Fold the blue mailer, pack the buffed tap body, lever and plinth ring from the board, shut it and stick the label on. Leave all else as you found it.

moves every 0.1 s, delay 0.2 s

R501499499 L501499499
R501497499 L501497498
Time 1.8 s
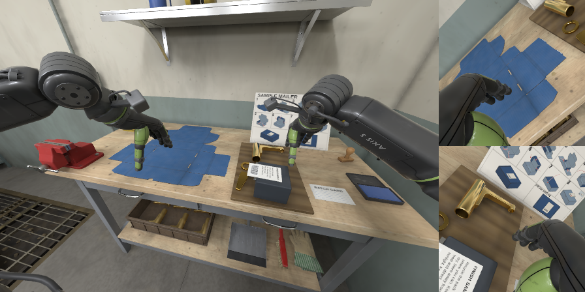C530 R558568353500600500533500594096t515488623i521606624m504606625r487607622l472604602e600551280 L456560336500600499466499406096t515512623i521394624m504394625r487393622l472396602e383532278 E520530

R500491498e500493500 L501491498e500493500
R500484498e500485500 L500483499e500485500
R501477498e500479500 L500477499e500479500
R501474499e499476500 L501473498e501476499
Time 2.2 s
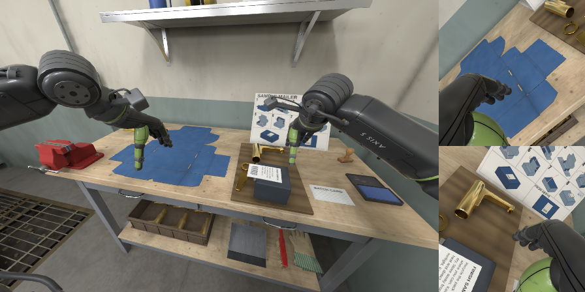C530 R557568353500600500533500594096t515488623i521606624m504606625r487607622l472604602e600552280 L456560336500600499466499406096t515512623i521394624m504394625r487393622l472396602e383532278 E520530

R501474499e499476500 L501473498e501477499
R500478498e499480500 L501478499e500480500
R501480498e500482500 L501481499e500482501
R501481499e500482500 L500482499e499482501
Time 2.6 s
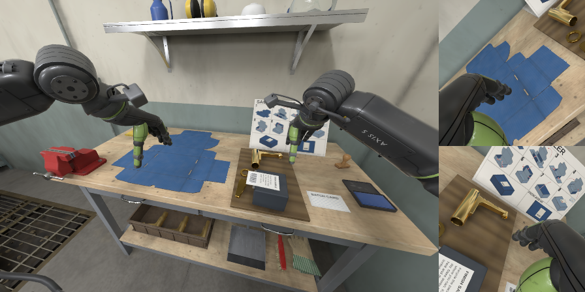C530 R558566353500600500533500594096t515488623i521606624m504606625r487607622l472604602e600551280 L456558336500600499466499406096t515512623i521394624m504394625r487393622l472396602e383531277 E520530

R501478499e500479500 L500478498e500480500
R500478498e500479500 L501478498e500479500
R501479498e500480500 L501478498e500479500
R501479498e500480500 L501479498e500480500
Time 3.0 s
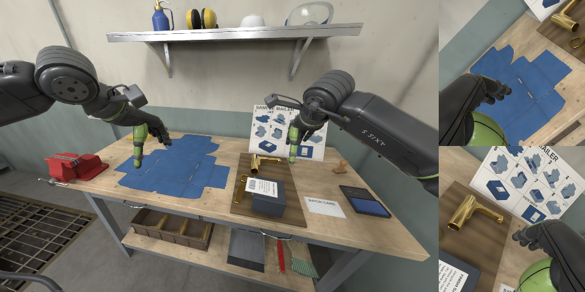C530 R558566353500600500533500594096t515488623i521606624m504606625r487607622l472604602e600551279 L456558336500600499466499406096t515512623i521394624m504394625r487393622l472396602e383532277 E520530

R501480499e500481500 L501480498e500481501
R501485499e501484500 L501485499e499484502
R500492499 L500492499e499491502
hold
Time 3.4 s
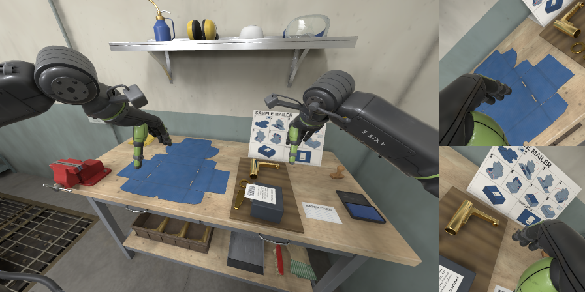C530 R558567353500600500533500594096t515488623i521606624m504606625r487607622l472604602e600551279 L456559336500600499466499406096t515512623i521394624m504394625r487393622l472396602e383532277 E520530

hold
hold
hold
hold
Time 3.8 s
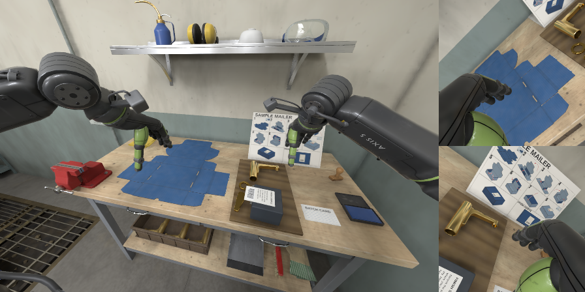C530 R557568353500600500533500594096t515488623i521606624m504606625r487607622l472604602e600551279 L456560336500600499466499406096t515512623i521394624m504394625r487393622l472396602e383532277 E520530

R501499498 L500499499
L497500501500500499500
L492501503500500498500e495510499
L487502506500501497500e493516498
L484504509500502496500e491523499
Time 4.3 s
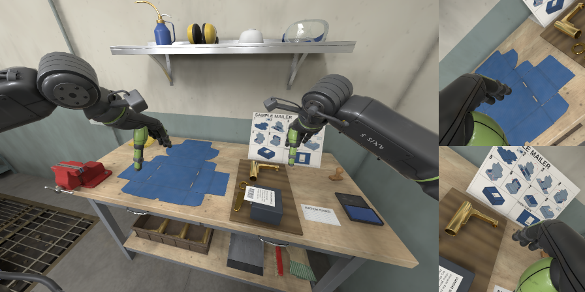C530 R557568352500600500533500594096t515488623i521606624m504606625r487607622l472604602e600551279 L455560336501600499466499406096t515512623i521394624m504394625r487393622l472396602e382533277 E520530

L483508511500503495500e491530501
L484513512500505495500e492534503
L488518514499507494500e495539508
L494520515499510494500e498541513
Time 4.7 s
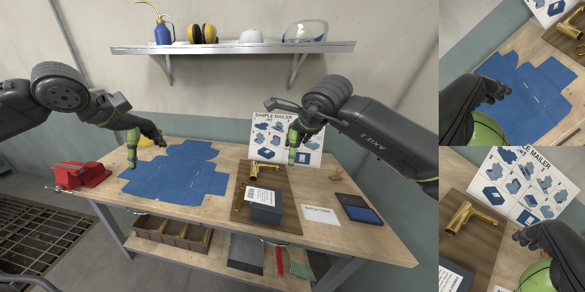C530 R557568352500600500533500594096t515488623i521606624m504606625r487607622l472604602e600551279 L449563340507600499464502407096t515512623i521394624m504394625r487393622l472396602e379543277 E520530

L502524516500512495500e504542518
L512525516501515496500e509541524
L522525516501517498500e515537529
L531522515503519499500e520531532
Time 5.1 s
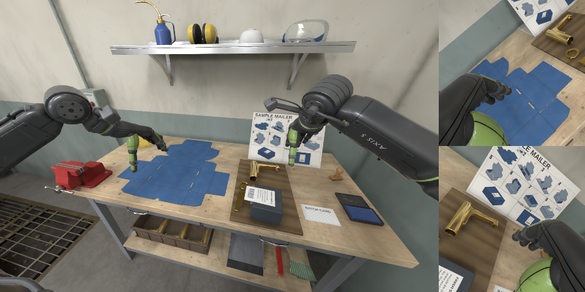C530 R558568352500600500533500594096t515488623i521606624m504606625r487607622l472604602e600551279 L447572347516599496451505413096t515512623i521394624m504394625r487393622l472396602e378561282 E520530

L538519513504521500500e524527533
L542515510505521501500e527521533
L543511507506520502500e528512532
L541508505506519503500e527507529
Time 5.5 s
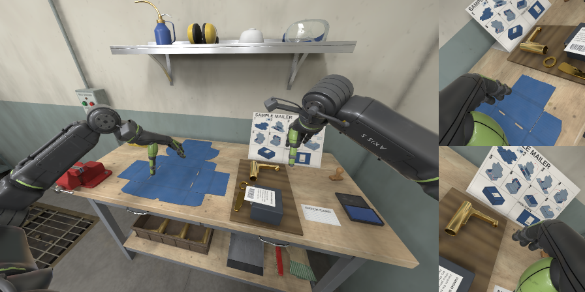C530 R558568352500600500533500594096t515488623i521606624m504606625r487607622l472604602e600551279 L459582354517598495429508430096t515512623i521394624m504394625r487393622l472396602e386575295 E520530

L537504503506517504500e525503525
L531501501506513504500e521498520
L524501499505510503500e516499514
L516500498504507501500e511500509
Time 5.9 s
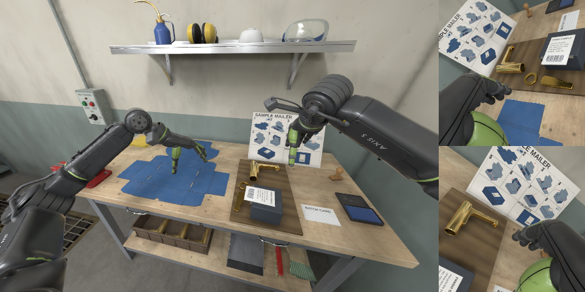C530 R557568352500600500533500594096t515488623i521606624m504606625r487607622l472604602e600551279 L475586358511599499412509454096t515512623i521394624m504394625r487393622l472396602e398578308 E520530

L508499499502504501500
hold
hold
hold
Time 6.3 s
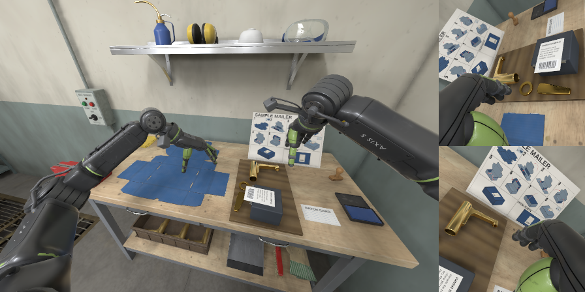C530 R557568352500600500533500594096t515488623i521606624m504606625r487607622l472604602e600551279 L482587358508600503407508465096t515512623i521394624m504394625r487393622l472396602e403578313 E520530

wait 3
L501498497
hold
L501498497
L501498498
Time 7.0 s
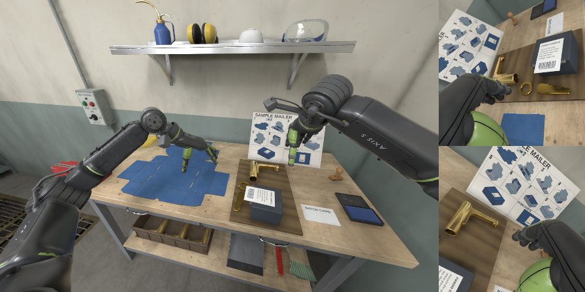C530 R557568352500600500533500594096t515488623i521606624m504606625r487607622l472604602e600551279 L483587358508600503407508465096t515512623i521394624m504394625r487393622l472396602e403578313 E520530

hold
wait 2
R499499498500500502500
R497500498501501505500
R494501498501502508500e503502498
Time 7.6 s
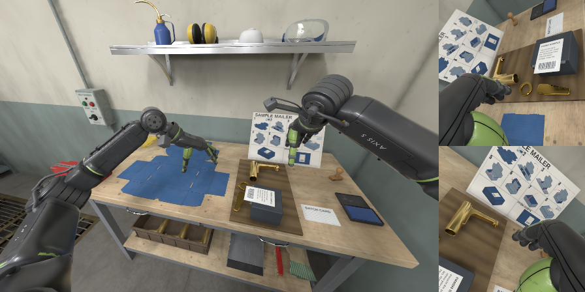C530 R557568352500600500533500594096t515488623i521606624m504606625r487607622l472604602e600551279 L483587358508600503407508465096t515512623i521394624m504394625r487393622l472396602e403578313 E520530

R492502497500502510500e503501498
R490501495500503513500e504501497
R487501495500504516500e506503496
R485500494499505519500e506503496
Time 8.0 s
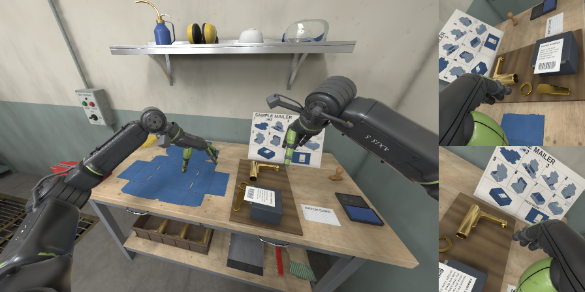C530 R554569352487599500535504594096t515488623i521606624m504606625r487607622l472604602e601552278 L483586358508600503407508465096t515512623i521394624m504394625r487393622l472396602e403578313 E520530

R482499493498506522500e507503495
R481498491497507525500e508505494
R480494489495509527500e509505493
R479492488493510530500e509505493
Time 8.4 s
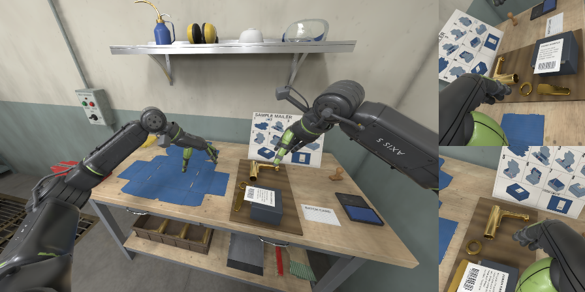C530 R545569350459591500540517590096t515488623i521606624m504606625r487607622l472604602e604553276 L483586358508600503407508465096t515512623i521394624m504394625r487393622l472396602e403578313 E520530

R479489487491511532500e511506491
R480486486488512534500e510508492
R482481485485513536500e511507490
R484478484482514538500e513507487
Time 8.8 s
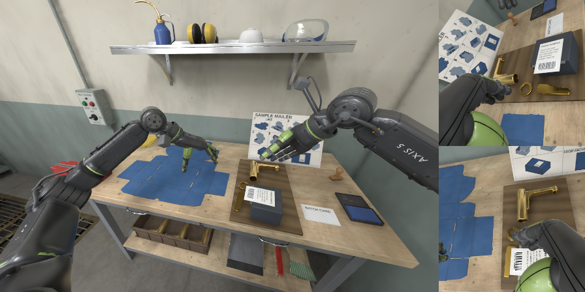C530 R534565345423564500539546580096t515488623i521606624m504606625r487607622l472604602e609555272 L483586358508600503407508465096t515512623i521394624m504394625r487393622l472396602e403578313 E520530

R487474483478515539500e513506486
R491470484475515540500e512507487
R496469485471514541500e512508486
R501468487468514542500e512507485
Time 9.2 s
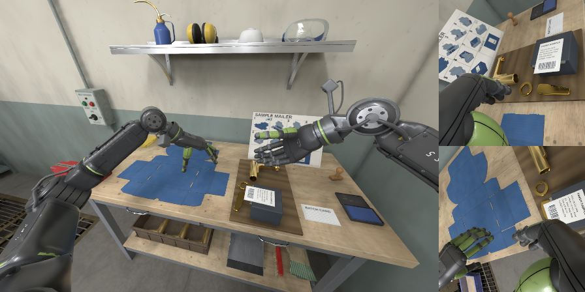C530 R527555339402521507521579558096t515488623i521606624m504606625r487607622l472604602e614557267 L483586358508600503407508465096t515512623i521394624m504394625r487393622l472396602e403578313 E520530

R506469489464513543500e512509484
R511468490461512544500e512509483
R516470492458510544500e512508482 Le500499500
R519474494456508543500e511508483
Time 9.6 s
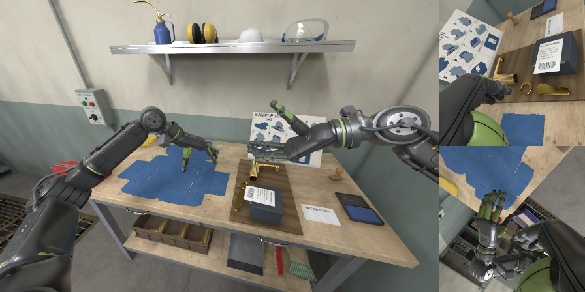C530 R528538335414465535465593508096t515488623i521606624m504606625r487607622l472604602e619560261 L483586358508600503407508465096t515512623i521394624m504394625r487393622l472396602e403578313 E520530

R522478495454506544500e511507482
R526481497453504545500
R530486499452503547500
R533488500453503549500
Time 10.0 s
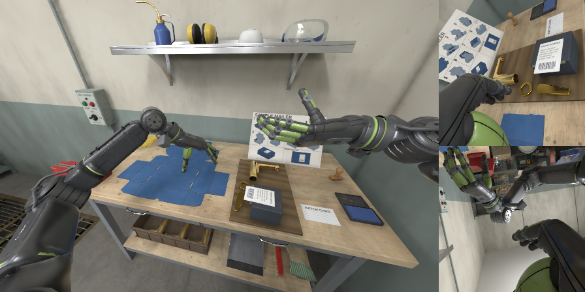C530 R537527335448457574416542466096t515488623i521606624m504606625r487607622l472604602e624563252 L483586358508600503407508465096t515512623i521394624m504394625r487393622l472396602e403578313 E520530

R536489503457504548500
R540492506464506545500
R543497509470510540500
R545505509474514533500e504509485
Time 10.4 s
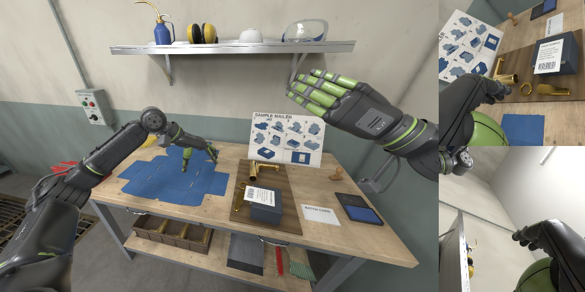C530 R553523338473489596416454472096t515488623i521606624m504606625r487607622l472604602e628565243 L483586358508600503407508465096t515512623i521394624m504394625r487393622l472396602e403578313 E520530

R544513508475515527500e503510487
R540524505474515522500e503510487
R535532501474514519500e502508488
R531538498473513515500e502508489
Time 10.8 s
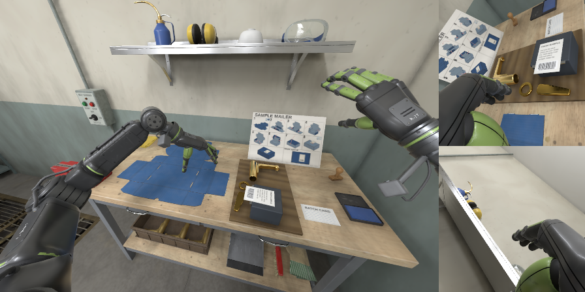C530 R571527342489517598443418508096t515488623i521606624m504606625r487607622l472604602e631569236 L483586358508600503407508465096t515512623i521394624m504394625r487393622l472396602e403578313 E520530

R528543496471511511500e501505492
R525546495471509507500e500506496
R523546493472506503500e499506500
R519546490472503500500e499505502
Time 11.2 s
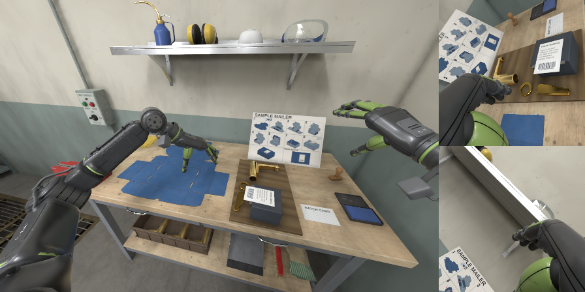C530 R586548341499559581469423556096t515488623i521606624m504606625r487607622l472604602e631572231 L483587358508600503407508465096t515512623i521394624m504394625r487393622l472396602e402578313 E520530

R515542487474500499500e499506502
R511537484476498498500e498505505
R508533482478495498500e498504505
R505528481480493499500e499503503
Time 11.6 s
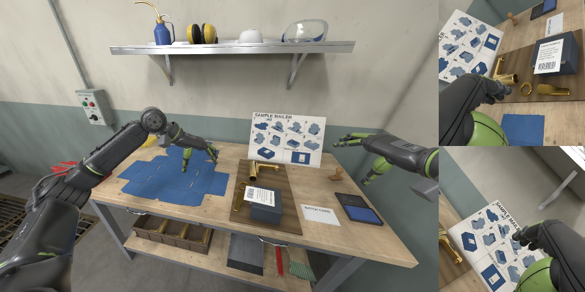C530 R594568336501585552472450582096t515488623i521606624m504606625r487607622l472604602e631575231 L483586358508600503407508465096t515512623i521394624m504394625r487393622l472396602e402578313 E520530

R502523480482492500500e499503503
R500519481484491500500e498504506
R499515482487491500500e498504505
R499511484490492500500e499503502
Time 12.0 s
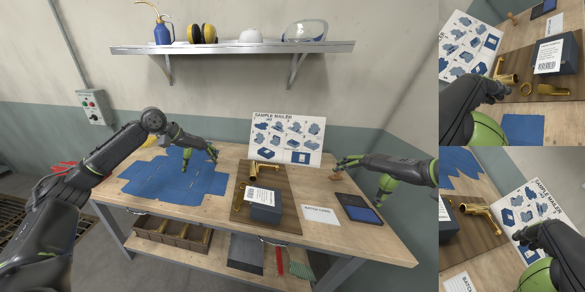C530 R596581327499597526462476589096t515488623i521606624m504606625r487607622l472604602e631576232 L483586358508600503407508465096t515512623i521394624m504394625r487393622l472396602e402578313 E520530

R499508486492494501500e499502502
R499506489493495501500
R499504492495496500500
R499501495
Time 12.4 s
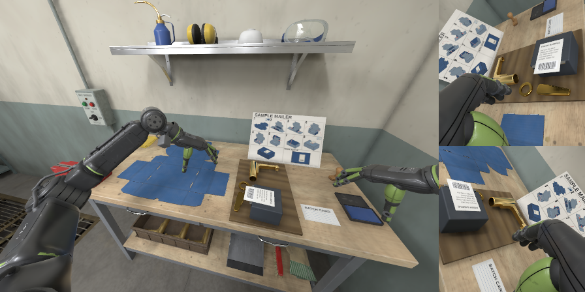C530 R596586320496599511452488587096t515488623i521606624m504606625r487607622l472604602e630578232 L483586358508600503407508465096t515512623i521394624m504394625r487393622l472396602e402578313 E520530

R500499498499499500500
hold
R499499499
hold
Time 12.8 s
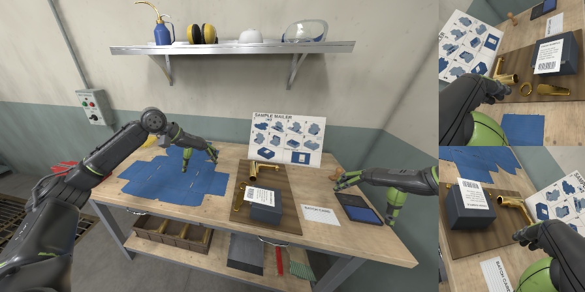C530 R596587319496600507449492586096t515488623i521606624m504606625r487607622l472604602e630578233 L483587358508600503407508465096t515512623i521394624m504394625r487393622l472396602e402578313 E520530

hold
B501504501
B503511502
B506519503
B508527504
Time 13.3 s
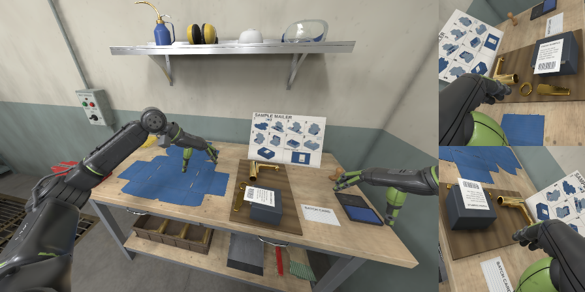C530 R595587319496600507449491586096t515488623i521606624m504606625r487607622l472604602e630578233 L482586358508600503407508465096t515512623i521394624m504394625r487393622l472396602e402578313 E520530

B510535505
B512542506
B514549507
B515554508
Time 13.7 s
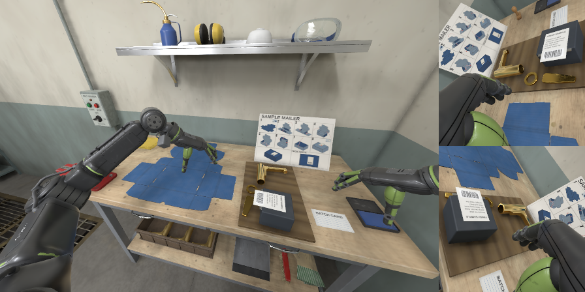C530 R595587319495600507449491586096t515488623i521606624m504606625r487607622l472604602e629578234 L482587359507600503407508465096t515512623i521394624m504394625r487393622l472396602e401578313 E520530

R499499499 B516558509
B517561510
B518563510
B518564510
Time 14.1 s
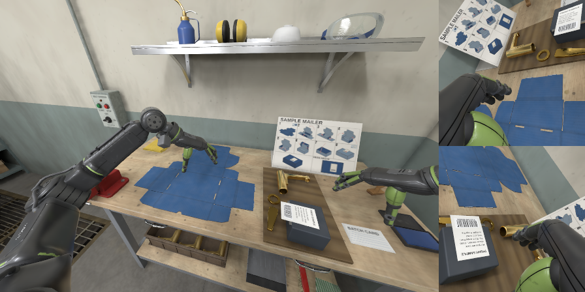C530 R595587319496600507449491586096t515488623i521606624m504606625r487607622l472604602e630578233 L482587358508600503407508465096t515512623i521394624m504394625r487393622l472396602e402578313 E520530

B518565510
B518564509
B517561509
B516558509
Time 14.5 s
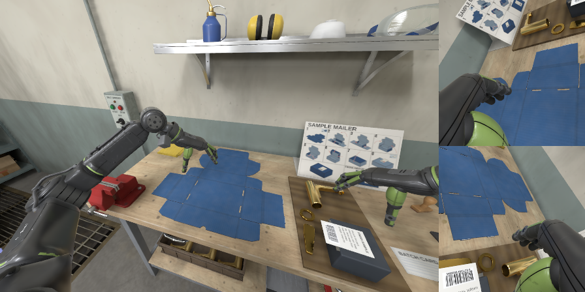C530 R596587319496600507449492586096t515488623i521606624m504606625r487607622l472604602e630578233 L483587358508600503407508465096t515512623i521394624m504394625r487393622l472396602e402578313 E520530

B515554508
B514548507
B512542507
B510535506
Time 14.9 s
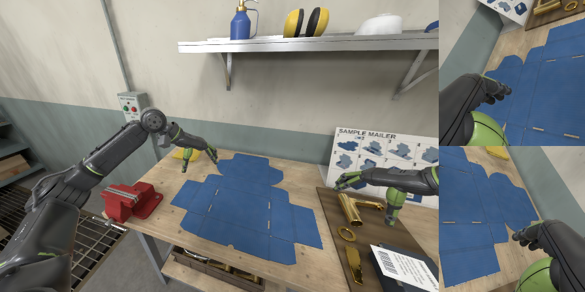C530 R596587318496600507449492586096t515488623i521606624m504606625r487607622l472604602e631578232 L483587358508600503407508465096t515512623i521394624m504394625r487393622l472396602e403578313 E520530

B508527504
B506519503
B503511502
hold
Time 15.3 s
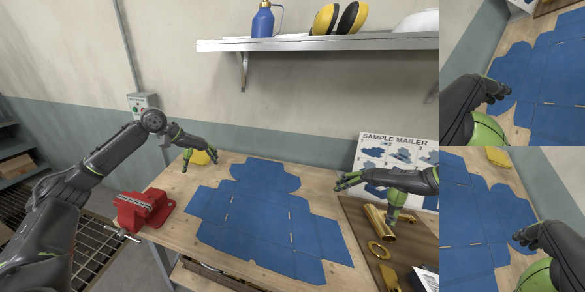C531 R596587318496600507449492586096t515488623i521606624m504606625r487607622l472604602e631578232 L483587358508600503407509465096t515512623i521394624m504394625r487393622l472396602e404578312 E520530

hold
hold
hold
hold
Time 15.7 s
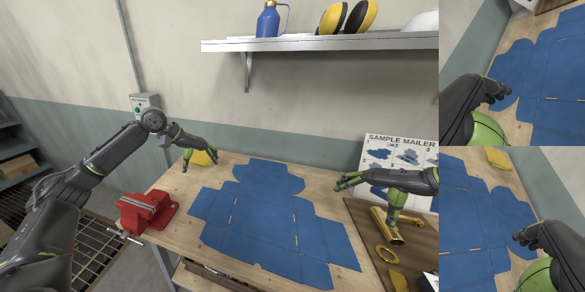C530 R596587318496600507449492586096t515488623i521606624m504606625r487607622l472604602e631578232 L483586358508600503407508465096t515512623i521394624m504394625r487393622l472396602e403578313 E520530

hold
hold
hold
hold
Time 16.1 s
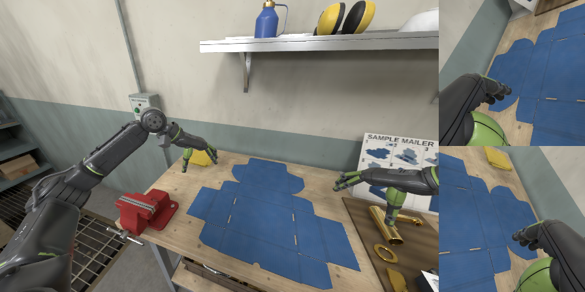C530 R596587319496600507449492586096t515488623i521606624m504606625r487607622l472604602e630578233 L483587358508600503407508465096t515512623i521394624m504394625r487393622l472396602e402578313 E520530

E495503
E474515
E447531
E427543
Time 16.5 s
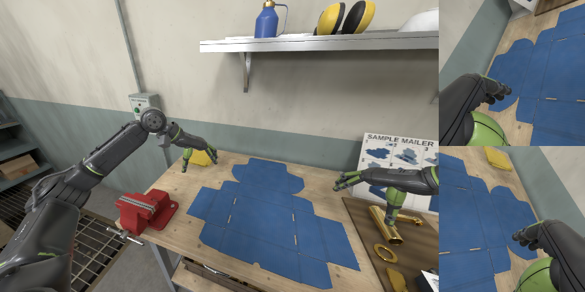C531 R595587319496600507449492585096t515488623i521606624m504606625r487607622l472604602e630578233 L482586358508600503407508465096t515512623i521394624m504394625r487393622l472396602e402578313 E520530

E428543
E450530
hold
hold
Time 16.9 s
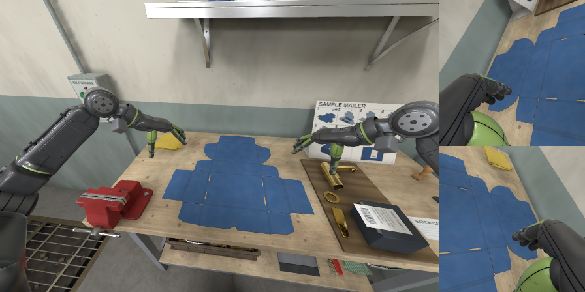C539 R570584340494600506429492570096t515488623i521606624m504606625r487607622l472604602e625575266 L450583350507600505419508442096t515512623i521394624m504394625r487393622l472396602e384575286 E505539

hold
hold
hold
hold
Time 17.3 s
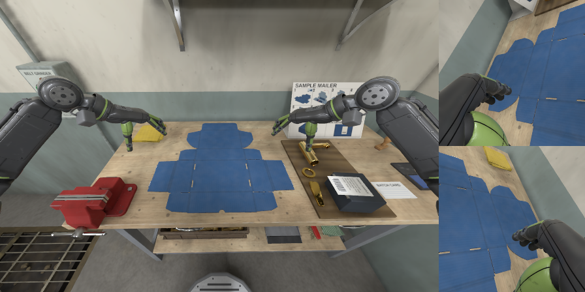C542 R560583346493600505423492563096t515488623i521606624m504606625r487607622l472604602e621574277 L440582345506600505424508435096t515512623i521394624m504394625r487393622l472396602e380574275 E500542

hold
Li499500500m500507500r500502500
Li497500500m500533494r500520501l501508504
Li495500500m501555473r501551487l503537506
Lm502549457r502561457l507560486
Li497500500m502525462r502539448l506551460
Lm501507480r502513465l506523456
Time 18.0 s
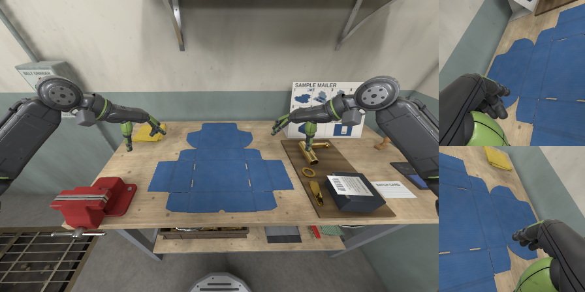C542 R559583347493600505423492563096t515488623i521606624m504606625r487607622l472604602e621574278 L440582345506600505424508435084t515512623i518395624m504431616r488421621l473411608e380574275 E500542

Lm500502493r501500486l501503473
Lm500500495r500500495l500500490
Ll500499497
Ri499500500m500493500r500499500 Ll500500498
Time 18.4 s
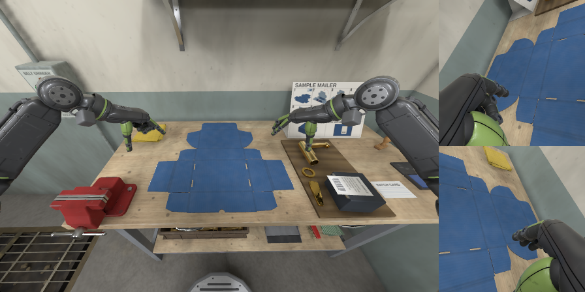C542 R559583347493600505423492563096t515488623i521606624m504606625r487607622l472604602e621574278 L440582345506600505424508435071t515512623i515395624m506457577r490460568l479461562e380574275 E500542

Ri497500500m500467494r500480501l501492504 Ll500500499
Ri495500500m501445473r501448487l503463506
Rm502451457r502439457l507440486
Ri497500500m502475462r502461448l506449460
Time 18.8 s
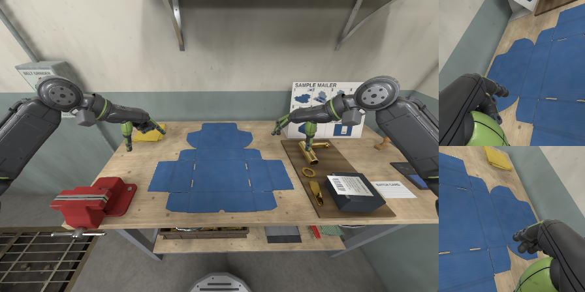C542 R559583347493600505423492563091t515488623i519606624m504581622r488592623l473598606e621574278 L440582345506600505424508435072t515512623i515395624m506456574r490460566l479461560e380574275 E500542

Rr502488463l507477456
Rm500498493r501499489l501496476
Rm500500495r500500498l500500492
R499500501500499500500t500505501i500491501m500500496r500501497l500501495 L501500501500501500500t500495501i500509501
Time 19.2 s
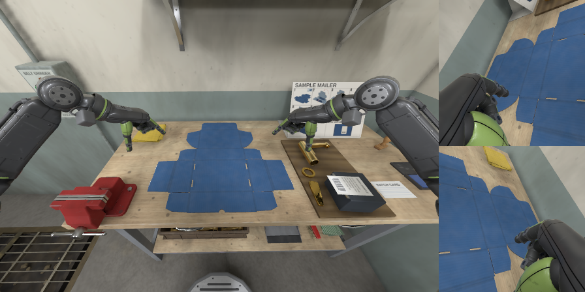C542 R559583347493600505423492563072t515488623i515605624m506544579r490540569l479538566e621574278 L440582345506600505424508435072t515512623i515395624m506456574r490460566l479461560e380574275 E500542

R496507510500495500500t500512501i500484500 L505507510500505500500t500488502i500516500
R493515520500490501500t500514501i500485496r500500498 L509515519500509499500t500486501i500515496
R492520526500488501500t500512497i500486486 L512520525500512499500t500489498i500514486
R492520527501487501500t500510491i501488484 L512520526501512499500t500491492i501512484
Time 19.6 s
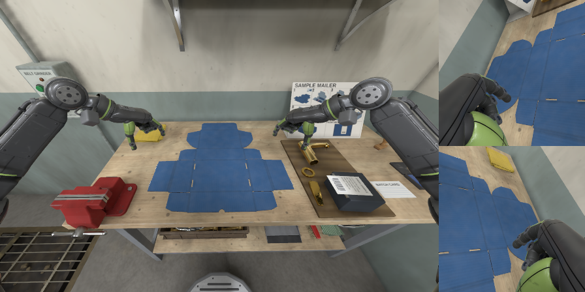C542 R558585350493600505420491559056t515497624i515591624m506544574r490541566l479539560e620575280 L441585348507600505421508439056t515504625i515409624m506456574r490460566l479461560e381574277 E500542

R492518525501487501500t500512483i500497492 L512519524501512499500t500488484i500503492
R492518523501488501500t500508487i500498496 L512518523501512499500t501490485i501502496
R491518524502488501500t500505492 L512518523501512500500t500496491
R492518525501488501500t499501501i500498499 L512519524501511500500t499499500i500502499
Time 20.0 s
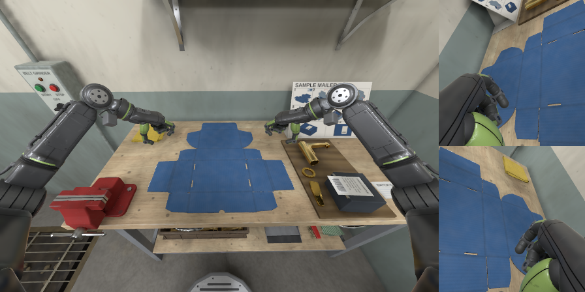C542 R555594361490599503410490543033t516513612i515579610m506544574r490540566l479539560e611579288 L446594359510599504412510454034t516487613i516421610m506456574r490460566l479461560e389579285 E500542

R492519526501488500500t500506500i501494498m500500497r500500498l500500498 L512519524501511499500t500495500i501506498m500500498r500499498l500500498
R492519525501488500500t500502499i500499499m500500499r500500499l500499500 L511519524501511499500t500497499i500503499m500500499r500499500l500500499
R494522520501491501500t501506496i501496498m500500498r500500498l500500498 L509521520501509500500t501499498i500499500m500500501l500500501
R496525515501495500500t501498498i500503500m500500502r500500501l500500501 L506525515501506500500m500500501r500500501l500500501
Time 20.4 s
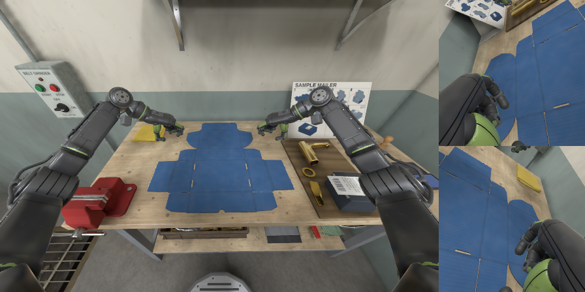C542 R551601371489599503405488528028t515517609i516576608m506544573r490540565l479539559e600579298 L451601369511599503406511468029t516484609i516424608m506456574r490460566l479461559e401580295 E500542

R499529511 L503528511t500501499
R499529509i499503501 L500530510
R500531509 L499532509
R500529508 L500530508l501500500
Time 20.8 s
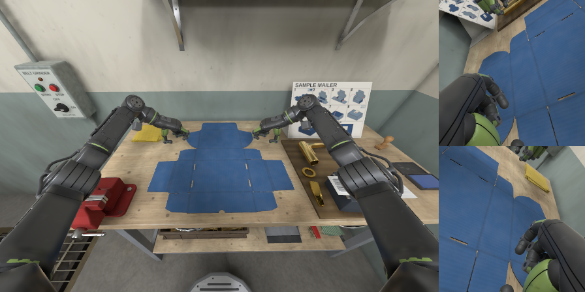C542 R549614379488599502402488519028t517518606i516576607m506544574r490540565l479539559e589579303 L453614377512599503403513478028t516483607i516424608m506456574r490460566l478461560e411581301 E500542

R500518504 L500518505
L500505501
hold
hold
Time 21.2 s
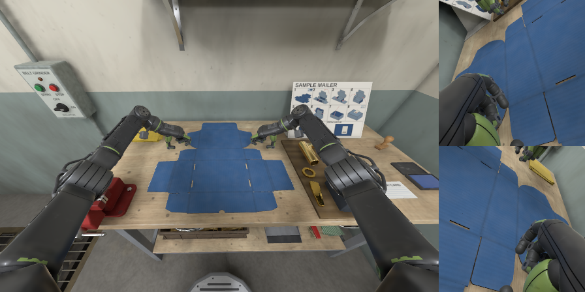C542 R549624382488599502403488519028t517517606i516577607m506544574r490540566l479539560e583581305 L453624381512599503403513477028t516483607i516424608m506456574r490460566l479461560e416583302 E500542

hold
hold
R499498498
L499498498
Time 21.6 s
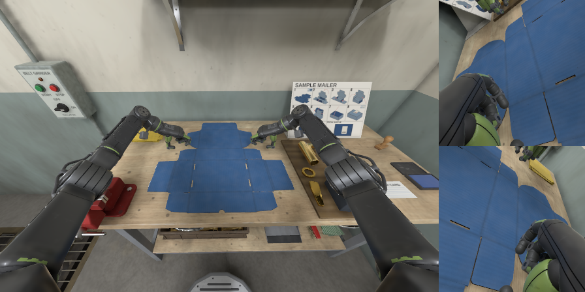C542 R549624383488599502403488519028t517517606i516577607m506544574r490540566l479539560e583581306 L453624381512599503403512477028t516483607i516424608m506456574r490460566l479461560e416583303 E500542

L499498498
hold
hold
R500498498
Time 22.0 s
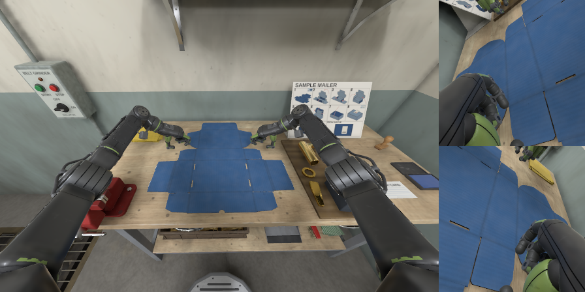C542 R549624382488599502403488519028t517517606i516577607m506544574r490540566l479539560e584581306 L453624381512599503403513477028t516483607i516424608m506456574r490460566l479461560e416583303 E500542

Le499492503
Le496487503
Le495485503
L500498498500500500500e497485503
Le499486504
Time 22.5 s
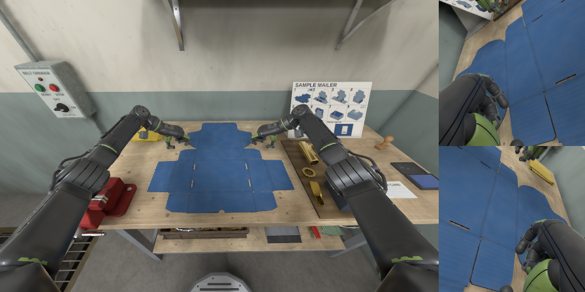C542 R549624382488599502403488519028t517517606i516577607m506544574r490540566l479539560e583581305 L453624381512599503403512477028t516483607i516424608m506456574r490460566l479461560e414581303 E500542

Le500487503
Le501488504
Le501487503
Le502485504
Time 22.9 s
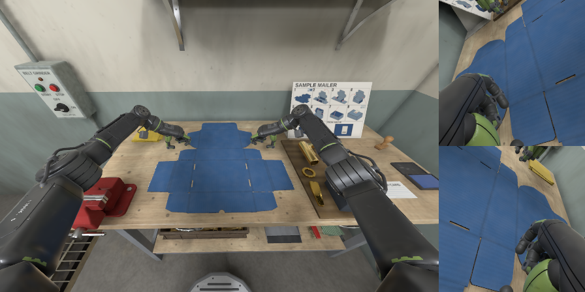C542 R549624382488599502403488519028t517517606i516577607m506544574r490540566l479539560e584581306 L453624381512599503403512477028t516483607i516424608m506456574r490460566l479461560e412575303 E500542

Le503487503
Le505489505
Le506488505
Le506488504
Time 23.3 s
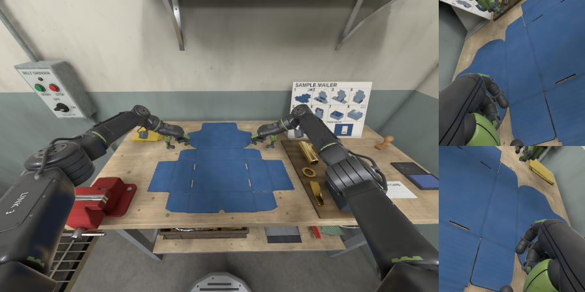C542 R549624382488599502403488519028t517517606i516577607m506544574r490540566l479539560e584581306 L453624381512599503403512477028t516483607i516424608m506456574r490460566l479461560e411569304 E500542

Le506489503
Le507492504
hold
hold
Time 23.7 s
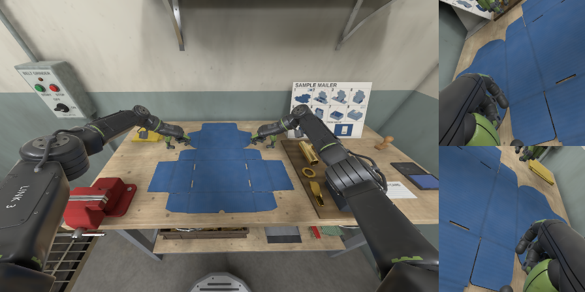C542 R549624382488599502403488519028t517517606i516577607m506544574r490540566l479539560e584581306 L453624381512599503403512477028t516483607i516424608m506456574r490460566l479461560e412563305 E500542

hold
hold
Re501492502
Re504488502
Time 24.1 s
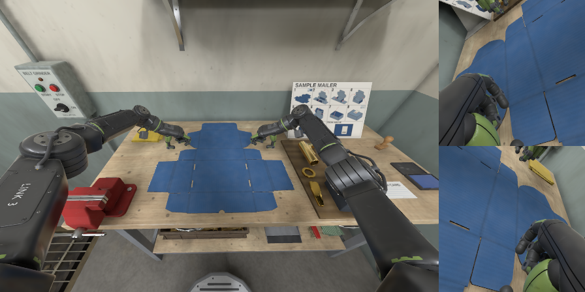C542 R549624382488599502403488519028t517517606i516577607m506544574r490540566l479539560e584581305 L453624381512599503403512477028t516483607i516424608m506456574r490460566l479461560e412562305 E500542

R500498498e504487502
Re501488503
Re500488503
R501498498500500501500e499489503
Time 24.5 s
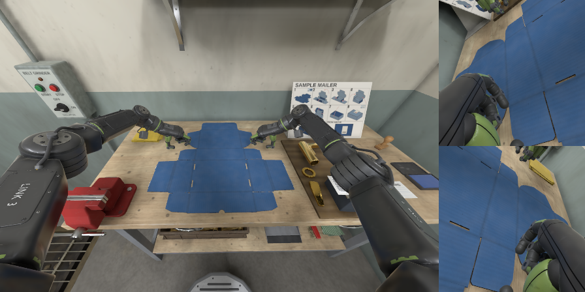C542 R549624382489599502402488519028t517517606i516577607m506544574r490540566l479539560e586577306 L453624381512599502403512477028t516483607i516424608m506456574r490460566l479461560e412562305 E500542

R500498498e499488502
Re498489503
Re497489503
Re496490503
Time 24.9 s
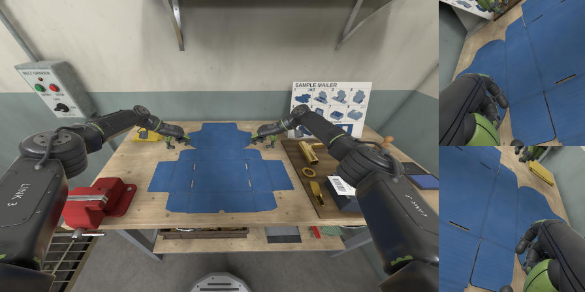C542 R549624382488599502403488519028t517517606i516577607m506544574r490540566l479539560e588572306 L453624381512599502403512477028t516483607i516424608m506456574r490460566l479461560e412562305 E500542

Re495490503
Re495490502
Re494490503
Re493491504
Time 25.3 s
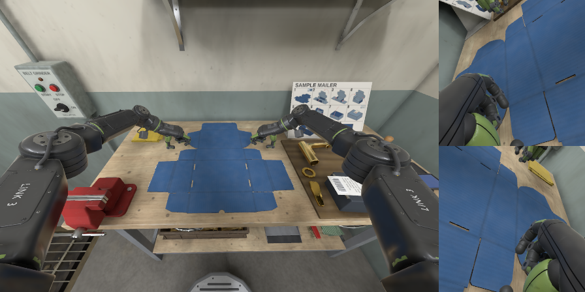C542 R549624382488599502403488519028t517517606i516577607m506544574r490540566l479539560e588568307 L453624381512599503403512477028t516483607i516424608m506456574r490460566l479461560e412562305 E500542

Re493493503
hold
hold
hold
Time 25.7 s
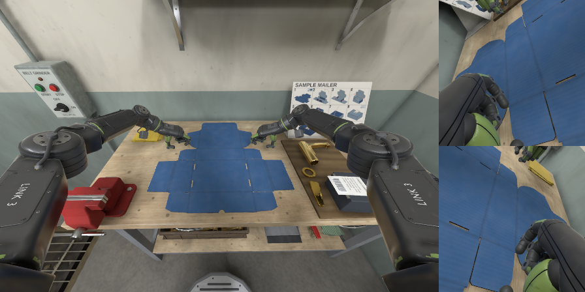C542 R549623382488599502403488519028t517517606i516577607m506544574r490540566l479539560e587563307 L453624381512599503403512477028t516483607i516424608m506456574r490460566l479461560e412562305 E500542

R499512497 L499511497
R499523496 L499523495
R499526496e491523501 L499526495e504523500
R500520498e490522501 L500520497e506522500
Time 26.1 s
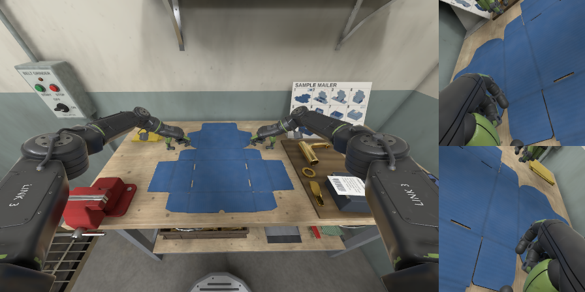C542 R549625382488599502403487519028t517517606i516577607m506544574r490540566l479539560e587564308 L453626381512599503403512477028t516483607i516424608m506456574r490460566l479461560e412563305 E500542

R500514497e490517501 L500514498e507517501
R500509497 L501509498e508512501
R500506497 L500506498e507509500
R499505497 L500505498e507508501
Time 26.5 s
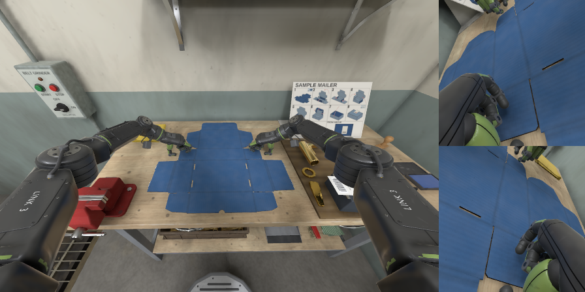C542 R549636382488599502403487519028t517517606i516577607m506544574r490540566l479539560e584572307 L453636380512599503404512477028t516483607i516424608m506456574r490460566l479461560e413571304 E500542

L500502498
R500500498
hold
hold
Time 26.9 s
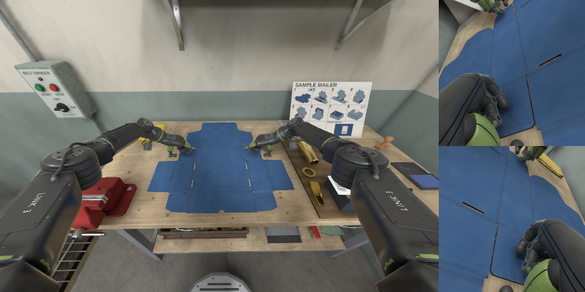C542 R549638382488599502403488519028t517517606i516577607m506544574r490540566l479539560e583573308 L453638380512599503403512477028t516483606i516424608m506456574r490460566l479461560e414573305 E500542

hold
Lt501501500
R500498497
hold
R500498497
hold
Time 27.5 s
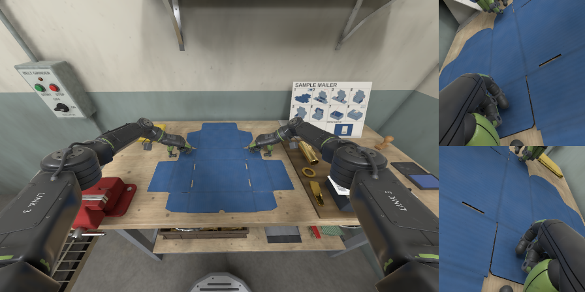C542 R549638382488599502403488519028t517517606i516577607m506544574r490540566l479539560e583574308 L453638380512599503403512477028t516483606i516424608m506456574r490460566l479461560e414573305 E500542

hold
hold
R500501497 L500502498
R500503497 L500504498
hold
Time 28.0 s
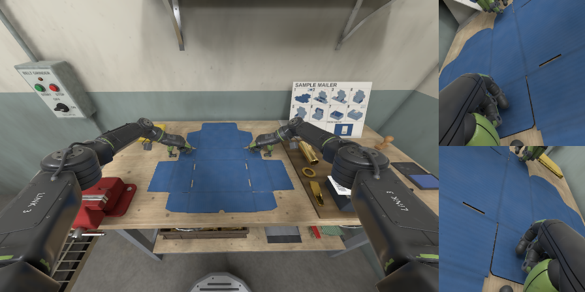C542 R549637382488599502403488519028t517517606i516577607m506544574r490540566l479539560e583573308 L453638380512599503403512477028t516483607i516424608m506456574r490460566l479461560e414573305 E500542

Rt500499500
Lt501501501
hold
R499502498 L501504498
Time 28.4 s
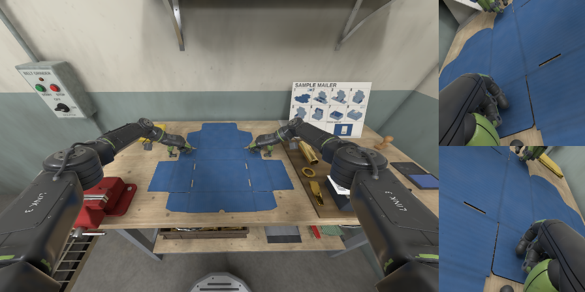C542 R549638382488599502403488519028t516518606i516577607m506544574r490540566l479539560e583574308 L453638381512599503403512477028t516483606i516424608m506456574r490460566l479461560e415573306 E500542

R496502498 L504504498
R493502498500499500500t500499501e495507500 L507504498
R491502498e495508500 L509503498
R491501498e496505500 L509502498
R493498498500500499500t500499500 L508499498500500501500
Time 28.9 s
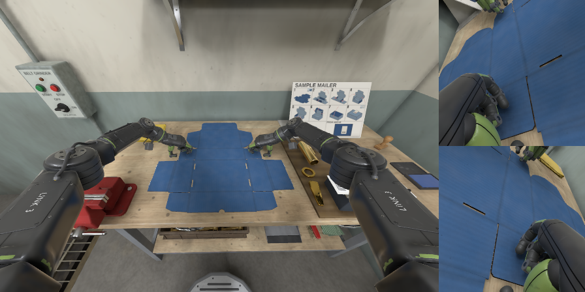C542 R548638382488599502402488519028t516517607i516577607m506544574r490540566l479539560e583575308 L453638381511599503403512477029t516484607i516424608m506456574r490460566l479461560e415573306 E500542

R495494498500500497500 L505496498500500503500t501500500
R497491498500500494500 L504492498500500505500
R496488497501500491500t500501499 L504488498501500509500
R495486497501500487500 L505485498501500513500
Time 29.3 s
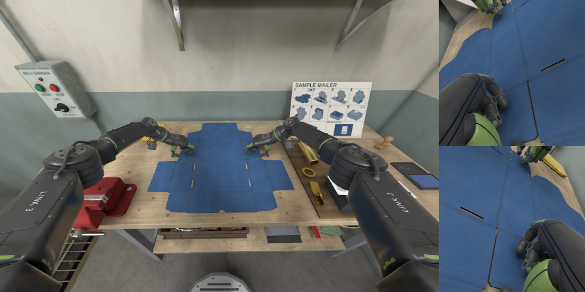C542 R546637382491600502402491518030t516515607i516577607m506544574r490540566l479539560e583574307 L456638380509600502403509477030t516484607i516424608m506456574r490460566l479461560e415572305 E500542

R493485498500500485500t501502499 L506484498500500515500t500498499
R491485498500500483500 L508483499500500517500
R489485498501500481500 L510484499500500519500
R489486499501500480500 L511485499500500520500
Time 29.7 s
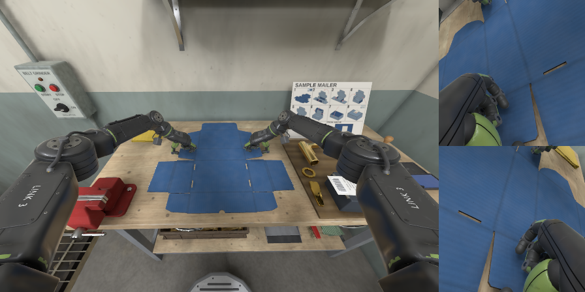C542 R545633382508600503402508518030t516516607i516577607m506544574r490540566l479539560e584567308 L457633380491600502403492477030t516484607i516424608m506456574r490460566l479461560e416565307 E500542

R487487498500500480500 L513487499500500520500e534480508
R487489498500500482500 L513489499500500518500
R489492498500500487500 L510491499500500513500
R499495498499500502500e493499502 L501495498499499498500e501508502
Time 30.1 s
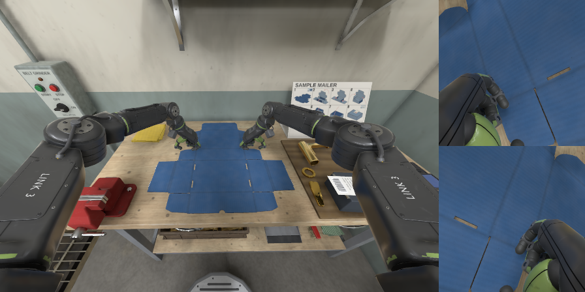C542 R541627381536593503408535519028t516517606i516577607m506544574r490540566l479539560e577558311 L460628380463593502409465477028t517483607i516424608m506456574r490460566l479461560e426555310 E500542

R508497498497501517500 L492497498497499483500
R514498499497501524500 L485499498497499476500
R514501498497501526500 L486501498498499474500
R516507498500501526500 L485508497500499474500
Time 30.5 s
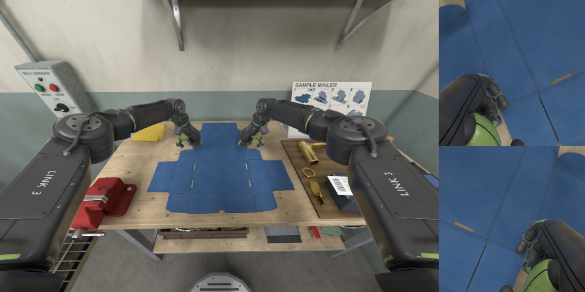C542 R540625381536593501408535518028t516517606i516577607m506544574r490540566l479539560e575557311 L461625380464593499409465478028t517483607i516424608m506456574r490460566l479461560e427556310 E500542

R517515498503500525500 L484515497503500475500
R517518498504500525500 L484519497505500475500
R515517498505500523500 L485518498506500476500
R510511498503500515500 L489512498504500485500
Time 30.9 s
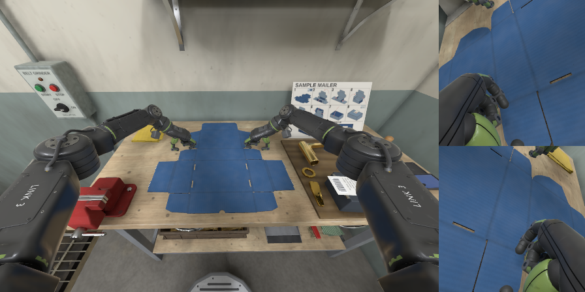C542 R545629381499600500402499518028t517517606i516577607m506544574r490540566l479539560e585568308 L457629380501600500403501477028t516483607i516424608m506456574r490460566l479461560e415567306 E500542

R503504498
hold
hold
hold
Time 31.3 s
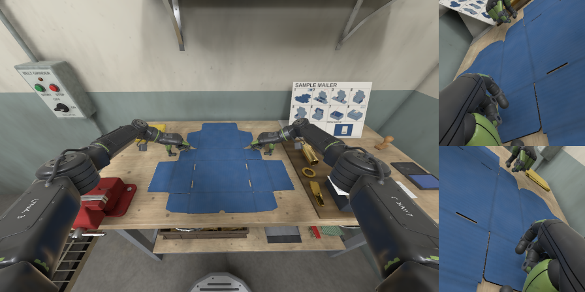C542 R548634382476597504405475517028t517517606i516577607m506544574r490540566l479539560e585577306 L453634380524597506406525478028t516483607i516424608m506456574r490460566l479461560e412577303 E500542

hold
L501498497
hold
hold
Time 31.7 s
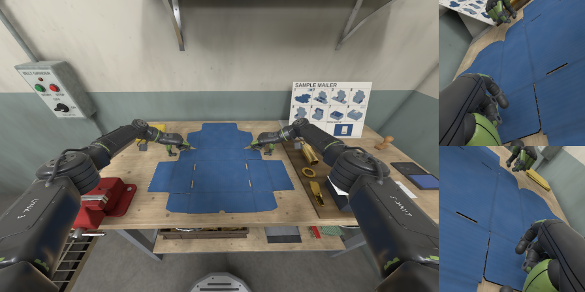C542 R548634382476597504405476517028t517517606i516577607m506544574r490540566l479539560e584577306 L453634380524597506406524478028t516483607i516424608m506456574r490460566l479461560e412576303 E500542

hold
hold
Le504494503
hold
Le505491504
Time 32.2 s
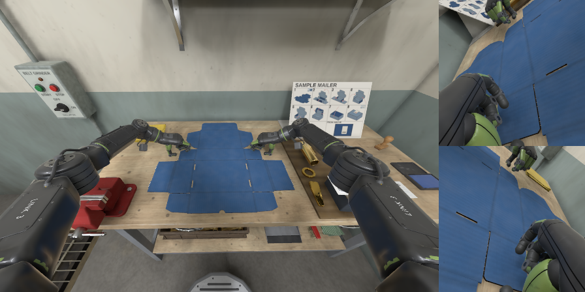C542 R548634382476597504405476517028t517517606i516577607m506544574r490540566l479539560e584577306 L453634380524597506406524478028t516483607i516424608m506456574r490460566l479461560e411576302 E500542

Le506490505
hold
Le506495503
hold
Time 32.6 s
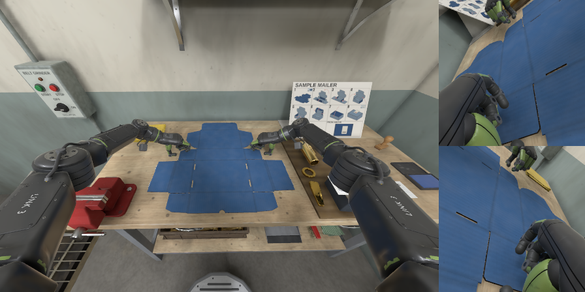C542 R548634382476597504405476517028t517517606i516577607m506544574r490540566l479539560e585577306 L453634380524597505406524478028t516483607i516424608m506456574r490460566l479461560e412572304 E500542

hold
hold
hold
R500504497499500493500 L501505498498500506500
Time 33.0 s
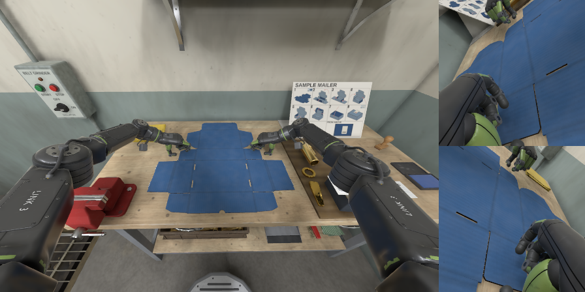C542 R548634382476597504405476517028t517517606i516577607m506544574r490540566l479539560e585577306 L453634380523597506406524478028t516483607i516424608m506456574r490460566l479461560e412570304 E500542

R500510497498500488500 L501510498497500512500
R499510497499500491500 L502509498498500510500
R499506498 L502506498e506507500
R497502497 L504503498
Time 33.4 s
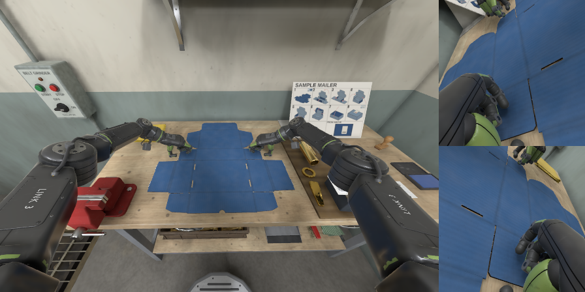C542 R549637382486599502403486518028t517517606i516577607m506544574r490540566l479539560e584576307 L453637380513599503404514477028t516483607i516424608m506456574r490460566l479461560e414569305 E500542

R493501497t499499500 L507502497
R491501498 L510502498t500501500
R491501498 L510502498
R494501498
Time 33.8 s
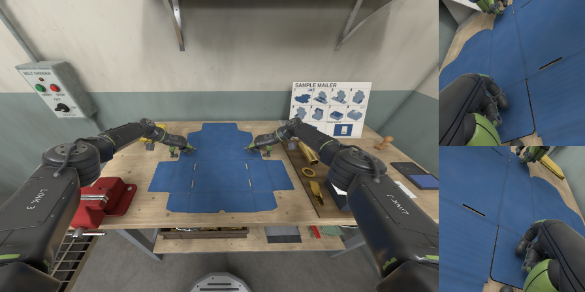C542 R547638382488599503402488518028t516517606i516577607m506544574r490540566l479539560e583576308 L455638380511599502403512477028t516483607i516424608m506456574r490460566l479461560e415570306 E500542

R496500498500500500500 L504501498
R495498498500500499500 L505499498500500500500e501505499
R495495498500500498500 L505496498500500502500e500501499
R495491498500500495500t501502500 L505492498500500506500e501496501
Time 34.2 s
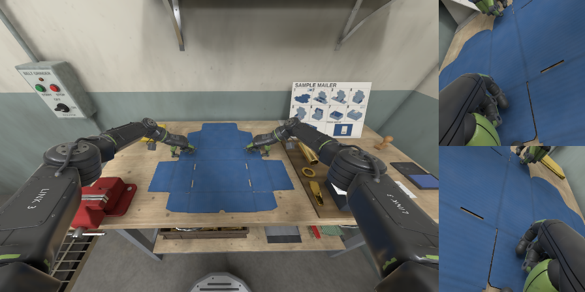C542 R546638382489599503402489518030t515516607i516577607m506544574r490540566l479539560e583576308 L456638380511599502403511477030t516484607i516424608m506456574r490460566l479461560e416570306 E500542

R495489497500500492500 L505489498501500508500t501497499e501493502
R495492497500500494500t501503499 L505491498501500506500
R496495497
Rt501504498 Lt501497498
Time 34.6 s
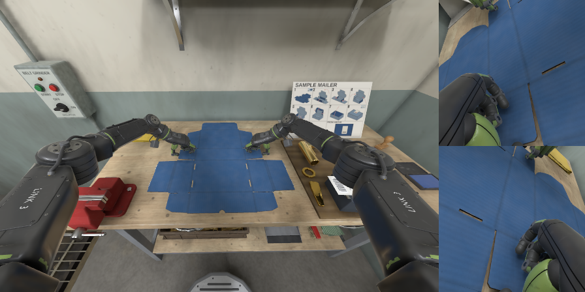C542 R545635382498600503402498518031t515515608i516577607m506544574r490540566l479539560e585573307 L457635380502600503403502477030t516485608i516424608m506456574r490460566l479461560e414568305 E500542

Lt501496498
R496497499500500499500t501504497 L504497498500500500500
R494493498500500494500t501504497 L506493498500500506500
R491488498500500488500 L509488498500500513500
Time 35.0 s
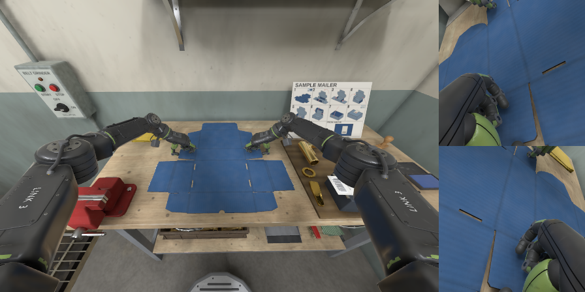C542 R546635381500600502402499518030t516516608i516577607m506544574r490540566l479539560e585572307 L456635380500600503403501477029t516484607i516424608m506456574r490460566l479461560e415568306 E500542

R488485498501500484500e487475509 L512484498500500517500t501496498
R486484498501500481500e482475509 L514484498500500518500
R483486498500500480500e474478509 L516486499499500519500t501496497
R482489498500500481500t500503498 L517489499499500519500t500497497
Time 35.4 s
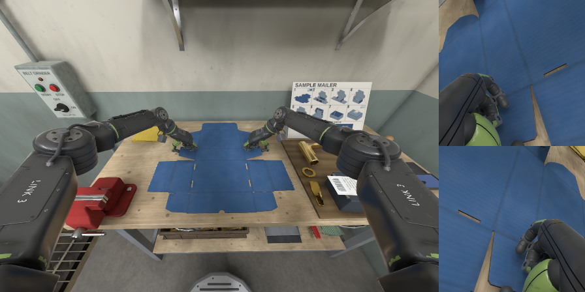C542 R545631382519598503403518518028t517517607i516577607m506544574r490540566l479539560e584565309 L457631380480598502405482477029t516483607i516424608m506456574r490460566l479461560e417561308 E500542

R482491498500500483500 L518491499500500517500
R485495498499500487500 L515495498500500513500
R494498498498500502500t500502498 L506498498498500498500
R504500498497501517500 L495501498497499483500
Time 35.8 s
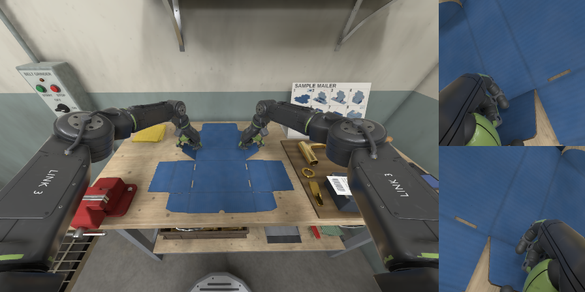C542 R540626382544589504412543519028t516518606i516577607m506544574r490540566l479539560e574557313 L462626380456590501413457477028t516483606i516424608m506456574r490460566l479461560e429554312 E500542

R512501499496501524500 L488502498497499476500
R513501499497501526500t500500499 L488502498497499474500
R515507498500501526500 L485507497500499474500t500501500
R517514497503501526500t500497501 L483514496504500474500t500503501
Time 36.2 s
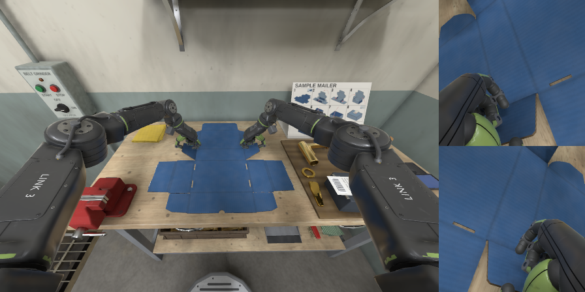C542 R542626381523597499404523517025t516520605i516577607m506544574r490540566l479539560e577561311 L460626380477597498405477478025t516480605i516424608m506456574r490460566l479461560e424557310 E500542

R517517497505500526500 L483518496506500475500t500503501
R516517498505500524500 L484518497506500477500
R510511498503501514500 L490511498503500485500
R503504498501500505500
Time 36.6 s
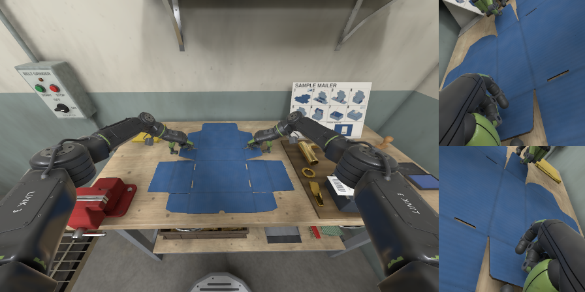C542 R547632382484599503403484518028t516518606i516577607m506544574r490540566l479539560e586573307 L455632379515599503404515477027t516482606i516424608m506456574r490460566l479461560e412570304 E500542

Lt500501500
hold
hold
R499498497
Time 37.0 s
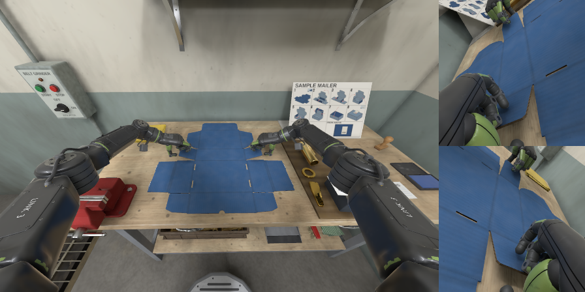C542 R549634382476597504405475517028t516517606i516577607m506544574r490540566l479539560e585578306 L454634379524597505406524478028t516483606i516424608m506456574r490460566l479461560e411576303 E500542

Le503495502
Le504491503
Le505491504
Re497496502 Le507490503
Le507493504
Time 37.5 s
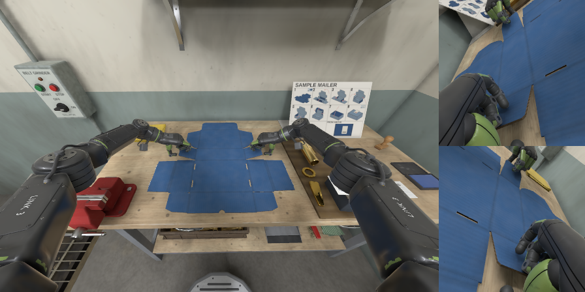C542 R549634382476597504405476517028t516517606i516577607m506544574r490540566l479539560e585577306 L454634379523597505406524478028t516483607i516424608m506456574r490460566l479461560e411573303 E500542

Le507493503
hold
hold
hold
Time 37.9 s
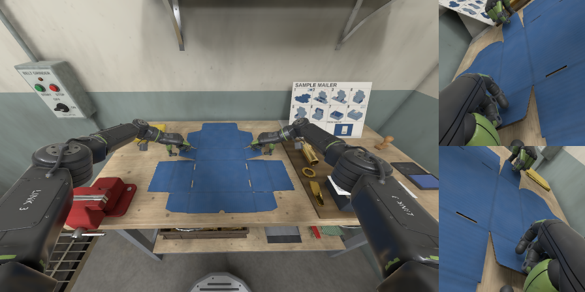C542 R549634382476597504405476517028t516517606i516577607m506544574r490540566l479539560e585576306 L454634380523597505406524477028t516483607i516424608m506456574r490460566l479461560e412569304 E500542

R488502497 L512503498
R478505496500501500500 L523505499e511512503
R480501496500501498500 L521502499500500502500
R490494498500501496500 L510495499500500503500
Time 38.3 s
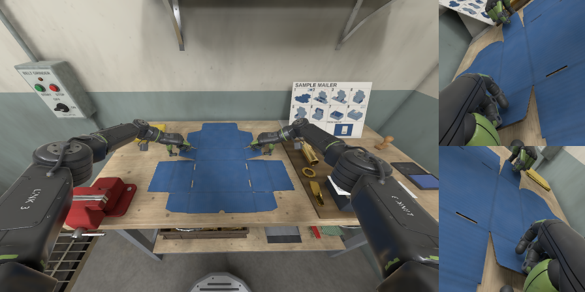C542 R547634382476597504405476517028t516517606i516577607m506544574r490540566l479539560e585577306 L455634380523597505406524477028t516483607i516424608m506456574r490460566l479461560e413569305 E500542

R491484498 L508484498500500502500
R489477497 L511477498e499493500
R485475498 L515475498e501495502
R481478498 L519478498e504497502
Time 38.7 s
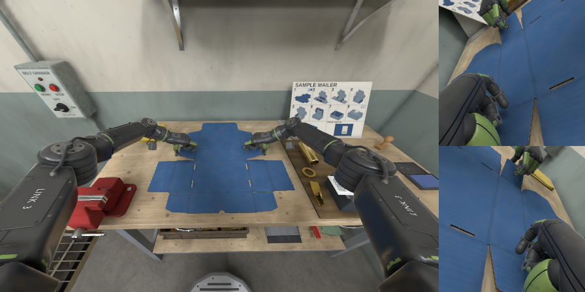C542 R541633381480598504404479519028t516517606i516577607m506544574r490540566l479539560e587575305 L462633380521598504405521478028t516483607i516424608m506456574r490460566l479461560e414568305 E500542

R477483498 L522482499e508500504
R475487498t500499500 L525487499e511502504
R474491498500499502500 L527491499501500498500e512505505
R474494498501499504500 L526495499501500496500e512509503
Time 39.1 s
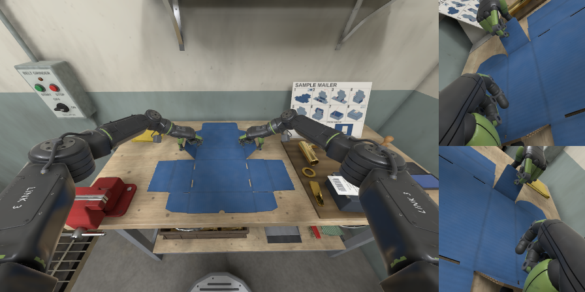C542 R533624381480598504404479519028t516517606i516577607m506544574r490540566l479539560e588570306 L469624380520598505405521477029t516483607i516424608m506456574r490460566l479461560e414566306 E500542

R474500498501500506500 L525500498501500495500t499500500e512513503
R475504498502501507500 L524504498502500494500e512515503
R479509497502500508500 L521509498502500492500e511518501
R484510498502500509500t500501500 L517511498502500491500e510522499
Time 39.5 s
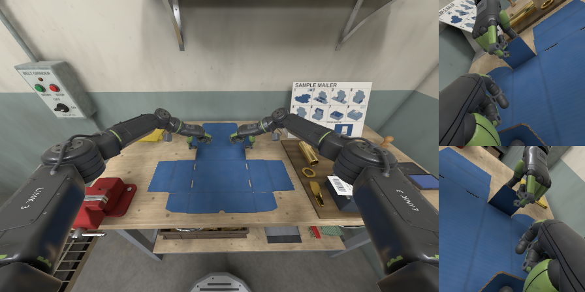C542 R522622381475597505405474518029t516516607i516577607m506544574r490540566l479539560e584571308 L481622380525597505406526478029t516483607i516424608m506456574r490460566l479461560e418569307 E500542

R489513498502500509500 L512513498502500491500e509525497
R492514498502500509500 L508514499503500491500
R494513498502500507500 L506513498502500492500t501500500
R496512498501500505500e489518497 L504511498501499494500
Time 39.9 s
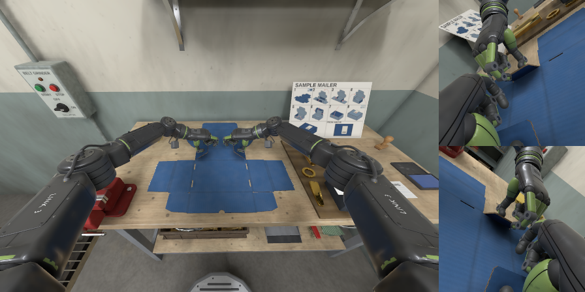C542 R514626381463593507409462517028t516517607i516577607m506544574r490540566l479539560e581578307 L489627380537593508410537479029t515483607i516424608m506456574r490460566l479461560e420578306 E500542

R497509498501500504500 L503509498501500496500
R498508498 L502508498501500498500e510512499
R499505498500500501500t500499500 L502506498e509510499
R498506498 L500508498t500499500
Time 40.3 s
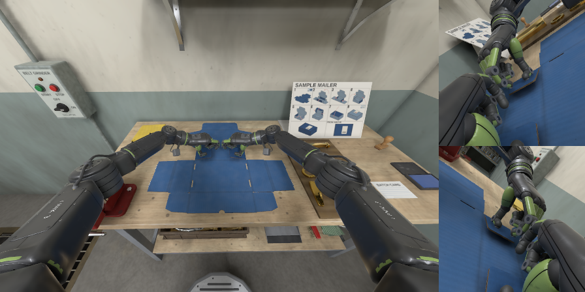C542 R512632381455589508413454516028t516517607i516577607m506544574r490540566l479539560e578585306 L491632381545589510414546480028t516483607i516424608m506456574r490460566l479461560e423584305 E500542

R491506499t500499500 L494508498
R485504499500500499500 L488505499499500500500
R486491499498500494500t501500500 L490492500498500506500
R491476499497500487500 L496476500497500513500t501504501
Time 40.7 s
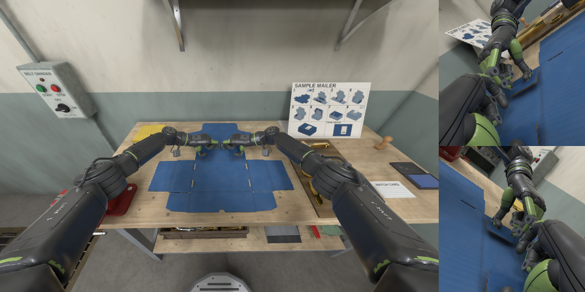C542 R510632382455589509413454516029t515516607i516577607m506544574r490540566l479539560e576586308 L490632382545589511413546480026t516481606i516424608m506456574r490460566l479461560e423586306 E500542

R496461499497500483500t501500500 L500460499497500516500
R499456496497500483500 L502455496496500517500t500502500i500498500e503454510
R504456495497499485500i500503500e494458508 L499455496497501515500t499500500e507457508
R509462493498499488500e498464504 L494460494498501512500i499495500e502466504
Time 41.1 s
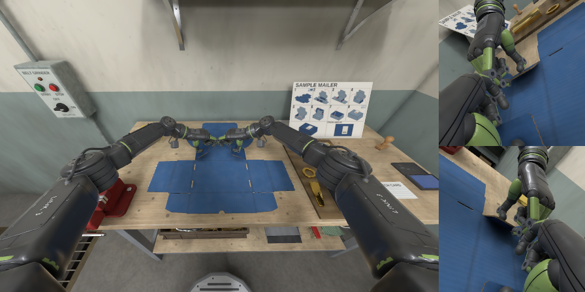C542 R509625381470595506406470518028t516516607i516575607m506544574r490540566l479539560e578576308 L486625381530595507408531478027t517483607i516426608m506456574r490460566l479461560e421577306 E500542

R514476479499499492500i500504500 L487476479498500508500e480477494
R519490463499500496500 L481490463499500504500
R522497452i500499500 L478497451i500501500
R523498448500500499500i500499500e548492474 L478497448500500501500
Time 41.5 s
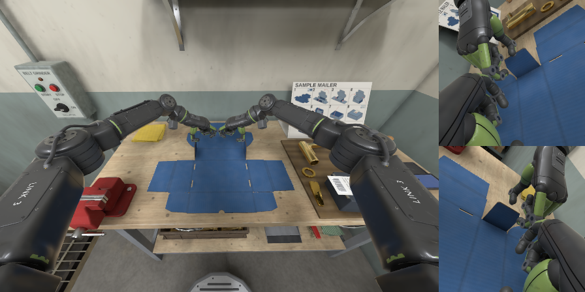C542 R513610377486599503403486518029t516516607i516578607m506544574r490540566l479539560e582561309 L483610377514599503404514477029t516483607i516422608m506456574r490460566l479461560e416562307 E500542

R526504450e543494472 L476504449
R528511454e538500471 L474511453
R530516456 L472517455
R530516456 L471516456
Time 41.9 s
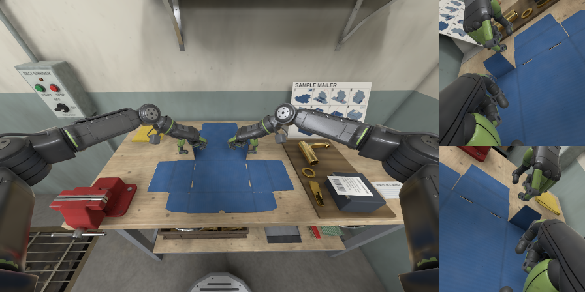C542 R522610359488599503403487519029t516516607i516577607m506544574r490540566l479539560e604558298 L474610359512599504403513477029t516483607i516423608m506456574r490460566l479461560e395559294 E500542

R530516455 L471515455e470503462
R530516455 L471516454e474502462
R528522459 L473522458
R525530464e517508469 L476530463
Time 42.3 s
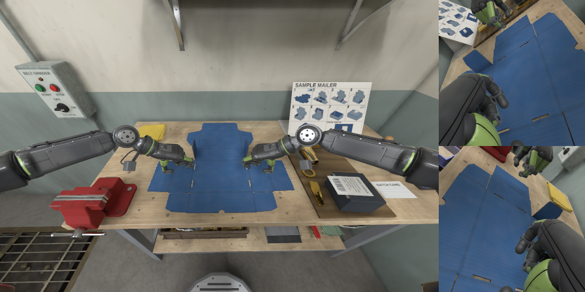C542 R536618338488599503403487519029t516516607i516577607m506544574r490540566l479539560e619561283 L461618337512599503404512477029t516483607i516423608m506456574r490460566l479461560e381561278 E500542

R516522478 L485522477
R506509492 L494510492
hold
L500499500
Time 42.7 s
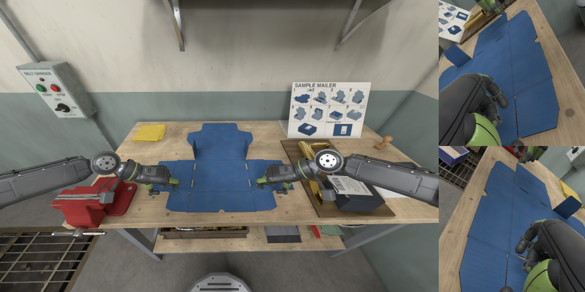C542 R547628325487599503403487519029t516516607i516577607m506544574r490540566l479539560e627564270 L451628323512599503404513477029t516483607i516423608m506456574r490460566l479461560e373563266 E500542

hold
hold
hold
L499499499
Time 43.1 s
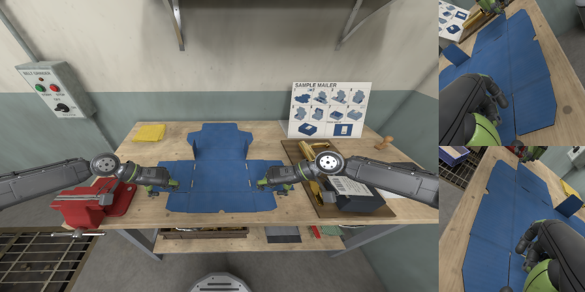C542 R547629324488599502403487519029t516516607i516577607m506544574r490540566l479539560e627564269 L451629322512599503404512477029t516483607i516423608m506456574r490460566l479461560e373564264 E500542

L499499500
hold
hold
hold
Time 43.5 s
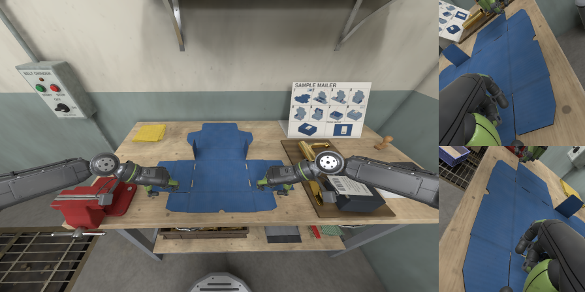C542 R547628324488599502403487519029t516516607i516577607m506544574r490540566l479539560e627564269 L451629323512599503404512477029t516483607i516423608m506456574r490460566l479461560e373563265 E500542

R507504498 L507504499
R512510499 L512510499
R510517499 L510516499
R503520499 L504520500
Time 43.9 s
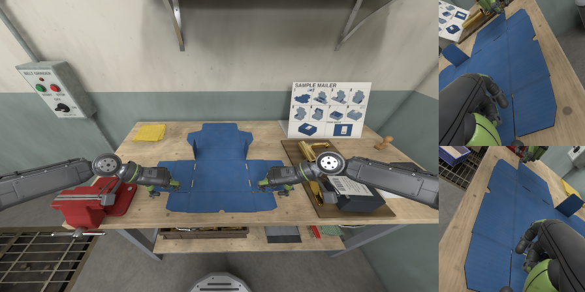C542 R548629324488599503403487518029t516516607i516577607m506544574r490540566l479539560e628564269 L452629323512599503403512477029t516483607i516423608m506456574r490460566l479461560e374564266 E500542

R500518499 L500518499
R499513499 L499513498500501500500
R499507498 L499507499
R500503499500500499500 L500503499500500500500
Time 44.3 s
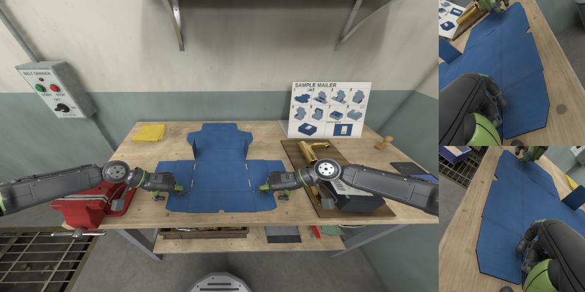C542 R550637324487599502403487519029t516516607i516577607m506544574r490540566l479539560e627567269 L454637323512599503403512477029t516483607i516423608m506456574r490460566l479461560e375567268 E500542

L500503499
Rt501500500
R499502499 Lt501501500
R496502499 L504502499
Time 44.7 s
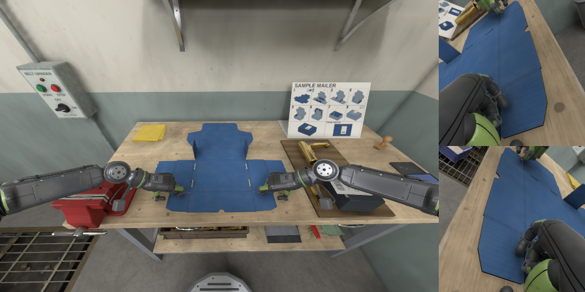C542 R550638325489599503402488519029t516517607i516577607m506544574r490540566l479539560e627567270 L454638323511599503403512477028t515483607i516423608m506456574r490460566l479461560e375567270 E500542

R492501499 L507502499
R490501499 L509501499
R490500498 L509501499
L507501499
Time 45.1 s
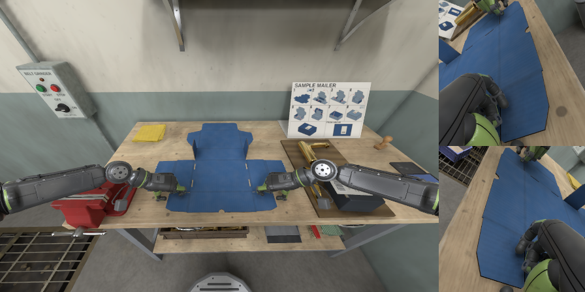C542 R548638325489599502402489519029t516517607i516577607m506544574r490540566l479539560e626567271 L456638323511599503403512477029t516483607i516423608m506456574r490460566l479461560e376567270 E500542

R496500498 L504500498
R496498498500500500500 L504498498500500500500
R495495498500500498500t501502499 L505495498500500502500t501498499
R493491498500500494500t501503499e496488510 L504491498500500506500
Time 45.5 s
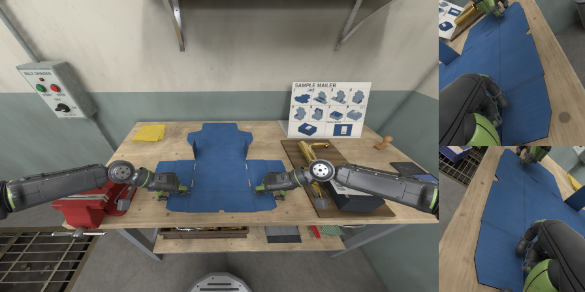C542 R547638325489599503402489519030t516515607i516577607m506544574r490540566l479539560e626567272 L457638323511599503403511477031t516485607i516423608m506456574r490460566l479461560e376567272 E500542

R491489498500500491500e493486515 L502489498500500510500t501496499e505488510
R489487498500500488500t501504498 L502487498500500513500t501496498e508484515
R487486498500500485500t501505498 L504486499500500515500t501495498e511483519
R485486499500500482500t501505497 L506486499500500517500t501495497e514483523
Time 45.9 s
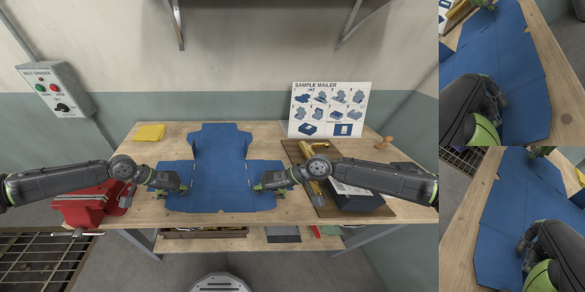C542 R546635324500600502402499518031t516515608i516577607m506544574r490540566l479539560e625564274 L457635323500600502403500478031t516486608i516423608m506456574r490460566l479461560e377565273 E500542

R483485499501500481500 L508485500500500519500t501495497e519481527
R480486499501501481500t501506496 L509486500500499520500t501495497e524481530
R483488499501501480500t500500499 L508488500501499520500t500501500e528482530
R485490499500500482500t499497501 L510490499501500518500
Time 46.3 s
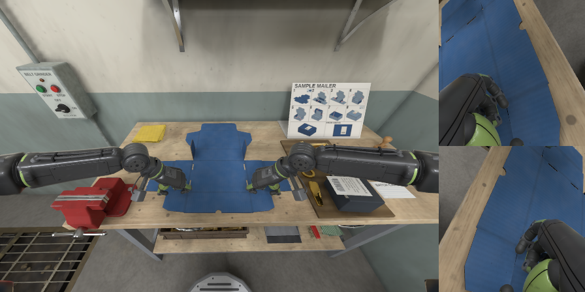C542 R542631324522598503404521518027t517518606i516577607m506544574r490540566l479539560e617557285 L458631323478597502405479478027t516482606i516423608m506456574r490460566l479461560e383558282 E500542

R489491499500500486500 L510491499500500513500t499503501
R500495498499500501500 L501494499498499498500
R509496498497501517500 L491496498497499483500
R514497498496501525500 L486498497497499476500
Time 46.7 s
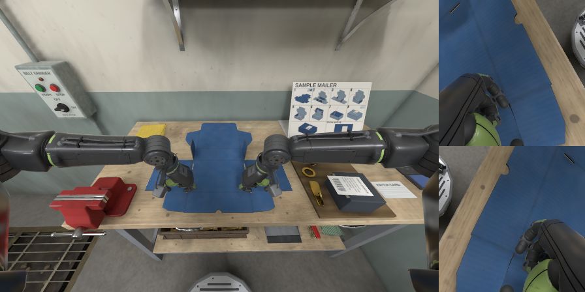C542 R536626324546589503413545519028t516517606i516577607m506544574r490540566l479539560e604550297 L461626323454589501413455478028t516483606i516423608m506456574r490460566l479461560e394551293 E500542

R515499499497501526500 L486500497498499474500
R515507499500501526500 L485507499500500474500
R516515500503500525500 L483515500503500475500
R517519500505500525500 L483519499505500475500
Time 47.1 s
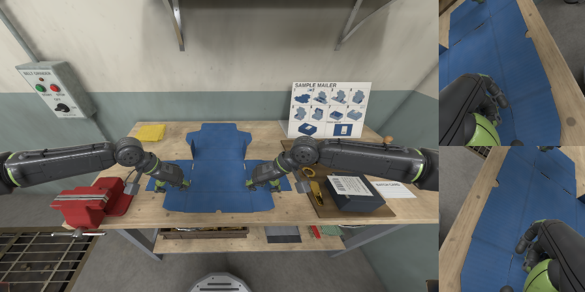C542 R541626324513599498402513518028t516517606i516577607m506544574r490540566l479539560e618556285 L457626322488599498403487478029t516483607i516423608m506456574r490460566l479461560e381557280 E500542

R516518500505501523500 L484519499506500477500
R511511499504501515500 L489511499504500486500
R504504500 L496503499502500495500
R500500500
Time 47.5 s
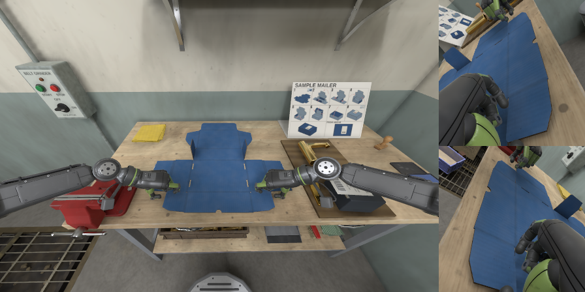C542 R546634324478598504404478519028t516517606i516577607m506544574r490540566l479539560e627567269 L451634323522598505405522478029t516483607i516423608m506456574r490460566l479461560e373567264 E500542

L501500499500500500500
hold
hold
hold
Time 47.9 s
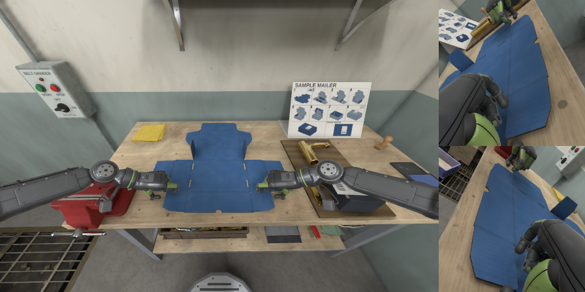C542 R546634324476597505405476519028t516517606i516577607m506544574r490540566l479539560e628569267 L451634323524597506406524478029t516483607i516423608m506456574r490460566l479461560e373568262 E500542

L500500499
hold
hold
hold
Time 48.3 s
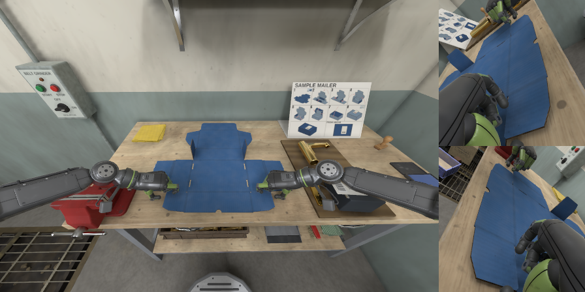C542 R546634324476597505405476518028t516517606i516577607m506544574r490540566l479539560e628569267 L451634323523597506405524478029t516483607i516423608m506456574r490460566l479461560e373568263 E500542

R501505498499500493500e498493507 L503505500498501506500
R502511497498501488500 L505510501497501512500
R501510499498501491500 L505509501499500510500e508494518
R499507499 L503506500500500504500
R496502499500500499500 L504502499
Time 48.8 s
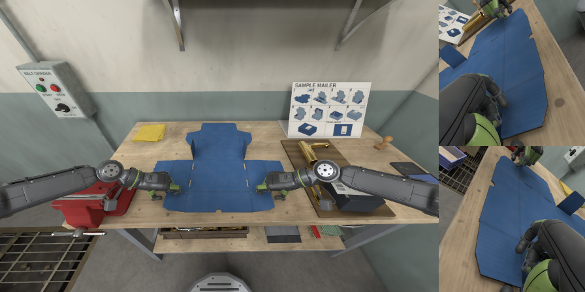C542 R547637324485599503403484519028t516517606i516577607m506544574r490540566l479539560e627567270 L452637323515599503404515478029t516483607i516423608m506456574r490460566l479461560e374568267 E500542

R493500498 L506502498
R492500499 L508501499
R493500499 L508501499t501500500
R496500499
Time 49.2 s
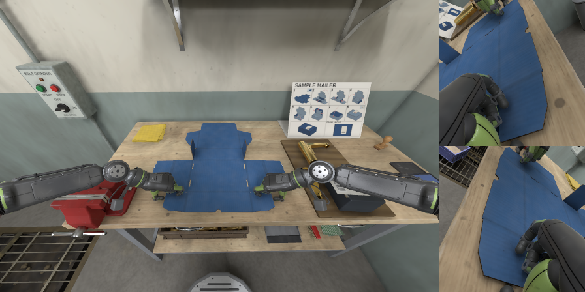C542 R546638324488599502403488520028t516517606i516577607m506544574r490540566l479539560e626566272 L453638324511599503403512478029t515483607i516423608m506456574r490460566l479461560e375566270 E500542

R497500499 L504501498
R496497499500500499500t501501500 L505499498500500500500
R495494499500500497500 L506495498500500502500
R495491499500500494500 L506492499500500506500t502498499
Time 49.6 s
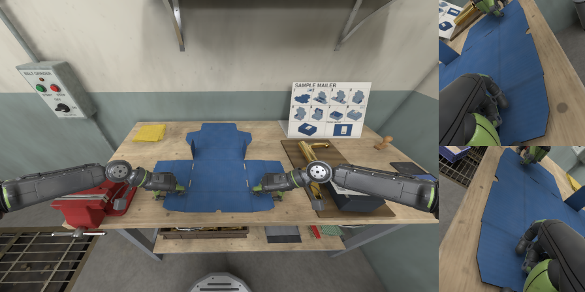C542 R544638324489599502403488520030t516516607i516577607m506544574r490540566l479539560e625566273 L455638324511599503403511478030t515484607i516423608m506456574r490460566l479461560e376566271 E500542

R495490498500499491500t501503499 L506490498500500509500t502497499
R493488498500499488500 L507488498500501512500t501496499
R493488498500500486500t501504498 L508487499500500514500
R494491499500501490500e491487515 L506491499500500510500t501496499
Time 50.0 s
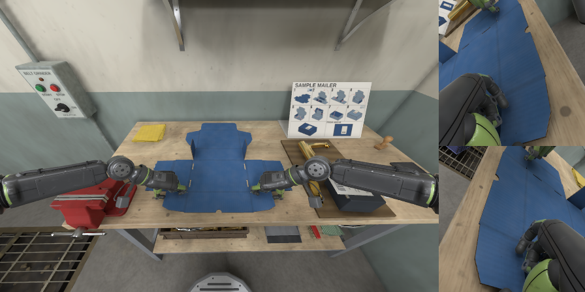C542 R544636324498600502402497520031t516515608i516577607m506544574r490540566l479539560e624564275 L455636323502600502402503478031t516485607i516423608m506456574r490460566l479461560e377564273 E500542

Rt501504498 Lt501495498
L503499498
hold
R496499498500499499500 L504498498500500501500t500496498
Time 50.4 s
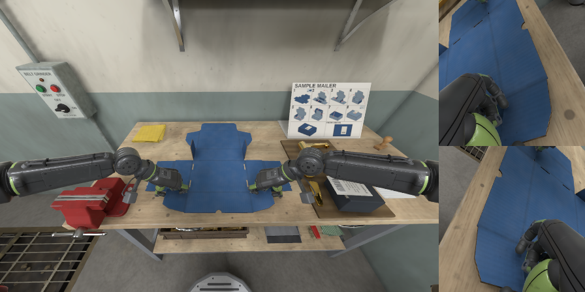C542 R543633324511599502403511520029t516516607i516577607m506544574r490540566l479539560e621559280 L456633323488599502403489479030t516484607i516423608m506456574r490460566l479461560e380560277 E500542

R493495498500499493500 L508494499500500507500
R489490498500500485500 L512490499500500515500
R486488499500500481500t500503498 L515488499500500519500e526480532
R484489499500500481500e467479534 L517489499500500519500e534479535
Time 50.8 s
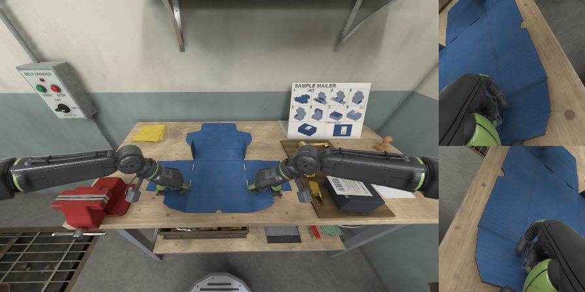C542 R543631324519598502404518519029t516517607i516577607m506544574r490540566l479539560e620558282 L456632324481598502404482478028t516483606i516423608m506456574r490460566l479461560e381559280 E500542

R485492499501500482500 L517491499500500517500
R487494499500500487500t500503499 L514494499500500513500t500497499
R496497499498501502500 L504498498498500499500
R506499498497501517500 L494500498497499483500
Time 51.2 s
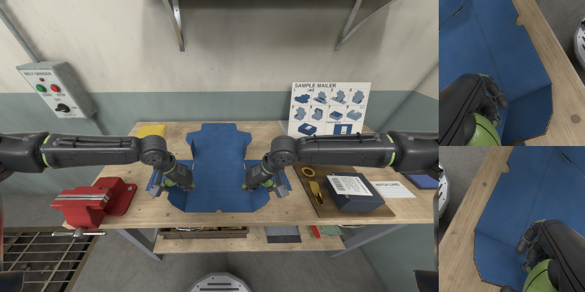C542 R539626324545589504412543520028t516517606i516577607m506544574r490540566l479539560e608550295 L461626324456590502412457478028t517483606i516423608m506456574r490460566l479461560e393550292 E500542

R513499498497501524500 L487500498496499475500t499498499
R514499498497501526500 L486500498497499474500
R516506499500501526500 L485507498500500474500t499500500
R517514499504500525500t500499500 L484514498504500475500t500501500
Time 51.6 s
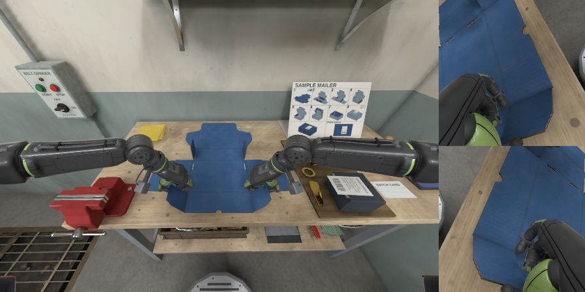C542 R540626323522597499404522519026t516519606i516577607m506544574r490540566l479539560e615553288 L459626323478597498405478479026t516480606i516423608m506456574r490460566l479461560e386554285 E500542

R517518499505500525500t500498501 L483518498505500475500t500502501
R516518499505500524500 L484518499505499477500t500502501
R511512500504501515500t500498501 L489512500504499485500t500502501
Rt500499500
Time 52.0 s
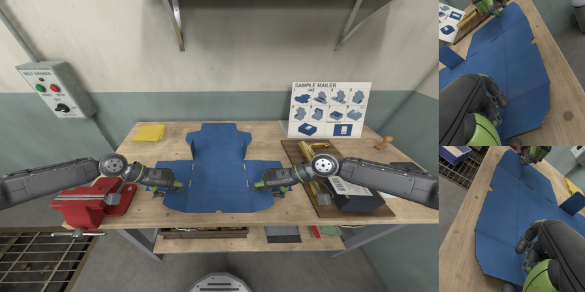C542 R546632324485599502403485519027t516518606i516577607m506544574r490540566l479539560e626564271 L454632323515599502403515479027t516482606i516423608m506456574r490460566l479461560e375564269 E500542

hold
hold
hold
L500499498
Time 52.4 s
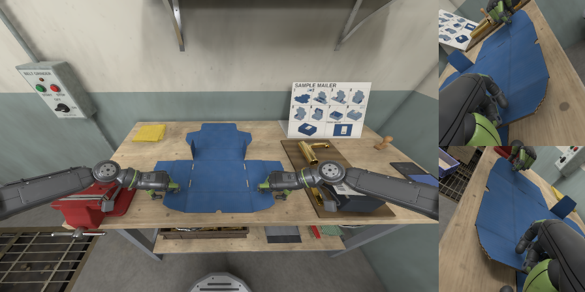C542 R547634324476597505405476520028t516517607i516577607m506544574r490540566l479539560e628568266 L452634323524597505405524478029t516483607i516423608m506456574r490460566l479461560e373568264 E500542

R494501498 L506501498
R482504499 L518505498
R479504499500500499500e492499517 L522504499500500501500e508498518
R486499500500500497500 L515499499499500503500e505494513
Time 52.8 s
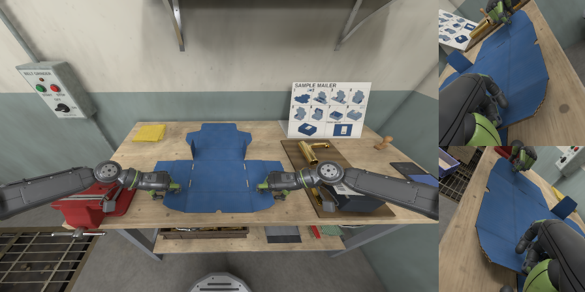C542 R545635324476597505405476519028t516517606i516577607m506544574r490540566l479539560e628568267 L454635323524597505405524478029t516483607i516423608m506456574r490460566l479461560e373568264 E500542

R491490500500500497500 L509489500e503492508
R490480498 L510480498500500502500e502492505
R488476498 L513476498e502490506
R483477498 L517477499
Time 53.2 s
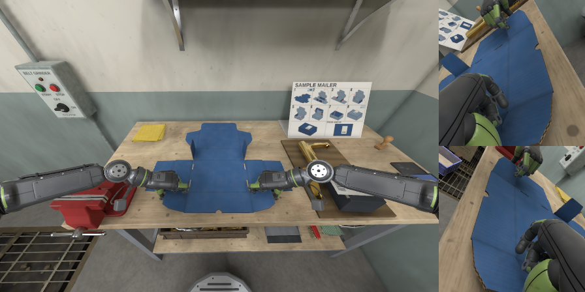C542 R539633324479598504404479519028t516517607i516577607m506544574r490540566l479539560e626566272 L460633323521598504405521478029t516483607i516423608m506456574r490460566l479461560e376566269 E500542

R479482499 L521481500
R476484500 L524484500
R475489500500500501500 L525490500500500498500
R474493499501500503500 L526493499501500496500
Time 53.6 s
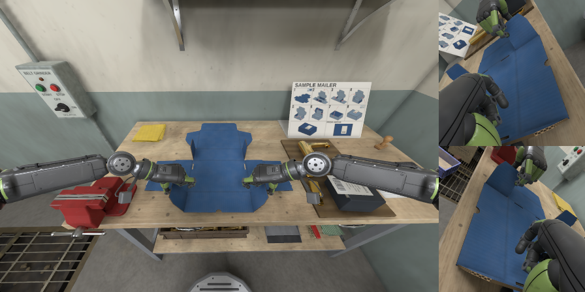C542 R531624324480598504404479519029t516517607i516577607m506544574r490540566l479539560e624562276 L468624323520598504404520478029t516483607i516423608m506456574r490460566l479461560e377562274 E500542

R474498498501500505500 L526498498501500495500t500499499
R475502498501500506500e489504514 L526502498502500494500e510505514
R478506499502500507500e491508511 L523506499502500493500e508508511
R482510499503500508500e494515506 L518510499502500492500e506516506
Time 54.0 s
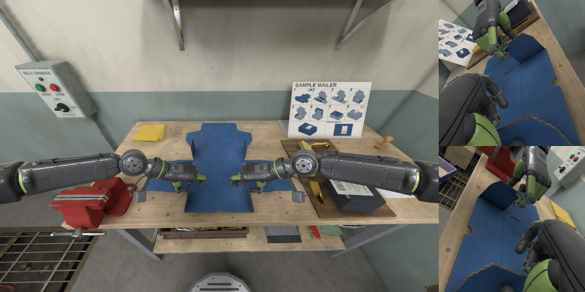C542 R520622323475597505405474519029t516517607i516577607m506544574r490540566l479539560e620562282 L479622323525597505406526479028t516483607i516423608m506456574r490460566l479461560e381562280 E500542

R486513499502500509500e497523501 L514513498502500491500e504523501
R490514498502500509500 L510514498502500490500t500501500e501526496
R493514498502500508500 L507514498502500491500e501527494
R495512499502500507500 L505512499502500494500e501524494
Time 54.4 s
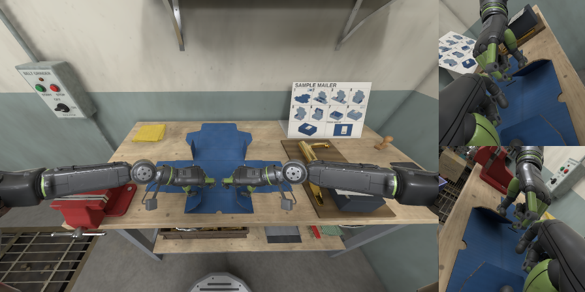C542 R512627323463593507409463518028t516517606i516577607m506544574r490540566l479539560e617568285 L487627323537593508410537480028t516482606i516423608m506456574r490460566l479461560e384568283 E500542

R497510499501500505500 L503510499501500496500t500501500
R498509499501501503500 L503509499501500497500
R497500499500500498500t500499500 L503500499500500501500
R496484499498499491500e494471517 L503485499498500509500e505472516
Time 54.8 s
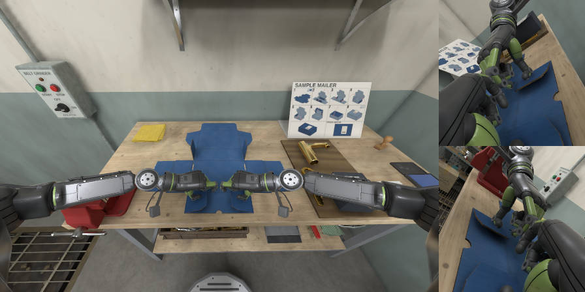C542 R510632323455589509413454517028t516517606i516577607m506544574r490540566l479539560e617578283 L489632323544589510413545481028t516483606i516423608m506456574r490460566l479461560e384578280 E500542

R497471500497500486500e490453523 L503472500497500514500
R498463499496500483500e488446522 L502463499496500517500
R499459498496500483500e487449517 L501459498496500518500i500496500e510467515
R504458498497500485500i499506500 L496458498498500516500e509458509
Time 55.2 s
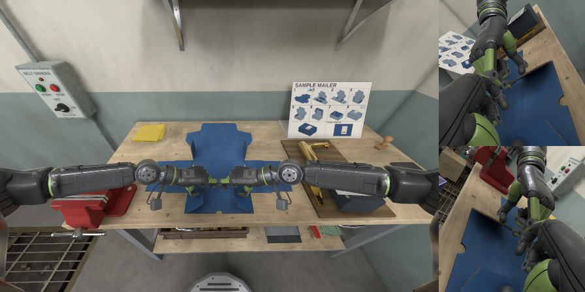C542 R511625323468594506407467519027t516517607i516573607m506544574r490540566l479539560e615568287 L489625324532594507408533479027t516483607i516427608m506456574r490460566l479461560e386569284 E500542

R514466502498499488500i499508500 L485466502498501512500i499492500e503463502
R532480513499498492500i499507500 L468480513499502508500i499494499e492484490
R546493523500498495500i500501500 L455493522499502504500i500499500e484504482
R550498525499498497500i500498500 L450498526499502502500i500502500
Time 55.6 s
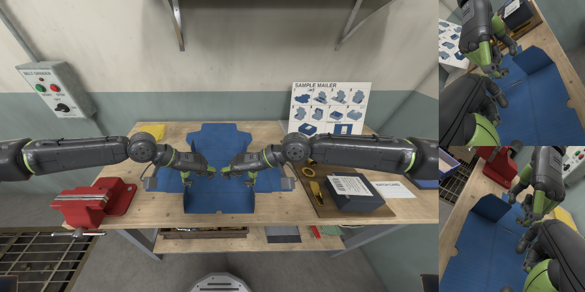C542 R515612324483599503403483520029t516517607i516577607m506544574r490540566l479539560e614553289 L485612324516599504404517478029t516483607i516423608m506456574r490460566l479461560e387553287 E500542

R549499525499498499500 L450499526500502502500
R549505525500498499500 L450505525500502502500
R548510525500498499500 L452510524500502501500
R547514525500498499500 L453514524500502501500e499508499
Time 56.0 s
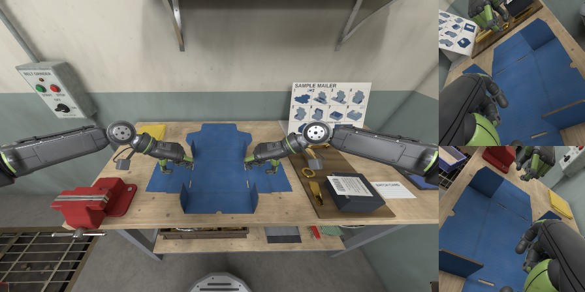C542 R537611336487599502402487517029t516517607i516577607m506544574r490540566l479539560e620556282 L462611336513599502403513481029t516483607i516423607m506456574r490460566l479461560e381557279 E500542

R546517525500498500500 L453517525500502501500e502508502
R546519525500498500500 L454518525e505510507
R542523522 L458524521500501501500e507511510
R532535516501499499500e492514509 L467536515
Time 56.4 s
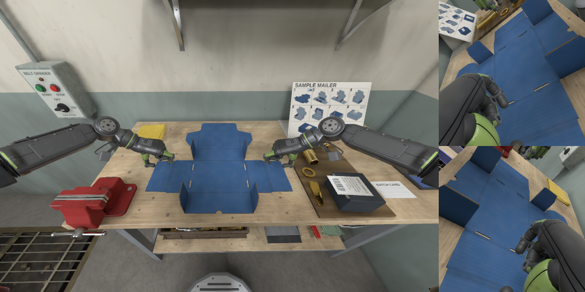C542 R558617347487599501402487514029t516517607i516577607m506544574r490540566l479539560e621561280 L441617347512599502402513484029t516483607i516423607m506456574r490460566l479461560e380560278 E500542

R522542508e492516509 L478542508
R510535503 L490535503
R503525499 L498525499
R500516499 L501516498
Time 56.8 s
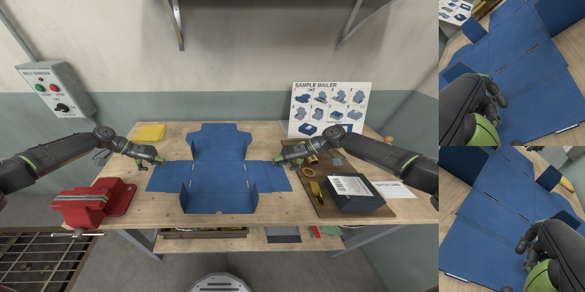C542 R570632354487599501402487512029t516517607i516577607m506544574r490540566l479539560e618566283 L429632352512599502402512485029t516483607i516423607m506456574r490460566l479461560e383566281 E500542

R500511498 L500511498500500500500
R500505499
hold
Rt501500500
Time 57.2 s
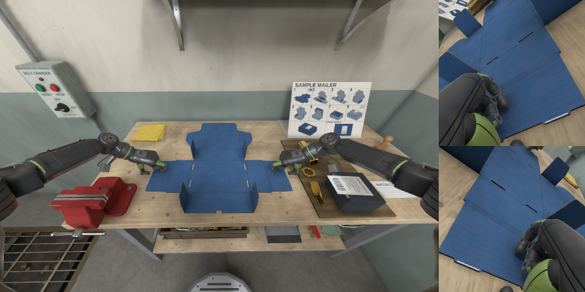C542 R570638354488599502402487513029t516517607i516577607m506544574r490540566l479539560e617570285 L428638353512599502402512485028t516483606i516423607m506456574r490460566l479461560e384570282 E500542

hold
R498503499 L502504499
R495502498 L505504499
R492501497 L509503498
R491501497 L511502497500501499500
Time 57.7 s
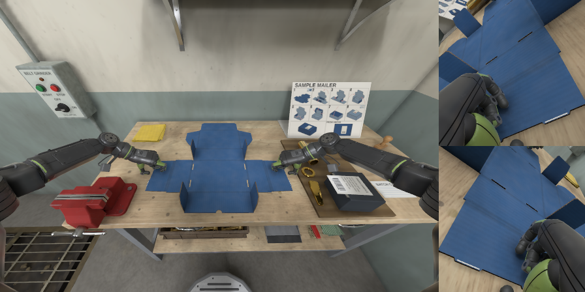C542 R570638355488599502402488513028t516517606i516577607m506544574r490540566l479539560e617570285 L429638353511599502402512484028t516483606i516423607m506456574r490460566l479461560e384570283 E500542

R492501497t500499500 L509502497t501501500
L506502497
R497499498 L504501497
R497497498500500499500t501500500 L504498497499500501500
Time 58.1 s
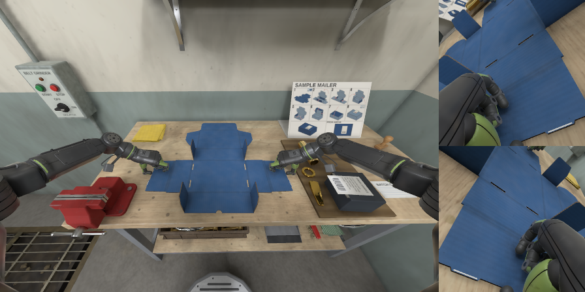C542 R567638354488599502401488513029t516517607i516577607m506544574r490540566l479539560e617570285 L431638353511599502402511485029t516483607i516423607m506456574r490460566l479461560e384570283 E500542

R496493498500500496500 L505495498500500503500t502499500
R496490498500500493500t501501500 L505491498500500507500
R496490498500500492500t500502499 L504490498500500508500
R497494498t500503499 L503493498500500505500t500497499
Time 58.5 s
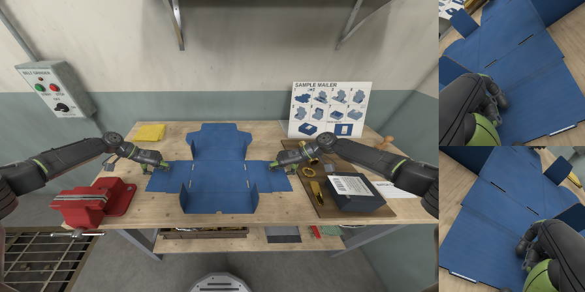C542 R567637353491600502401491512031t516515607i516577607m506544574r490540566l479539560e617569284 L432637352509600502402509485031t516485607i516423607m506456574r490460566l479461560e384569282 E500542

R497496499
Rt500503498 L503498499t500497498
Lt500497498
R496496499500500497500t500504498e497493504 L504496499500500502500t500496498
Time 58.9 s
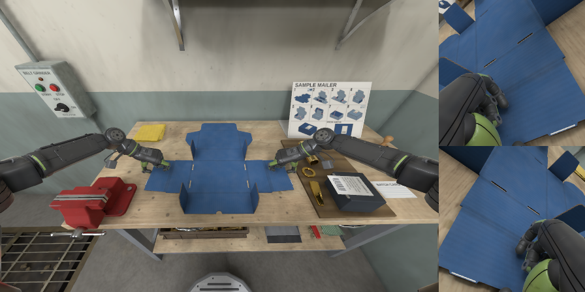C542 R567635353499600502401498512030t516515608i516577607m506544574r490540566l479539560e617567285 L432635352501600502401501485030t517485608i516423607m506456574r490460566l479461560e384567283 E500542

R494492498500500491500e496486506 L506492499500500508500
R491487499500500486500e493481510 L509487499500500514500t499497498
R488486499500500482500e489479514 L512485499500500518500t499497498e507489508
R486485499500500481500t500504498e492487510 L514484499500500519500e515475517
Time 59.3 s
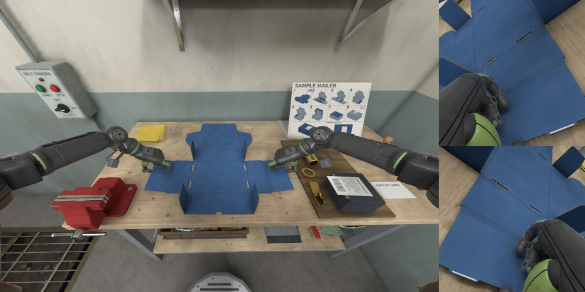C542 R567634353507600502401507513029t516516607i516577607m506544574r490540566l479539560e617564286 L432634352493600502401493485029t517484607i516423607m506456574r490460566l479461560e385565284 E500542

R485486499500500480500t500504497e481478518 L516486500500500520500
R484489499499500481500 L517487500500500519500t500496497
R486491500500501482500t500501499 L514492499500500518500t500499499
R492492499500501490500t500497501 L507491499t500502501
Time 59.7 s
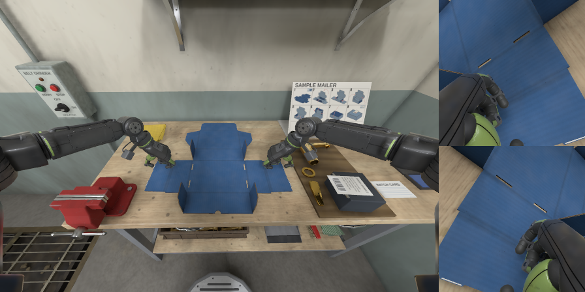C542 R563628353535594502407534512026t516519606i516577607m506544574r490540566l479539560e612556291 L436628352465594501407466486027t516481606i516423607m506456574r490460566l479461560e390555290 E500542

R504490498499500505500 L495490498499499495500
R514489497498501518500 L485490498498499483500t500502501
R519490498498501523500 L482490498498499478500
R514489500498500521500 L483493498498499476500
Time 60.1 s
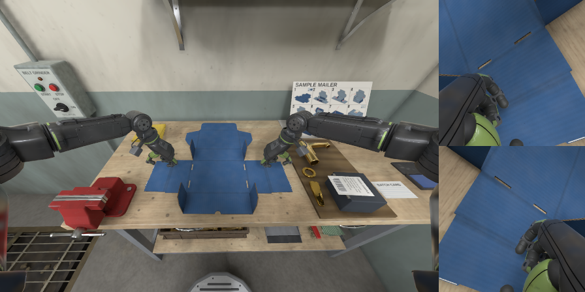C542 R562624353539592501409539512028t516518606i516577607m506544574r490540566l479539560e607551294 L437625352461592499409461485028t516482606i516423607m506456574r490460566l479461560e394551292 E500542

R501484501499499517500 L485501497500500475500e483519481
R489479502501497513500 L486508497502500475500e486521483
R484477503502497512500e498498502 L486510496503500475500e489524484
R487481502501497510500 L488509496503500478500e493522488
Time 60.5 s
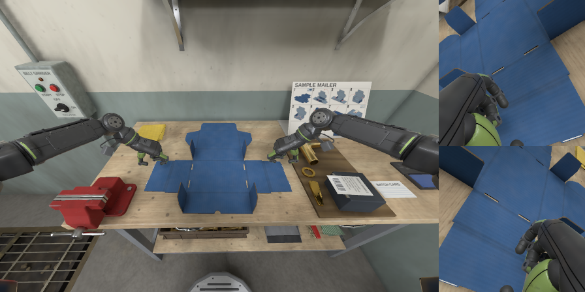C542 R564619354511599499401511511028t516517606i516577607m506544574r490540566l479539560e615557288 L431624351496600499401496485028t516483607i516423607m506456574r490460566l479461560e384559284 E500542

R493489500 L494504497503500488500
L500501498501500497500
hold
hold
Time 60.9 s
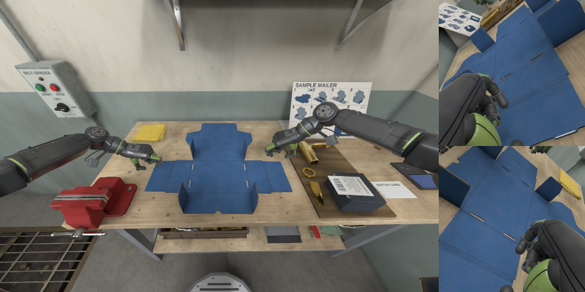C542 R560613354500600500400500508028t516517606i516577607m506544574r490540566l479539560e615556288 L429627351521598504403521486028t516483607i516423607m506456574r490460566l479461560e381566278 E500542

hold
R500499499
R500499500
L500498499
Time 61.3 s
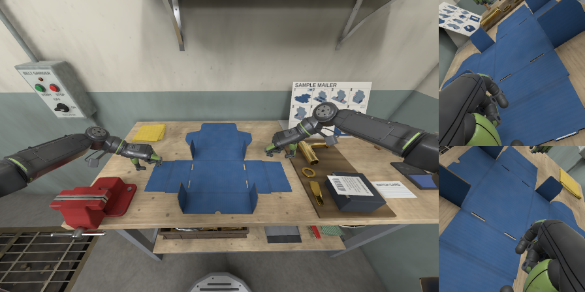C542 R560613354500600500400500508028t516517606i516577607m506544574r490540566l479539560e615556288 L429627351520598503403521485028t516483607i516423607m506456574r490460566l479461560e381566278 E500542

hold
hold
hold
R510517497500502504500 L501508502500500505500
R520534494501503507500 L501516504499501509500
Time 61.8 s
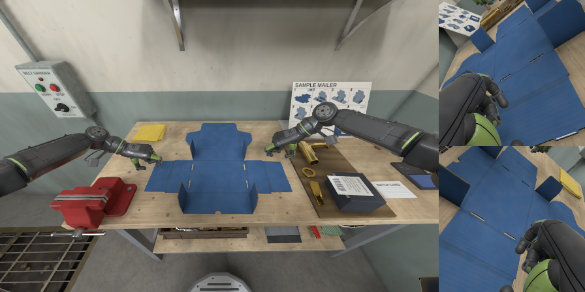C542 R560613355500600500400500508028t516517606i516577607m506544574r490540566l479539560e615556288 L429627351520598503403521485028t516483607i516423607m506456574r490460566l479461560e381566278 E500542

R526542493501504508500 L502521503
R524539494501504508500 L502521500
R515533496501503505500 L501518498500500501500
R504526497e497511503 L499513499
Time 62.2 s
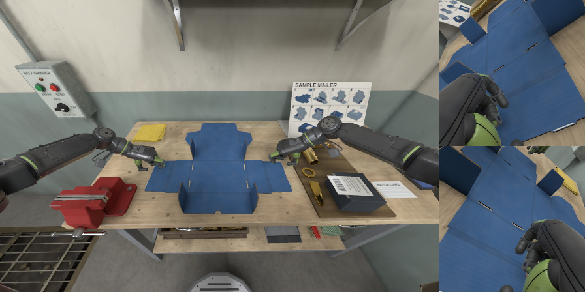C542 R566625353492600501401492511028t516517606i516577607m506544574r490540566l479539560e618563284 L429633352513599502402513486028t516483607i516423607m506456574r490460566l479461560e383568281 E500542

R499518499 L499507499
R499513499
R496507500 L503504499t500501500
R493503500 L506503499
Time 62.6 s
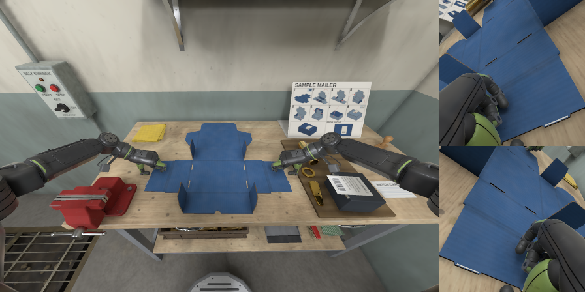C542 R569637353488599502402488514028t516517606i516577607m506544574r490540566l479539560e618569284 L429638353512599502402512486028t516482606i516423607m506456574r490460566l479461560e384570283 E500542

R491502499t500499500 L509503499
R492502499 L509503499t501501500
R494502499
R496501498 L503502498
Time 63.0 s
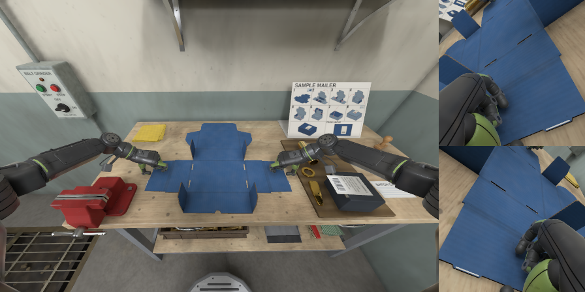C542 R568638353488599502402488514028t516517606i516577607m506544574r490540566l479539560e617570285 L430638353511599502402511486029t516483606i516423607m506456574r490460566l479461560e385570284 E500542

R496498498 L504499498
R496494498 L504495498
R496490499t500501500 L504491498t501499500
R496488498500500500500 L504488498500500500500
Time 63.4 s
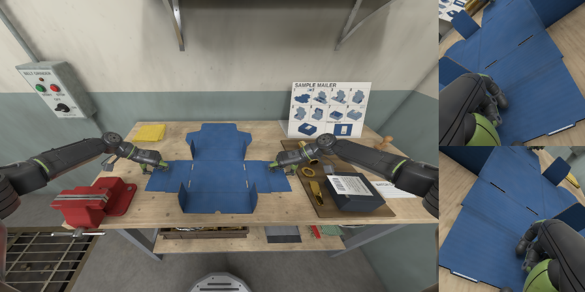C542 R567638353489599502402489514030t516516607i516577607m506544574r490540566l479539560e617569284 L431638353511599502402511486030t516485607i516423607m506456574r490460566l479461560e385570283 E500542

R495487498500500498500t500502499 L505487498500500502500t500497499e501490503
R494487498500500497500t500503499 L506487498500500503500
R493487499500500496500t500503498 L507487499500500503500t500496498
R493489499500500496500t500504498 L507489499500500503500
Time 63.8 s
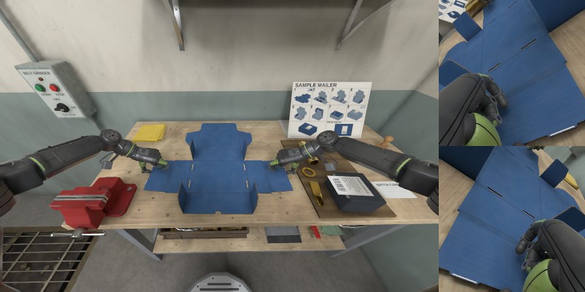C542 R566634353490599502401490514031t516515608i516577607m506544574r490540566l479539560e618568284 L432634352509600501401510486031t516485608i516423607m506456574r490460566l479461560e384568283 E500542

R494492499t501504498 L507492499t500496497
Lt500496497
Rt500504498 L505498498500500500500
Lt500496498
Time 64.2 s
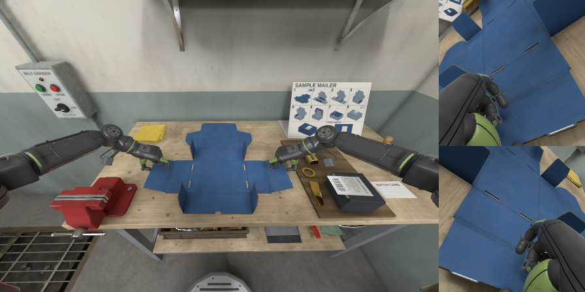C542 R565631353495600502401495514030t516516607i516577607m506544574r490540566l479539560e618565284 L433631353505600502401505486030t516485607i516423607m506456574r490460566l479461560e384565283 E500542

L505499499
L505499499
Rt501504497
R494496499500499499500 L507495499500500501500
R491492499500499497500 L509492499500500502500
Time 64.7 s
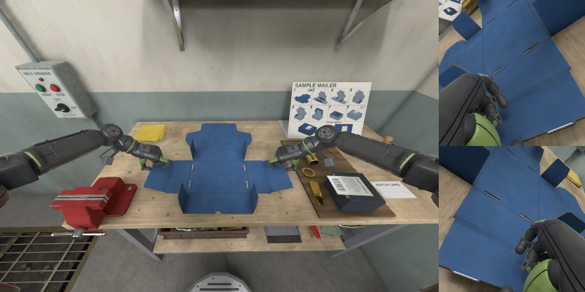C542 R565630353495600502401495514029t516516607i516577607m506544574r490540566l479539560e618565284 L432631353504600502401504486029t516483607i516423607m506456574r490460566l479461560e384565283 E500542

R489490498500500496500t500503498 L511490499500500503500
R488491498500500496500 L512491499500500503500t499496498
R487492499499500497500 L513492499500500503500
R486493499499500497500t500502499e494491508 L514492499500501503500
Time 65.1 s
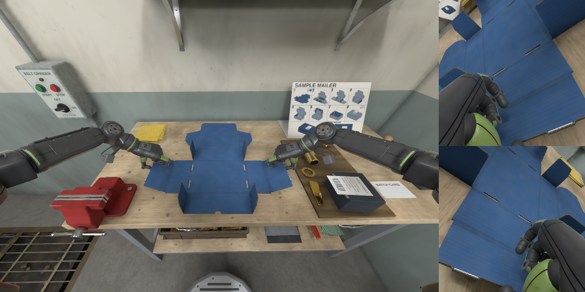C542 R564628353499600502401499514028t516518606i516577607m506544574r490540566l479539560e618563285 L434628353501600502401501485029t517483607i516423607m506456574r490460566l479461560e384563284 E500542

R485494499500500496500 L515493499500501504500
R485495499500499496500 L515495499500500504500
R486497499499499497500t500502499 L515497499500500503500t499497498
R488498499499500498500 L512498499499501502500
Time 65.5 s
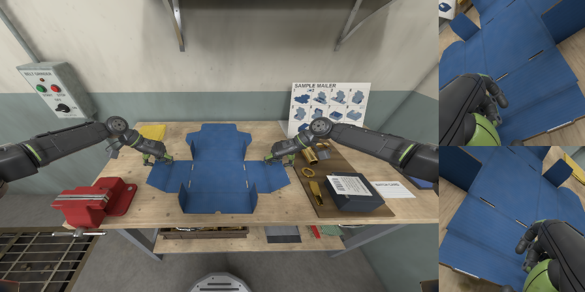C542 R561624354505600502401505514028t516518606i516577607m506544574r490540566l479539560e616559287 L437624353495600502401495486028t516483606i516423607m506456574r490460566l479461560e385560286 E500542

R499499498t499501499 L501500499
R512500498498500502500 L488501499498500498500
R520499499498500503500 L481499499498500497500t499500500
R519494498499500503500t500498500 L479496498499500496500t500503501e494501494
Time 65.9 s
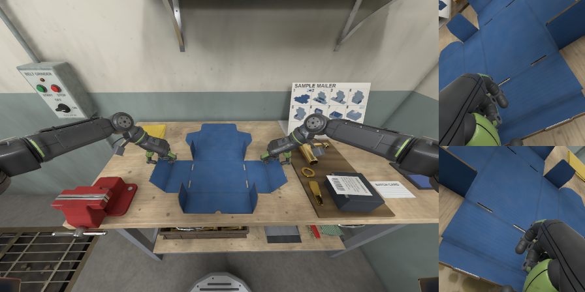C542 R558622353509600502401508514027t516518606i516577607m506544574r490540566l479539560e615557289 L439622353491600502401491486026t516481606i516423607m506456574r490460566l479461560e387558287 E500542

R506488498499498503500t500498501 L482501496500500491500e494506493
R492482500500497503500 L485507495501500486500t501503501
R485480502501497503500 L487512495502500483500
R485481503500497503500 L488512497502500483500
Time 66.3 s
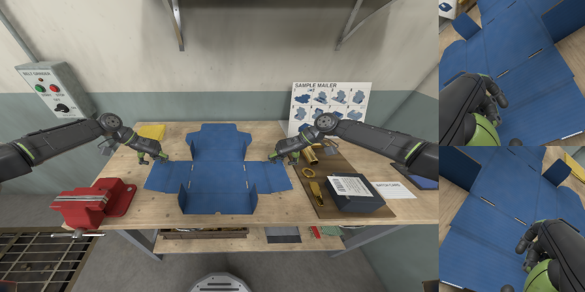C542 R564621353504600499401504513028t516518606i516577607m506544574r490540566l479539560e617558285 L432623352499600500401499486027t515482606i516423607m506456574r490460566l479461560e383560283 E500542

R491488502500498502500 L492507498501500490500
R497495500 L498501498501500497500
hold
hold
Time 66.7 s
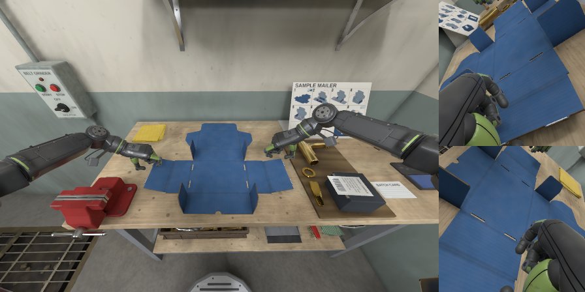C542 R559614354500600500400500509028t516517607i516577607m506544574r490540566l479539560e616557288 L428627351520598502403520486029t516483607i516423607m506456574r490460566l479461560e382567279 E500542

hold
hold
L499500500
hold
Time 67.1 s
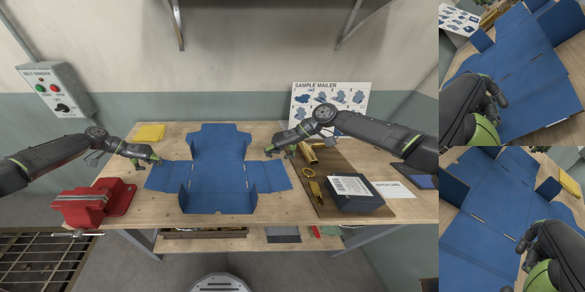C542 R559613354500600500400500509028t516517607i516577607m506544574r490540566l479539560e615557288 L428627351520598503403521486029t516483607i516423607m506456574r490460566l479461560e381567279 E500542

L500499500
hold
hold
hold
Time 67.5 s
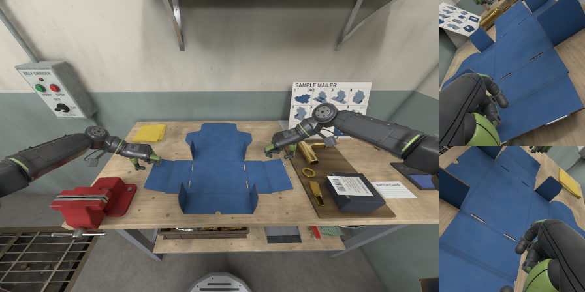C542 R559614354500600500400500509028t516517607i516577607m506544574r490540566l479539560e615557288 L428627351520598503403521486029t516483607i516423607m506456574r490460566l479461560e381567279 E500542

Rt501499501i500501502
Rt502495508i499507510
Rt502486515i499517516
Rt498478515i500522513
Rt498478507
Rt499487501i501507500
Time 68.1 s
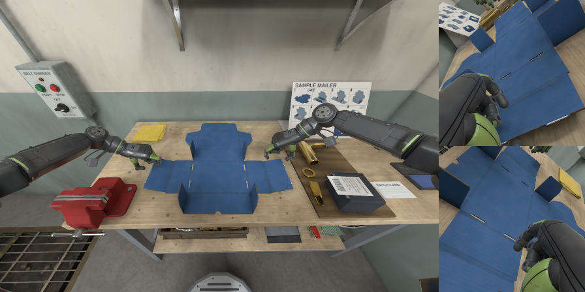C542 R559614354500600500400500509046t518507620i515592622m506544574r490540566l479539560e615557288 L428627351520598503403520486029t516483607i516423607m506456574r490460566l479461560e381567279 E500542

Rt499494499i500504499
hold
hold
R485496500t500511501i500489501e492495509
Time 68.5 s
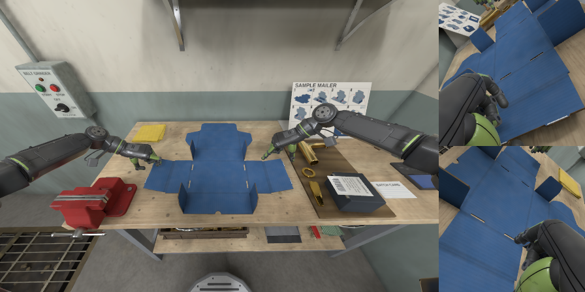C542 R559614354500600500400500509070t515489623i515604624m506544574r490540566l479539560e615557288 L428627351520598503403520486029t516483607i516423607m506456574r490460566l479461560e381567279 E500542

R470494502t500516501e486493515
R462492502t500514501i500485501e484493516
R462492502t500511500i500487500
R463492502t500511500i500487500
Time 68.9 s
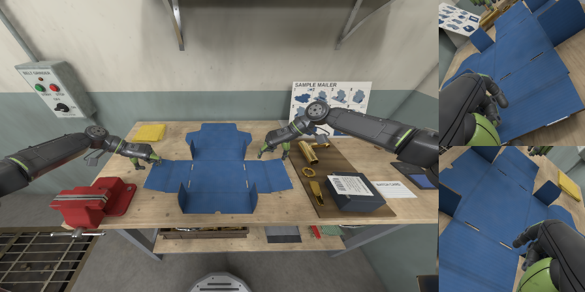C542 R551612355500600500400500509053t515501625i515594625m506544574r490540566l479539560e612555290 L428626351520598503403520486029t516483607i516423607m506456574r490460566l479461560e381567279 E500542

R464492502t500509500i500493500m500500499l500500499
R465494501500499501500t500502500i500497500m500499500l501500500
R465497501t500502500i500495500m500499500e479496515
R465504501t501513498i501484498m500500498r500501498l500500498
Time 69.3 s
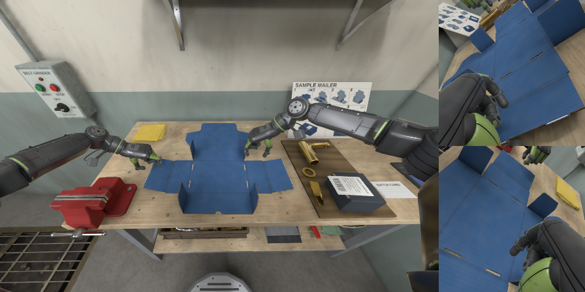C542 R537609356500600500400500509035t515512625i515580625m506544574r490540566l478539559e606553297 L428627351520598503403521486029t516483607i516423607m506456574r490460566l479461560e382567279 E500542

R466510501t500502500i500497500m500501500r499500500l499500500 L501499499
R466514501i500506500r500500501l500500501 L502505499
R467514501i499509501 L502511498
R472517500t500497500 L502513498
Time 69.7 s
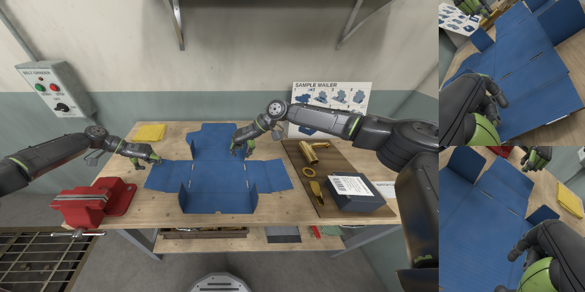C542 R520612356500600500400500508025t515518624i516572625m506544573r490540565l478539559e597553303 L428627351520598503403521486029t516483607i516423607m506456574r490460566l479461560e382567279 E500542

R478521500e481509509 L502513498e504504505
R486528499e486512507 L503514498
R494532499 L504513498500499499500
R499530499 L508508497
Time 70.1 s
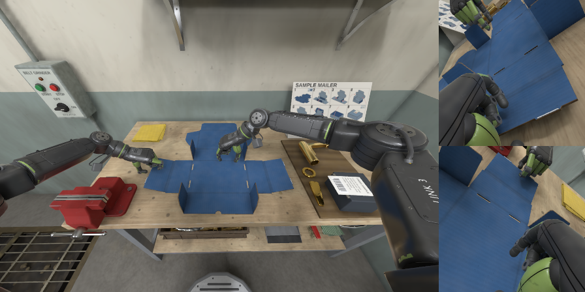C542 R508621357500600500400500508032t515514624i515579626m506544574r490540566l479539560e588557308 L429633351520598503403521486029t516483607i516423607m506456574r490460566l479461560e383569279 E500542

R501523499 L512501497
R501516498 L515499496
R501511498 L515498496
R501506498 L515494497
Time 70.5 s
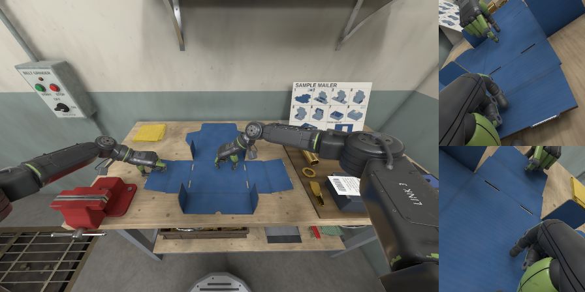C542 R507633357500600500400500508032t515514624i515579626m506544574r490540566l479539560e585564309 L432637350521598503403521485029t516483607i516423607m506456574r490460566l479461560e383571280 E500542

Rt500501500i500501500 L515488499
L513477500
L510468500500501500500e498484500
Rt500502500 L506476499
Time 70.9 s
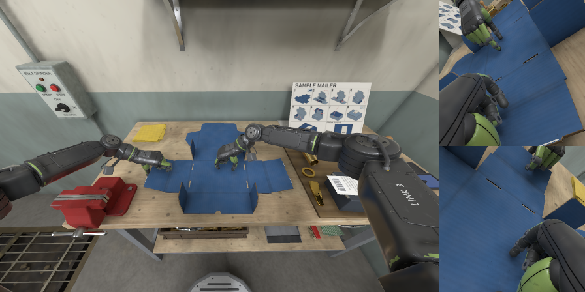C542 R507634358499600500400499508033t515513624i515578625m506544574r490540566l479539560e584565309 L438634350521598503403521485029t516484607i516423607m506456574r490460566l479461560e383570281 E500542

Ri500502500 Lt500499500
L501498499500500500500
Rt500502500
L502497499
Rt500503500 L509483498
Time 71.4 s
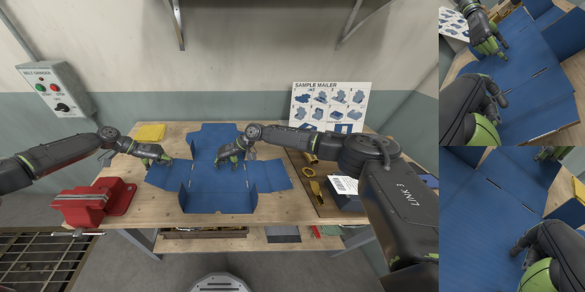C542 R506633358500600500400500508033t515513624i515579625m506544574r490540566l479539560e584565309 L440626350521598503403521486029t516483607i516423607m506456574r490460566l479461560e382565281 E500542

L517468498500501500500t500500499
R502505498 L524463497500502500500
Ri499502500 L528466497500502501500
L532470497e507486510
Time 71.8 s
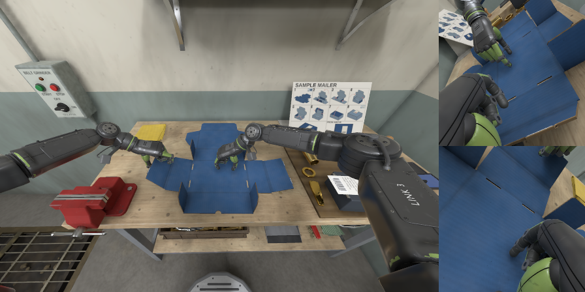C542 R507633358500600500400500508033t515513624i515579625m506544574r490540566l479539560e584565309 L442621349521598503403522486028t516483607i516423607m506456574r490460566l479461560e382563280 E500542

Rt499503500 L535473497500502500500e510486512
Ri500502501 L537478497e512488514
L538483497e512491513
Rt500504501 L537488498501501500500e515493516
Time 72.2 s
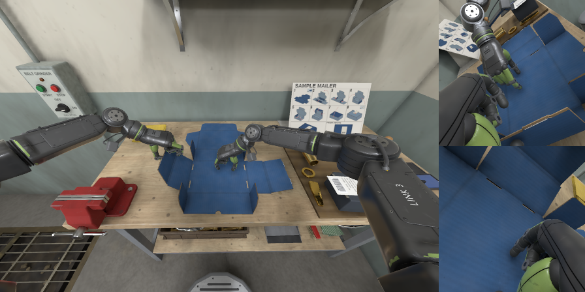C542 R507634358500600500400500508033t515514624i515579625m506544574r490540566l479539560e584566309 L456607348521598502403521490028t516483606i516423607m506456574r490460566l479461560e385558284 E500542

L537492499e516495516
L535496500t499501500e516496515
Rt499503500 L529497499e515496513
L515487500
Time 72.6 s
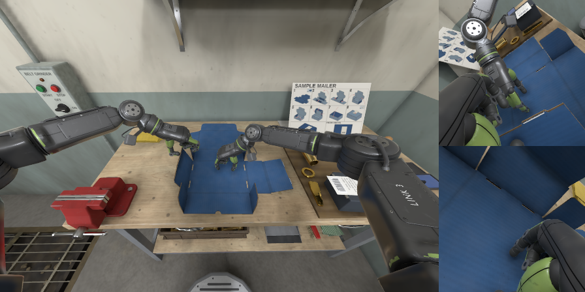C542 R506634358499600500400499508033t515514625i515580626m506544574r490540566l479539560e584565309 L472602348521598502403521491028t516483606i516423607m506456574r490460566l479461560e391554291 E500542

Rt499503499 L501476499
Ri500501499 L494470500
R501502497t499508499i500494499e500499500 L496473498499498501500t501500500
R503482494t500506499i500495499e505486499 L515483494498488508500
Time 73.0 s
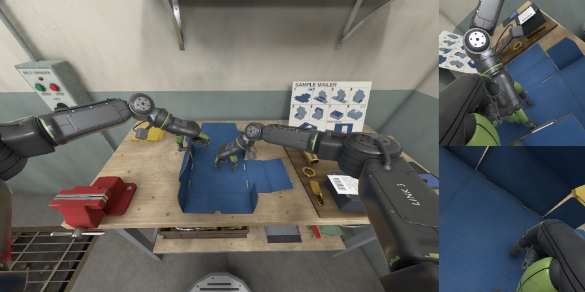C542 R506633358500600500400500508032t515515625i515580626m506544574r490540566l479539560e584565309 L479595348521598502403521491029t515484607i516423607m506456574r490460566l479461560e394550293 E500542

R505459489t502518497i502482497m500500498r500500498l500500498e514473495 L535494489497479515500e525451507
R514451475t502527493i503472493m500500497r500500497l501500497 L531499489498483512500e524459506
R522460459t500498501i500501501m500500501r500500501l500500501 L514498493
R524467452t499494502i499505502r500500502l500500501
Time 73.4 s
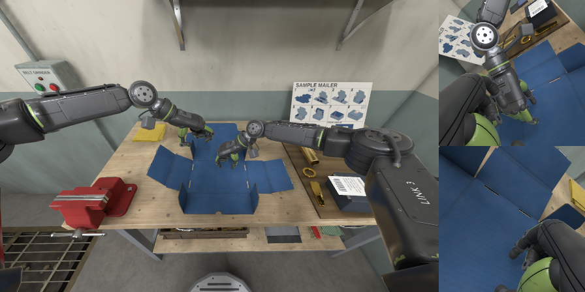C542 R508626355500600500400500508019t515524623i516572624m506544574r490540566l479539559e588559307 L484589345509600501404509475029t516484607i516423607m506456574r490460566l479461560e399538293 E500542

R523471451t499489504i498510504m500500502l500500502
R525480451i499502501e537484468
R529490449499501500500
R533498448
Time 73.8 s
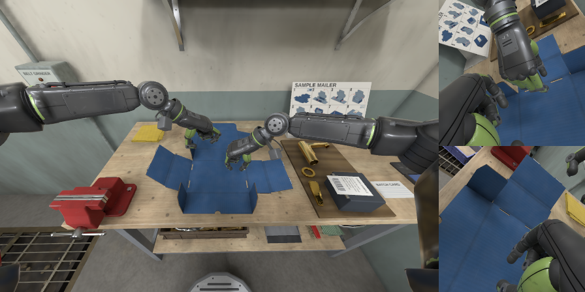C542 R517611337499600501400499508014t515527624i516567625m506544574r490540566l479539559e604549297 L487589345505600501405505469029t516484607i516423607m506456574r490460566l479461560e400534294 E500542

R534502450499501500500
R522502467
R508500487
R500500499499500499500
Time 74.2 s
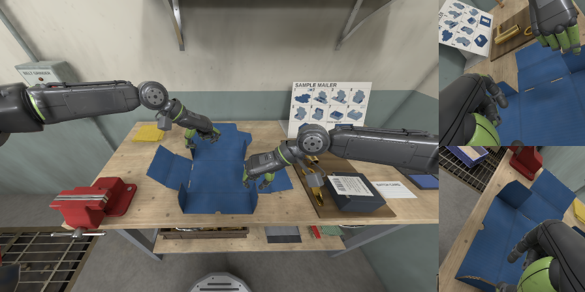C542 R530609316499600501400499509016t515525625i515568625m506544574r490540566l479539560e620548280 L487589345505600501405505469029t516484607i516423607m506456574r490460566l479461560e401534294 E500542

hold
hold
hold
L500498497
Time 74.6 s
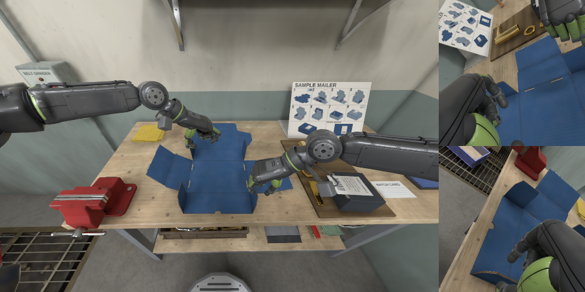C542 R533609313499600500400499510016t515525625i515568625m506544574r490540566l479539560e622548277 L487589345505600501405505469029t516484607i516423607m506456574r490460566l479461560e401534294 E500542

L500498497
hold
R499499499
hold
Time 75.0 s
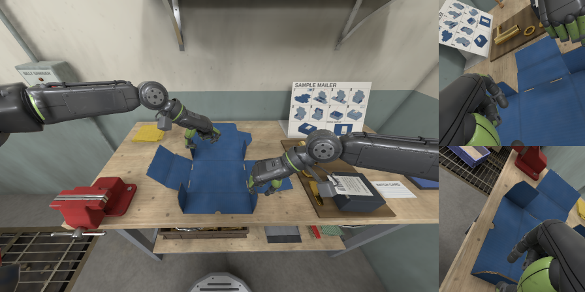C542 R533609313500600500400500510016t515525625i515568625m506544574r490540566l479539560e622548278 L487589344505600501405505469029t516484607i516423607m506456574r490460566l479461560e400534294 E500542

hold
Lt500500501i500499502
Lt501503507i499494509
Lt503512514i498484515
Lt499522515i499480514
Lt496522508i501481505
Lt498515501
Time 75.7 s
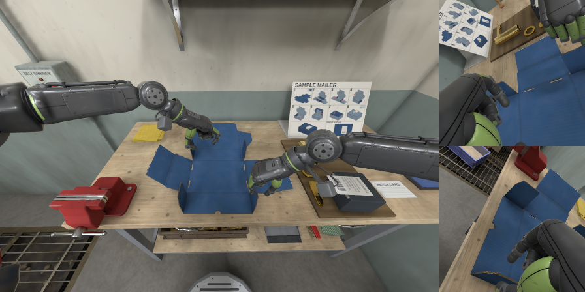C542 R533609313500600500400500510016t515525625i515568625m506544574r490540566l479539560e622548278 L487589344505600501405505469038t518488615i514414618m506456574r490460566l479461560e400534294 E500542

Lt500507499i501495499
Lt500503500
hold
Lt500496501i500503501
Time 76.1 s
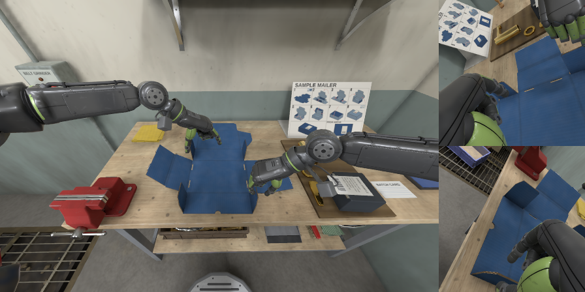C542 R533609313500600500400500510016t515525625i515568625m506544574r490540566l479539560e622548277 L487589344505600501405505469071t516511623i515395623m506456574r490460566l479461560e401534294 E500542

L507508501t500487502i500512502
L517521504500501501500t500486501
L524529506500503502500t500489500i500513500
L526530506500503502500i500504500e528510520
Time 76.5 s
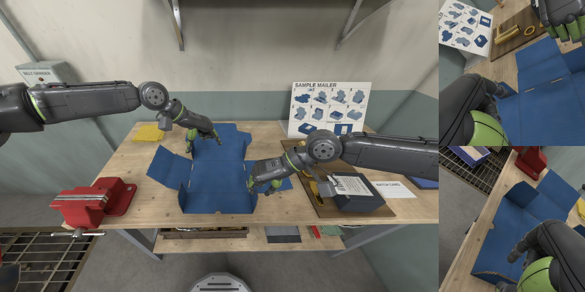C542 R533609313500600500400500510016t515525625i515568625m506544574r490540566l479539560e622548278 L488590345505600501405505469065t515508624i515399625m506456574r490460566l479461560e402534295 E500542

L525530506500503502500i500504500e528510518
L524529506500503502500t500498498i500503500
L522530504t500500501i500508500r500500499
L520532502500501501500t500501500i500501500r500501500
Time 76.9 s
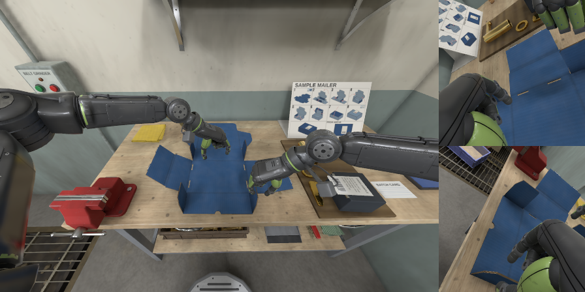C542 R532609313500600500400500510016t515525625i515568625m506544574r490540566l479539560e622548277 L498604348502600500404502473048t515496625i515410626m506456574r490460566l479461560e412539303 E500542

L517534500t500498500
L516535499e520518509
R499506499 L511532498e515515506
R498515499 L504528498r500499500e509515504
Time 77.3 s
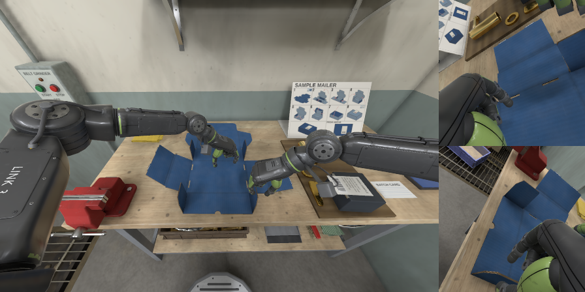C542 R532609313500600500400500510016t515525625i515568625m506544574r490540566l479539560e622548277 L507618350500600499403500475045t515495625i515414626m506456574r490460566l479461560e422547309 E500542

R498520499 L499522499
R498520500e498504505 L498517499
R497516499 L499513499
R497511499 L499510499
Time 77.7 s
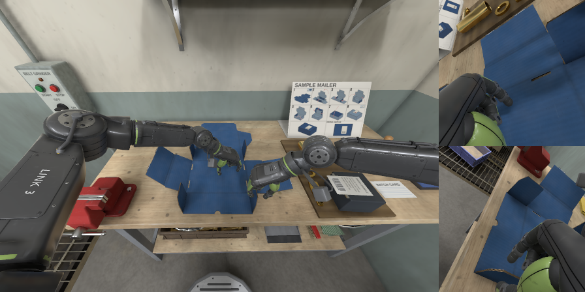C542 R532615313500600500400500510016t515525625i515568625m506544574r490540566l479539560e621550279 L510631350500600499403500475044t515493625i515413626m506456574r490460566l479461560e427553311 E500542

R497506498 L498507498
Li499499500
hold
Rt500505499i500498500
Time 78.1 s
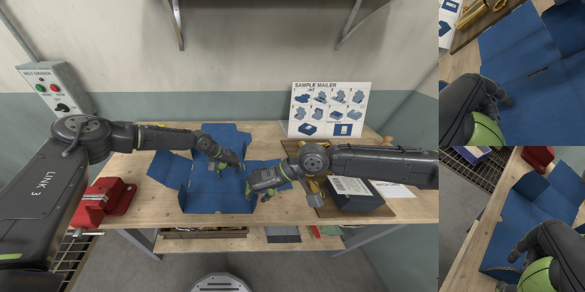C542 R532620313500600500400500510016t515525625i515568625m506544574r490540566l479539560e620551281 L511634350501600500403501475043t515493624i516414625m506456574r490460566l479461560e427555311 E500542

Rt500507499i500496500
Rt500506500i500496500 Li499498500
Ri500495500 Lt500499500
Rt500503500i500495500
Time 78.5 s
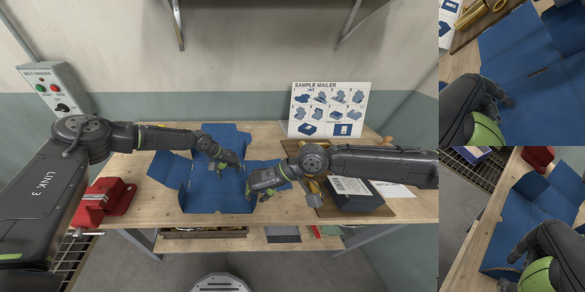C542 R531621313500600500400500510009t515530624i515566625m506544574r490540566l479539560e620551281 L511633350501600500403501475044t515494624i515414625m506456574r490460566l479461560e427555312 E500542

Rt500504500i500495500
Rt500505500i501495500
R500499500t500504500i501495500 Li499497500
Rt500505500i501495500
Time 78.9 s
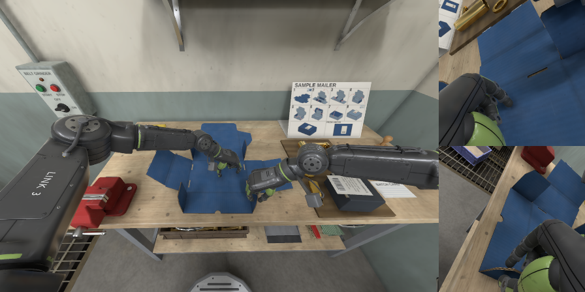C542 R531620313500600500400500510002t515535624i516560625m506544574r490540566l479539560e620551281 L511634350501600500403501475044t515494624i515414625m506456574r490460566l479461560e427555312 E500542

Rt500505500i500495500
Rt500505500i500495500
R499498502t500505498i500495498l500500499
R498495505t501513494i502487494m500500497r500500497l500500498 Lt501499500
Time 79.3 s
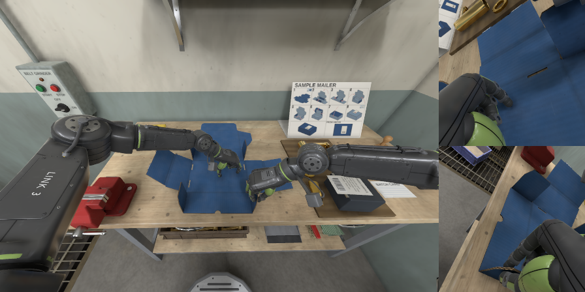C542 R532620314500600500400500510000t515539625i516555626m506544574r490540566l479539560e620551281 L511634350501600500403501475044t515494624i515414625m506456574r490460566l479461560e427555312 E500542

R498493508499500500500t502520491i504480490l501500497
R499492511498500500500t502520491m500500497r500500497 Li500496500
R499491514m500500497r500500497l501501497 Lt501498500
R499491516499500500500m500500497r500500497
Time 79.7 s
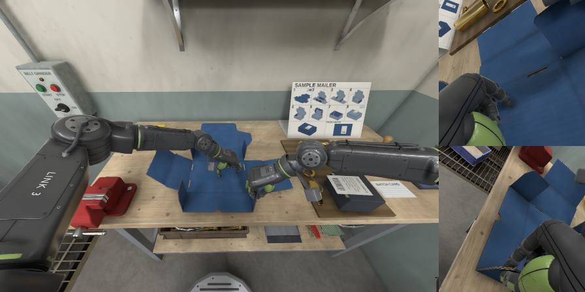C542 R531619316499600499400500510000t515541624i516553625m506544571r490540564l479539557e620551282 L511634350501600500403501475044t515493624i515414625m506456574r490460566l479461560e427556312 E500542

R500491518498500500500t502520492m500500497r500500497l500500498 Li500499500
R499491520m500500497r500500497l500500498 Li500501500
R499493515499500500500 Lt501501501
Rm500500497r500501497l500501498 Li501503500
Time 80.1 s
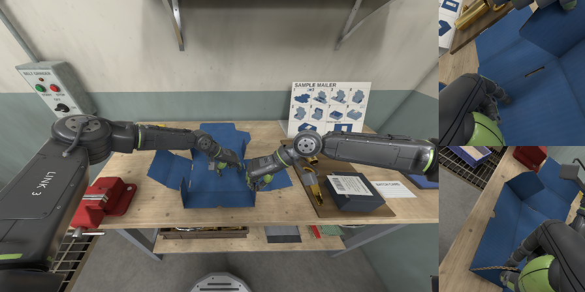C542 R531616322500600495400500509000t515541624i517553625m506544568r491540560l479540555e617551285 L511634351500600500403500475044t514492624i514410625m506456574r490460566l479461560e427555311 E500542

L498506497
Rm500500497r499501498l500501498 Lt502502500i501503500
Lt503502500i501503500
R499498508 Lt504502500i501504501
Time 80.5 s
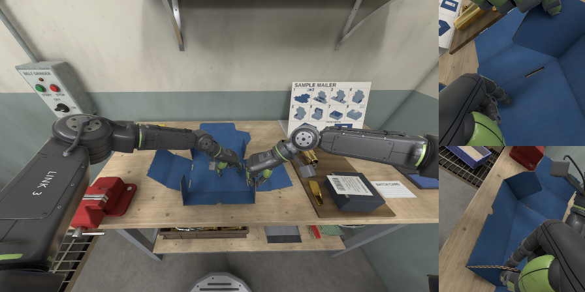C542 R531615325499600494400500509000t515541624i517553625m506544565r491541557l479541552e616551286 L511634351500600500403500475044t514492624i514411625m506456574r490460566l479461560e428555312 E500542

R499498517499501500500m500501499r500502499l500501500e492499509
R499500522e489499512
R499502524499500500500
R500506523498500500500 Lt501496500i501505500r500500499
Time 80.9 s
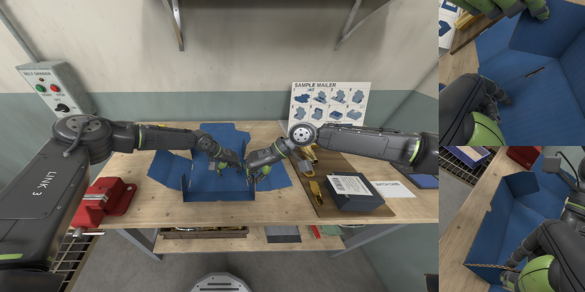C542 R531614329499600493400500510000t515541624i517553625m506545563r490542556l478542551e614551288 L511634351500600501403501475044t515493624i515411625m506456574r490460566l479461560e427555312 E500542

R500509522498500500500 Lt501491500i501509500m500500497r500500497l500500498
R500511520498500500500 Lt501489500i501511500
R500513518498500500500 Lt501491500i501510500m500500497r500500497l501500497
R500515515 Lt501495500i501506500m500500497r500500497
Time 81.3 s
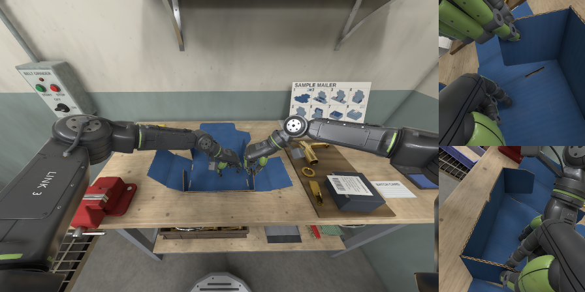C542 R531616339499599490400500510000t515541624i517552625m506545562r490543556l478542551e610553293 L511633351500600500403500475043t515492624i515413625m506456572r490460564l479461558e428555312 E500542

R501516513499500500500 Lt500498500i500503500m500500497r500500497l501500498
R501514509 Lt500499500i500501500m500500497l500499498
R500511505499500499500t503518493i503484493 Lt501500500m500500499r500499499
R500508501499500499500t501508497i501492497 Li500499500m500500501r500499500l500499500
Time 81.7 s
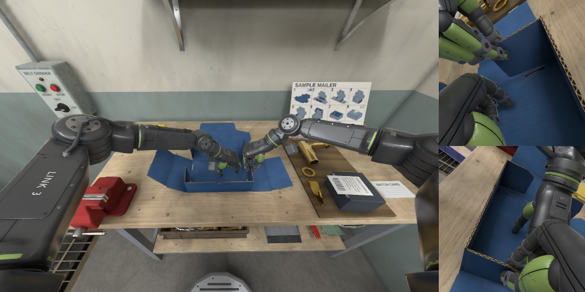C542 R531620345498599487400499510000t514541624i517552625m506545562r490543556l478542551e605556297 L511633351501600500403501475040t515491624i515416625m506456569r490460561l479461556e428555311 E500542

Rt500499500i500501500 Lm500500502r500500502l500500502
Rt500497500i500503500 Lt500501500m500500503
Rt500496500i499504500 Lr500500502l500501502
Rt500487500i498513500m500500502r500499502l500499501 Lm500500502r500500502
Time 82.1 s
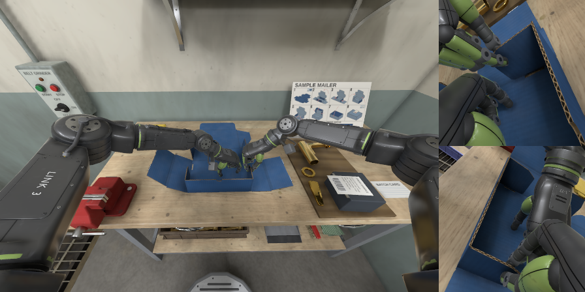C542 R531622346498599486400500510000t514539624i516554625m506545562r490543556l478542551e604558298 L511633350501600500403501475040t515491624i515416625m506456569r490459562l479460556e428555311 E500542

Ri499513500m500499507r500498506l501498505 Li500498500l500500501
Rm500499505r500499505l500499503 Lm500500501
Rt501497500m500499507r500499503l501499505 Lm500500501l500500501
Rr500500502l500499504 Lr500500501
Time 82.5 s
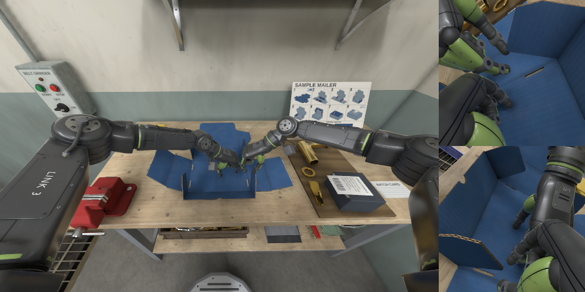C542 R531623346498599486400500510011t514528624i515565625m507545565r490542558l478541553e604558298 L511633350501600500403501475040t515491624i515416625m506456572r490460564l479461557e427555311 E500542

Rm500500505r500500502l501499503
Rm500500502r500500502l500500502
Rm500500502r500500502 Lm500500501
Rr500500502l500500501
Rr500500502
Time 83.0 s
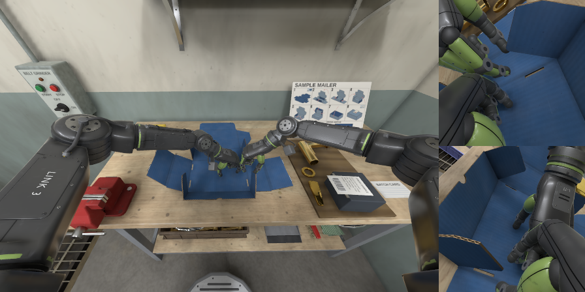C542 R531623346498599486400500510016t515525624i515568625m507543573r490541563l478539559e604558298 L511633350500600500403501475040t514491624i515416625m506456573r490460565l478461558e427555311 E500542

R499487500e499492501 Le501504500
R499471501r500499501e500483499
R499467517507500499500
R500476540516500498500
R500486556518500498500
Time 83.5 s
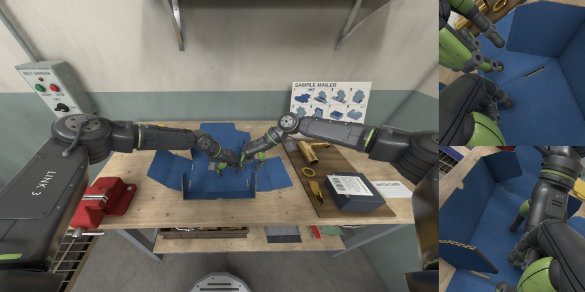C542 R531617346498599486400500510016t515525624i515568625m507543574r490541566l478539560e604555298 L511634350501600500403501475040t514491624i515416625m506456573r490460565l478461558e427555311 E500542

R501492560515500498500e471502520
R501497558511500499500e466505520
R502500554508500499500
R502503544506500499500
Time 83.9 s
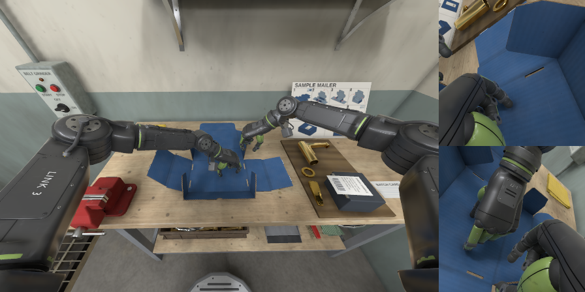C542 R531610368501600508400500510016t515525624i515568625m507543574r490540566l478539560e596553303 L511634350500600500403500475040t514491624i515416625m506456573r490460565l478461558e428555311 E500542

R501501524
hold
hold
hold
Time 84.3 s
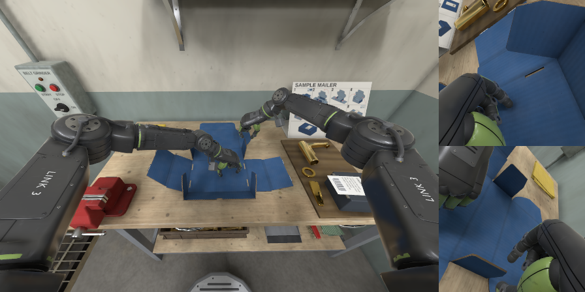C542 R532610387501599517400500510016t515525624i515568625m507543574r490540566l478539560e582557310 L511633350501600500403501475040t515491624i515416625m506456573r490460565l478461558e428555311 E500542

R497500502500498500500
R493501505500497500500
R493507503
R498513500
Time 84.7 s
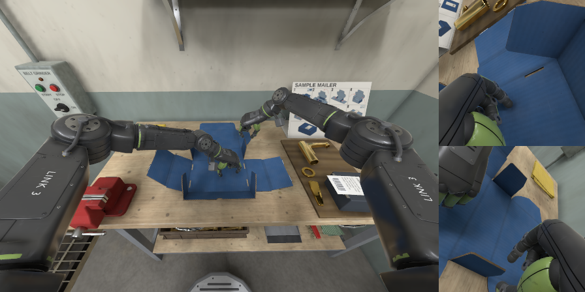C542 R532610387501599517400500509016t515525624i515568625m507543574r490540566l478539560e581557310 L511633350500600500403500475040t514491624i515416625m506456573r490460565l478461558e427555311 E500542

R501518499
R501519499
R499515499
R499509499
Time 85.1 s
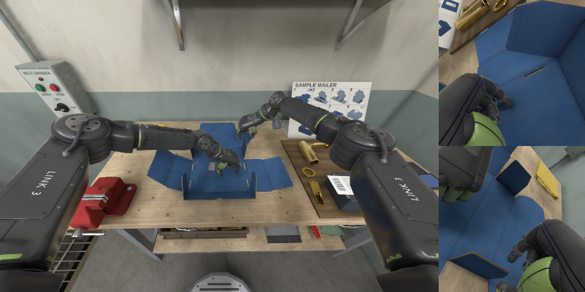C542 R530616388501599517400500507016t515525624i515568625m507543574r490540566l478539560e578561311 L511633350500600500403500475040t514491624i515416625m506456573r490460565l478461558e428555311 E500542

R499503499
hold
hold
Rt500505500i500497500
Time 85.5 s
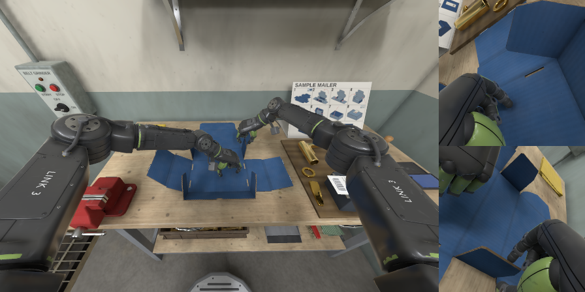C542 R530620388501599517400500507016t515525624i515568625m507543574r490540566l478539560e577564311 L511633350500600500403501475040t514491624i515416625m506456573r490460565l478461558e428555311 E500542

hold
Rt500504500
Rt500504500i500497500
Rt500504500
Rt500504500i500497500
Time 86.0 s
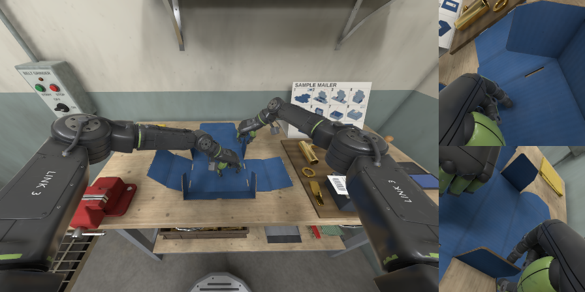C542 R530620388501599517400500507010t515530624i516566625m507543574r490540566l478539560e577564311 L511633350500600500403501475040t514491624i515416625m506456573r490460565l478461558e428555311 E500542

Rt500504500i500497500
Rt500504500i500497500
Rt500504500i500497500
Rt499504500i500497500
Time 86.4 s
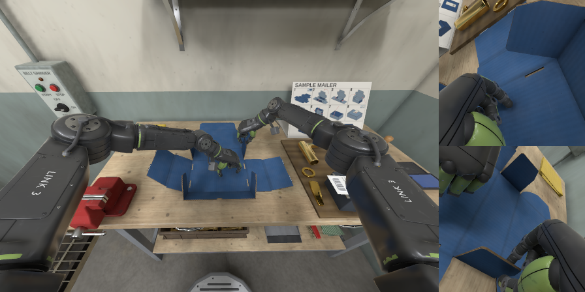C542 R530620388501599517400500507003t515535624i516563625m507543574r490540566l478539560e577564311 L511633350500600500403501475040t514491624i515416625m506456573r490460565l478461558e428555311 E500542

Rt499504500i500497500
Rt499504500i500497500
Rt500504500i500496500
hold
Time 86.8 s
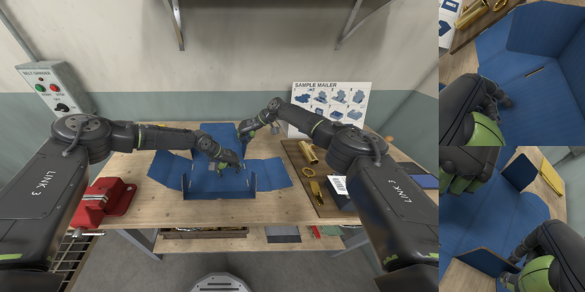C542 R530620388501599517400500507000t515539624i516559625m507543574r490540566l478539560e577564311 L511633350500600500403501475040t514491624i515416625m506456573r490460565l478461558e428555311 E500542

Rt501503499
Rt502511495i502490496m500500498r500501498l501500498
Rt502519492i503483493m500500497r500500497
Rt502521491i503481491m500500497r500500497l501500497
R499497496501500500500m500500497r500500497
R500493491502500500500i504481492m500500497r500500497l500500498e514491496
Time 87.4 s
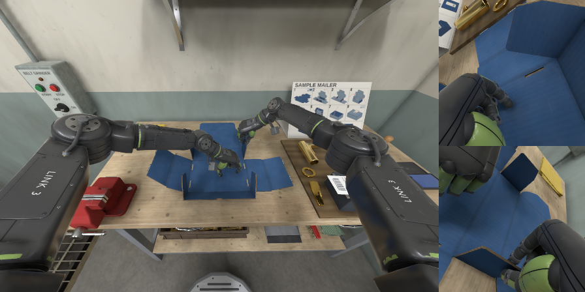C542 R530620388501599517400500507000t515543624i516556625m507544573r490540564l479539558e577564311 L511633350500600500403501475040t514491624i515416625m506456573r490460565l478461558e428555311 E500542

R501490486503500499500m500500497r500500497l500500498
R501488482503500499500m500500497r500500497l500500498
R500489479503500500500
R500490478503500500500i504480491m500500497r500501497l500501498
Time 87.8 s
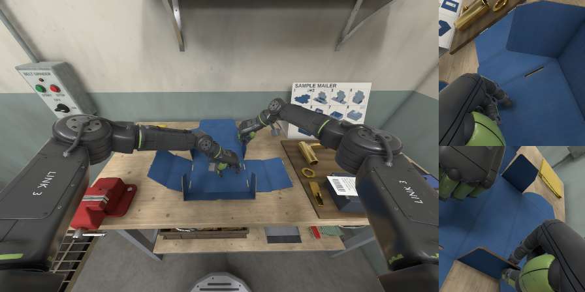C542 R530620386501598520400500507000t514544624i516556625m507544569r490540561l479539555e583561309 L511635350500600500403501475040t515491624i515416625m506456573r490460565l478461558e428555311 E500542

R500492478503500500500
R499494477503500500500t504519492m500500497l500501498
R499496476503499500500r499501499
R499499476503499500500e516493489
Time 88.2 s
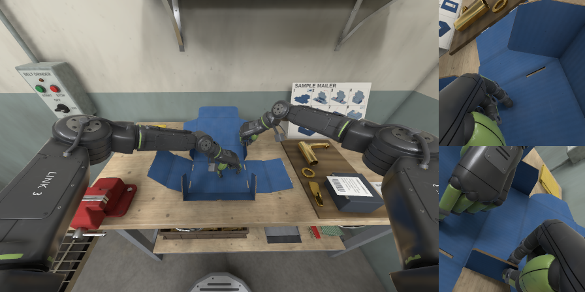C542 R531616378502597525400500507000t514544624i516556625m507544566r491541557l479540553e594557304 L511634350501600500403501475040t515491624i515415625m506456573r490460565l478461558e428555311 E500542

R499501477503500500500m500501499r499501499l500501499e514493490
R499503478502500499500e512496491
R500505480502500499500e510497492
R500507481502500500500e509496492
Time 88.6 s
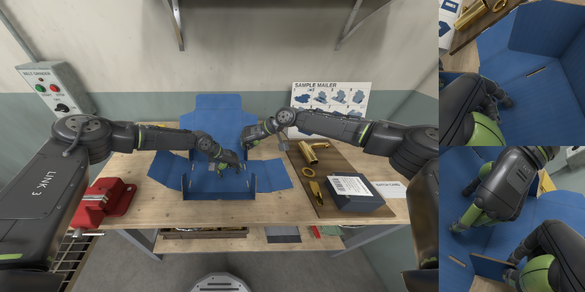C542 R531615369502595531400499507000t513544624i516556625m507544564r490542556l478541551e602554299 L511634350501600500403501475040t515491624i515415625m506456573r490460565l478461558e427555311 E500542

R500508482502500500500e507498494
R500509485502500499500e505500496
R499509487
R500510487501499499500t506519492r500501500
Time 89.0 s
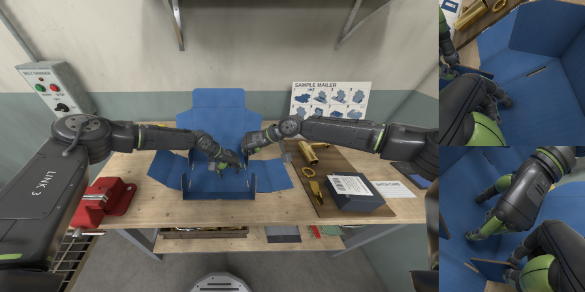C542 R531617362502594535400499507000t513544624i516556625m507545563r490542556l478542551e606551296 L511633350501600500403501475041t515491624i515415625m506456573r490460565l478461558e427555311 E500542

R500510490
R499509493500500500500
R500507497
hold
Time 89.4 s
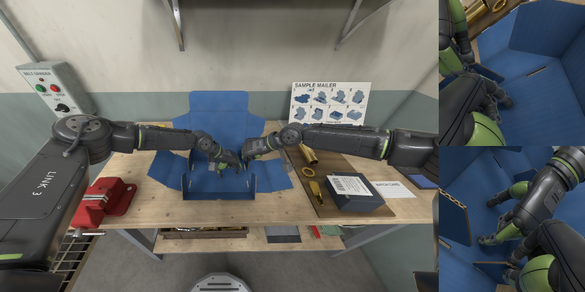C542 R531620358502593537400499507000t514544624i516556625m507545563r490542556l478542551e608552294 L511634350501600500403501475041t515491624i515415625m506456573r490460565l478461558e428555311 E500542

R500504500
hold
R500503500500500499500
hold
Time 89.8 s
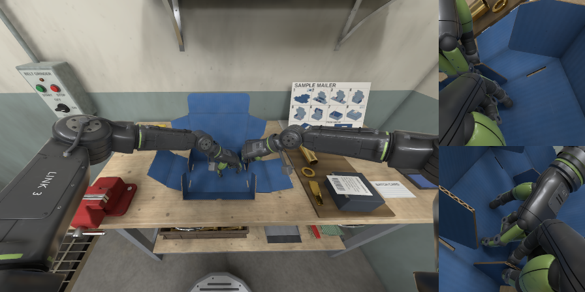C542 R531621358501593538400499507000t514544624i516556625m507545563r490543556l478542551e609553294 L511634350501600500403501475041t515491624i515415625m506456573r490460565l478461558e428555312 E500542

hold
L494482499
L490459497
L488446487501499499500t500502500i500499500m500500501r500500501l501500501e479461489
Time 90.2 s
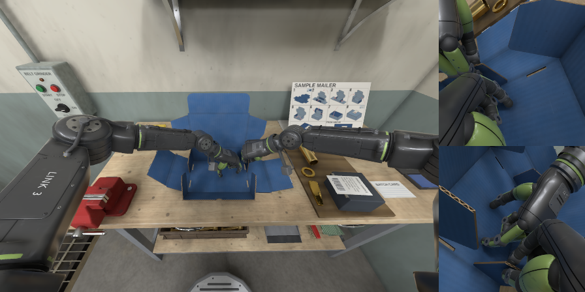C542 R531621358502592538400499507000t514544624i516556625m507545563r490543556l478542551e609552294 L511634350501600500403501475041t515491624i515415625m506456573r490460565l478461558e428556312 E500542

L485451473e476459485
L486461462500501500500l500500501e478465484
R501504500500500499500 L490474456499502500500e482471484
R501504499503501498500 L494487449499503500500e488473485
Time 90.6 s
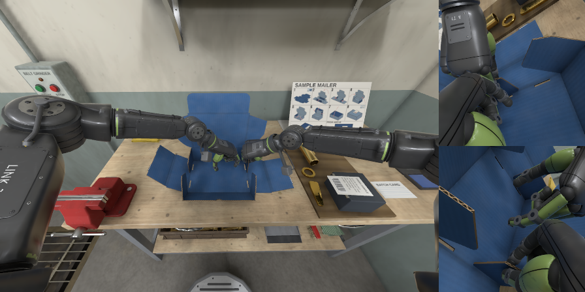C542 R531621357502593538400499507000t514544624i516556625m507545563r490543556l478542551e609552293 L506615344501600501403501474043t515493624i515414625m506456574r491460566l479461559e419541307 E500542

R501504499507501498500 L497497444499504500500e495475487
R500504499510501498500 L498505444499504500500e502477490
R501504499510501498500 L498513450499503500500e504488496
R500504499509501498500 L499529462500502500500e501516508
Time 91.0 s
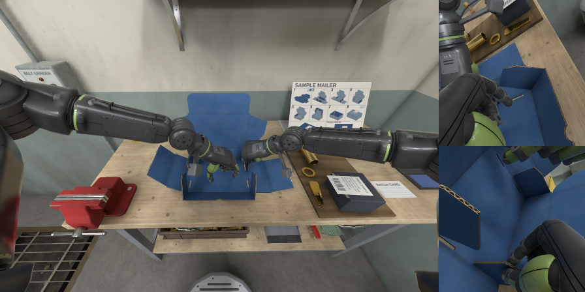C542 R531621357503590543400500507000t514544624i516556625m507545563r490543556l478542551e609551293 L504609323501600500402501478044t515493624i515413625m506456574r491460566l478461560e414528300 E500542

R500503499509501498500 L500542475e497542517
R500503500506501498500 L500535491
L500518504
Rt506519492i503482492 L500502512e502501501
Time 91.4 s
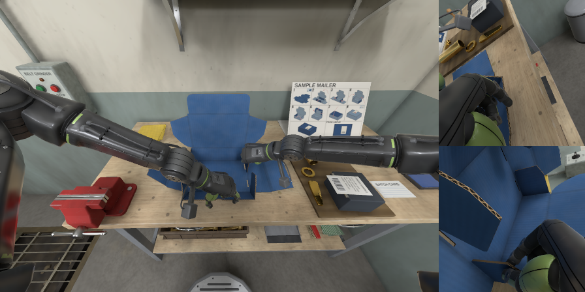C542 R531622357505583555400501509000t514544624i516555625m507545563r490543556l478542551e611552292 L503621307500600500402500481044t515493624i515413625m506456574r491460566l479461560e414533303 E500542

R501502500 L500492515e498495498
L499488516e500495498
L499489515
L499491515500500500500
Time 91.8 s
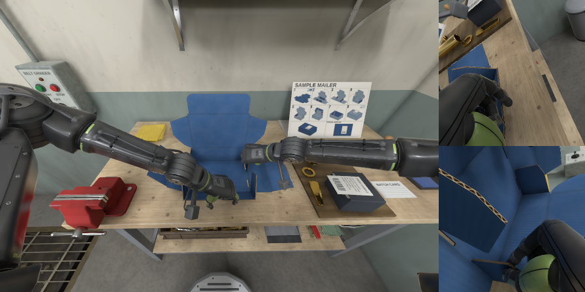C542 R531622357506582557400501509000t514544624i516555625m507545563r490543556l478542551e611552291 L503624311500600500402500481044t515493624i515414625m506456574r491460566l479461560e414537303 E500542

R500502499501500499500 L499493515
R500503498508499497500 L499494515
R500503497516499494500e509536492 L499496514e500504501
R500504496520499491500e509545489 L500498513e500507502
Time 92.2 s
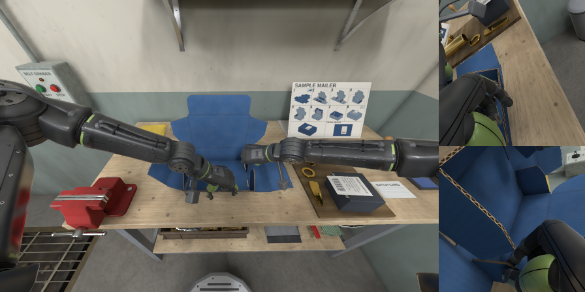C542 R531622357506582557400501509000t515543624i516555625m507545563r490543556l478542551e611553291 L503621316501600500402500482043t515493624i516414625m506456574r491460566l479461560e414535303 E500542

R501504497523499490500 L500499515i498499500
R500503498524499491500 L499499514i498498501
R499502498522498492500 L499499508
R499502497519497493500
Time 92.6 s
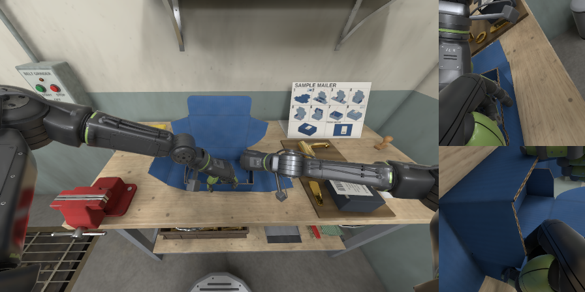C542 R531623357511566574401508508000t515543624i516555625m507545563r490543556l478542551e615568288 L503619323501600500402501482043t515493624i516414625m506456574r491460566l479461560e413538303 E500542

R500502498516498494500
R500501498512498495500 Li499499499
R500501498510498496500
R500503498508499497500
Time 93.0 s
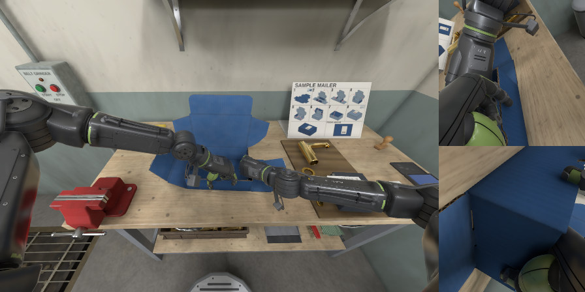C542 R531623357514537592402516509000t517543624i516555625m507545563r490543556l478542551e615579284 L503619326501600500402501482044t515493624i515413626m506456574r491460566l479461560e413539303 E500542

hold
Rt501520491
R502505498503499499500
hold
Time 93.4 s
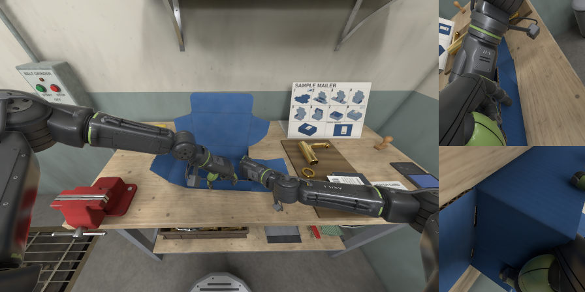C542 R531622357514529595402519509000t518543624i516555625m507545563r490543556l478542551e615581283 L503619326501600500402501482044t515493624i515413625m506456574r491460566l479461560e413539304 E500542

Li499500500
R501505498 L500500497
L500500490i500500499
L497492486
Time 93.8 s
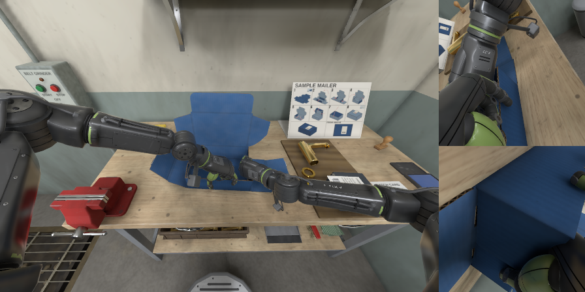C542 R531622357514530594402519509000t517543624i516555625m507545563r490543556l478542551e615580283 L503619326501600500402501482044t515493624i515413625m506456574r491460566l479461560e413539304 E500542

L487472488i501500500
L476458494500500499500e469487478
L466459500500501497500
L459466505501502494500
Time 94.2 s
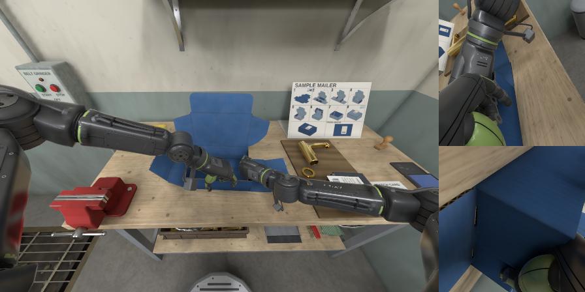C542 R531622357514530594402519508000t517543624i516555625m507545563r490543556l478542551e615580283 L502617322500600500402500482044t515493624i514413625m506456574r491460566l479461560e410536301 E500542

L453473510501503491500
Rt500520491i503481491 L450477513500504489500
L449478515500504489500e465527466
L450478515501504489500e474519469
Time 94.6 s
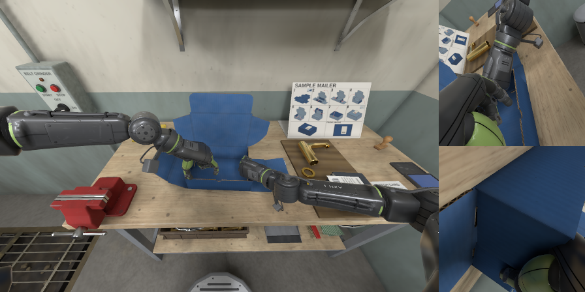C542 R531622357514530594402519508000t517543624i516555625m507545563r490543556l478542551e615580283 L484599324509600502402510484044t515493624i515413625m506456574r491460566l479461560e390540287 E500542

L451478514501504489500
L458481511501504491500
L477490506501502495500
hold
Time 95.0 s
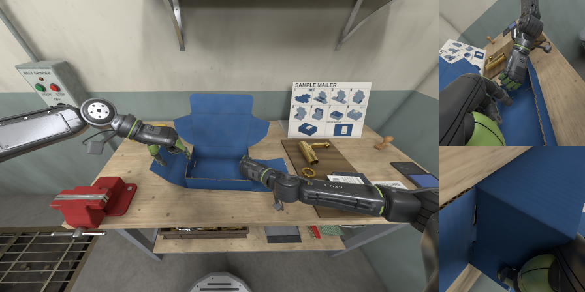C542 R531621357514529595402519508000t521541625i525554625m507545563r490543556l478542551e616580283 L466590329525597503404525489044t515493624i515413625m506456574r491460566l479461560e378549273 E500542

hold
hold
hold
hold
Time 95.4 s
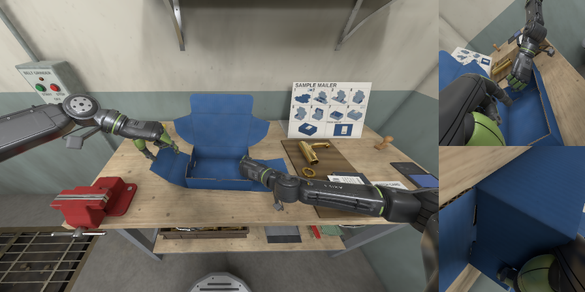C542 R531621357514529595402519508000t521541625i525554625m507545563r490543556l478542551e616580283 L458587332532595503405532492044t515493624i515413625m506456574r491460566l479461560e377551271 E500542

L502499500
L502500501
hold
L501499499
hold
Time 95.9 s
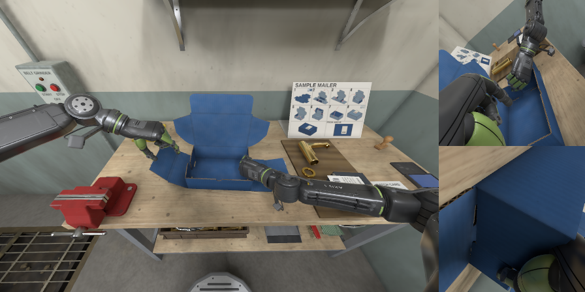C542 R531621357514529595402519508000t521541625i525554625m507545563r490543556l478542551e616580283 L458587332531595503405531492044t515493624i515413625m506456574r491460566l479461560e377551271 E500542

hold
Rt497522491i495482491 Lt500501500i500498500m500500502
Lt500506501i502493501m499498518r500503508l500500502
Lt500513500i504488500m498478540r498495533l502503519
Rt501521491i501482492 Lt500514500i505489500m498456544r497467552l498483543
Lt500511498i504489498m499448529r494437543l493447542
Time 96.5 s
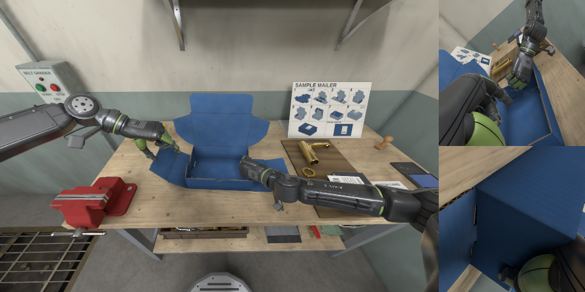C542 R531621357514529595402519508000t519542624i519555625m507545563r490543556l478542551e616580283 L458587332531595503405531492048t515496624i515409626m506457581r491461568l478461560e377551271 E500542

Lt500506499m500464510r497446520l490438520
Lt500503499m500479500r502467501l496460500
Lm500490499r502487498l500484495
Ll501493496
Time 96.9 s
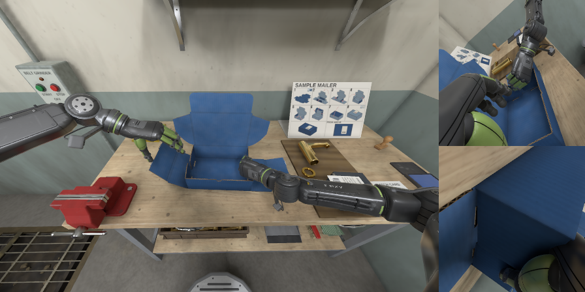C542 R531621357514530594402519508000t517543624i516555625m507545563r490543556l478542551e616580283 L458587332531595503405531492096t515511623i521395624m504403626r485406624l472414609e377551271 E500542

L499500501t500489501i500510501m500508500r501506499l501505502
L490501508500500499500t500483502i500517502m500512500r500511500l500510505
L481503514500500498500t500485501i500515501m500512500r500511500l500512504
L476504517500500497500t500488500i500512500m500512500r500512500l500512502
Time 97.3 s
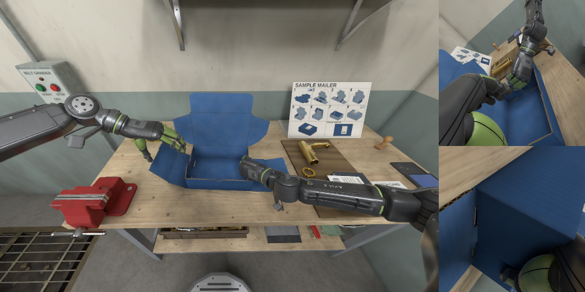C542 R531621357514530594402519508000t517543624i516555625m507545563r490543556l478542551e616580283 L457587332531595503405531492096t515509623i521397625m504396625r487396622l473401605e377551271 E500542

Rt501521490i503483492 L476505518500500497500t500489500i500511500m500512500r500511500l500513500
L477505518500500498500t500487500i500512500m500512500r500511500l500511500e504503508
L477504517500501498500t500489500i500512500m500512500r500512500l500509500e505500509
L477504517500501498500t500490500i500507500m500512500r500512500l500505500e505506509
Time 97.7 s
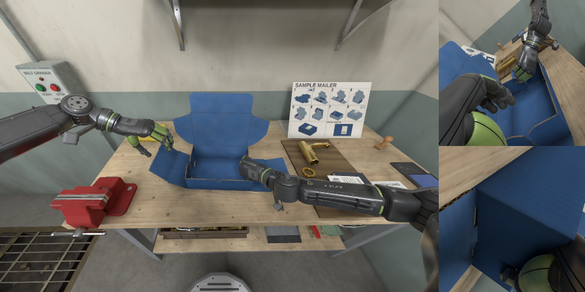C542 R531621357514530594402519508000t517543624i516555625m507545563r490543556l478542551e616580283 L448589339535594503407535492060t515490624i521417625m504414625r488412622l473419610e377554272 E500542

L477504517500500498500t500498500i500506500m500505500r500511500e505512509
L477504518500500497500t500497500m500505500r500505500e507514512
Re499509497 L478506516501500497500t500498499m500501499r500503500e508516512
Rt501520491i504482492 L482515509501499497500t501489498i500506499m500504499e504519505
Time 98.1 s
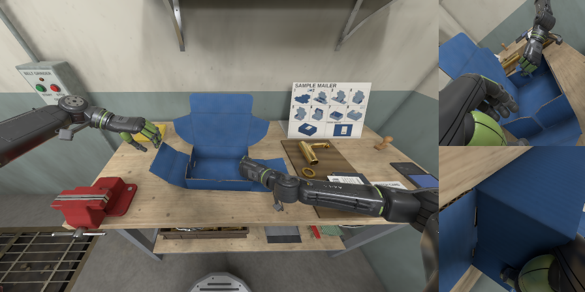C542 R531622357514530594402519508000t517543624i516556625m507545563r490543556l478542551e616580283 L439591346538592503408538493036t515478625i521428626m504427625r487426622l473428609e379557276 E500542

L485523502500498496500t500496499i500503499m500501500e501522499
L486527499500498495500t501492499i500505499m500503500e501524498
L487527498501498494500t499504501i500497501m500500501e501523497
L491528498i500496501e503522500
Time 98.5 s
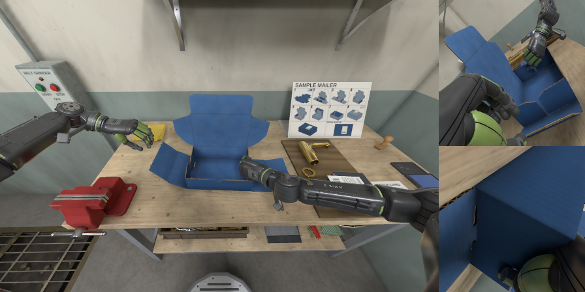C542 R531621357514530595402519508000t521542624i525555625m507545563r490543556l478542551e616580283 L430596352543590504410543493025t515472623i521433625m504430625r487430622l473428609e381565278 E500542

L495528499500499498500e505521502
Ri491483492 L500530500500501499500e508518506
L506529499t500501500e507513507
L516515499500502500500
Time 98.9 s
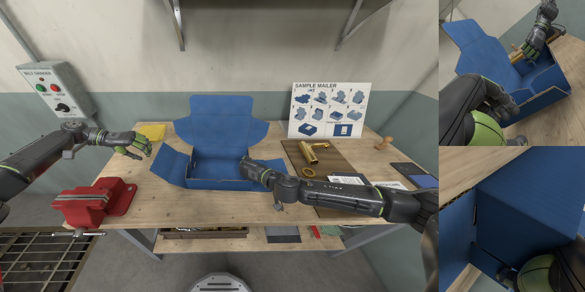C542 R531622357514529595402519508000t522540625i528553624m507545563r490543556l478542551e616581283 L425610352550587505414550491029t515475624i521431626m504431626r487430622l473428609e382575277 E500542

Rt500523490i496483492 L525498499500503500500
L529488499500503499500
L529485499500502498500
Ri494482491 L529486499501502498500
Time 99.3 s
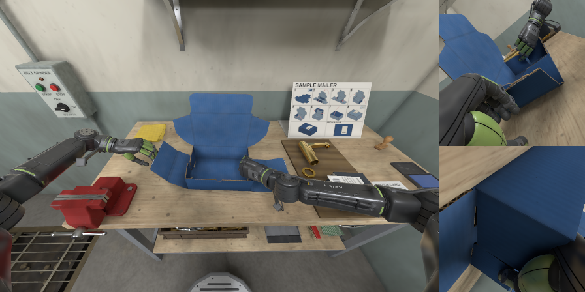C542 R531621357514530594402519508000t519541625i524554625m507545563r490543556l478542551e616580283 L430617352551586504414551493030t515475624i521431626m504431626r487430622l473428609e384578279 E500542

L529489498501502498500
L530492499500503498500
Rt504523490i501484493 L530495499500504498500m500500499e509501511
L530497500500505498500e512504512
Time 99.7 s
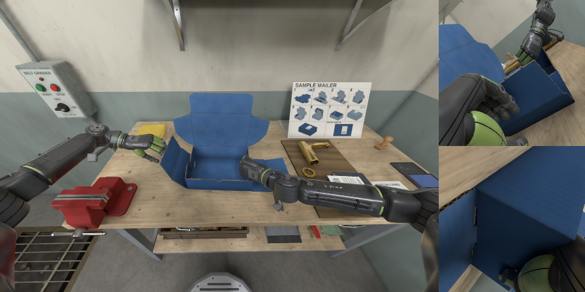C542 R531621357514530594402519508000t517541624i518554625m507545563r490543556l478542551e616580283 L442612352553585502415553497030t515475624i521431626m504431626r487430622l473428609e385578281 E500542

L528498499500505498500e513510510
L517500499
Lm500499501
L501499499
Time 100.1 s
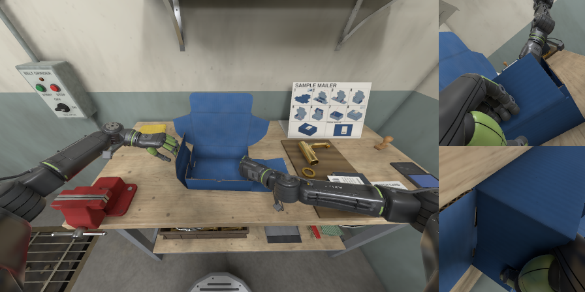C542 R531622357514530594402519508000t516542624i516555625m507545563r490543556l478542551e616580283 L454611352556583498417556502029t515475624i521431626m504431624r487430622l473428609e390581285 E500542

hold
hold
L508500499500501499500
L518502499500503498500
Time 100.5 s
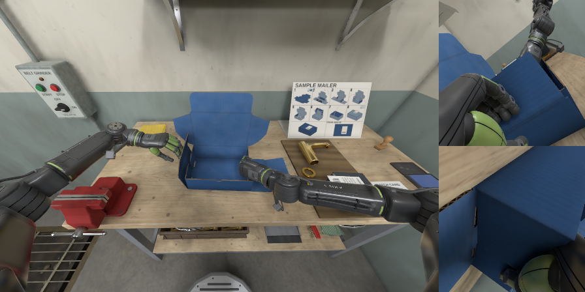C542 R531622357514530594402519508000t516542624i516555625m507545563r490543556l478542551e616580283 L456611352556583498417556502030t515475624i521431626m504431625r487430622l473428609e390581285 E500542

L523503499500503499500
L521503499
L518503498
L516504498
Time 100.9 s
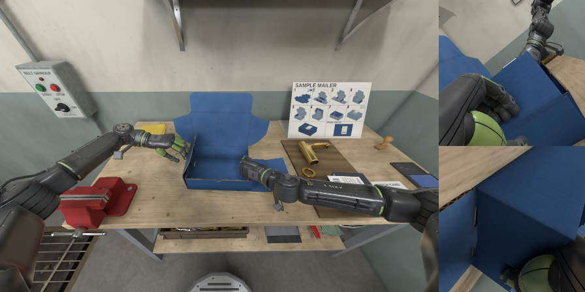C542 R531622357514530594402519508000t516542624i516555625m507545563r490543556l478542551e616580283 L462612352558582496418558505030t515475624i521431625m504431625r487430622l473428609e393583287 E500542

L515506498
L514509498500500502500
L512512499500500503500i500496501
L510513499501501505500m500497501
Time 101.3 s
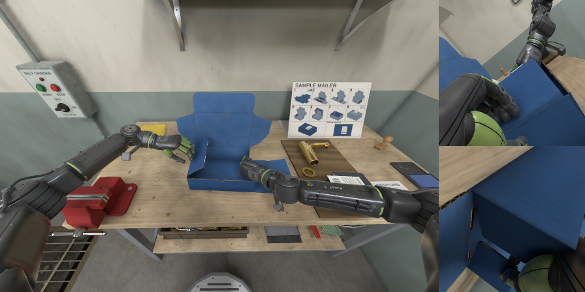C542 R531622357514529595402520508000t517542624i516555625m507545563r490543556l478542551e616581283 L467613352558582496419558505028t515475624i521433625m504432625r487430622l473428609e395584289 E500542

Rt502522490 L508514499501500507500
L506514498500500509500i501500500m499497502e502495504
L504514498500500513500e501489505
L503512498501500517500i500502499
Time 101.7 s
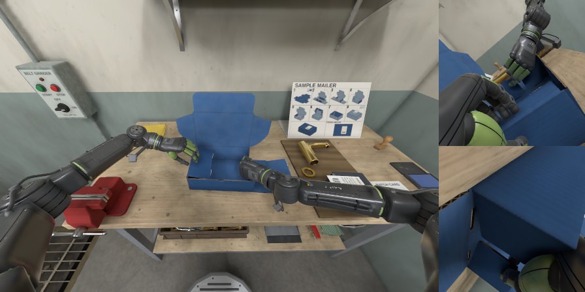C542 R531622357514529595402519508000t516543624i516555625m507545563r490543556l478542551e616581283 L471617352552585497415552506032t515476624i521429626m504428625r487430622l473428609e396585290 E500542

L503512498502500519500i499503499m500502500
L503514498502500520500t500498500i499502499m501501500l500502500
L503514499501500519500t501496499i500503499m501502499r500501500l500504500
L501513499501500518500t501486497i500508499m501505499r500502499
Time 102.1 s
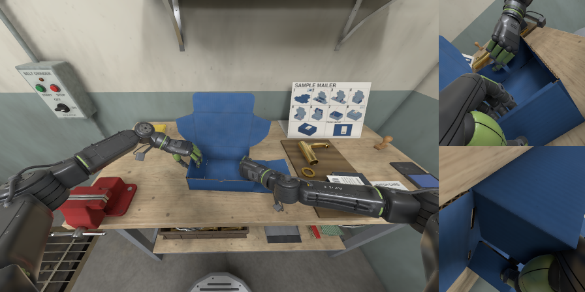C542 R531622357514529595402519508000t516543624i516555625m507545563r490543556l478542551e615581283 L472623351530595498405530507032t515476624i521429625m503428626r487430622l473428609e397580293 E500542

L499508500501499513500t502479494i500512498m500507498r500504499
L497503500501500507500t502476491i499514496m500508497r500504499
L494501500501500502500t502478491i499515496m500507497
L492501500500500499500r500503499
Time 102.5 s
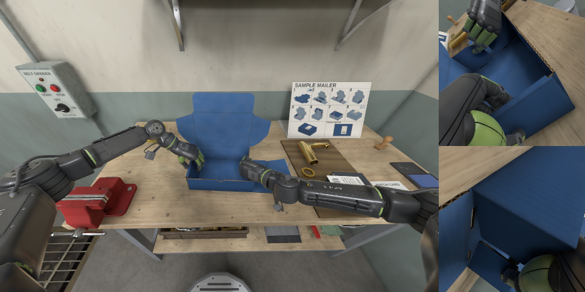C542 R531622357514529595402519508000t516543624i516555625m507545563r490543556l478542551e615581283 L472627351509600499401509506019t516466622i521432625m504432625r487432621l472432609e400575297 E500542

L492500500500499496500t502481492
L492499501500499493500i500517495m500508497r501504499
Rt502521491i503483492 L493498501499499492500e495504495
L494496501499500491500
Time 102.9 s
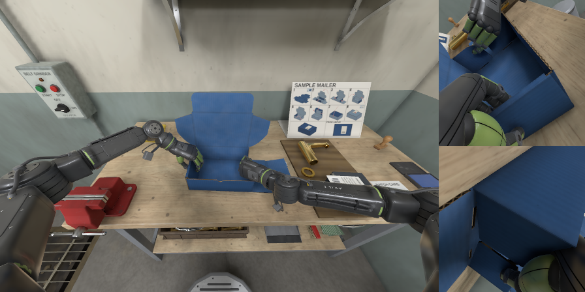C542 R531622357514529595402519508000t516543624i516555625m507545563r490543556l478542551e615581283 L470627351512599499401512507018t516464622i521431625m504431625r487432621l472432609e399576296 E500542

L494495501500500491500
L495495501500499492500t502480492i499520494m500512497l500504500
L496495502500499494500
L496495501500499495500
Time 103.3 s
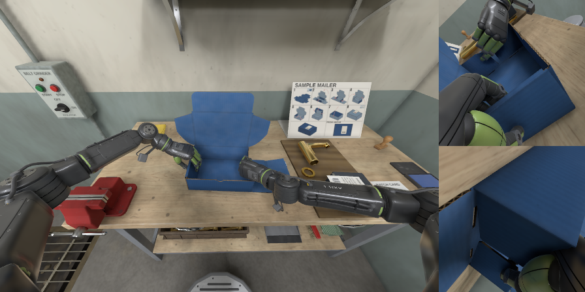C542 R531622357514529595402519508000t516543624i516555625m507545563r490543556l478542551e615581283 L470627351523597498403523507017t516462621i521431625m504431625r488431621l472432609e397578294 E500542

L497496501t501481492i499519494m501510497r500504499
Lr500504499l501503499
hold
hold
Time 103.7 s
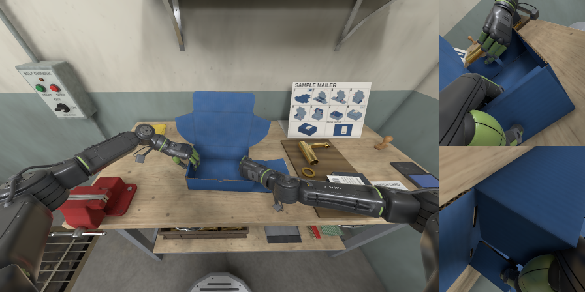C542 R531622357514529595402519508000t516543624i516555625m507545563r490543556l478542551e615581283 L470626351529596497405529507010t516460621i520435625m504435625r488435621l472434609e397580293 E500542

Lt502481492i500517494m500508497
Le500496502
Le498488502
Le498481504
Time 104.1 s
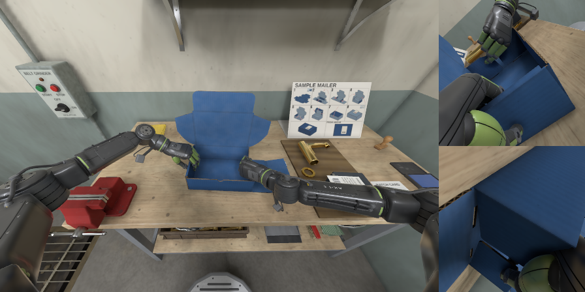C542 R531622357514529595402519508000t516543624i516555625m507545563r490543556l478542551e615581283 L469626351529596497404529507007t516459621i521437624m504437624r488436620l472435609e397580293 E500542

Le499479505
Rt501521491i503482492 Le500479505
Le501479505
Lt501481492i499516495m500507498r500502500e503480506
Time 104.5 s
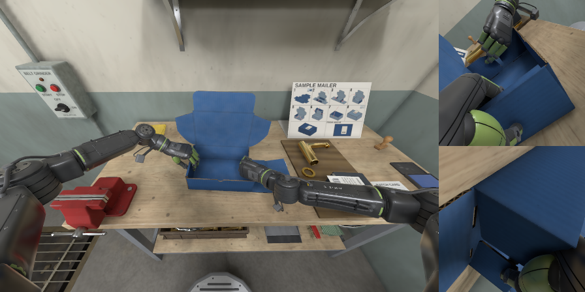C542 R531622357514529595402519508000t516543624i516555625m507545563r490543556l478542551e615581283 L469626351529596497405529507005t516458621i521439624m504438624r488437620l473435609e396573294 E500542

Le504481506
Le505481506
Lt502480491i499517493m501508497l500502500e504482504
Re500507497 L500496500501500499500e505483504
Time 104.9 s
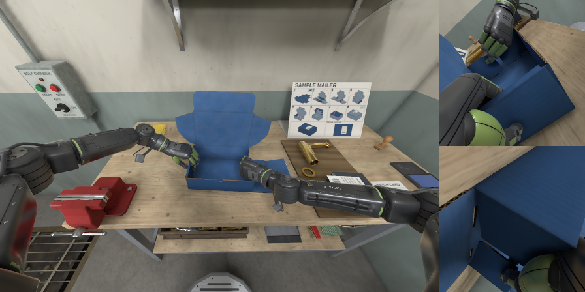C542 R531622357514529595402519508000t516543624i516555625m507545563r490543556l478542551e615581283 L469626351529596497405529506004t516458621i521439625m504439624r488438620l473435609e397564296 E500542

L499497500e504489503
hold
hold
hold
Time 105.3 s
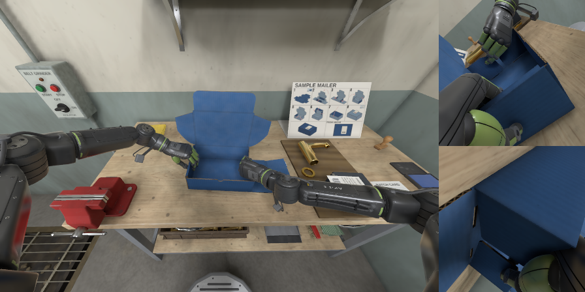C542 R531622357514529595402519508000t516543624i516555625m507545563r490543556l478542551e615581283 L469626351529596497405529507004t516458622i520439625m505439625r488438621l472436609e399558298 E500542

L500499501501499504500e501500501
L501501501501499509500
L502501500502499512500e506494505
L503501500502500513500
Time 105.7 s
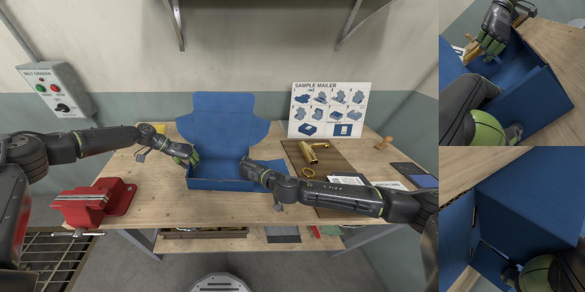C542 R531622357514529595402519508000t516543624i516555625m507545563r490543556l478542551e615581283 L469626351525597498403525507004t516458622i520439625m505439625r488438621l472436609e399557298 E500542

L503500500502500513500e509493506
L502500500501500511500
L502501500501499508500e505500503
Lt501484493i500512496m500505499r500501500
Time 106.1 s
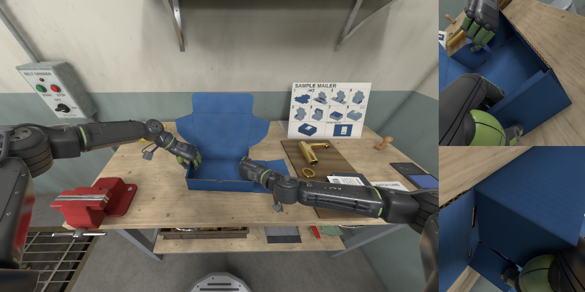C542 R531622357514529595402519509000t516543624i516555625m507545563r490543556l478542551e615581283 L470628351506600500400506507004t515459622i520440624m505440624r488439620l473437609e402554300 E500542

Rt500521491 L500501499500500502500t500494498i500504499m500502500r500501500
Lt500501500i500499500m500499500r500498500l500499500
Lt500503500i500497500m500497500r500496500l500496500
Lt500504500i500495500m500495500r500494500l500494500
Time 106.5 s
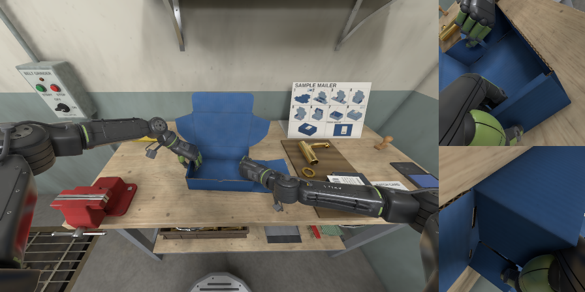C542 R531622357514529595402519509000t516543624i516555625m507545563r490543556l478542551e615581283 L470627351500600500400500506005t515460623i520440624m505440625r488439620l473437609e403553301 E500542

L500500499t500512501i500492500m500492500r500495501l500494500
Li501493500m500494500
Lt500508501i501498501m500498501
Lr500499500l500499500
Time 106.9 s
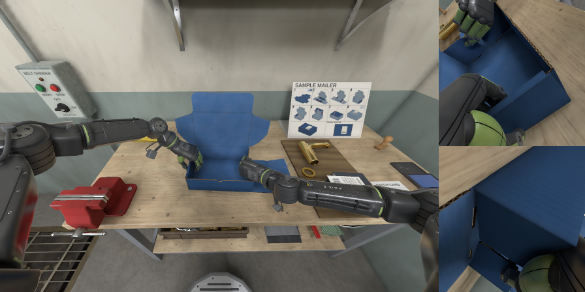C542 R531622357514529595402519509000t515543624i516555625m507545563r490543556l478542551e615581283 L470628351500600500400500506021t515469623i520432624m505433625r488433621l473431609e404553301 E500542

Lt500502501
hold
hold
L501497499
L502491499500500498500
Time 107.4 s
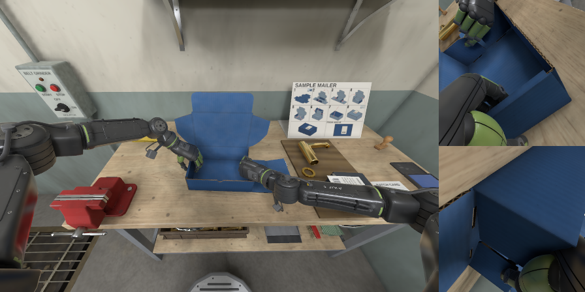C542 R531622357514529595402519509000t515543624i516555625m507545563r490543556l478542551e616581283 L470628351500600500400500506028t515475625i521432625m505432626r488432621l473429609e404553301 E500542

L504482499500500496500
L503471499
L501464500
L498464502500498502500e500480497
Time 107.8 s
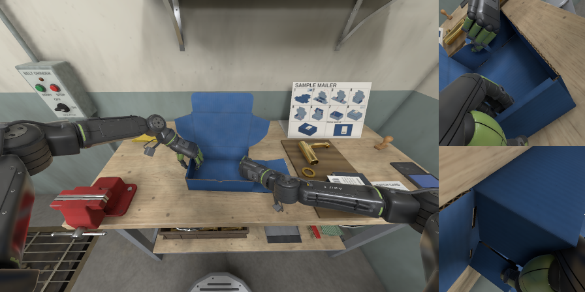C542 R531622357514529595402519509000t515543624i516555625m507545563r490543556l478542551e616581283 L471623351504600500400504507028t515475625i521432625m505432626r488432621l473429609e403553300 E500542

L494471503500496503500e501479497
L488484502e497490496
L483497501500499501500
L487506500
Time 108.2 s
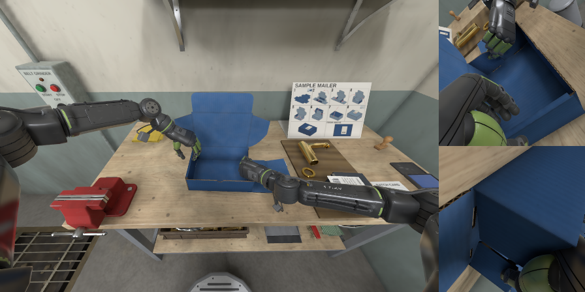C542 R531622357514529595402519509000t515543624i516555625m507545563r490543556l478542551e615581283 L469609352501600500400501503028t515475625i521432625m505432626r488432621l473429609e401545298 E500542

L496512499
L501512499
L501509499
L500508499i500498500m499499500
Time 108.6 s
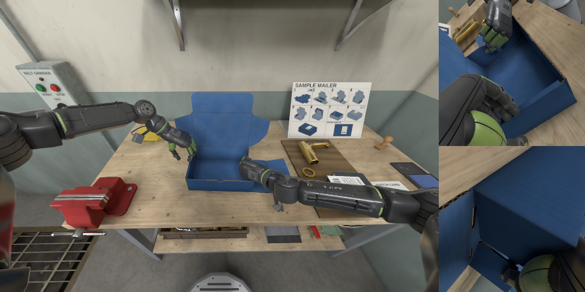C542 R531622357514529595402519509000t515543624i516555625m507545563r490543556l478542551e616581283 L465613352501600500400501503027t515475625i521432625m505432626r488432621l473429609e399546297 E500542

L500508499
L499505499i501496501
L499499500i501495502m499497502
L500489499i501495502m500497502
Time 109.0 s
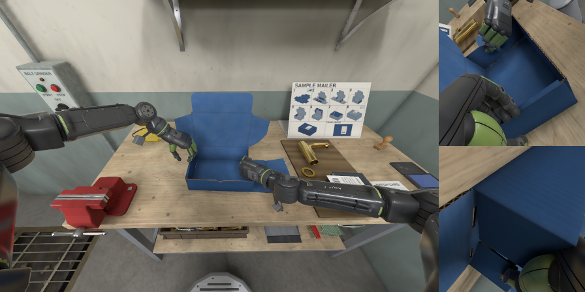C542 R531622357514529595402519509000t515543624i516555625m507545563r490543556l478542551e615581284 L465613353502600501400502503025t515475625i521435624m504434624r488432621l473429609e399548297 E500542

L501479499i500496501m500497501e502487499
L501481499500500501500i500499500m500499500
Li500501500m500501500
Li500502500
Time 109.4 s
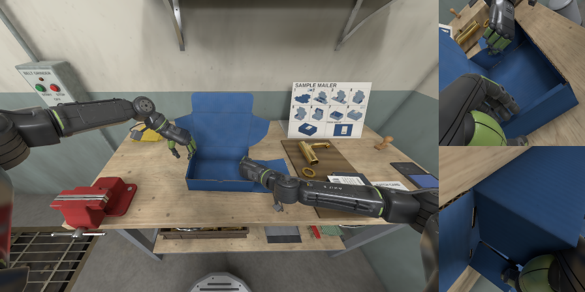C542 R531622357514529595402519508000t515543624i516555625m507545563r490543556l478542551e616581283 L465609352501600500400501503029t515475625i521430626m504431626r488432621l473429609e399545296 E500542

hold
Li500501499m500500499
Lm500500499
Rt499514494i502488495 L507499498500499500500t500501500i500499500m500499500r500499500l500499500
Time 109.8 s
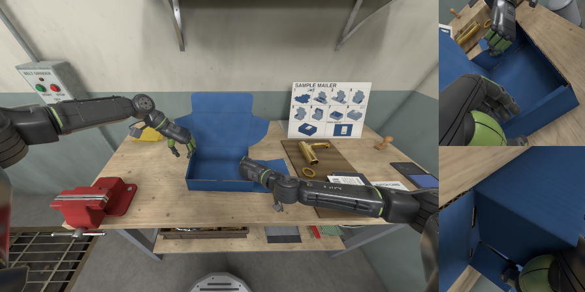C542 R531622357514529595402519509000t515543624i516555625m507545563r490543556l478542551e616581283 L465608352500600500400500503028t515475625i521431626m504431626r488432621l473429609e400544296 E500542

Rt500503499i501497499 L525499495500497499500m500499500
Rt500498500i500501500 L542499491500495498500
Rt500497500i500503500 L549500489500493497500e518492510
Rt500492500i499507500m500500501r500500501l500500501 L544506491501494498500e519493510
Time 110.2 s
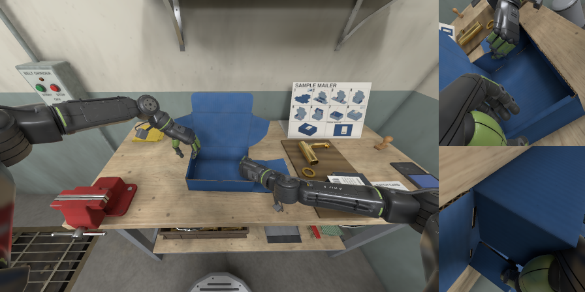C542 R531622357514529595402520508000t515542624i516556625m507545563r490543556l478542551e616581283 L469608352501600500400501501029t515475625i521431626m504431625r488431621l473429609e401543297 E500542

Rt500484499i499514500m500498504r500500503l500498504 L532524495501497499500e518507512
R502499500t500483499i499508500m500497505r500499503l500499503 L519540498e514520512
R501486500t500487499m499500505r500498506l501499505e502492500 L508547499e509528509
R503473499501500501500t500492499m499500506 L502544499e506525507
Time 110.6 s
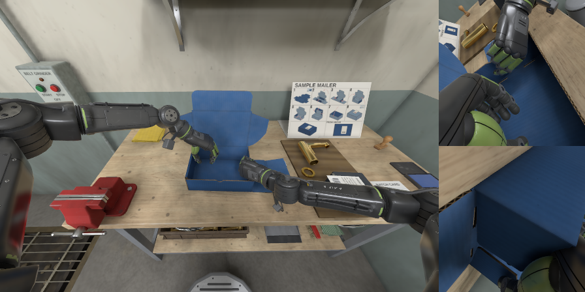C542 R531622357514529595402519508011t515529624i515567625m507543566r490542558l478540553e615581283 L487615349503600500400503493030t515476625i521431626m504431625r488431621l473429609e408542302 E500542

R509467496492501506500t500500501m500501504r500500504l500500503 L499532498
R515468492483502510500t500505501m500501503r500500502l500500502 L499520497
R518469491480503511500t500506501m500500502r500500502 L500514497
R518474492480502511500t500492500i500512500m500500502 L500511499
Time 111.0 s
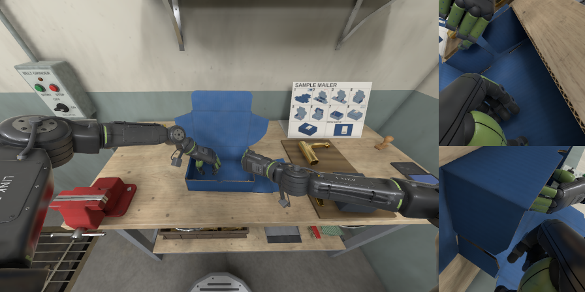C542 R534612355513538592401515508020t515521624i515568625m506543572r490541564l478540558e618573281 L489631348503600500400503493030t515476625i521431626m504431625r488431621l473429609e411552304 E500542

R519485494482500509500t500489500r500500501l501499501 L499508499
R521494497484499508500i500509500 L499508499
R522499498485499507500e505476487
R522499497486499506500e505481487
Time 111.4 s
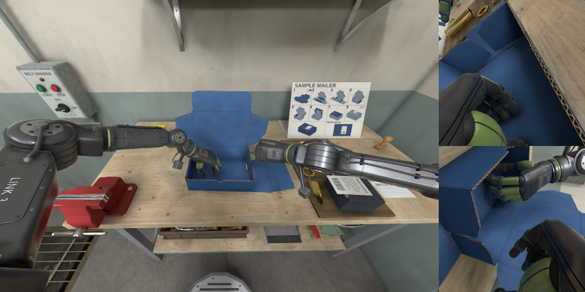C542 R542604353507563578400503507030t515516624i515579625m506543574r490541565l479539559e624559276 L489633349503600501400503493031t516476624i521431626m504431625r488431621l473429609e412554306 E500542

R523499496486499506500e506494486 Lt498498500
R523500495484499507500e507506487
R523499496484498507500e505511491
R524500496483498507500e504511493 Lt498498500
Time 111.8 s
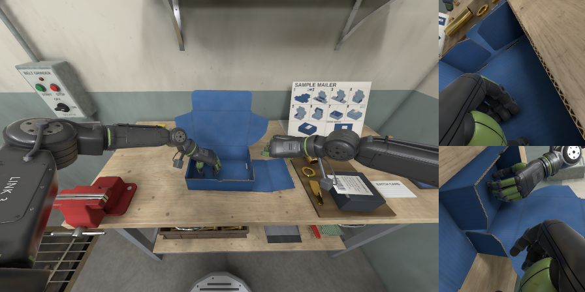C542 R552604351500578563400495506033t515514624i515580625m506543574r490541566l479539560e627552269 L489633349503600500400503493031t516477624i521431626m504431625r488431621l473429609e412554306 E500542

R528506498478500509500
R533512501472502510500 Lt497497500
R534518505469503510500
R531520506470504509500
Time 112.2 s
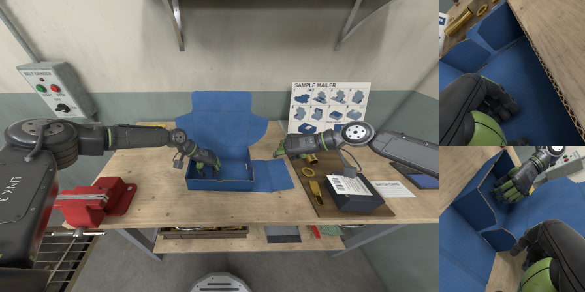C542 R562606349491590542401487507033t515514624i515580625m506543574r490541566l479539560e629557267 L489633349502600500400503493031t516477624i521431626m504431625r488431621l473429609e412554306 E500542

R520513504480503506500
Lt497496499
Lt496496499
hold
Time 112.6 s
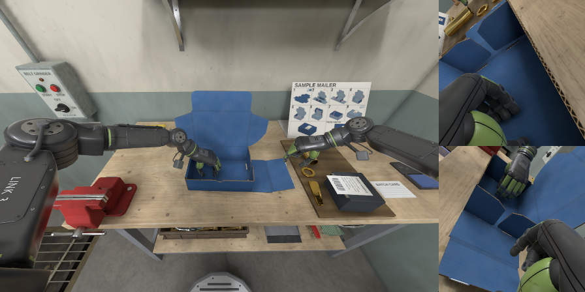C542 R574614350479598504404478518033t515514624i515580625m506543574r490541566l479539560e624560275 L489633349502600500400502493031t516477625i521431626m504431625r488431621l473429609e412554306 E500542

Lt496496500
hold
R500499501
R499499502
Lt496496499
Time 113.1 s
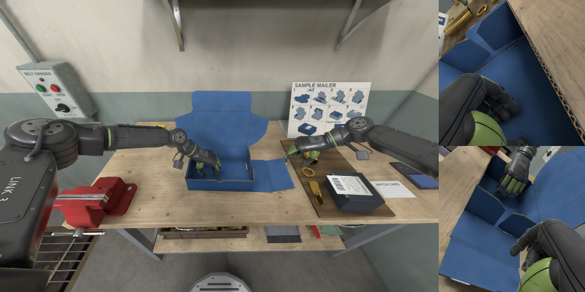C542 R574614350479598504404479518033t515514624i515580625m506543574r490541566l479539560e624560275 L489633349502600500400502493031t515476624i521431626m504431625r488431621l473429609e412554306 E500542

R499500500
hold
Lt496496500
Rt500499500i500502500
Rt500494501i501507502m499501510r500499504l500500501 Lt496495500
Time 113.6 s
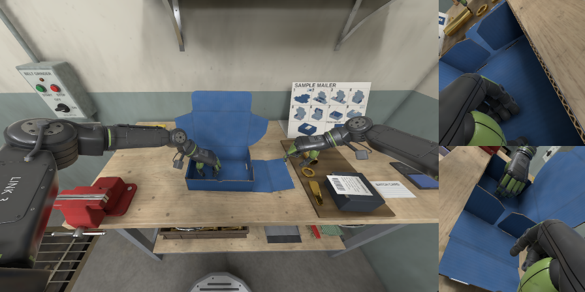C542 R574614350479598504404479518033t515514624i515580625m506543574r490541566l479539560e624560276 L489633349502600500400502493031t515476624i521431626m504431625r488431621l473429609e412554306 E500542

Rt500486501i503514502m498508530r500499521l501497511
Rt500480499i505520499m498535546r498522548l499507536 Lt496495499
Rt500481498i505514498m498554537r497553550l494538546
Ri503510498m500546518r498563529l491565527
Ri501505499m501525503r500538506l494551506
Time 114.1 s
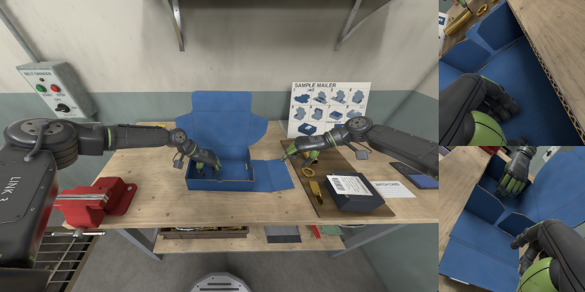C542 R574614350479598504404479518060t515500625i518596627m504554608r489541593l480536577e624560276 L489633349502600500400502493030t515476625i521431626m504431625r488431621l473429609e412554306 E500542

Rm500513499r500516498l499525495
Rr500508499l501507497 Lt495495499
Rt500505502i500498501m500498500r500500499l501500500
R498499500t500517502i500488501m500488500r500489500l501491504
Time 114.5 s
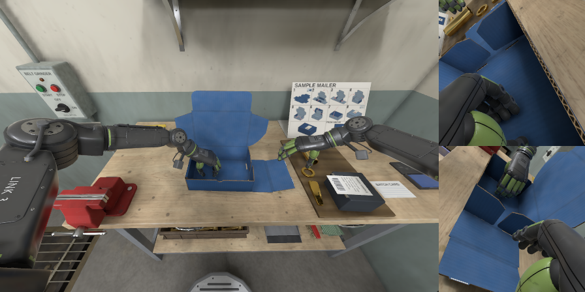C542 R574614350479598504404479518096t515487623i521606624m504602626r488601622l471600605e624560276 L489633349502600500400502493030t515476624i521431626m504431625r488431621l473429609e412554306 E500542

R496500500t500515501m500488500
R494501500i500489500m500488500r500489500l500490504
R494501500i500490500m500488500r500489500l500490502
R494500500i500489500m500489500r500489500l500494501
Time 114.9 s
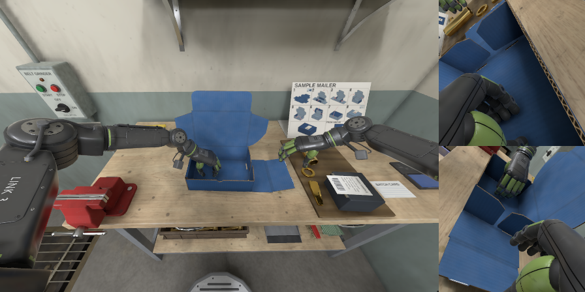C542 R573614350479598504404479518080t515500625i521594626m504594625r487595622l473594608e624560276 L489633349502600500400502493030t515476624i521431626m504431625r488431621l473429609e412554306 E500542

R494500500t500502498i500496500m500495500r500495500l500497500
R494501500t500509500i500496500m500497500r500496500l500498499
R495501500t500503500i500498500
R498506499i500499500r500499500l500500499
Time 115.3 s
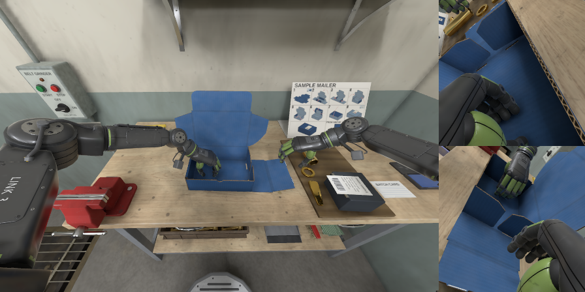C542 R571615351479598504404479518063t515505624i521583626m504582625r487583622l473585610e624560277 L489633349502600500400502493030t515476624i521431626m504431625r488431621l473429609e412554306 E500542

R503512499t500502500i500499500m500499500l500501500e500501500
R507516499t500512499i500494499m500497499
R507516500t500501500i500499500m500499500l500499500
R504521499t499500500i500501500m500501500l500499500
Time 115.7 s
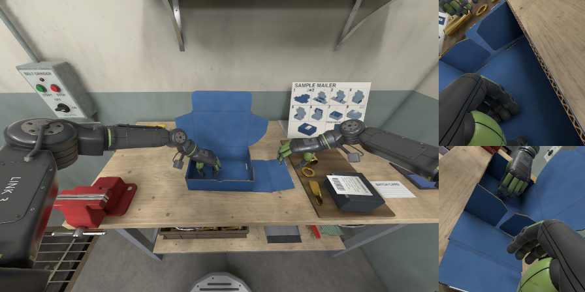C542 R570617350479598504404479518057t515509625i521581626m504580625r487581622l473583609e624561277 L489633349502600500400502493030t515476624i521431626m504431625r488431621l473429609e412554306 E500542

R500527500t500498500
R498526500
R497519500
R489510500
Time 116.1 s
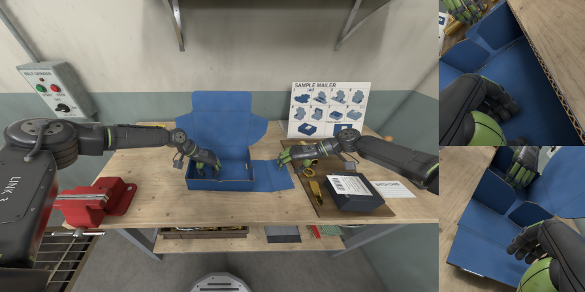C542 R573627350479598504404479518052t515513624i521580625m504580625r487581622l472583609e623565278 L489633349502600500400502493030t515476624i521431626m504431625r488431621l473429609e412554306 E500542

R480503500e496499507
R477497500
R480492500
R485480500
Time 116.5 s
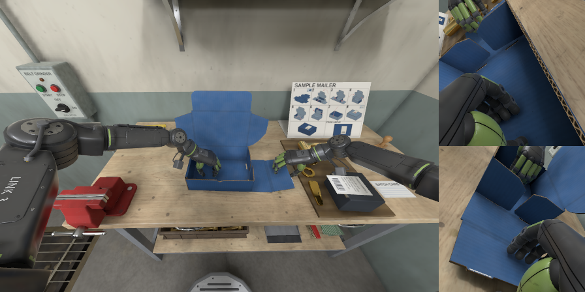C542 R568633351480598504404479518052t515513624i521580625m504580625r487581622l472583609e621567280 L489633349502600500400502493030t515476624i521431626m504431625r488431621l473429609e412554306 E500542

R487468500
R485461500
R482460500t501504500e500483502
R478463500e497482504
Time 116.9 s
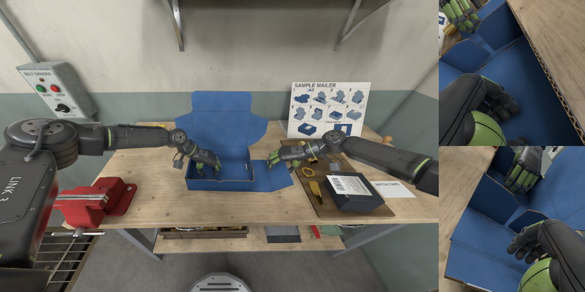C542 R562625351480598504404479518054t515511624i521580625m504580625r487581622l472583609e621564280 L489633349502600500400502493031t515476624i521431626m504431625r488431621l473429609e412554306 E500542

R474465501e495485507
R470468501e493486509
R467472501e491487511
R464477501e488487514
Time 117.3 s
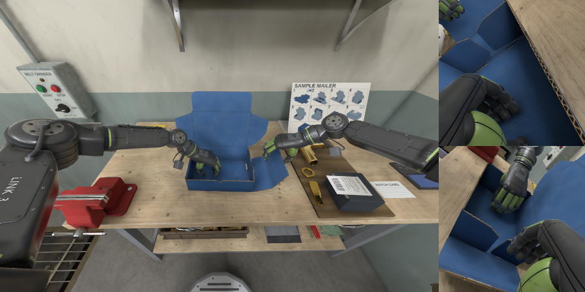C542 R555612351480598504404479518052t515513624i521580625m504580625r487581622l472583609e620557282 L489634349502600500400502493030t515476624i521431626m504431625r488431621l473429609e412554306 E500542

R463482501e486489516
R463486501t500503501e486491515
R463491501e484491516
R465496500
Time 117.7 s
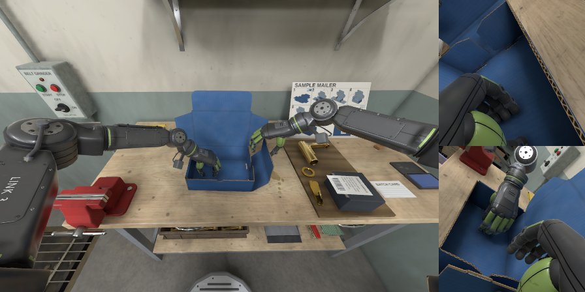C542 R538600351480598504404480518052t515513624i521580625m504580625r487581622l472583609e615551287 L489633349502600500400502493030t515476624i521431626m504431625r488431621l473429609e412554306 E500542

R468498500t500502500
R492498495500500502500
R523495488501500504500t500501499
R547495488501500506500e531510468
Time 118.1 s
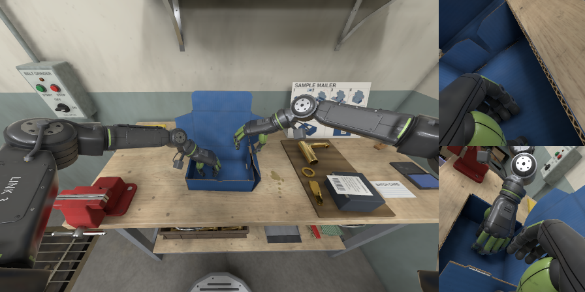C542 R524597351480598504404480518051t515514625i521580625m504580625r487581622l472583609e609548294 L489633349502600500400502493030t515475624i521431626m504431625r488431621l473429609e412554306 E500542

R555498493501500507500e528513468
R556501498501500507500e524515469
R556504499501500506500t500499500e519516473
R555508499501500507500e515514476
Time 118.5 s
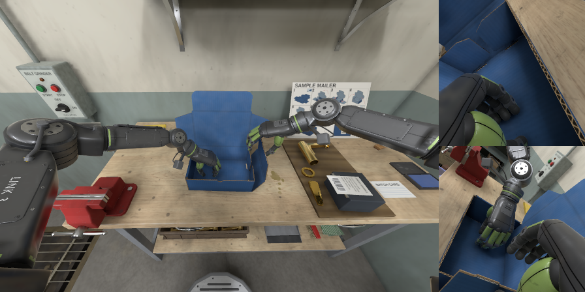C542 R539596347472596505406472518051t515515624i521580625m504580625r487581622l472583609e619552283 L489634349502600500400502493030t514475624i521431626m504431625r488431621l473429609e412554306 E500542

R553512498501500508500t500502500i500498500m500498500r500498500l500497500e512513479
R549516499502499508500t500504500m500499500r500496500 Lt496496500
R544520500502498507500t500501500r500498500e503518492
R529516500500499505500t500505500i500497500m500499500r500498500e501515496
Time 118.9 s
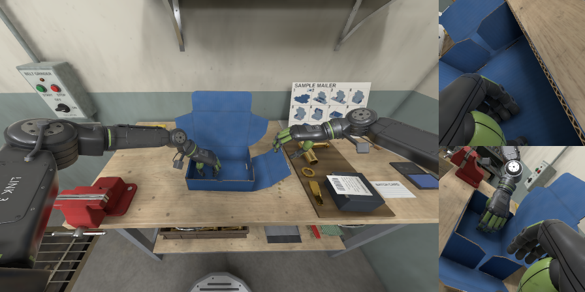C542 R562599347462592507410461518050t515514624i521580625m504580625r487581622l472582609e626558272 L489633349502600500400502493030t515476624i521431626m504431625r488431621l473429609e412554306 E500542

R511507500t501500500i500499500e499508501
Rt500504500i500498500 Lt497495499
Rt500498500i500499500m500498500
R498501499t500501500i500497500r500497500l500497500
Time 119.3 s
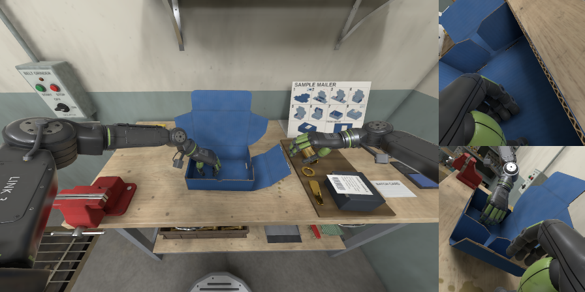C542 R575604347454589508413454516045t515518624i521577626m504579625r488578622l472580609e627564270 L489633349502600500400502493031t515477625i521431626m504431625r488431621l473429609e412553306 E500542

R506509500501499502500t500502500i500498500m500499500
R515521501501498504500t500501500m500499500e496519505
R512530501501498504500t500503500i500497500m500495500r500497500l500497500e495524506
R501532501500498502500t500504500i500495500r500495500l500495500e493524507
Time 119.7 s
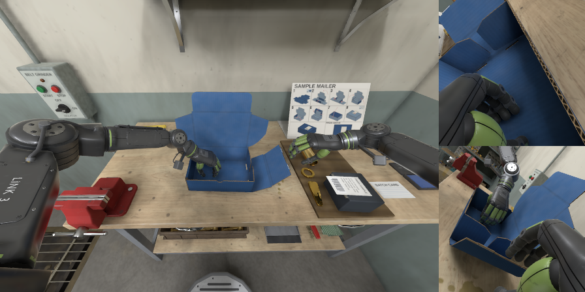C542 R575606347454589508413454515042t515519624i521575626m504577625r488576622l472578609e627566271 L489634349502600500400502493030t515475624i521431626m504431625r488431621l473429609e412555306 E500542

R487520501500497500500t500504500m500495500e493519506
R476504501m500499500e495514504 Lt497495499
R470492501500498500500t500509498i500495499m500498500e496510503 Lt497495499
R470485501500498501500t500501500i500499500m499500500
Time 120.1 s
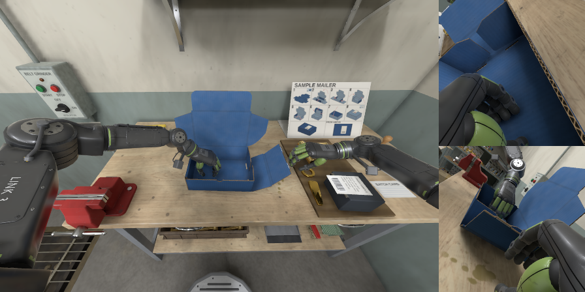C542 R576618348450586506415449512033t515523624i521570626m504572625r488571622l472573609e624575273 L489633349502600500400502493031t515476624i521431626m504431625r488431621l473429609e412554306 E500542

R471486501501497502500i500501500m500499500
R472488501501497503500m500499500
R471491502500497503500
R471494502500497502500
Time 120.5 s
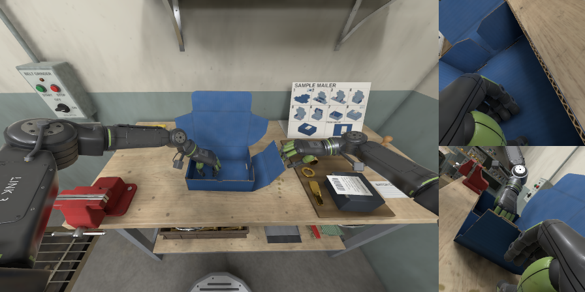C542 R564614348449586505415448508028t515526624i521568625m504570625r488570622l472572609e622577275 L489633349502600500400502493030t515476624i521431626m504431625r488431621l473429609e412554306 E500542

R470497502500496502500
R470498501500495502500m500500501
R472500501500495503500
R474503502501495503500
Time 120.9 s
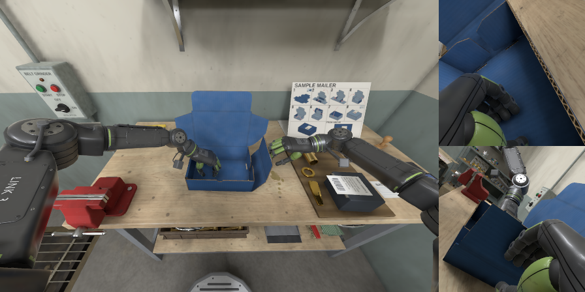C542 R552611349445584502416445504029t515525624i521569625m504569625r488570622l472572609e619579279 L489633349502600500400502493030t515476624i521431626m504431625r488431621l473429609e412554306 E500542

R477504501 Lt497496500
R481503500500499500500
R484504500
R485505500m500501500
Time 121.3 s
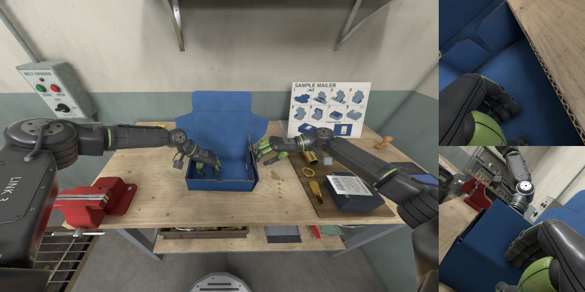C542 R541612349442582499418442498029t515525624i521569625m504568626r488570622l472572609e614582284 L489633349502600500400502493030t515476624i521431626m504431625r488431621l473429609e412554306 E500542

R486506500
R486510500500500498500
R487512500500500496500m500504501 Lt498495499
R489514500500500495500i500504501m500505502
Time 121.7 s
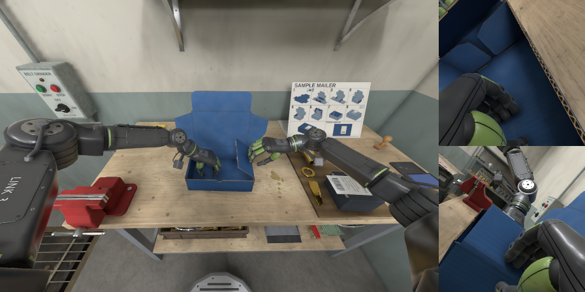C542 R535613350442582499418442498027t515525624i521567625m504566624r488570622l472572609e612584286 L489633349502600500400502493031t515476625i521431626m504431625r488431621l473429609e412554306 E500542

R492515499500500493500i500501500m500507503
R495515499499500491500
R497512499499500487500i500499500m500500501
R497512498500500483500i500498500
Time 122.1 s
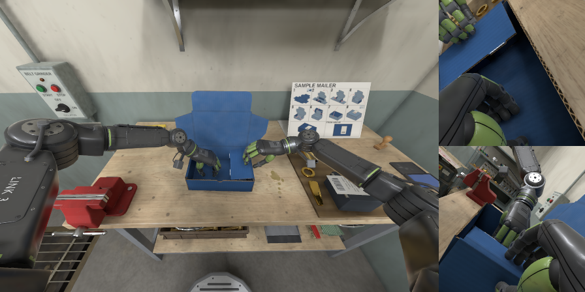C542 R532618350447585499415447498032t515525624i521571625m504572625r488570622l472572609e610585287 L489633349502600500400502493030t516475624i521431626m504431625r488431621l473429609e412554306 E500542

R496513498500500481500i500497500m500498500
R496514499500500481500t500502500i500499500m500499500r500497499l500497500 Lt498497500
R497513499500500482500t500508498i500495499m500496498r500495500l500495500
R498512500500500483500t502520494i500489497m500492497r500497499
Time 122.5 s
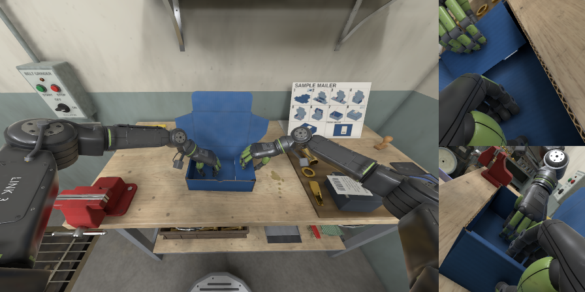C542 R531623349467594499406467498032t515525624i521571626m504572626r488570622l472572609e609580291 L489633349502600500400502493029t516475624i521431626m504431625r488431621l473429609e412554306 E500542

R500508500500500487500t503529489i500483495m500490496r500496499
R502504499501500493500t503527490m500493498r500496499
R503503499t502524491i499487497m500494499l500499500
R505503499500500501500i499486496m500493498l500498500
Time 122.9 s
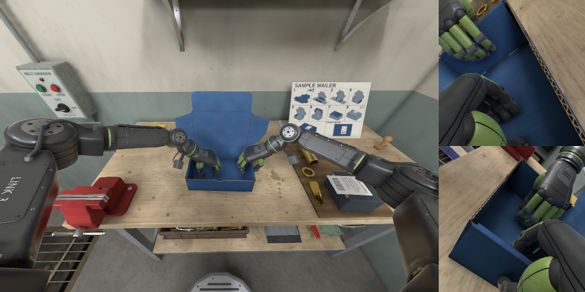C542 R531628349490600499400490498018t516533622i521566624m504566624r488566621l472567609e606576295 L489633349502600500400502493030t516476624i521431626m504431625r488431621l473429609e412554306 E500542

R505502499499500504500i499485496r501496499
R506501500499500507500i499484495m501491497
R506500500500500509500e505505494 Lt497498500
R505498500500500509500
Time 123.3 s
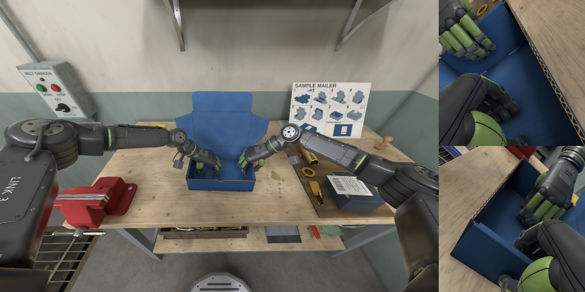C542 R532627349490599500401490498018t515535622i521567625m504567624r487566622l472566609e607576294 L489633349503600500400503493029t516474624i521431626m504431625r488431621l473429609e413554306 E500542

R504497500500500509500 Lt498500501
R503496500500501509500t502522491i500482494m500489496r500495498l500498500 Lt498501501
R502495500500501507500
R501494500500500504500 Lt498501500
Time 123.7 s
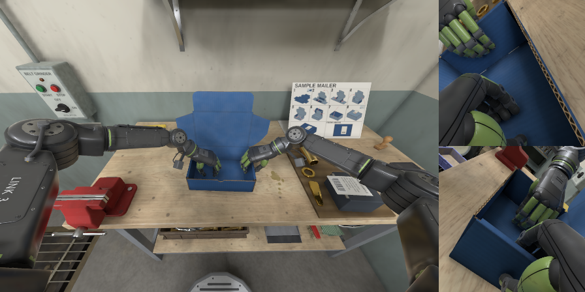C542 R533628349477597499403477497016t516536622i520566625m504566625r488566621l472565609e608579291 L489634349503600500400503493028t515473624i521431626m504431625r488431621l473429609e412554306 E500542

R500495500500500502500 Lt498502500
Rt502520492i500485495m500492497l501498500 Lt499502500
hold
Lt499502501
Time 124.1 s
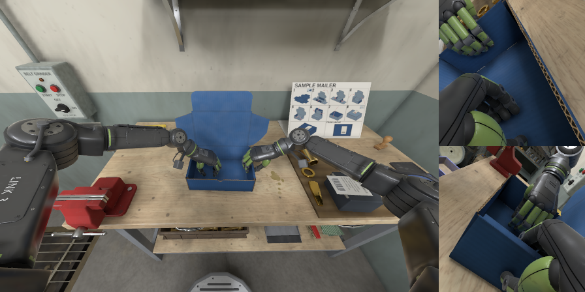C542 R533627349471596499404471498009t515539621i520562624m504562624r488563620l472564609e609580290 L489633349503600501400503493028t515474624i521431626m504431625r488431621l473429609e412554306 E500542

R498497499t502520492i499487496m501493498r500500501l500498500
hold
R497499499501500496500t503521492m501493498r500499500
R496501499501500491500t503522490i500487495m500492497r500498500l500498500 Lt499502500
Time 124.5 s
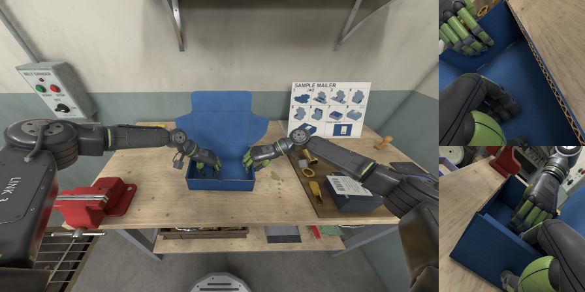C542 R533627349471596499404471498004t515540622i521559624m504559623r488562620l473563609e609580290 L489633349503600501400503493029t515475624i521431626m504431625r488431621l473429609e412554306 E500542

R495502500500500488500t503523490i500486495 Lt499503500
R495502499500500486500
R495502499500500486500t502524489r500498500l500498500
R496503499500500488500 Lt500503501
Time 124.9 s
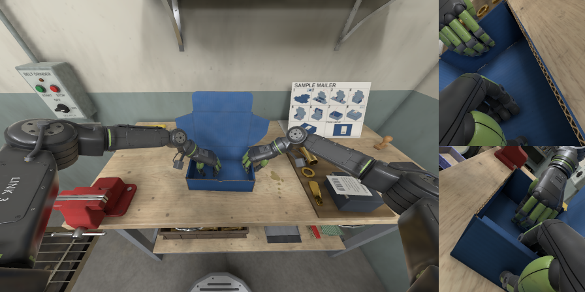C542 R533627349479598500402479498004t516539623i521558624m504558624r488561620l472561609e608578292 L489634349503600501400503493029t515475624i521431626m504431625r488431621l473429609e412554306 E500542

R497503499500500492500
R497504499500499495500t502519492i499491497m500495498r500499500l500499500
Rt500507498i500497499m500498499r500500499l500501500
Rt500499500i500501500m500501500r500502500l500502500
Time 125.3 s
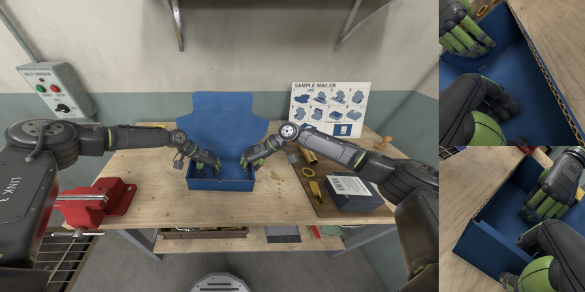C542 R533628349497600500400497499004t516539623i522557624m504557623r488559621l472559609e605574295 L489634349503600501400503493029t515475624i521431626m504431625r488431621l473429609e412554306 E500542

Rt500498500i500504500m500504500r500505500l500504500
R499503499t500496499i500506500m500506500r500506501l500506500
Rt500491500i500509501m500508501r500507501l500508500 Lt500504501
Rt500489500i500506501r500505501l500508500
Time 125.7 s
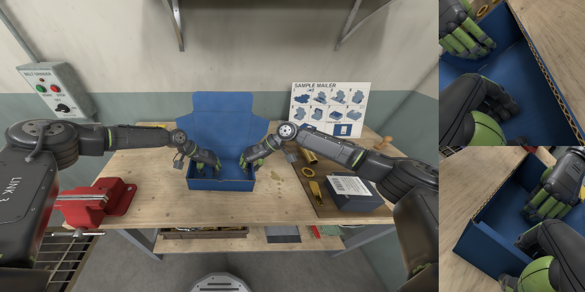C542 R532628349499600500400499498009t516535624i522559624m504559623r488560620l473561609e605573296 L489634349503600501400503493029t515475624i521431626m504431625r488431621l473429609e412554306 E500542

Rt500493501m500504502r500504501
Ri499501501 Lt500505502
Rt500500501m500502501
Ri500501500m500501500
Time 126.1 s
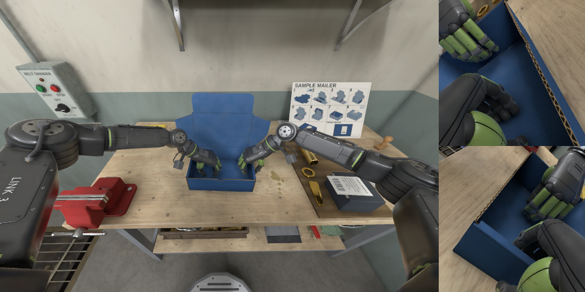C542 R532628349499600500400499498026t515526624i522567625m504566624r488567621l473570609e605574296 L489634349503600501400503493029t515475624i521431626m504431625r488431621l473429609e412554306 E500542

Lt500506501
R499498500
R497491499500500502500
R496482499500500503500e502493500
R497471499500500502500e502488501
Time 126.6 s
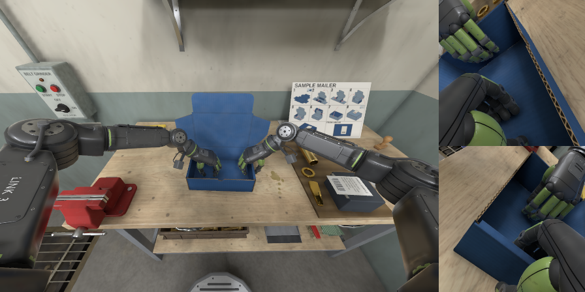C542 R532628349500600500400500498028t515525625i521568625m504568625r488569622l473571609e605574296 L489633349503600501400503493029t515475625i521431626m504431625r488431621l473429609e412554306 E500542

R499464500500501501500e502483502 Lt500506500
R502464502500502499500
R506471503499503496500
R512483503500503497500 Lt500506501
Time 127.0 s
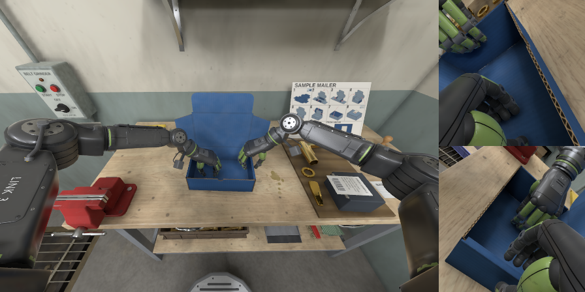C542 R531617349496600500400496498029t515525625i521568625m504568625r488569622l473571609e606568296 L489633349503600501400503493030t515475625i521431626m504431625r488431621l473429609e412554306 E500542

R516497501
R512507499
R504512499
R499512499
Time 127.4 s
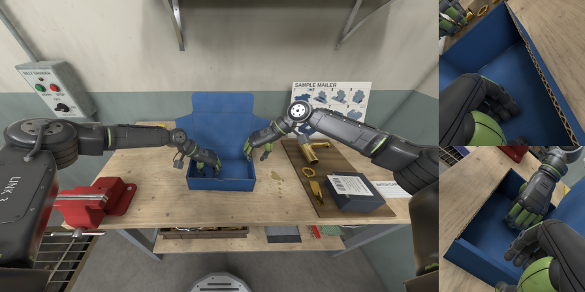C542 R536609350500600500400500502029t515525625i521568625m504568625r488569622l473571609e608564295 L489633349503600501400503493030t515475624i521431626m504431625r488431621l473429609e412554306 E500542

R498510499 L496504497
R499511499 L495483498
R500511499 L494458499e491476493
R501508499i499504502m500503501 L496441501t500499500e492465491
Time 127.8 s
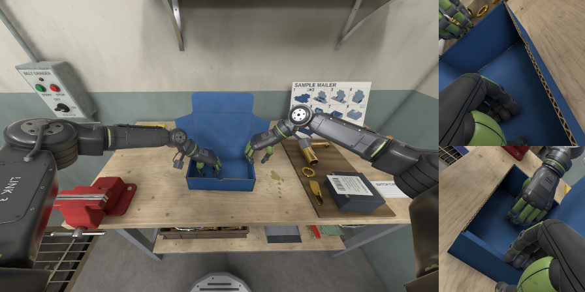C542 R537613350499600501400499502027t515525625i521566624m504567625r488569622l473571609e609566294 L489633349503600501400503493029t514475624i521431626m504431625r488431621l473429609e412554306 E500542

R502503499 L495442499500499499500t500496500e491468489
R502492499i499505503m500504502 L482455491499494500500t500495499e479473481
R502481497500501499500i500505502 L467468481499489501500e464481471
R507474484500509499500i500502500m501500500 L455477474500486501500
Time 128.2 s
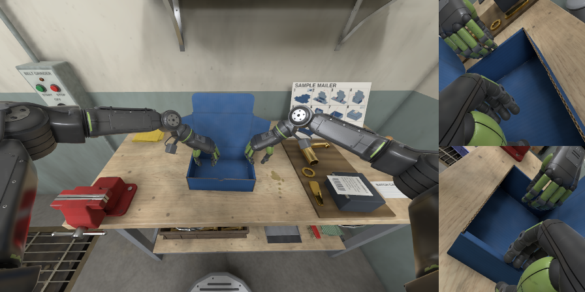C542 R538613350498600500400498502027t515525625i521566625m504568625r488569622l473571609e609566294 L487613349504600501400504493033t515479625i521431626m504431625r488431621l473429609e408542302 E500542

R515475469500518499500i500499499m500499499 L451481470500484501500
R520477462501522500500i500498499 L451482469499484501500e458497454
R522478463500522500500 L452482470499484501500e459509451
R522480465499522500500 L451484472499484502500e462516449
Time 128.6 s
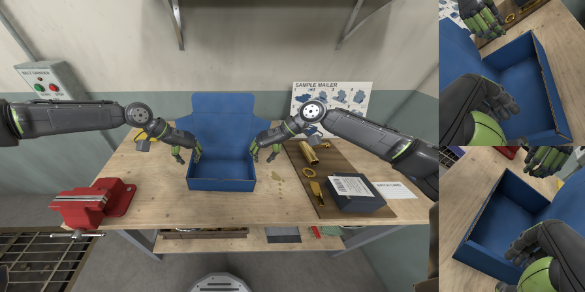C542 R542605343500600500401500515030t515525625i521570626m505569626r488569622l473571609e616562286 L470602338502600501404503473030t515475624i521431626m504431625r488431621l473429609e391534285 E500542

R519482468499520500500 L454486475499485502500e469519451
R511488480500512500500 L470491485499490501500e483514470
L489497494
R500499500499501500500
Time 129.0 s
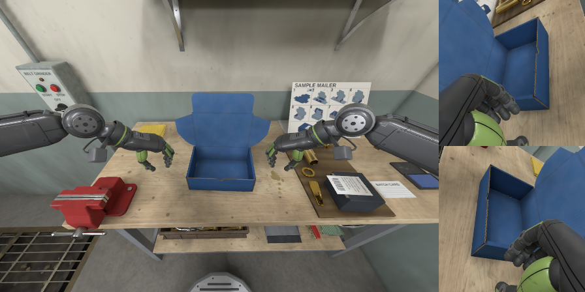C542 R551596329500600500411500545029t515525625i521569626m504569625r488569622l473571609e628558269 L450595327501600501413501451030t515475624i521431626m504431625r488431621l473429609e375540264 E500542

hold
hold
hold
hold
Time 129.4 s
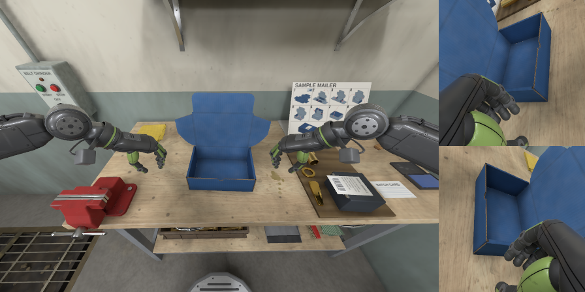C542 R552595327500600500413500549029t515525625i521569626m504569625r488569622l473571609e629557267 L447595326501600500414501449030t515475624i521431626m504431625r488431621l473429609e373542261 E500542

R500499497 L499498498
R501498497 L498498498
hold
hold
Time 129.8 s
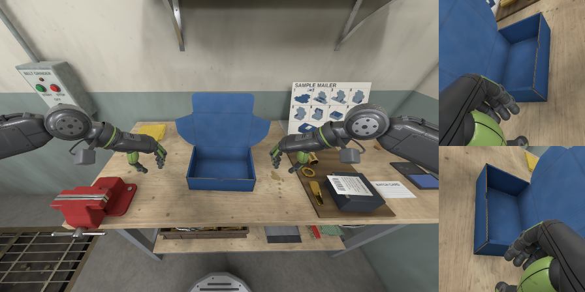C542 R552595327500600500413500549029t515525625i521569626m504569625r488569622l473571609e629557267 L447595325501600500414500449030t515475624i521431626m504431625r488431621l473429609e373542261 E500542

hold
Ri500502500m500499500
Rt499492501i499511502m500492496r500495497l500499500
Rt499478502i497523502m501479478r501481485l503486495
Rt500472500i495530498m502477462r502471464l506471479
Rt501473497i496524496m501488461r502480455l506471461
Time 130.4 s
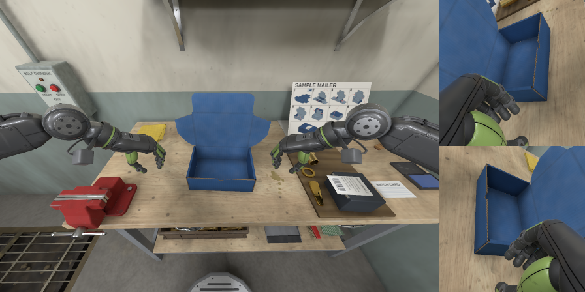C542 R552595327500600500413500549031t515523625i520573626m504566624r488567621l473571609e629557266 L447594325501600500414501449030t515475624i521431626m504431625r488431621l473429609e373542260 E500542

Rm501497474r501493464l501486462
Rr500500485l500498475
Rm500499496
Rr500501497l501500496
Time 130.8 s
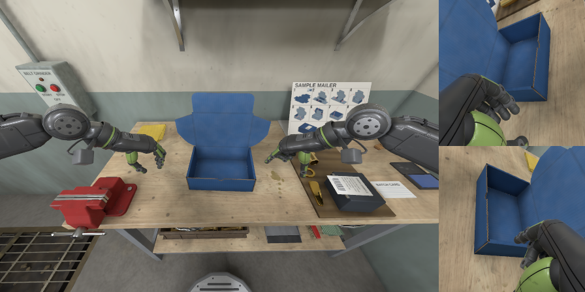C542 R552595327500600500413500549069t515491624i516605624m506544579r490539572l479538571e629557266 L447594325501600500414500449030t515475624i521431626m504431625r488431621l473429609e373542260 E500542

Rm500500499r500500498 B500498500
Rr500500498 B500491500
Rr500500499 B500482501
B499472501
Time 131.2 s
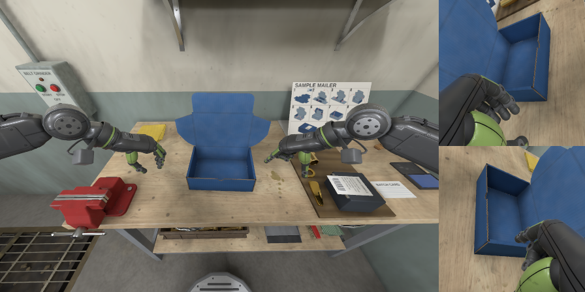C542 R552595327500600500413500549071t515488623i516606624m506544575r490540567l479539560e629557266 L447594325501600500414501449030t515475624i521431626m504431625r488431621l473429609e373542260 E500542

B499463501
B499455502
B499448502
B499443502
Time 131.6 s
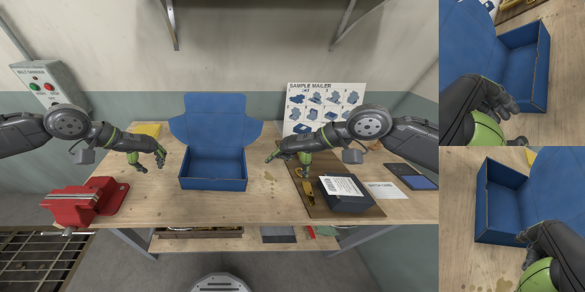C542 R553595327500600500413500549072t516488623i516606624m506544574r490540566l479539560e631557266 L448595325501600500414501449030t515475624i521431626m504431625r488431621l473429609e375542261 E500542

B499440503
B499439503
B499438502
B499439502
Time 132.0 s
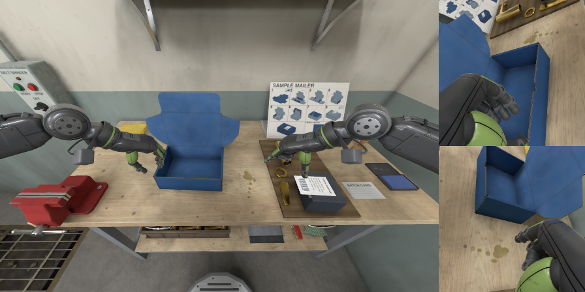C542 R552595327500600500413500549072t516488623i516606624m506544574r490540566l479539560e629557266 L447594325501600500414501449030t515475624i521431626m504431625r488431621l473429609e373542260 E500542

B500442503
B500446502
B499451502
B499459502
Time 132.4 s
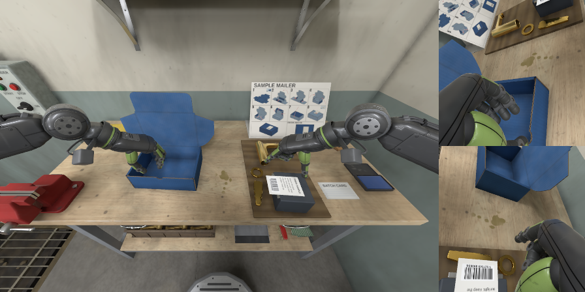C542 R552595327500600500413500549072t516488623i516606624m506544574r490540566l479539560e628557266 L446594325500600500414500449030t515475624i521431626m504431625r488431621l473429609e372542260 E500542

B500468501
B500476500
B500486501
hold
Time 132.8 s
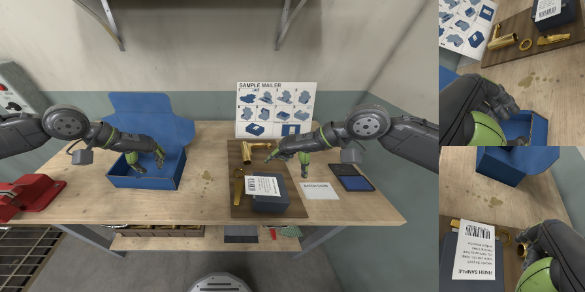C542 R551595327499600500413500549072t516488623i516606624m506544574r490540566l479539560e627557267 L446594325500600500414500449030t515475624i521431626m504431625r488431621l473429609e371542260 E500542

hold
hold
hold
hold
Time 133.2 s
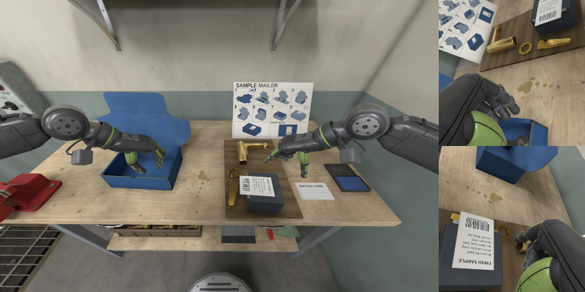C542 R551595327500600500413500549072t516488623i516606624m506544574r490540566l479539560e628557267 L446594325501600500414500449030t515475624i521431626m504431625r488431621l473429609e372542260 E500542

hold
hold
L499499499
hold
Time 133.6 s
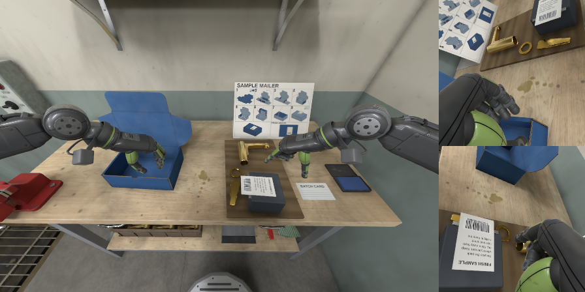C542 R552595327500600500413500549072t516488623i516606624m506544574r490540566l479539560e629557266 L447594325501600500414500449030t515475624i521431626m504431625r488431621l473429609e373542260 E500542

hold
R492501505500496500500t499512501i499493501 L502499499500501500500t500496500i500506500m500505500r500504500l500505500
R485503512500492500500t500516501i500489502 L505499500500502500500
R482505516500490500500t500513498i500486500 L507500501500502500500i500507499m500505500r500504500l500505500
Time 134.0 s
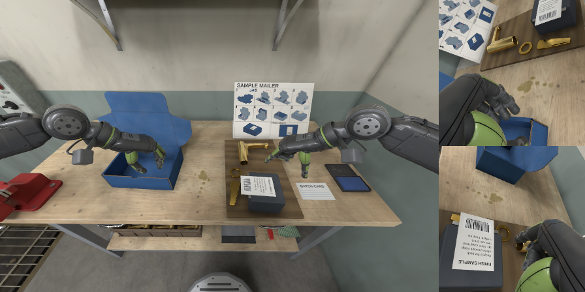C542 R552595327500600500413500549072t516488623i516606624m506544574r490540566l479539560e629557266 L447594325501600500414501449030t515475624i521431626m504431625r488431621l473429609e373542260 E500542

R482505516500490500500t500510493i500487493 L506500501500502500500t500497500i500506499m500505500r500504500l500504500
R482504515500491500500t501511485i500488487 L506499499t500497500i500505500m500505500r500504500l500504500
R482503514501491500500t501510485i501489484 L506499499500502500500t500496500i500504500m500505500r500504500l500504500
R482503514501491500500t501511490i501490490 L506499499t500496500i500503500m500505500r500504500l500504500
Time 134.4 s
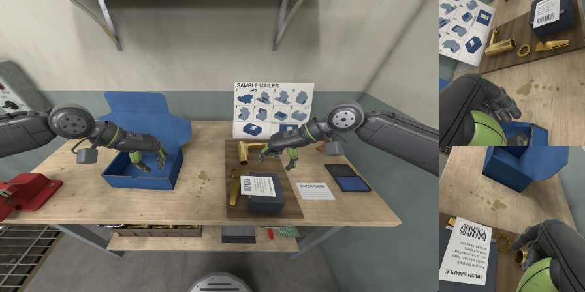C542 R545597333500600499407500537045t515506622i515588623m506544574r490540566l479539560e624558276 L449595326501600500413500451018t515471624i521439625m504437625r488436621l473435609e374541262 E500542

R483504514501490500500t500511496i501490496 L506499499501502500500t500496500r500504500l500504500
R483505515500490500500t501511498i501490499 L506499500501502500500t500496500r500503500
R483505515500491500500t500501499i500498499 L506499500500502500500t500496500
R482504515501491500500t500505498i501494497m500500498r500501498l500501498 L506499500500502500500t500496499i500502499m500501499
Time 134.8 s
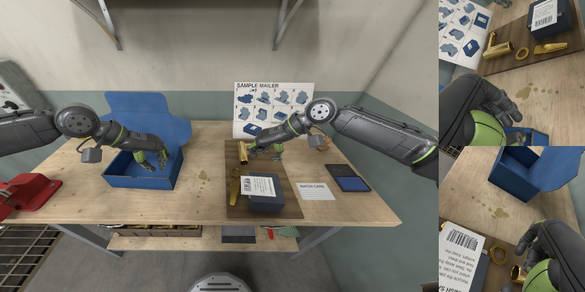C542 R538599339500600500403500526025t517519607i516575608m506544574r490540566l479539560e616560287 L451594326500600500412500453009t515467624i521443625m504443625r488440621l473439609e375540264 E500542

R482504514501491500500t500503500i500496500m501500500r500501500l500501500 L506499500500502500500t499499500i499500500m501500500
R482504514500490501500t500500499i501494499m501500500r500500499l500500499e478500519 L506499500500502500500t500497499i500502500m500501500
R484505513500491500500t501507497i502489496m500500498r500500498l500500498e477502518 L506499499500502500500t501493498i500504499m500502499
R490510509501494500500t500499500i500499500m499500501r500500501l500499501e484505512 L506499499500502500500t500502500i500499500m500499500
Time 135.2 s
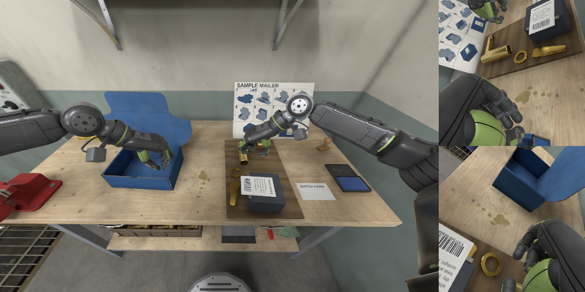C542 R529601346500600500400500510012t517528606i518566606m506544573r490540565l479540559e608562295 L454595326500600500410500456003t515462624i521445625m504444625r488443621l473441609e377539266 E500542

R495516504501497500500t501505500i500497500m499500499r500500499l501500500 L507499500500502500500t499503502
R499522500t500498502i499506503m500500502r500500502l501500502 L507500500500502500500t499503502
R501523499r500500501 L507499500
R501524499l500500501 L506499499500502500500
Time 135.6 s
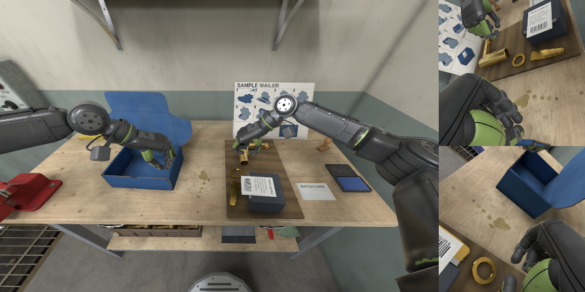C542 R525605351500600500400500500007t517530605i518560606m506544573r490540565l478539559e601563300 L456595326500600500409500459001t515461623i521445625m504444625r488443621l473441609e378539269 E500542

R501522499 L506499499
R500513499
hold
R500499498 L500499499
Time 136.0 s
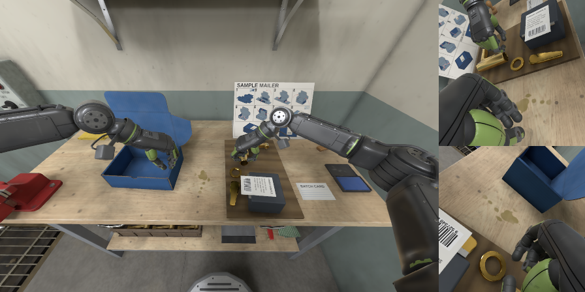C542 R524616351500600500400500500010t517529606i518565608m506544574r490540566l479539560e601568300 L459595327500600500408500461004t515462625i521443625m504443625r488443621l473441609e379538271 E500542

hold
hold
hold
R501499500 L501499500
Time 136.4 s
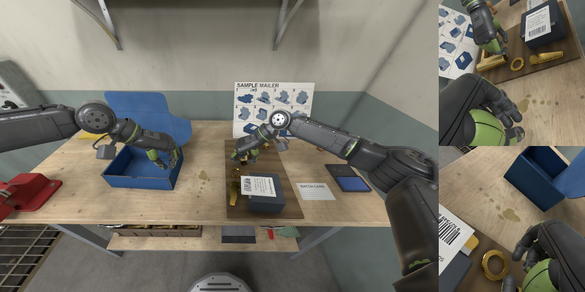C542 R524617351500600500400500500010t517529606i518565608m506544574r490540566l479539560e601569300 L459595327500600500408500461004t515462625i521443625m504443625r488443621l473441609e379538271 E500542

R502499501 L502500500
hold
L501499499
R500499499
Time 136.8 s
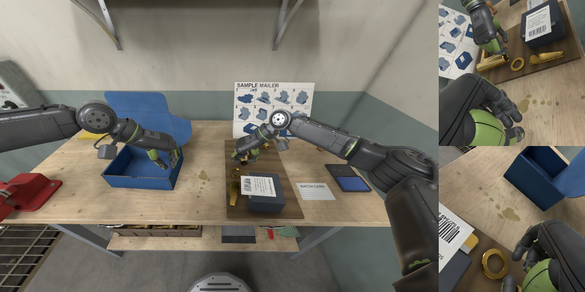C542 R525618351500600500400500500010t517529606i518565608m506544574r490540566l479539560e601569300 L459595327500600500408500461004t515462625i521443625m504443625r488443621l473441609e380538271 E500542

hold
R500506499
R500520499
R501529498
R501531498e497513499
R500526499e496510500
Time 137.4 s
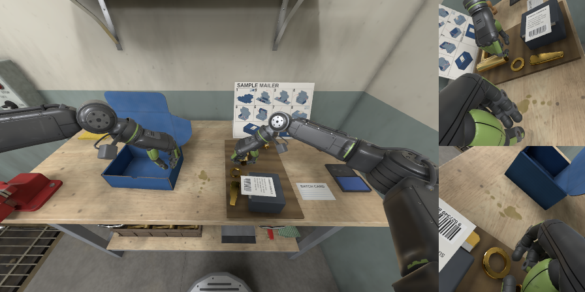C542 R524621351500600500400500500010t517529606i518565608m506544574r490540566l479539560e600571300 L459595327500600500408500461004t515462625i521443625m504443625r488443621l473441609e380538272 E500542

R500520499e496508501
R501516499
R501512499
R501508499
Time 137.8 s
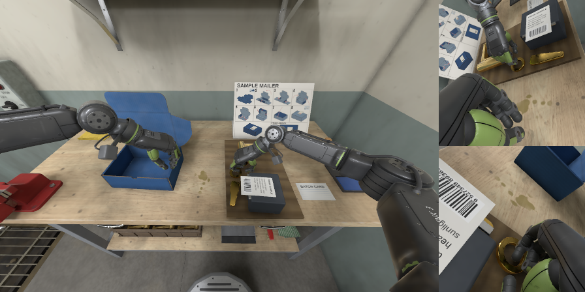C542 R524633351500600500400500500010t517529606i518565608m506544574r490540566l479539560e599576299 L459595327500600500408500461004t515462625i521443625m504443625r488443621l473441609e380538271 E500542

R501507498
hold
hold
Rt500505500i500495500
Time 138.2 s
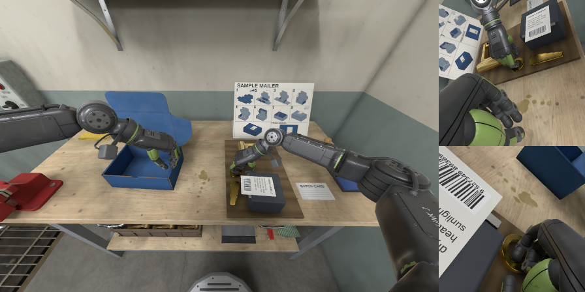C542 R524636352500600502400500500010t517529606i518565608m506544574r490540566l479539558e599577300 L459595328500600500408500461004t515462625i521443625m504443625r488443621l473441609e380538272 E500542

hold
Ri500495500
Ri500500499
Rt500501500i500501500
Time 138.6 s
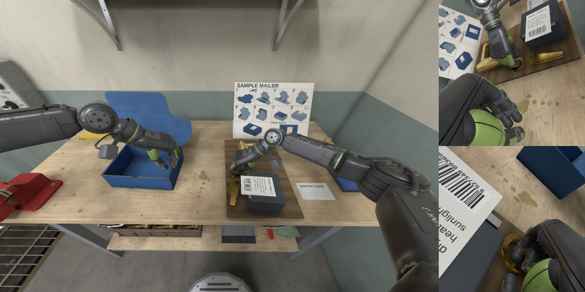C542 R524636352500600502400500500007t517531606i518562608m506544574r490540566l479539557e599577300 L459595328500600500408500461004t515462625i521443625m504443625r488443621l473441609e380538272 E500542

Rt500502500
Rt500503500
Rt500503500
hold
Rt500502500
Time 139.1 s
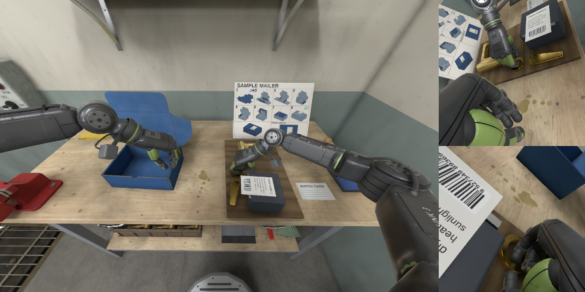C542 R524636352500600502400500500002t517536606i518561608m506544574r490540566l479539557e599577300 L459595328500600500408500461004t515462625i521443625m504443625r488443621l473441609e380538272 E500542

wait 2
Rt500501500
hold
Rt500501500
Rt500503500
Rt500498500
Rt501502498i501496498m500500499r500500499l500500502
Rt502508494i502490495m500500497r500500497l500501500
Rt502514491i503485492l500501498
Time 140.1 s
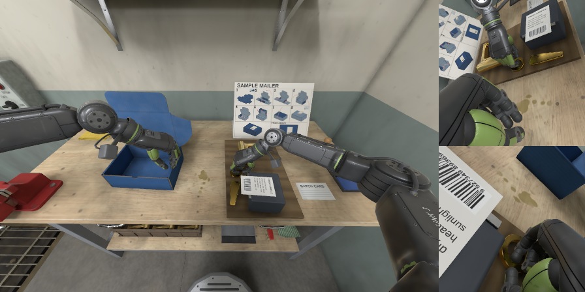C542 R524636352500600502400500500000t517539607i518561608m506544574r490540566l479539557e599577300 L459595328500600500408500461004t515462625i521443625m504443625r488443621l473441609e380538272 E500542

R503504497t502514491m500500497r500500497l501501498
R503501498i503486492m500500497r500500497l501501498
R502497498m500500497r500500497l500501498
R502492498t502514491m500500497r500500497l500500498
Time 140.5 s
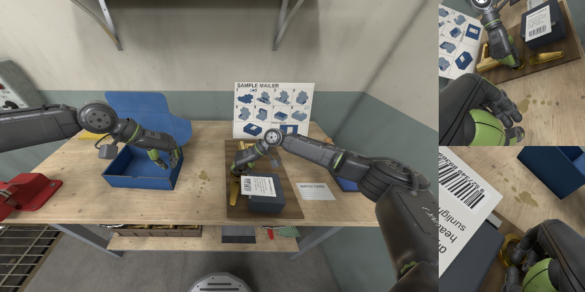C542 R524636352500600501400500500000t518540605i518559607m506544571r490540563l479540555e599577300 L460595328500600500408500461004t515462625i521443625m504443625r488443621l473441609e380538272 E500542

R502486498m500500497r500500497l500500498
R501479498
R500472499m500500497r500501498l500501498
R500464500
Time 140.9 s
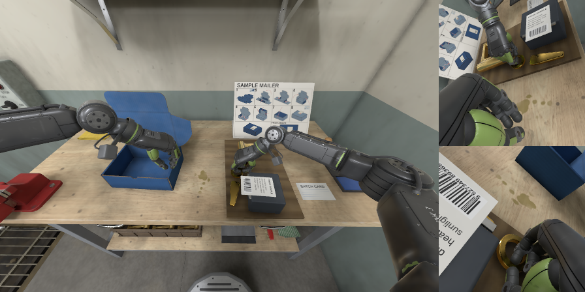C542 R525632351500600500400500500000t517540605i518559607m506544567r490540559l478541552e599576299 L459595327500600500408500461004t515462625i521443625m504443625r488443621l473441609e380538271 E500542

R500467499e501483503
R500482499m500501498r500501499 Le501498501
hold
hold
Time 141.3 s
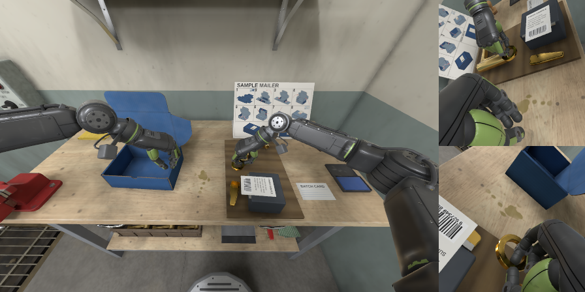C542 R524620351500600500400500500000t517540605i518559607m507544564r490541557l478542551e601570300 L459595327500600500408500461004t515462625i521443625m504443625r488443621l473441609e380538271 E500542

Rr499501499
hold
R500496498
R500478499
R502460499
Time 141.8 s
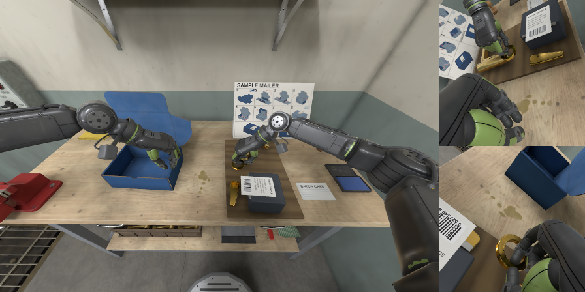C542 R524620351500600500400500500000t517540605i518559607m507545563r490542556l478542551e600569300 L459595327500600500408500461004t515462625i521443625m504443625r488443621l473441609e380537271 E500542

R516463492500503500500
R532479484500507500500 L503499499501500500500
R541487481500508501500 L524502499504498494500
R542489481499508501500 L547505500507495488500e511496516
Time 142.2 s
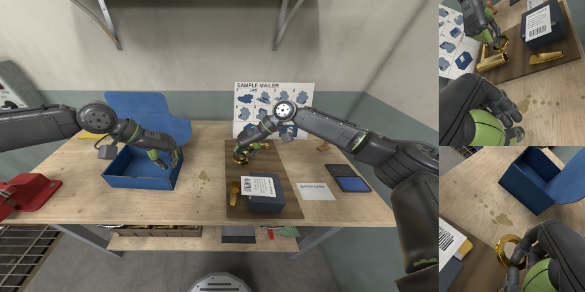C542 R527608350501600500400501502000t517540605i518559607m507545563r490542556l478542551e603564298 L460595327500600500408500461004t515462625i521443625m504443625r488443621l473441609e380537271 E500542

R535491484499507500500 L549505500507494487500e515491518
R526493488500505500500 L539503499506495489500
R521494490500504500500 L532503499505496490500
R520494490499504500500e512494483 L531504498505496490500e513503518
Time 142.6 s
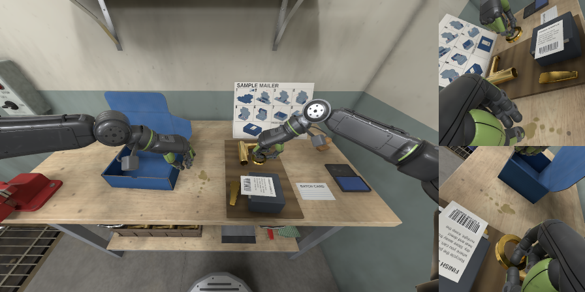C542 R543603343500600500401500513000t517540605i518559607m507545563r490542556l478542551e616563286 L474597329513599508411515456004t515462625i521443625m504443625r488443621l473441609e383535277 E500542

R521493489499504499500 L533504497505497490500e508527521
R522493489500505499500 L534504498505496490500
R523493489500505500500 L533504500506495490500
R527492487500505500500 L536508500507495489500
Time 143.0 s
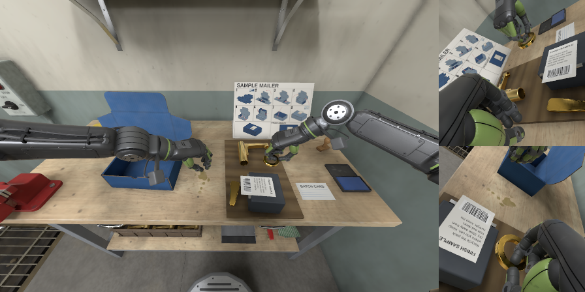C542 R553601339500600500402500520000t517540605i518559607m507545563r490542556l478542551e622561278 L489599329525595516417530453004t515462625i521443625m504443625r488443621l473441609e388538284 E500542

R533490484500507500500 L540515500508495487500
R537489482500508500500 L534528501508496486500
R538489481500508500500 L518544502508497487500
R530491485499506500500 L504545501506499490500
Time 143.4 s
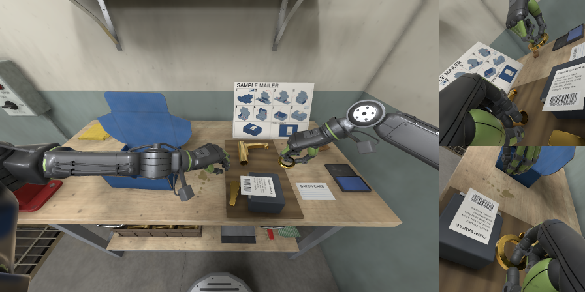C542 R565598334500600500404500528000t517540605i518559607m507545563r490542556l478542551e628560267 L505603329538589526426546451004t515462625i521443625m504443625r488443621l473441609e394562293 E500542

R513494492 L498526499504500495500e500533486
L497508500
hold
R500499500t504514491r500501500
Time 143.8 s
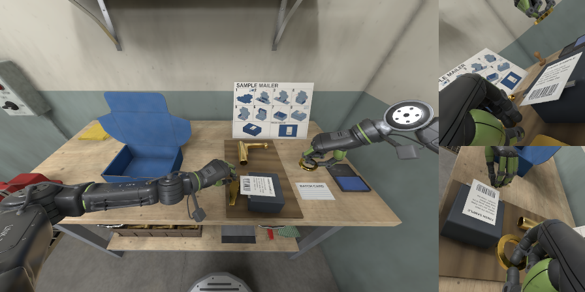C542 R577595329500600500407500536000t517540605i518559607m507545563r490542556l478542551e632559256 L510617331549580534435560454004t515462625i521443625m504443625r488443621l473441609e396588289 E500542

hold
hold
R498498498 L498499497
hold
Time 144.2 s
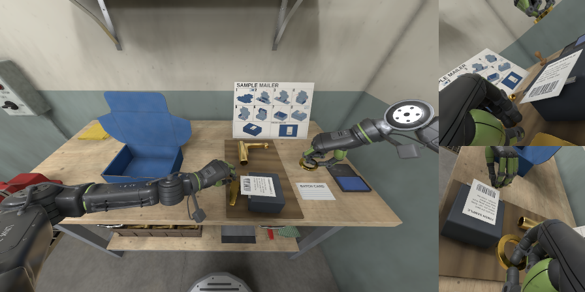C542 R577595329500600499407500536000t517540605i518559607m507545563r490543556l478542551e632559256 L510618331549580535435560454004t515462625i521443625m504443625r488443621l473441609e396588289 E500542

hold
hold
hold
L505509503
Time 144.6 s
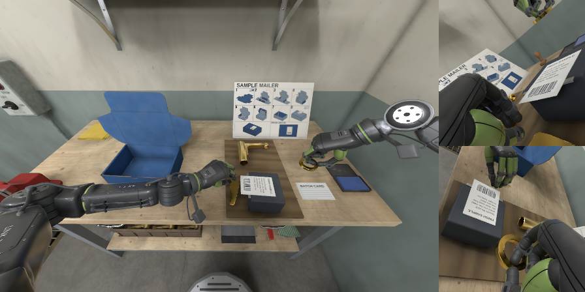C542 R577595329500600499407500536000t517540605i519559607m507545563r490543556l478542551e632559256 L510618331549580535435560454004t515462625i521443625m504443625r488443621l473441609e396588289 E500542

L510519507
L512522508
L510519506
L505514503
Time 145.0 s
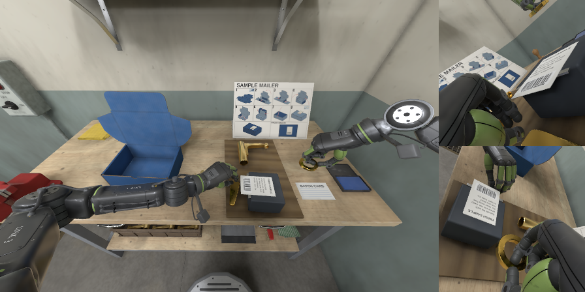C542 R577595329500600499407500536000t517540605i519559607m507545563r490543556l478542551e632559256 L513623333549580535435560454004t515462625i521443625m504443625r488443621l473441609e398591289 E500542

R498498498501500500500 L501508500
hold
L499502499t500503500
Lt500505500
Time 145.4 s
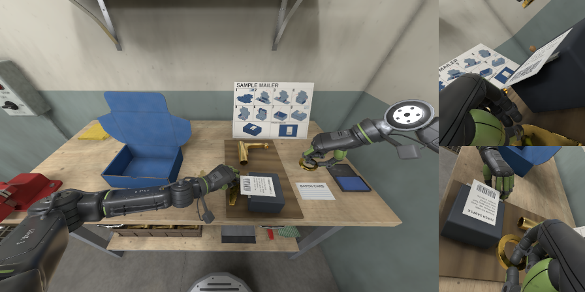C542 R577595329500600500407500536000t517540605i519559607m507545563r490543556l478542551e632559256 L515628335549580535435560455001t515459624i521443625m504443625r488443621l473441609e402596289 E500542

Lt500506501
hold
L499502499t500507502
L499503499
Lt500508502
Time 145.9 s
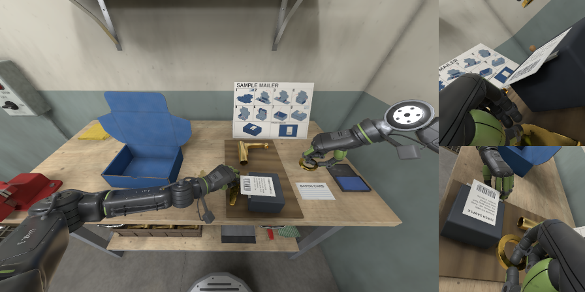C542 R577595329500600500407500536000t517540605i519559607m507545563r490543556l478542551e632559256 L516628335549580535435561455001t515460623i521443625m504443625r488443621l473441609e402596289 E500542

L499503499
Lt500510503
hold
L499503500t500511503
L499503503t500512503
L500503506
L500503512t499513503
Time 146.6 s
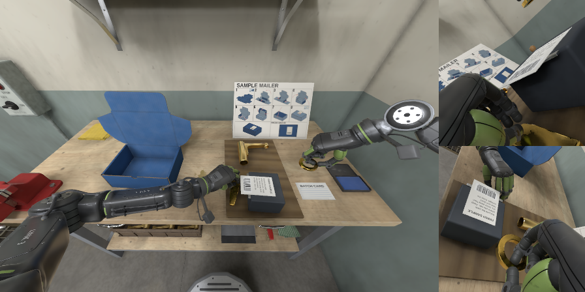C542 R577595329500600500407500536000t517540605i519559607m507545563r490543556l478542551e632559256 L516629335550579535435561455001t515459623i521443625m504443625r488443621l473441609e402597289 E500542

L500504518499500501500
L500504522498500502500t497513503
L500504524498499503500t495513503
L500504524498499504500t495513503
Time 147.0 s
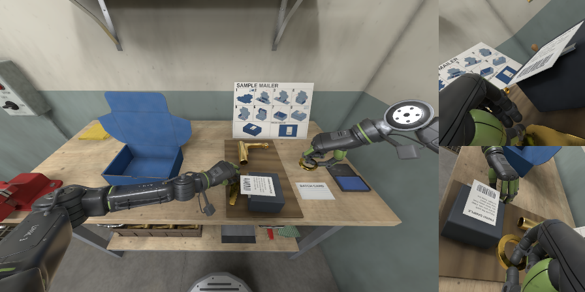C542 R577595329500600500407500536000t517540605i519559607m507545563r490543556l478542551e632559257 L516628341550580534434560455002t518461624i521443625m504443625r488443621l473441609e403595292 E500542

L501501522498500504500t497504501
L499501522498499504500
L499501520498499504500t495501500
L499501515
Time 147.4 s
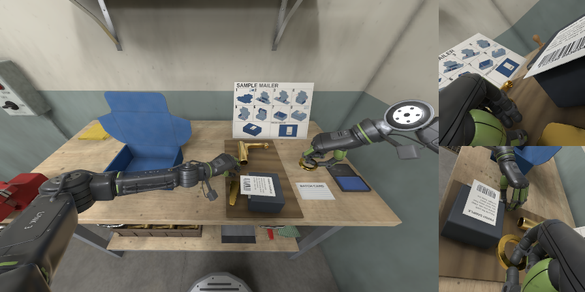C542 R577595329500600500407500536000t517540605i519559607m507545563r490543556l478542551e632559256 L517629350545583531431555452009t517467626i521443625m504443625r488443621l473441609e408587298 E500542

L499499509499500502500t496500499
L498490503499500503500e504476509
L498479500498501504500t497500499
L501472497497506507500t501497499
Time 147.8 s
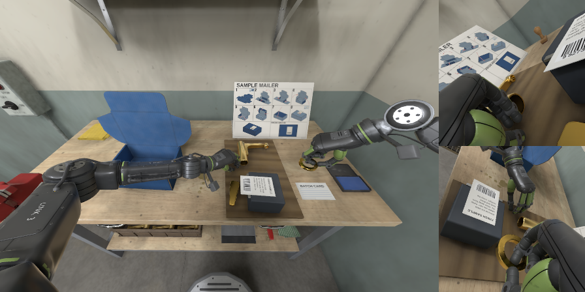C542 R577595329500600500407500536000t517540605i519559607m507545563r490543556l478542551e632559256 L517629355542586529430551450008t513466625i521443625m504443625r488443621l473441609e411581302 E500542

Rt505514492i503486491 L502471497495511510500t503496499
L501469500495513511500t503497500
L500467502495514512500
Rt503515491i503485491 L499464502494515514500
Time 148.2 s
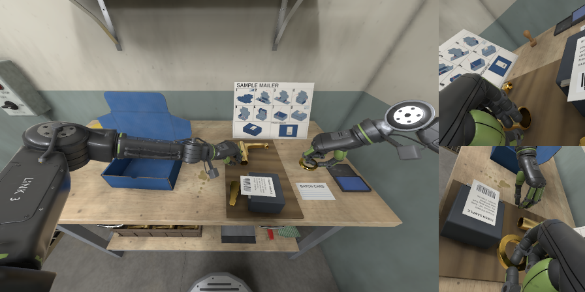C542 R577595328500600500407500536000t518540606i518558607m507545563r490543556l478542551e632559255 L517618354535592520419540457005t514464624i521443625m504443625r488443621l473441609e416557307 E500542

L499461502494515515500e565432481
L498472500495510512500e538468487
L496489498497504506500
hold
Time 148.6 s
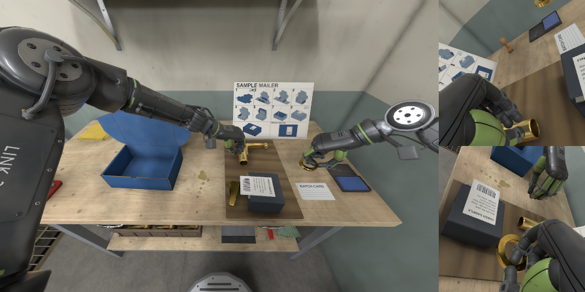C542 R577595328500600500407500536000t520540606i519558608m507545563r490543556l478542551e631559256 L517604355519598507406521473004t515463625i521443625m504443625r488443621l473441609e439521303 E500542

hold
L486504479502499494500t500503500i500498500m500498500r500498500l500497500e462509502
L474508459504498488500e423522499
L467507450504497485500t500502500e409537493
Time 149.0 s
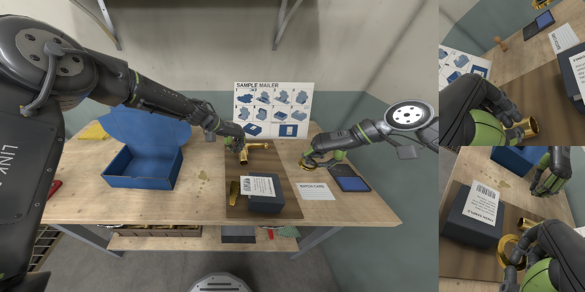C542 R577595328500600500407500536000t520540606i519558608m507545563r490543556l478542551e632559256 L516603355517598505405518474004t515463625i521443625m504443625r488443621l473441609e443518302 E500542

L469508450504497485500
L482513451504498485500
L496521453504498486500
Re499500501 L505524456504498487500e466584483
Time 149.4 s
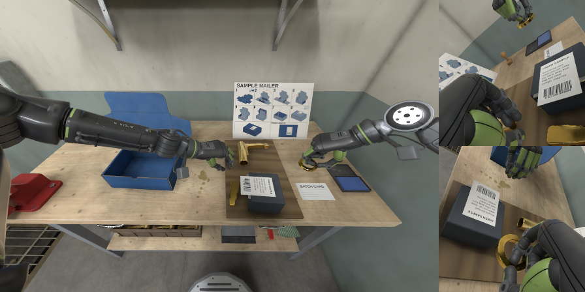C542 R577595328500600500407500536000t520540606i519558608m507545563r490543556l478542551e632559256 L505607334537592513413539472009t515465625i521442625m504441625r488441621l473438609e408533299 E500542

L507525457504498487500e478580479
L510528463504499488500
L513533472503499489500
L512530482502499492500
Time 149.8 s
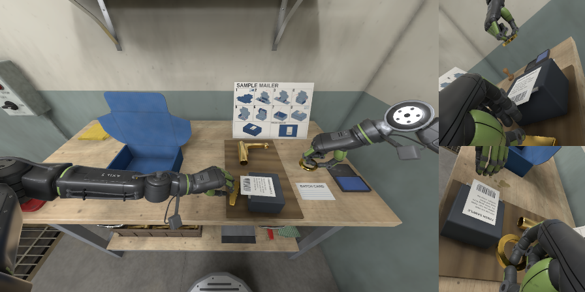C542 R577595329500600500407500536000t520540606i519558608m507545563r490543556l478542551e632559256 L507617316553582519422557472009t515465625i521441625m504441625r488441621l473438609e391567291 E500542

L506517491
L502504497
hold
hold
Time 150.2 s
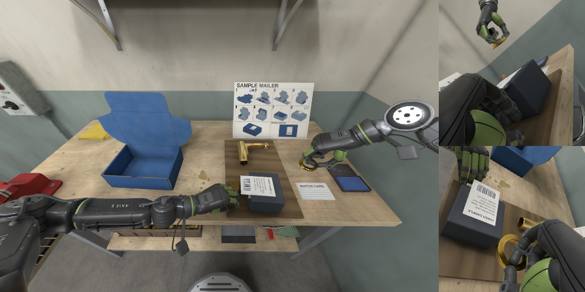C542 R577595329500600500407500536000t520540606i519558608m507545563r490543556l478542551e632559256 L512627310560577522428564474009t515465625i521441625m504441625r488441621l473438609e392591283 E500542

L500504499
Rt501515491i503485490 L502509499
L502507501
L501503504
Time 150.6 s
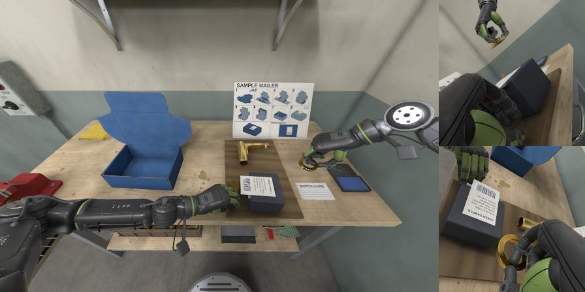C542 R577595329500600500407500536000t520540606i519558608m507545563r490543556l478542551e632559256 L512628310560577522428564473009t515465625i521441625m504441625r488441621l473438609e392591283 E500542

L501500508
L501499511
L502499513
L502499514
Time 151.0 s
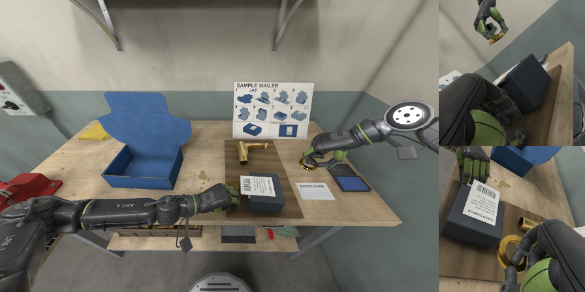C542 R577595329500600500407500536000t519540606i518558608m507545563r490543556l478542551e632559256 L513630313560577522428564474008t516465624i521441625m504441625r488441621l473438609e393593283 E500542

L502499514t498501500
L502499514
L502499514
L501499513
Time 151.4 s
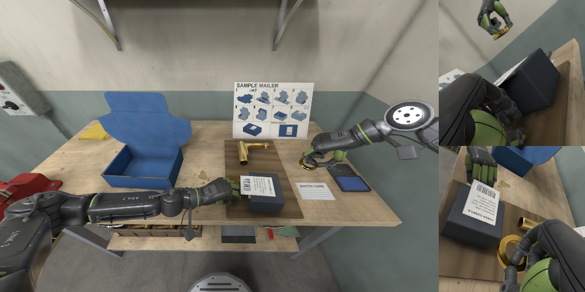C542 R577595329500600500407500536000t519540606i518558608m507545563r490543556l478542551e632559256 L514630319560577522428564473009t516465624i521441625m504441625r488441621l473438609e395592286 E500542

L501499507t497501500
hold
hold
hold
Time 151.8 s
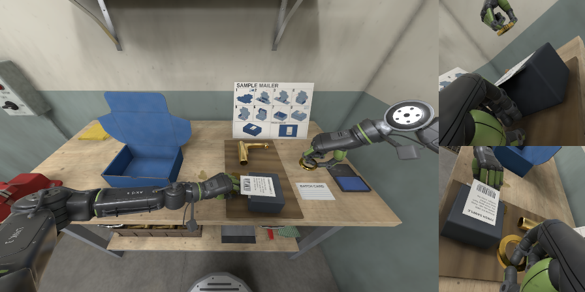C542 R577595329500600500407500536000t519540606i518558608m507545563r490543556l478542551e632559256 L515629323560577522428564473009t515466624i521441625m504441625r488441621l473438609e397592288 E500542

L499500503501499498500
L499500507502498496500t498500500
L499500510502498496500
Rt500515490 L500500512501498497500
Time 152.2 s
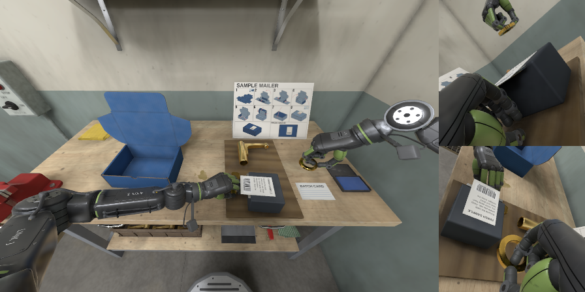C542 R577595329500600500407500536000t519540606i518558608m507545563r490543556l478542551e632559256 L515630325561575523429566473009t515465624i521441625m504441625r488441621l473438609e397593287 E500542

L501499514501498499500
L502499514501498500500
L502499512
L499498510500499500500
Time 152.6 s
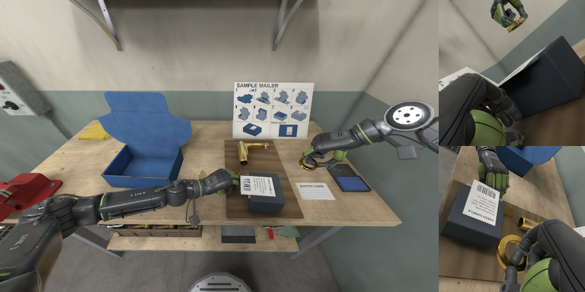C542 R577595329500600500407500536000t519540606i518558608m507545563r490543556l478542551e632559256 L516630329563573526432568472009t515465624i521441625m504441625r488441621l473438609e399597286 E500542

L494493505
L488486500499500502500
L482476501498503506500
L478469505497505509500t501500500
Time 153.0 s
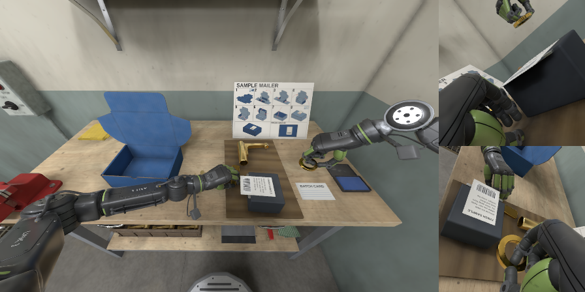C542 R577595329500600500407500536000t519540606i518558608m507545563r490543556l478542551e632559256 L515628334562574527432568471009t513466624i521441625m504441625r488441621l473438609e400596287 E500542

L482468508496506511500t502500500
L492473510495508513500
L499476513496509515500
L502475515496510518500e538424518
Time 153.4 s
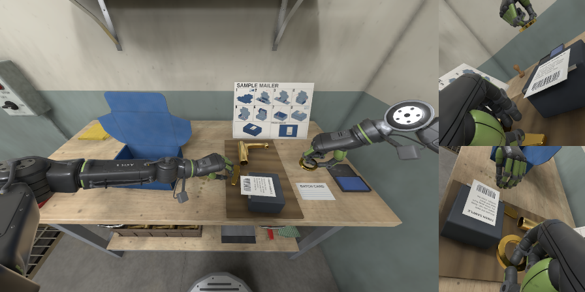C542 R577595329500600500407500536000t519540606i518558608m507545563r490543556l478542551e632559256 L508618335555581520424559473009t514465624i521441625m504441625r488441621l473438609e396571294 E500542

L503471517496512521500
L501474514497510518500
L500485507498505509500
hold
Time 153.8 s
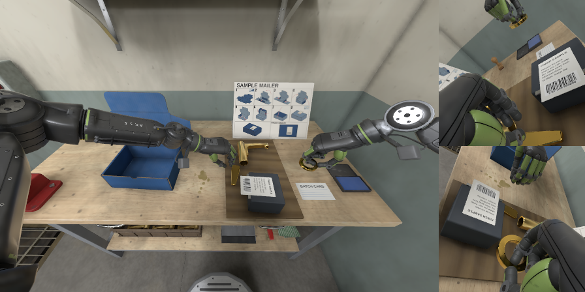C542 R577595328500600500407500536000t519540606i518558608m507545563r490543556l478542551e632559255 L508606342532595506407532485009t515465624i521441625m504441625r488441621l473438609e410539302 E500542

hold
hold
hold
hold
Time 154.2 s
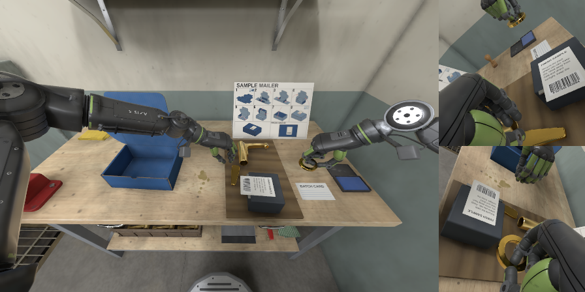C542 R577595328500600500407500536000t519540606i518558608m507545563r490543556l478542551e632559256 L507605343528596504405528487009t515465624i521441625m504441625r488441621l473438609e416532302 E500542

R500499499
L500498499
hold
L499499499
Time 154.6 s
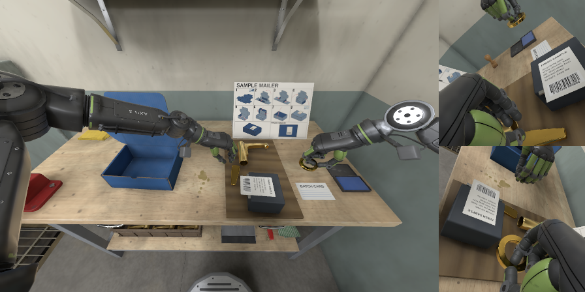C542 R577595328500600500407500536000t519540606i518558608m507545563r490543556l478542551e632559255 L507605343527596504405528487009t515465624i521441625m504441625r488441621l473438609e415532302 E500542

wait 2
Lt500505501i500493502m500503498r500501500
Lt500519503i499477504m501513485r501510492l501505498
Lt500534501i496465501m501517467r502520474l506518487
Lt500538498i495464496m501510458r502517458l508524468
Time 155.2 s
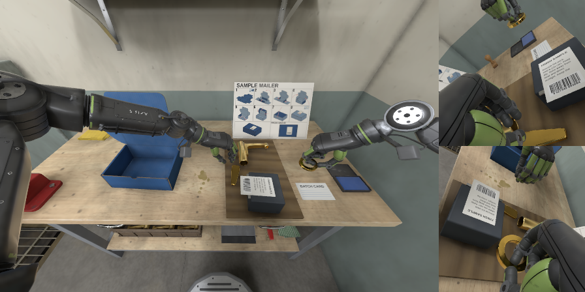C542 R577595329500600500407500536000t519540606i518558608m507545563r490543556l478542551e632559256 L508605343528596504405528487014t515469625i521436627m504444623r488442621l473439609e416532302 E500542

Lt500528496i497476495m500500471r501507461l504515459
Li498489497m501499487r500500477l500504471
Lm501500495r500499489l499498487
Lm501500496r500499496
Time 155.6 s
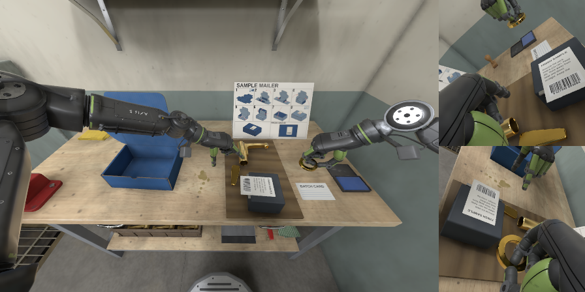C542 R577595329500600500407500536000t519540606i518558608m507545563r490543556l478542551e632559256 L508605343528596504405528487068t515509624i516396624m505457578r490461574l480463569e416532302 E500542

Rt499515490i504484489 L499499499500500501500t500491501i499505501m500499498r500499497l500499496
L503500501500503503500t500484501i499511502
L507500502501506506500t500486499i500514501
L509501503501508507500t500489493i500512494
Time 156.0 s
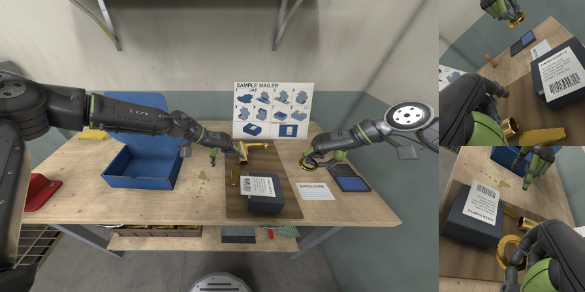C542 R577595329500600500407500536000t518540606i518558608m507545563r490543556l478542551e632559256 L508605343527596504405527487064t515506624i515399625m506456574r490460567l479461561e416532302 E500542

L508501504500508507500t501489486i500510489
L507501504500508507500t501490485i501511483
L508501503500508507500t500494492i501508491
L508501503500508507500t499495498i500505499m500500499r500500499l500500499e523504506
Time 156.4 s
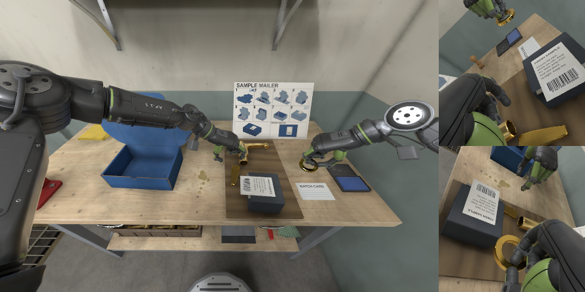C542 R577595329500600500407500536000t517540606i518558608m507545563r490543556l478542551e632559255 L511606345517599501401517498036t516488614i515417617m506456575r490460566l479461560e425530305 E500542

L508501503501507507500t500498498i500503498r500499500l501500500e520508507
L508501503501507507500t500497499i500504497r500500499l501500499e519510507
L508502503500507507500t501490498i502510495m500500497r500500497l500500498e521512507
L505507502500506505500t501500499i500499499m500500501r500500501l500500501e514515506
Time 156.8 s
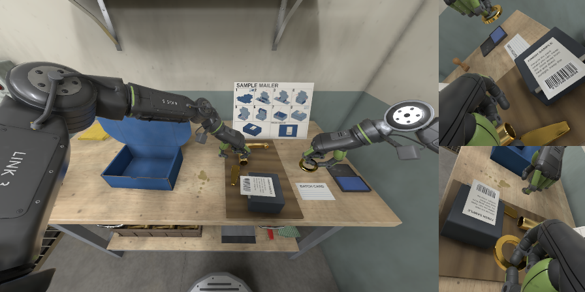C542 R577595328500600500407500536000t517540606i518558608m507545563r490543556l478542551e632559256 L515607347507600500401506510027t516482608i516425609m506456574r490460566l479461559e434531307 E500542

L503512500l500500501e507517506
L500516499500501501500m500500502r500500502e501520506
L499517499e499520505
L499511499
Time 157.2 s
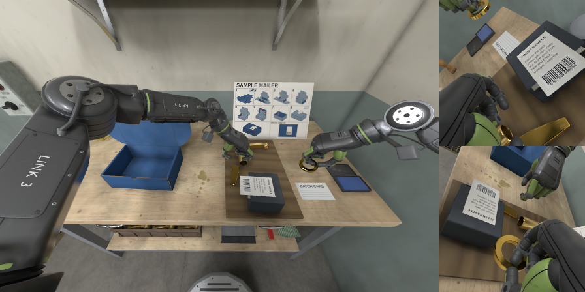C542 R577595328500600500407500536000t517540606i518558608m507545563r490543556l478542551e632559255 L517611348500600500401500517025t517481607i516425607m506456574r490460566l479461560e439536310 E500542

hold
hold
hold
hold
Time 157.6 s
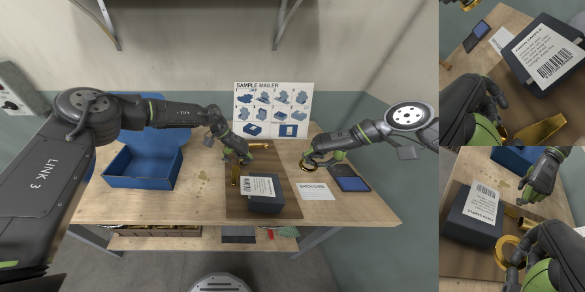C542 R577595328500600500407500536000t517540606i518558608m507545563r490543556l478542551e632559255 L517615348500600500401500517026t517482607i516425607m506456574r490460566l479461560e439541311 E500542

hold
L498499499
L497499499
hold
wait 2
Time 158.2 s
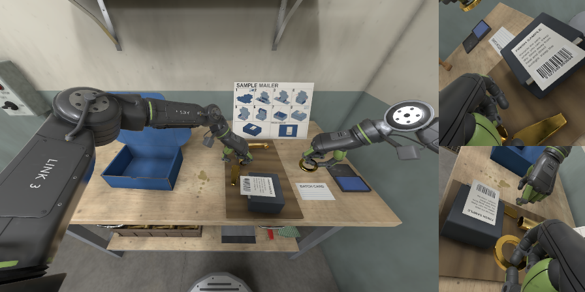C542 R577595328500600500407500536000t517540606i518558608m507545563r490543556l478542551e632559255 L517615348500600500401500517026t517482607i516425607m506456574r490460566l479461560e439541311 E500542

L499518498501501500500
L500536497
L499539496
L499530498
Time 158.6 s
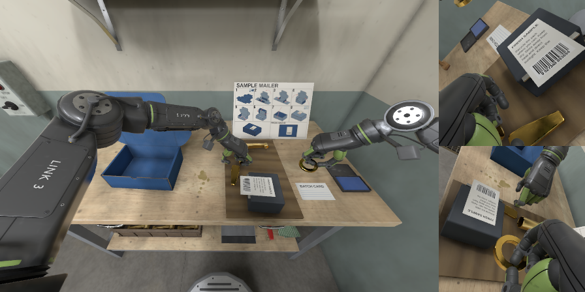C542 R577595328500600500407500536000t517540606i518558608m507545563r490543556l478542551e632559256 L517621348500600500402500518026t517482607i516425607m506456574r490460566l479461560e439543311 E500542

L499522499
L499517499
L499513499
L499510499
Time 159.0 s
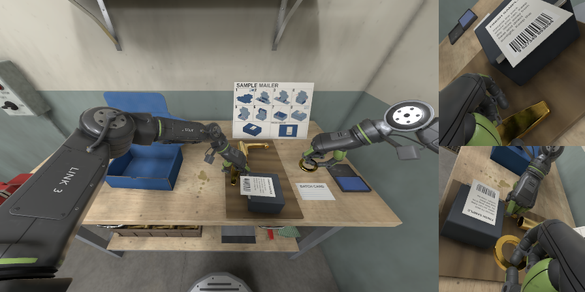C542 R577595328500600500407500536000t517540606i518558608m507545563r490543556l478542551e632559255 L517633347500600500402500518026t517482607i516425607m506456574r490460566l479461560e440552313 E500542

L499505498
L498503498
hold
hold
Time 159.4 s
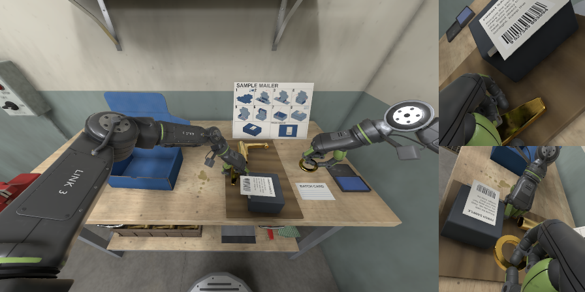C542 R577595329500600500407500536000t517540606i518558608m507545563r490543556l478542551e632559256 L517636348500600501402500517026t517482606i516425607m506456574r490460566l479461560e441555313 E500542

Lt500495500i500504501
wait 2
Li500504501
Li500504501
Lt500503500
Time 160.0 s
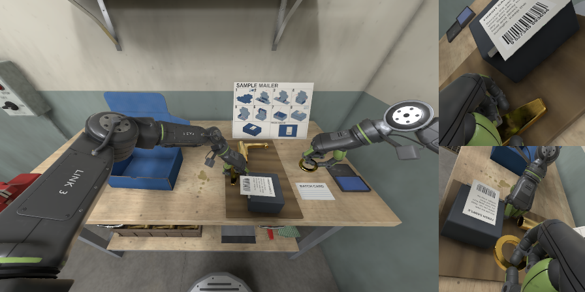C542 R577595329500600500407500536000t517540606i518558608m507545563r490543556l478542551e632559256 L517636348500600501402500517022t517478606i517427607m506456574r490460566l479461560e441555313 E500542

Li501504501
Li501505501
hold
Lt500497499i500503499m500500499
Lt501490497i501509497m500500497r500500497l500500498
Lt501483495i502515494l501500497
Lt501483496i502514495m500500497r500500497
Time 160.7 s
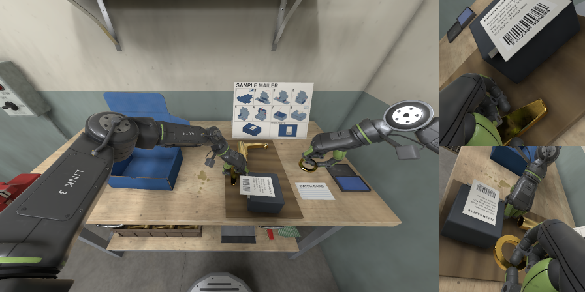C542 R576595329500600500407500536000t517540606i518558608m507545563r490543556l478542551e631559256 L517636348501600501402501517022t517480606i517429607m506456574r490460566l479461560e440555313 E500542

Lt502484496m500500497r500500497l501499497
L499500498i503515494m500500497r500500497
L499498498m500500497r500500497l500500498
L499495499t502485494m500500497r500500497l500500498
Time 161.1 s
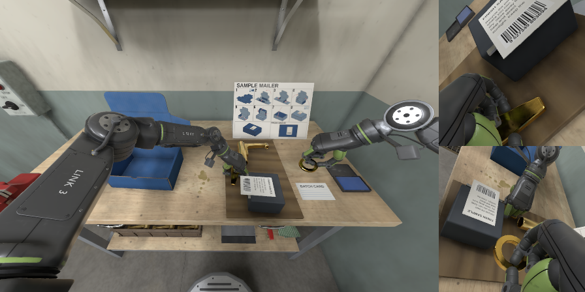C542 R577595329500600500407500536000t517540606i518558608m507545563r490543556l478542551e632559256 L517636348500600501402500517016t516475606i517432606m506456570r490460562l479461556e441555313 E500542

L499490498
L499483498t501489495i501511495m500500497r500499497l500499498
L499478499t500488494m500500497l500499498
L499470499t500486494i501513494
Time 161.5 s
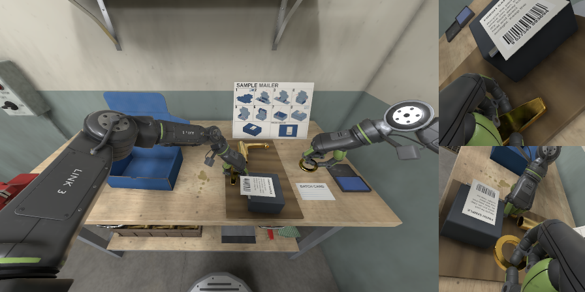C542 R577595328500600500407500536000t517540606i518558608m507545563r490543556l478542551e632559255 L517635347500600500402500518016t518475607i519433607m506456566r490460559l479460553e440553313 E500542

L499463499t500484493i502515493m500499498r499499499l500499499
L499467499
L499483498t501482492i503517492r500498499
hold
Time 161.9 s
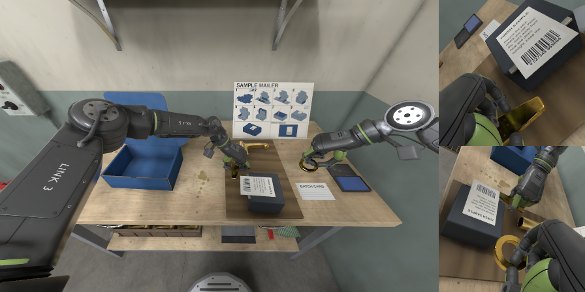C542 R577595328500600500407500536000t517540606i518558608m507545563r490543556l478542551e632559255 L517623348500600501402500518016t517475607i517433607m506456563r490459557l478459551e439546312 E500542

hold
hold
R489498499 L499477499
R479498500500499500500 L496458498
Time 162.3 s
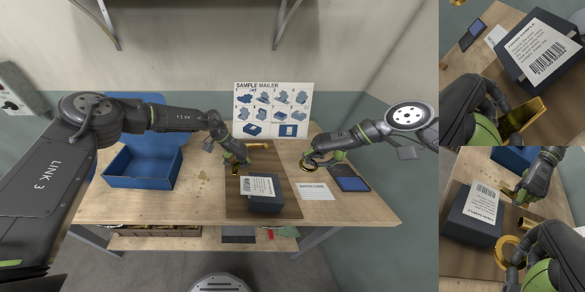C542 R577595328500600500407500536000t517540606i518558608m507545563r490543556l478542551e632559255 L517619347500600500402500518016t517475607i517433608m506455563r490457556l478458551e438543311 E500542

R475498500 L479461494500495500500
R475498500500499500500 L461479488500491500500
R474498500500499500500 L452488486500489499500
R474498501500499500500 L451489486500489499500
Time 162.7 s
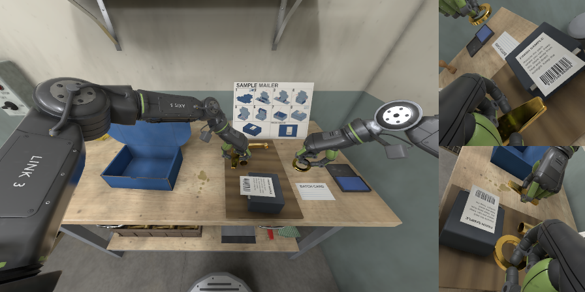C542 R570595329500600500406500535000t517540606i518558608m507545563r490543556l478542551e630559259 L513608346500600500401500515016t517475607i517433608m506455563r490457556l478458551e434535309 E500542

R476499501500498500500 L452488486500489500500
R477499501 L453488486499489500500
R477499500501499500500e493497515 L453488485499489500500e460490472
R476498500501499500500 L452488485500489501500e457500470
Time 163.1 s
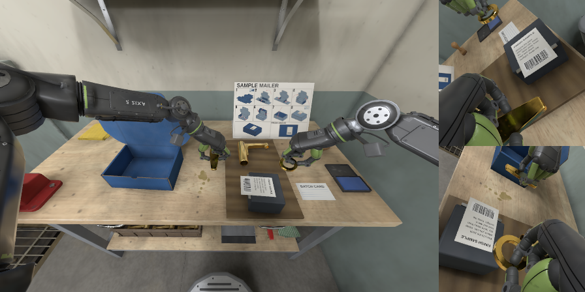C542 R560595329500600499406500533000t517540606i518558608m507545563r490543556l478542551e629559265 L494603341501600501400501499016t517475607i517433608m506455563r490457556l478458551e415527299 E500542

R475498500 L452488485500489501500e454509468
R475499500500498500500 L452489486500489500500e456513466
R476498501 L452488487500489500500e460515464
R478499501500499501500 L456489487499490501500e465517465
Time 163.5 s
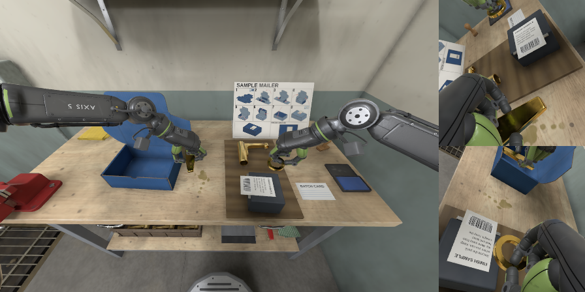C542 R550595330500600500405500532000t517540606i518558608m507545563r490543556l478542551e626559272 L473599335500600500402500482016t517475607i517433608m506455563r490457556l478458551e396526286 E500542

R486499500 L473492491500493501500
hold
hold
R502499499
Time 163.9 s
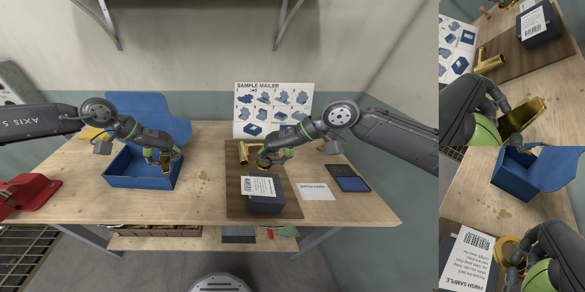C542 R542595331500600500405500530000t517540606i518558608m507545563r490543556l478542551e623558278 L457595330501600501405501468016t517475607i517433608m506455562r490457556l478458551e382532272 E500542

hold
L499498499
Lt500481491 B500502500
B500509499
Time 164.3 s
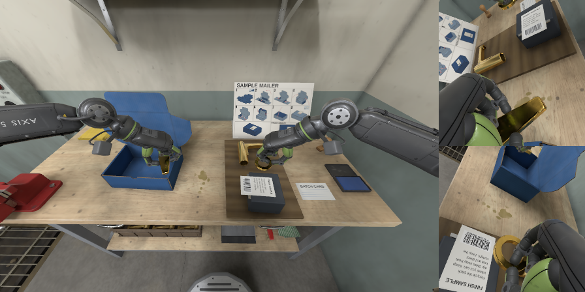C542 R541595331499600500405500530000t517540606i518558608m507545563r490543556l478542551e622559278 L457595330500600500405500468016t517475607i517433608m506455562r490457556l478458551e381532271 E500542

Rt502515491i504484488 B500518498
B501528498
L495500499500500499500 B501536497
B501544496
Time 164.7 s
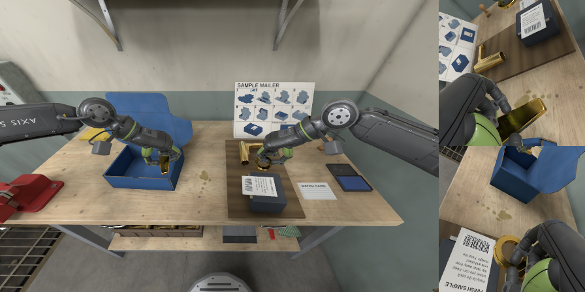C542 R541595331499600500405499530000t517540606i518558608m507545563r490543556l478542551e621559278 L456595330499600500405500468016t516475607i517433608m506455562r490457556l478458551e380532271 E500542

R498499499500500499500 B501551496
B502556495
B502560495
B502562495
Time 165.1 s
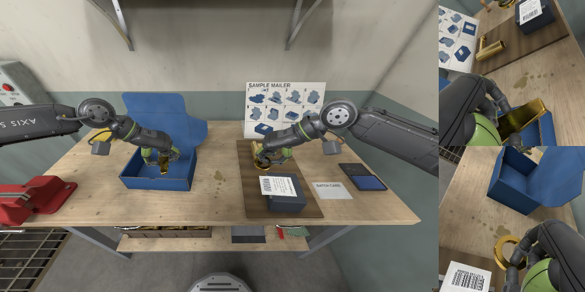C542 R541595331500600500405500530000t517540606i518558608m507545563r490543556l478542551e622558278 L456595330500600500405500468016t516475607i517433608m506455562r490457556l478458551e381532271 E500542

L499498499 B502562495
R499498498 B502561494
B502560494
B501556495
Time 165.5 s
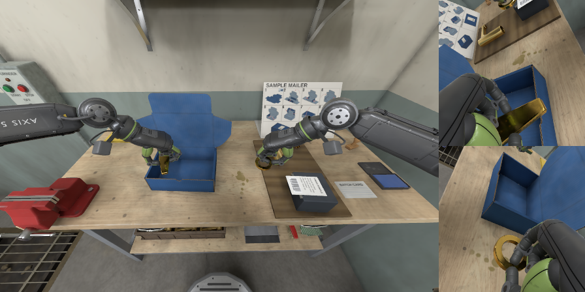C542 R542595331500600500405500530000t517540606i518558608m507545563r490543556l478542551e623558278 L457595330500600500405500468016t516475607i517433608m506455562r490457556l478458551e382532272 E500542

B501550496
B501543497
B501535497
B501527497
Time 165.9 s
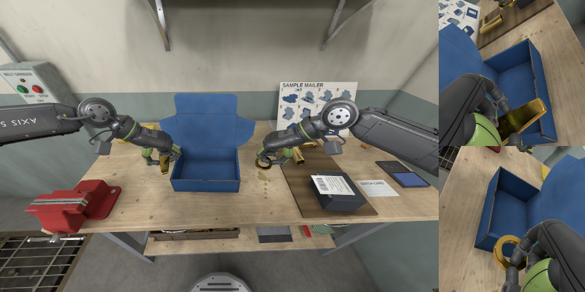C542 R542595330501600500405501530000t517540606i518558608m507545563r490543556l478542551e624558278 L457595330501600500405501468016t516475607i517433608m506455562r490457556l478458551e383532272 E500542

B501518498
B500508500
R502499499
hold
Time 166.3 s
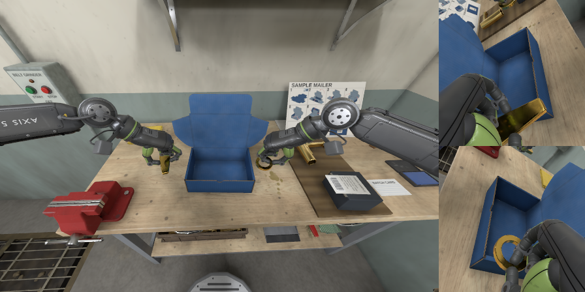C542 R542595331500600500405500530000t517540606i518558608m507545563r490543556l478542551e624558278 L457595330501600500405501468016t516475607i517433608m506455562r490457556l478458551e383532272 E500542

hold
hold
hold
R509498497500501500500 L521502506500504500500
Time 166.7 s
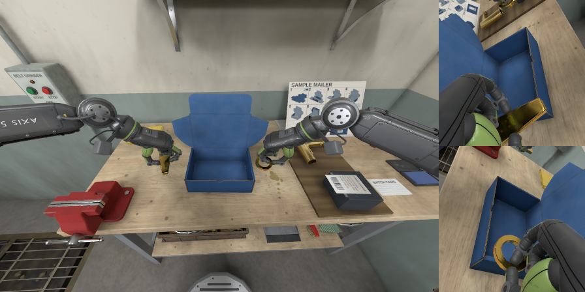C542 R542595331500600500405500530000t517540606i518558608m507545563r490543556l478542551e622558278 L457595330500600500405500468016t516475607i517433608m506455562r490457556l478458551e381532272 E500542

R522498495500502500500 L545505513500509500500
R529499495500502500500 L558507516500511500500
R529500496500502500500 L558507516500511500500
R527499495500502500500 L556507515501511500500
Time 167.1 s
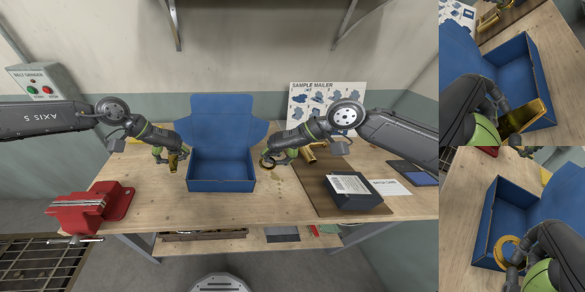C542 R547595330501600500405501532000t517540606i518558608m507545563r490543556l478542551e626559275 L466597333500600500403500474016t516475607i517433608m506455562r490457556l478458551e389530280 E500542

R525498494500502500500 L553508515501510500500
R524498494500502500500 L549510514500510499500
R522498495500502500500 L544515512500509499500
R513498497 L527531508501505499500
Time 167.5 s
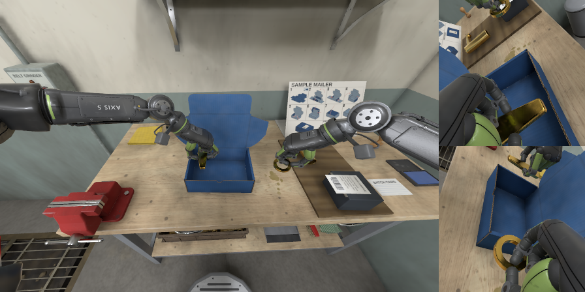C542 R556595328500600500406500534000t517540606i518558608m507545563r490543556l478542551e628559266 L486600339499600500401499488016t516475607i517433608m506455562r490457556l478458551e406532297 E500542

L509546502
L498555499
L496554498
L498543498
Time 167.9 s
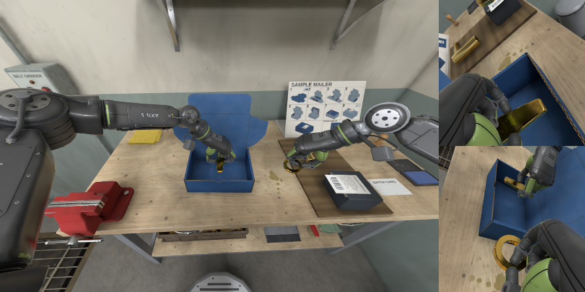C542 R563595327500600500407500536000t517540606i518558608m507545563r490543556l478542551e630559261 L501614344500600500400500498016t515475607i517433608m506455562r490457556l478458551e418541306 E500542

L500530498
L500518499
L499512499
L498507499
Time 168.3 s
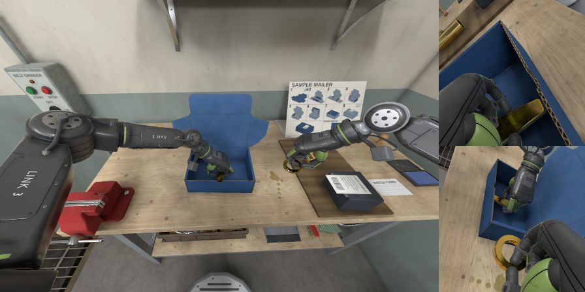C542 R564595327500600500407500536000t517540606i518558608m507545563r490543556l478542551e631559261 L501632344500600500400500498016t515475607i517433608m506455562r490457556l478458551e421553309 E500542

R499498499 L498504499t502486494i503514494
L499500499t501495498i501505498
Lt500501500i500499500
Lt499504501i499497500
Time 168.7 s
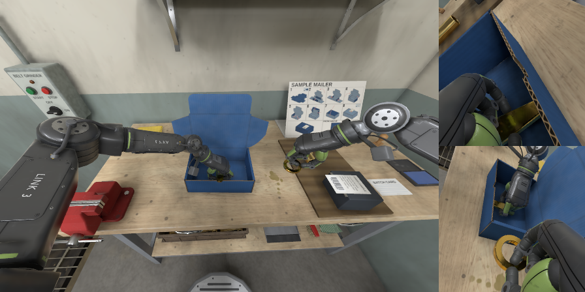C542 R564595327500600500407500536000t517540606i518558608m507545563r490543556l478542551e630559261 L501638344500600500400500498016t516475607i517433608m506455562r490457556l478458551e421556309 E500542

Lt499506501i499494500
Lt500506500i499492500m500501505r500502504l500501504
Lt500503498m500501506r500501504l500501503
Lt501501498i500498499m500500506r500502507l501502506
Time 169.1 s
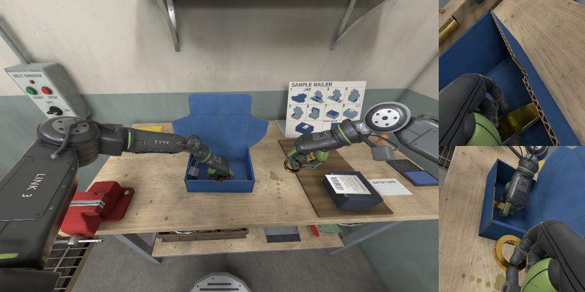C542 R564595327500600500407500536000t517540606i518558608m507545563r490543556l478542551e630559261 L501638344500600500400500498021t515479608i517430608m506455562r490457556l478458551e421555309 E500542

Lm500500506
Lm500500505r499500503l500500503
Lm500500504r500500502l500500502
Lm500500502r500500502
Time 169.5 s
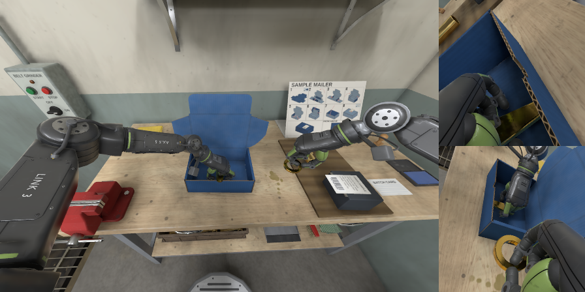C542 R564595327500600500407500536000t517540606i518558608m507545563r490543556l478542551e630559261 L501638344500600500400500498026t516482606i516425607m506456570r491460563l479461557e421555309 E500542

L499498499
L499494499r500500501
L499486499
L499474499
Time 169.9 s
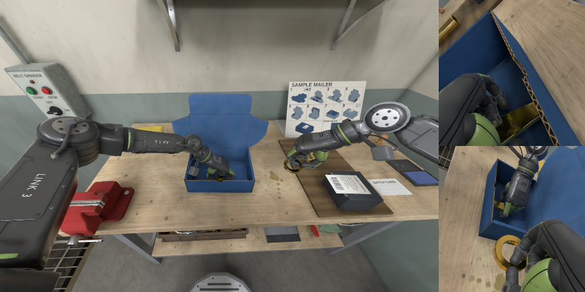C542 R564595327500600500407500536000t517540606i518558608m507545563r490543556l478542551e630559261 L501637344500600500400500498026t516482606i517425607m506456574r490460565l479461559e421555309 E500542

L499463499
L499451499
L499445499
L499446499
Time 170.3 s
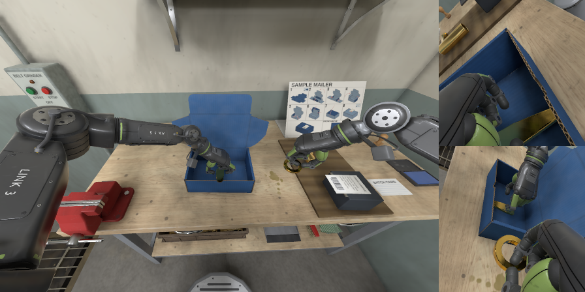C542 R564595327500600500407500536000t517540606i518558608m507545563r490543556l478542551e630559261 L501625344500600500400500498026t516482606i517425607m506456574r490460566l479461559e420549308 E500542

L499454499
L499472499
L499490499
hold
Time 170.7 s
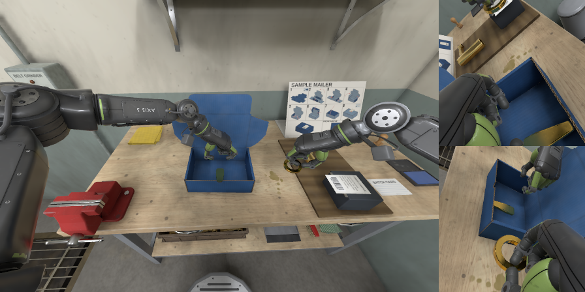C542 R564595327500600500407500536000t517540606i518558608m507545563r490543556l478542551e630559261 L501604345500600501400500498026t516482606i517425607m506456574r490460566l479461559e418537305 E500542

hold
hold
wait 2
R498499499
hold
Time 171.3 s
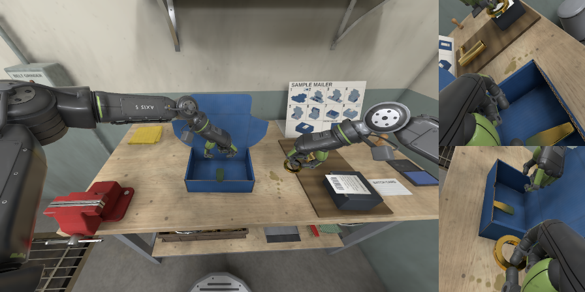C542 R564595327500600500407500536000t517540606i518558608m507545563r490543556l478542551e630559261 L501604344500600500400500498026t516482606i517425607m506456574r490460566l479461559e418536304 E500542

hold
hold
L478494490500495500500
L456490482500490500500
L445488477500487500500
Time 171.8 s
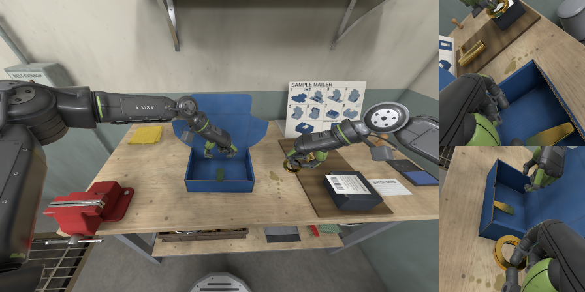C542 R564595327500600500407500536000t517540606i518558608m507545563r490543556l478542551e630559261 L500604344500600500400500497026t516482606i517425607m506456574r490460566l479461559e417536304 E500542

R493498499 L445489477500487500500
R476502507500495497500 L446489478500487500500
R457506516499490495500e479499549 L448489479499488500500
R446508521499488494500e469498559 L447489480499488500500
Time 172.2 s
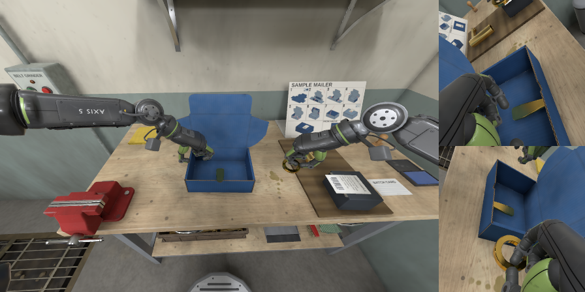C542 R562595328501600500406501535000t517540606i518558608m507545563r490543556l478542551e630559262 L478599335500600501402501478026t516482606i517425607m506456574r490460566l479461559e399529291 E500542

R444508522499488494500e463498558 L450491481499488501500
R444508519499488494500e458498553 L469494486499492501500e479508472
R446507518500488495500e454499548 L489496494
R449509518500489495500e451501543 L499499499500500501500
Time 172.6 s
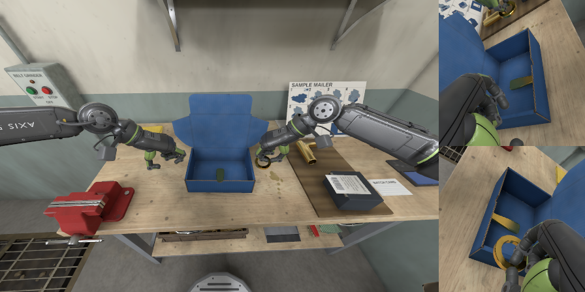C542 R543599336509600498402509520000t517540606i518558608m507545563r490543556l478542551e618559284 L459596327501600500407501463026t516482606i517425607m506456574r490460566l479461559e382529271 E500542

R455515517499490495500e453502535
R473531509e471511519
R491547502501498500500e492522504
R502556498e500529498
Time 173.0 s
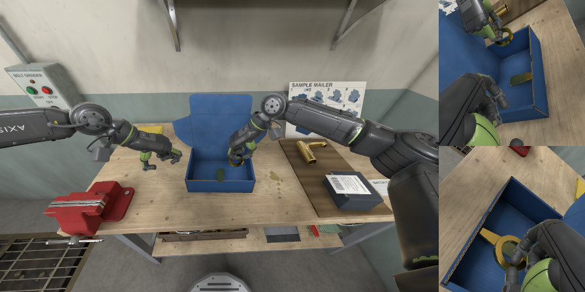C542 R521604344517598499402517503000t517540606i518558608m507545563r490543556l478542551e598559303 L457595326500600500408500461026t516482606i517425607m506456574r490460566l479461559e381531268 E500542

R503555497e500527497
R502544498500500500500
R501531499
R500519500 L500499499
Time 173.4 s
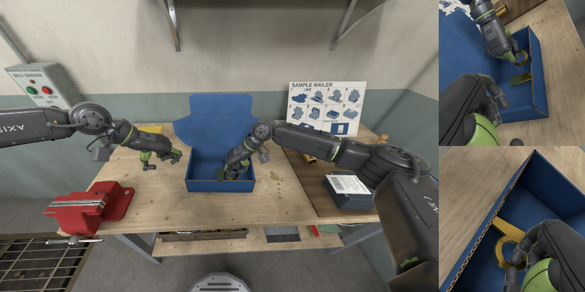C542 R519629344518598499402518502000t517540606i518558608m507545563r490543556l478542551e595569303 L457595326500600500408500461026t516482606i517425607m506456574r490460566l479461559e380531268 E500542

R500513499
R501507499
R502504498t501512493i503488492
R501501499t500504498i501496498
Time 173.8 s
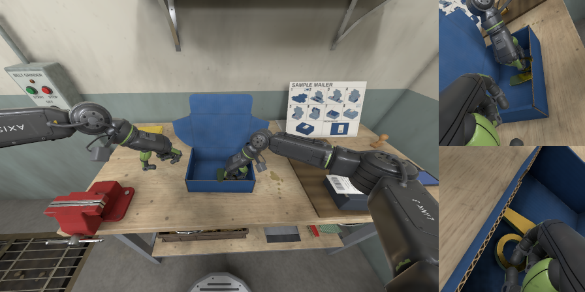C542 R519637344518598499402518501000t517540607i518558607m507545563r490543556l478542551e594574303 L457595326500600500408500461026t516482606i517425607m506456574r490460566l479461559e381531268 E500542

Rt500499500i500501500
Rt500497500i500503500
R501500499t500495500i499506500
Rt500489501i499509500m500499505r500498503l500498504
Rt500491501i498509501m500499506r500499503l500499503
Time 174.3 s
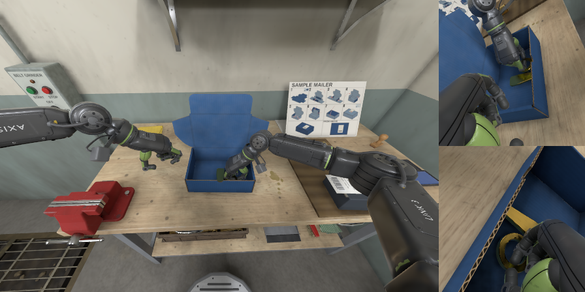C542 R519638344518598499402518501000t518538607i519559607m507545563r490543556l478542551e594575303 L457595326500600500408500461026t516482606i517425607m506456574r490460566l479461559e381531268 E500542

Rt500495500i499508501m500500506r500498506l501498506
Rt500499499i499506502m500500506r500500504l501499503
R500500499i499505502m500500505r500500504l500500503
Rm500500504r500500502l500500502
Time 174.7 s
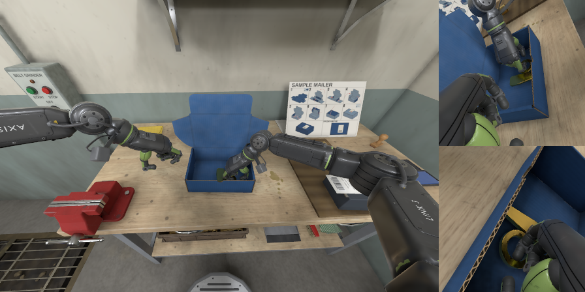C542 R519638344518598499402518501011t517529608i518566606m507544568r490542559l478540554e594575303 L457595326500600500408500461026t516482606i517425607m506456574r490460566l479461559e380531268 E500542

Rr500500502
R500499499i499503503l501500501
R500495499r500499501l501500501
R500488499r500499501
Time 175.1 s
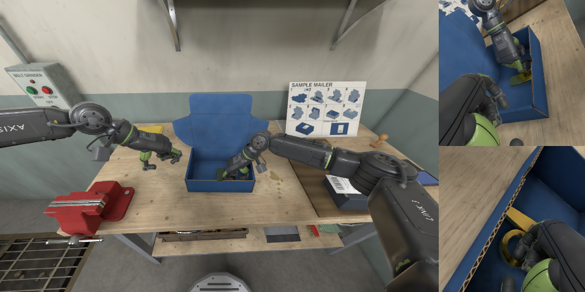C542 R519637344517598499402517501013t517528607i517568607m507544574r490541564l478539558e594575303 L457595326500600500408500461026t516482606i517425607m506456574r490460566l479461559e380531268 E500542

R500475499i500499500
R500462499i501495499r500500501l500500501
R501451499e503474502
R501445499i501497499
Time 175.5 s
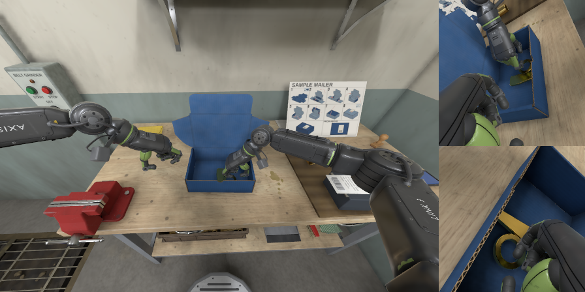C542 R519630344518598500402518501013t517528607i517569609m507544574r490540566l479539559e595573303 L457595326500600500408500461026t516482606i517425607m506456574r490460566l479461559e381531268 E500542

R500446499i500499499
R504453497500501501500
R522466488501509503500
R543479478501518506500
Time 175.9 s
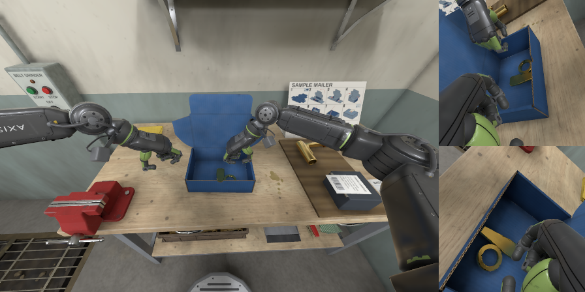C542 R519608344518598500402518502011t517528607i518565608m507544574r490541566l479539560e596562304 L457595326500600500408500461026t516482606i517425607m506456574r490460566l479461559e381531268 E500542

R555485473502522508500e557498450
R556486471502522508500e553497443
R553485472502521507500e545496439
R548487474501520507500
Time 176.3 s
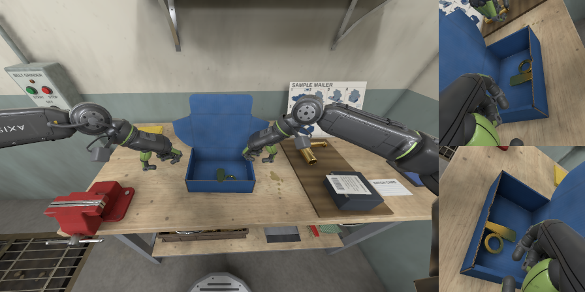C542 R536599335508600499404508527011t517528607i517565608m507544574r490541566l479539560e613559290 L457595326500600500408500461026t516482606i517425607m506456574r490460566l479461559e380531268 E500542

R529492484500513504500
R510497494
hold
hold
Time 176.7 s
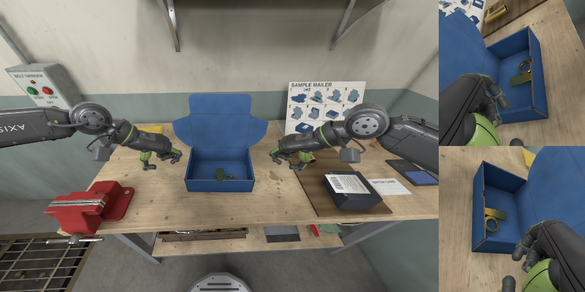C542 R552595328500600500413500549011t517528607i517565608m507544574r490541566l479539560e628558267 L457595327500600500408500461026t516482606i517425607m506456574r490460566l479461559e380531269 E500542

R499499499
hold
L501498497
R501498498 L501498497
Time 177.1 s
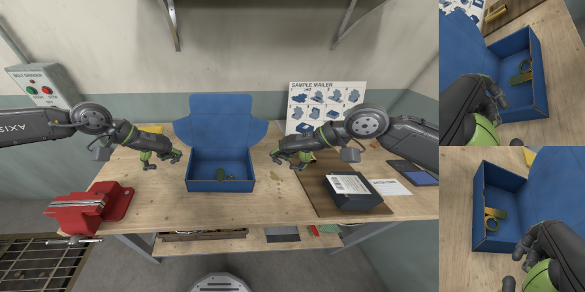C542 R552595327500600499413501549011t517528607i517565608m507544574r490541566l479539560e629558267 L457595326500600500408500461026t516482606i517425607m506456574r490460566l479461559e380531268 E500542

L501499498
hold
hold
hold
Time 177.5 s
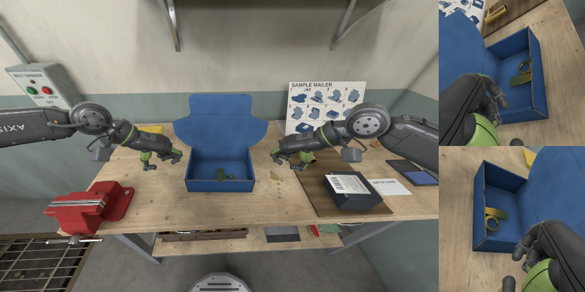C542 R553595327500600500413501549011t517528607i517565608m507544574r490541566l479539560e629558267 L457595326500600500408500461026t516482606i517425607m506456574r490460566l479461559e380531269 E500542

Ri500500501
Rt501496506i499507509m499500507r500499502
Rt501483516i499520516m498509529r500498518l501497510
Rt499469516i502533514m498536546r498519546l500505533
Rt499469510i503529506m498559539r497550551l496534546
Rt498477501i504515500m500551518r498561532l491563530
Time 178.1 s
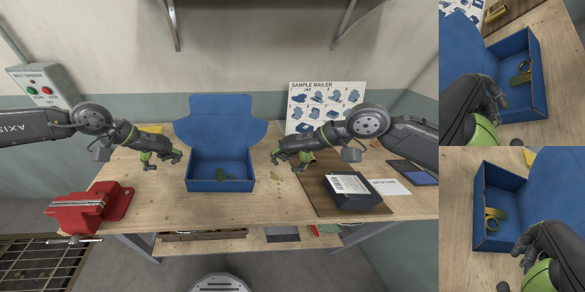C542 R553595327500600500413501549033t518517619i516582622m505547596r490538580l480536567e629558267 L457595326500600500408500461026t516482606i517425607m506456574r490460566l479461559e380531269 E500542

Rt498490498i503506499m500524502r500544508l493555507
Rm500509499r500520499l498529493
Rr500509498l500510495
hold
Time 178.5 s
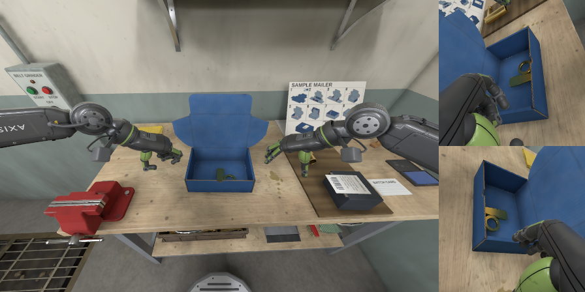C542 R553595327500600500413501549096t516489624i520604625m504603625r487598624l472595607e629558267 L457595326500600500408500461026t516482606i517425607m506456574r490460566l479461559e380531269 E500542

Rt500499500 B500498501
B499491504
B497482509
B495473514
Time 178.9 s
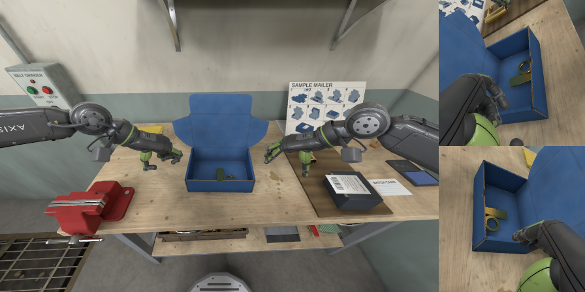C542 R553595327501600500413501549096t515488623i521605624m504606625r487607622l472604602e629558266 L457595326500600500408500461026t516482606i517425607m506456574r490460566l479461559e381531269 E500542

B494464518
R504500498 B494456522
B493450525
B492445528
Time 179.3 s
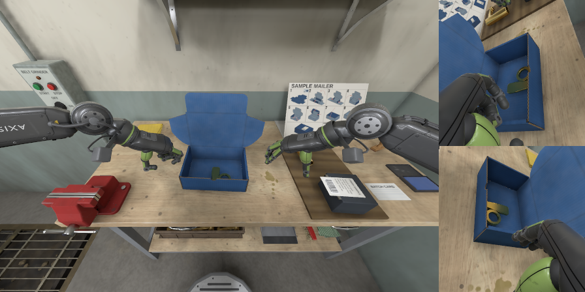C542 R553595327501600500413501549096t515488623i521605624m504606625r487607622l472604602e628558265 L458595326500600500408500461026t516482606i517425607m506456574r490460566l479461559e380530270 E500542

B492441530
B492439531
B492438531
B492439531
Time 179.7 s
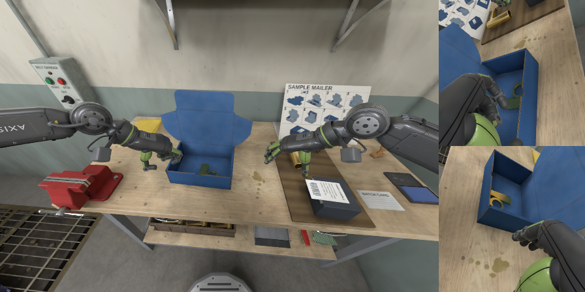C542 R553595328501600500413501549096t515488623i521605624m504606625r487607622l472604602e626558266 L457595326500600500408500461026t516482606i517425607m506456574r490460566l479461559e378531271 E500542

B492441530
B492444528
B493449526
B494456523
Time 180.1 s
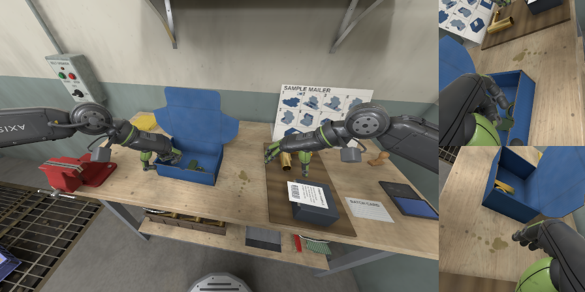C542 R552595328500600500413500549096t515488623i521605624m504606625r487607622l472604602e625558266 L457595326500600500408500461026t516482606i517425607m506456574r490460566l479461559e377531271 E500542

B495464519
B496472514
B497481510
B498490505
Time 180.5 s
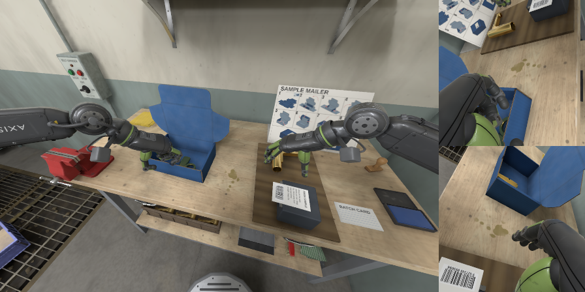C542 R552595328500600500413500549096t515488623i521605624m504606625r487607622l472604602e626558267 L456595326500600500408500461026t516482606i517425607m506456574r490460566l479461559e378531270 E500542

hold
hold
hold
hold
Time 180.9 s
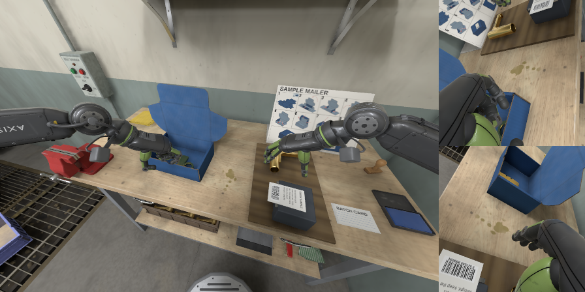C542 R552595328500600500413501549096t515488623i521605624m504606625r487607622l472604602e628558267 L456595326500600500408500461026t516482606i517425607m506456574r490460566l479461559e380531268 E500542

hold
R513500520500496500500t500507501i500493501m500492500r500493500l501495503
R523501542500492500500t500512501i500488501m500487500r500488500l501491505
R526502553500491500500t500508501i500490500m500488500r500488500l500491504
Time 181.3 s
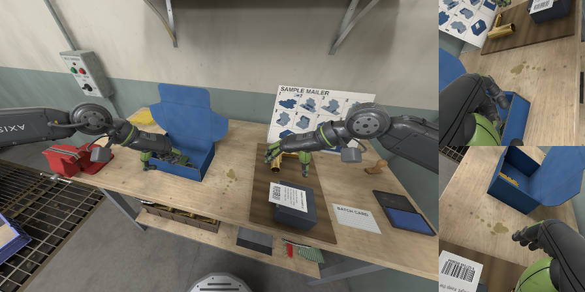C542 R553595328501600500412501548096t515488623i521605625m504606625r487606622l472604602e629558267 L457595326500600500408500461026t516482606i517425607m506456574r490460566l479461559e380531269 E500542

R526502553500491500500t500506500m500494500r500495500l500497502
R527501551501491500500t500504500i500499499m500497500r500497500l500498501
R527501549501491500500t500507500e475499535
R524503545501492500500t500501500
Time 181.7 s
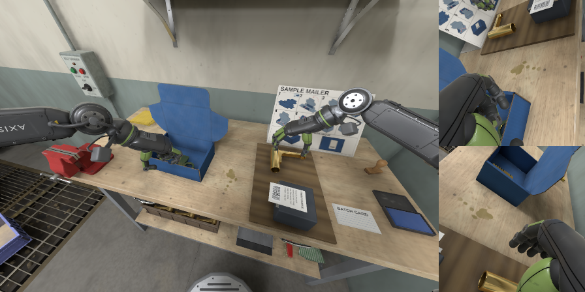C542 R564596351500600499407500536078t515500624i521592625m504593625r488594622l472595607e623560278 L457595326500600500408500461026t516482606i517425607m506456574r490460566l479461559e380531268 E500542

R520504541501493499500
R507517530501495499500
R489535517
R484535506
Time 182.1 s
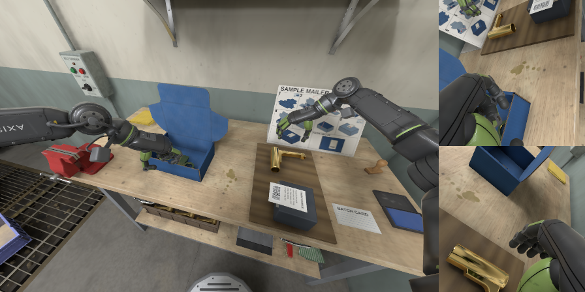C542 R573598370499600500403499525075t515502624i521592625m504592625r488593622l472594608e610560293 L457595326500600500408500461026t516482606i517425607m506456574r490460566l479461559e380530268 E500542

R492517500
hold
hold
hold
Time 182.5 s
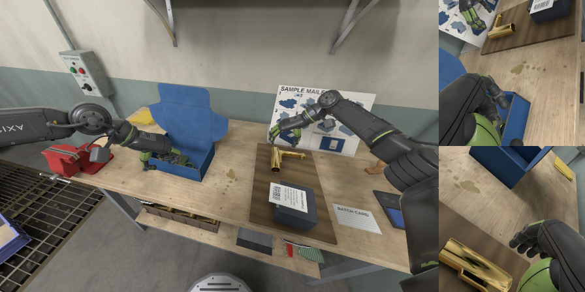C542 R569609373500600500403500524075t515502624i521592625m504592625r488593622l472594608e605565297 L457595326500600500408500461026t516482606i517425607m506456574r490460566l479461559e380530268 E500542

hold
R499499500
R498499500
R499499500
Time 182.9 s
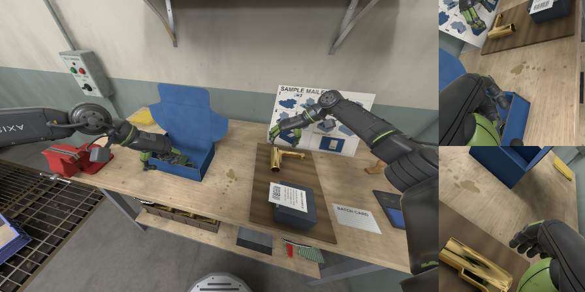C542 R569609373500600500403500524075t515502624i521592625m504592625r488593622l472594608e605565297 L457595326500600500408500461026t516482606i517425607m506456574r490460566l479461559e380531268 E500542

R500499499
hold
hold
R497516498t500502500i500499500r500495500l500496502
R495532498500499500500t500509500i500495500m500497500e496511502
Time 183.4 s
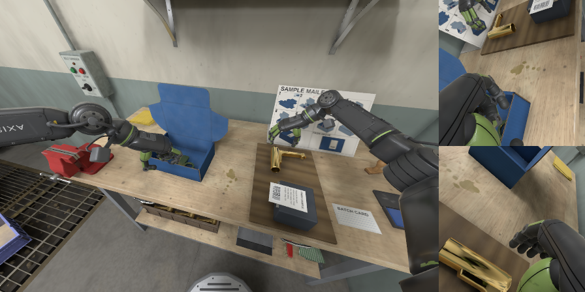C542 R569609373500600500403500524075t515502624i521592625m504592625r488593622l472594608e605565297 L457595326500600500408500461026t516482606i517425607m506456574r490460566l479461559e380531268 E500542

R496536499t500505500m500495500
R499530500t500511500i500493500
R499524499t500499500i500499500
R499517498
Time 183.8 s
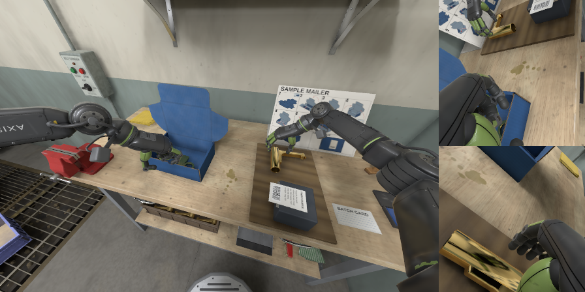C542 R567620373500600500403500523066t515508624i521588625m504589625r488588622l472590609e604569297 L457595326500600500408500461026t516482606i517425607m506456574r490460566l479461559e380531268 E500542

R500508498
hold
hold
Rt500505500i500495500m500495500r500495500l500495500
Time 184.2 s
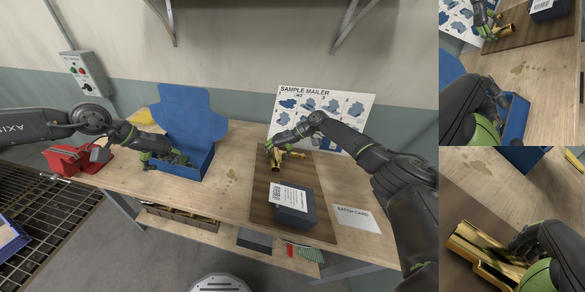C542 R567628373500600500403500523065t515507624i521586625m504587625r488588622l472590609e603573297 L457595326500600500408500461026t516482606i517425607m506456574r490460566l479461559e380531268 E500542

hold
Ri500495500m500495500r500495500l500495500
Rt500504500i500495500m500495500r500495500l500495500
Rt500504500i500495500m500495500r500495500l500495500
Rt500504500i500495500m500495500r500495500l500495500
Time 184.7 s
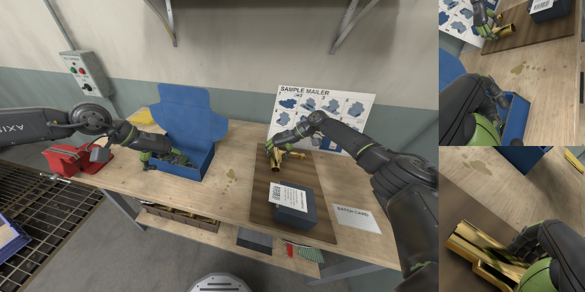C542 R567628373500600500403500523054t515512624i521581625m504581625r488582622l472583609e603573297 L457595326500600500408500461026t516482606i517425607m506456574r490460566l479461559e380531268 E500542

Rt500504500i500501500m500501500r500495500l500495500
Rt500504500r500501500l500495500
Rt500504500r500501500l500495500
Rt500504500l500495500
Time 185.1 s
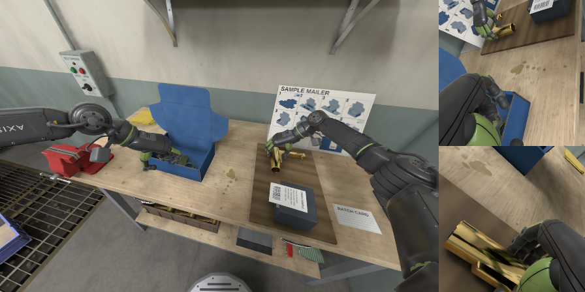C542 R567628373500600500403500523047t515517624i521579625m504579625r488578622l472576609e603573297 L457595326500600500408500461026t516482606i517425607m506456574r490460566l479461559e381531268 E500542

Rt500504500l500495500
Rt500506499i500497500m500498500l500504500
Rt501518496i500490499m500495499r500497500
Rt502529491i500484497m500492498r500496499
Rt502531490i499483497m500491498r500495499l501500500
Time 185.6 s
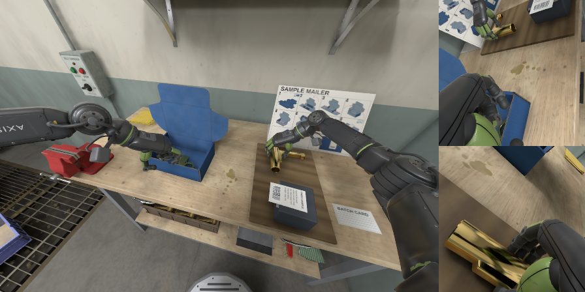C542 R567628373500600500403500523045t515520625i521580625m504580625r487580622l472573609e603573297 L457595326500600500408500461026t516482606i517425607m506456574r490460566l479461559e380531268 E500542

Rt502531490i499482497m500490498l500498500
R500498499
R500494499t503531490
R500488499l500498500
R499478499
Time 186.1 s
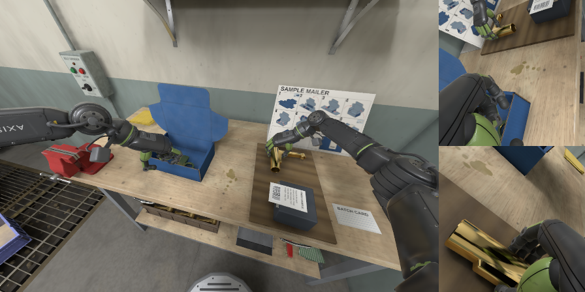C542 R567628373500600500403500523042t515522624i521578625m504579625r487579622l472575609e603573297 L457595326500600500408500461026t516482606i517425607m506456574r490460566l479461559e380531268 E500542

R499468499
R499457498t501531489r500496500l500501500
R499454498
R499469499
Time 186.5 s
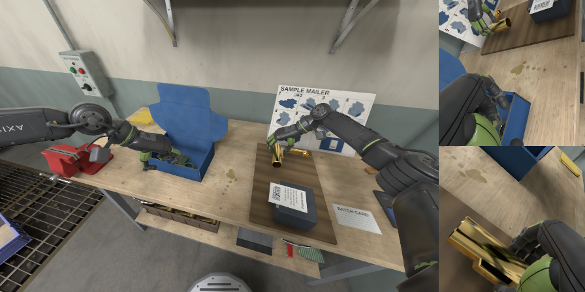C542 R567619373500600500403500523042t516522624i520578625m504578625r487578621l473573609e604570297 L457595325500600500408500461026t516482606i517425607m506456574r490460566l479461559e380530267 E500542

R499488499
hold
hold
hold
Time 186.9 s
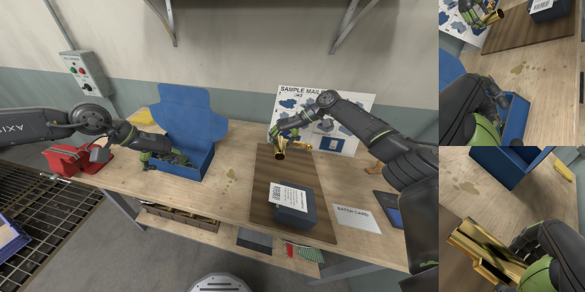C542 R567609373500600500403500523041t517522624i520579625m504578625r487578622l473574609e605565297 L457595326500600500408500461026t516482606i517425607m506456574r490460566l479461559e380531268 E500542

hold
Rt500531490r501495499l500499500
R500496497
Re499496502
hold
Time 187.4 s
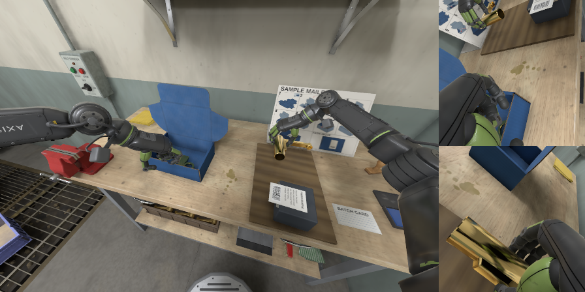C542 R567609373500600500403500523041t516522624i520579625m504578625r487578622l473574609e604565297 L457595325500600500408500461026t516482606i517425607m506456574r490460566l479461559e380530268 E500542

hold
hold
R499475499
R498456496
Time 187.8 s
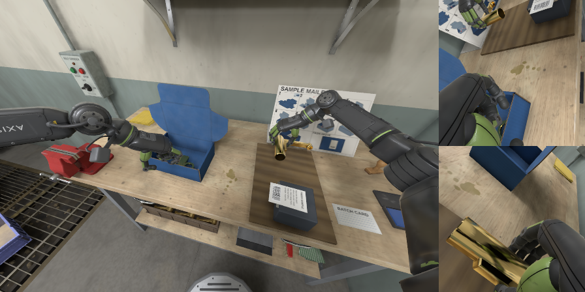C542 R567609373500600500403500523042t516522624i520578625m504578625r488578622l473574609e605565297 L457595326500600500408500461026t516482606i517425607m506456574r490460566l479461559e380530268 E500542

R489461482500501499500
R481481465500502499500e523494480
R476489458e525497476
R477489458500502500500e521497478
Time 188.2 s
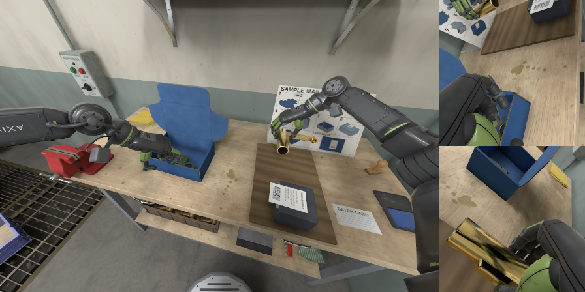C542 R565597368500600500403500524042t516522624i520578625m504578625r488578622l473574609e607560295 L457595325500600500408500461026t516482606i517425607m506456574r490460566l479461559e380530267 E500542

R476491458499502500500e517497480
R476490459500502500500e514496483
R476490459500502500500t500531490l500501500e512496484
R476489459500502500500e510496486
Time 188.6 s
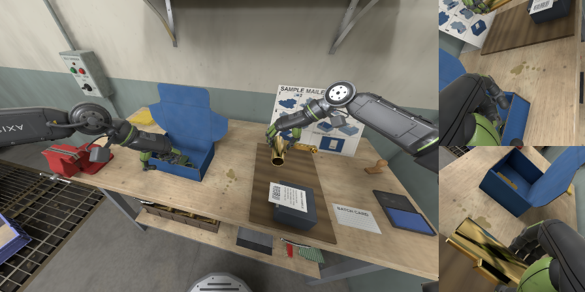C542 R556594353500600500404500526042t516522624i520578625m504578625r488578622l473574609e617559285 L457595326500600500408500461026t516482606i517425607m506456574r490460566l479461559e380531268 E500542

R476490459499502500500e508494488
R478490462499502500500
R486493475
R495496491500500500500
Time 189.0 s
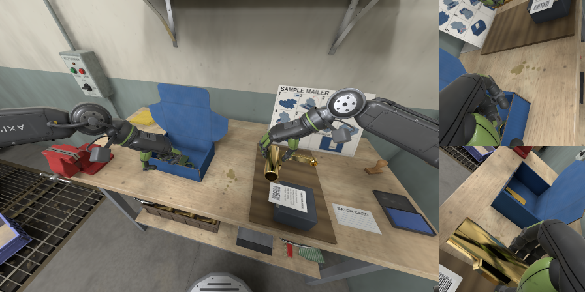C542 R545591333500600500405500530042t515522624i520578625m504578625r488578622l473574609e622557278 L457595326500600500408500461026t516482606i517425607m506456574r490460566l479461559e380530268 E500542

hold
hold
hold
hold
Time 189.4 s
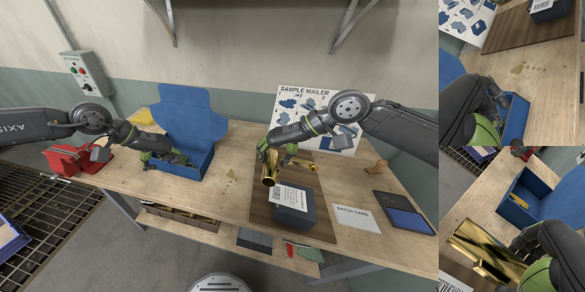C542 R543590329500600500405500530042t515522624i520578625m504578625r488578622l473574609e623556277 L457595326500600500408500461026t516482606i517425607m506456574r490460566l479461559e380531268 E500542

B500502499
B500509496
B499518491
B499527486
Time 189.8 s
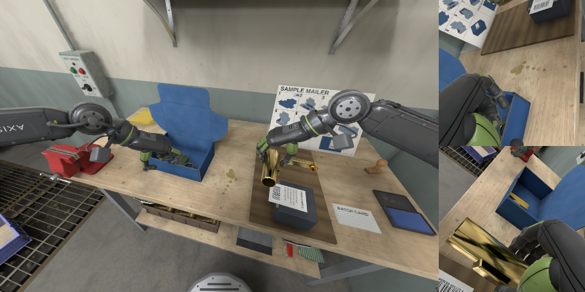C542 R543590329500600500405500530042t515522624i520578625m504578625r488578622l473574609e623556277 L457595326500600500408500461026t516482606i517425607m506456574r490460566l479461559e380531268 E500542

R494496498 B499536483
B499544479
B498550475
B499555472
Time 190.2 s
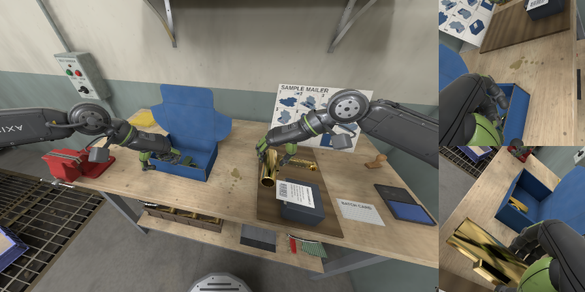C542 R542590329500600500405500530042t515522624i520578625m504578625r488578622l473574609e624556278 L456595326500600500408500461026t516482606i517425607m506456574r490460566l479461559e381531267 E500542

B499559471
B499562470
B499563469
B499563469
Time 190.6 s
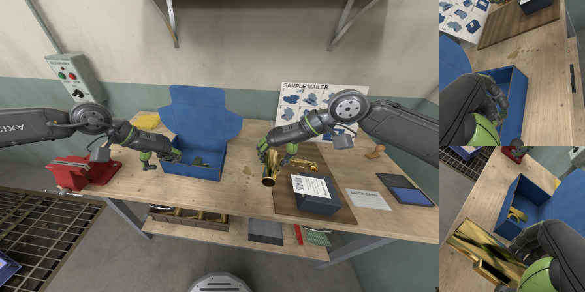C542 R542590329500600500405500530042t515522624i520578625m504578625r488578622l473574609e625556279 L457595326500600500408500461026t516482606i517425607m506456574r490460566l479461559e383531267 E500542

B499561469
B499558471
B499553474
B499547477
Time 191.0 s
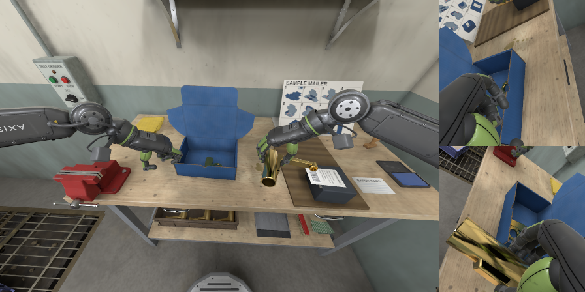C542 R543590329500600500405500530042t515522624i520578625m504578625r488578622l473574609e626556279 L457595326500600500408500461026t516482606i517425607m506456574r490460566l479461559e384531267 E500542

B499540480
B499532483
B499524488
B499515493
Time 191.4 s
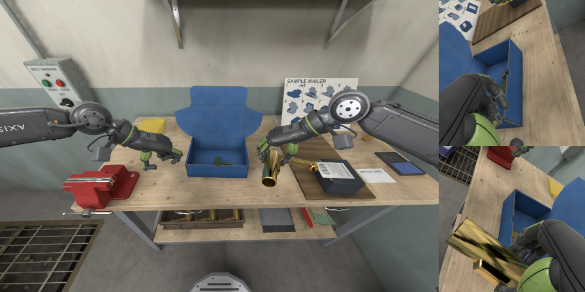C542 R543590329500600500405500530042t515522624i520578625m504578625r488578622l473574609e626556278 L458595326500600500408500461026t516482606i517425607m506456574r490460566l479461559e383530268 E500542

hold
hold
hold
hold
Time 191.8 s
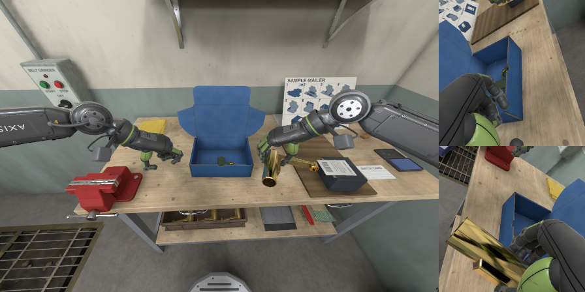C542 R543590329500600500405500530042t515522624i520578625m504578625r488578622l473574609e625556277 L458595326500600500408500461026t516482606i517425607m506456574r490460566l479461559e382530269 E500542

hold
hold
hold
hold
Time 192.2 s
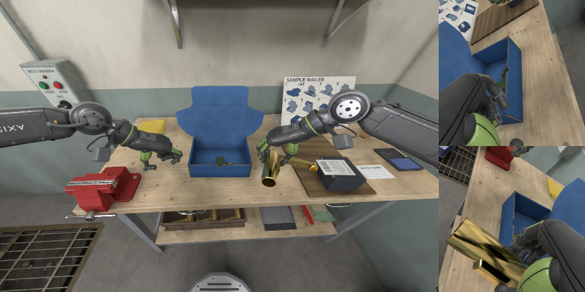C542 R543590329500600500405500530042t515522624i520578625m504578625r488578622l473574609e623556277 L457595326500600500408500461026t516482606i517425607m506456574r490460566l479461559e380530268 E500542

hold
R498498501i501482497m501490498r499496500l500499500 L498499499i500501500
R486499511500498500500 L485499499t500499500i500502500e491514493
R473500521500495499500 L471499499t500496500i500504499m500500498r500500498l500500498e483526485
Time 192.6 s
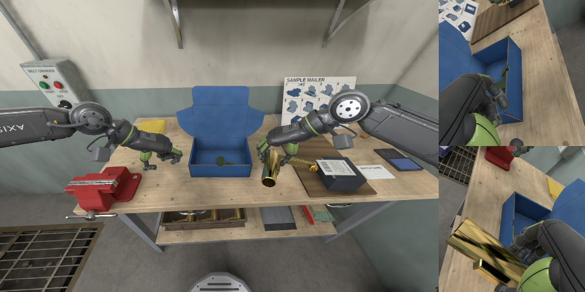C542 R543590329500600500405500530042t515522624i520578625m504578625r488578622l473574609e623556277 L457595326500600500408500461026t516482606i517425607m506456574r490460566l479461559e380531268 E500542

R466501527500494499500 L462500500t500499500i500499500m500500501r500500501l500500501e483528482
R465501528500494499500 L461500501i500498500m500500501r500500501l500500501
R466501527501494500500 L463499500m500500501
R468501527501494500500 L465498499
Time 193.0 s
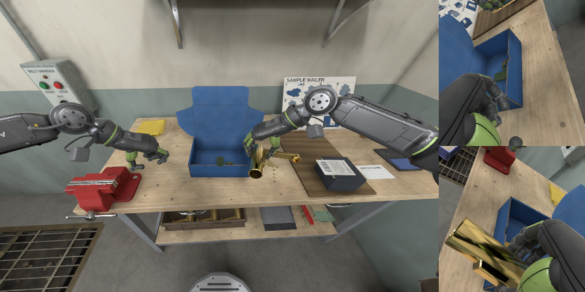C542 R532592339500600499403500524042t515521624i522578625m504578625r487578622l473574609e615556288 L445595326500600500408500461023t516480606i517426607m506456574r490460566l479461559e375539262 E500542

R469501527501495500500 L466498499
R469501527501495500500 L468498499e495512489
R468501527501494500500 L480499499e497509494
R468501527501494499500 L493499499
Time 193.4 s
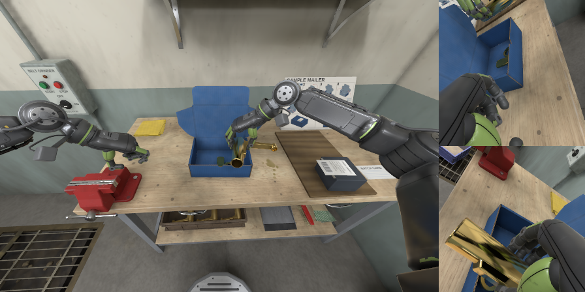C542 R519593349500600499401500516042t515521624i522578625m504578625r487578622l473574609e600557301 L431595326501600501408501461025t516480606i517425607m506456574r490460566l478461560e371546254 E500542

R469501527501494499500
R469501527501494500500e449497516
R469501527501495500500e443498514
R470502525501495500500e439496510
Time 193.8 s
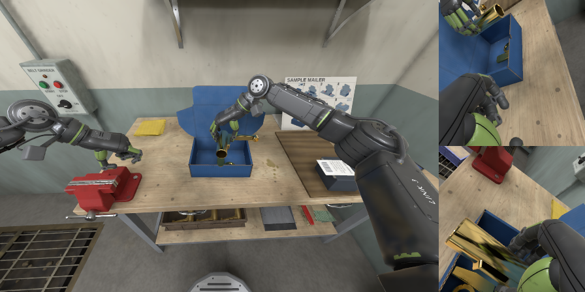C542 R503595363500600499400500506042t515521624i522578625m504578625r487578622l473574609e582558310 L426595326500600500408501461025t516480606i517425607m506456574r490460566l478461560e370548252 E500542

R475514516 L501499498
R481526507501498500500
R491537501i499483496r501495499l500501500
R496539499
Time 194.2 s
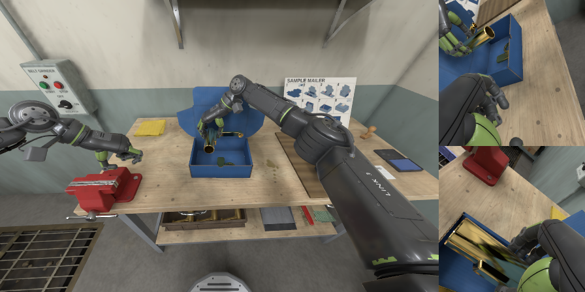C542 R491601372500600499400500500042t515521624i522578625m504578625r487578622l473574609e559558314 L426595326500600500408501461025t516480606i517425607m506456574r490460566l478461560e371548252 E500542

R500540498
R501539498
R501531498t502532489i499483497l500499500
R500523498
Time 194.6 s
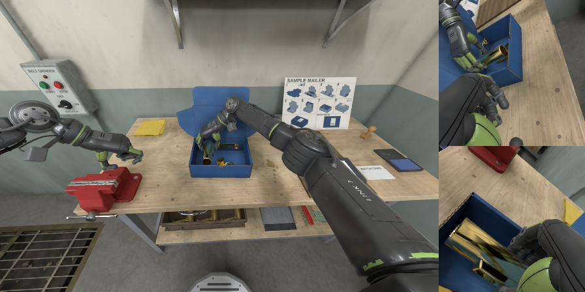C542 R488619373500600499400500499042t515521624i521577625m504578625r487578622l473574609e554568313 L427595326500600500408500461025t516480606i517425607m506456574r490460566l478461560e370548252 E500542

R500515498
R502512497t501524493i500487498m500493498r500497500
R502505498t500508499i500495500m500497500r500499500
Rt500499500i500501500m500501500r500501500l500502500
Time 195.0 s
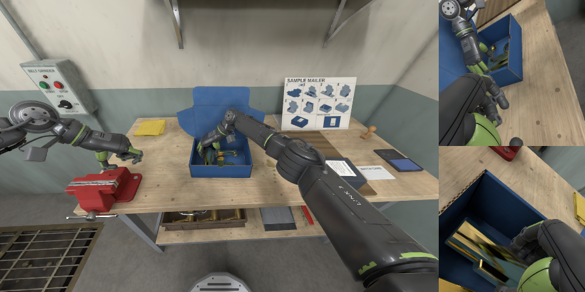C542 R488630373500600500400500499042t515521624i521578625m504578625r487578622l473574609e552574312 L426595326500600500408501461025t516480606i517425607m506456574r490460566l478461560e370548252 E500542

Rt499497500i500503500m500503500r500503500l500504500
Rt499496500i500505500m500505500r500505500l500506500
Rt499488500i500509500m500509500r500509500l500510500
Rt500491500i500506500m500505500r500505500
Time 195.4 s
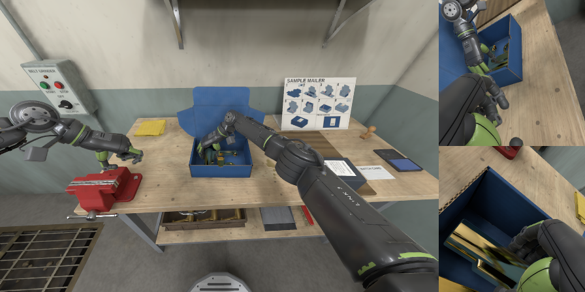C542 R488631373500600500400500499046t515519625i521580625m504580626r487580622l473576609e551575313 L426595326500600501408501461025t516480606i517425607m506456574r490460566l478461560e370548252 E500542

R501499497t500495500i500499500m500499500r500499500
hold
hold
hold
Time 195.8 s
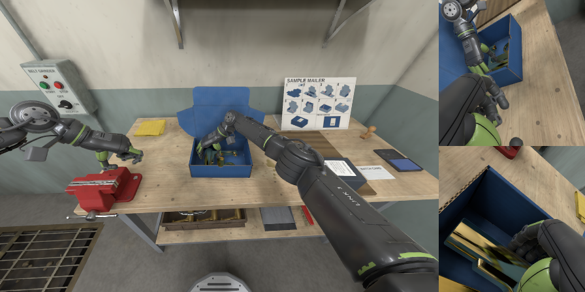C542 R488631373500600500400500499061t515509625i521585626m504585626r487585622l473585609e551575312 L426595326500600500408500461025t516480606i517425607m506456574r490460566l478461560e370548252 E500542

Rt501501500i500499500
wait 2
R501497498
R501488498
R501477499e504485502
R502463499
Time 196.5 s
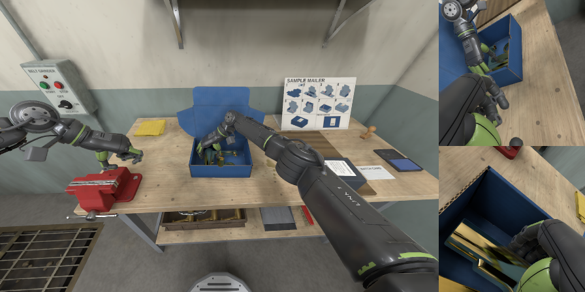C542 R488630373500600500400500499058t515510625i521583626m504584626r487584622l473586609e551575312 L426595326500600500408501461025t516480606i517425607m506456574r490460566l478461560e370548252 E500542

R502452499
R501446498
R501450498
R501468498
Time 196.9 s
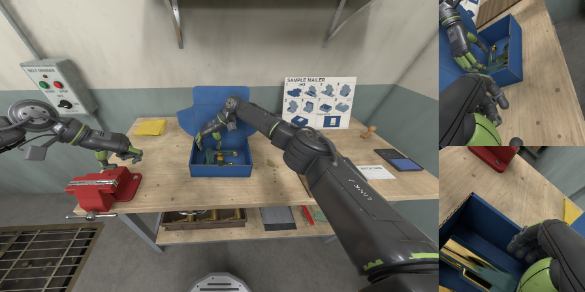C542 R488613373500600500400500499058t515510625i521583626m504584626r487584622l473586609e554567314 L426595326500600501408501461025t516480606i517425607m506456574r490460566l478461560e370548252 E500542

hold
hold
hold
hold
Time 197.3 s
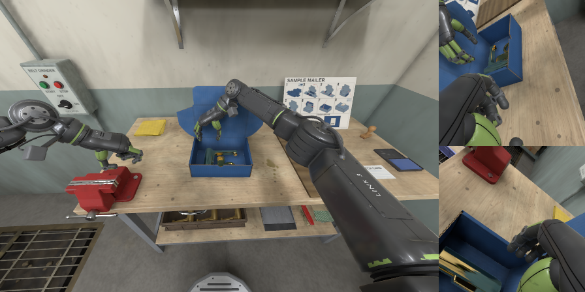C542 R488602373500600500400500499058t515510625i521583626m504584626r487584622l473586609e554560314 L426595326500600500408501461025t516480606i517425607m506456574r490460566l478461560e371548252 E500542

hold
R502499498
R503499498 L501499500
hold
R502499499
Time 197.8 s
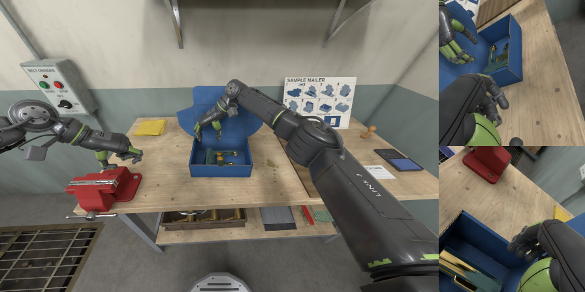C542 R489603373500600500400500499058t515510625i521583626m504584626r487584622l473586609e555560314 L426595326500600500408501461025t516480606i517425607m506456574r490460566l478461560e370548252 E500542

hold
hold
Lt500501501i500499502
Lt501505509i499493511m500499512r500500503l501501501
Lt501515516i501481517m498489532r499499524l502503513
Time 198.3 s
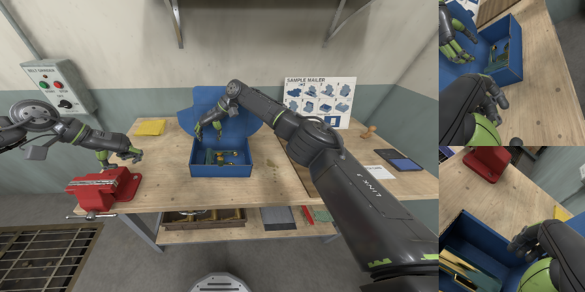C542 R489603373500600500400500499058t515510625i521583626m504584626r487584622l473586609e555560314 L426595327500600500408500461025t516480606i517425607m506456574r490460566l478461560e371548253 E500542

Lt499524515i503476513m498459546r496473550l499491538
Lt498524507i504483505m498446536r497445549l493459546
Lt500515501i504493501m500458515r499443526l492435525
Lt500506499i502495499m500478501r501462504l493449503
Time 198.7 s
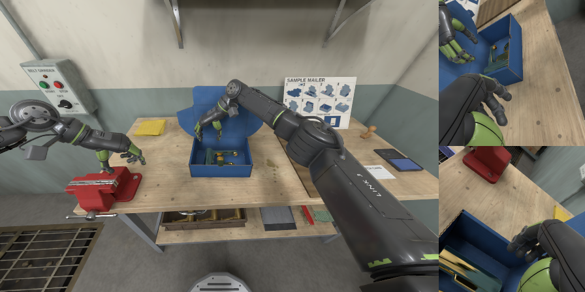C542 R489603373500600500400500499058t515510625i521583626m504584626r487584622l473586609e555560314 L426595327500600500408501461071t516501624i518401625m504431619r488447609l479459590e371548253 E500542

Lt499503499i501497499m500488499r500483498l499477494
Lr500492499l501493496
Ll501496498
Ll500498499
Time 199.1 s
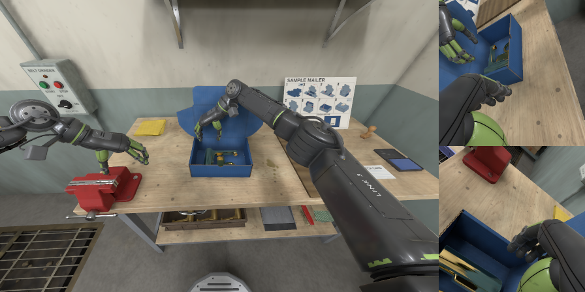C542 R489603373500600500400500499058t515510625i521583626m504584626r487584622l473586609e555560314 L426595327500600500408501461096t515512623i521396625m504395625r488395622l471399604e371548253 E500542

Ll500499500
Ll500499500
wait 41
R516496495502505503500t500495500i500505500m500505500r500505500l500505500 L506493506504498491500t500491501i500503500m500505500r500505500l500503502
R531494492504511506500t500483500i500517500m500517500r500515499l500512496e561506495 L510487513509496481500t500483501i500510500m500512500r500512500l501509505
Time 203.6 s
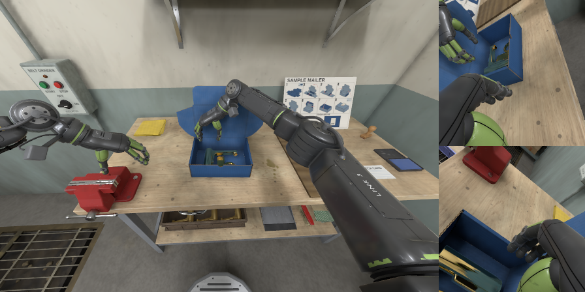C542 R489603373500600500400500499058t515510625i521583626m504584626r487584622l473586609e555560314 L426595327500600500408501461096t515512623i521397625m504394625r488393622l472395602e371548253 E500542

R542493489504513508500t500482499i500517500m500519499r501517500l500514495e570506488 L512483517512494476500t500485501m500512500r500511500
R543492487504514509500t500487498e565506482 L513483518514494474500t500487500i501507499m500512500r500511500l500509504
R543492488504515509500i500505499r500507500l499505497e560507477 L512483520515494473500t500486500i501509499m500512500r500512500l500510503
R542493488504514509500m500502500l499503499e554507474 L511484521515493472500t500493500i500511500m500512500r500511500l500510502
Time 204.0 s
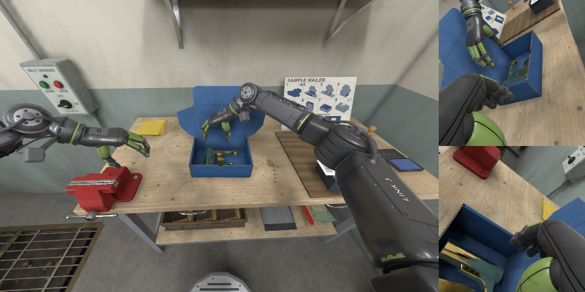C542 R499601371494600505401493511089t515495625i521599626m504599626r487598622l473597606e576562312 L430591332523597512413525458077t515497624i520407626m504404625r488404622l472403606e370551249 E500542

R542493489504514509500e551503470 L517482523513491477500t500495500i500511500m500511500r500512500l500507501
R543493488504514509500t500499500l500500501 L529479525510487484500t500497500i500505500m500505500r500505500l500505500
R544492488505514509500l500500501 L541475526507484491500i500504500m500504500r500504500l500505500
R544492488505514509500 L546472527505482494500t500499500m500501500l500504500
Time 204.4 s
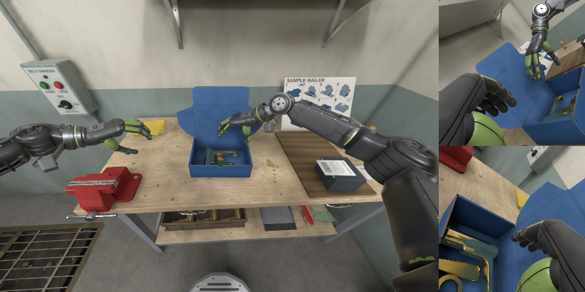C542 R516598367482597514408478532096t515490623i521604625m504605625r487604622l472603603e601564301 L436582343553577535435564459052t515487624i521419626m504419625r488418622l472415609e369555249 E500542

R544494488504515509500 L548470527505482496500t501491499i500506499m500504499
R542494489504515509500 L548470528505482496500t500497500i500502500m500501500
R541493489505514509500l500501500 L549470526502480497500t500501500i500499500e528466548
R541493488504514509500 L549470524498477499500e540452550
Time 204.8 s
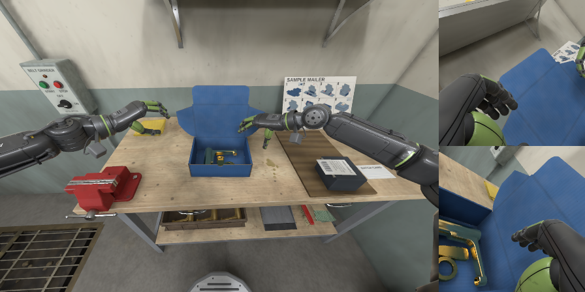C542 R534595363473593526420464549096t515489623i521604625m504605625r487604622l472602603e618565284 L454571356550568554453573450044t515482624i521424625m504423625r488422622l472420609e372550260 E500542

R542493488504514509500 L548469521494474502500e555439548
R542494488505514508500 L547470519491472503500e571433542
R537496495505515508500 L547469518490470504500e585435534
R527501505505515508500 L546469519489470505500e594446525
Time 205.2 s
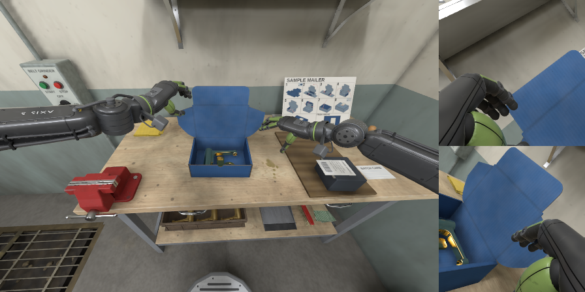C542 R552592359468587538438450561096t515489623i521604625m504605625r487604622l472603603e629565266 L473560368531570565473572436044t515483624i521423625m504423625r488422622l472420609e388532280 E500542

R514506514506513506500 L535474522489478504500
R503508519506510504500 L516482528490490502500
R496509521505509503500 L501487534491497500500
R494510523505510504500 L496493532493499499500
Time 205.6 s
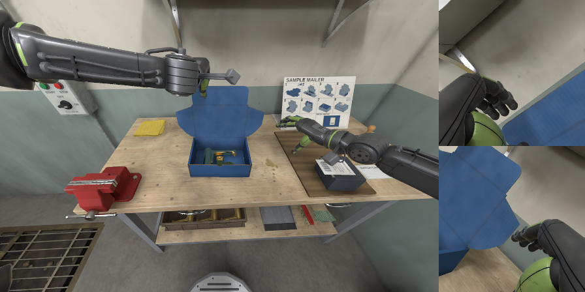C542 R564592362468579552459439568096t515489623i521604625m504605625r487604622l472603603e631565258 L489549378501582558498558418045t515483624i521423625m504423625r488422622l472420609e421510292 E500542

R496512529507512505500e481554515 L498508521497500500500e514509511
R499514534509514506500 L501522510500501500500e507510510
R502517536509516506500 L501528503e502511508
R501515532508514505500 L500524499
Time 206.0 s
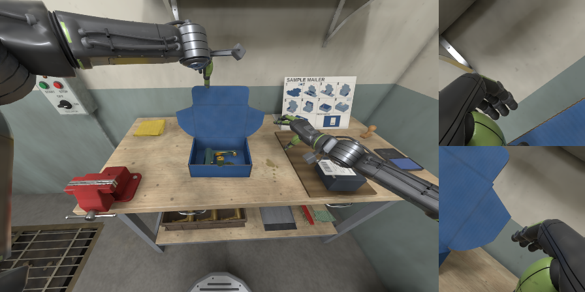C542 R563597373471573562473431567096t515489624i521604625m504605625r487605622l472603603e627580263 L489549389499588548501548412045t515483624i521423625m504423625r488422622l472420609e429513296 E500542

R499509518504509503500 L499513498
hold
hold
hold
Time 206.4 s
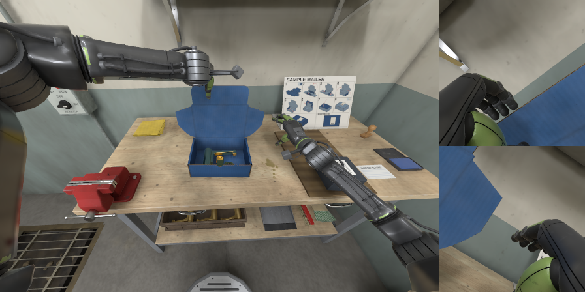C542 R564603386478564573491424564096t515489624i521604625m504605625r487605622l472603603e613602268 L490558390500587549500549413045t515483624i521423625m504423625r488422622l472420609e429516298 E500542

hold
R498499500
R497499500 L497500500
R496498500 L496500500
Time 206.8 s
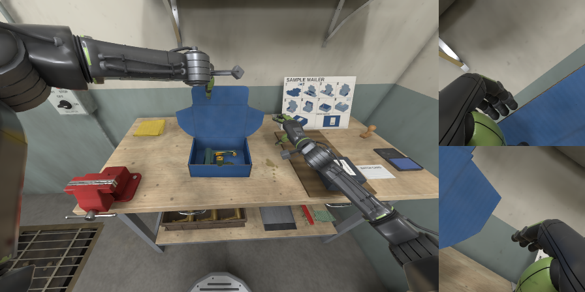C542 R564603386479564574491423564096t515489624i521604625m504605625r487605622l472603603e612603268 L490558390500587549500549413045t515483624i521423625m504423625r488422622l472420609e429516299 E500542

R496498500 L496499499
hold
hold
hold
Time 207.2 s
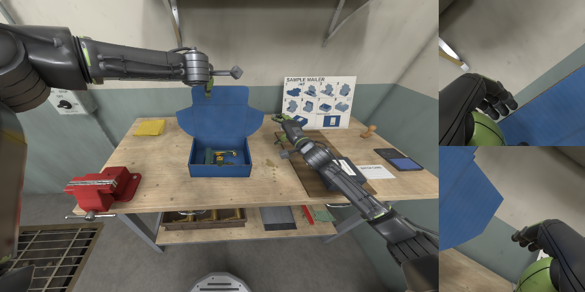C542 R563603386478564574491423564096t515489624i521604625m504605625r487605622l472603603e612603269 L489558391500587549500549413045t515483624i521423625m504423625r488422622l472420609e429516298 E500542

Lt500495500i500505500m500505500r500505500l500504500
hold
Li500505500m500505500r500505500l500504500
Lt500497500i500505500m500505500r500506500l500505500
Lt500497500i500505500m500505500r500506500l500505500
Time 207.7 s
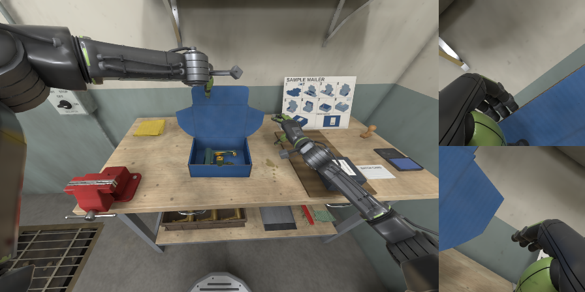C542 R563603386479564574491423564096t515489624i521604625m504605625r487605622l472603603e612603269 L489558391500587549500549413037t515479624i521427625m504427625r488426622l472424609e428516298 E500542

Lt500497500i500505500m500505500r500506500l500505500
Lt500496500i500505500m500505500r500506500l500505500
Lt500496500i500505500m500505500r500506500l500505500
Lt500496500i500505500m500505500r500506500l500506500
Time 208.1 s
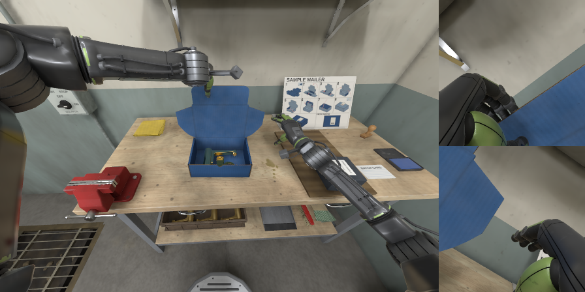C542 R563603386479564574491423564096t515489624i521604625m504605625r487605622l472603603e612603269 L489558391500587549500549413028t515476624i521433625m504433625r488433622l472429609e429516298 E500542

Lt500496500i500505500m500505500r500506500l500506500
Lt500496500i500505500m500505500r500506500l500506500
Lt500496500i500505500m500505500r500506500l501506500
Lt500496500i500505500m500506500r500506500l501506500
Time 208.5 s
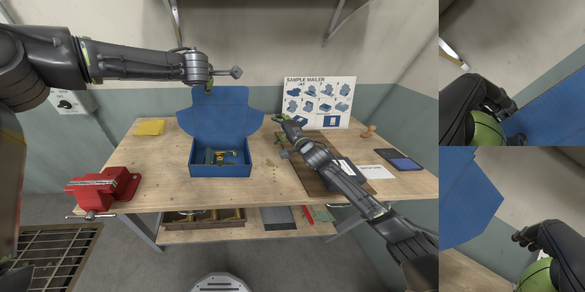C542 R563603386479564574491423564096t515489624i521604625m504605625r487605622l472603603e612603269 L489558391500587549500549413015t515471624i521440625m504441626r488442622l472438609e429516298 E500542

Lt500495500i500505500m500506500l500506500
Lt499500500i500506500m500505500l500501500
Lt501489496i499505497m500502498r500503499l501502499
Lt502477491i499510495m501503497l501503499
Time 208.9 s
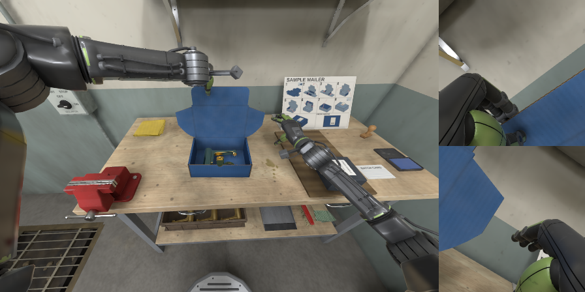C542 R563603386479564574491423564096t515489624i521604625m504605625r487605622l472603603e612603269 L489558391500587549500549413006t515468625i521446626m504448626r488448622l472443610e429516298 E500542

Lt504468486i499513493m501505496r501505498
L498500495507499500500t503471487i499511495r501506497
L498502486520499500500t503471487i499512494m500507496l501504499
L498505480530500500500
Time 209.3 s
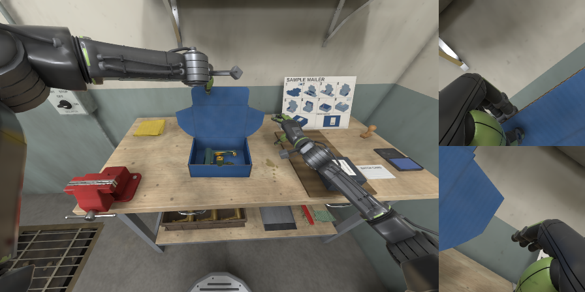C542 R563603386479564574491423564096t515489624i521604625m504605625r487605622l472603603e612603269 L489559391500587549500549413000t515464623i521450624m505449624r488449622l472443610e429516298 E500542

L499508479534500499500e497518511
L500511481532500498500m501507497l501505498e502526516
L501513483527500498500e501534518
L501514485520500499500e503532515
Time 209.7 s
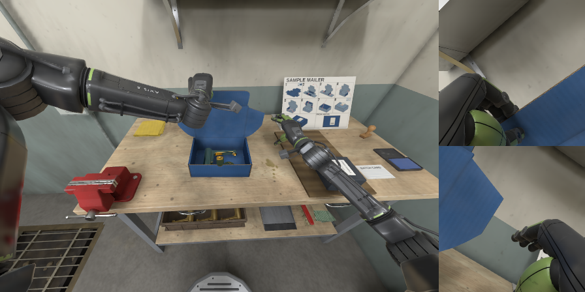C542 R563603387478564574491423564096t515489624i521604625m504605625r487605622l472603603e612604269 L489560384499559581499581441000t515464623i522450624m504450624r488449622l472443610e425520300 E500542

L501515486514500499500e505527512
L501517488511500499500e503528511
L501519490510500499500e501532511
L501521493509500499500e501535510
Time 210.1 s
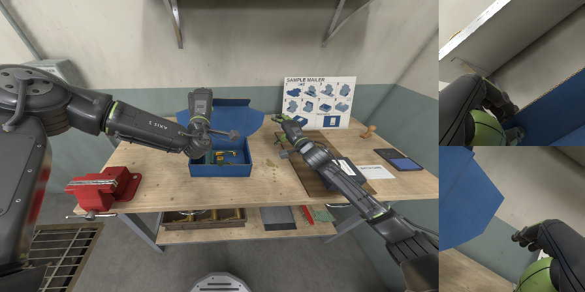C542 R563603387479564574491423564096t515489624i521604625m504605625r487605622l472603603e612603269 L489563379500537593499593463000t515463623i522450624m505450624r488449622l472444609e425531305 E500542

L501521495509500499500e502537509
L501521497509500500500t504474488m500508495r501506497l500501500e501537507
L501521499508500500500e501535505
L501522500508500499500e503536504
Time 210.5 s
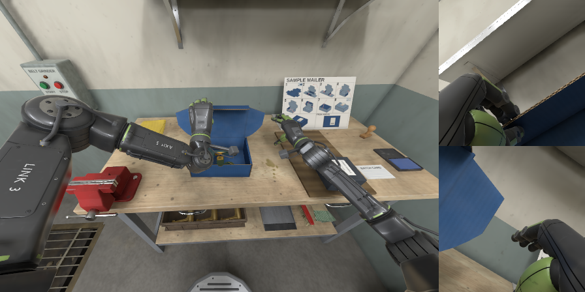C542 R563603387479564574491423564096t515489624i521604625m504605625r487605622l472603603e612604270 L489571376499522598500598478000t515462623i522450624m505450624r488450621l473448608e425544309 E500542

Re499499502 L501521502509500499500e504536503
L501517503507500500500i498511495m500507497r501504498e503529501
L501511501
R500499499 L501507500
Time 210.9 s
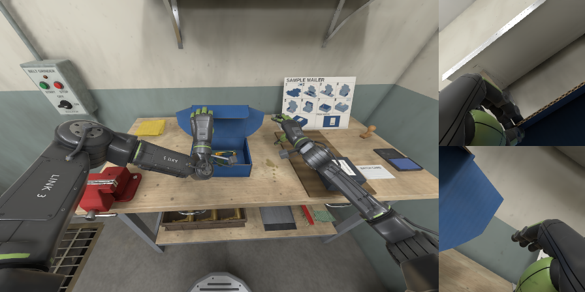C542 R563603387479564574491423564096t515489624i521604625m504605625r487605622l472603603e612603270 L489577377499508600500600492000t515463624i522451624m505449623r488451621l473448608e426558311 E500542

hold
L501505500498501500500
hold
hold
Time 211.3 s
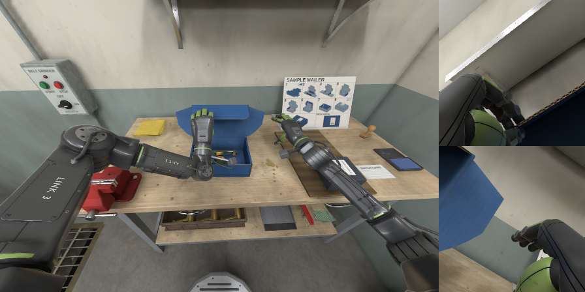C542 R563603387479564574491423564096t515489624i521604625m504605625r487605622l472603603e612603270 L489578377499505600500600495000t516463624i523450624m505449624r488451621l473448608e426562311 E500542

L501503498496500501500t502484494i498506498m500505498r500502499
L501500497494500501500t500498500i500501500m500501500r500501500e493502498
L501497496493500500500t500502500i500498500m500498500r500498500l500498500
L501494495492500500500t500503500i501496500m500496500r500496500l500496500e489498497
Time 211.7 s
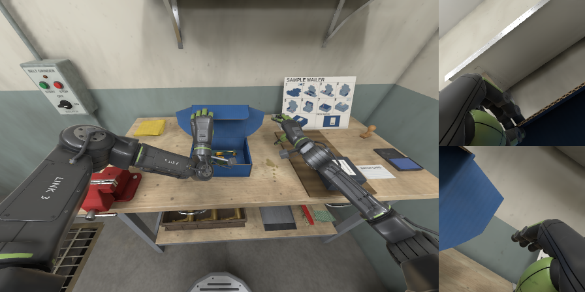C542 R563603387479564574491423564096t515489624i521604625m504605625r487605622l472603603e612603269 L489578377499507600500600493000t516464624i523450624m505449624r488450621l473448608e426561311 E500542

L500490495492500500500t500508499i501491500m500493499r500486501l499488500
L500488494493500500500t500519500i500473501m500479501r499473500l499479501
L499486493493500500500t500529500i500466499m500463499r500470500l500473502
L499485492493500500500t500532501i498458498m500455498r500469500l499471498
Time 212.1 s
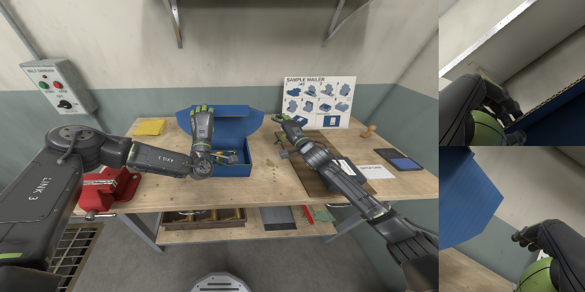C542 R563603386479564574491423564096t515489624i521604625m504605625r487605622l472603603e612603269 L489576375499517599500599483009t516468624i524444624m505444624r488444621l472442608e421560309 E500542

L499482491493500500500t499526499i497475500m499465497r501477500l500478495
L498478490494500500500i497491500m499486500r500485500l501484494e494483497
L498476487496500500500t500506499i498499500m499500502r500491500l501490495e493481496
L496478484497500500500r500495500e491483495
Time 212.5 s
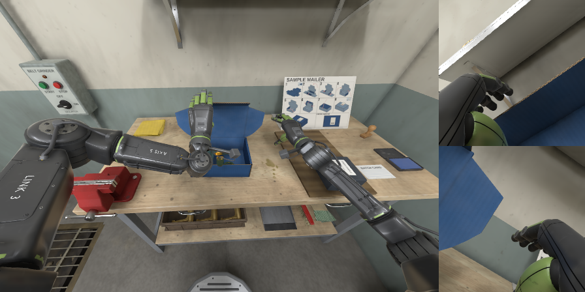C542 R563603386479564574491423564096t515489624i521604625m504605625r487605622l472603603e612603269 L489569372499528596500596472096t515507624i522396625m504392623r488402622l471404607e418556308 E500542

L481490482494502500500e476492488
L465498481491504500500i500499500e457492478
L455507482489505500500e448495469
L455509484490506500500e448497463
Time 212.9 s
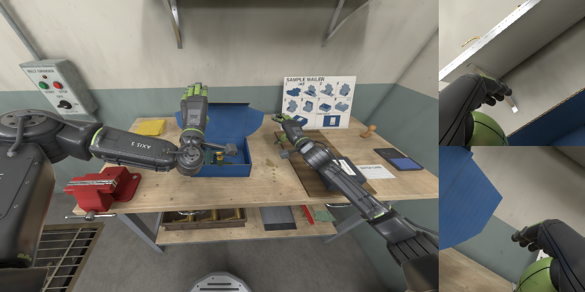C542 R563603386478564574491423564096t515489624i521604625m504605625r487605622l472603603e611603269 L484563365501536593499593464096t515510624i521396625m504395625r488396622l473398603e411549305 E500542

L458513494491505500500e455501463
L461517505492503501500e465505467
L462520512493502501500e471507470
L462520514494502501500e475507471
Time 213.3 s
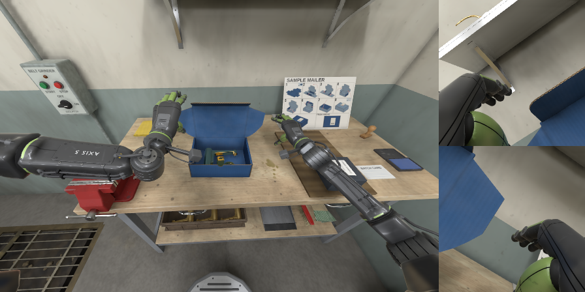C542 R563603386479564574491423564096t515489624i521604625m504605625r487605622l472603603e612603269 L467569361508549587496587451096t515510624i521396625m504395625r488396622l473398603e391548290 E500542

L461521514494503501500e479507472
L463522514494503500500
L472525519495503499500
L481531524495503499500
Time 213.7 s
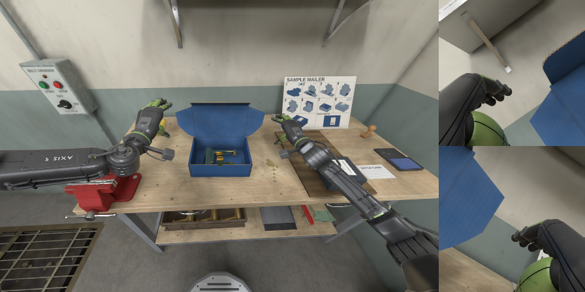C542 R563603386479564574491424564096t515489624i521604625m504605625r487605622l472603603e612603269 L450578367511557582493582444096t515510624i521396625m504395625r488396622l473398603e380551277 E500542

L487533527496504498500
L488533528497504498500e506512511
L488533527497503498500e508512514
Re499500501 L488531524497503498500e509515513
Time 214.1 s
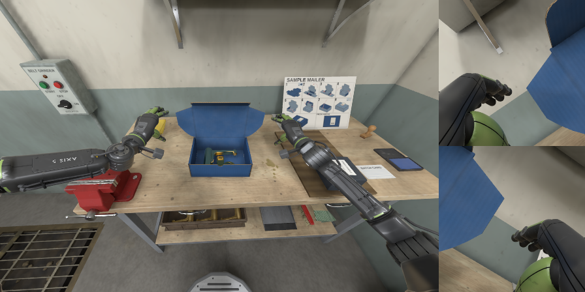C542 R563603387479564574491424564096t515489624i521604625m504605625r487605622l472603603e612603269 L442592377516562577492579439096t515510624i521396625m504395625r488396622l473398603e379556276 E500542

L492519514498502498500
L497505504
hold
hold
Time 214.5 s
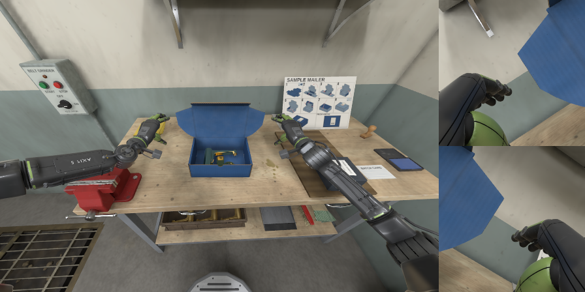C542 R563603386479564574491423564096t515489624i521604625m504605625r487605622l472603603e612603269 L438603386521564574491576436096t515510624i521396625m504395625r488396622l473398603e382561280 E500542

hold
hold
L501498499
L502498499
hold
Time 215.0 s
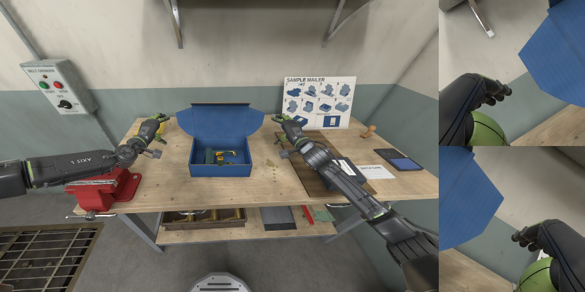C542 R563603386479564574491423564096t515489624i521604625m504605625r487605622l472603603e612603269 L438603386521564574491577436096t515510624i521396625m504395625r488396622l473398603e382562280 E500542

hold
hold
R488499498 L512498496
R477499497500499500500 L523498495
R476499497 L524499496
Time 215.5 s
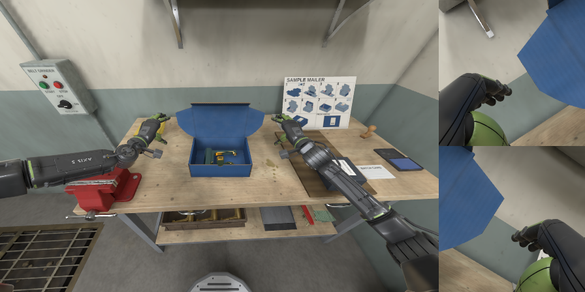C542 R563603386479564574491423564096t515489624i521604625m504605625r487605622l472603603e612603269 L439602386521564574491577436096t515510624i521396625m504395625r488396622l473398603e382561280 E500542

R482499499 L517499498
R487499499 L513499498e507496509
R491498498 L509499498e506496507
L505498499e504501504
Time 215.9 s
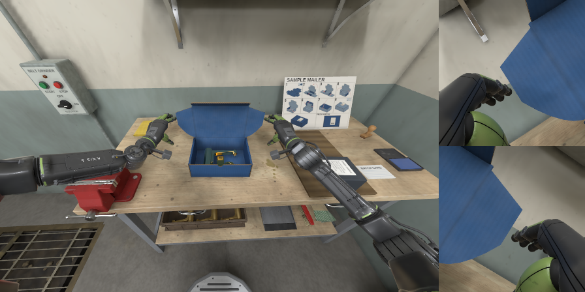C542 R554603386478564574491424564096t515489624i521604625m504605625r487605622l472603603e608607271 L447602385521564574491577436096t515510624i521396625m504395625r488396622l473398603e385562284 E500542

R499498498 L504498498e502502502
R499499495 L503500495i502500500
R498500491500499500500 L504500490
R499499487501498500500 L504498486500502500500i503500500
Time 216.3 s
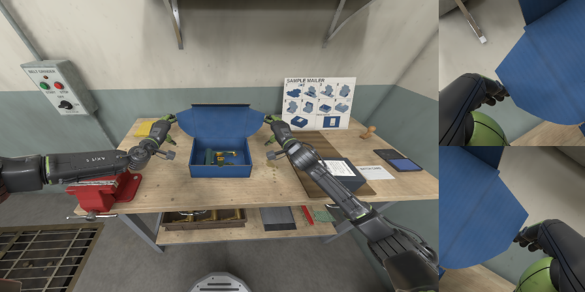C542 R552604386478564574491424564096t515489624i521604625m504605625r487605622l472603603e606608272 L450603385520564574492577436096t515510624i519396625m504395625r488396622l473398603e386562285 E500542

R498500485 L504499484500503501500i504500500
R496500482500497499500 L506500482500504501500i504499500
R494500479500496499500i503500500 L508500479500504501500i505498500e495498494
R491501477499496500500 L512500477500505501500
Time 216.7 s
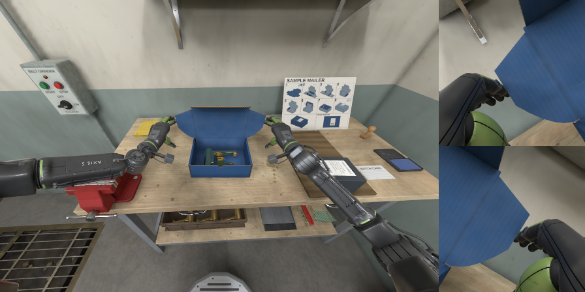C542 R552604381477564574490423563096t515489624i519604625m504605625r487605622l472603603e608609268 L450603380521564574492577436096t515510624i519397625m504395625r488396622l473398603e384562283 E500542

R488501476498495500500i504501500 L515500476499505501500i506499500
R485499476498495499500i504501500 L518499476498505502500
R482497477498495498500 L520498477497505502500
R480496479498497499500 L521496479i502500500
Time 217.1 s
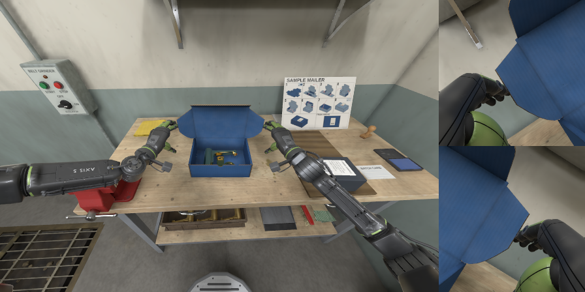C542 R548604373473565571487424564096t515489623i520604625m504605625r487605622l472603603e611609264 L453603372525564572489576436096t515510624i521395625m504395625r488396622l473398603e382561280 E500542

R480495482498499499500 L521495482498502501500i501500500e505494508
R480496485498500499500 L520496485498501501500e507492511
R485495489498500499500t500505501i500495501m500493500r500495500l500496502 L515495489498500501500t500492501i499506501m500506500r500505500l500505503
R506493493498502496500t500511501i499488501m500487500r500489500l500491504 L495493493498498504500t500486501i498513501m500512500r500511500l500510505
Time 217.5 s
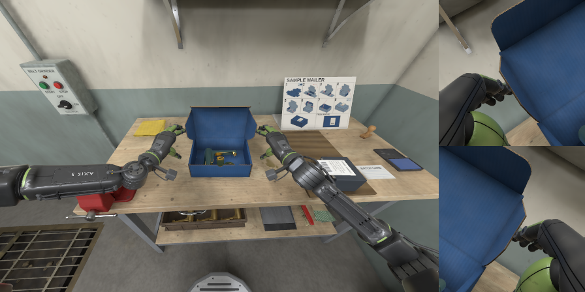C542 R540603364472567568483427566096t515489623i522604625m504605625r487605622l472603603e611609262 L462603363527567569485574434096t515510624i523396625m504395625r488396622l473398603e382560281 E500542

R527491497497503493500t500513500i499488500m500488500r500489500e522476499 L473491497497496507500t500487500i499512500m500512500r500511500l500510505
R537488504494502492500t500511499i500490499m500495500r500489500l500495502e529462502 L462489504494497508500t500492499i499509499m500511500r500510500l500505502
R537487511490500494500t500504499i500497499m500495500r500496500l500494503 L462488512489500507500t500493500i500502500m500504500l500503501
R532486519486498496500t500504500i500499500m500498500r500496500 L468486519485502505500t500480499i500510500m500508500
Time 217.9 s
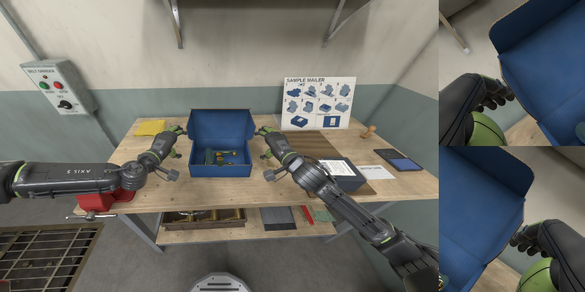C542 R542601361477571566481430569078t515500625i521592626m504593625r487594622l472595606e614605263 L460601360521571567483570431075t515498625i521408626m504406625r488406622l473407608e381556279 E500542

R525485524483497497500t500501500i500499500m500496500 L476485523483504503500t499500500i500501500m500502500e503470496
R513483527482496500500m500498500 L490485526482505500500t500506500
R502483527482496502500 L500485527481505498500m500498500
R497486521485496502500 L501485522485503499500i500499500e538444520
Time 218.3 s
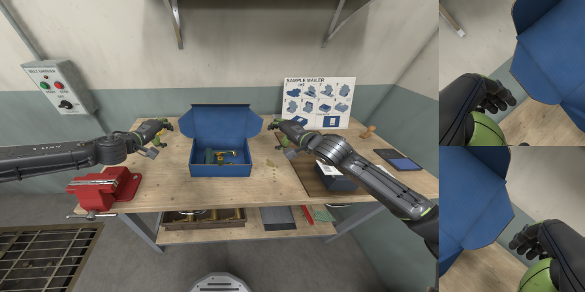C542 R556596369482584551475446580068t515506624i521589625m504589625r487588622l472590609e622588270 L446596367517585551476553419054t515484624i521416626m504415625r488412622l473410609e379545274 E500542

R498491513491497502500 L499487514491500499500t500501500e527466512
R499493507495498501500 L500492507495500499500e516485509
R498493505495499501500 L499493506496500499500e511494508
R497494506495499501500 L499494507495500499500e510498509
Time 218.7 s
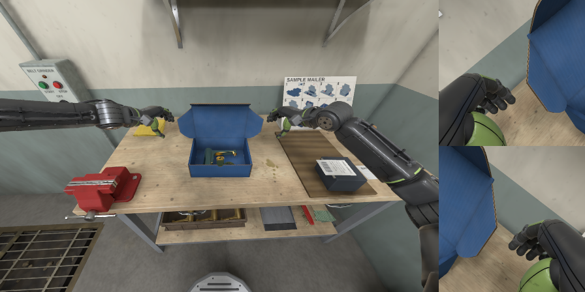C542 R556591377478593530471464589067t515506624i521588625m504588625r487588622l472589609e616581281 L446591376521593530473535411066t515494624i521413625m504413625r488412622l473410609e391525280 E500542

R498495508495499501500 L502496508495501499500e506504509
R499495509495499500500 L504495508495502500500e500513509
R499495508495499500500 L502495507494502499500e496520509
R498491514491498501500 L500492514491502499500e502525516
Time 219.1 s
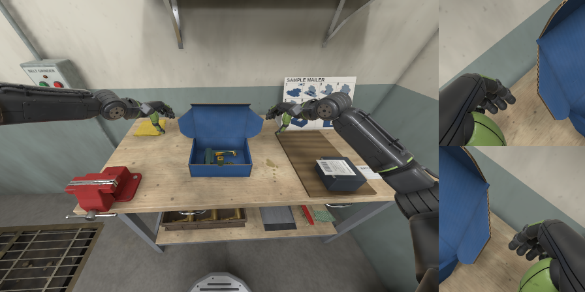C542 R555589380476594524470470590067t515506624i521588625m504588625r487588622l472589609e612579287 L446589379522594525473531409066t515494624i521413625m504413625r488412622l473410609e395524283 E500542

R497487523485497502500 L500488523485503499500
R489487526486496502500 L511488525485504498500
R476492521492498501500 L525493520491503498500
R476496512497500500500 L526496511497501499500
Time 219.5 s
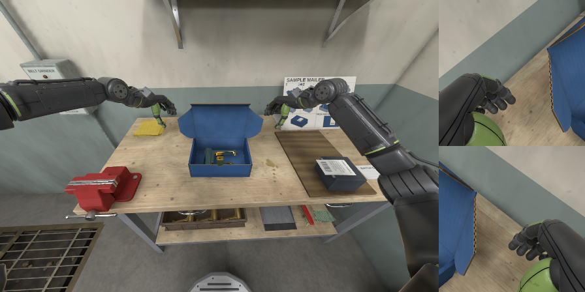C542 R555586387475596508467484593067t515506624i521588625m504588625r487588622l472589609e604574297 L447585386524597509469516406066t515494624i521413626m504413625r488412622l473410609e397533291 E500542

R488497502499500500500 L514496502
hold
R500498497
hold
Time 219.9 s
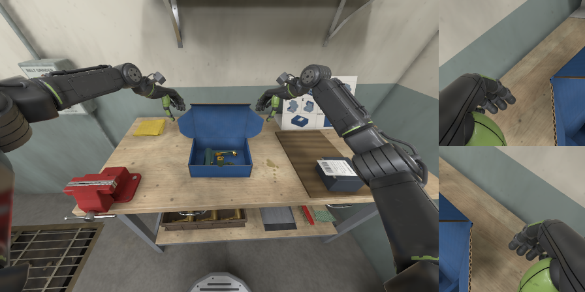C542 R547584392474596499465491593067t515506624i521588625m504588625r487588622l472589609e593568303 L455584391527596499466508406066t515494624i521413626m504413625r488412622l473410609e406535297 E500542

hold
L500500500
R501500500 L500500500
R502499499 L500500499
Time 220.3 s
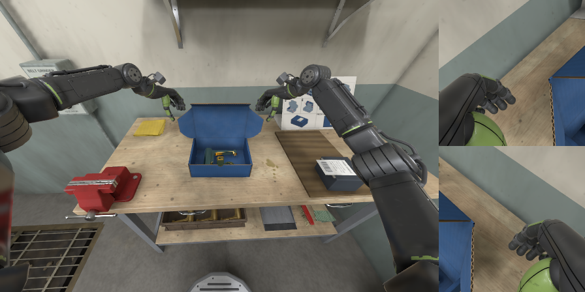C542 R546584392473596499465491593067t515506624i521588625m504588625r487588622l472589609e593569304 L455583391527596500467509406066t515494624i521413626m504413625r488412622l473410609e406535298 E500542

hold
hold
hold
R488499493502500500500 L511499492501499500500
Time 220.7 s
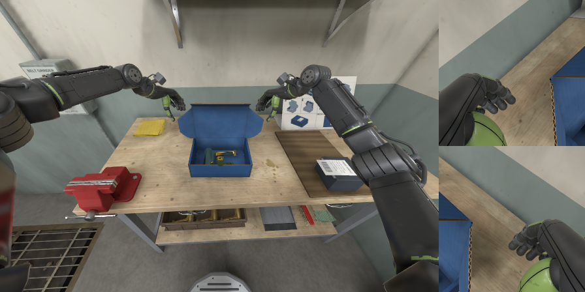C542 R547584392473596499465491593067t515506624i521588625m504588625r487588622l472589609e593569304 L455584392527596500467509406066t515494624i521413626m504413625r488412622l473410609e406536298 E500542

R476499487503500500500 L522498487502499500500e503487497
R472499485 L528497485502500500500e507486499
R473498486 L528498486e510488501
R472500490 L527500490
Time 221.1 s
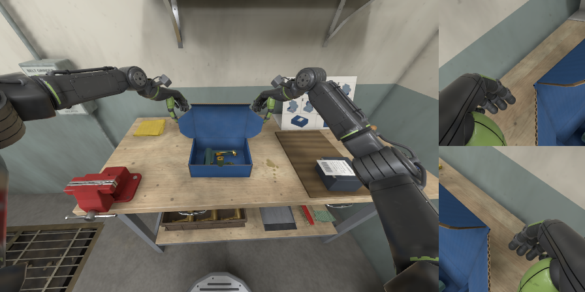C542 R541584389474596502465489593067t515506624i521588625m504588625r487588622l472589609e594571303 L461584388527596502467511406066t515494624i521413626m504413625r488412622l473410609e406533297 E500542

R475500493t501500501 L524499494
R482499495t501501501 L518500495
R489500494501500500500 L510500494501500500500
R495501488505500500500e510505493 L505500487505500500500t503498500e494497495
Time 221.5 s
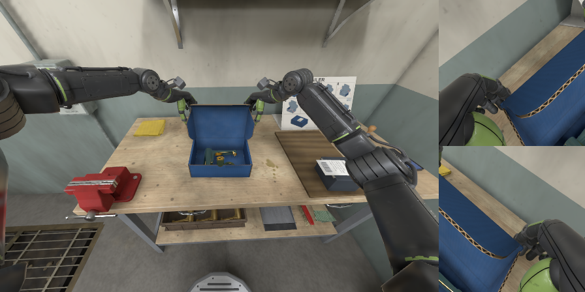C542 R531584386473596502465489593068t514505624i521588625m504588625r487588622l472589609e591572305 L471584386526596502467511406067t513495624i521413626m504413625r488412622l473410609e410528298 E500542

R499502481509500500500t503503500 L502501481509500500500e487492488
R500502481511500500500 L501502481511500500500e490489488
R499503484510500501500 L501502484510500500500t503499500e496487490
R500503487509500501500t504500500 L501503487509500500500t504499500e500488492
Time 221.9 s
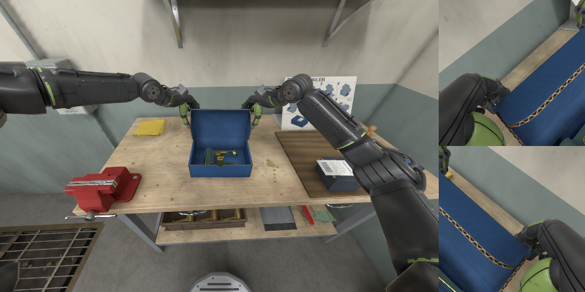C542 R528585381474596510465481592066t513507624i521588625m504588625r487588622l472589609e596574301 L473585380526596510467519408066t514494624i521413626m504413625r488412622l473410609e408525294 E500542

R500504488509500500500 L501505487508500500500e496496494
R499504488509501500500 L502506485508500499500t504501501e485512497
R499506485512501500500 L502508483512500499500
R499509482516500500500 L501509481516500499500
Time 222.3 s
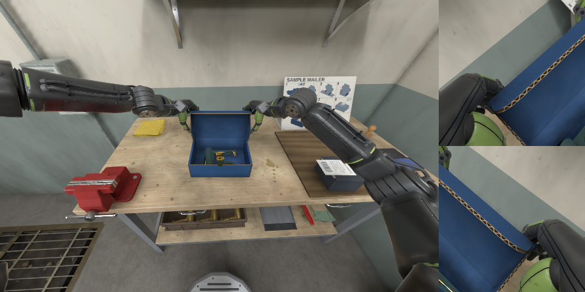C542 R528587376473593524465467588065t515508624i521588625m504588625r487588622l472589609e602579296 L473587376525594523467531411065t515492624i521413626m504413625r488412622l473410609e406520290 E500542

R499512479518500500500t503499500 L499511480519500500500e464565495
R499515478520500500500 L499514479521500500500t501499500m500501500r500506500l500505500e472567493
R500519477522500500500 L499518478523500500500t500495500i500503500m500502500e478564490
R500521478523500500500t502499501 L500520479524500500500t500490500i500506500m500503500
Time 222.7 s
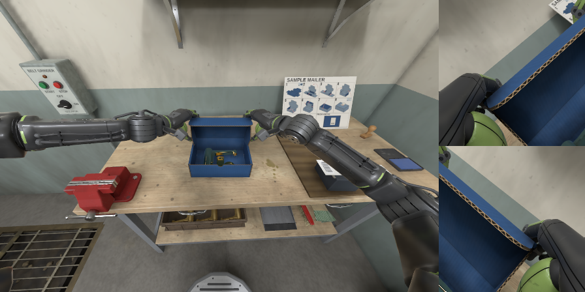C542 R528591370473585546465447578066t515507624i521588625m504588625r487588622l472589609e609586287 L474591369526586545466551421067t516494625i521412625m504413625r488412622l473410609e392541288 E500542

R499520481521499500500 L500519482522500499500
R499513489512499500500 L500512489513500499500t501494500m500502500r500502500l500502500
R500504496504500500500t501499500i500498501 Lm500502500r500504500l500504500
Rt500503500i500496501m500499500r500494500l500495500 Lt501499500i500504500m500502500l500504500
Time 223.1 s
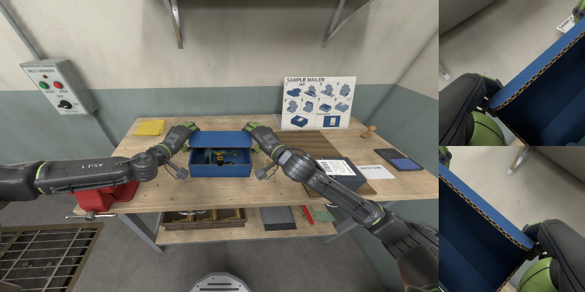C542 R528599363472567569465426558067t516506625i521589625m504588625r487588622l472589609e611601273 L474598362526568569466573441058t514488625i521414625m504416625r488417622l473415609e385565284 E500542

Rt500509500i500493500m500497500 Lm500502500r499503500
Rt501516499i500491500m500496500r500496500 Lt501500500i500503500
Rt501515499i500491500 Li500502500
Rt501510499i500490500m500495500r500498500l500497500 L500499498t501500500
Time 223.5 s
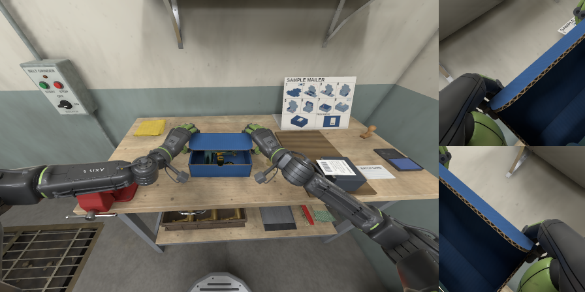C542 R528599363472566570465425557062t514509625i521586626m504586625r488582622l472584609e611604271 L474598362526566570467574442057t514488625i521415625m504418625r487422622l473419609e385567284 E500542

Rt501504500m500495500r500493500l500493500 Ll500501500
R500500499t502500500m500496500l500493500
Rt502498500i500494500
Rt502498500 Lt501503500i500497500m500495500r500492500l500497501
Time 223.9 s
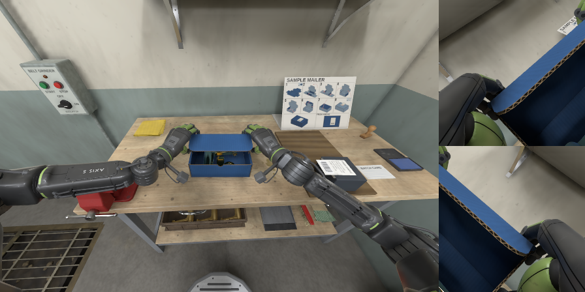C542 R528599363472566570465425557049t514518624i521583626m504580625r488578622l472579609e611604271 L474598362526567570466574442058t514490625i521416625m504418625r487422622l473420609e385567284 E500542

Rt502498500i500496499m500501500 Lr500490500l500490500
R500500499t502498500 Lt502503500i500497500m500496500
Lm500498500
R501499499t502499500i500498500 L500499498499500500500t503507500i500494500m500493500r501494499l500494498
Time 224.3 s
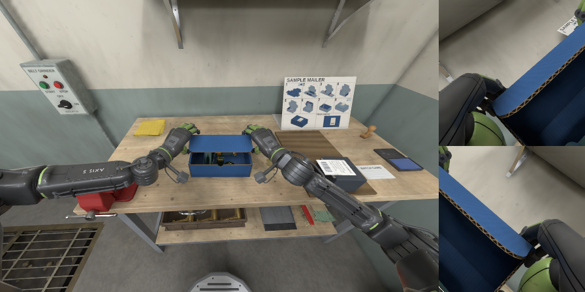C542 R528599363472566570465425557051t513515624i521581625m504579625r488575622l472577609e611604271 L474598362526566570466574442064t513493625i521414625m504414625r487414622l473413609e385567283 E500542

R504497498497498500500t502495501i500502501m500504501r500505500l500505500 L496499496494501503500t503518498i500483499m500482500r501483499l499488495e498487499
R508494498493497499500t502489501i500509501m500511501r500515500l500513499 L492499494489502505500t503520497r500484500l499489495e494476496
R512490495490497497500t502485500i500512500m500515500r500520500l500519497e509483504 L493498493487503506500t502515496i500491499l499493496e496472497
R512486492488498496500i500512499m500512499r500516499e517462508 L496497493486503506500t500503500e500471500
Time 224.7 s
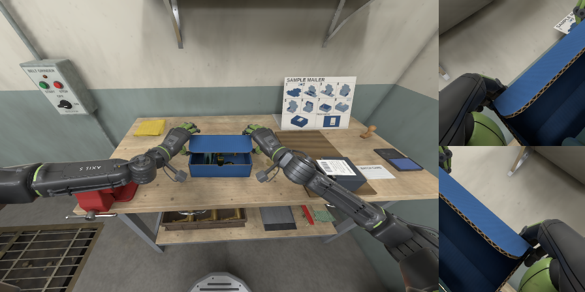C542 R529599363471568567464427559058t514511625i521584626m504583626r488579622l472580609e612602271 L473599361525571566464570438091t515506624i521401625m504400626r488400622l472402605e384565283 E500542

R507479489485499495500i500507499 L499496493486502506500t499497501e503469502
R504469488483500494500i500503500l500502499 L501496492486502506500e507467504
R492466484480501494500t500499500 L502497492486503506500t499497501e510466505
R482465484478502493500 L504496493486503506500e514462506
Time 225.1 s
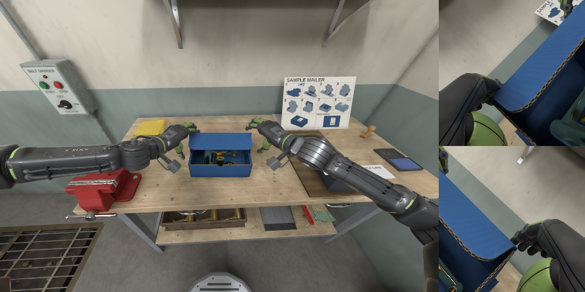C542 R533592359475582552458443571084t515498624i521597625m504597625r487597621l472597606e618587275 L471598358520585549456553427096t516512623i521395624m504395625r487395622l472400605e384553283 E500542

R469477487478504491500 L505495494486503506500i501503501e517462506
R458490493479505490500 L505494495486503506500e518466505
R453504500479507490500 L505493496486503506500i502504501e518470505
R454514505482507491500 L505493496487503506500i502504501e518476506
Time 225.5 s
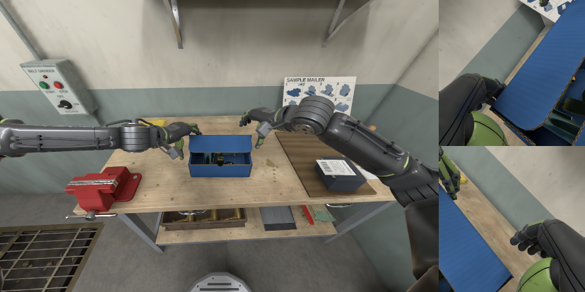C542 R524582353487596524457472586085t515497624i521597626m504597625r487598621l473596607e610574291 L473597355515594530449533420096t515511623i520394624m504395625r487395622l472400605e389538285 E500542

R464519506491506495500 L504495496492502503500i503504501
R478519503499505499500 L503498496497501501500i503505502
R491511500502503501500 L502499497i502506502
R498503498 Li501508502
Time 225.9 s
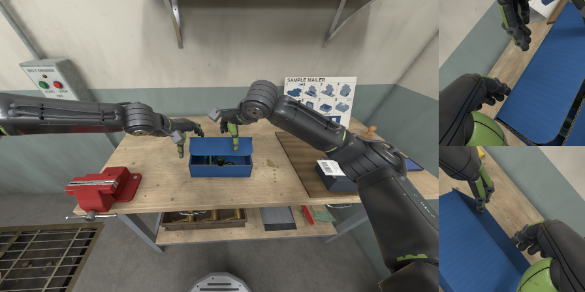C542 R508588353499600505463495593085t515497624i521597626m504597625r487598621l473596607e588569307 L474595353510598515445518418096t515510623i521395624m504395625r487395622l472400605e396528286 E500542

Li501507502
Li501508502
hold
Li500507502
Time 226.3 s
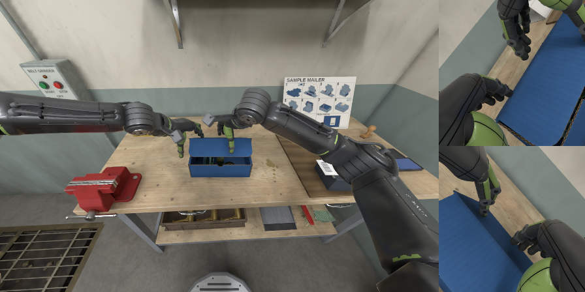C542 R506590354498600506465494593085t515497624i521597626m504597625r487598621l473596607e585571308 L474595353510598515445518418096t515510623i522399625m504395625r487395622l472400605e395528286 E500542

R501498498 Li500508502
Li499507501
R501498498
hold
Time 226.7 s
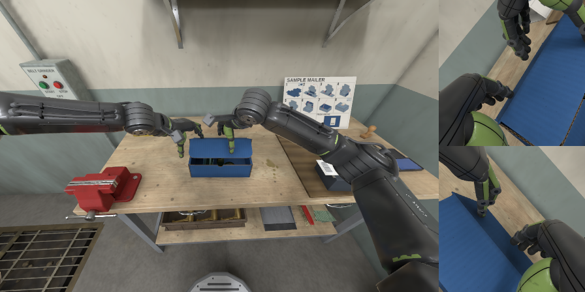C542 R506590354498600506465494593085t515497624i521597626m504597625r487598621l473596607e585571308 L474595353510598515445518419096t515510623i522402626m504395625r487395622l472400605e395528286 E500542

Li500506501
Li500507502
R500503499498500500500 Li500508502
R500510500495500499500 Li499506501
R500512501496500498500 L500500507500504502500i499504500
R500507500500500499500 L500499523502512506500i500502500
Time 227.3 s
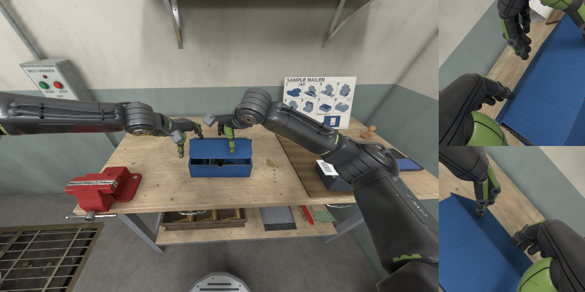C542 R506591354498600505465494593085t515497624i521597626m504597625r487598621l473596607e585571308 L474595353510598515445518419096t515510623i521404627m504395625r487395622l472400605e395528286 E500542

R501503500502500501500 L502497535504517508500i500499500e514514519
R502503499503500502500 L504502544505520509500i500491499e511539527
R501504499504500502500 L504511549506522509500i500490498e514556531
R500504499504500501500 L503520551508523508500i500492498e523558531
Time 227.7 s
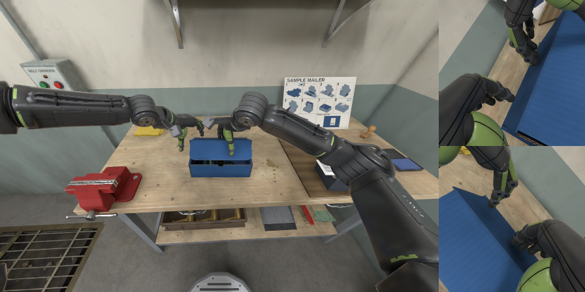C542 R506594354499600503465497594085t515497624i521597626m504597625r487598621l473596607e585573308 L474595360506599516435516426094t515511623i521408627m504395625r487395622l472400605e399529291 E500542

R501503499504500501500 L503527551509523508500e534553529
R501502499504500501500 L505533542510524508500
R501502500503500501500 L507537530511525507500
R501502500503500501500 L505534516509519505500
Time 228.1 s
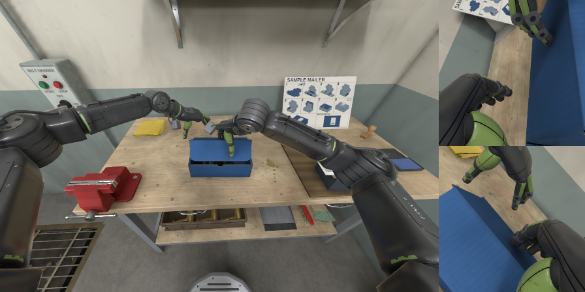C542 R506596354497600508465491593085t515497624i521597626m504597625r487598621l473596607e587575306 L476603384500597524411511456096t515510623i521397625m504395625r487395622l472400604e409552303 E500542

R501502500503500501500 L502527503
R500503501503500501500t499500500 L500515495502502501500
R500503502503500501500 L499505492
R500506505503500501500t499501500 L500499494
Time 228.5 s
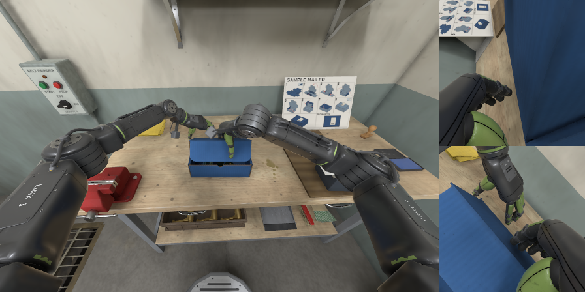C542 R506597355496599513465487593086t516497624i521597626m504597625r487598621l473596607e587576305 L477617393502594534402509481096t515510623i521397625m504395625r487395622l472400604e419566308 E500542

R501510508504500502500
R501511510e501505498 Li502499500
R501510510e500503499
R501508510t499503501e498503500 L500499498
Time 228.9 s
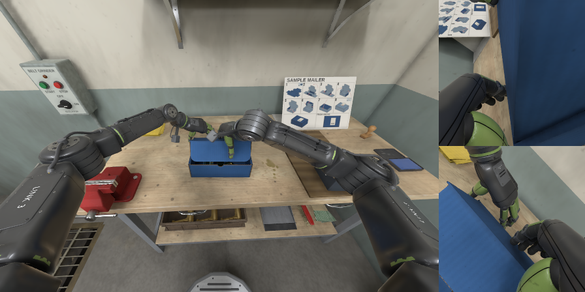C542 R506600357494598517465482592087t515495624i521597626m504597625r487598621l473596607e589579304 L477619392501594535402508481096t515510623i520396625m504395625r487395622l472400604e418567307 E500542

R501508508500500500500t499504501 Li502499500
R501508504t499505501
R500507499502500500500t499507501
R501507495503500501500 Li502500500
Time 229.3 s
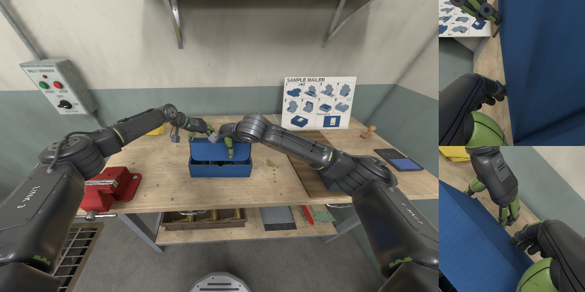C542 R506603361493598517465482592089t516493624i521597626m504597625r487598621l473596607e588579304 L477619392501594535402508481096t515510623i520396625m504395625r487395622l472400604e418567307 E500542

R501507493503500501500t499507501i500499500
R501507492503500501500t499507501i500497500
R500507492 Li502499500
R500506493501500500500i500494501
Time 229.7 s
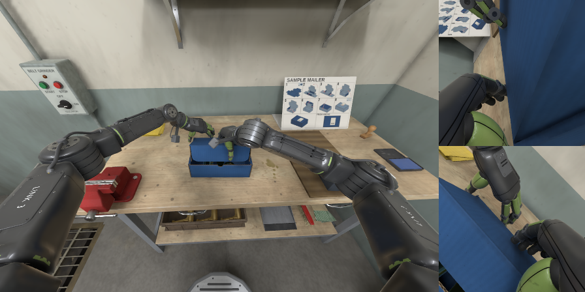C542 R506606361493598519466479592088t515495624i521599625m504597625r487598621l472596606e589582303 L477619392501594535402508481096t515510623i521396625m504395625r487395622l472400604e417567307 E500542

Ri500493502m500497501 Li502499500
Ri500491502m500496501
R500501497499499500500i500490502m500495501
Ri500493502m500498501r500496500l500498501
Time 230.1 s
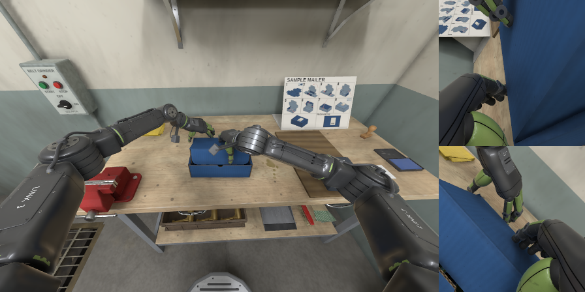C542 R506608359492597523466476591090t515496624i521602624m504600625r487598621l472596606e590584302 L477619391501594535402509481096t515510623i521396625m504395625r487395622l472400604e417567307 E500542

Rt500508501m501498500
R500503498496500499500t500509501i500493502
R499505499492500497500t500508501
R502501494493499497500m500497501 L500497501
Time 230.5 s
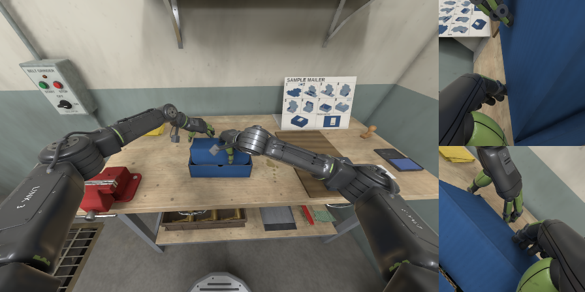C542 R506608359491597523466475591089t515497624i520601625m503600626r488595621l473595607e591584301 L477619391501594535402508481096t515510623i521396625m504395625r487395622l472399604e417567307 E500542

R507495485497499499500t499506501 L500492505i501500500
R508494477t499507500i500492501m500496500r500499500 L501480506
R505498473t500505500i500492501r500503500l500503499 L502464503i499500500e505480502
R501505473t500492499i501497500e505503496 L500455496500497499500
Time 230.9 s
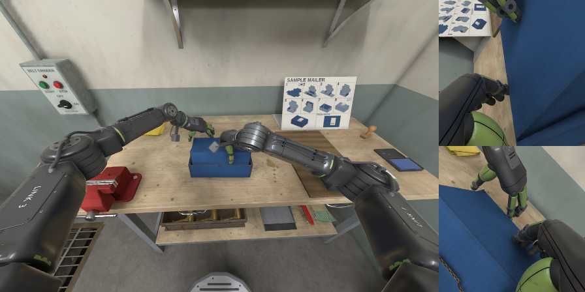C542 R507608356494598517466482592083t516502625i520600625m504600626r488594621l473594607e591582302 L477618393501594535402508481096t515510623i522396625m504395625r487395622l472399604e419567307 E500542

R500510477499500499500i501498500e504504496 L497452487498493498500
R499512484m500498500e503506496 L487461479496491496500
R499510492e501505498 L486480482496494496500
L491495492
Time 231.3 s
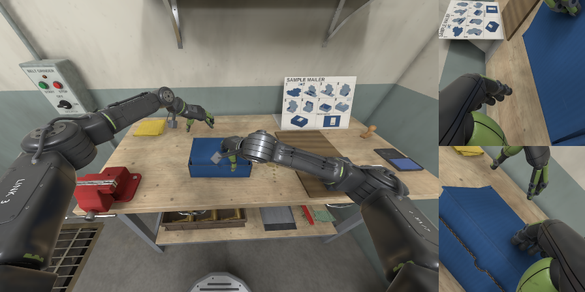C542 R508609347493598517466481592084t515499625i521598625m504599625r487597621l473596607e594584300 L477601392501594534403509477096t515510623i522395625m504395625r487395622l472399604e416556307 E500542

Ri500498501m501497501
Rm501497501
hold
hold
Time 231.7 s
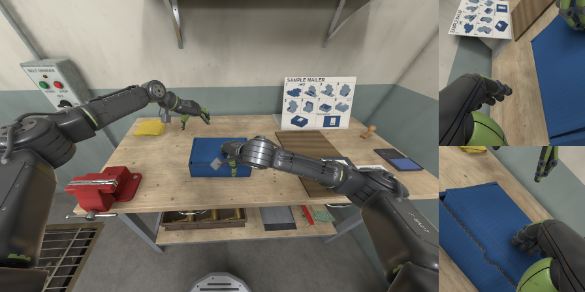C542 R508611346494598517466482592085t515497624i521596625m504597625r487597621l473596606e594585300 L473596387503595531405512471096t515510623i521395625m504395625r487395622l472399604e410553304 E500542

R500499499500500500500m500498500
R500499499i500500499
hold
Ri500501500
hold
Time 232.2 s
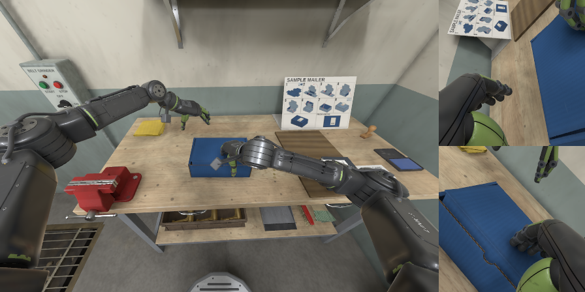C542 R508611345494598517466482592084t515497624i521595625m504596625r487597621l473596606e594585299 L473596387503595530405512471096t515510623i521395625m504395625r487395622l472399604e410553304 E500542

R500500498m500499500 L498498496500499499500t500490501i500506501m500507500r500507500l500507503
R500503498 L488494488498497497500t500485501i500512501m500512500r500511500l500511505
R500507497 L478490480496496494500t500487500i500512500m500512500r500511500l500512504
R500509497499500500500m500499500 L472488477496495493500t500489500i500510500m500512500r500511500l500513501
R500508498 L472488476496494493500t500487500i500510500m500512500r500511500l500511500
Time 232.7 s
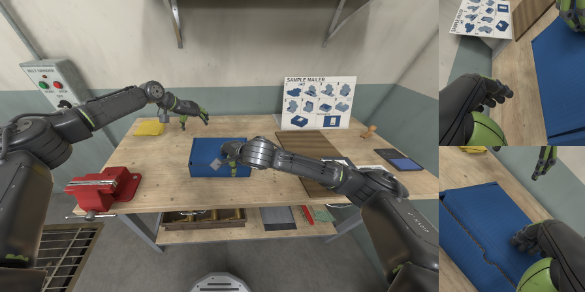C542 R508612345494598517465482592085t515497624i521597626m504596625r487597621l473596606e594585299 L471595385504596529406513469083t515501625i521403626m504402625r487402622l473408608e407553302 E500542

R500506499 L473488476495494493500t500486500i500511500m500512500r500511500l500509499
R500504499 L474489476495494493500t500489500i500510500m500512500r500512500l500504500e475499478
L474489477495495493500t500491500i500511500m500512500r500512500l500505500e476500476
R500497499 L473490476497495492500t500499500i500502500m500501500r500507500l500501500e476501474
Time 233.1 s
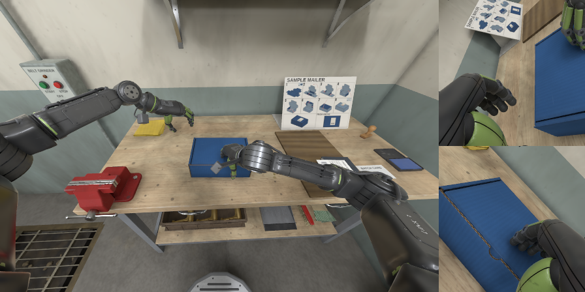C542 R508615345494598517466482592085t515497624i521597626m504597625r487597621l473596606e595587298 L461591377511596525410520462056t515487625i521415626m504416625r487415622l473422609e393553292 E500542

R500482499 L473494475500497491500t501487497i499508498m500503499r500506500l500503500
R505466500501498500500 L473498473503499489500t500497499i500504499
R524462503504494502500m500501500 L473499472504500488500t501487497i500509499m500506499
R544466507506489503500e547480472 L473500472505500488500t500504502i500501501m500503501
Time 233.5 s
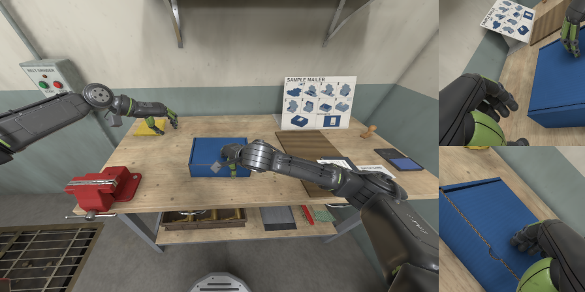C542 R508614345494599516466483592085t515497624i521596626m504596625r487597621l473596606e594586299 L450587367520596522416528454038t515478624i521425626m504426625r487427622l473426609e382554280 E500542

R553468508508487504500e553480461 L475500472505500489500t500495499i500502500m500501500
R550471508508488504500e546482460 L478500475504500490500t499507502i500498501m500500501
R530483504504493503500 L487500485502500494500e494510480
Lt500506501e499511495
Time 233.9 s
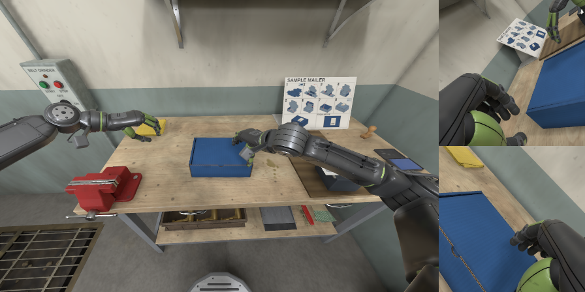C542 R523598348488597523454474585085t515497624i521596626m504596625r488597621l473596606e611577290 L438587354538588529424547456024t515471624i521432625m504431625r487430622l473428609e373560262 E500542

L499501500e502512503
R499500501500500500500 Le502512503
L501499499e502513502
Le502515501
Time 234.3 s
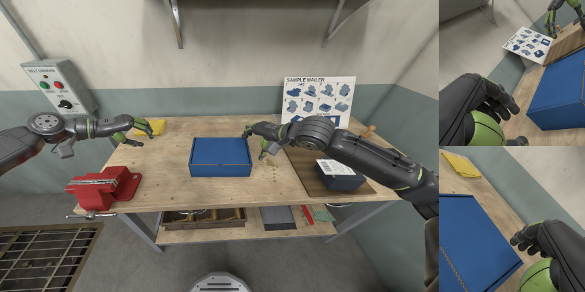C542 R530594350484595525450470581085t515497624i521596626m504597625r488597621l473596606e617575284 L434587351542585531426552457030t515476625i521431626m504431626r487430622l473428609e371564258 E500542

Le503515503
L501499499500500499500e503515502
Le504516503
Le505518504
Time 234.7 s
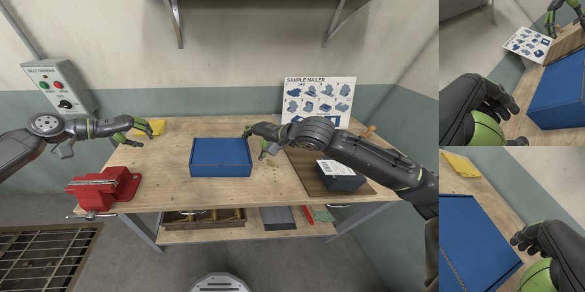C542 R530594350484595525450470581085t515497624i521596626m504597625r488597621l473596606e617575284 L434587351542585531426552458030t515476624i521431626m504431626r487430622l473428609e371570258 E500542

Le506519505
Le507521505
Le509522507
Le510523507
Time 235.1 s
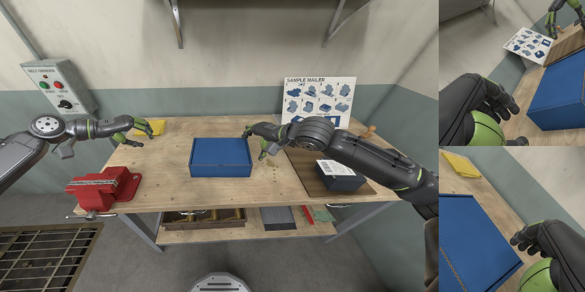C542 R530594350484595525450470581085t515497624i521596626m504597625r488597621l473596606e617575284 L434587351543585531427553457030t515476624i521431626m504431626r487430622l473428609e373578259 E500542

Le512524508
Le515526509
R507497497500497499500t500509500i500492500m500490500r500489500l500492503 L497498495501500499500e515527504
R524492493500490498500t500512500i500489500m500488500r500487500l500489503 L486499484502499494500e506523486
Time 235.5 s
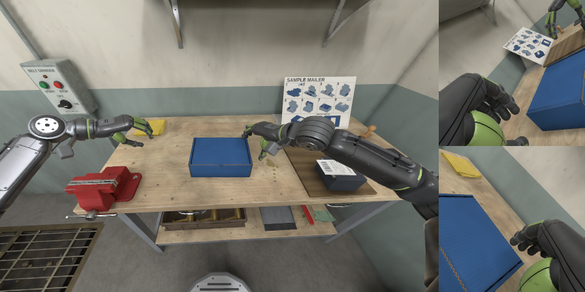C542 R530594350484595525450470581085t515497624i521596626m504597625r488597621l473596606e617575284 L434587351543585531427553458030t515476624i521431626m504431626r487430622l473428609e377587261 E500542

R537490484497484496500t500511500i500490500m500488500r500487500l500488502 L477501475504499490500e498518470
R537495469492479492500t500511500i500490500m500488500r500487500l499491500 L474500471505500489500e498516465
R531503459489477488500t500510500i500489500m500488500r500489500 L474500471505500488500
R529507457487476486500t500510500i500489500m500495500r500495500l499494499 L473501473505500488500
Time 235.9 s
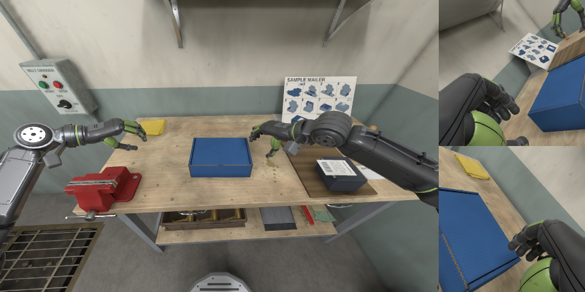C542 R539592347484596521438473574063t515507625i521586626m504585625r488584621l473584611e623571276 L428587345549580534432560459030t515476624i521431626m504431626r487430622l473428609e380597255 E500542

R525508463488479488500t500503500i500495500m500496500r500497500l500498499 L477502478504500490500
R514504479493488494500t500503500i500497500l500498500 L488500488
R505501493497496498500t500501500i500497500m500499500l500499500
Rt500508499i500495499m500498500
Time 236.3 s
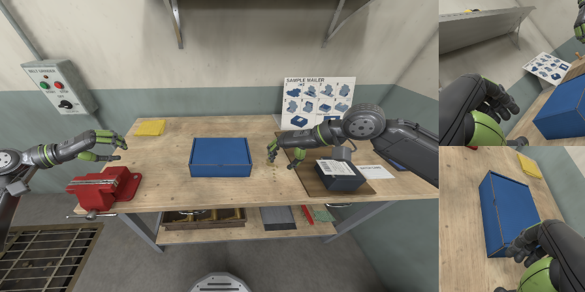C542 R552594330498600503415497552041t515518625i521574626m504575625r488574621l472576609e628566269 L418587335561568541443574463030t515476624i521431626m504431626r487430622l473428609e382605243 E500542

R500499499t500502500i500500499m500499500
Ri500502500
hold
R500499498 L501498498
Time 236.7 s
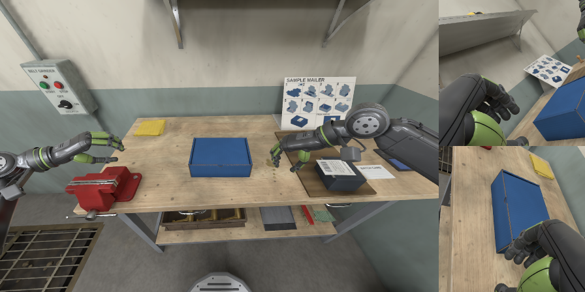C542 R553595328499600500413500549033t515523624i521570625m504572625r488573621l472575609e628566268 L417587334562567540443574464030t515476624i521431626m504431626r487430622l473428609e382605242 E500542

R500500498 L502498498
hold
hold
hold
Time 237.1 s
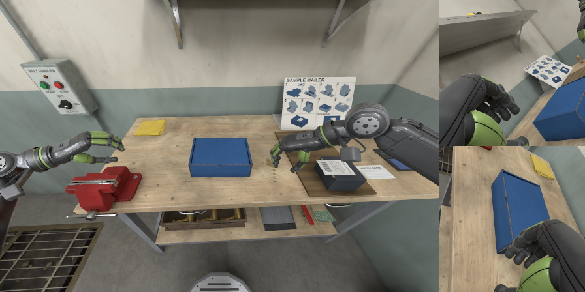C542 R552595328500600500413500549036t515521625i521573625m504572625r488573621l472575609e628566268 L417587334562567540443574464030t515476624i521431626m504431626r487430622l473428609e382605242 E500542

B500499500
B500493501
L501498499 B499484503
R504499499500500500500 L504497499500500500500 B499475506
B499466508
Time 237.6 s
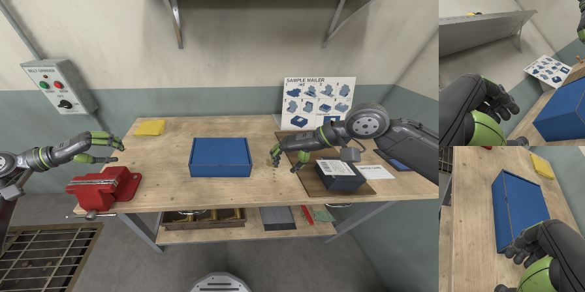C542 R553595328500600500413500549036t515521625i521573625m504572625r488573621l472575609e629566268 L418587334562567540444574464030t515476624i521431626m504431626r487430622l473428609e383605242 E500542

L504498499 B499458509
R502500499 B499451510
B499446512
B499441513
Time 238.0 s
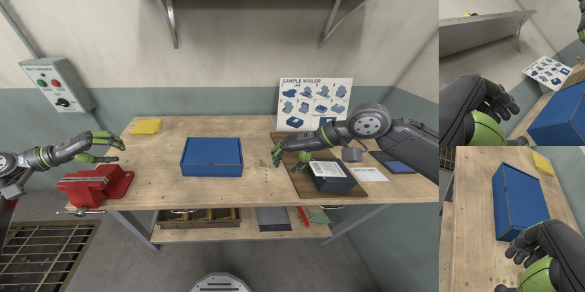C542 R554595328500600500413500549036t515521625i521573625m504572625r488573621l472575609e629566268 L418587334562567540444574464030t515476624i521431626m504431626r487430622l473428609e383605242 E500542

B499438513
R501499499 B499436514
B499435514
B498436514
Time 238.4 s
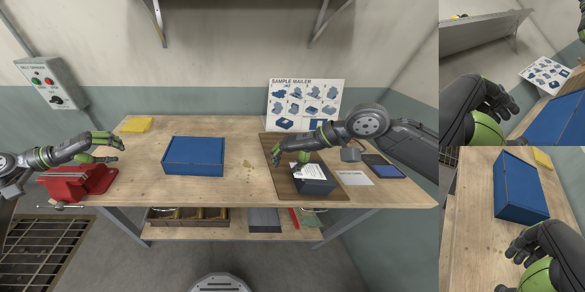C542 R553595328500600500413500549036t515521625i521573625m504572625r488573621l472575609e628566268 L418587334562567540444574464030t515476624i521431626m504431626r487430622l473428609e383605242 E500542

B498438513
B499441513
B499446512
B499453511
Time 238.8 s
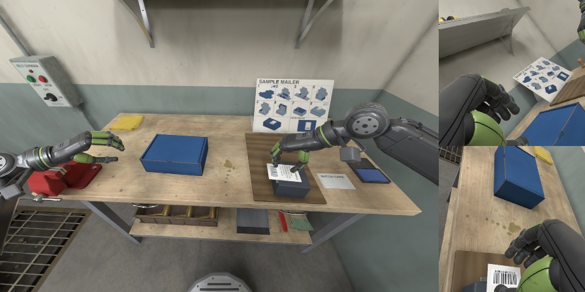C542 R552595328500600500413500549036t515521625i521573625m504572625r488573621l472575609e627566269 L417587334562567540444574464030t515476624i521431626m504431626r487430622l473428609e382605242 E500542

B499460509
B499467507
B499475505
B500484503
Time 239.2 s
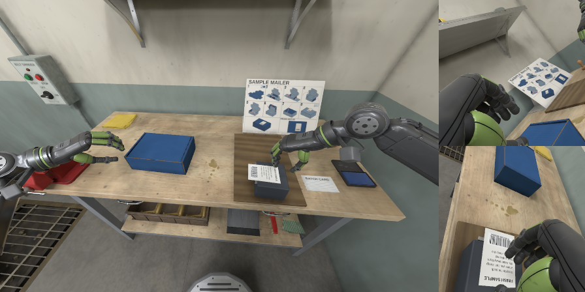C542 R552595328500600500413500549036t515521625i521573625m504572625r488573621l472575609e626566269 L417587334562567540443574464030t515476624i521431626m504431626r487430622l473428609e381605242 E500542

hold
hold
L497500499
hold
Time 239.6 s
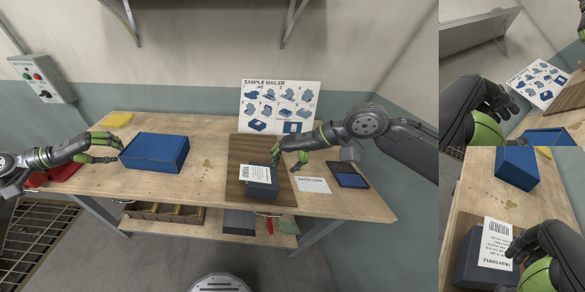C542 R552595328500600500413500549036t515521625i521573625m504572625r488573621l472575609e626566269 L417587334562567540443574464030t515476624i521431626m504431626r487430622l473428609e381605242 E500542

hold
hold
hold
hold
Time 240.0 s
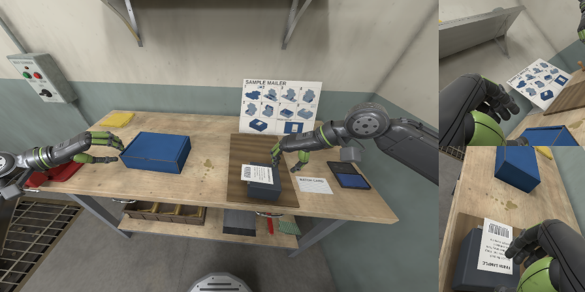C542 R553595328500600500413500549036t515521625i521573625m504572625r488573621l472575609e628566268 L418587334563567540444574464030t515476624i521431626m504431626r487430622l473428609e383605242 E500542

hold
L524503501501503498500t500498500i500502500m500501500r500502500l500502500
L550507503502506496500t500494499i500504499m500502499
L561508504502507496500t500499500i500502500m500501500
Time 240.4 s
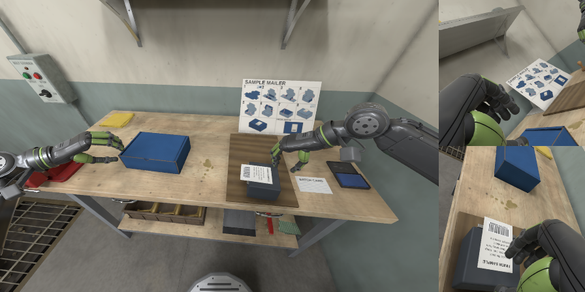C542 R553595328500600500413500549036t515521625i521573625m504572625r488573621l472575609e628566268 L417587334562567540444574464030t515476624i521431626m504431626r487430622l473428609e382605242 E500542

L561507504502506496500t499500500m500501500e517516514
L560508504502506495500t500501500i500499500e519516515
L560508503502507495500
L560508503503507495500
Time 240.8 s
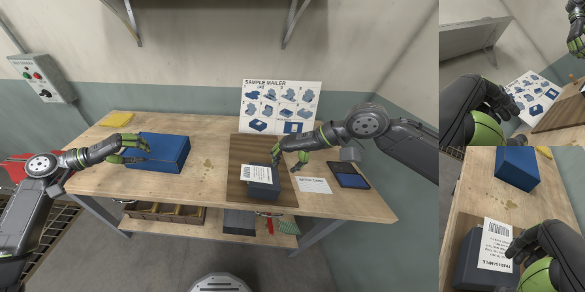C542 R552595328500600500413500549036t515521625i521573625m504572625r488573621l472575609e628566268 L441590336570563535445578471026t515473624i521433626m504432625r487432622l473430609e389612247 E500542

L560508503503506495500
L560508504502506495500
L559508504502507496500
L559508504502507496500
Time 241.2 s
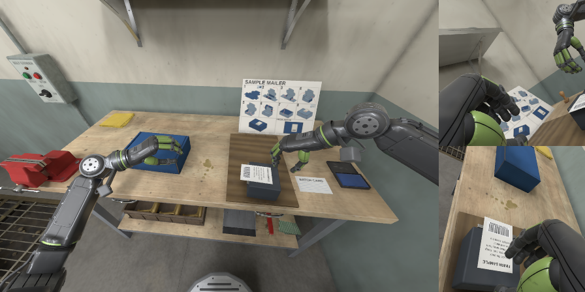C542 R552595328500600500413500549036t515521625i521573625m504572625r488573621l472575609e628566268 L467594338577556530448583478026t515473624i521433625m504433625r487432622l473430609e400620256 E500542

L559509503502506495500
L557513502502505495500e538510514
L553519500502505497500
L545530497
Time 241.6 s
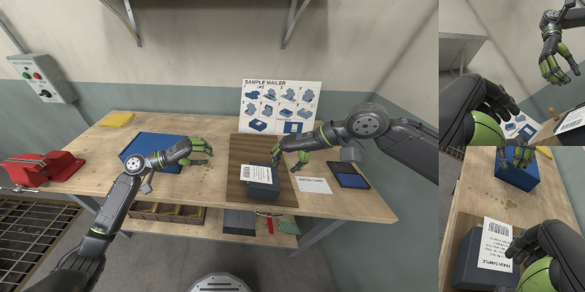C542 R552595328500600500413500549036t515521625i521573625m504572625r488573621l472575609e627566268 L492598340583550523452587486026t515473624i521433625m504433625r487432622l473430609e415626264 E500542

L536538495501501499500
L520527495
L506509497
hold
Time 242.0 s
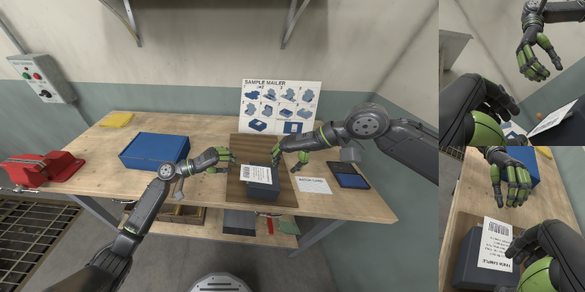C542 R552595328500600500413500549036t515521625i521573625m504572625r488573621l472575609e627566268 L511608339586547520454588489026t515473624i521433625m504433625r487432622l473430609e429630265 E500542

hold
hold
hold
L498498499
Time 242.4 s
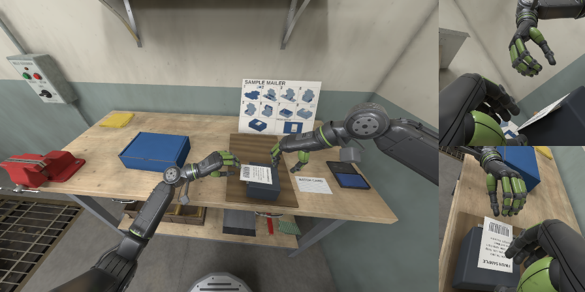C542 R552595328500600500413500549036t515521625i521573625m504572625r488573621l472575609e627566268 L514613339586547520454588490026t515473624i521433625m504433625r487432622l473430609e431631264 E500542

L497499500
hold
L498499499
hold
hold
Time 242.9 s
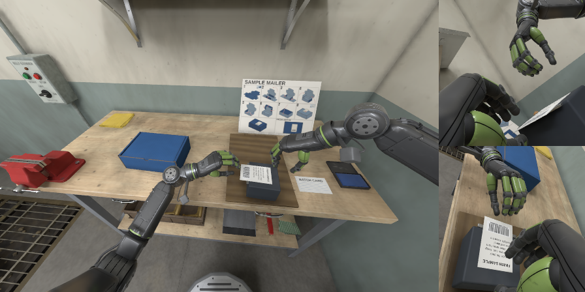C542 R552595328500600500413500549036t515521625i521573625m504572625r488573621l472575609e627566268 L514613339586547520454588490026t515473624i521433625m504433625r487432622l473430609e431631264 E500542

L509503497t500498500i500501500m500501500r500502500l500502500e499500502
L518506496t501492498i500504499m500503499e500499504
L520504496t500498500i500502500m500501500e503499504
L516500496t500494498i500504499m500502499r500505500l500505500e503498504
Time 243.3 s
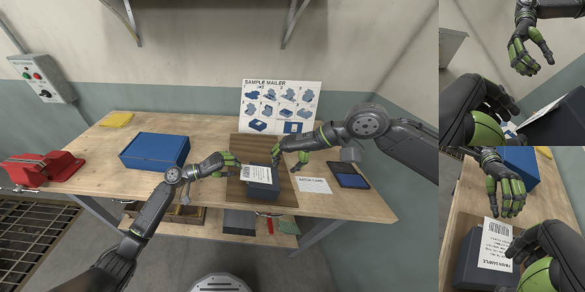C542 R552595328500600500413500549036t515521625i521573625m504572625r488573621l472575609e627566268 L515613339586547520454588490025t515473624i521433625m504433625r487433622l473430609e431631265 E500542

L509499497t499500501i500503500m500504500r500506500e501499503
Lr500506500l500505500
Lt500500502i500502501m500504501r500506500l500505500
Lt500498501i500503501m500504501r500506500l500505500
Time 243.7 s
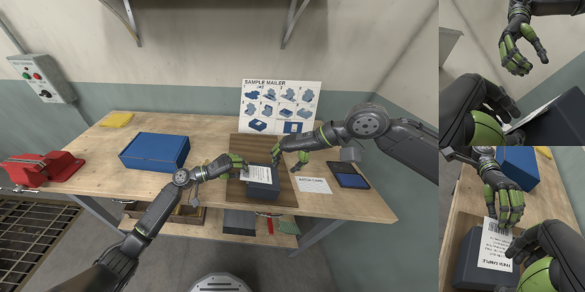C542 R552595328500600500413500549036t515521625i521573625m504572625r488573621l472575609e627566268 L522615338586547520454588489015t515468623i521438625m504437625r487439622l473436609e431630266 E500542

Lt500496500i500504500m500505500r500506500l500505500
Lt500494500i500506500m500506500r500506499l500505500
Lt500494500i500506500m500506500l500505500
Lt500495500i500506500m500506500r500502500l500504500
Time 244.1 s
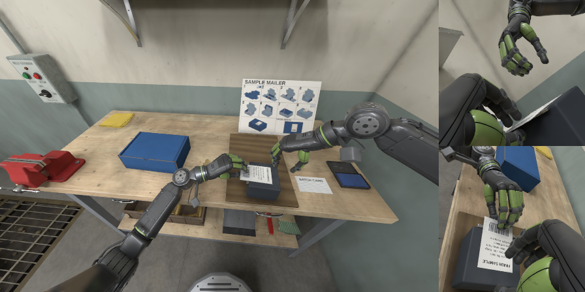C542 R552595328500600500413500549036t515521625i521573625m504572625r488573621l472575609e627566268 L522615338586547520454588490009t515466625i521441625m504443626r487446622l473442609e431630266 E500542

Lt500498499m500501499l500504500
Lt501490496i500504498m500502498r500502499l500503500
Lt502482493i499508496m501504497r501503499
Lt502479491i499510495m501506497r501504498
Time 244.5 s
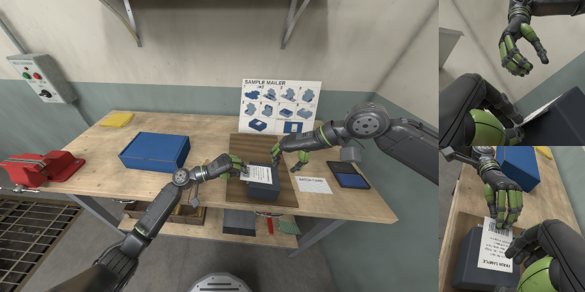C542 R552595328500600500413500549036t515521625i521573625m504572625r488573621l472575609e627566268 L522615338586547520454588490001t515463625i521447626m504446626r487449622l473448610e431630266 E500542

Lt502481492
hold
Le488494507
Lt502482493e477488513
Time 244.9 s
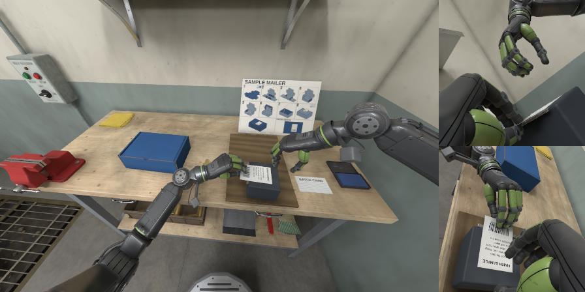C542 R552595328500600500413500549036t515521625i521573625m504572625r488573621l472575609e627566268 L522614338586546520455589490000t515460623i521448625m505446625r487448622l473449609e432630266 E500542

Lm500506497e475485515
Le477485515
Le479484514
Le482484514
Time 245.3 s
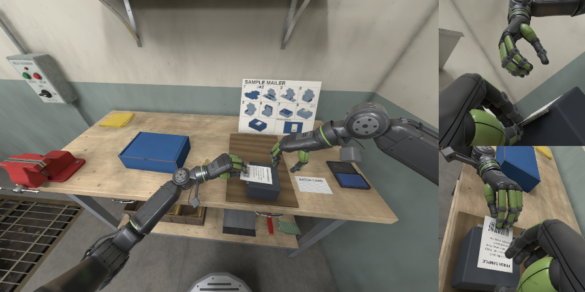C542 R552595328500600500413500549036t515521625i521573625m504572625r488573621l472575609e627566268 L522614338586546520455589490000t515460624i521448625m504446625r487448622l473449609e425627270 E500542

L499498499
L499494499
L499489499
L498484499
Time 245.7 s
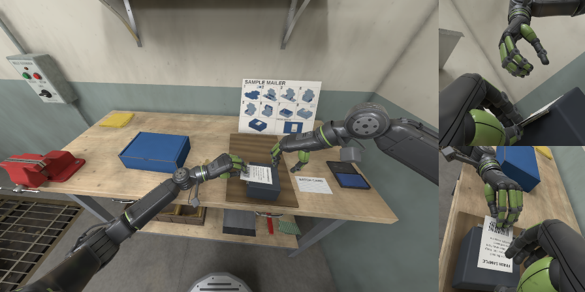C542 R552595328500600500413500549036t515521625i521573625m504572625r488573621l472575609e627566268 L522614338586547520455588490000t515460624i521448625m504447625r487448622l473449609e418621275 E500542

L495478500
L490473501500499500500
L483472502500490500500
L477474503501479500500
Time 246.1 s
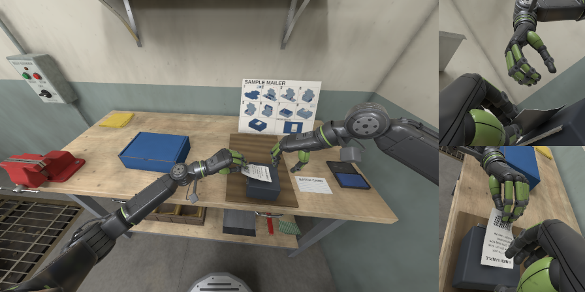C542 R552595328500600500413500549036t515521625i521573625m504572625r488573621l472575609e627566268 L521607338586547520454588489000t515458623i521447625m504447625r488452620l473449609e415618277 E500542

L474474502501472498500
L474473502502471497500e461451512
L474476506501470498500e477461512
L476482510500469499500e493480510
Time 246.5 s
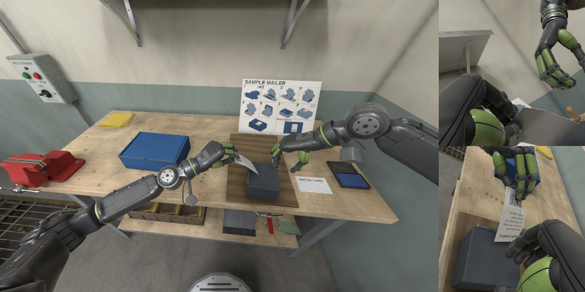C542 R552595328500600500413500549036t515521625i521573625m504572625r488573621l472575609e628566268 L512596340576546546461589476000t515458623i521447625m504447625r488452620l473449609e401607279 E500542

L477486513501469499500
L479490516501469499500
L481493518501468499500
L481493520502468499500
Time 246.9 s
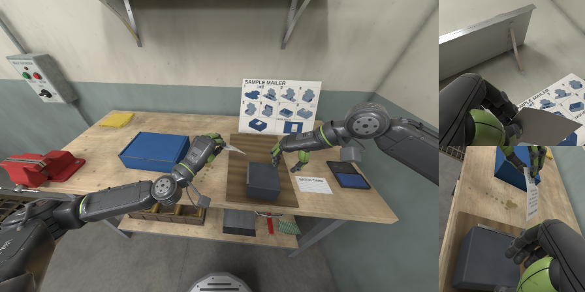C542 R552595328500600500413500549036t515521625i521573625m504572625r488573621l472575609e628566268 L502589345553544572474590464000t515458623i521447625m504447625r488452620l473449609e395596283 E500542

L481493521502468499500
L482493521501468499500
L482493521501468498500
L481493521502469498500
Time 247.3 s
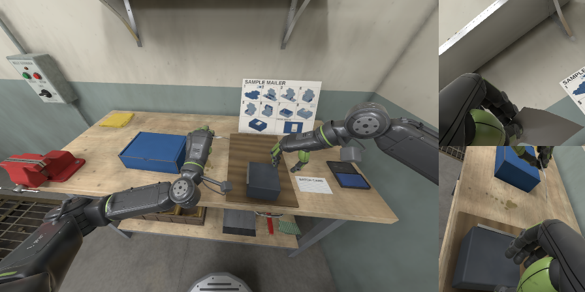C542 R552595328500600500413500549036t515521625i521573625m504572625r488573621l472575609e627566268 L491586355511542590496591458000t515458623i521447625m504447625r488452620l473449609e407602288 E500542

L486495516501476499500
L493497507
hold
hold
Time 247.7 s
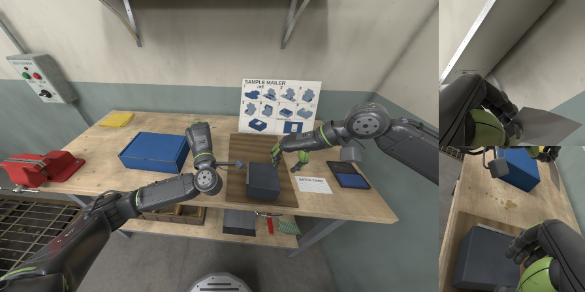C542 R552595328500600500413500549036t515521625i521573625m504572625r488573621l472575609e627566268 L484584362480541589512591460000t515458623i521447625m504447625r488452620l473449609e423606294 E500542

hold
Lt501485494i499510496m500506497r500499500e498490507
Le494478514
Le493470517
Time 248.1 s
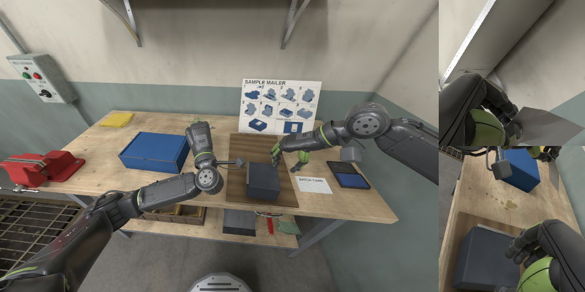C542 R552595328500600500413500549036t515521625i521573625m504572625r488573621l472575609e627566268 L483584363478542588513591461000t515458623i521447625m504447625r488452620l473449609e424607294 E500542

Le495469516
Le497469515
L499499499e498470514
L499498499500500500500e500467514
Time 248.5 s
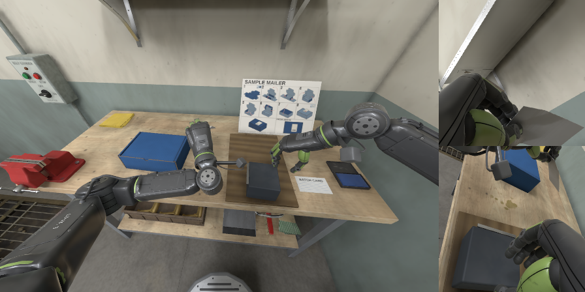C542 R552595328500600500413500549036t515521625i521573625m504572625r488573621l472575609e627566268 L483584363477541588513591461000t515458623i521447625m504447625r488451620l473449609e421596300 E500542

Le501475510
hold
hold
hold
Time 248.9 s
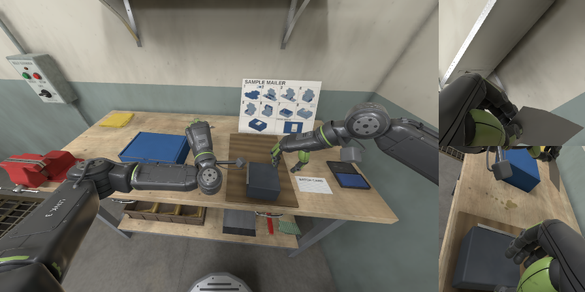C542 R552595328500600500413500549036t515521625i521573625m504572625r488573621l472575609e627566268 L483584363477541588513591461000t515458623i521447625m504447625r488451620l473449609e420583305 E500542

B500501500
B501509500
B503521500
B505533500
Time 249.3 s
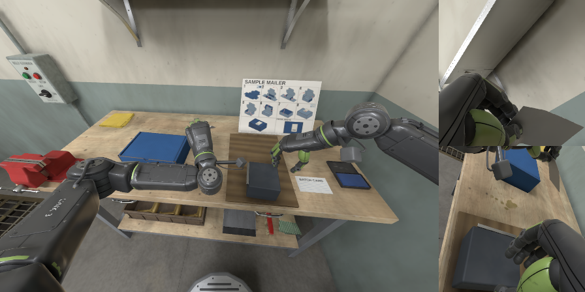C542 R552595328500600500413500549036t515521625i521573625m504572625r488573621l472575609e627566268 L483584363477541588513591461000t515458623i521447625m504447625r488451620l473449609e420583305 E500542

B507544501
B508554501
B508559500
B509562500
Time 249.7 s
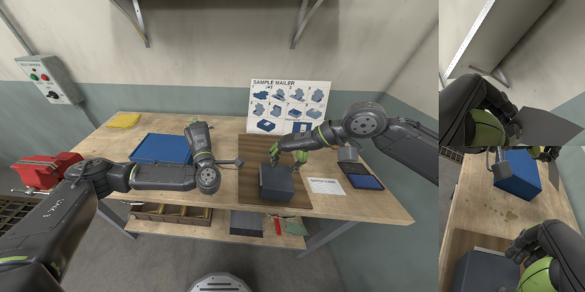C542 R551595328500600500413500549036t515521625i521573625m504572625r488573621l472575609e628566269 L481584363477541588513591461000t515458623i521447625m504447625r488451620l473449609e421583305 E500542

B509561501
B508558501
B507552500
B507543500
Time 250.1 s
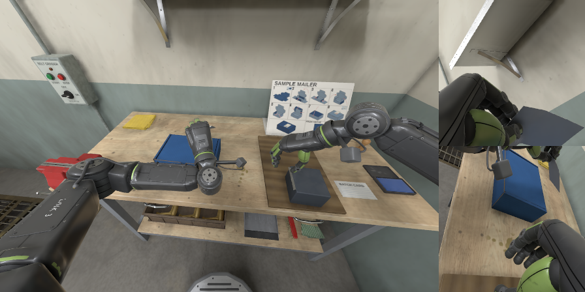C542 R552595328500600500413500549036t515521625i521573625m504572625r488573621l472575609e631566268 L483584363477541588513591461000t515458623i521447625m504447625r488451620l473449609e424583305 E500542

B505533500
B503520500
B501508500
hold
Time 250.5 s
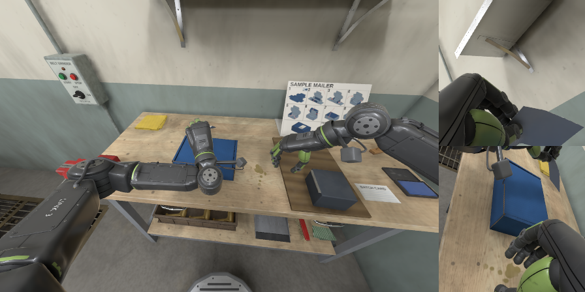C542 R553595328500600500413500549036t515521625i521573625m504572625r488573621l472575609e629566268 L484584363477541588513591461000t515458623i521447625m504447625r488451620l473449609e423583305 E500542

hold
hold
L496500500
hold
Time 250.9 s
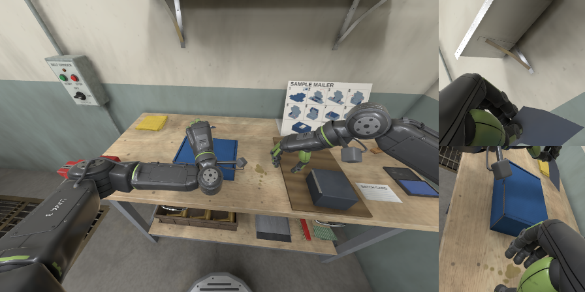C542 R552595328500600500413500549036t515521625i521573625m504572625r488573621l472575609e626566268 L483584363477541588513591461000t515458623i521447625m504447625r488451620l473449609e420583306 E500542

Lt500486494i499511495
hold
hold
hold
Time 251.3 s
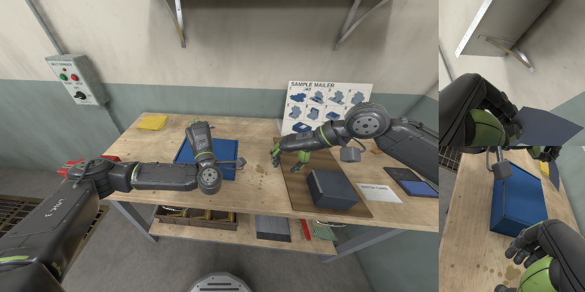C542 R552595328500600500413500549036t515521625i521573625m504572625r488573621l472575609e628566268 L483584363477541588513591461000t515458623i521447625m504447625r488451620l473449609e421583305 E500542

R484499516 L505505498501502504500e502507498
R468498533 L510510497502503509500e504515496
R461498541 L512513498502504511500e505518495
R462498541 L512513498501504511500e505516495
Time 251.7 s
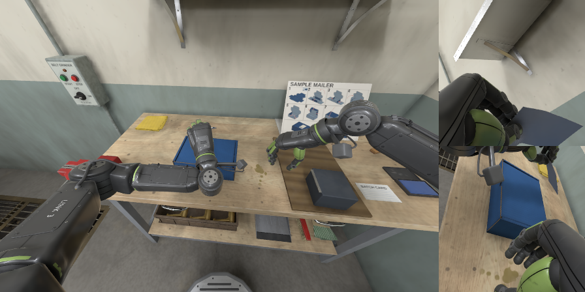C542 R548595333500600500413500549036t515521625i521573625m504572625r488573621l472575609e625567272 L485586363477540589508592461000t515458623i520448625m504447625r488451620l473449609e421584306 E500542

R463498539501499500500 L512513496501504510500e503516494
R464497538 L511514496501504508500e504516494
R464498538 L506517498499502505500e502514494
R463498539 L501519500497501502500e502510495
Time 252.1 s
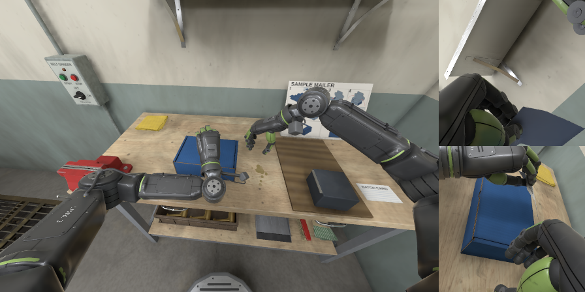C542 R534595348500600499412500548036t515521625i521573625m504572625r488573621l472575609e611568291 L490591362476535591493592462000t515458623i520448625m504447625r488451620l473449609e423591302 E500542

R462498540501500500500 L499519498495500501500e500507496
R462499539501499500500 L498519495494500501500
R460505529501497500500 L498516493493500501500e498511493
R457512518501496500500 L498513494493500501500e498514491
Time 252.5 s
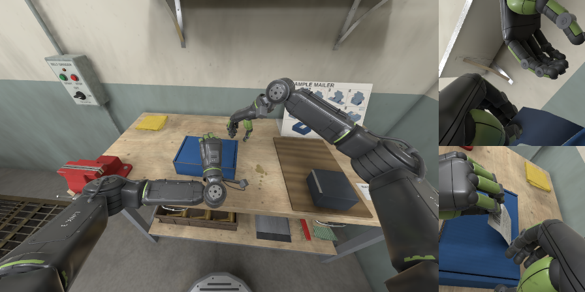C542 R516594367500600499412500548036t515521625i521573625m504572625r488573621l472575609e592567305 L492600362476538589488590458000t515458623i520448625m504447625r488451620l473449609e424596300 E500542

R454518510501495500500 L499511495492500501500e499510493
R456522505502494500500 L499509496492500501500
R472524499 L499504497
R490525494 L500501498498500500500
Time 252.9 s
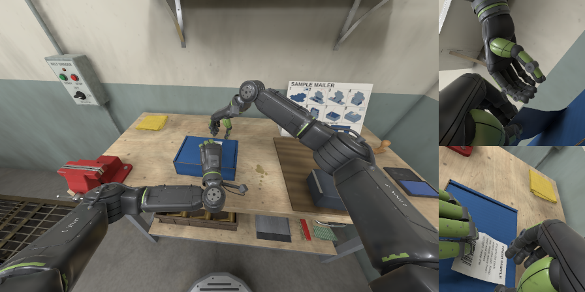C542 R498600374500600499409501541036t515521625i521573625m504572625r488573621l472575609e573567312 L491607359475548584487584448000t515458623i520448625m504447625r488451620l473449609e424601297 E500542

R500521493
R501517494500500501500
R500512495 L501499499
R500509498
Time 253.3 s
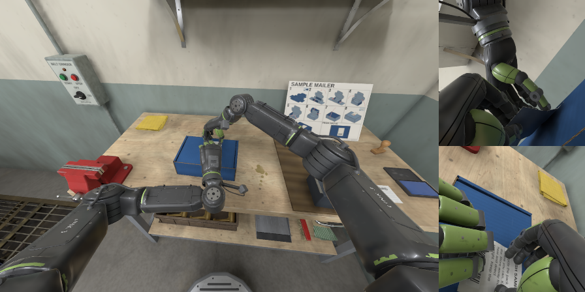C542 R493610373500600500408500540036t515521625i521573625m504572625r488573621l472575609e568572312 L491608359475551583486583445000t515458623i520448625m504447625r488451620l473449609e423601297 E500542

R500509498
Rt500501500
hold
Rt500502500
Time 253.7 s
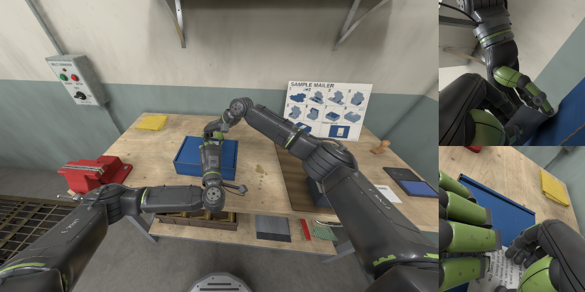C542 R492612373500600500408500540037t515520624i521573625m504572625r488573621l472575609e568574312 L491609359475551582486582445000t515458623i520448624m504447625r488451620l473449609e423601297 E500542

R501507499 Lt500489496i500507497m501505497
R501506499i500499500 Lt500496499i500502499m500502499
Rt501503500m499501501 Lt500501500i500499500m500499500r500499500l500499500
Lt500503500i500497500m500497500r500496500l500496500
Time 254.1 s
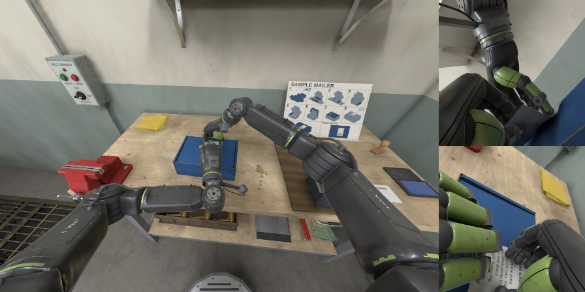C542 R492612373500600500408500539037t515520624i521573625m504572625r488573621l472575609e568574312 L491608359475551583486583445000t515459623i521448624m504447625r488451620l473449609e423601297 E500542

Lt499503499i500494500m500494500r500494500l500495500
R501504498m500501500 Lt499506499i500491501m500491500r500492500l500486500
Lt499506499r500490501l498490500
Rt499502500i500501500 L500499497t499505499i500495500r499492502l500492500
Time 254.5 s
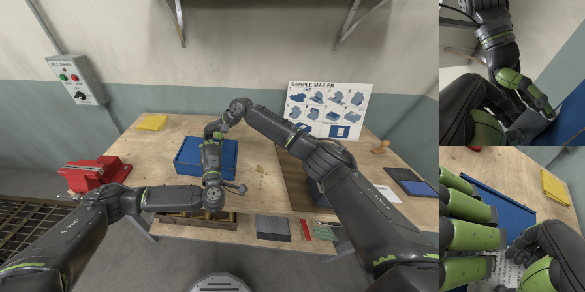C542 R493613372500600500408500539036t516521624i521572625m504572626r488573621l472575609e568574312 L491608359475550583486583445008t515466624i521444624m504442625r488446620l473444609e423601297 E500542

L499499495i500498500r499495501
L499499494
L499498494t498497500r500499500e499506496
Rt498501500 L499498493t498496499e499509494
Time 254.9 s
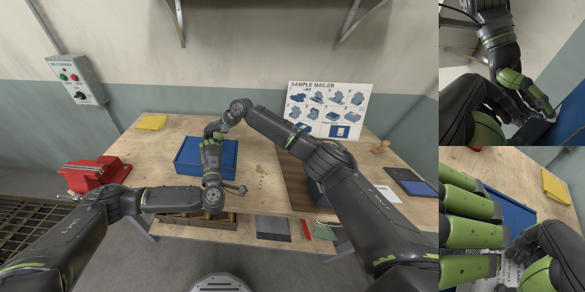C542 R493613372500600500408500540036t516522625i521573625m504573625r488573621l472575609e568575312 L491608358475550583486583445023t516475624i521437625m504437625r487437621l473434610e423601297 E500542

L499498492t498494499e499509494
Rm501500500 L499498491t497494499
R501502499 L499497491t497494499
Rt498500499 L499497491t496494499
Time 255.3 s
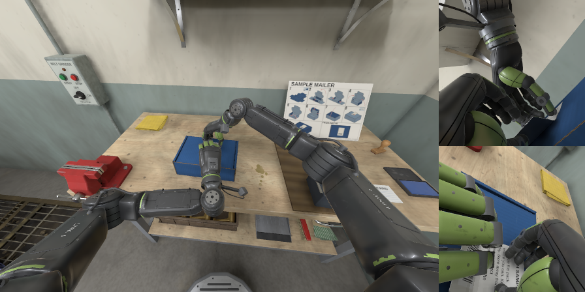C542 R493612372500600500408500540035t515522625i521573626m504572625r488573621l472575609e568574311 L491608356475551583486583445022t517474624i521437625m504437625r487437621l473434610e423604295 E500542

Rm499500500 L499498491
Rt499499500 L499499492t498496499
L499499492
Rt501499501m500501501 L499500491t499499500
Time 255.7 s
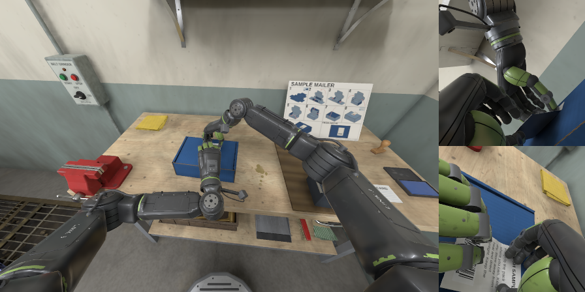C542 R493613372500600500408500540034t514523624i521572625m504572625r488573621l472575609e568574312 L490608354475550583486583446016t514468624i521437625m504437625r487437621l473434610e422605294 E500542

L499500491t499500500e500507494
Rm500501501 L499499490t499501500e500510492
L499498490t499501500e500509492
L499498492t498501500e500505495
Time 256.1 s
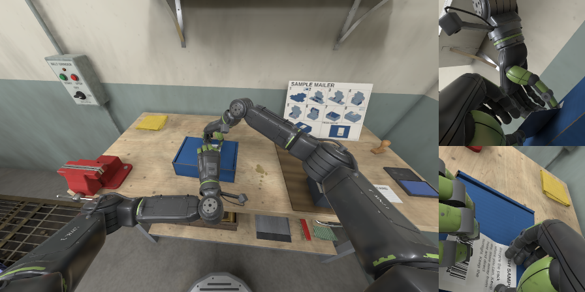C542 R492613372499600500408500539035t516522625i521572625m504572625r488573621l472575609e568575312 L490608351475550583486583445016t515468624i521437625m504437625r487437621l473434610e422606293 E500542

Rt499500500 Lt498501500
Lt499502500
Lt501501500
Rt499499500
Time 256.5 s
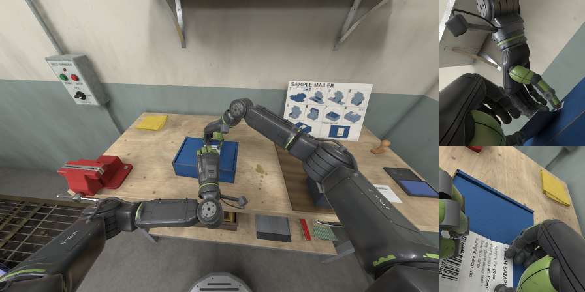C542 R493613372500600500408500540036t515521625i521573625m504572625r488573621l472575609e568575312 L490608349475550583486583446017t514469624i521437625m504437625r487437621l473434610e422609291 E500542

hold
L501499499
Rt499500499
hold
L500500500
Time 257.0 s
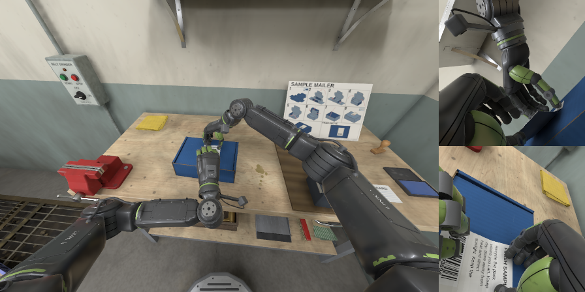C542 R493613373500600500408499540036t515521625i521572625m504572625r488573621l472575609e568575312 L490608349475550583486583445018t515470624i521437625m504437625r487437621l473434610e422609291 E500542

Rm500501500
Rt500500501
Rm501502500 L501499500
L501500502
Rm500501500 L501500502t500496500i500504500m500504500r500505500l500505500
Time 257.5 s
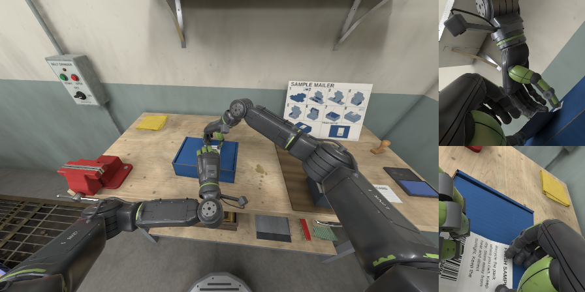C542 R492613373499600500408499539036t515521624i521572625m504572625r488573621l472575609e568575312 L490608349475550583486583445018t515470624i521437625m504437625r487437621l473434610e422609291 E500542

Ri500499500m499499500 L500500501
Lt500496500i500504500m500505500r500505500l500506500
Rm500499500 L500499499t500496500i500504500m500505500r500505500l500506500
Lt500496500i500504500m500505500r500505500l500506500
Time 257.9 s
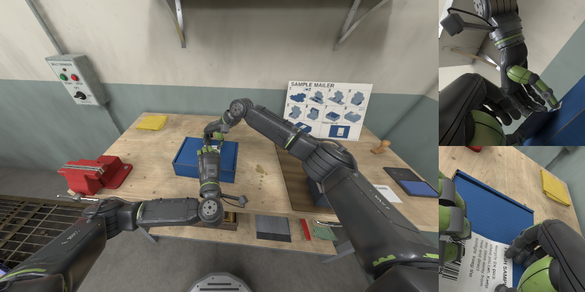C542 R493613372500600500408500539036t515522625i521572625m504573625r488573621l472575609e568575312 L490608350475550583486583445012t515467624i521440625m504440625r487440622l473438610e422609291 E500542

Lt500496500i500505500m500505500r500505500l500506500
Rt501499500i499500500 Lt500496500i500505500m500505500r500504500
Lt500496500i500505500
Lt500496500
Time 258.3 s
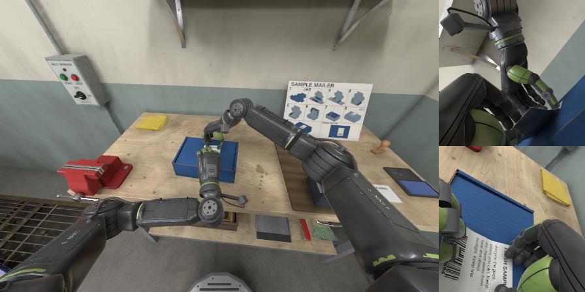C542 R493613373500600500408500540036t515522625i521572625m504572625r488573621l472575609e568575312 L490608350475550583486583445003t515463624i521444625m504445625r487446622l473444610e422609291 E500542

Lt500496499i500502499m500501499r500504500l500504500
Lt501493497i500504498m500502499r500504500
hold
Lt501492497i500506498m501504498
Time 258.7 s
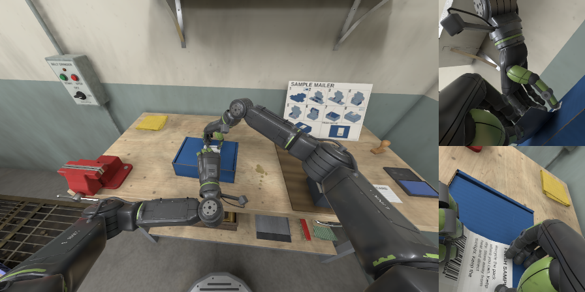C542 R493613372499600500408499539036t515522624i521572625m504572625r488573621l472575609e568575312 L490608350475550583486583445000t515461625i521447626m504448626r487450622l473448610e422609291 E500542

Lm501503499
hold
Rt501499500i501500500 Lm500503499
hold
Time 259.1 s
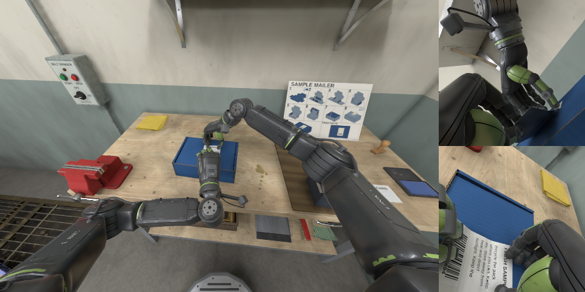C542 R493613372499600500408499539036t515521624i521572625m504572625r488573621l472575609e568575312 L490608350475550583486583445000t515460624i521448626m504449625r487453622l473451610e422609291 E500542

L501499498
hold
hold
Rt500499500
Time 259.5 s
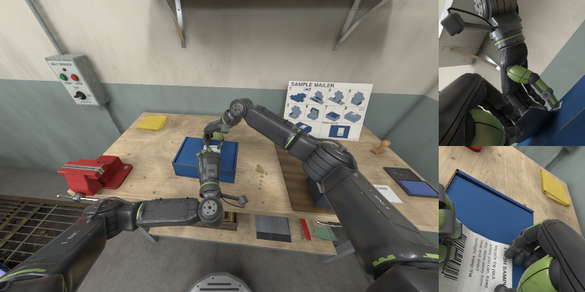C542 R493613373499600500408499539036t515521624i521572625m504572625r488573621l472575609e568575312 L490608350475550583486583445000t515460624i521448625m504449625r487453622l473451610e422609291 E500542

hold
R501500498
R502494499
R504485500500501499500i499501500 L501497499
R511474501500503500500t500501500 L501492500
R521469502500505500500e514483500 L501487502501500500500
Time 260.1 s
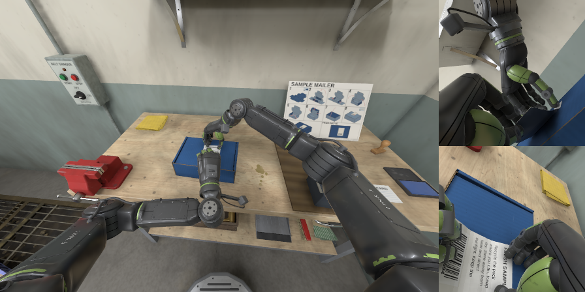C542 R493612372500600500408500540037t515521624i521572625m504572625r488573621l472575609e569574312 L490609350475550583486583445000t515460624i521448625m504449625r487453622l473451610e422609290 E500542

R534468501500506500500e524483497 L502484504503501500500
R542470498500506500500i501499500e531486493 L503482506506501499500
R542477495500504500500 L503481509507501499500
R535485494 L503481510507500499500
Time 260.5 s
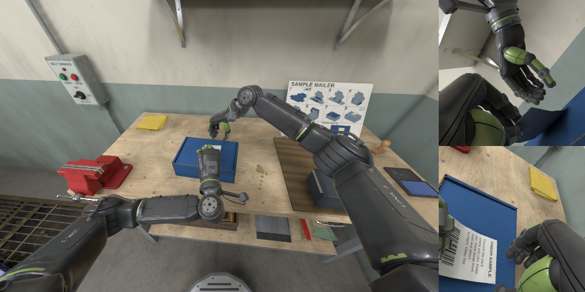C542 R501601373500600500411500545036t515521624i520573625m504572625r488573621l472575609e575568311 L491604351476549584486584447000t515460624i521448625m504449625r487453622l473451610e423608292 E500542

R520493496 L502481509507500499500
R506497498 L501482508507500499500
L498484505507500499500
L496487503507500499500
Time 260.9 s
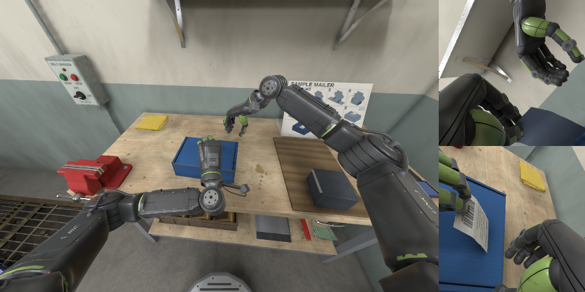C542 R515594372500600500413500549036t515521624i521572625m504572625r488573621l472575609e586566308 L492596356477540588487589456000t515460624i521448625m504449625r487453622l473451610e423605294 E500542

L497492501
L499496499502500499500
hold
L500499499500500500500
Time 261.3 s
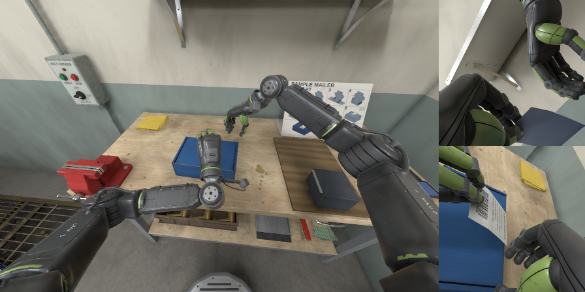C542 R516594372500600500413500548036t515521624i521572625m504572625r488573621l472575609e586566308 L491591358477533592488592464000t515460624i521448625m504449625r487453622l473451610e423604295 E500542

hold
L500499499
R499499499
hold
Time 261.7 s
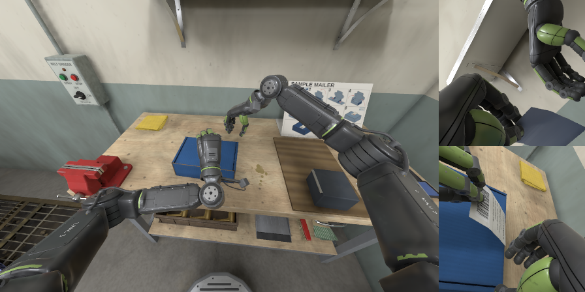C542 R516594372500600500413500548036t515521624i521572625m504572625r488573621l472575609e586566308 L491590358477533592489593464000t515460624i521448625m504449625r487453622l473451610e423604295 E500542

R499499499
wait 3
R490502500500499500500 L499505498499502501500
R481505501500498500500 L498512498498504502500e490498497
R476507501500498500500 L496515498498505502500
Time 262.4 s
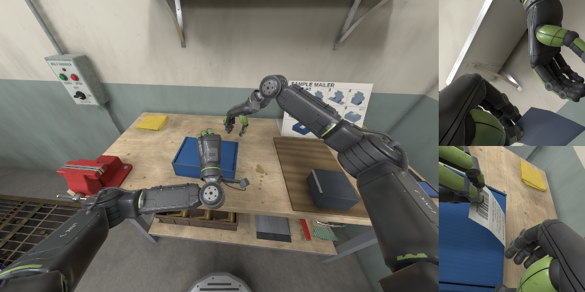C542 R515594372500600500413500548036t515521624i521572625m504572625r488573621l472575609e586566308 L491590358477533592489593464000t515460624i521448625m504449625r487453622l473451610e423604295 E500542

R476506502501498500500 L496514498498504502500
R477506502501498500500 L498517496496503502500
R478506501500497500500 L499518495494501501500
R480509500 L499517494493500501500
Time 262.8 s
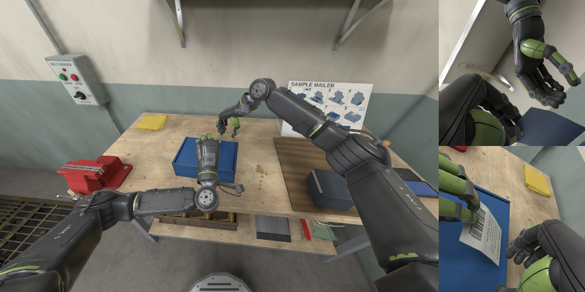C542 R507597373500600500411500546036t515521624i521572625m504572625r488573621l472575609e579567310 L491597357482535592484591462000t515460624i521448625m504449625r487453622l473451610e419604293 E500542

R481512499500498500500 L499515493493500501500
R482514499501497500500 L499515493493500501500
R483515499 L499513493492500501500
R489518498500499500500 L500507496495500501500
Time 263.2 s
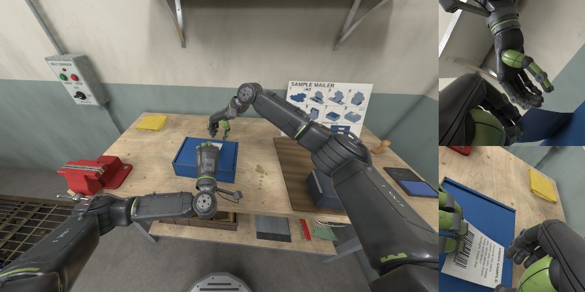C542 R499601374500600500410500543036t515521624i521572625m504572625r488573621l472575609e571568312 L490604355482542589482587455000t515460624i521448625m504449625r487453622l473451610e418606291 E500542

R496520496 L500502498498500501500
R500518496
R501514497
R500508497
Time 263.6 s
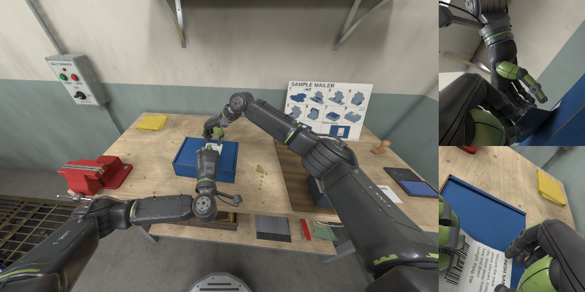C542 R493609374500600500409500541036t515521624i521572625m504572625r488573621l472575609e567572312 L490609353482550585480583447000t515460624i521448625m504449625r487453622l473451610e418607290 E500542

R500504496
R499505491i500501500e505500499
R499504486 Le500497503
R499504484
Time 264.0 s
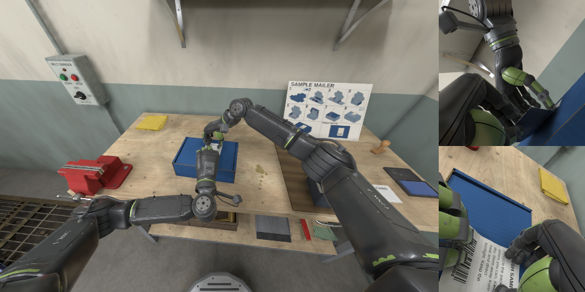C542 R493613373500600500409500541035t514522624i521572625m504572625r488573621l472575609e568575312 L490609354482550585480583447000t515460624i521448625m504449625r487453622l473451610e418607290 E500542

R498504485t503498501
R499504490t503498501
Rt504498501
hold
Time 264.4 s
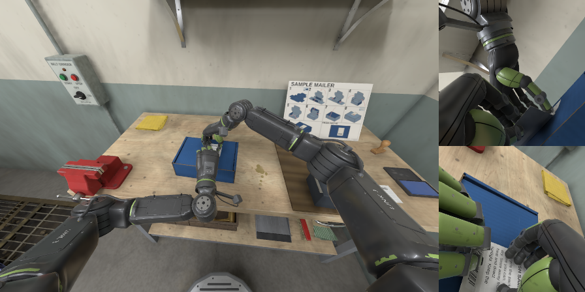C542 R492613368500600501409500541035t513523624i521572625m504572625r488573621l472575609e571574311 L490609354481550585480582447000t515461624i521449625m504449626r487453622l473451610e417606291 E500542

Rt503498501m500501501
Lt501494498i499502499
Rt503498500 Lt500498500i500501500m500501500
Lt500501500i500499500m500499500r500499500l500499500
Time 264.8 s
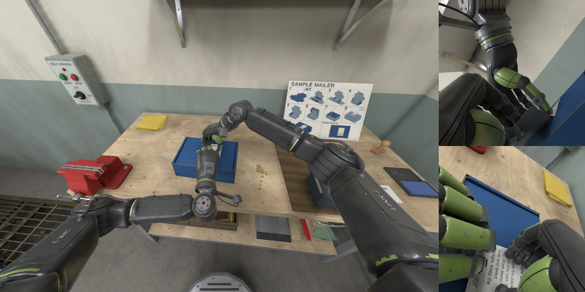C542 R492613367500600501409500541035t514522624i521572625m504572625r488573621l472575609e572574311 L490609353481550585480582447000t516461624i521449625m504449626r487453622l473451610e417606290 E500542

Rt503498500 Lt500503500i500497500m500496500r500496500l500496500
Lt500504499i500494500m500494500r500494500l499495500
Lt499507499i500491500m500491500r500485501l500487500
Lt499506499r500489500l500488500
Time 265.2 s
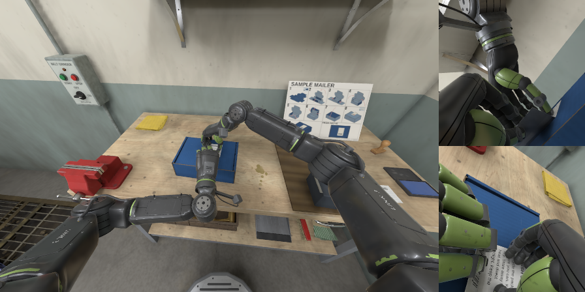C542 R492613368500600501409500541036t516521624i521572625m504572625r488573621l472575609e572575311 L490609353482550585480583447001t516464625i521448625m504448626r487451621l473449610e417606291 E500542

Rt500499500 Lt499505499l500492500
Lt498502500
Li500499500
Rm500502501
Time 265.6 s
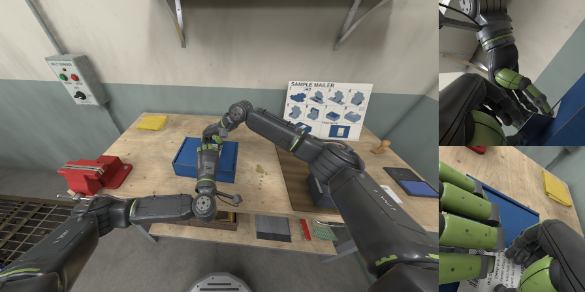C542 R492613368500600501409499541037t517521624i521572625m504572625r488573621l472575609e572575311 L490609354482550585480583447017t516471624i521440625m504439626r487438622l473436610e417606291 E500542

Rt499499500 L499499498t498499500
L499499496
Rt499500500 L499499495t498498500
L499498494
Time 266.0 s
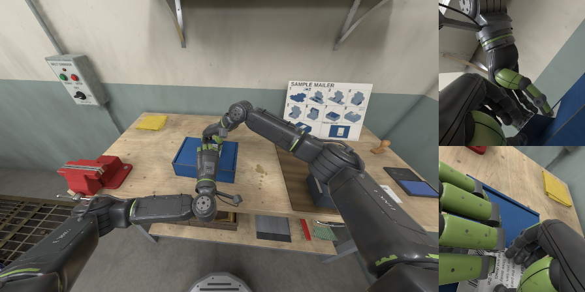C542 R492613368500600501409499541037t516521624i521572625m504572625r488573621l472575609e572575311 L490609353482550585480583447018t515472624i521439625m504439626r487438621l473436610e417606291 E500542

Rt498500501m501502502 L499498493t498497500
L499498492
R501504497t498500500 L499497491t498496499
L499497490
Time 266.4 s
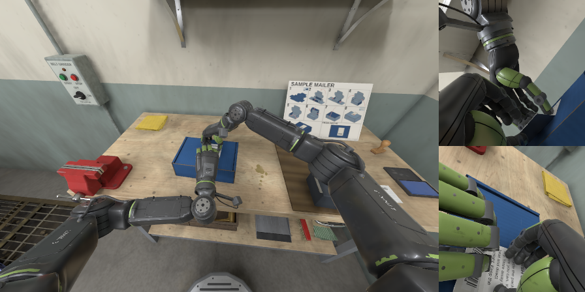C542 R492613367500600501409499541037t516521625i521572625m504572625r488573621l472575609e572575311 L490609352482550585480583447018t516472625i521439625m504439626r487438621l473436610e417607290 E500542

Rt498500499 L499498490t497496498
L500498491
Rt499501500m499504502 L500499492t500498500
L499500493
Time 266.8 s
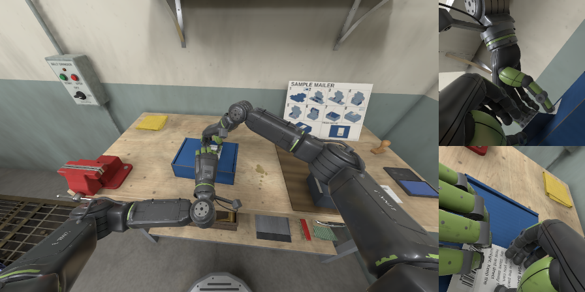C542 R492613367500600501409499540036t515521624i521572625m505571625r488573621l472575609e572575311 L489609349482549585480583448016t515469624i521439625m504439626r487438621l473436610e417607289 E500542

Rt501500500m499504501 L499499493
Rm499505501 L499499493t501500500
L499499495
Rt501500500m499505502
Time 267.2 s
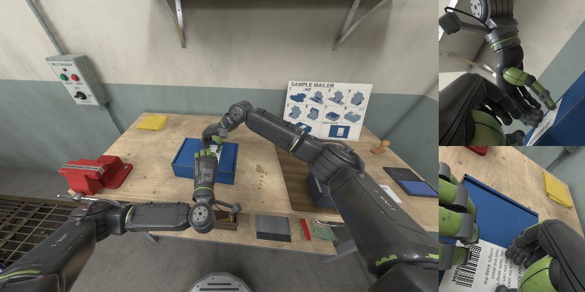C542 R492613367499600501409499540036t514521624i521572625m505571625r488573621l472575609e572575312 L489609346482550585480583447014t514467624i521439625m504439626r487438621l473436610e416608289 E500542

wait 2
Rt501500500
L499499497
R501503499t502500500m499505502 L493494486
R501501499500501499500 L485487476
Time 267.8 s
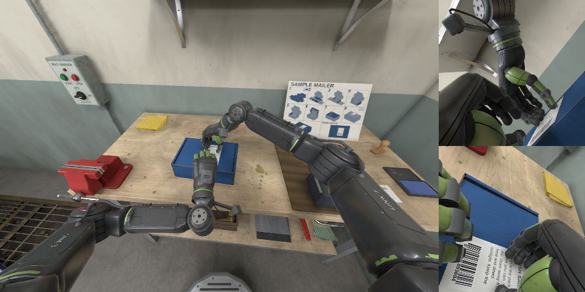C542 R492613367500600501409499540036t514521624i521572625m504572625r488573621l472575609e572575312 L489609345482550585480583447014t515467624i521439625m504439626r487438621l473436610e416608288 E500542

R500501495 L472479477e474489493
R499501490499501500500t499500500 L461474486e463480491
R498501484 L453475497e454473485
R497502479 L450479505500499498500e451469479
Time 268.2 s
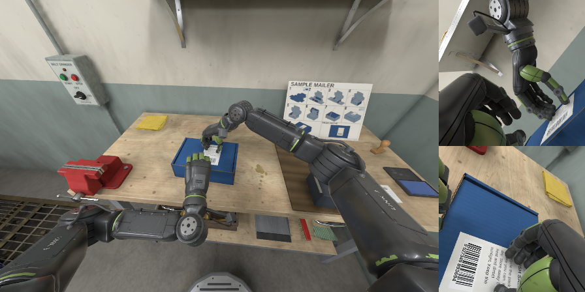C542 R492613367500600501409499541037t516521624i521572625m503573625r488573621l472575609e573575311 L482604337482550585480583447014t515467624i521439625m504439626r487438621l473436610e409607286 E500542

R497502477m501501501 L447480512499494492500e458469478
R497503477m501500501 L446479516498490486500
R498503480m501499500 L446478518497488482500
R499503484499500499500m501499500 L450480517497488483500
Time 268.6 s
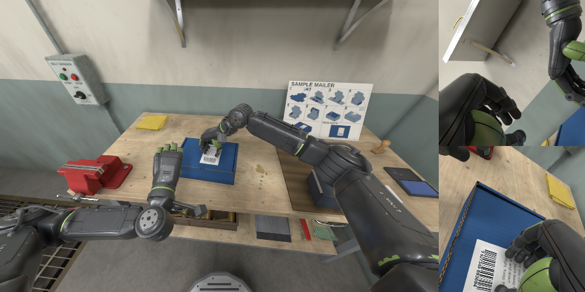C542 R491613360499600501409499541038t515521624i521572625m503576626r488573621l472575609e577576310 L461595339481551584486583446014t515467624i521439625m504439626r487438621l473436610e390594277 E500542

R500503489m501498500 L469486510498492489500
R501500494 L490494503
R502488497
R506474497500501500500m501499500
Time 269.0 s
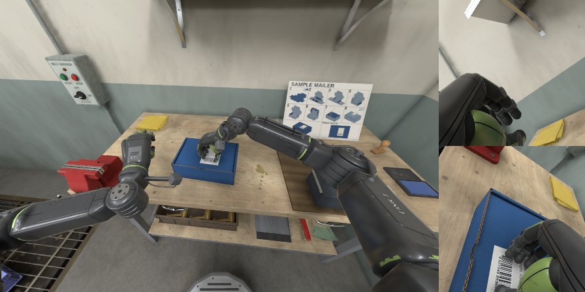C542 R489613354500600501409499542037t515521624i521572625m504574626r488573621l472575609e579576309 L441588345482559579513581442014t515467624i521439625m504439626r487438621l472436610e380585269 E500542

R525466494502505503500m500499499
R548467490503509505500
R560468488504511506500
R561469487504512507500e555491468
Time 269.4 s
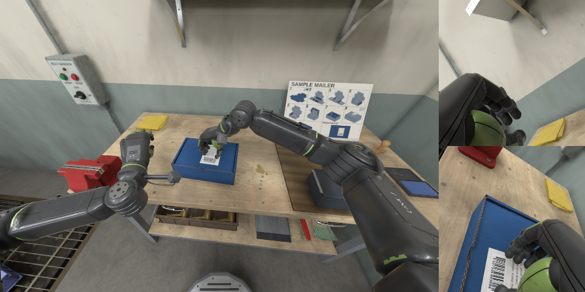C542 R494605352498600502410498544037t515521624i521572625m505573626r488573621l472575609e584573308 L441587345482559578514581443014t515467624i521439625m504439626r487438621l472436610e381585269 E500542

R560470488503512507500
R554472489503511506500
R534483493502506503500
R512493497
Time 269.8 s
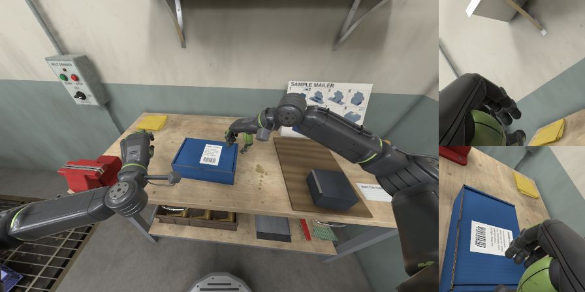C542 R518592348489599509420486559036t515521624i521572625m504572625r488573621l472575609e607570295 L441587345482559579514581443014t515467624i521439625m504439626r487438621l472436610e380585270 E500542

R500498500500500500500
hold
hold
hold
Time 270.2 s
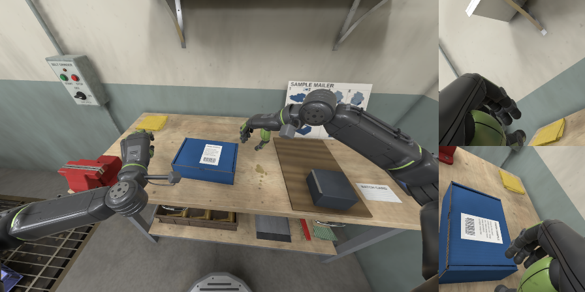C542 R527587347487598512424482563036t515521624i521572625m504572625r488573621l472575609e613569289 L441588346481559579514581443014t515467624i521439625m504439626r487438621l472436610e380585270 E500542

R502499498
L500498498
hold
hold
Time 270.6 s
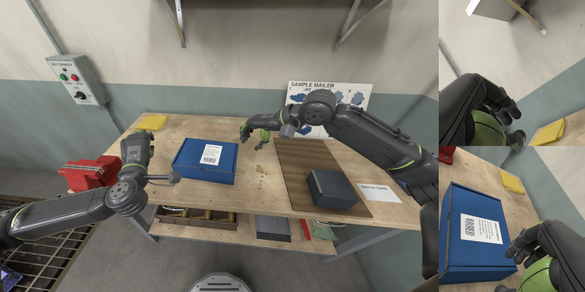C542 R527587347487598511424482563036t515521624i521572625m504572625r488573621l472575609e613569289 L441588346481559579514581443014t515467624i521439625m504439626r487438621l472436610e380585270 E500542

hold
Lt500513500i500488500m500488499r500488500l501491500
Li500487500r500487500l501490500
Lm500490500l500491500
Lt500504500l499494499
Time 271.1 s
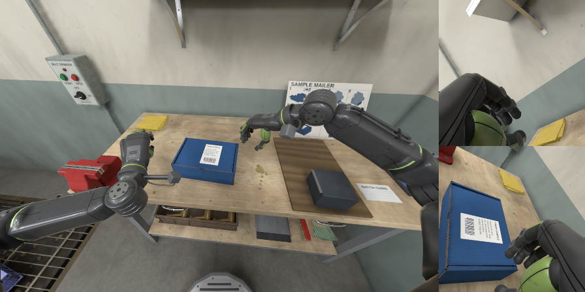C542 R527587347487598511424483563036t515521624i521572625m504572625r488573621l472575609e614569289 L441587345481559579514581443020t515470624i521436625m504436625r487435622l473434610e380585269 E500542

hold
hold
hold
hold
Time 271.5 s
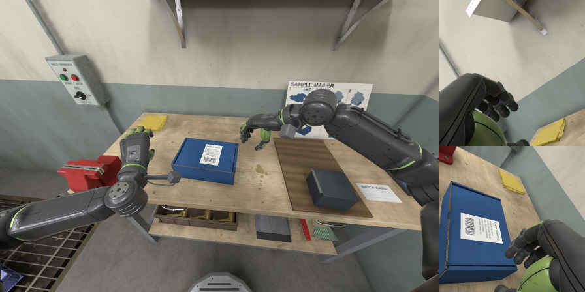C542 R527587347487598511424483563036t515521624i521572625m504572625r488573621l472575609e614569289 L441587345481559579514581443040t515480624i521426625m504426625r487425622l472423609e380585270 E500542

hold
hold
L500500499
hold
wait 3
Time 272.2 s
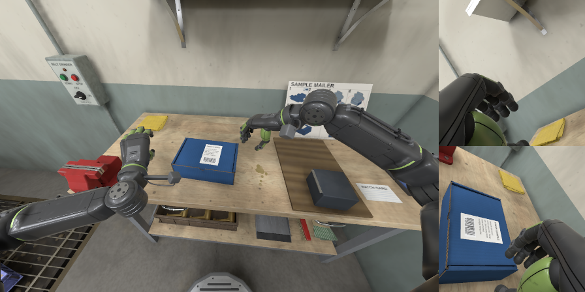C542 R527587347487598511424483563036t515521624i521572625m504572625r488573621l472575609e614569289 L441588345481559579514581443040t515481624i521426625m504426625r487425622l472423609e380585269 E500542

hold
hold
hold
hold
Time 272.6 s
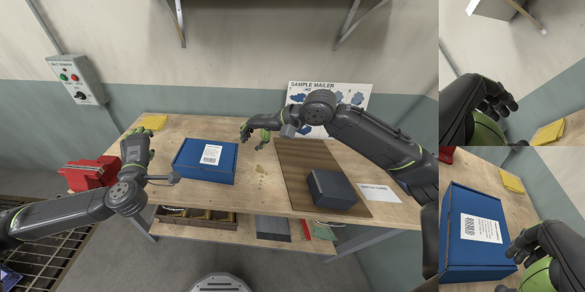C542 R527587347487598511424483563036t515521624i521572625m504572625r488573621l472575609e614569289 L441588345481559579514581443040t515481624i521426625m504426625r487425622l472423609e380585269 E500542

hold
hold
hold
hold
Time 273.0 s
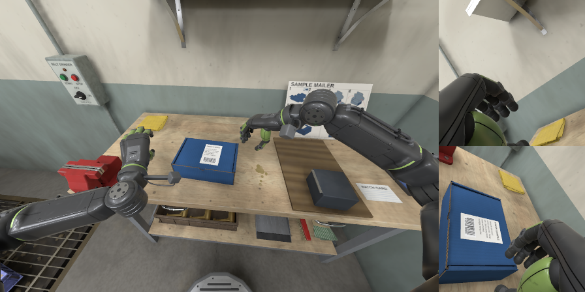C542 R527587347487598511424483563036t515521624i521572625m504572625r488573621l472575609e614569289 L441588345481559579514581443040t515481624i521426625m504426625r487425622l472423609e380585269 E500542

done
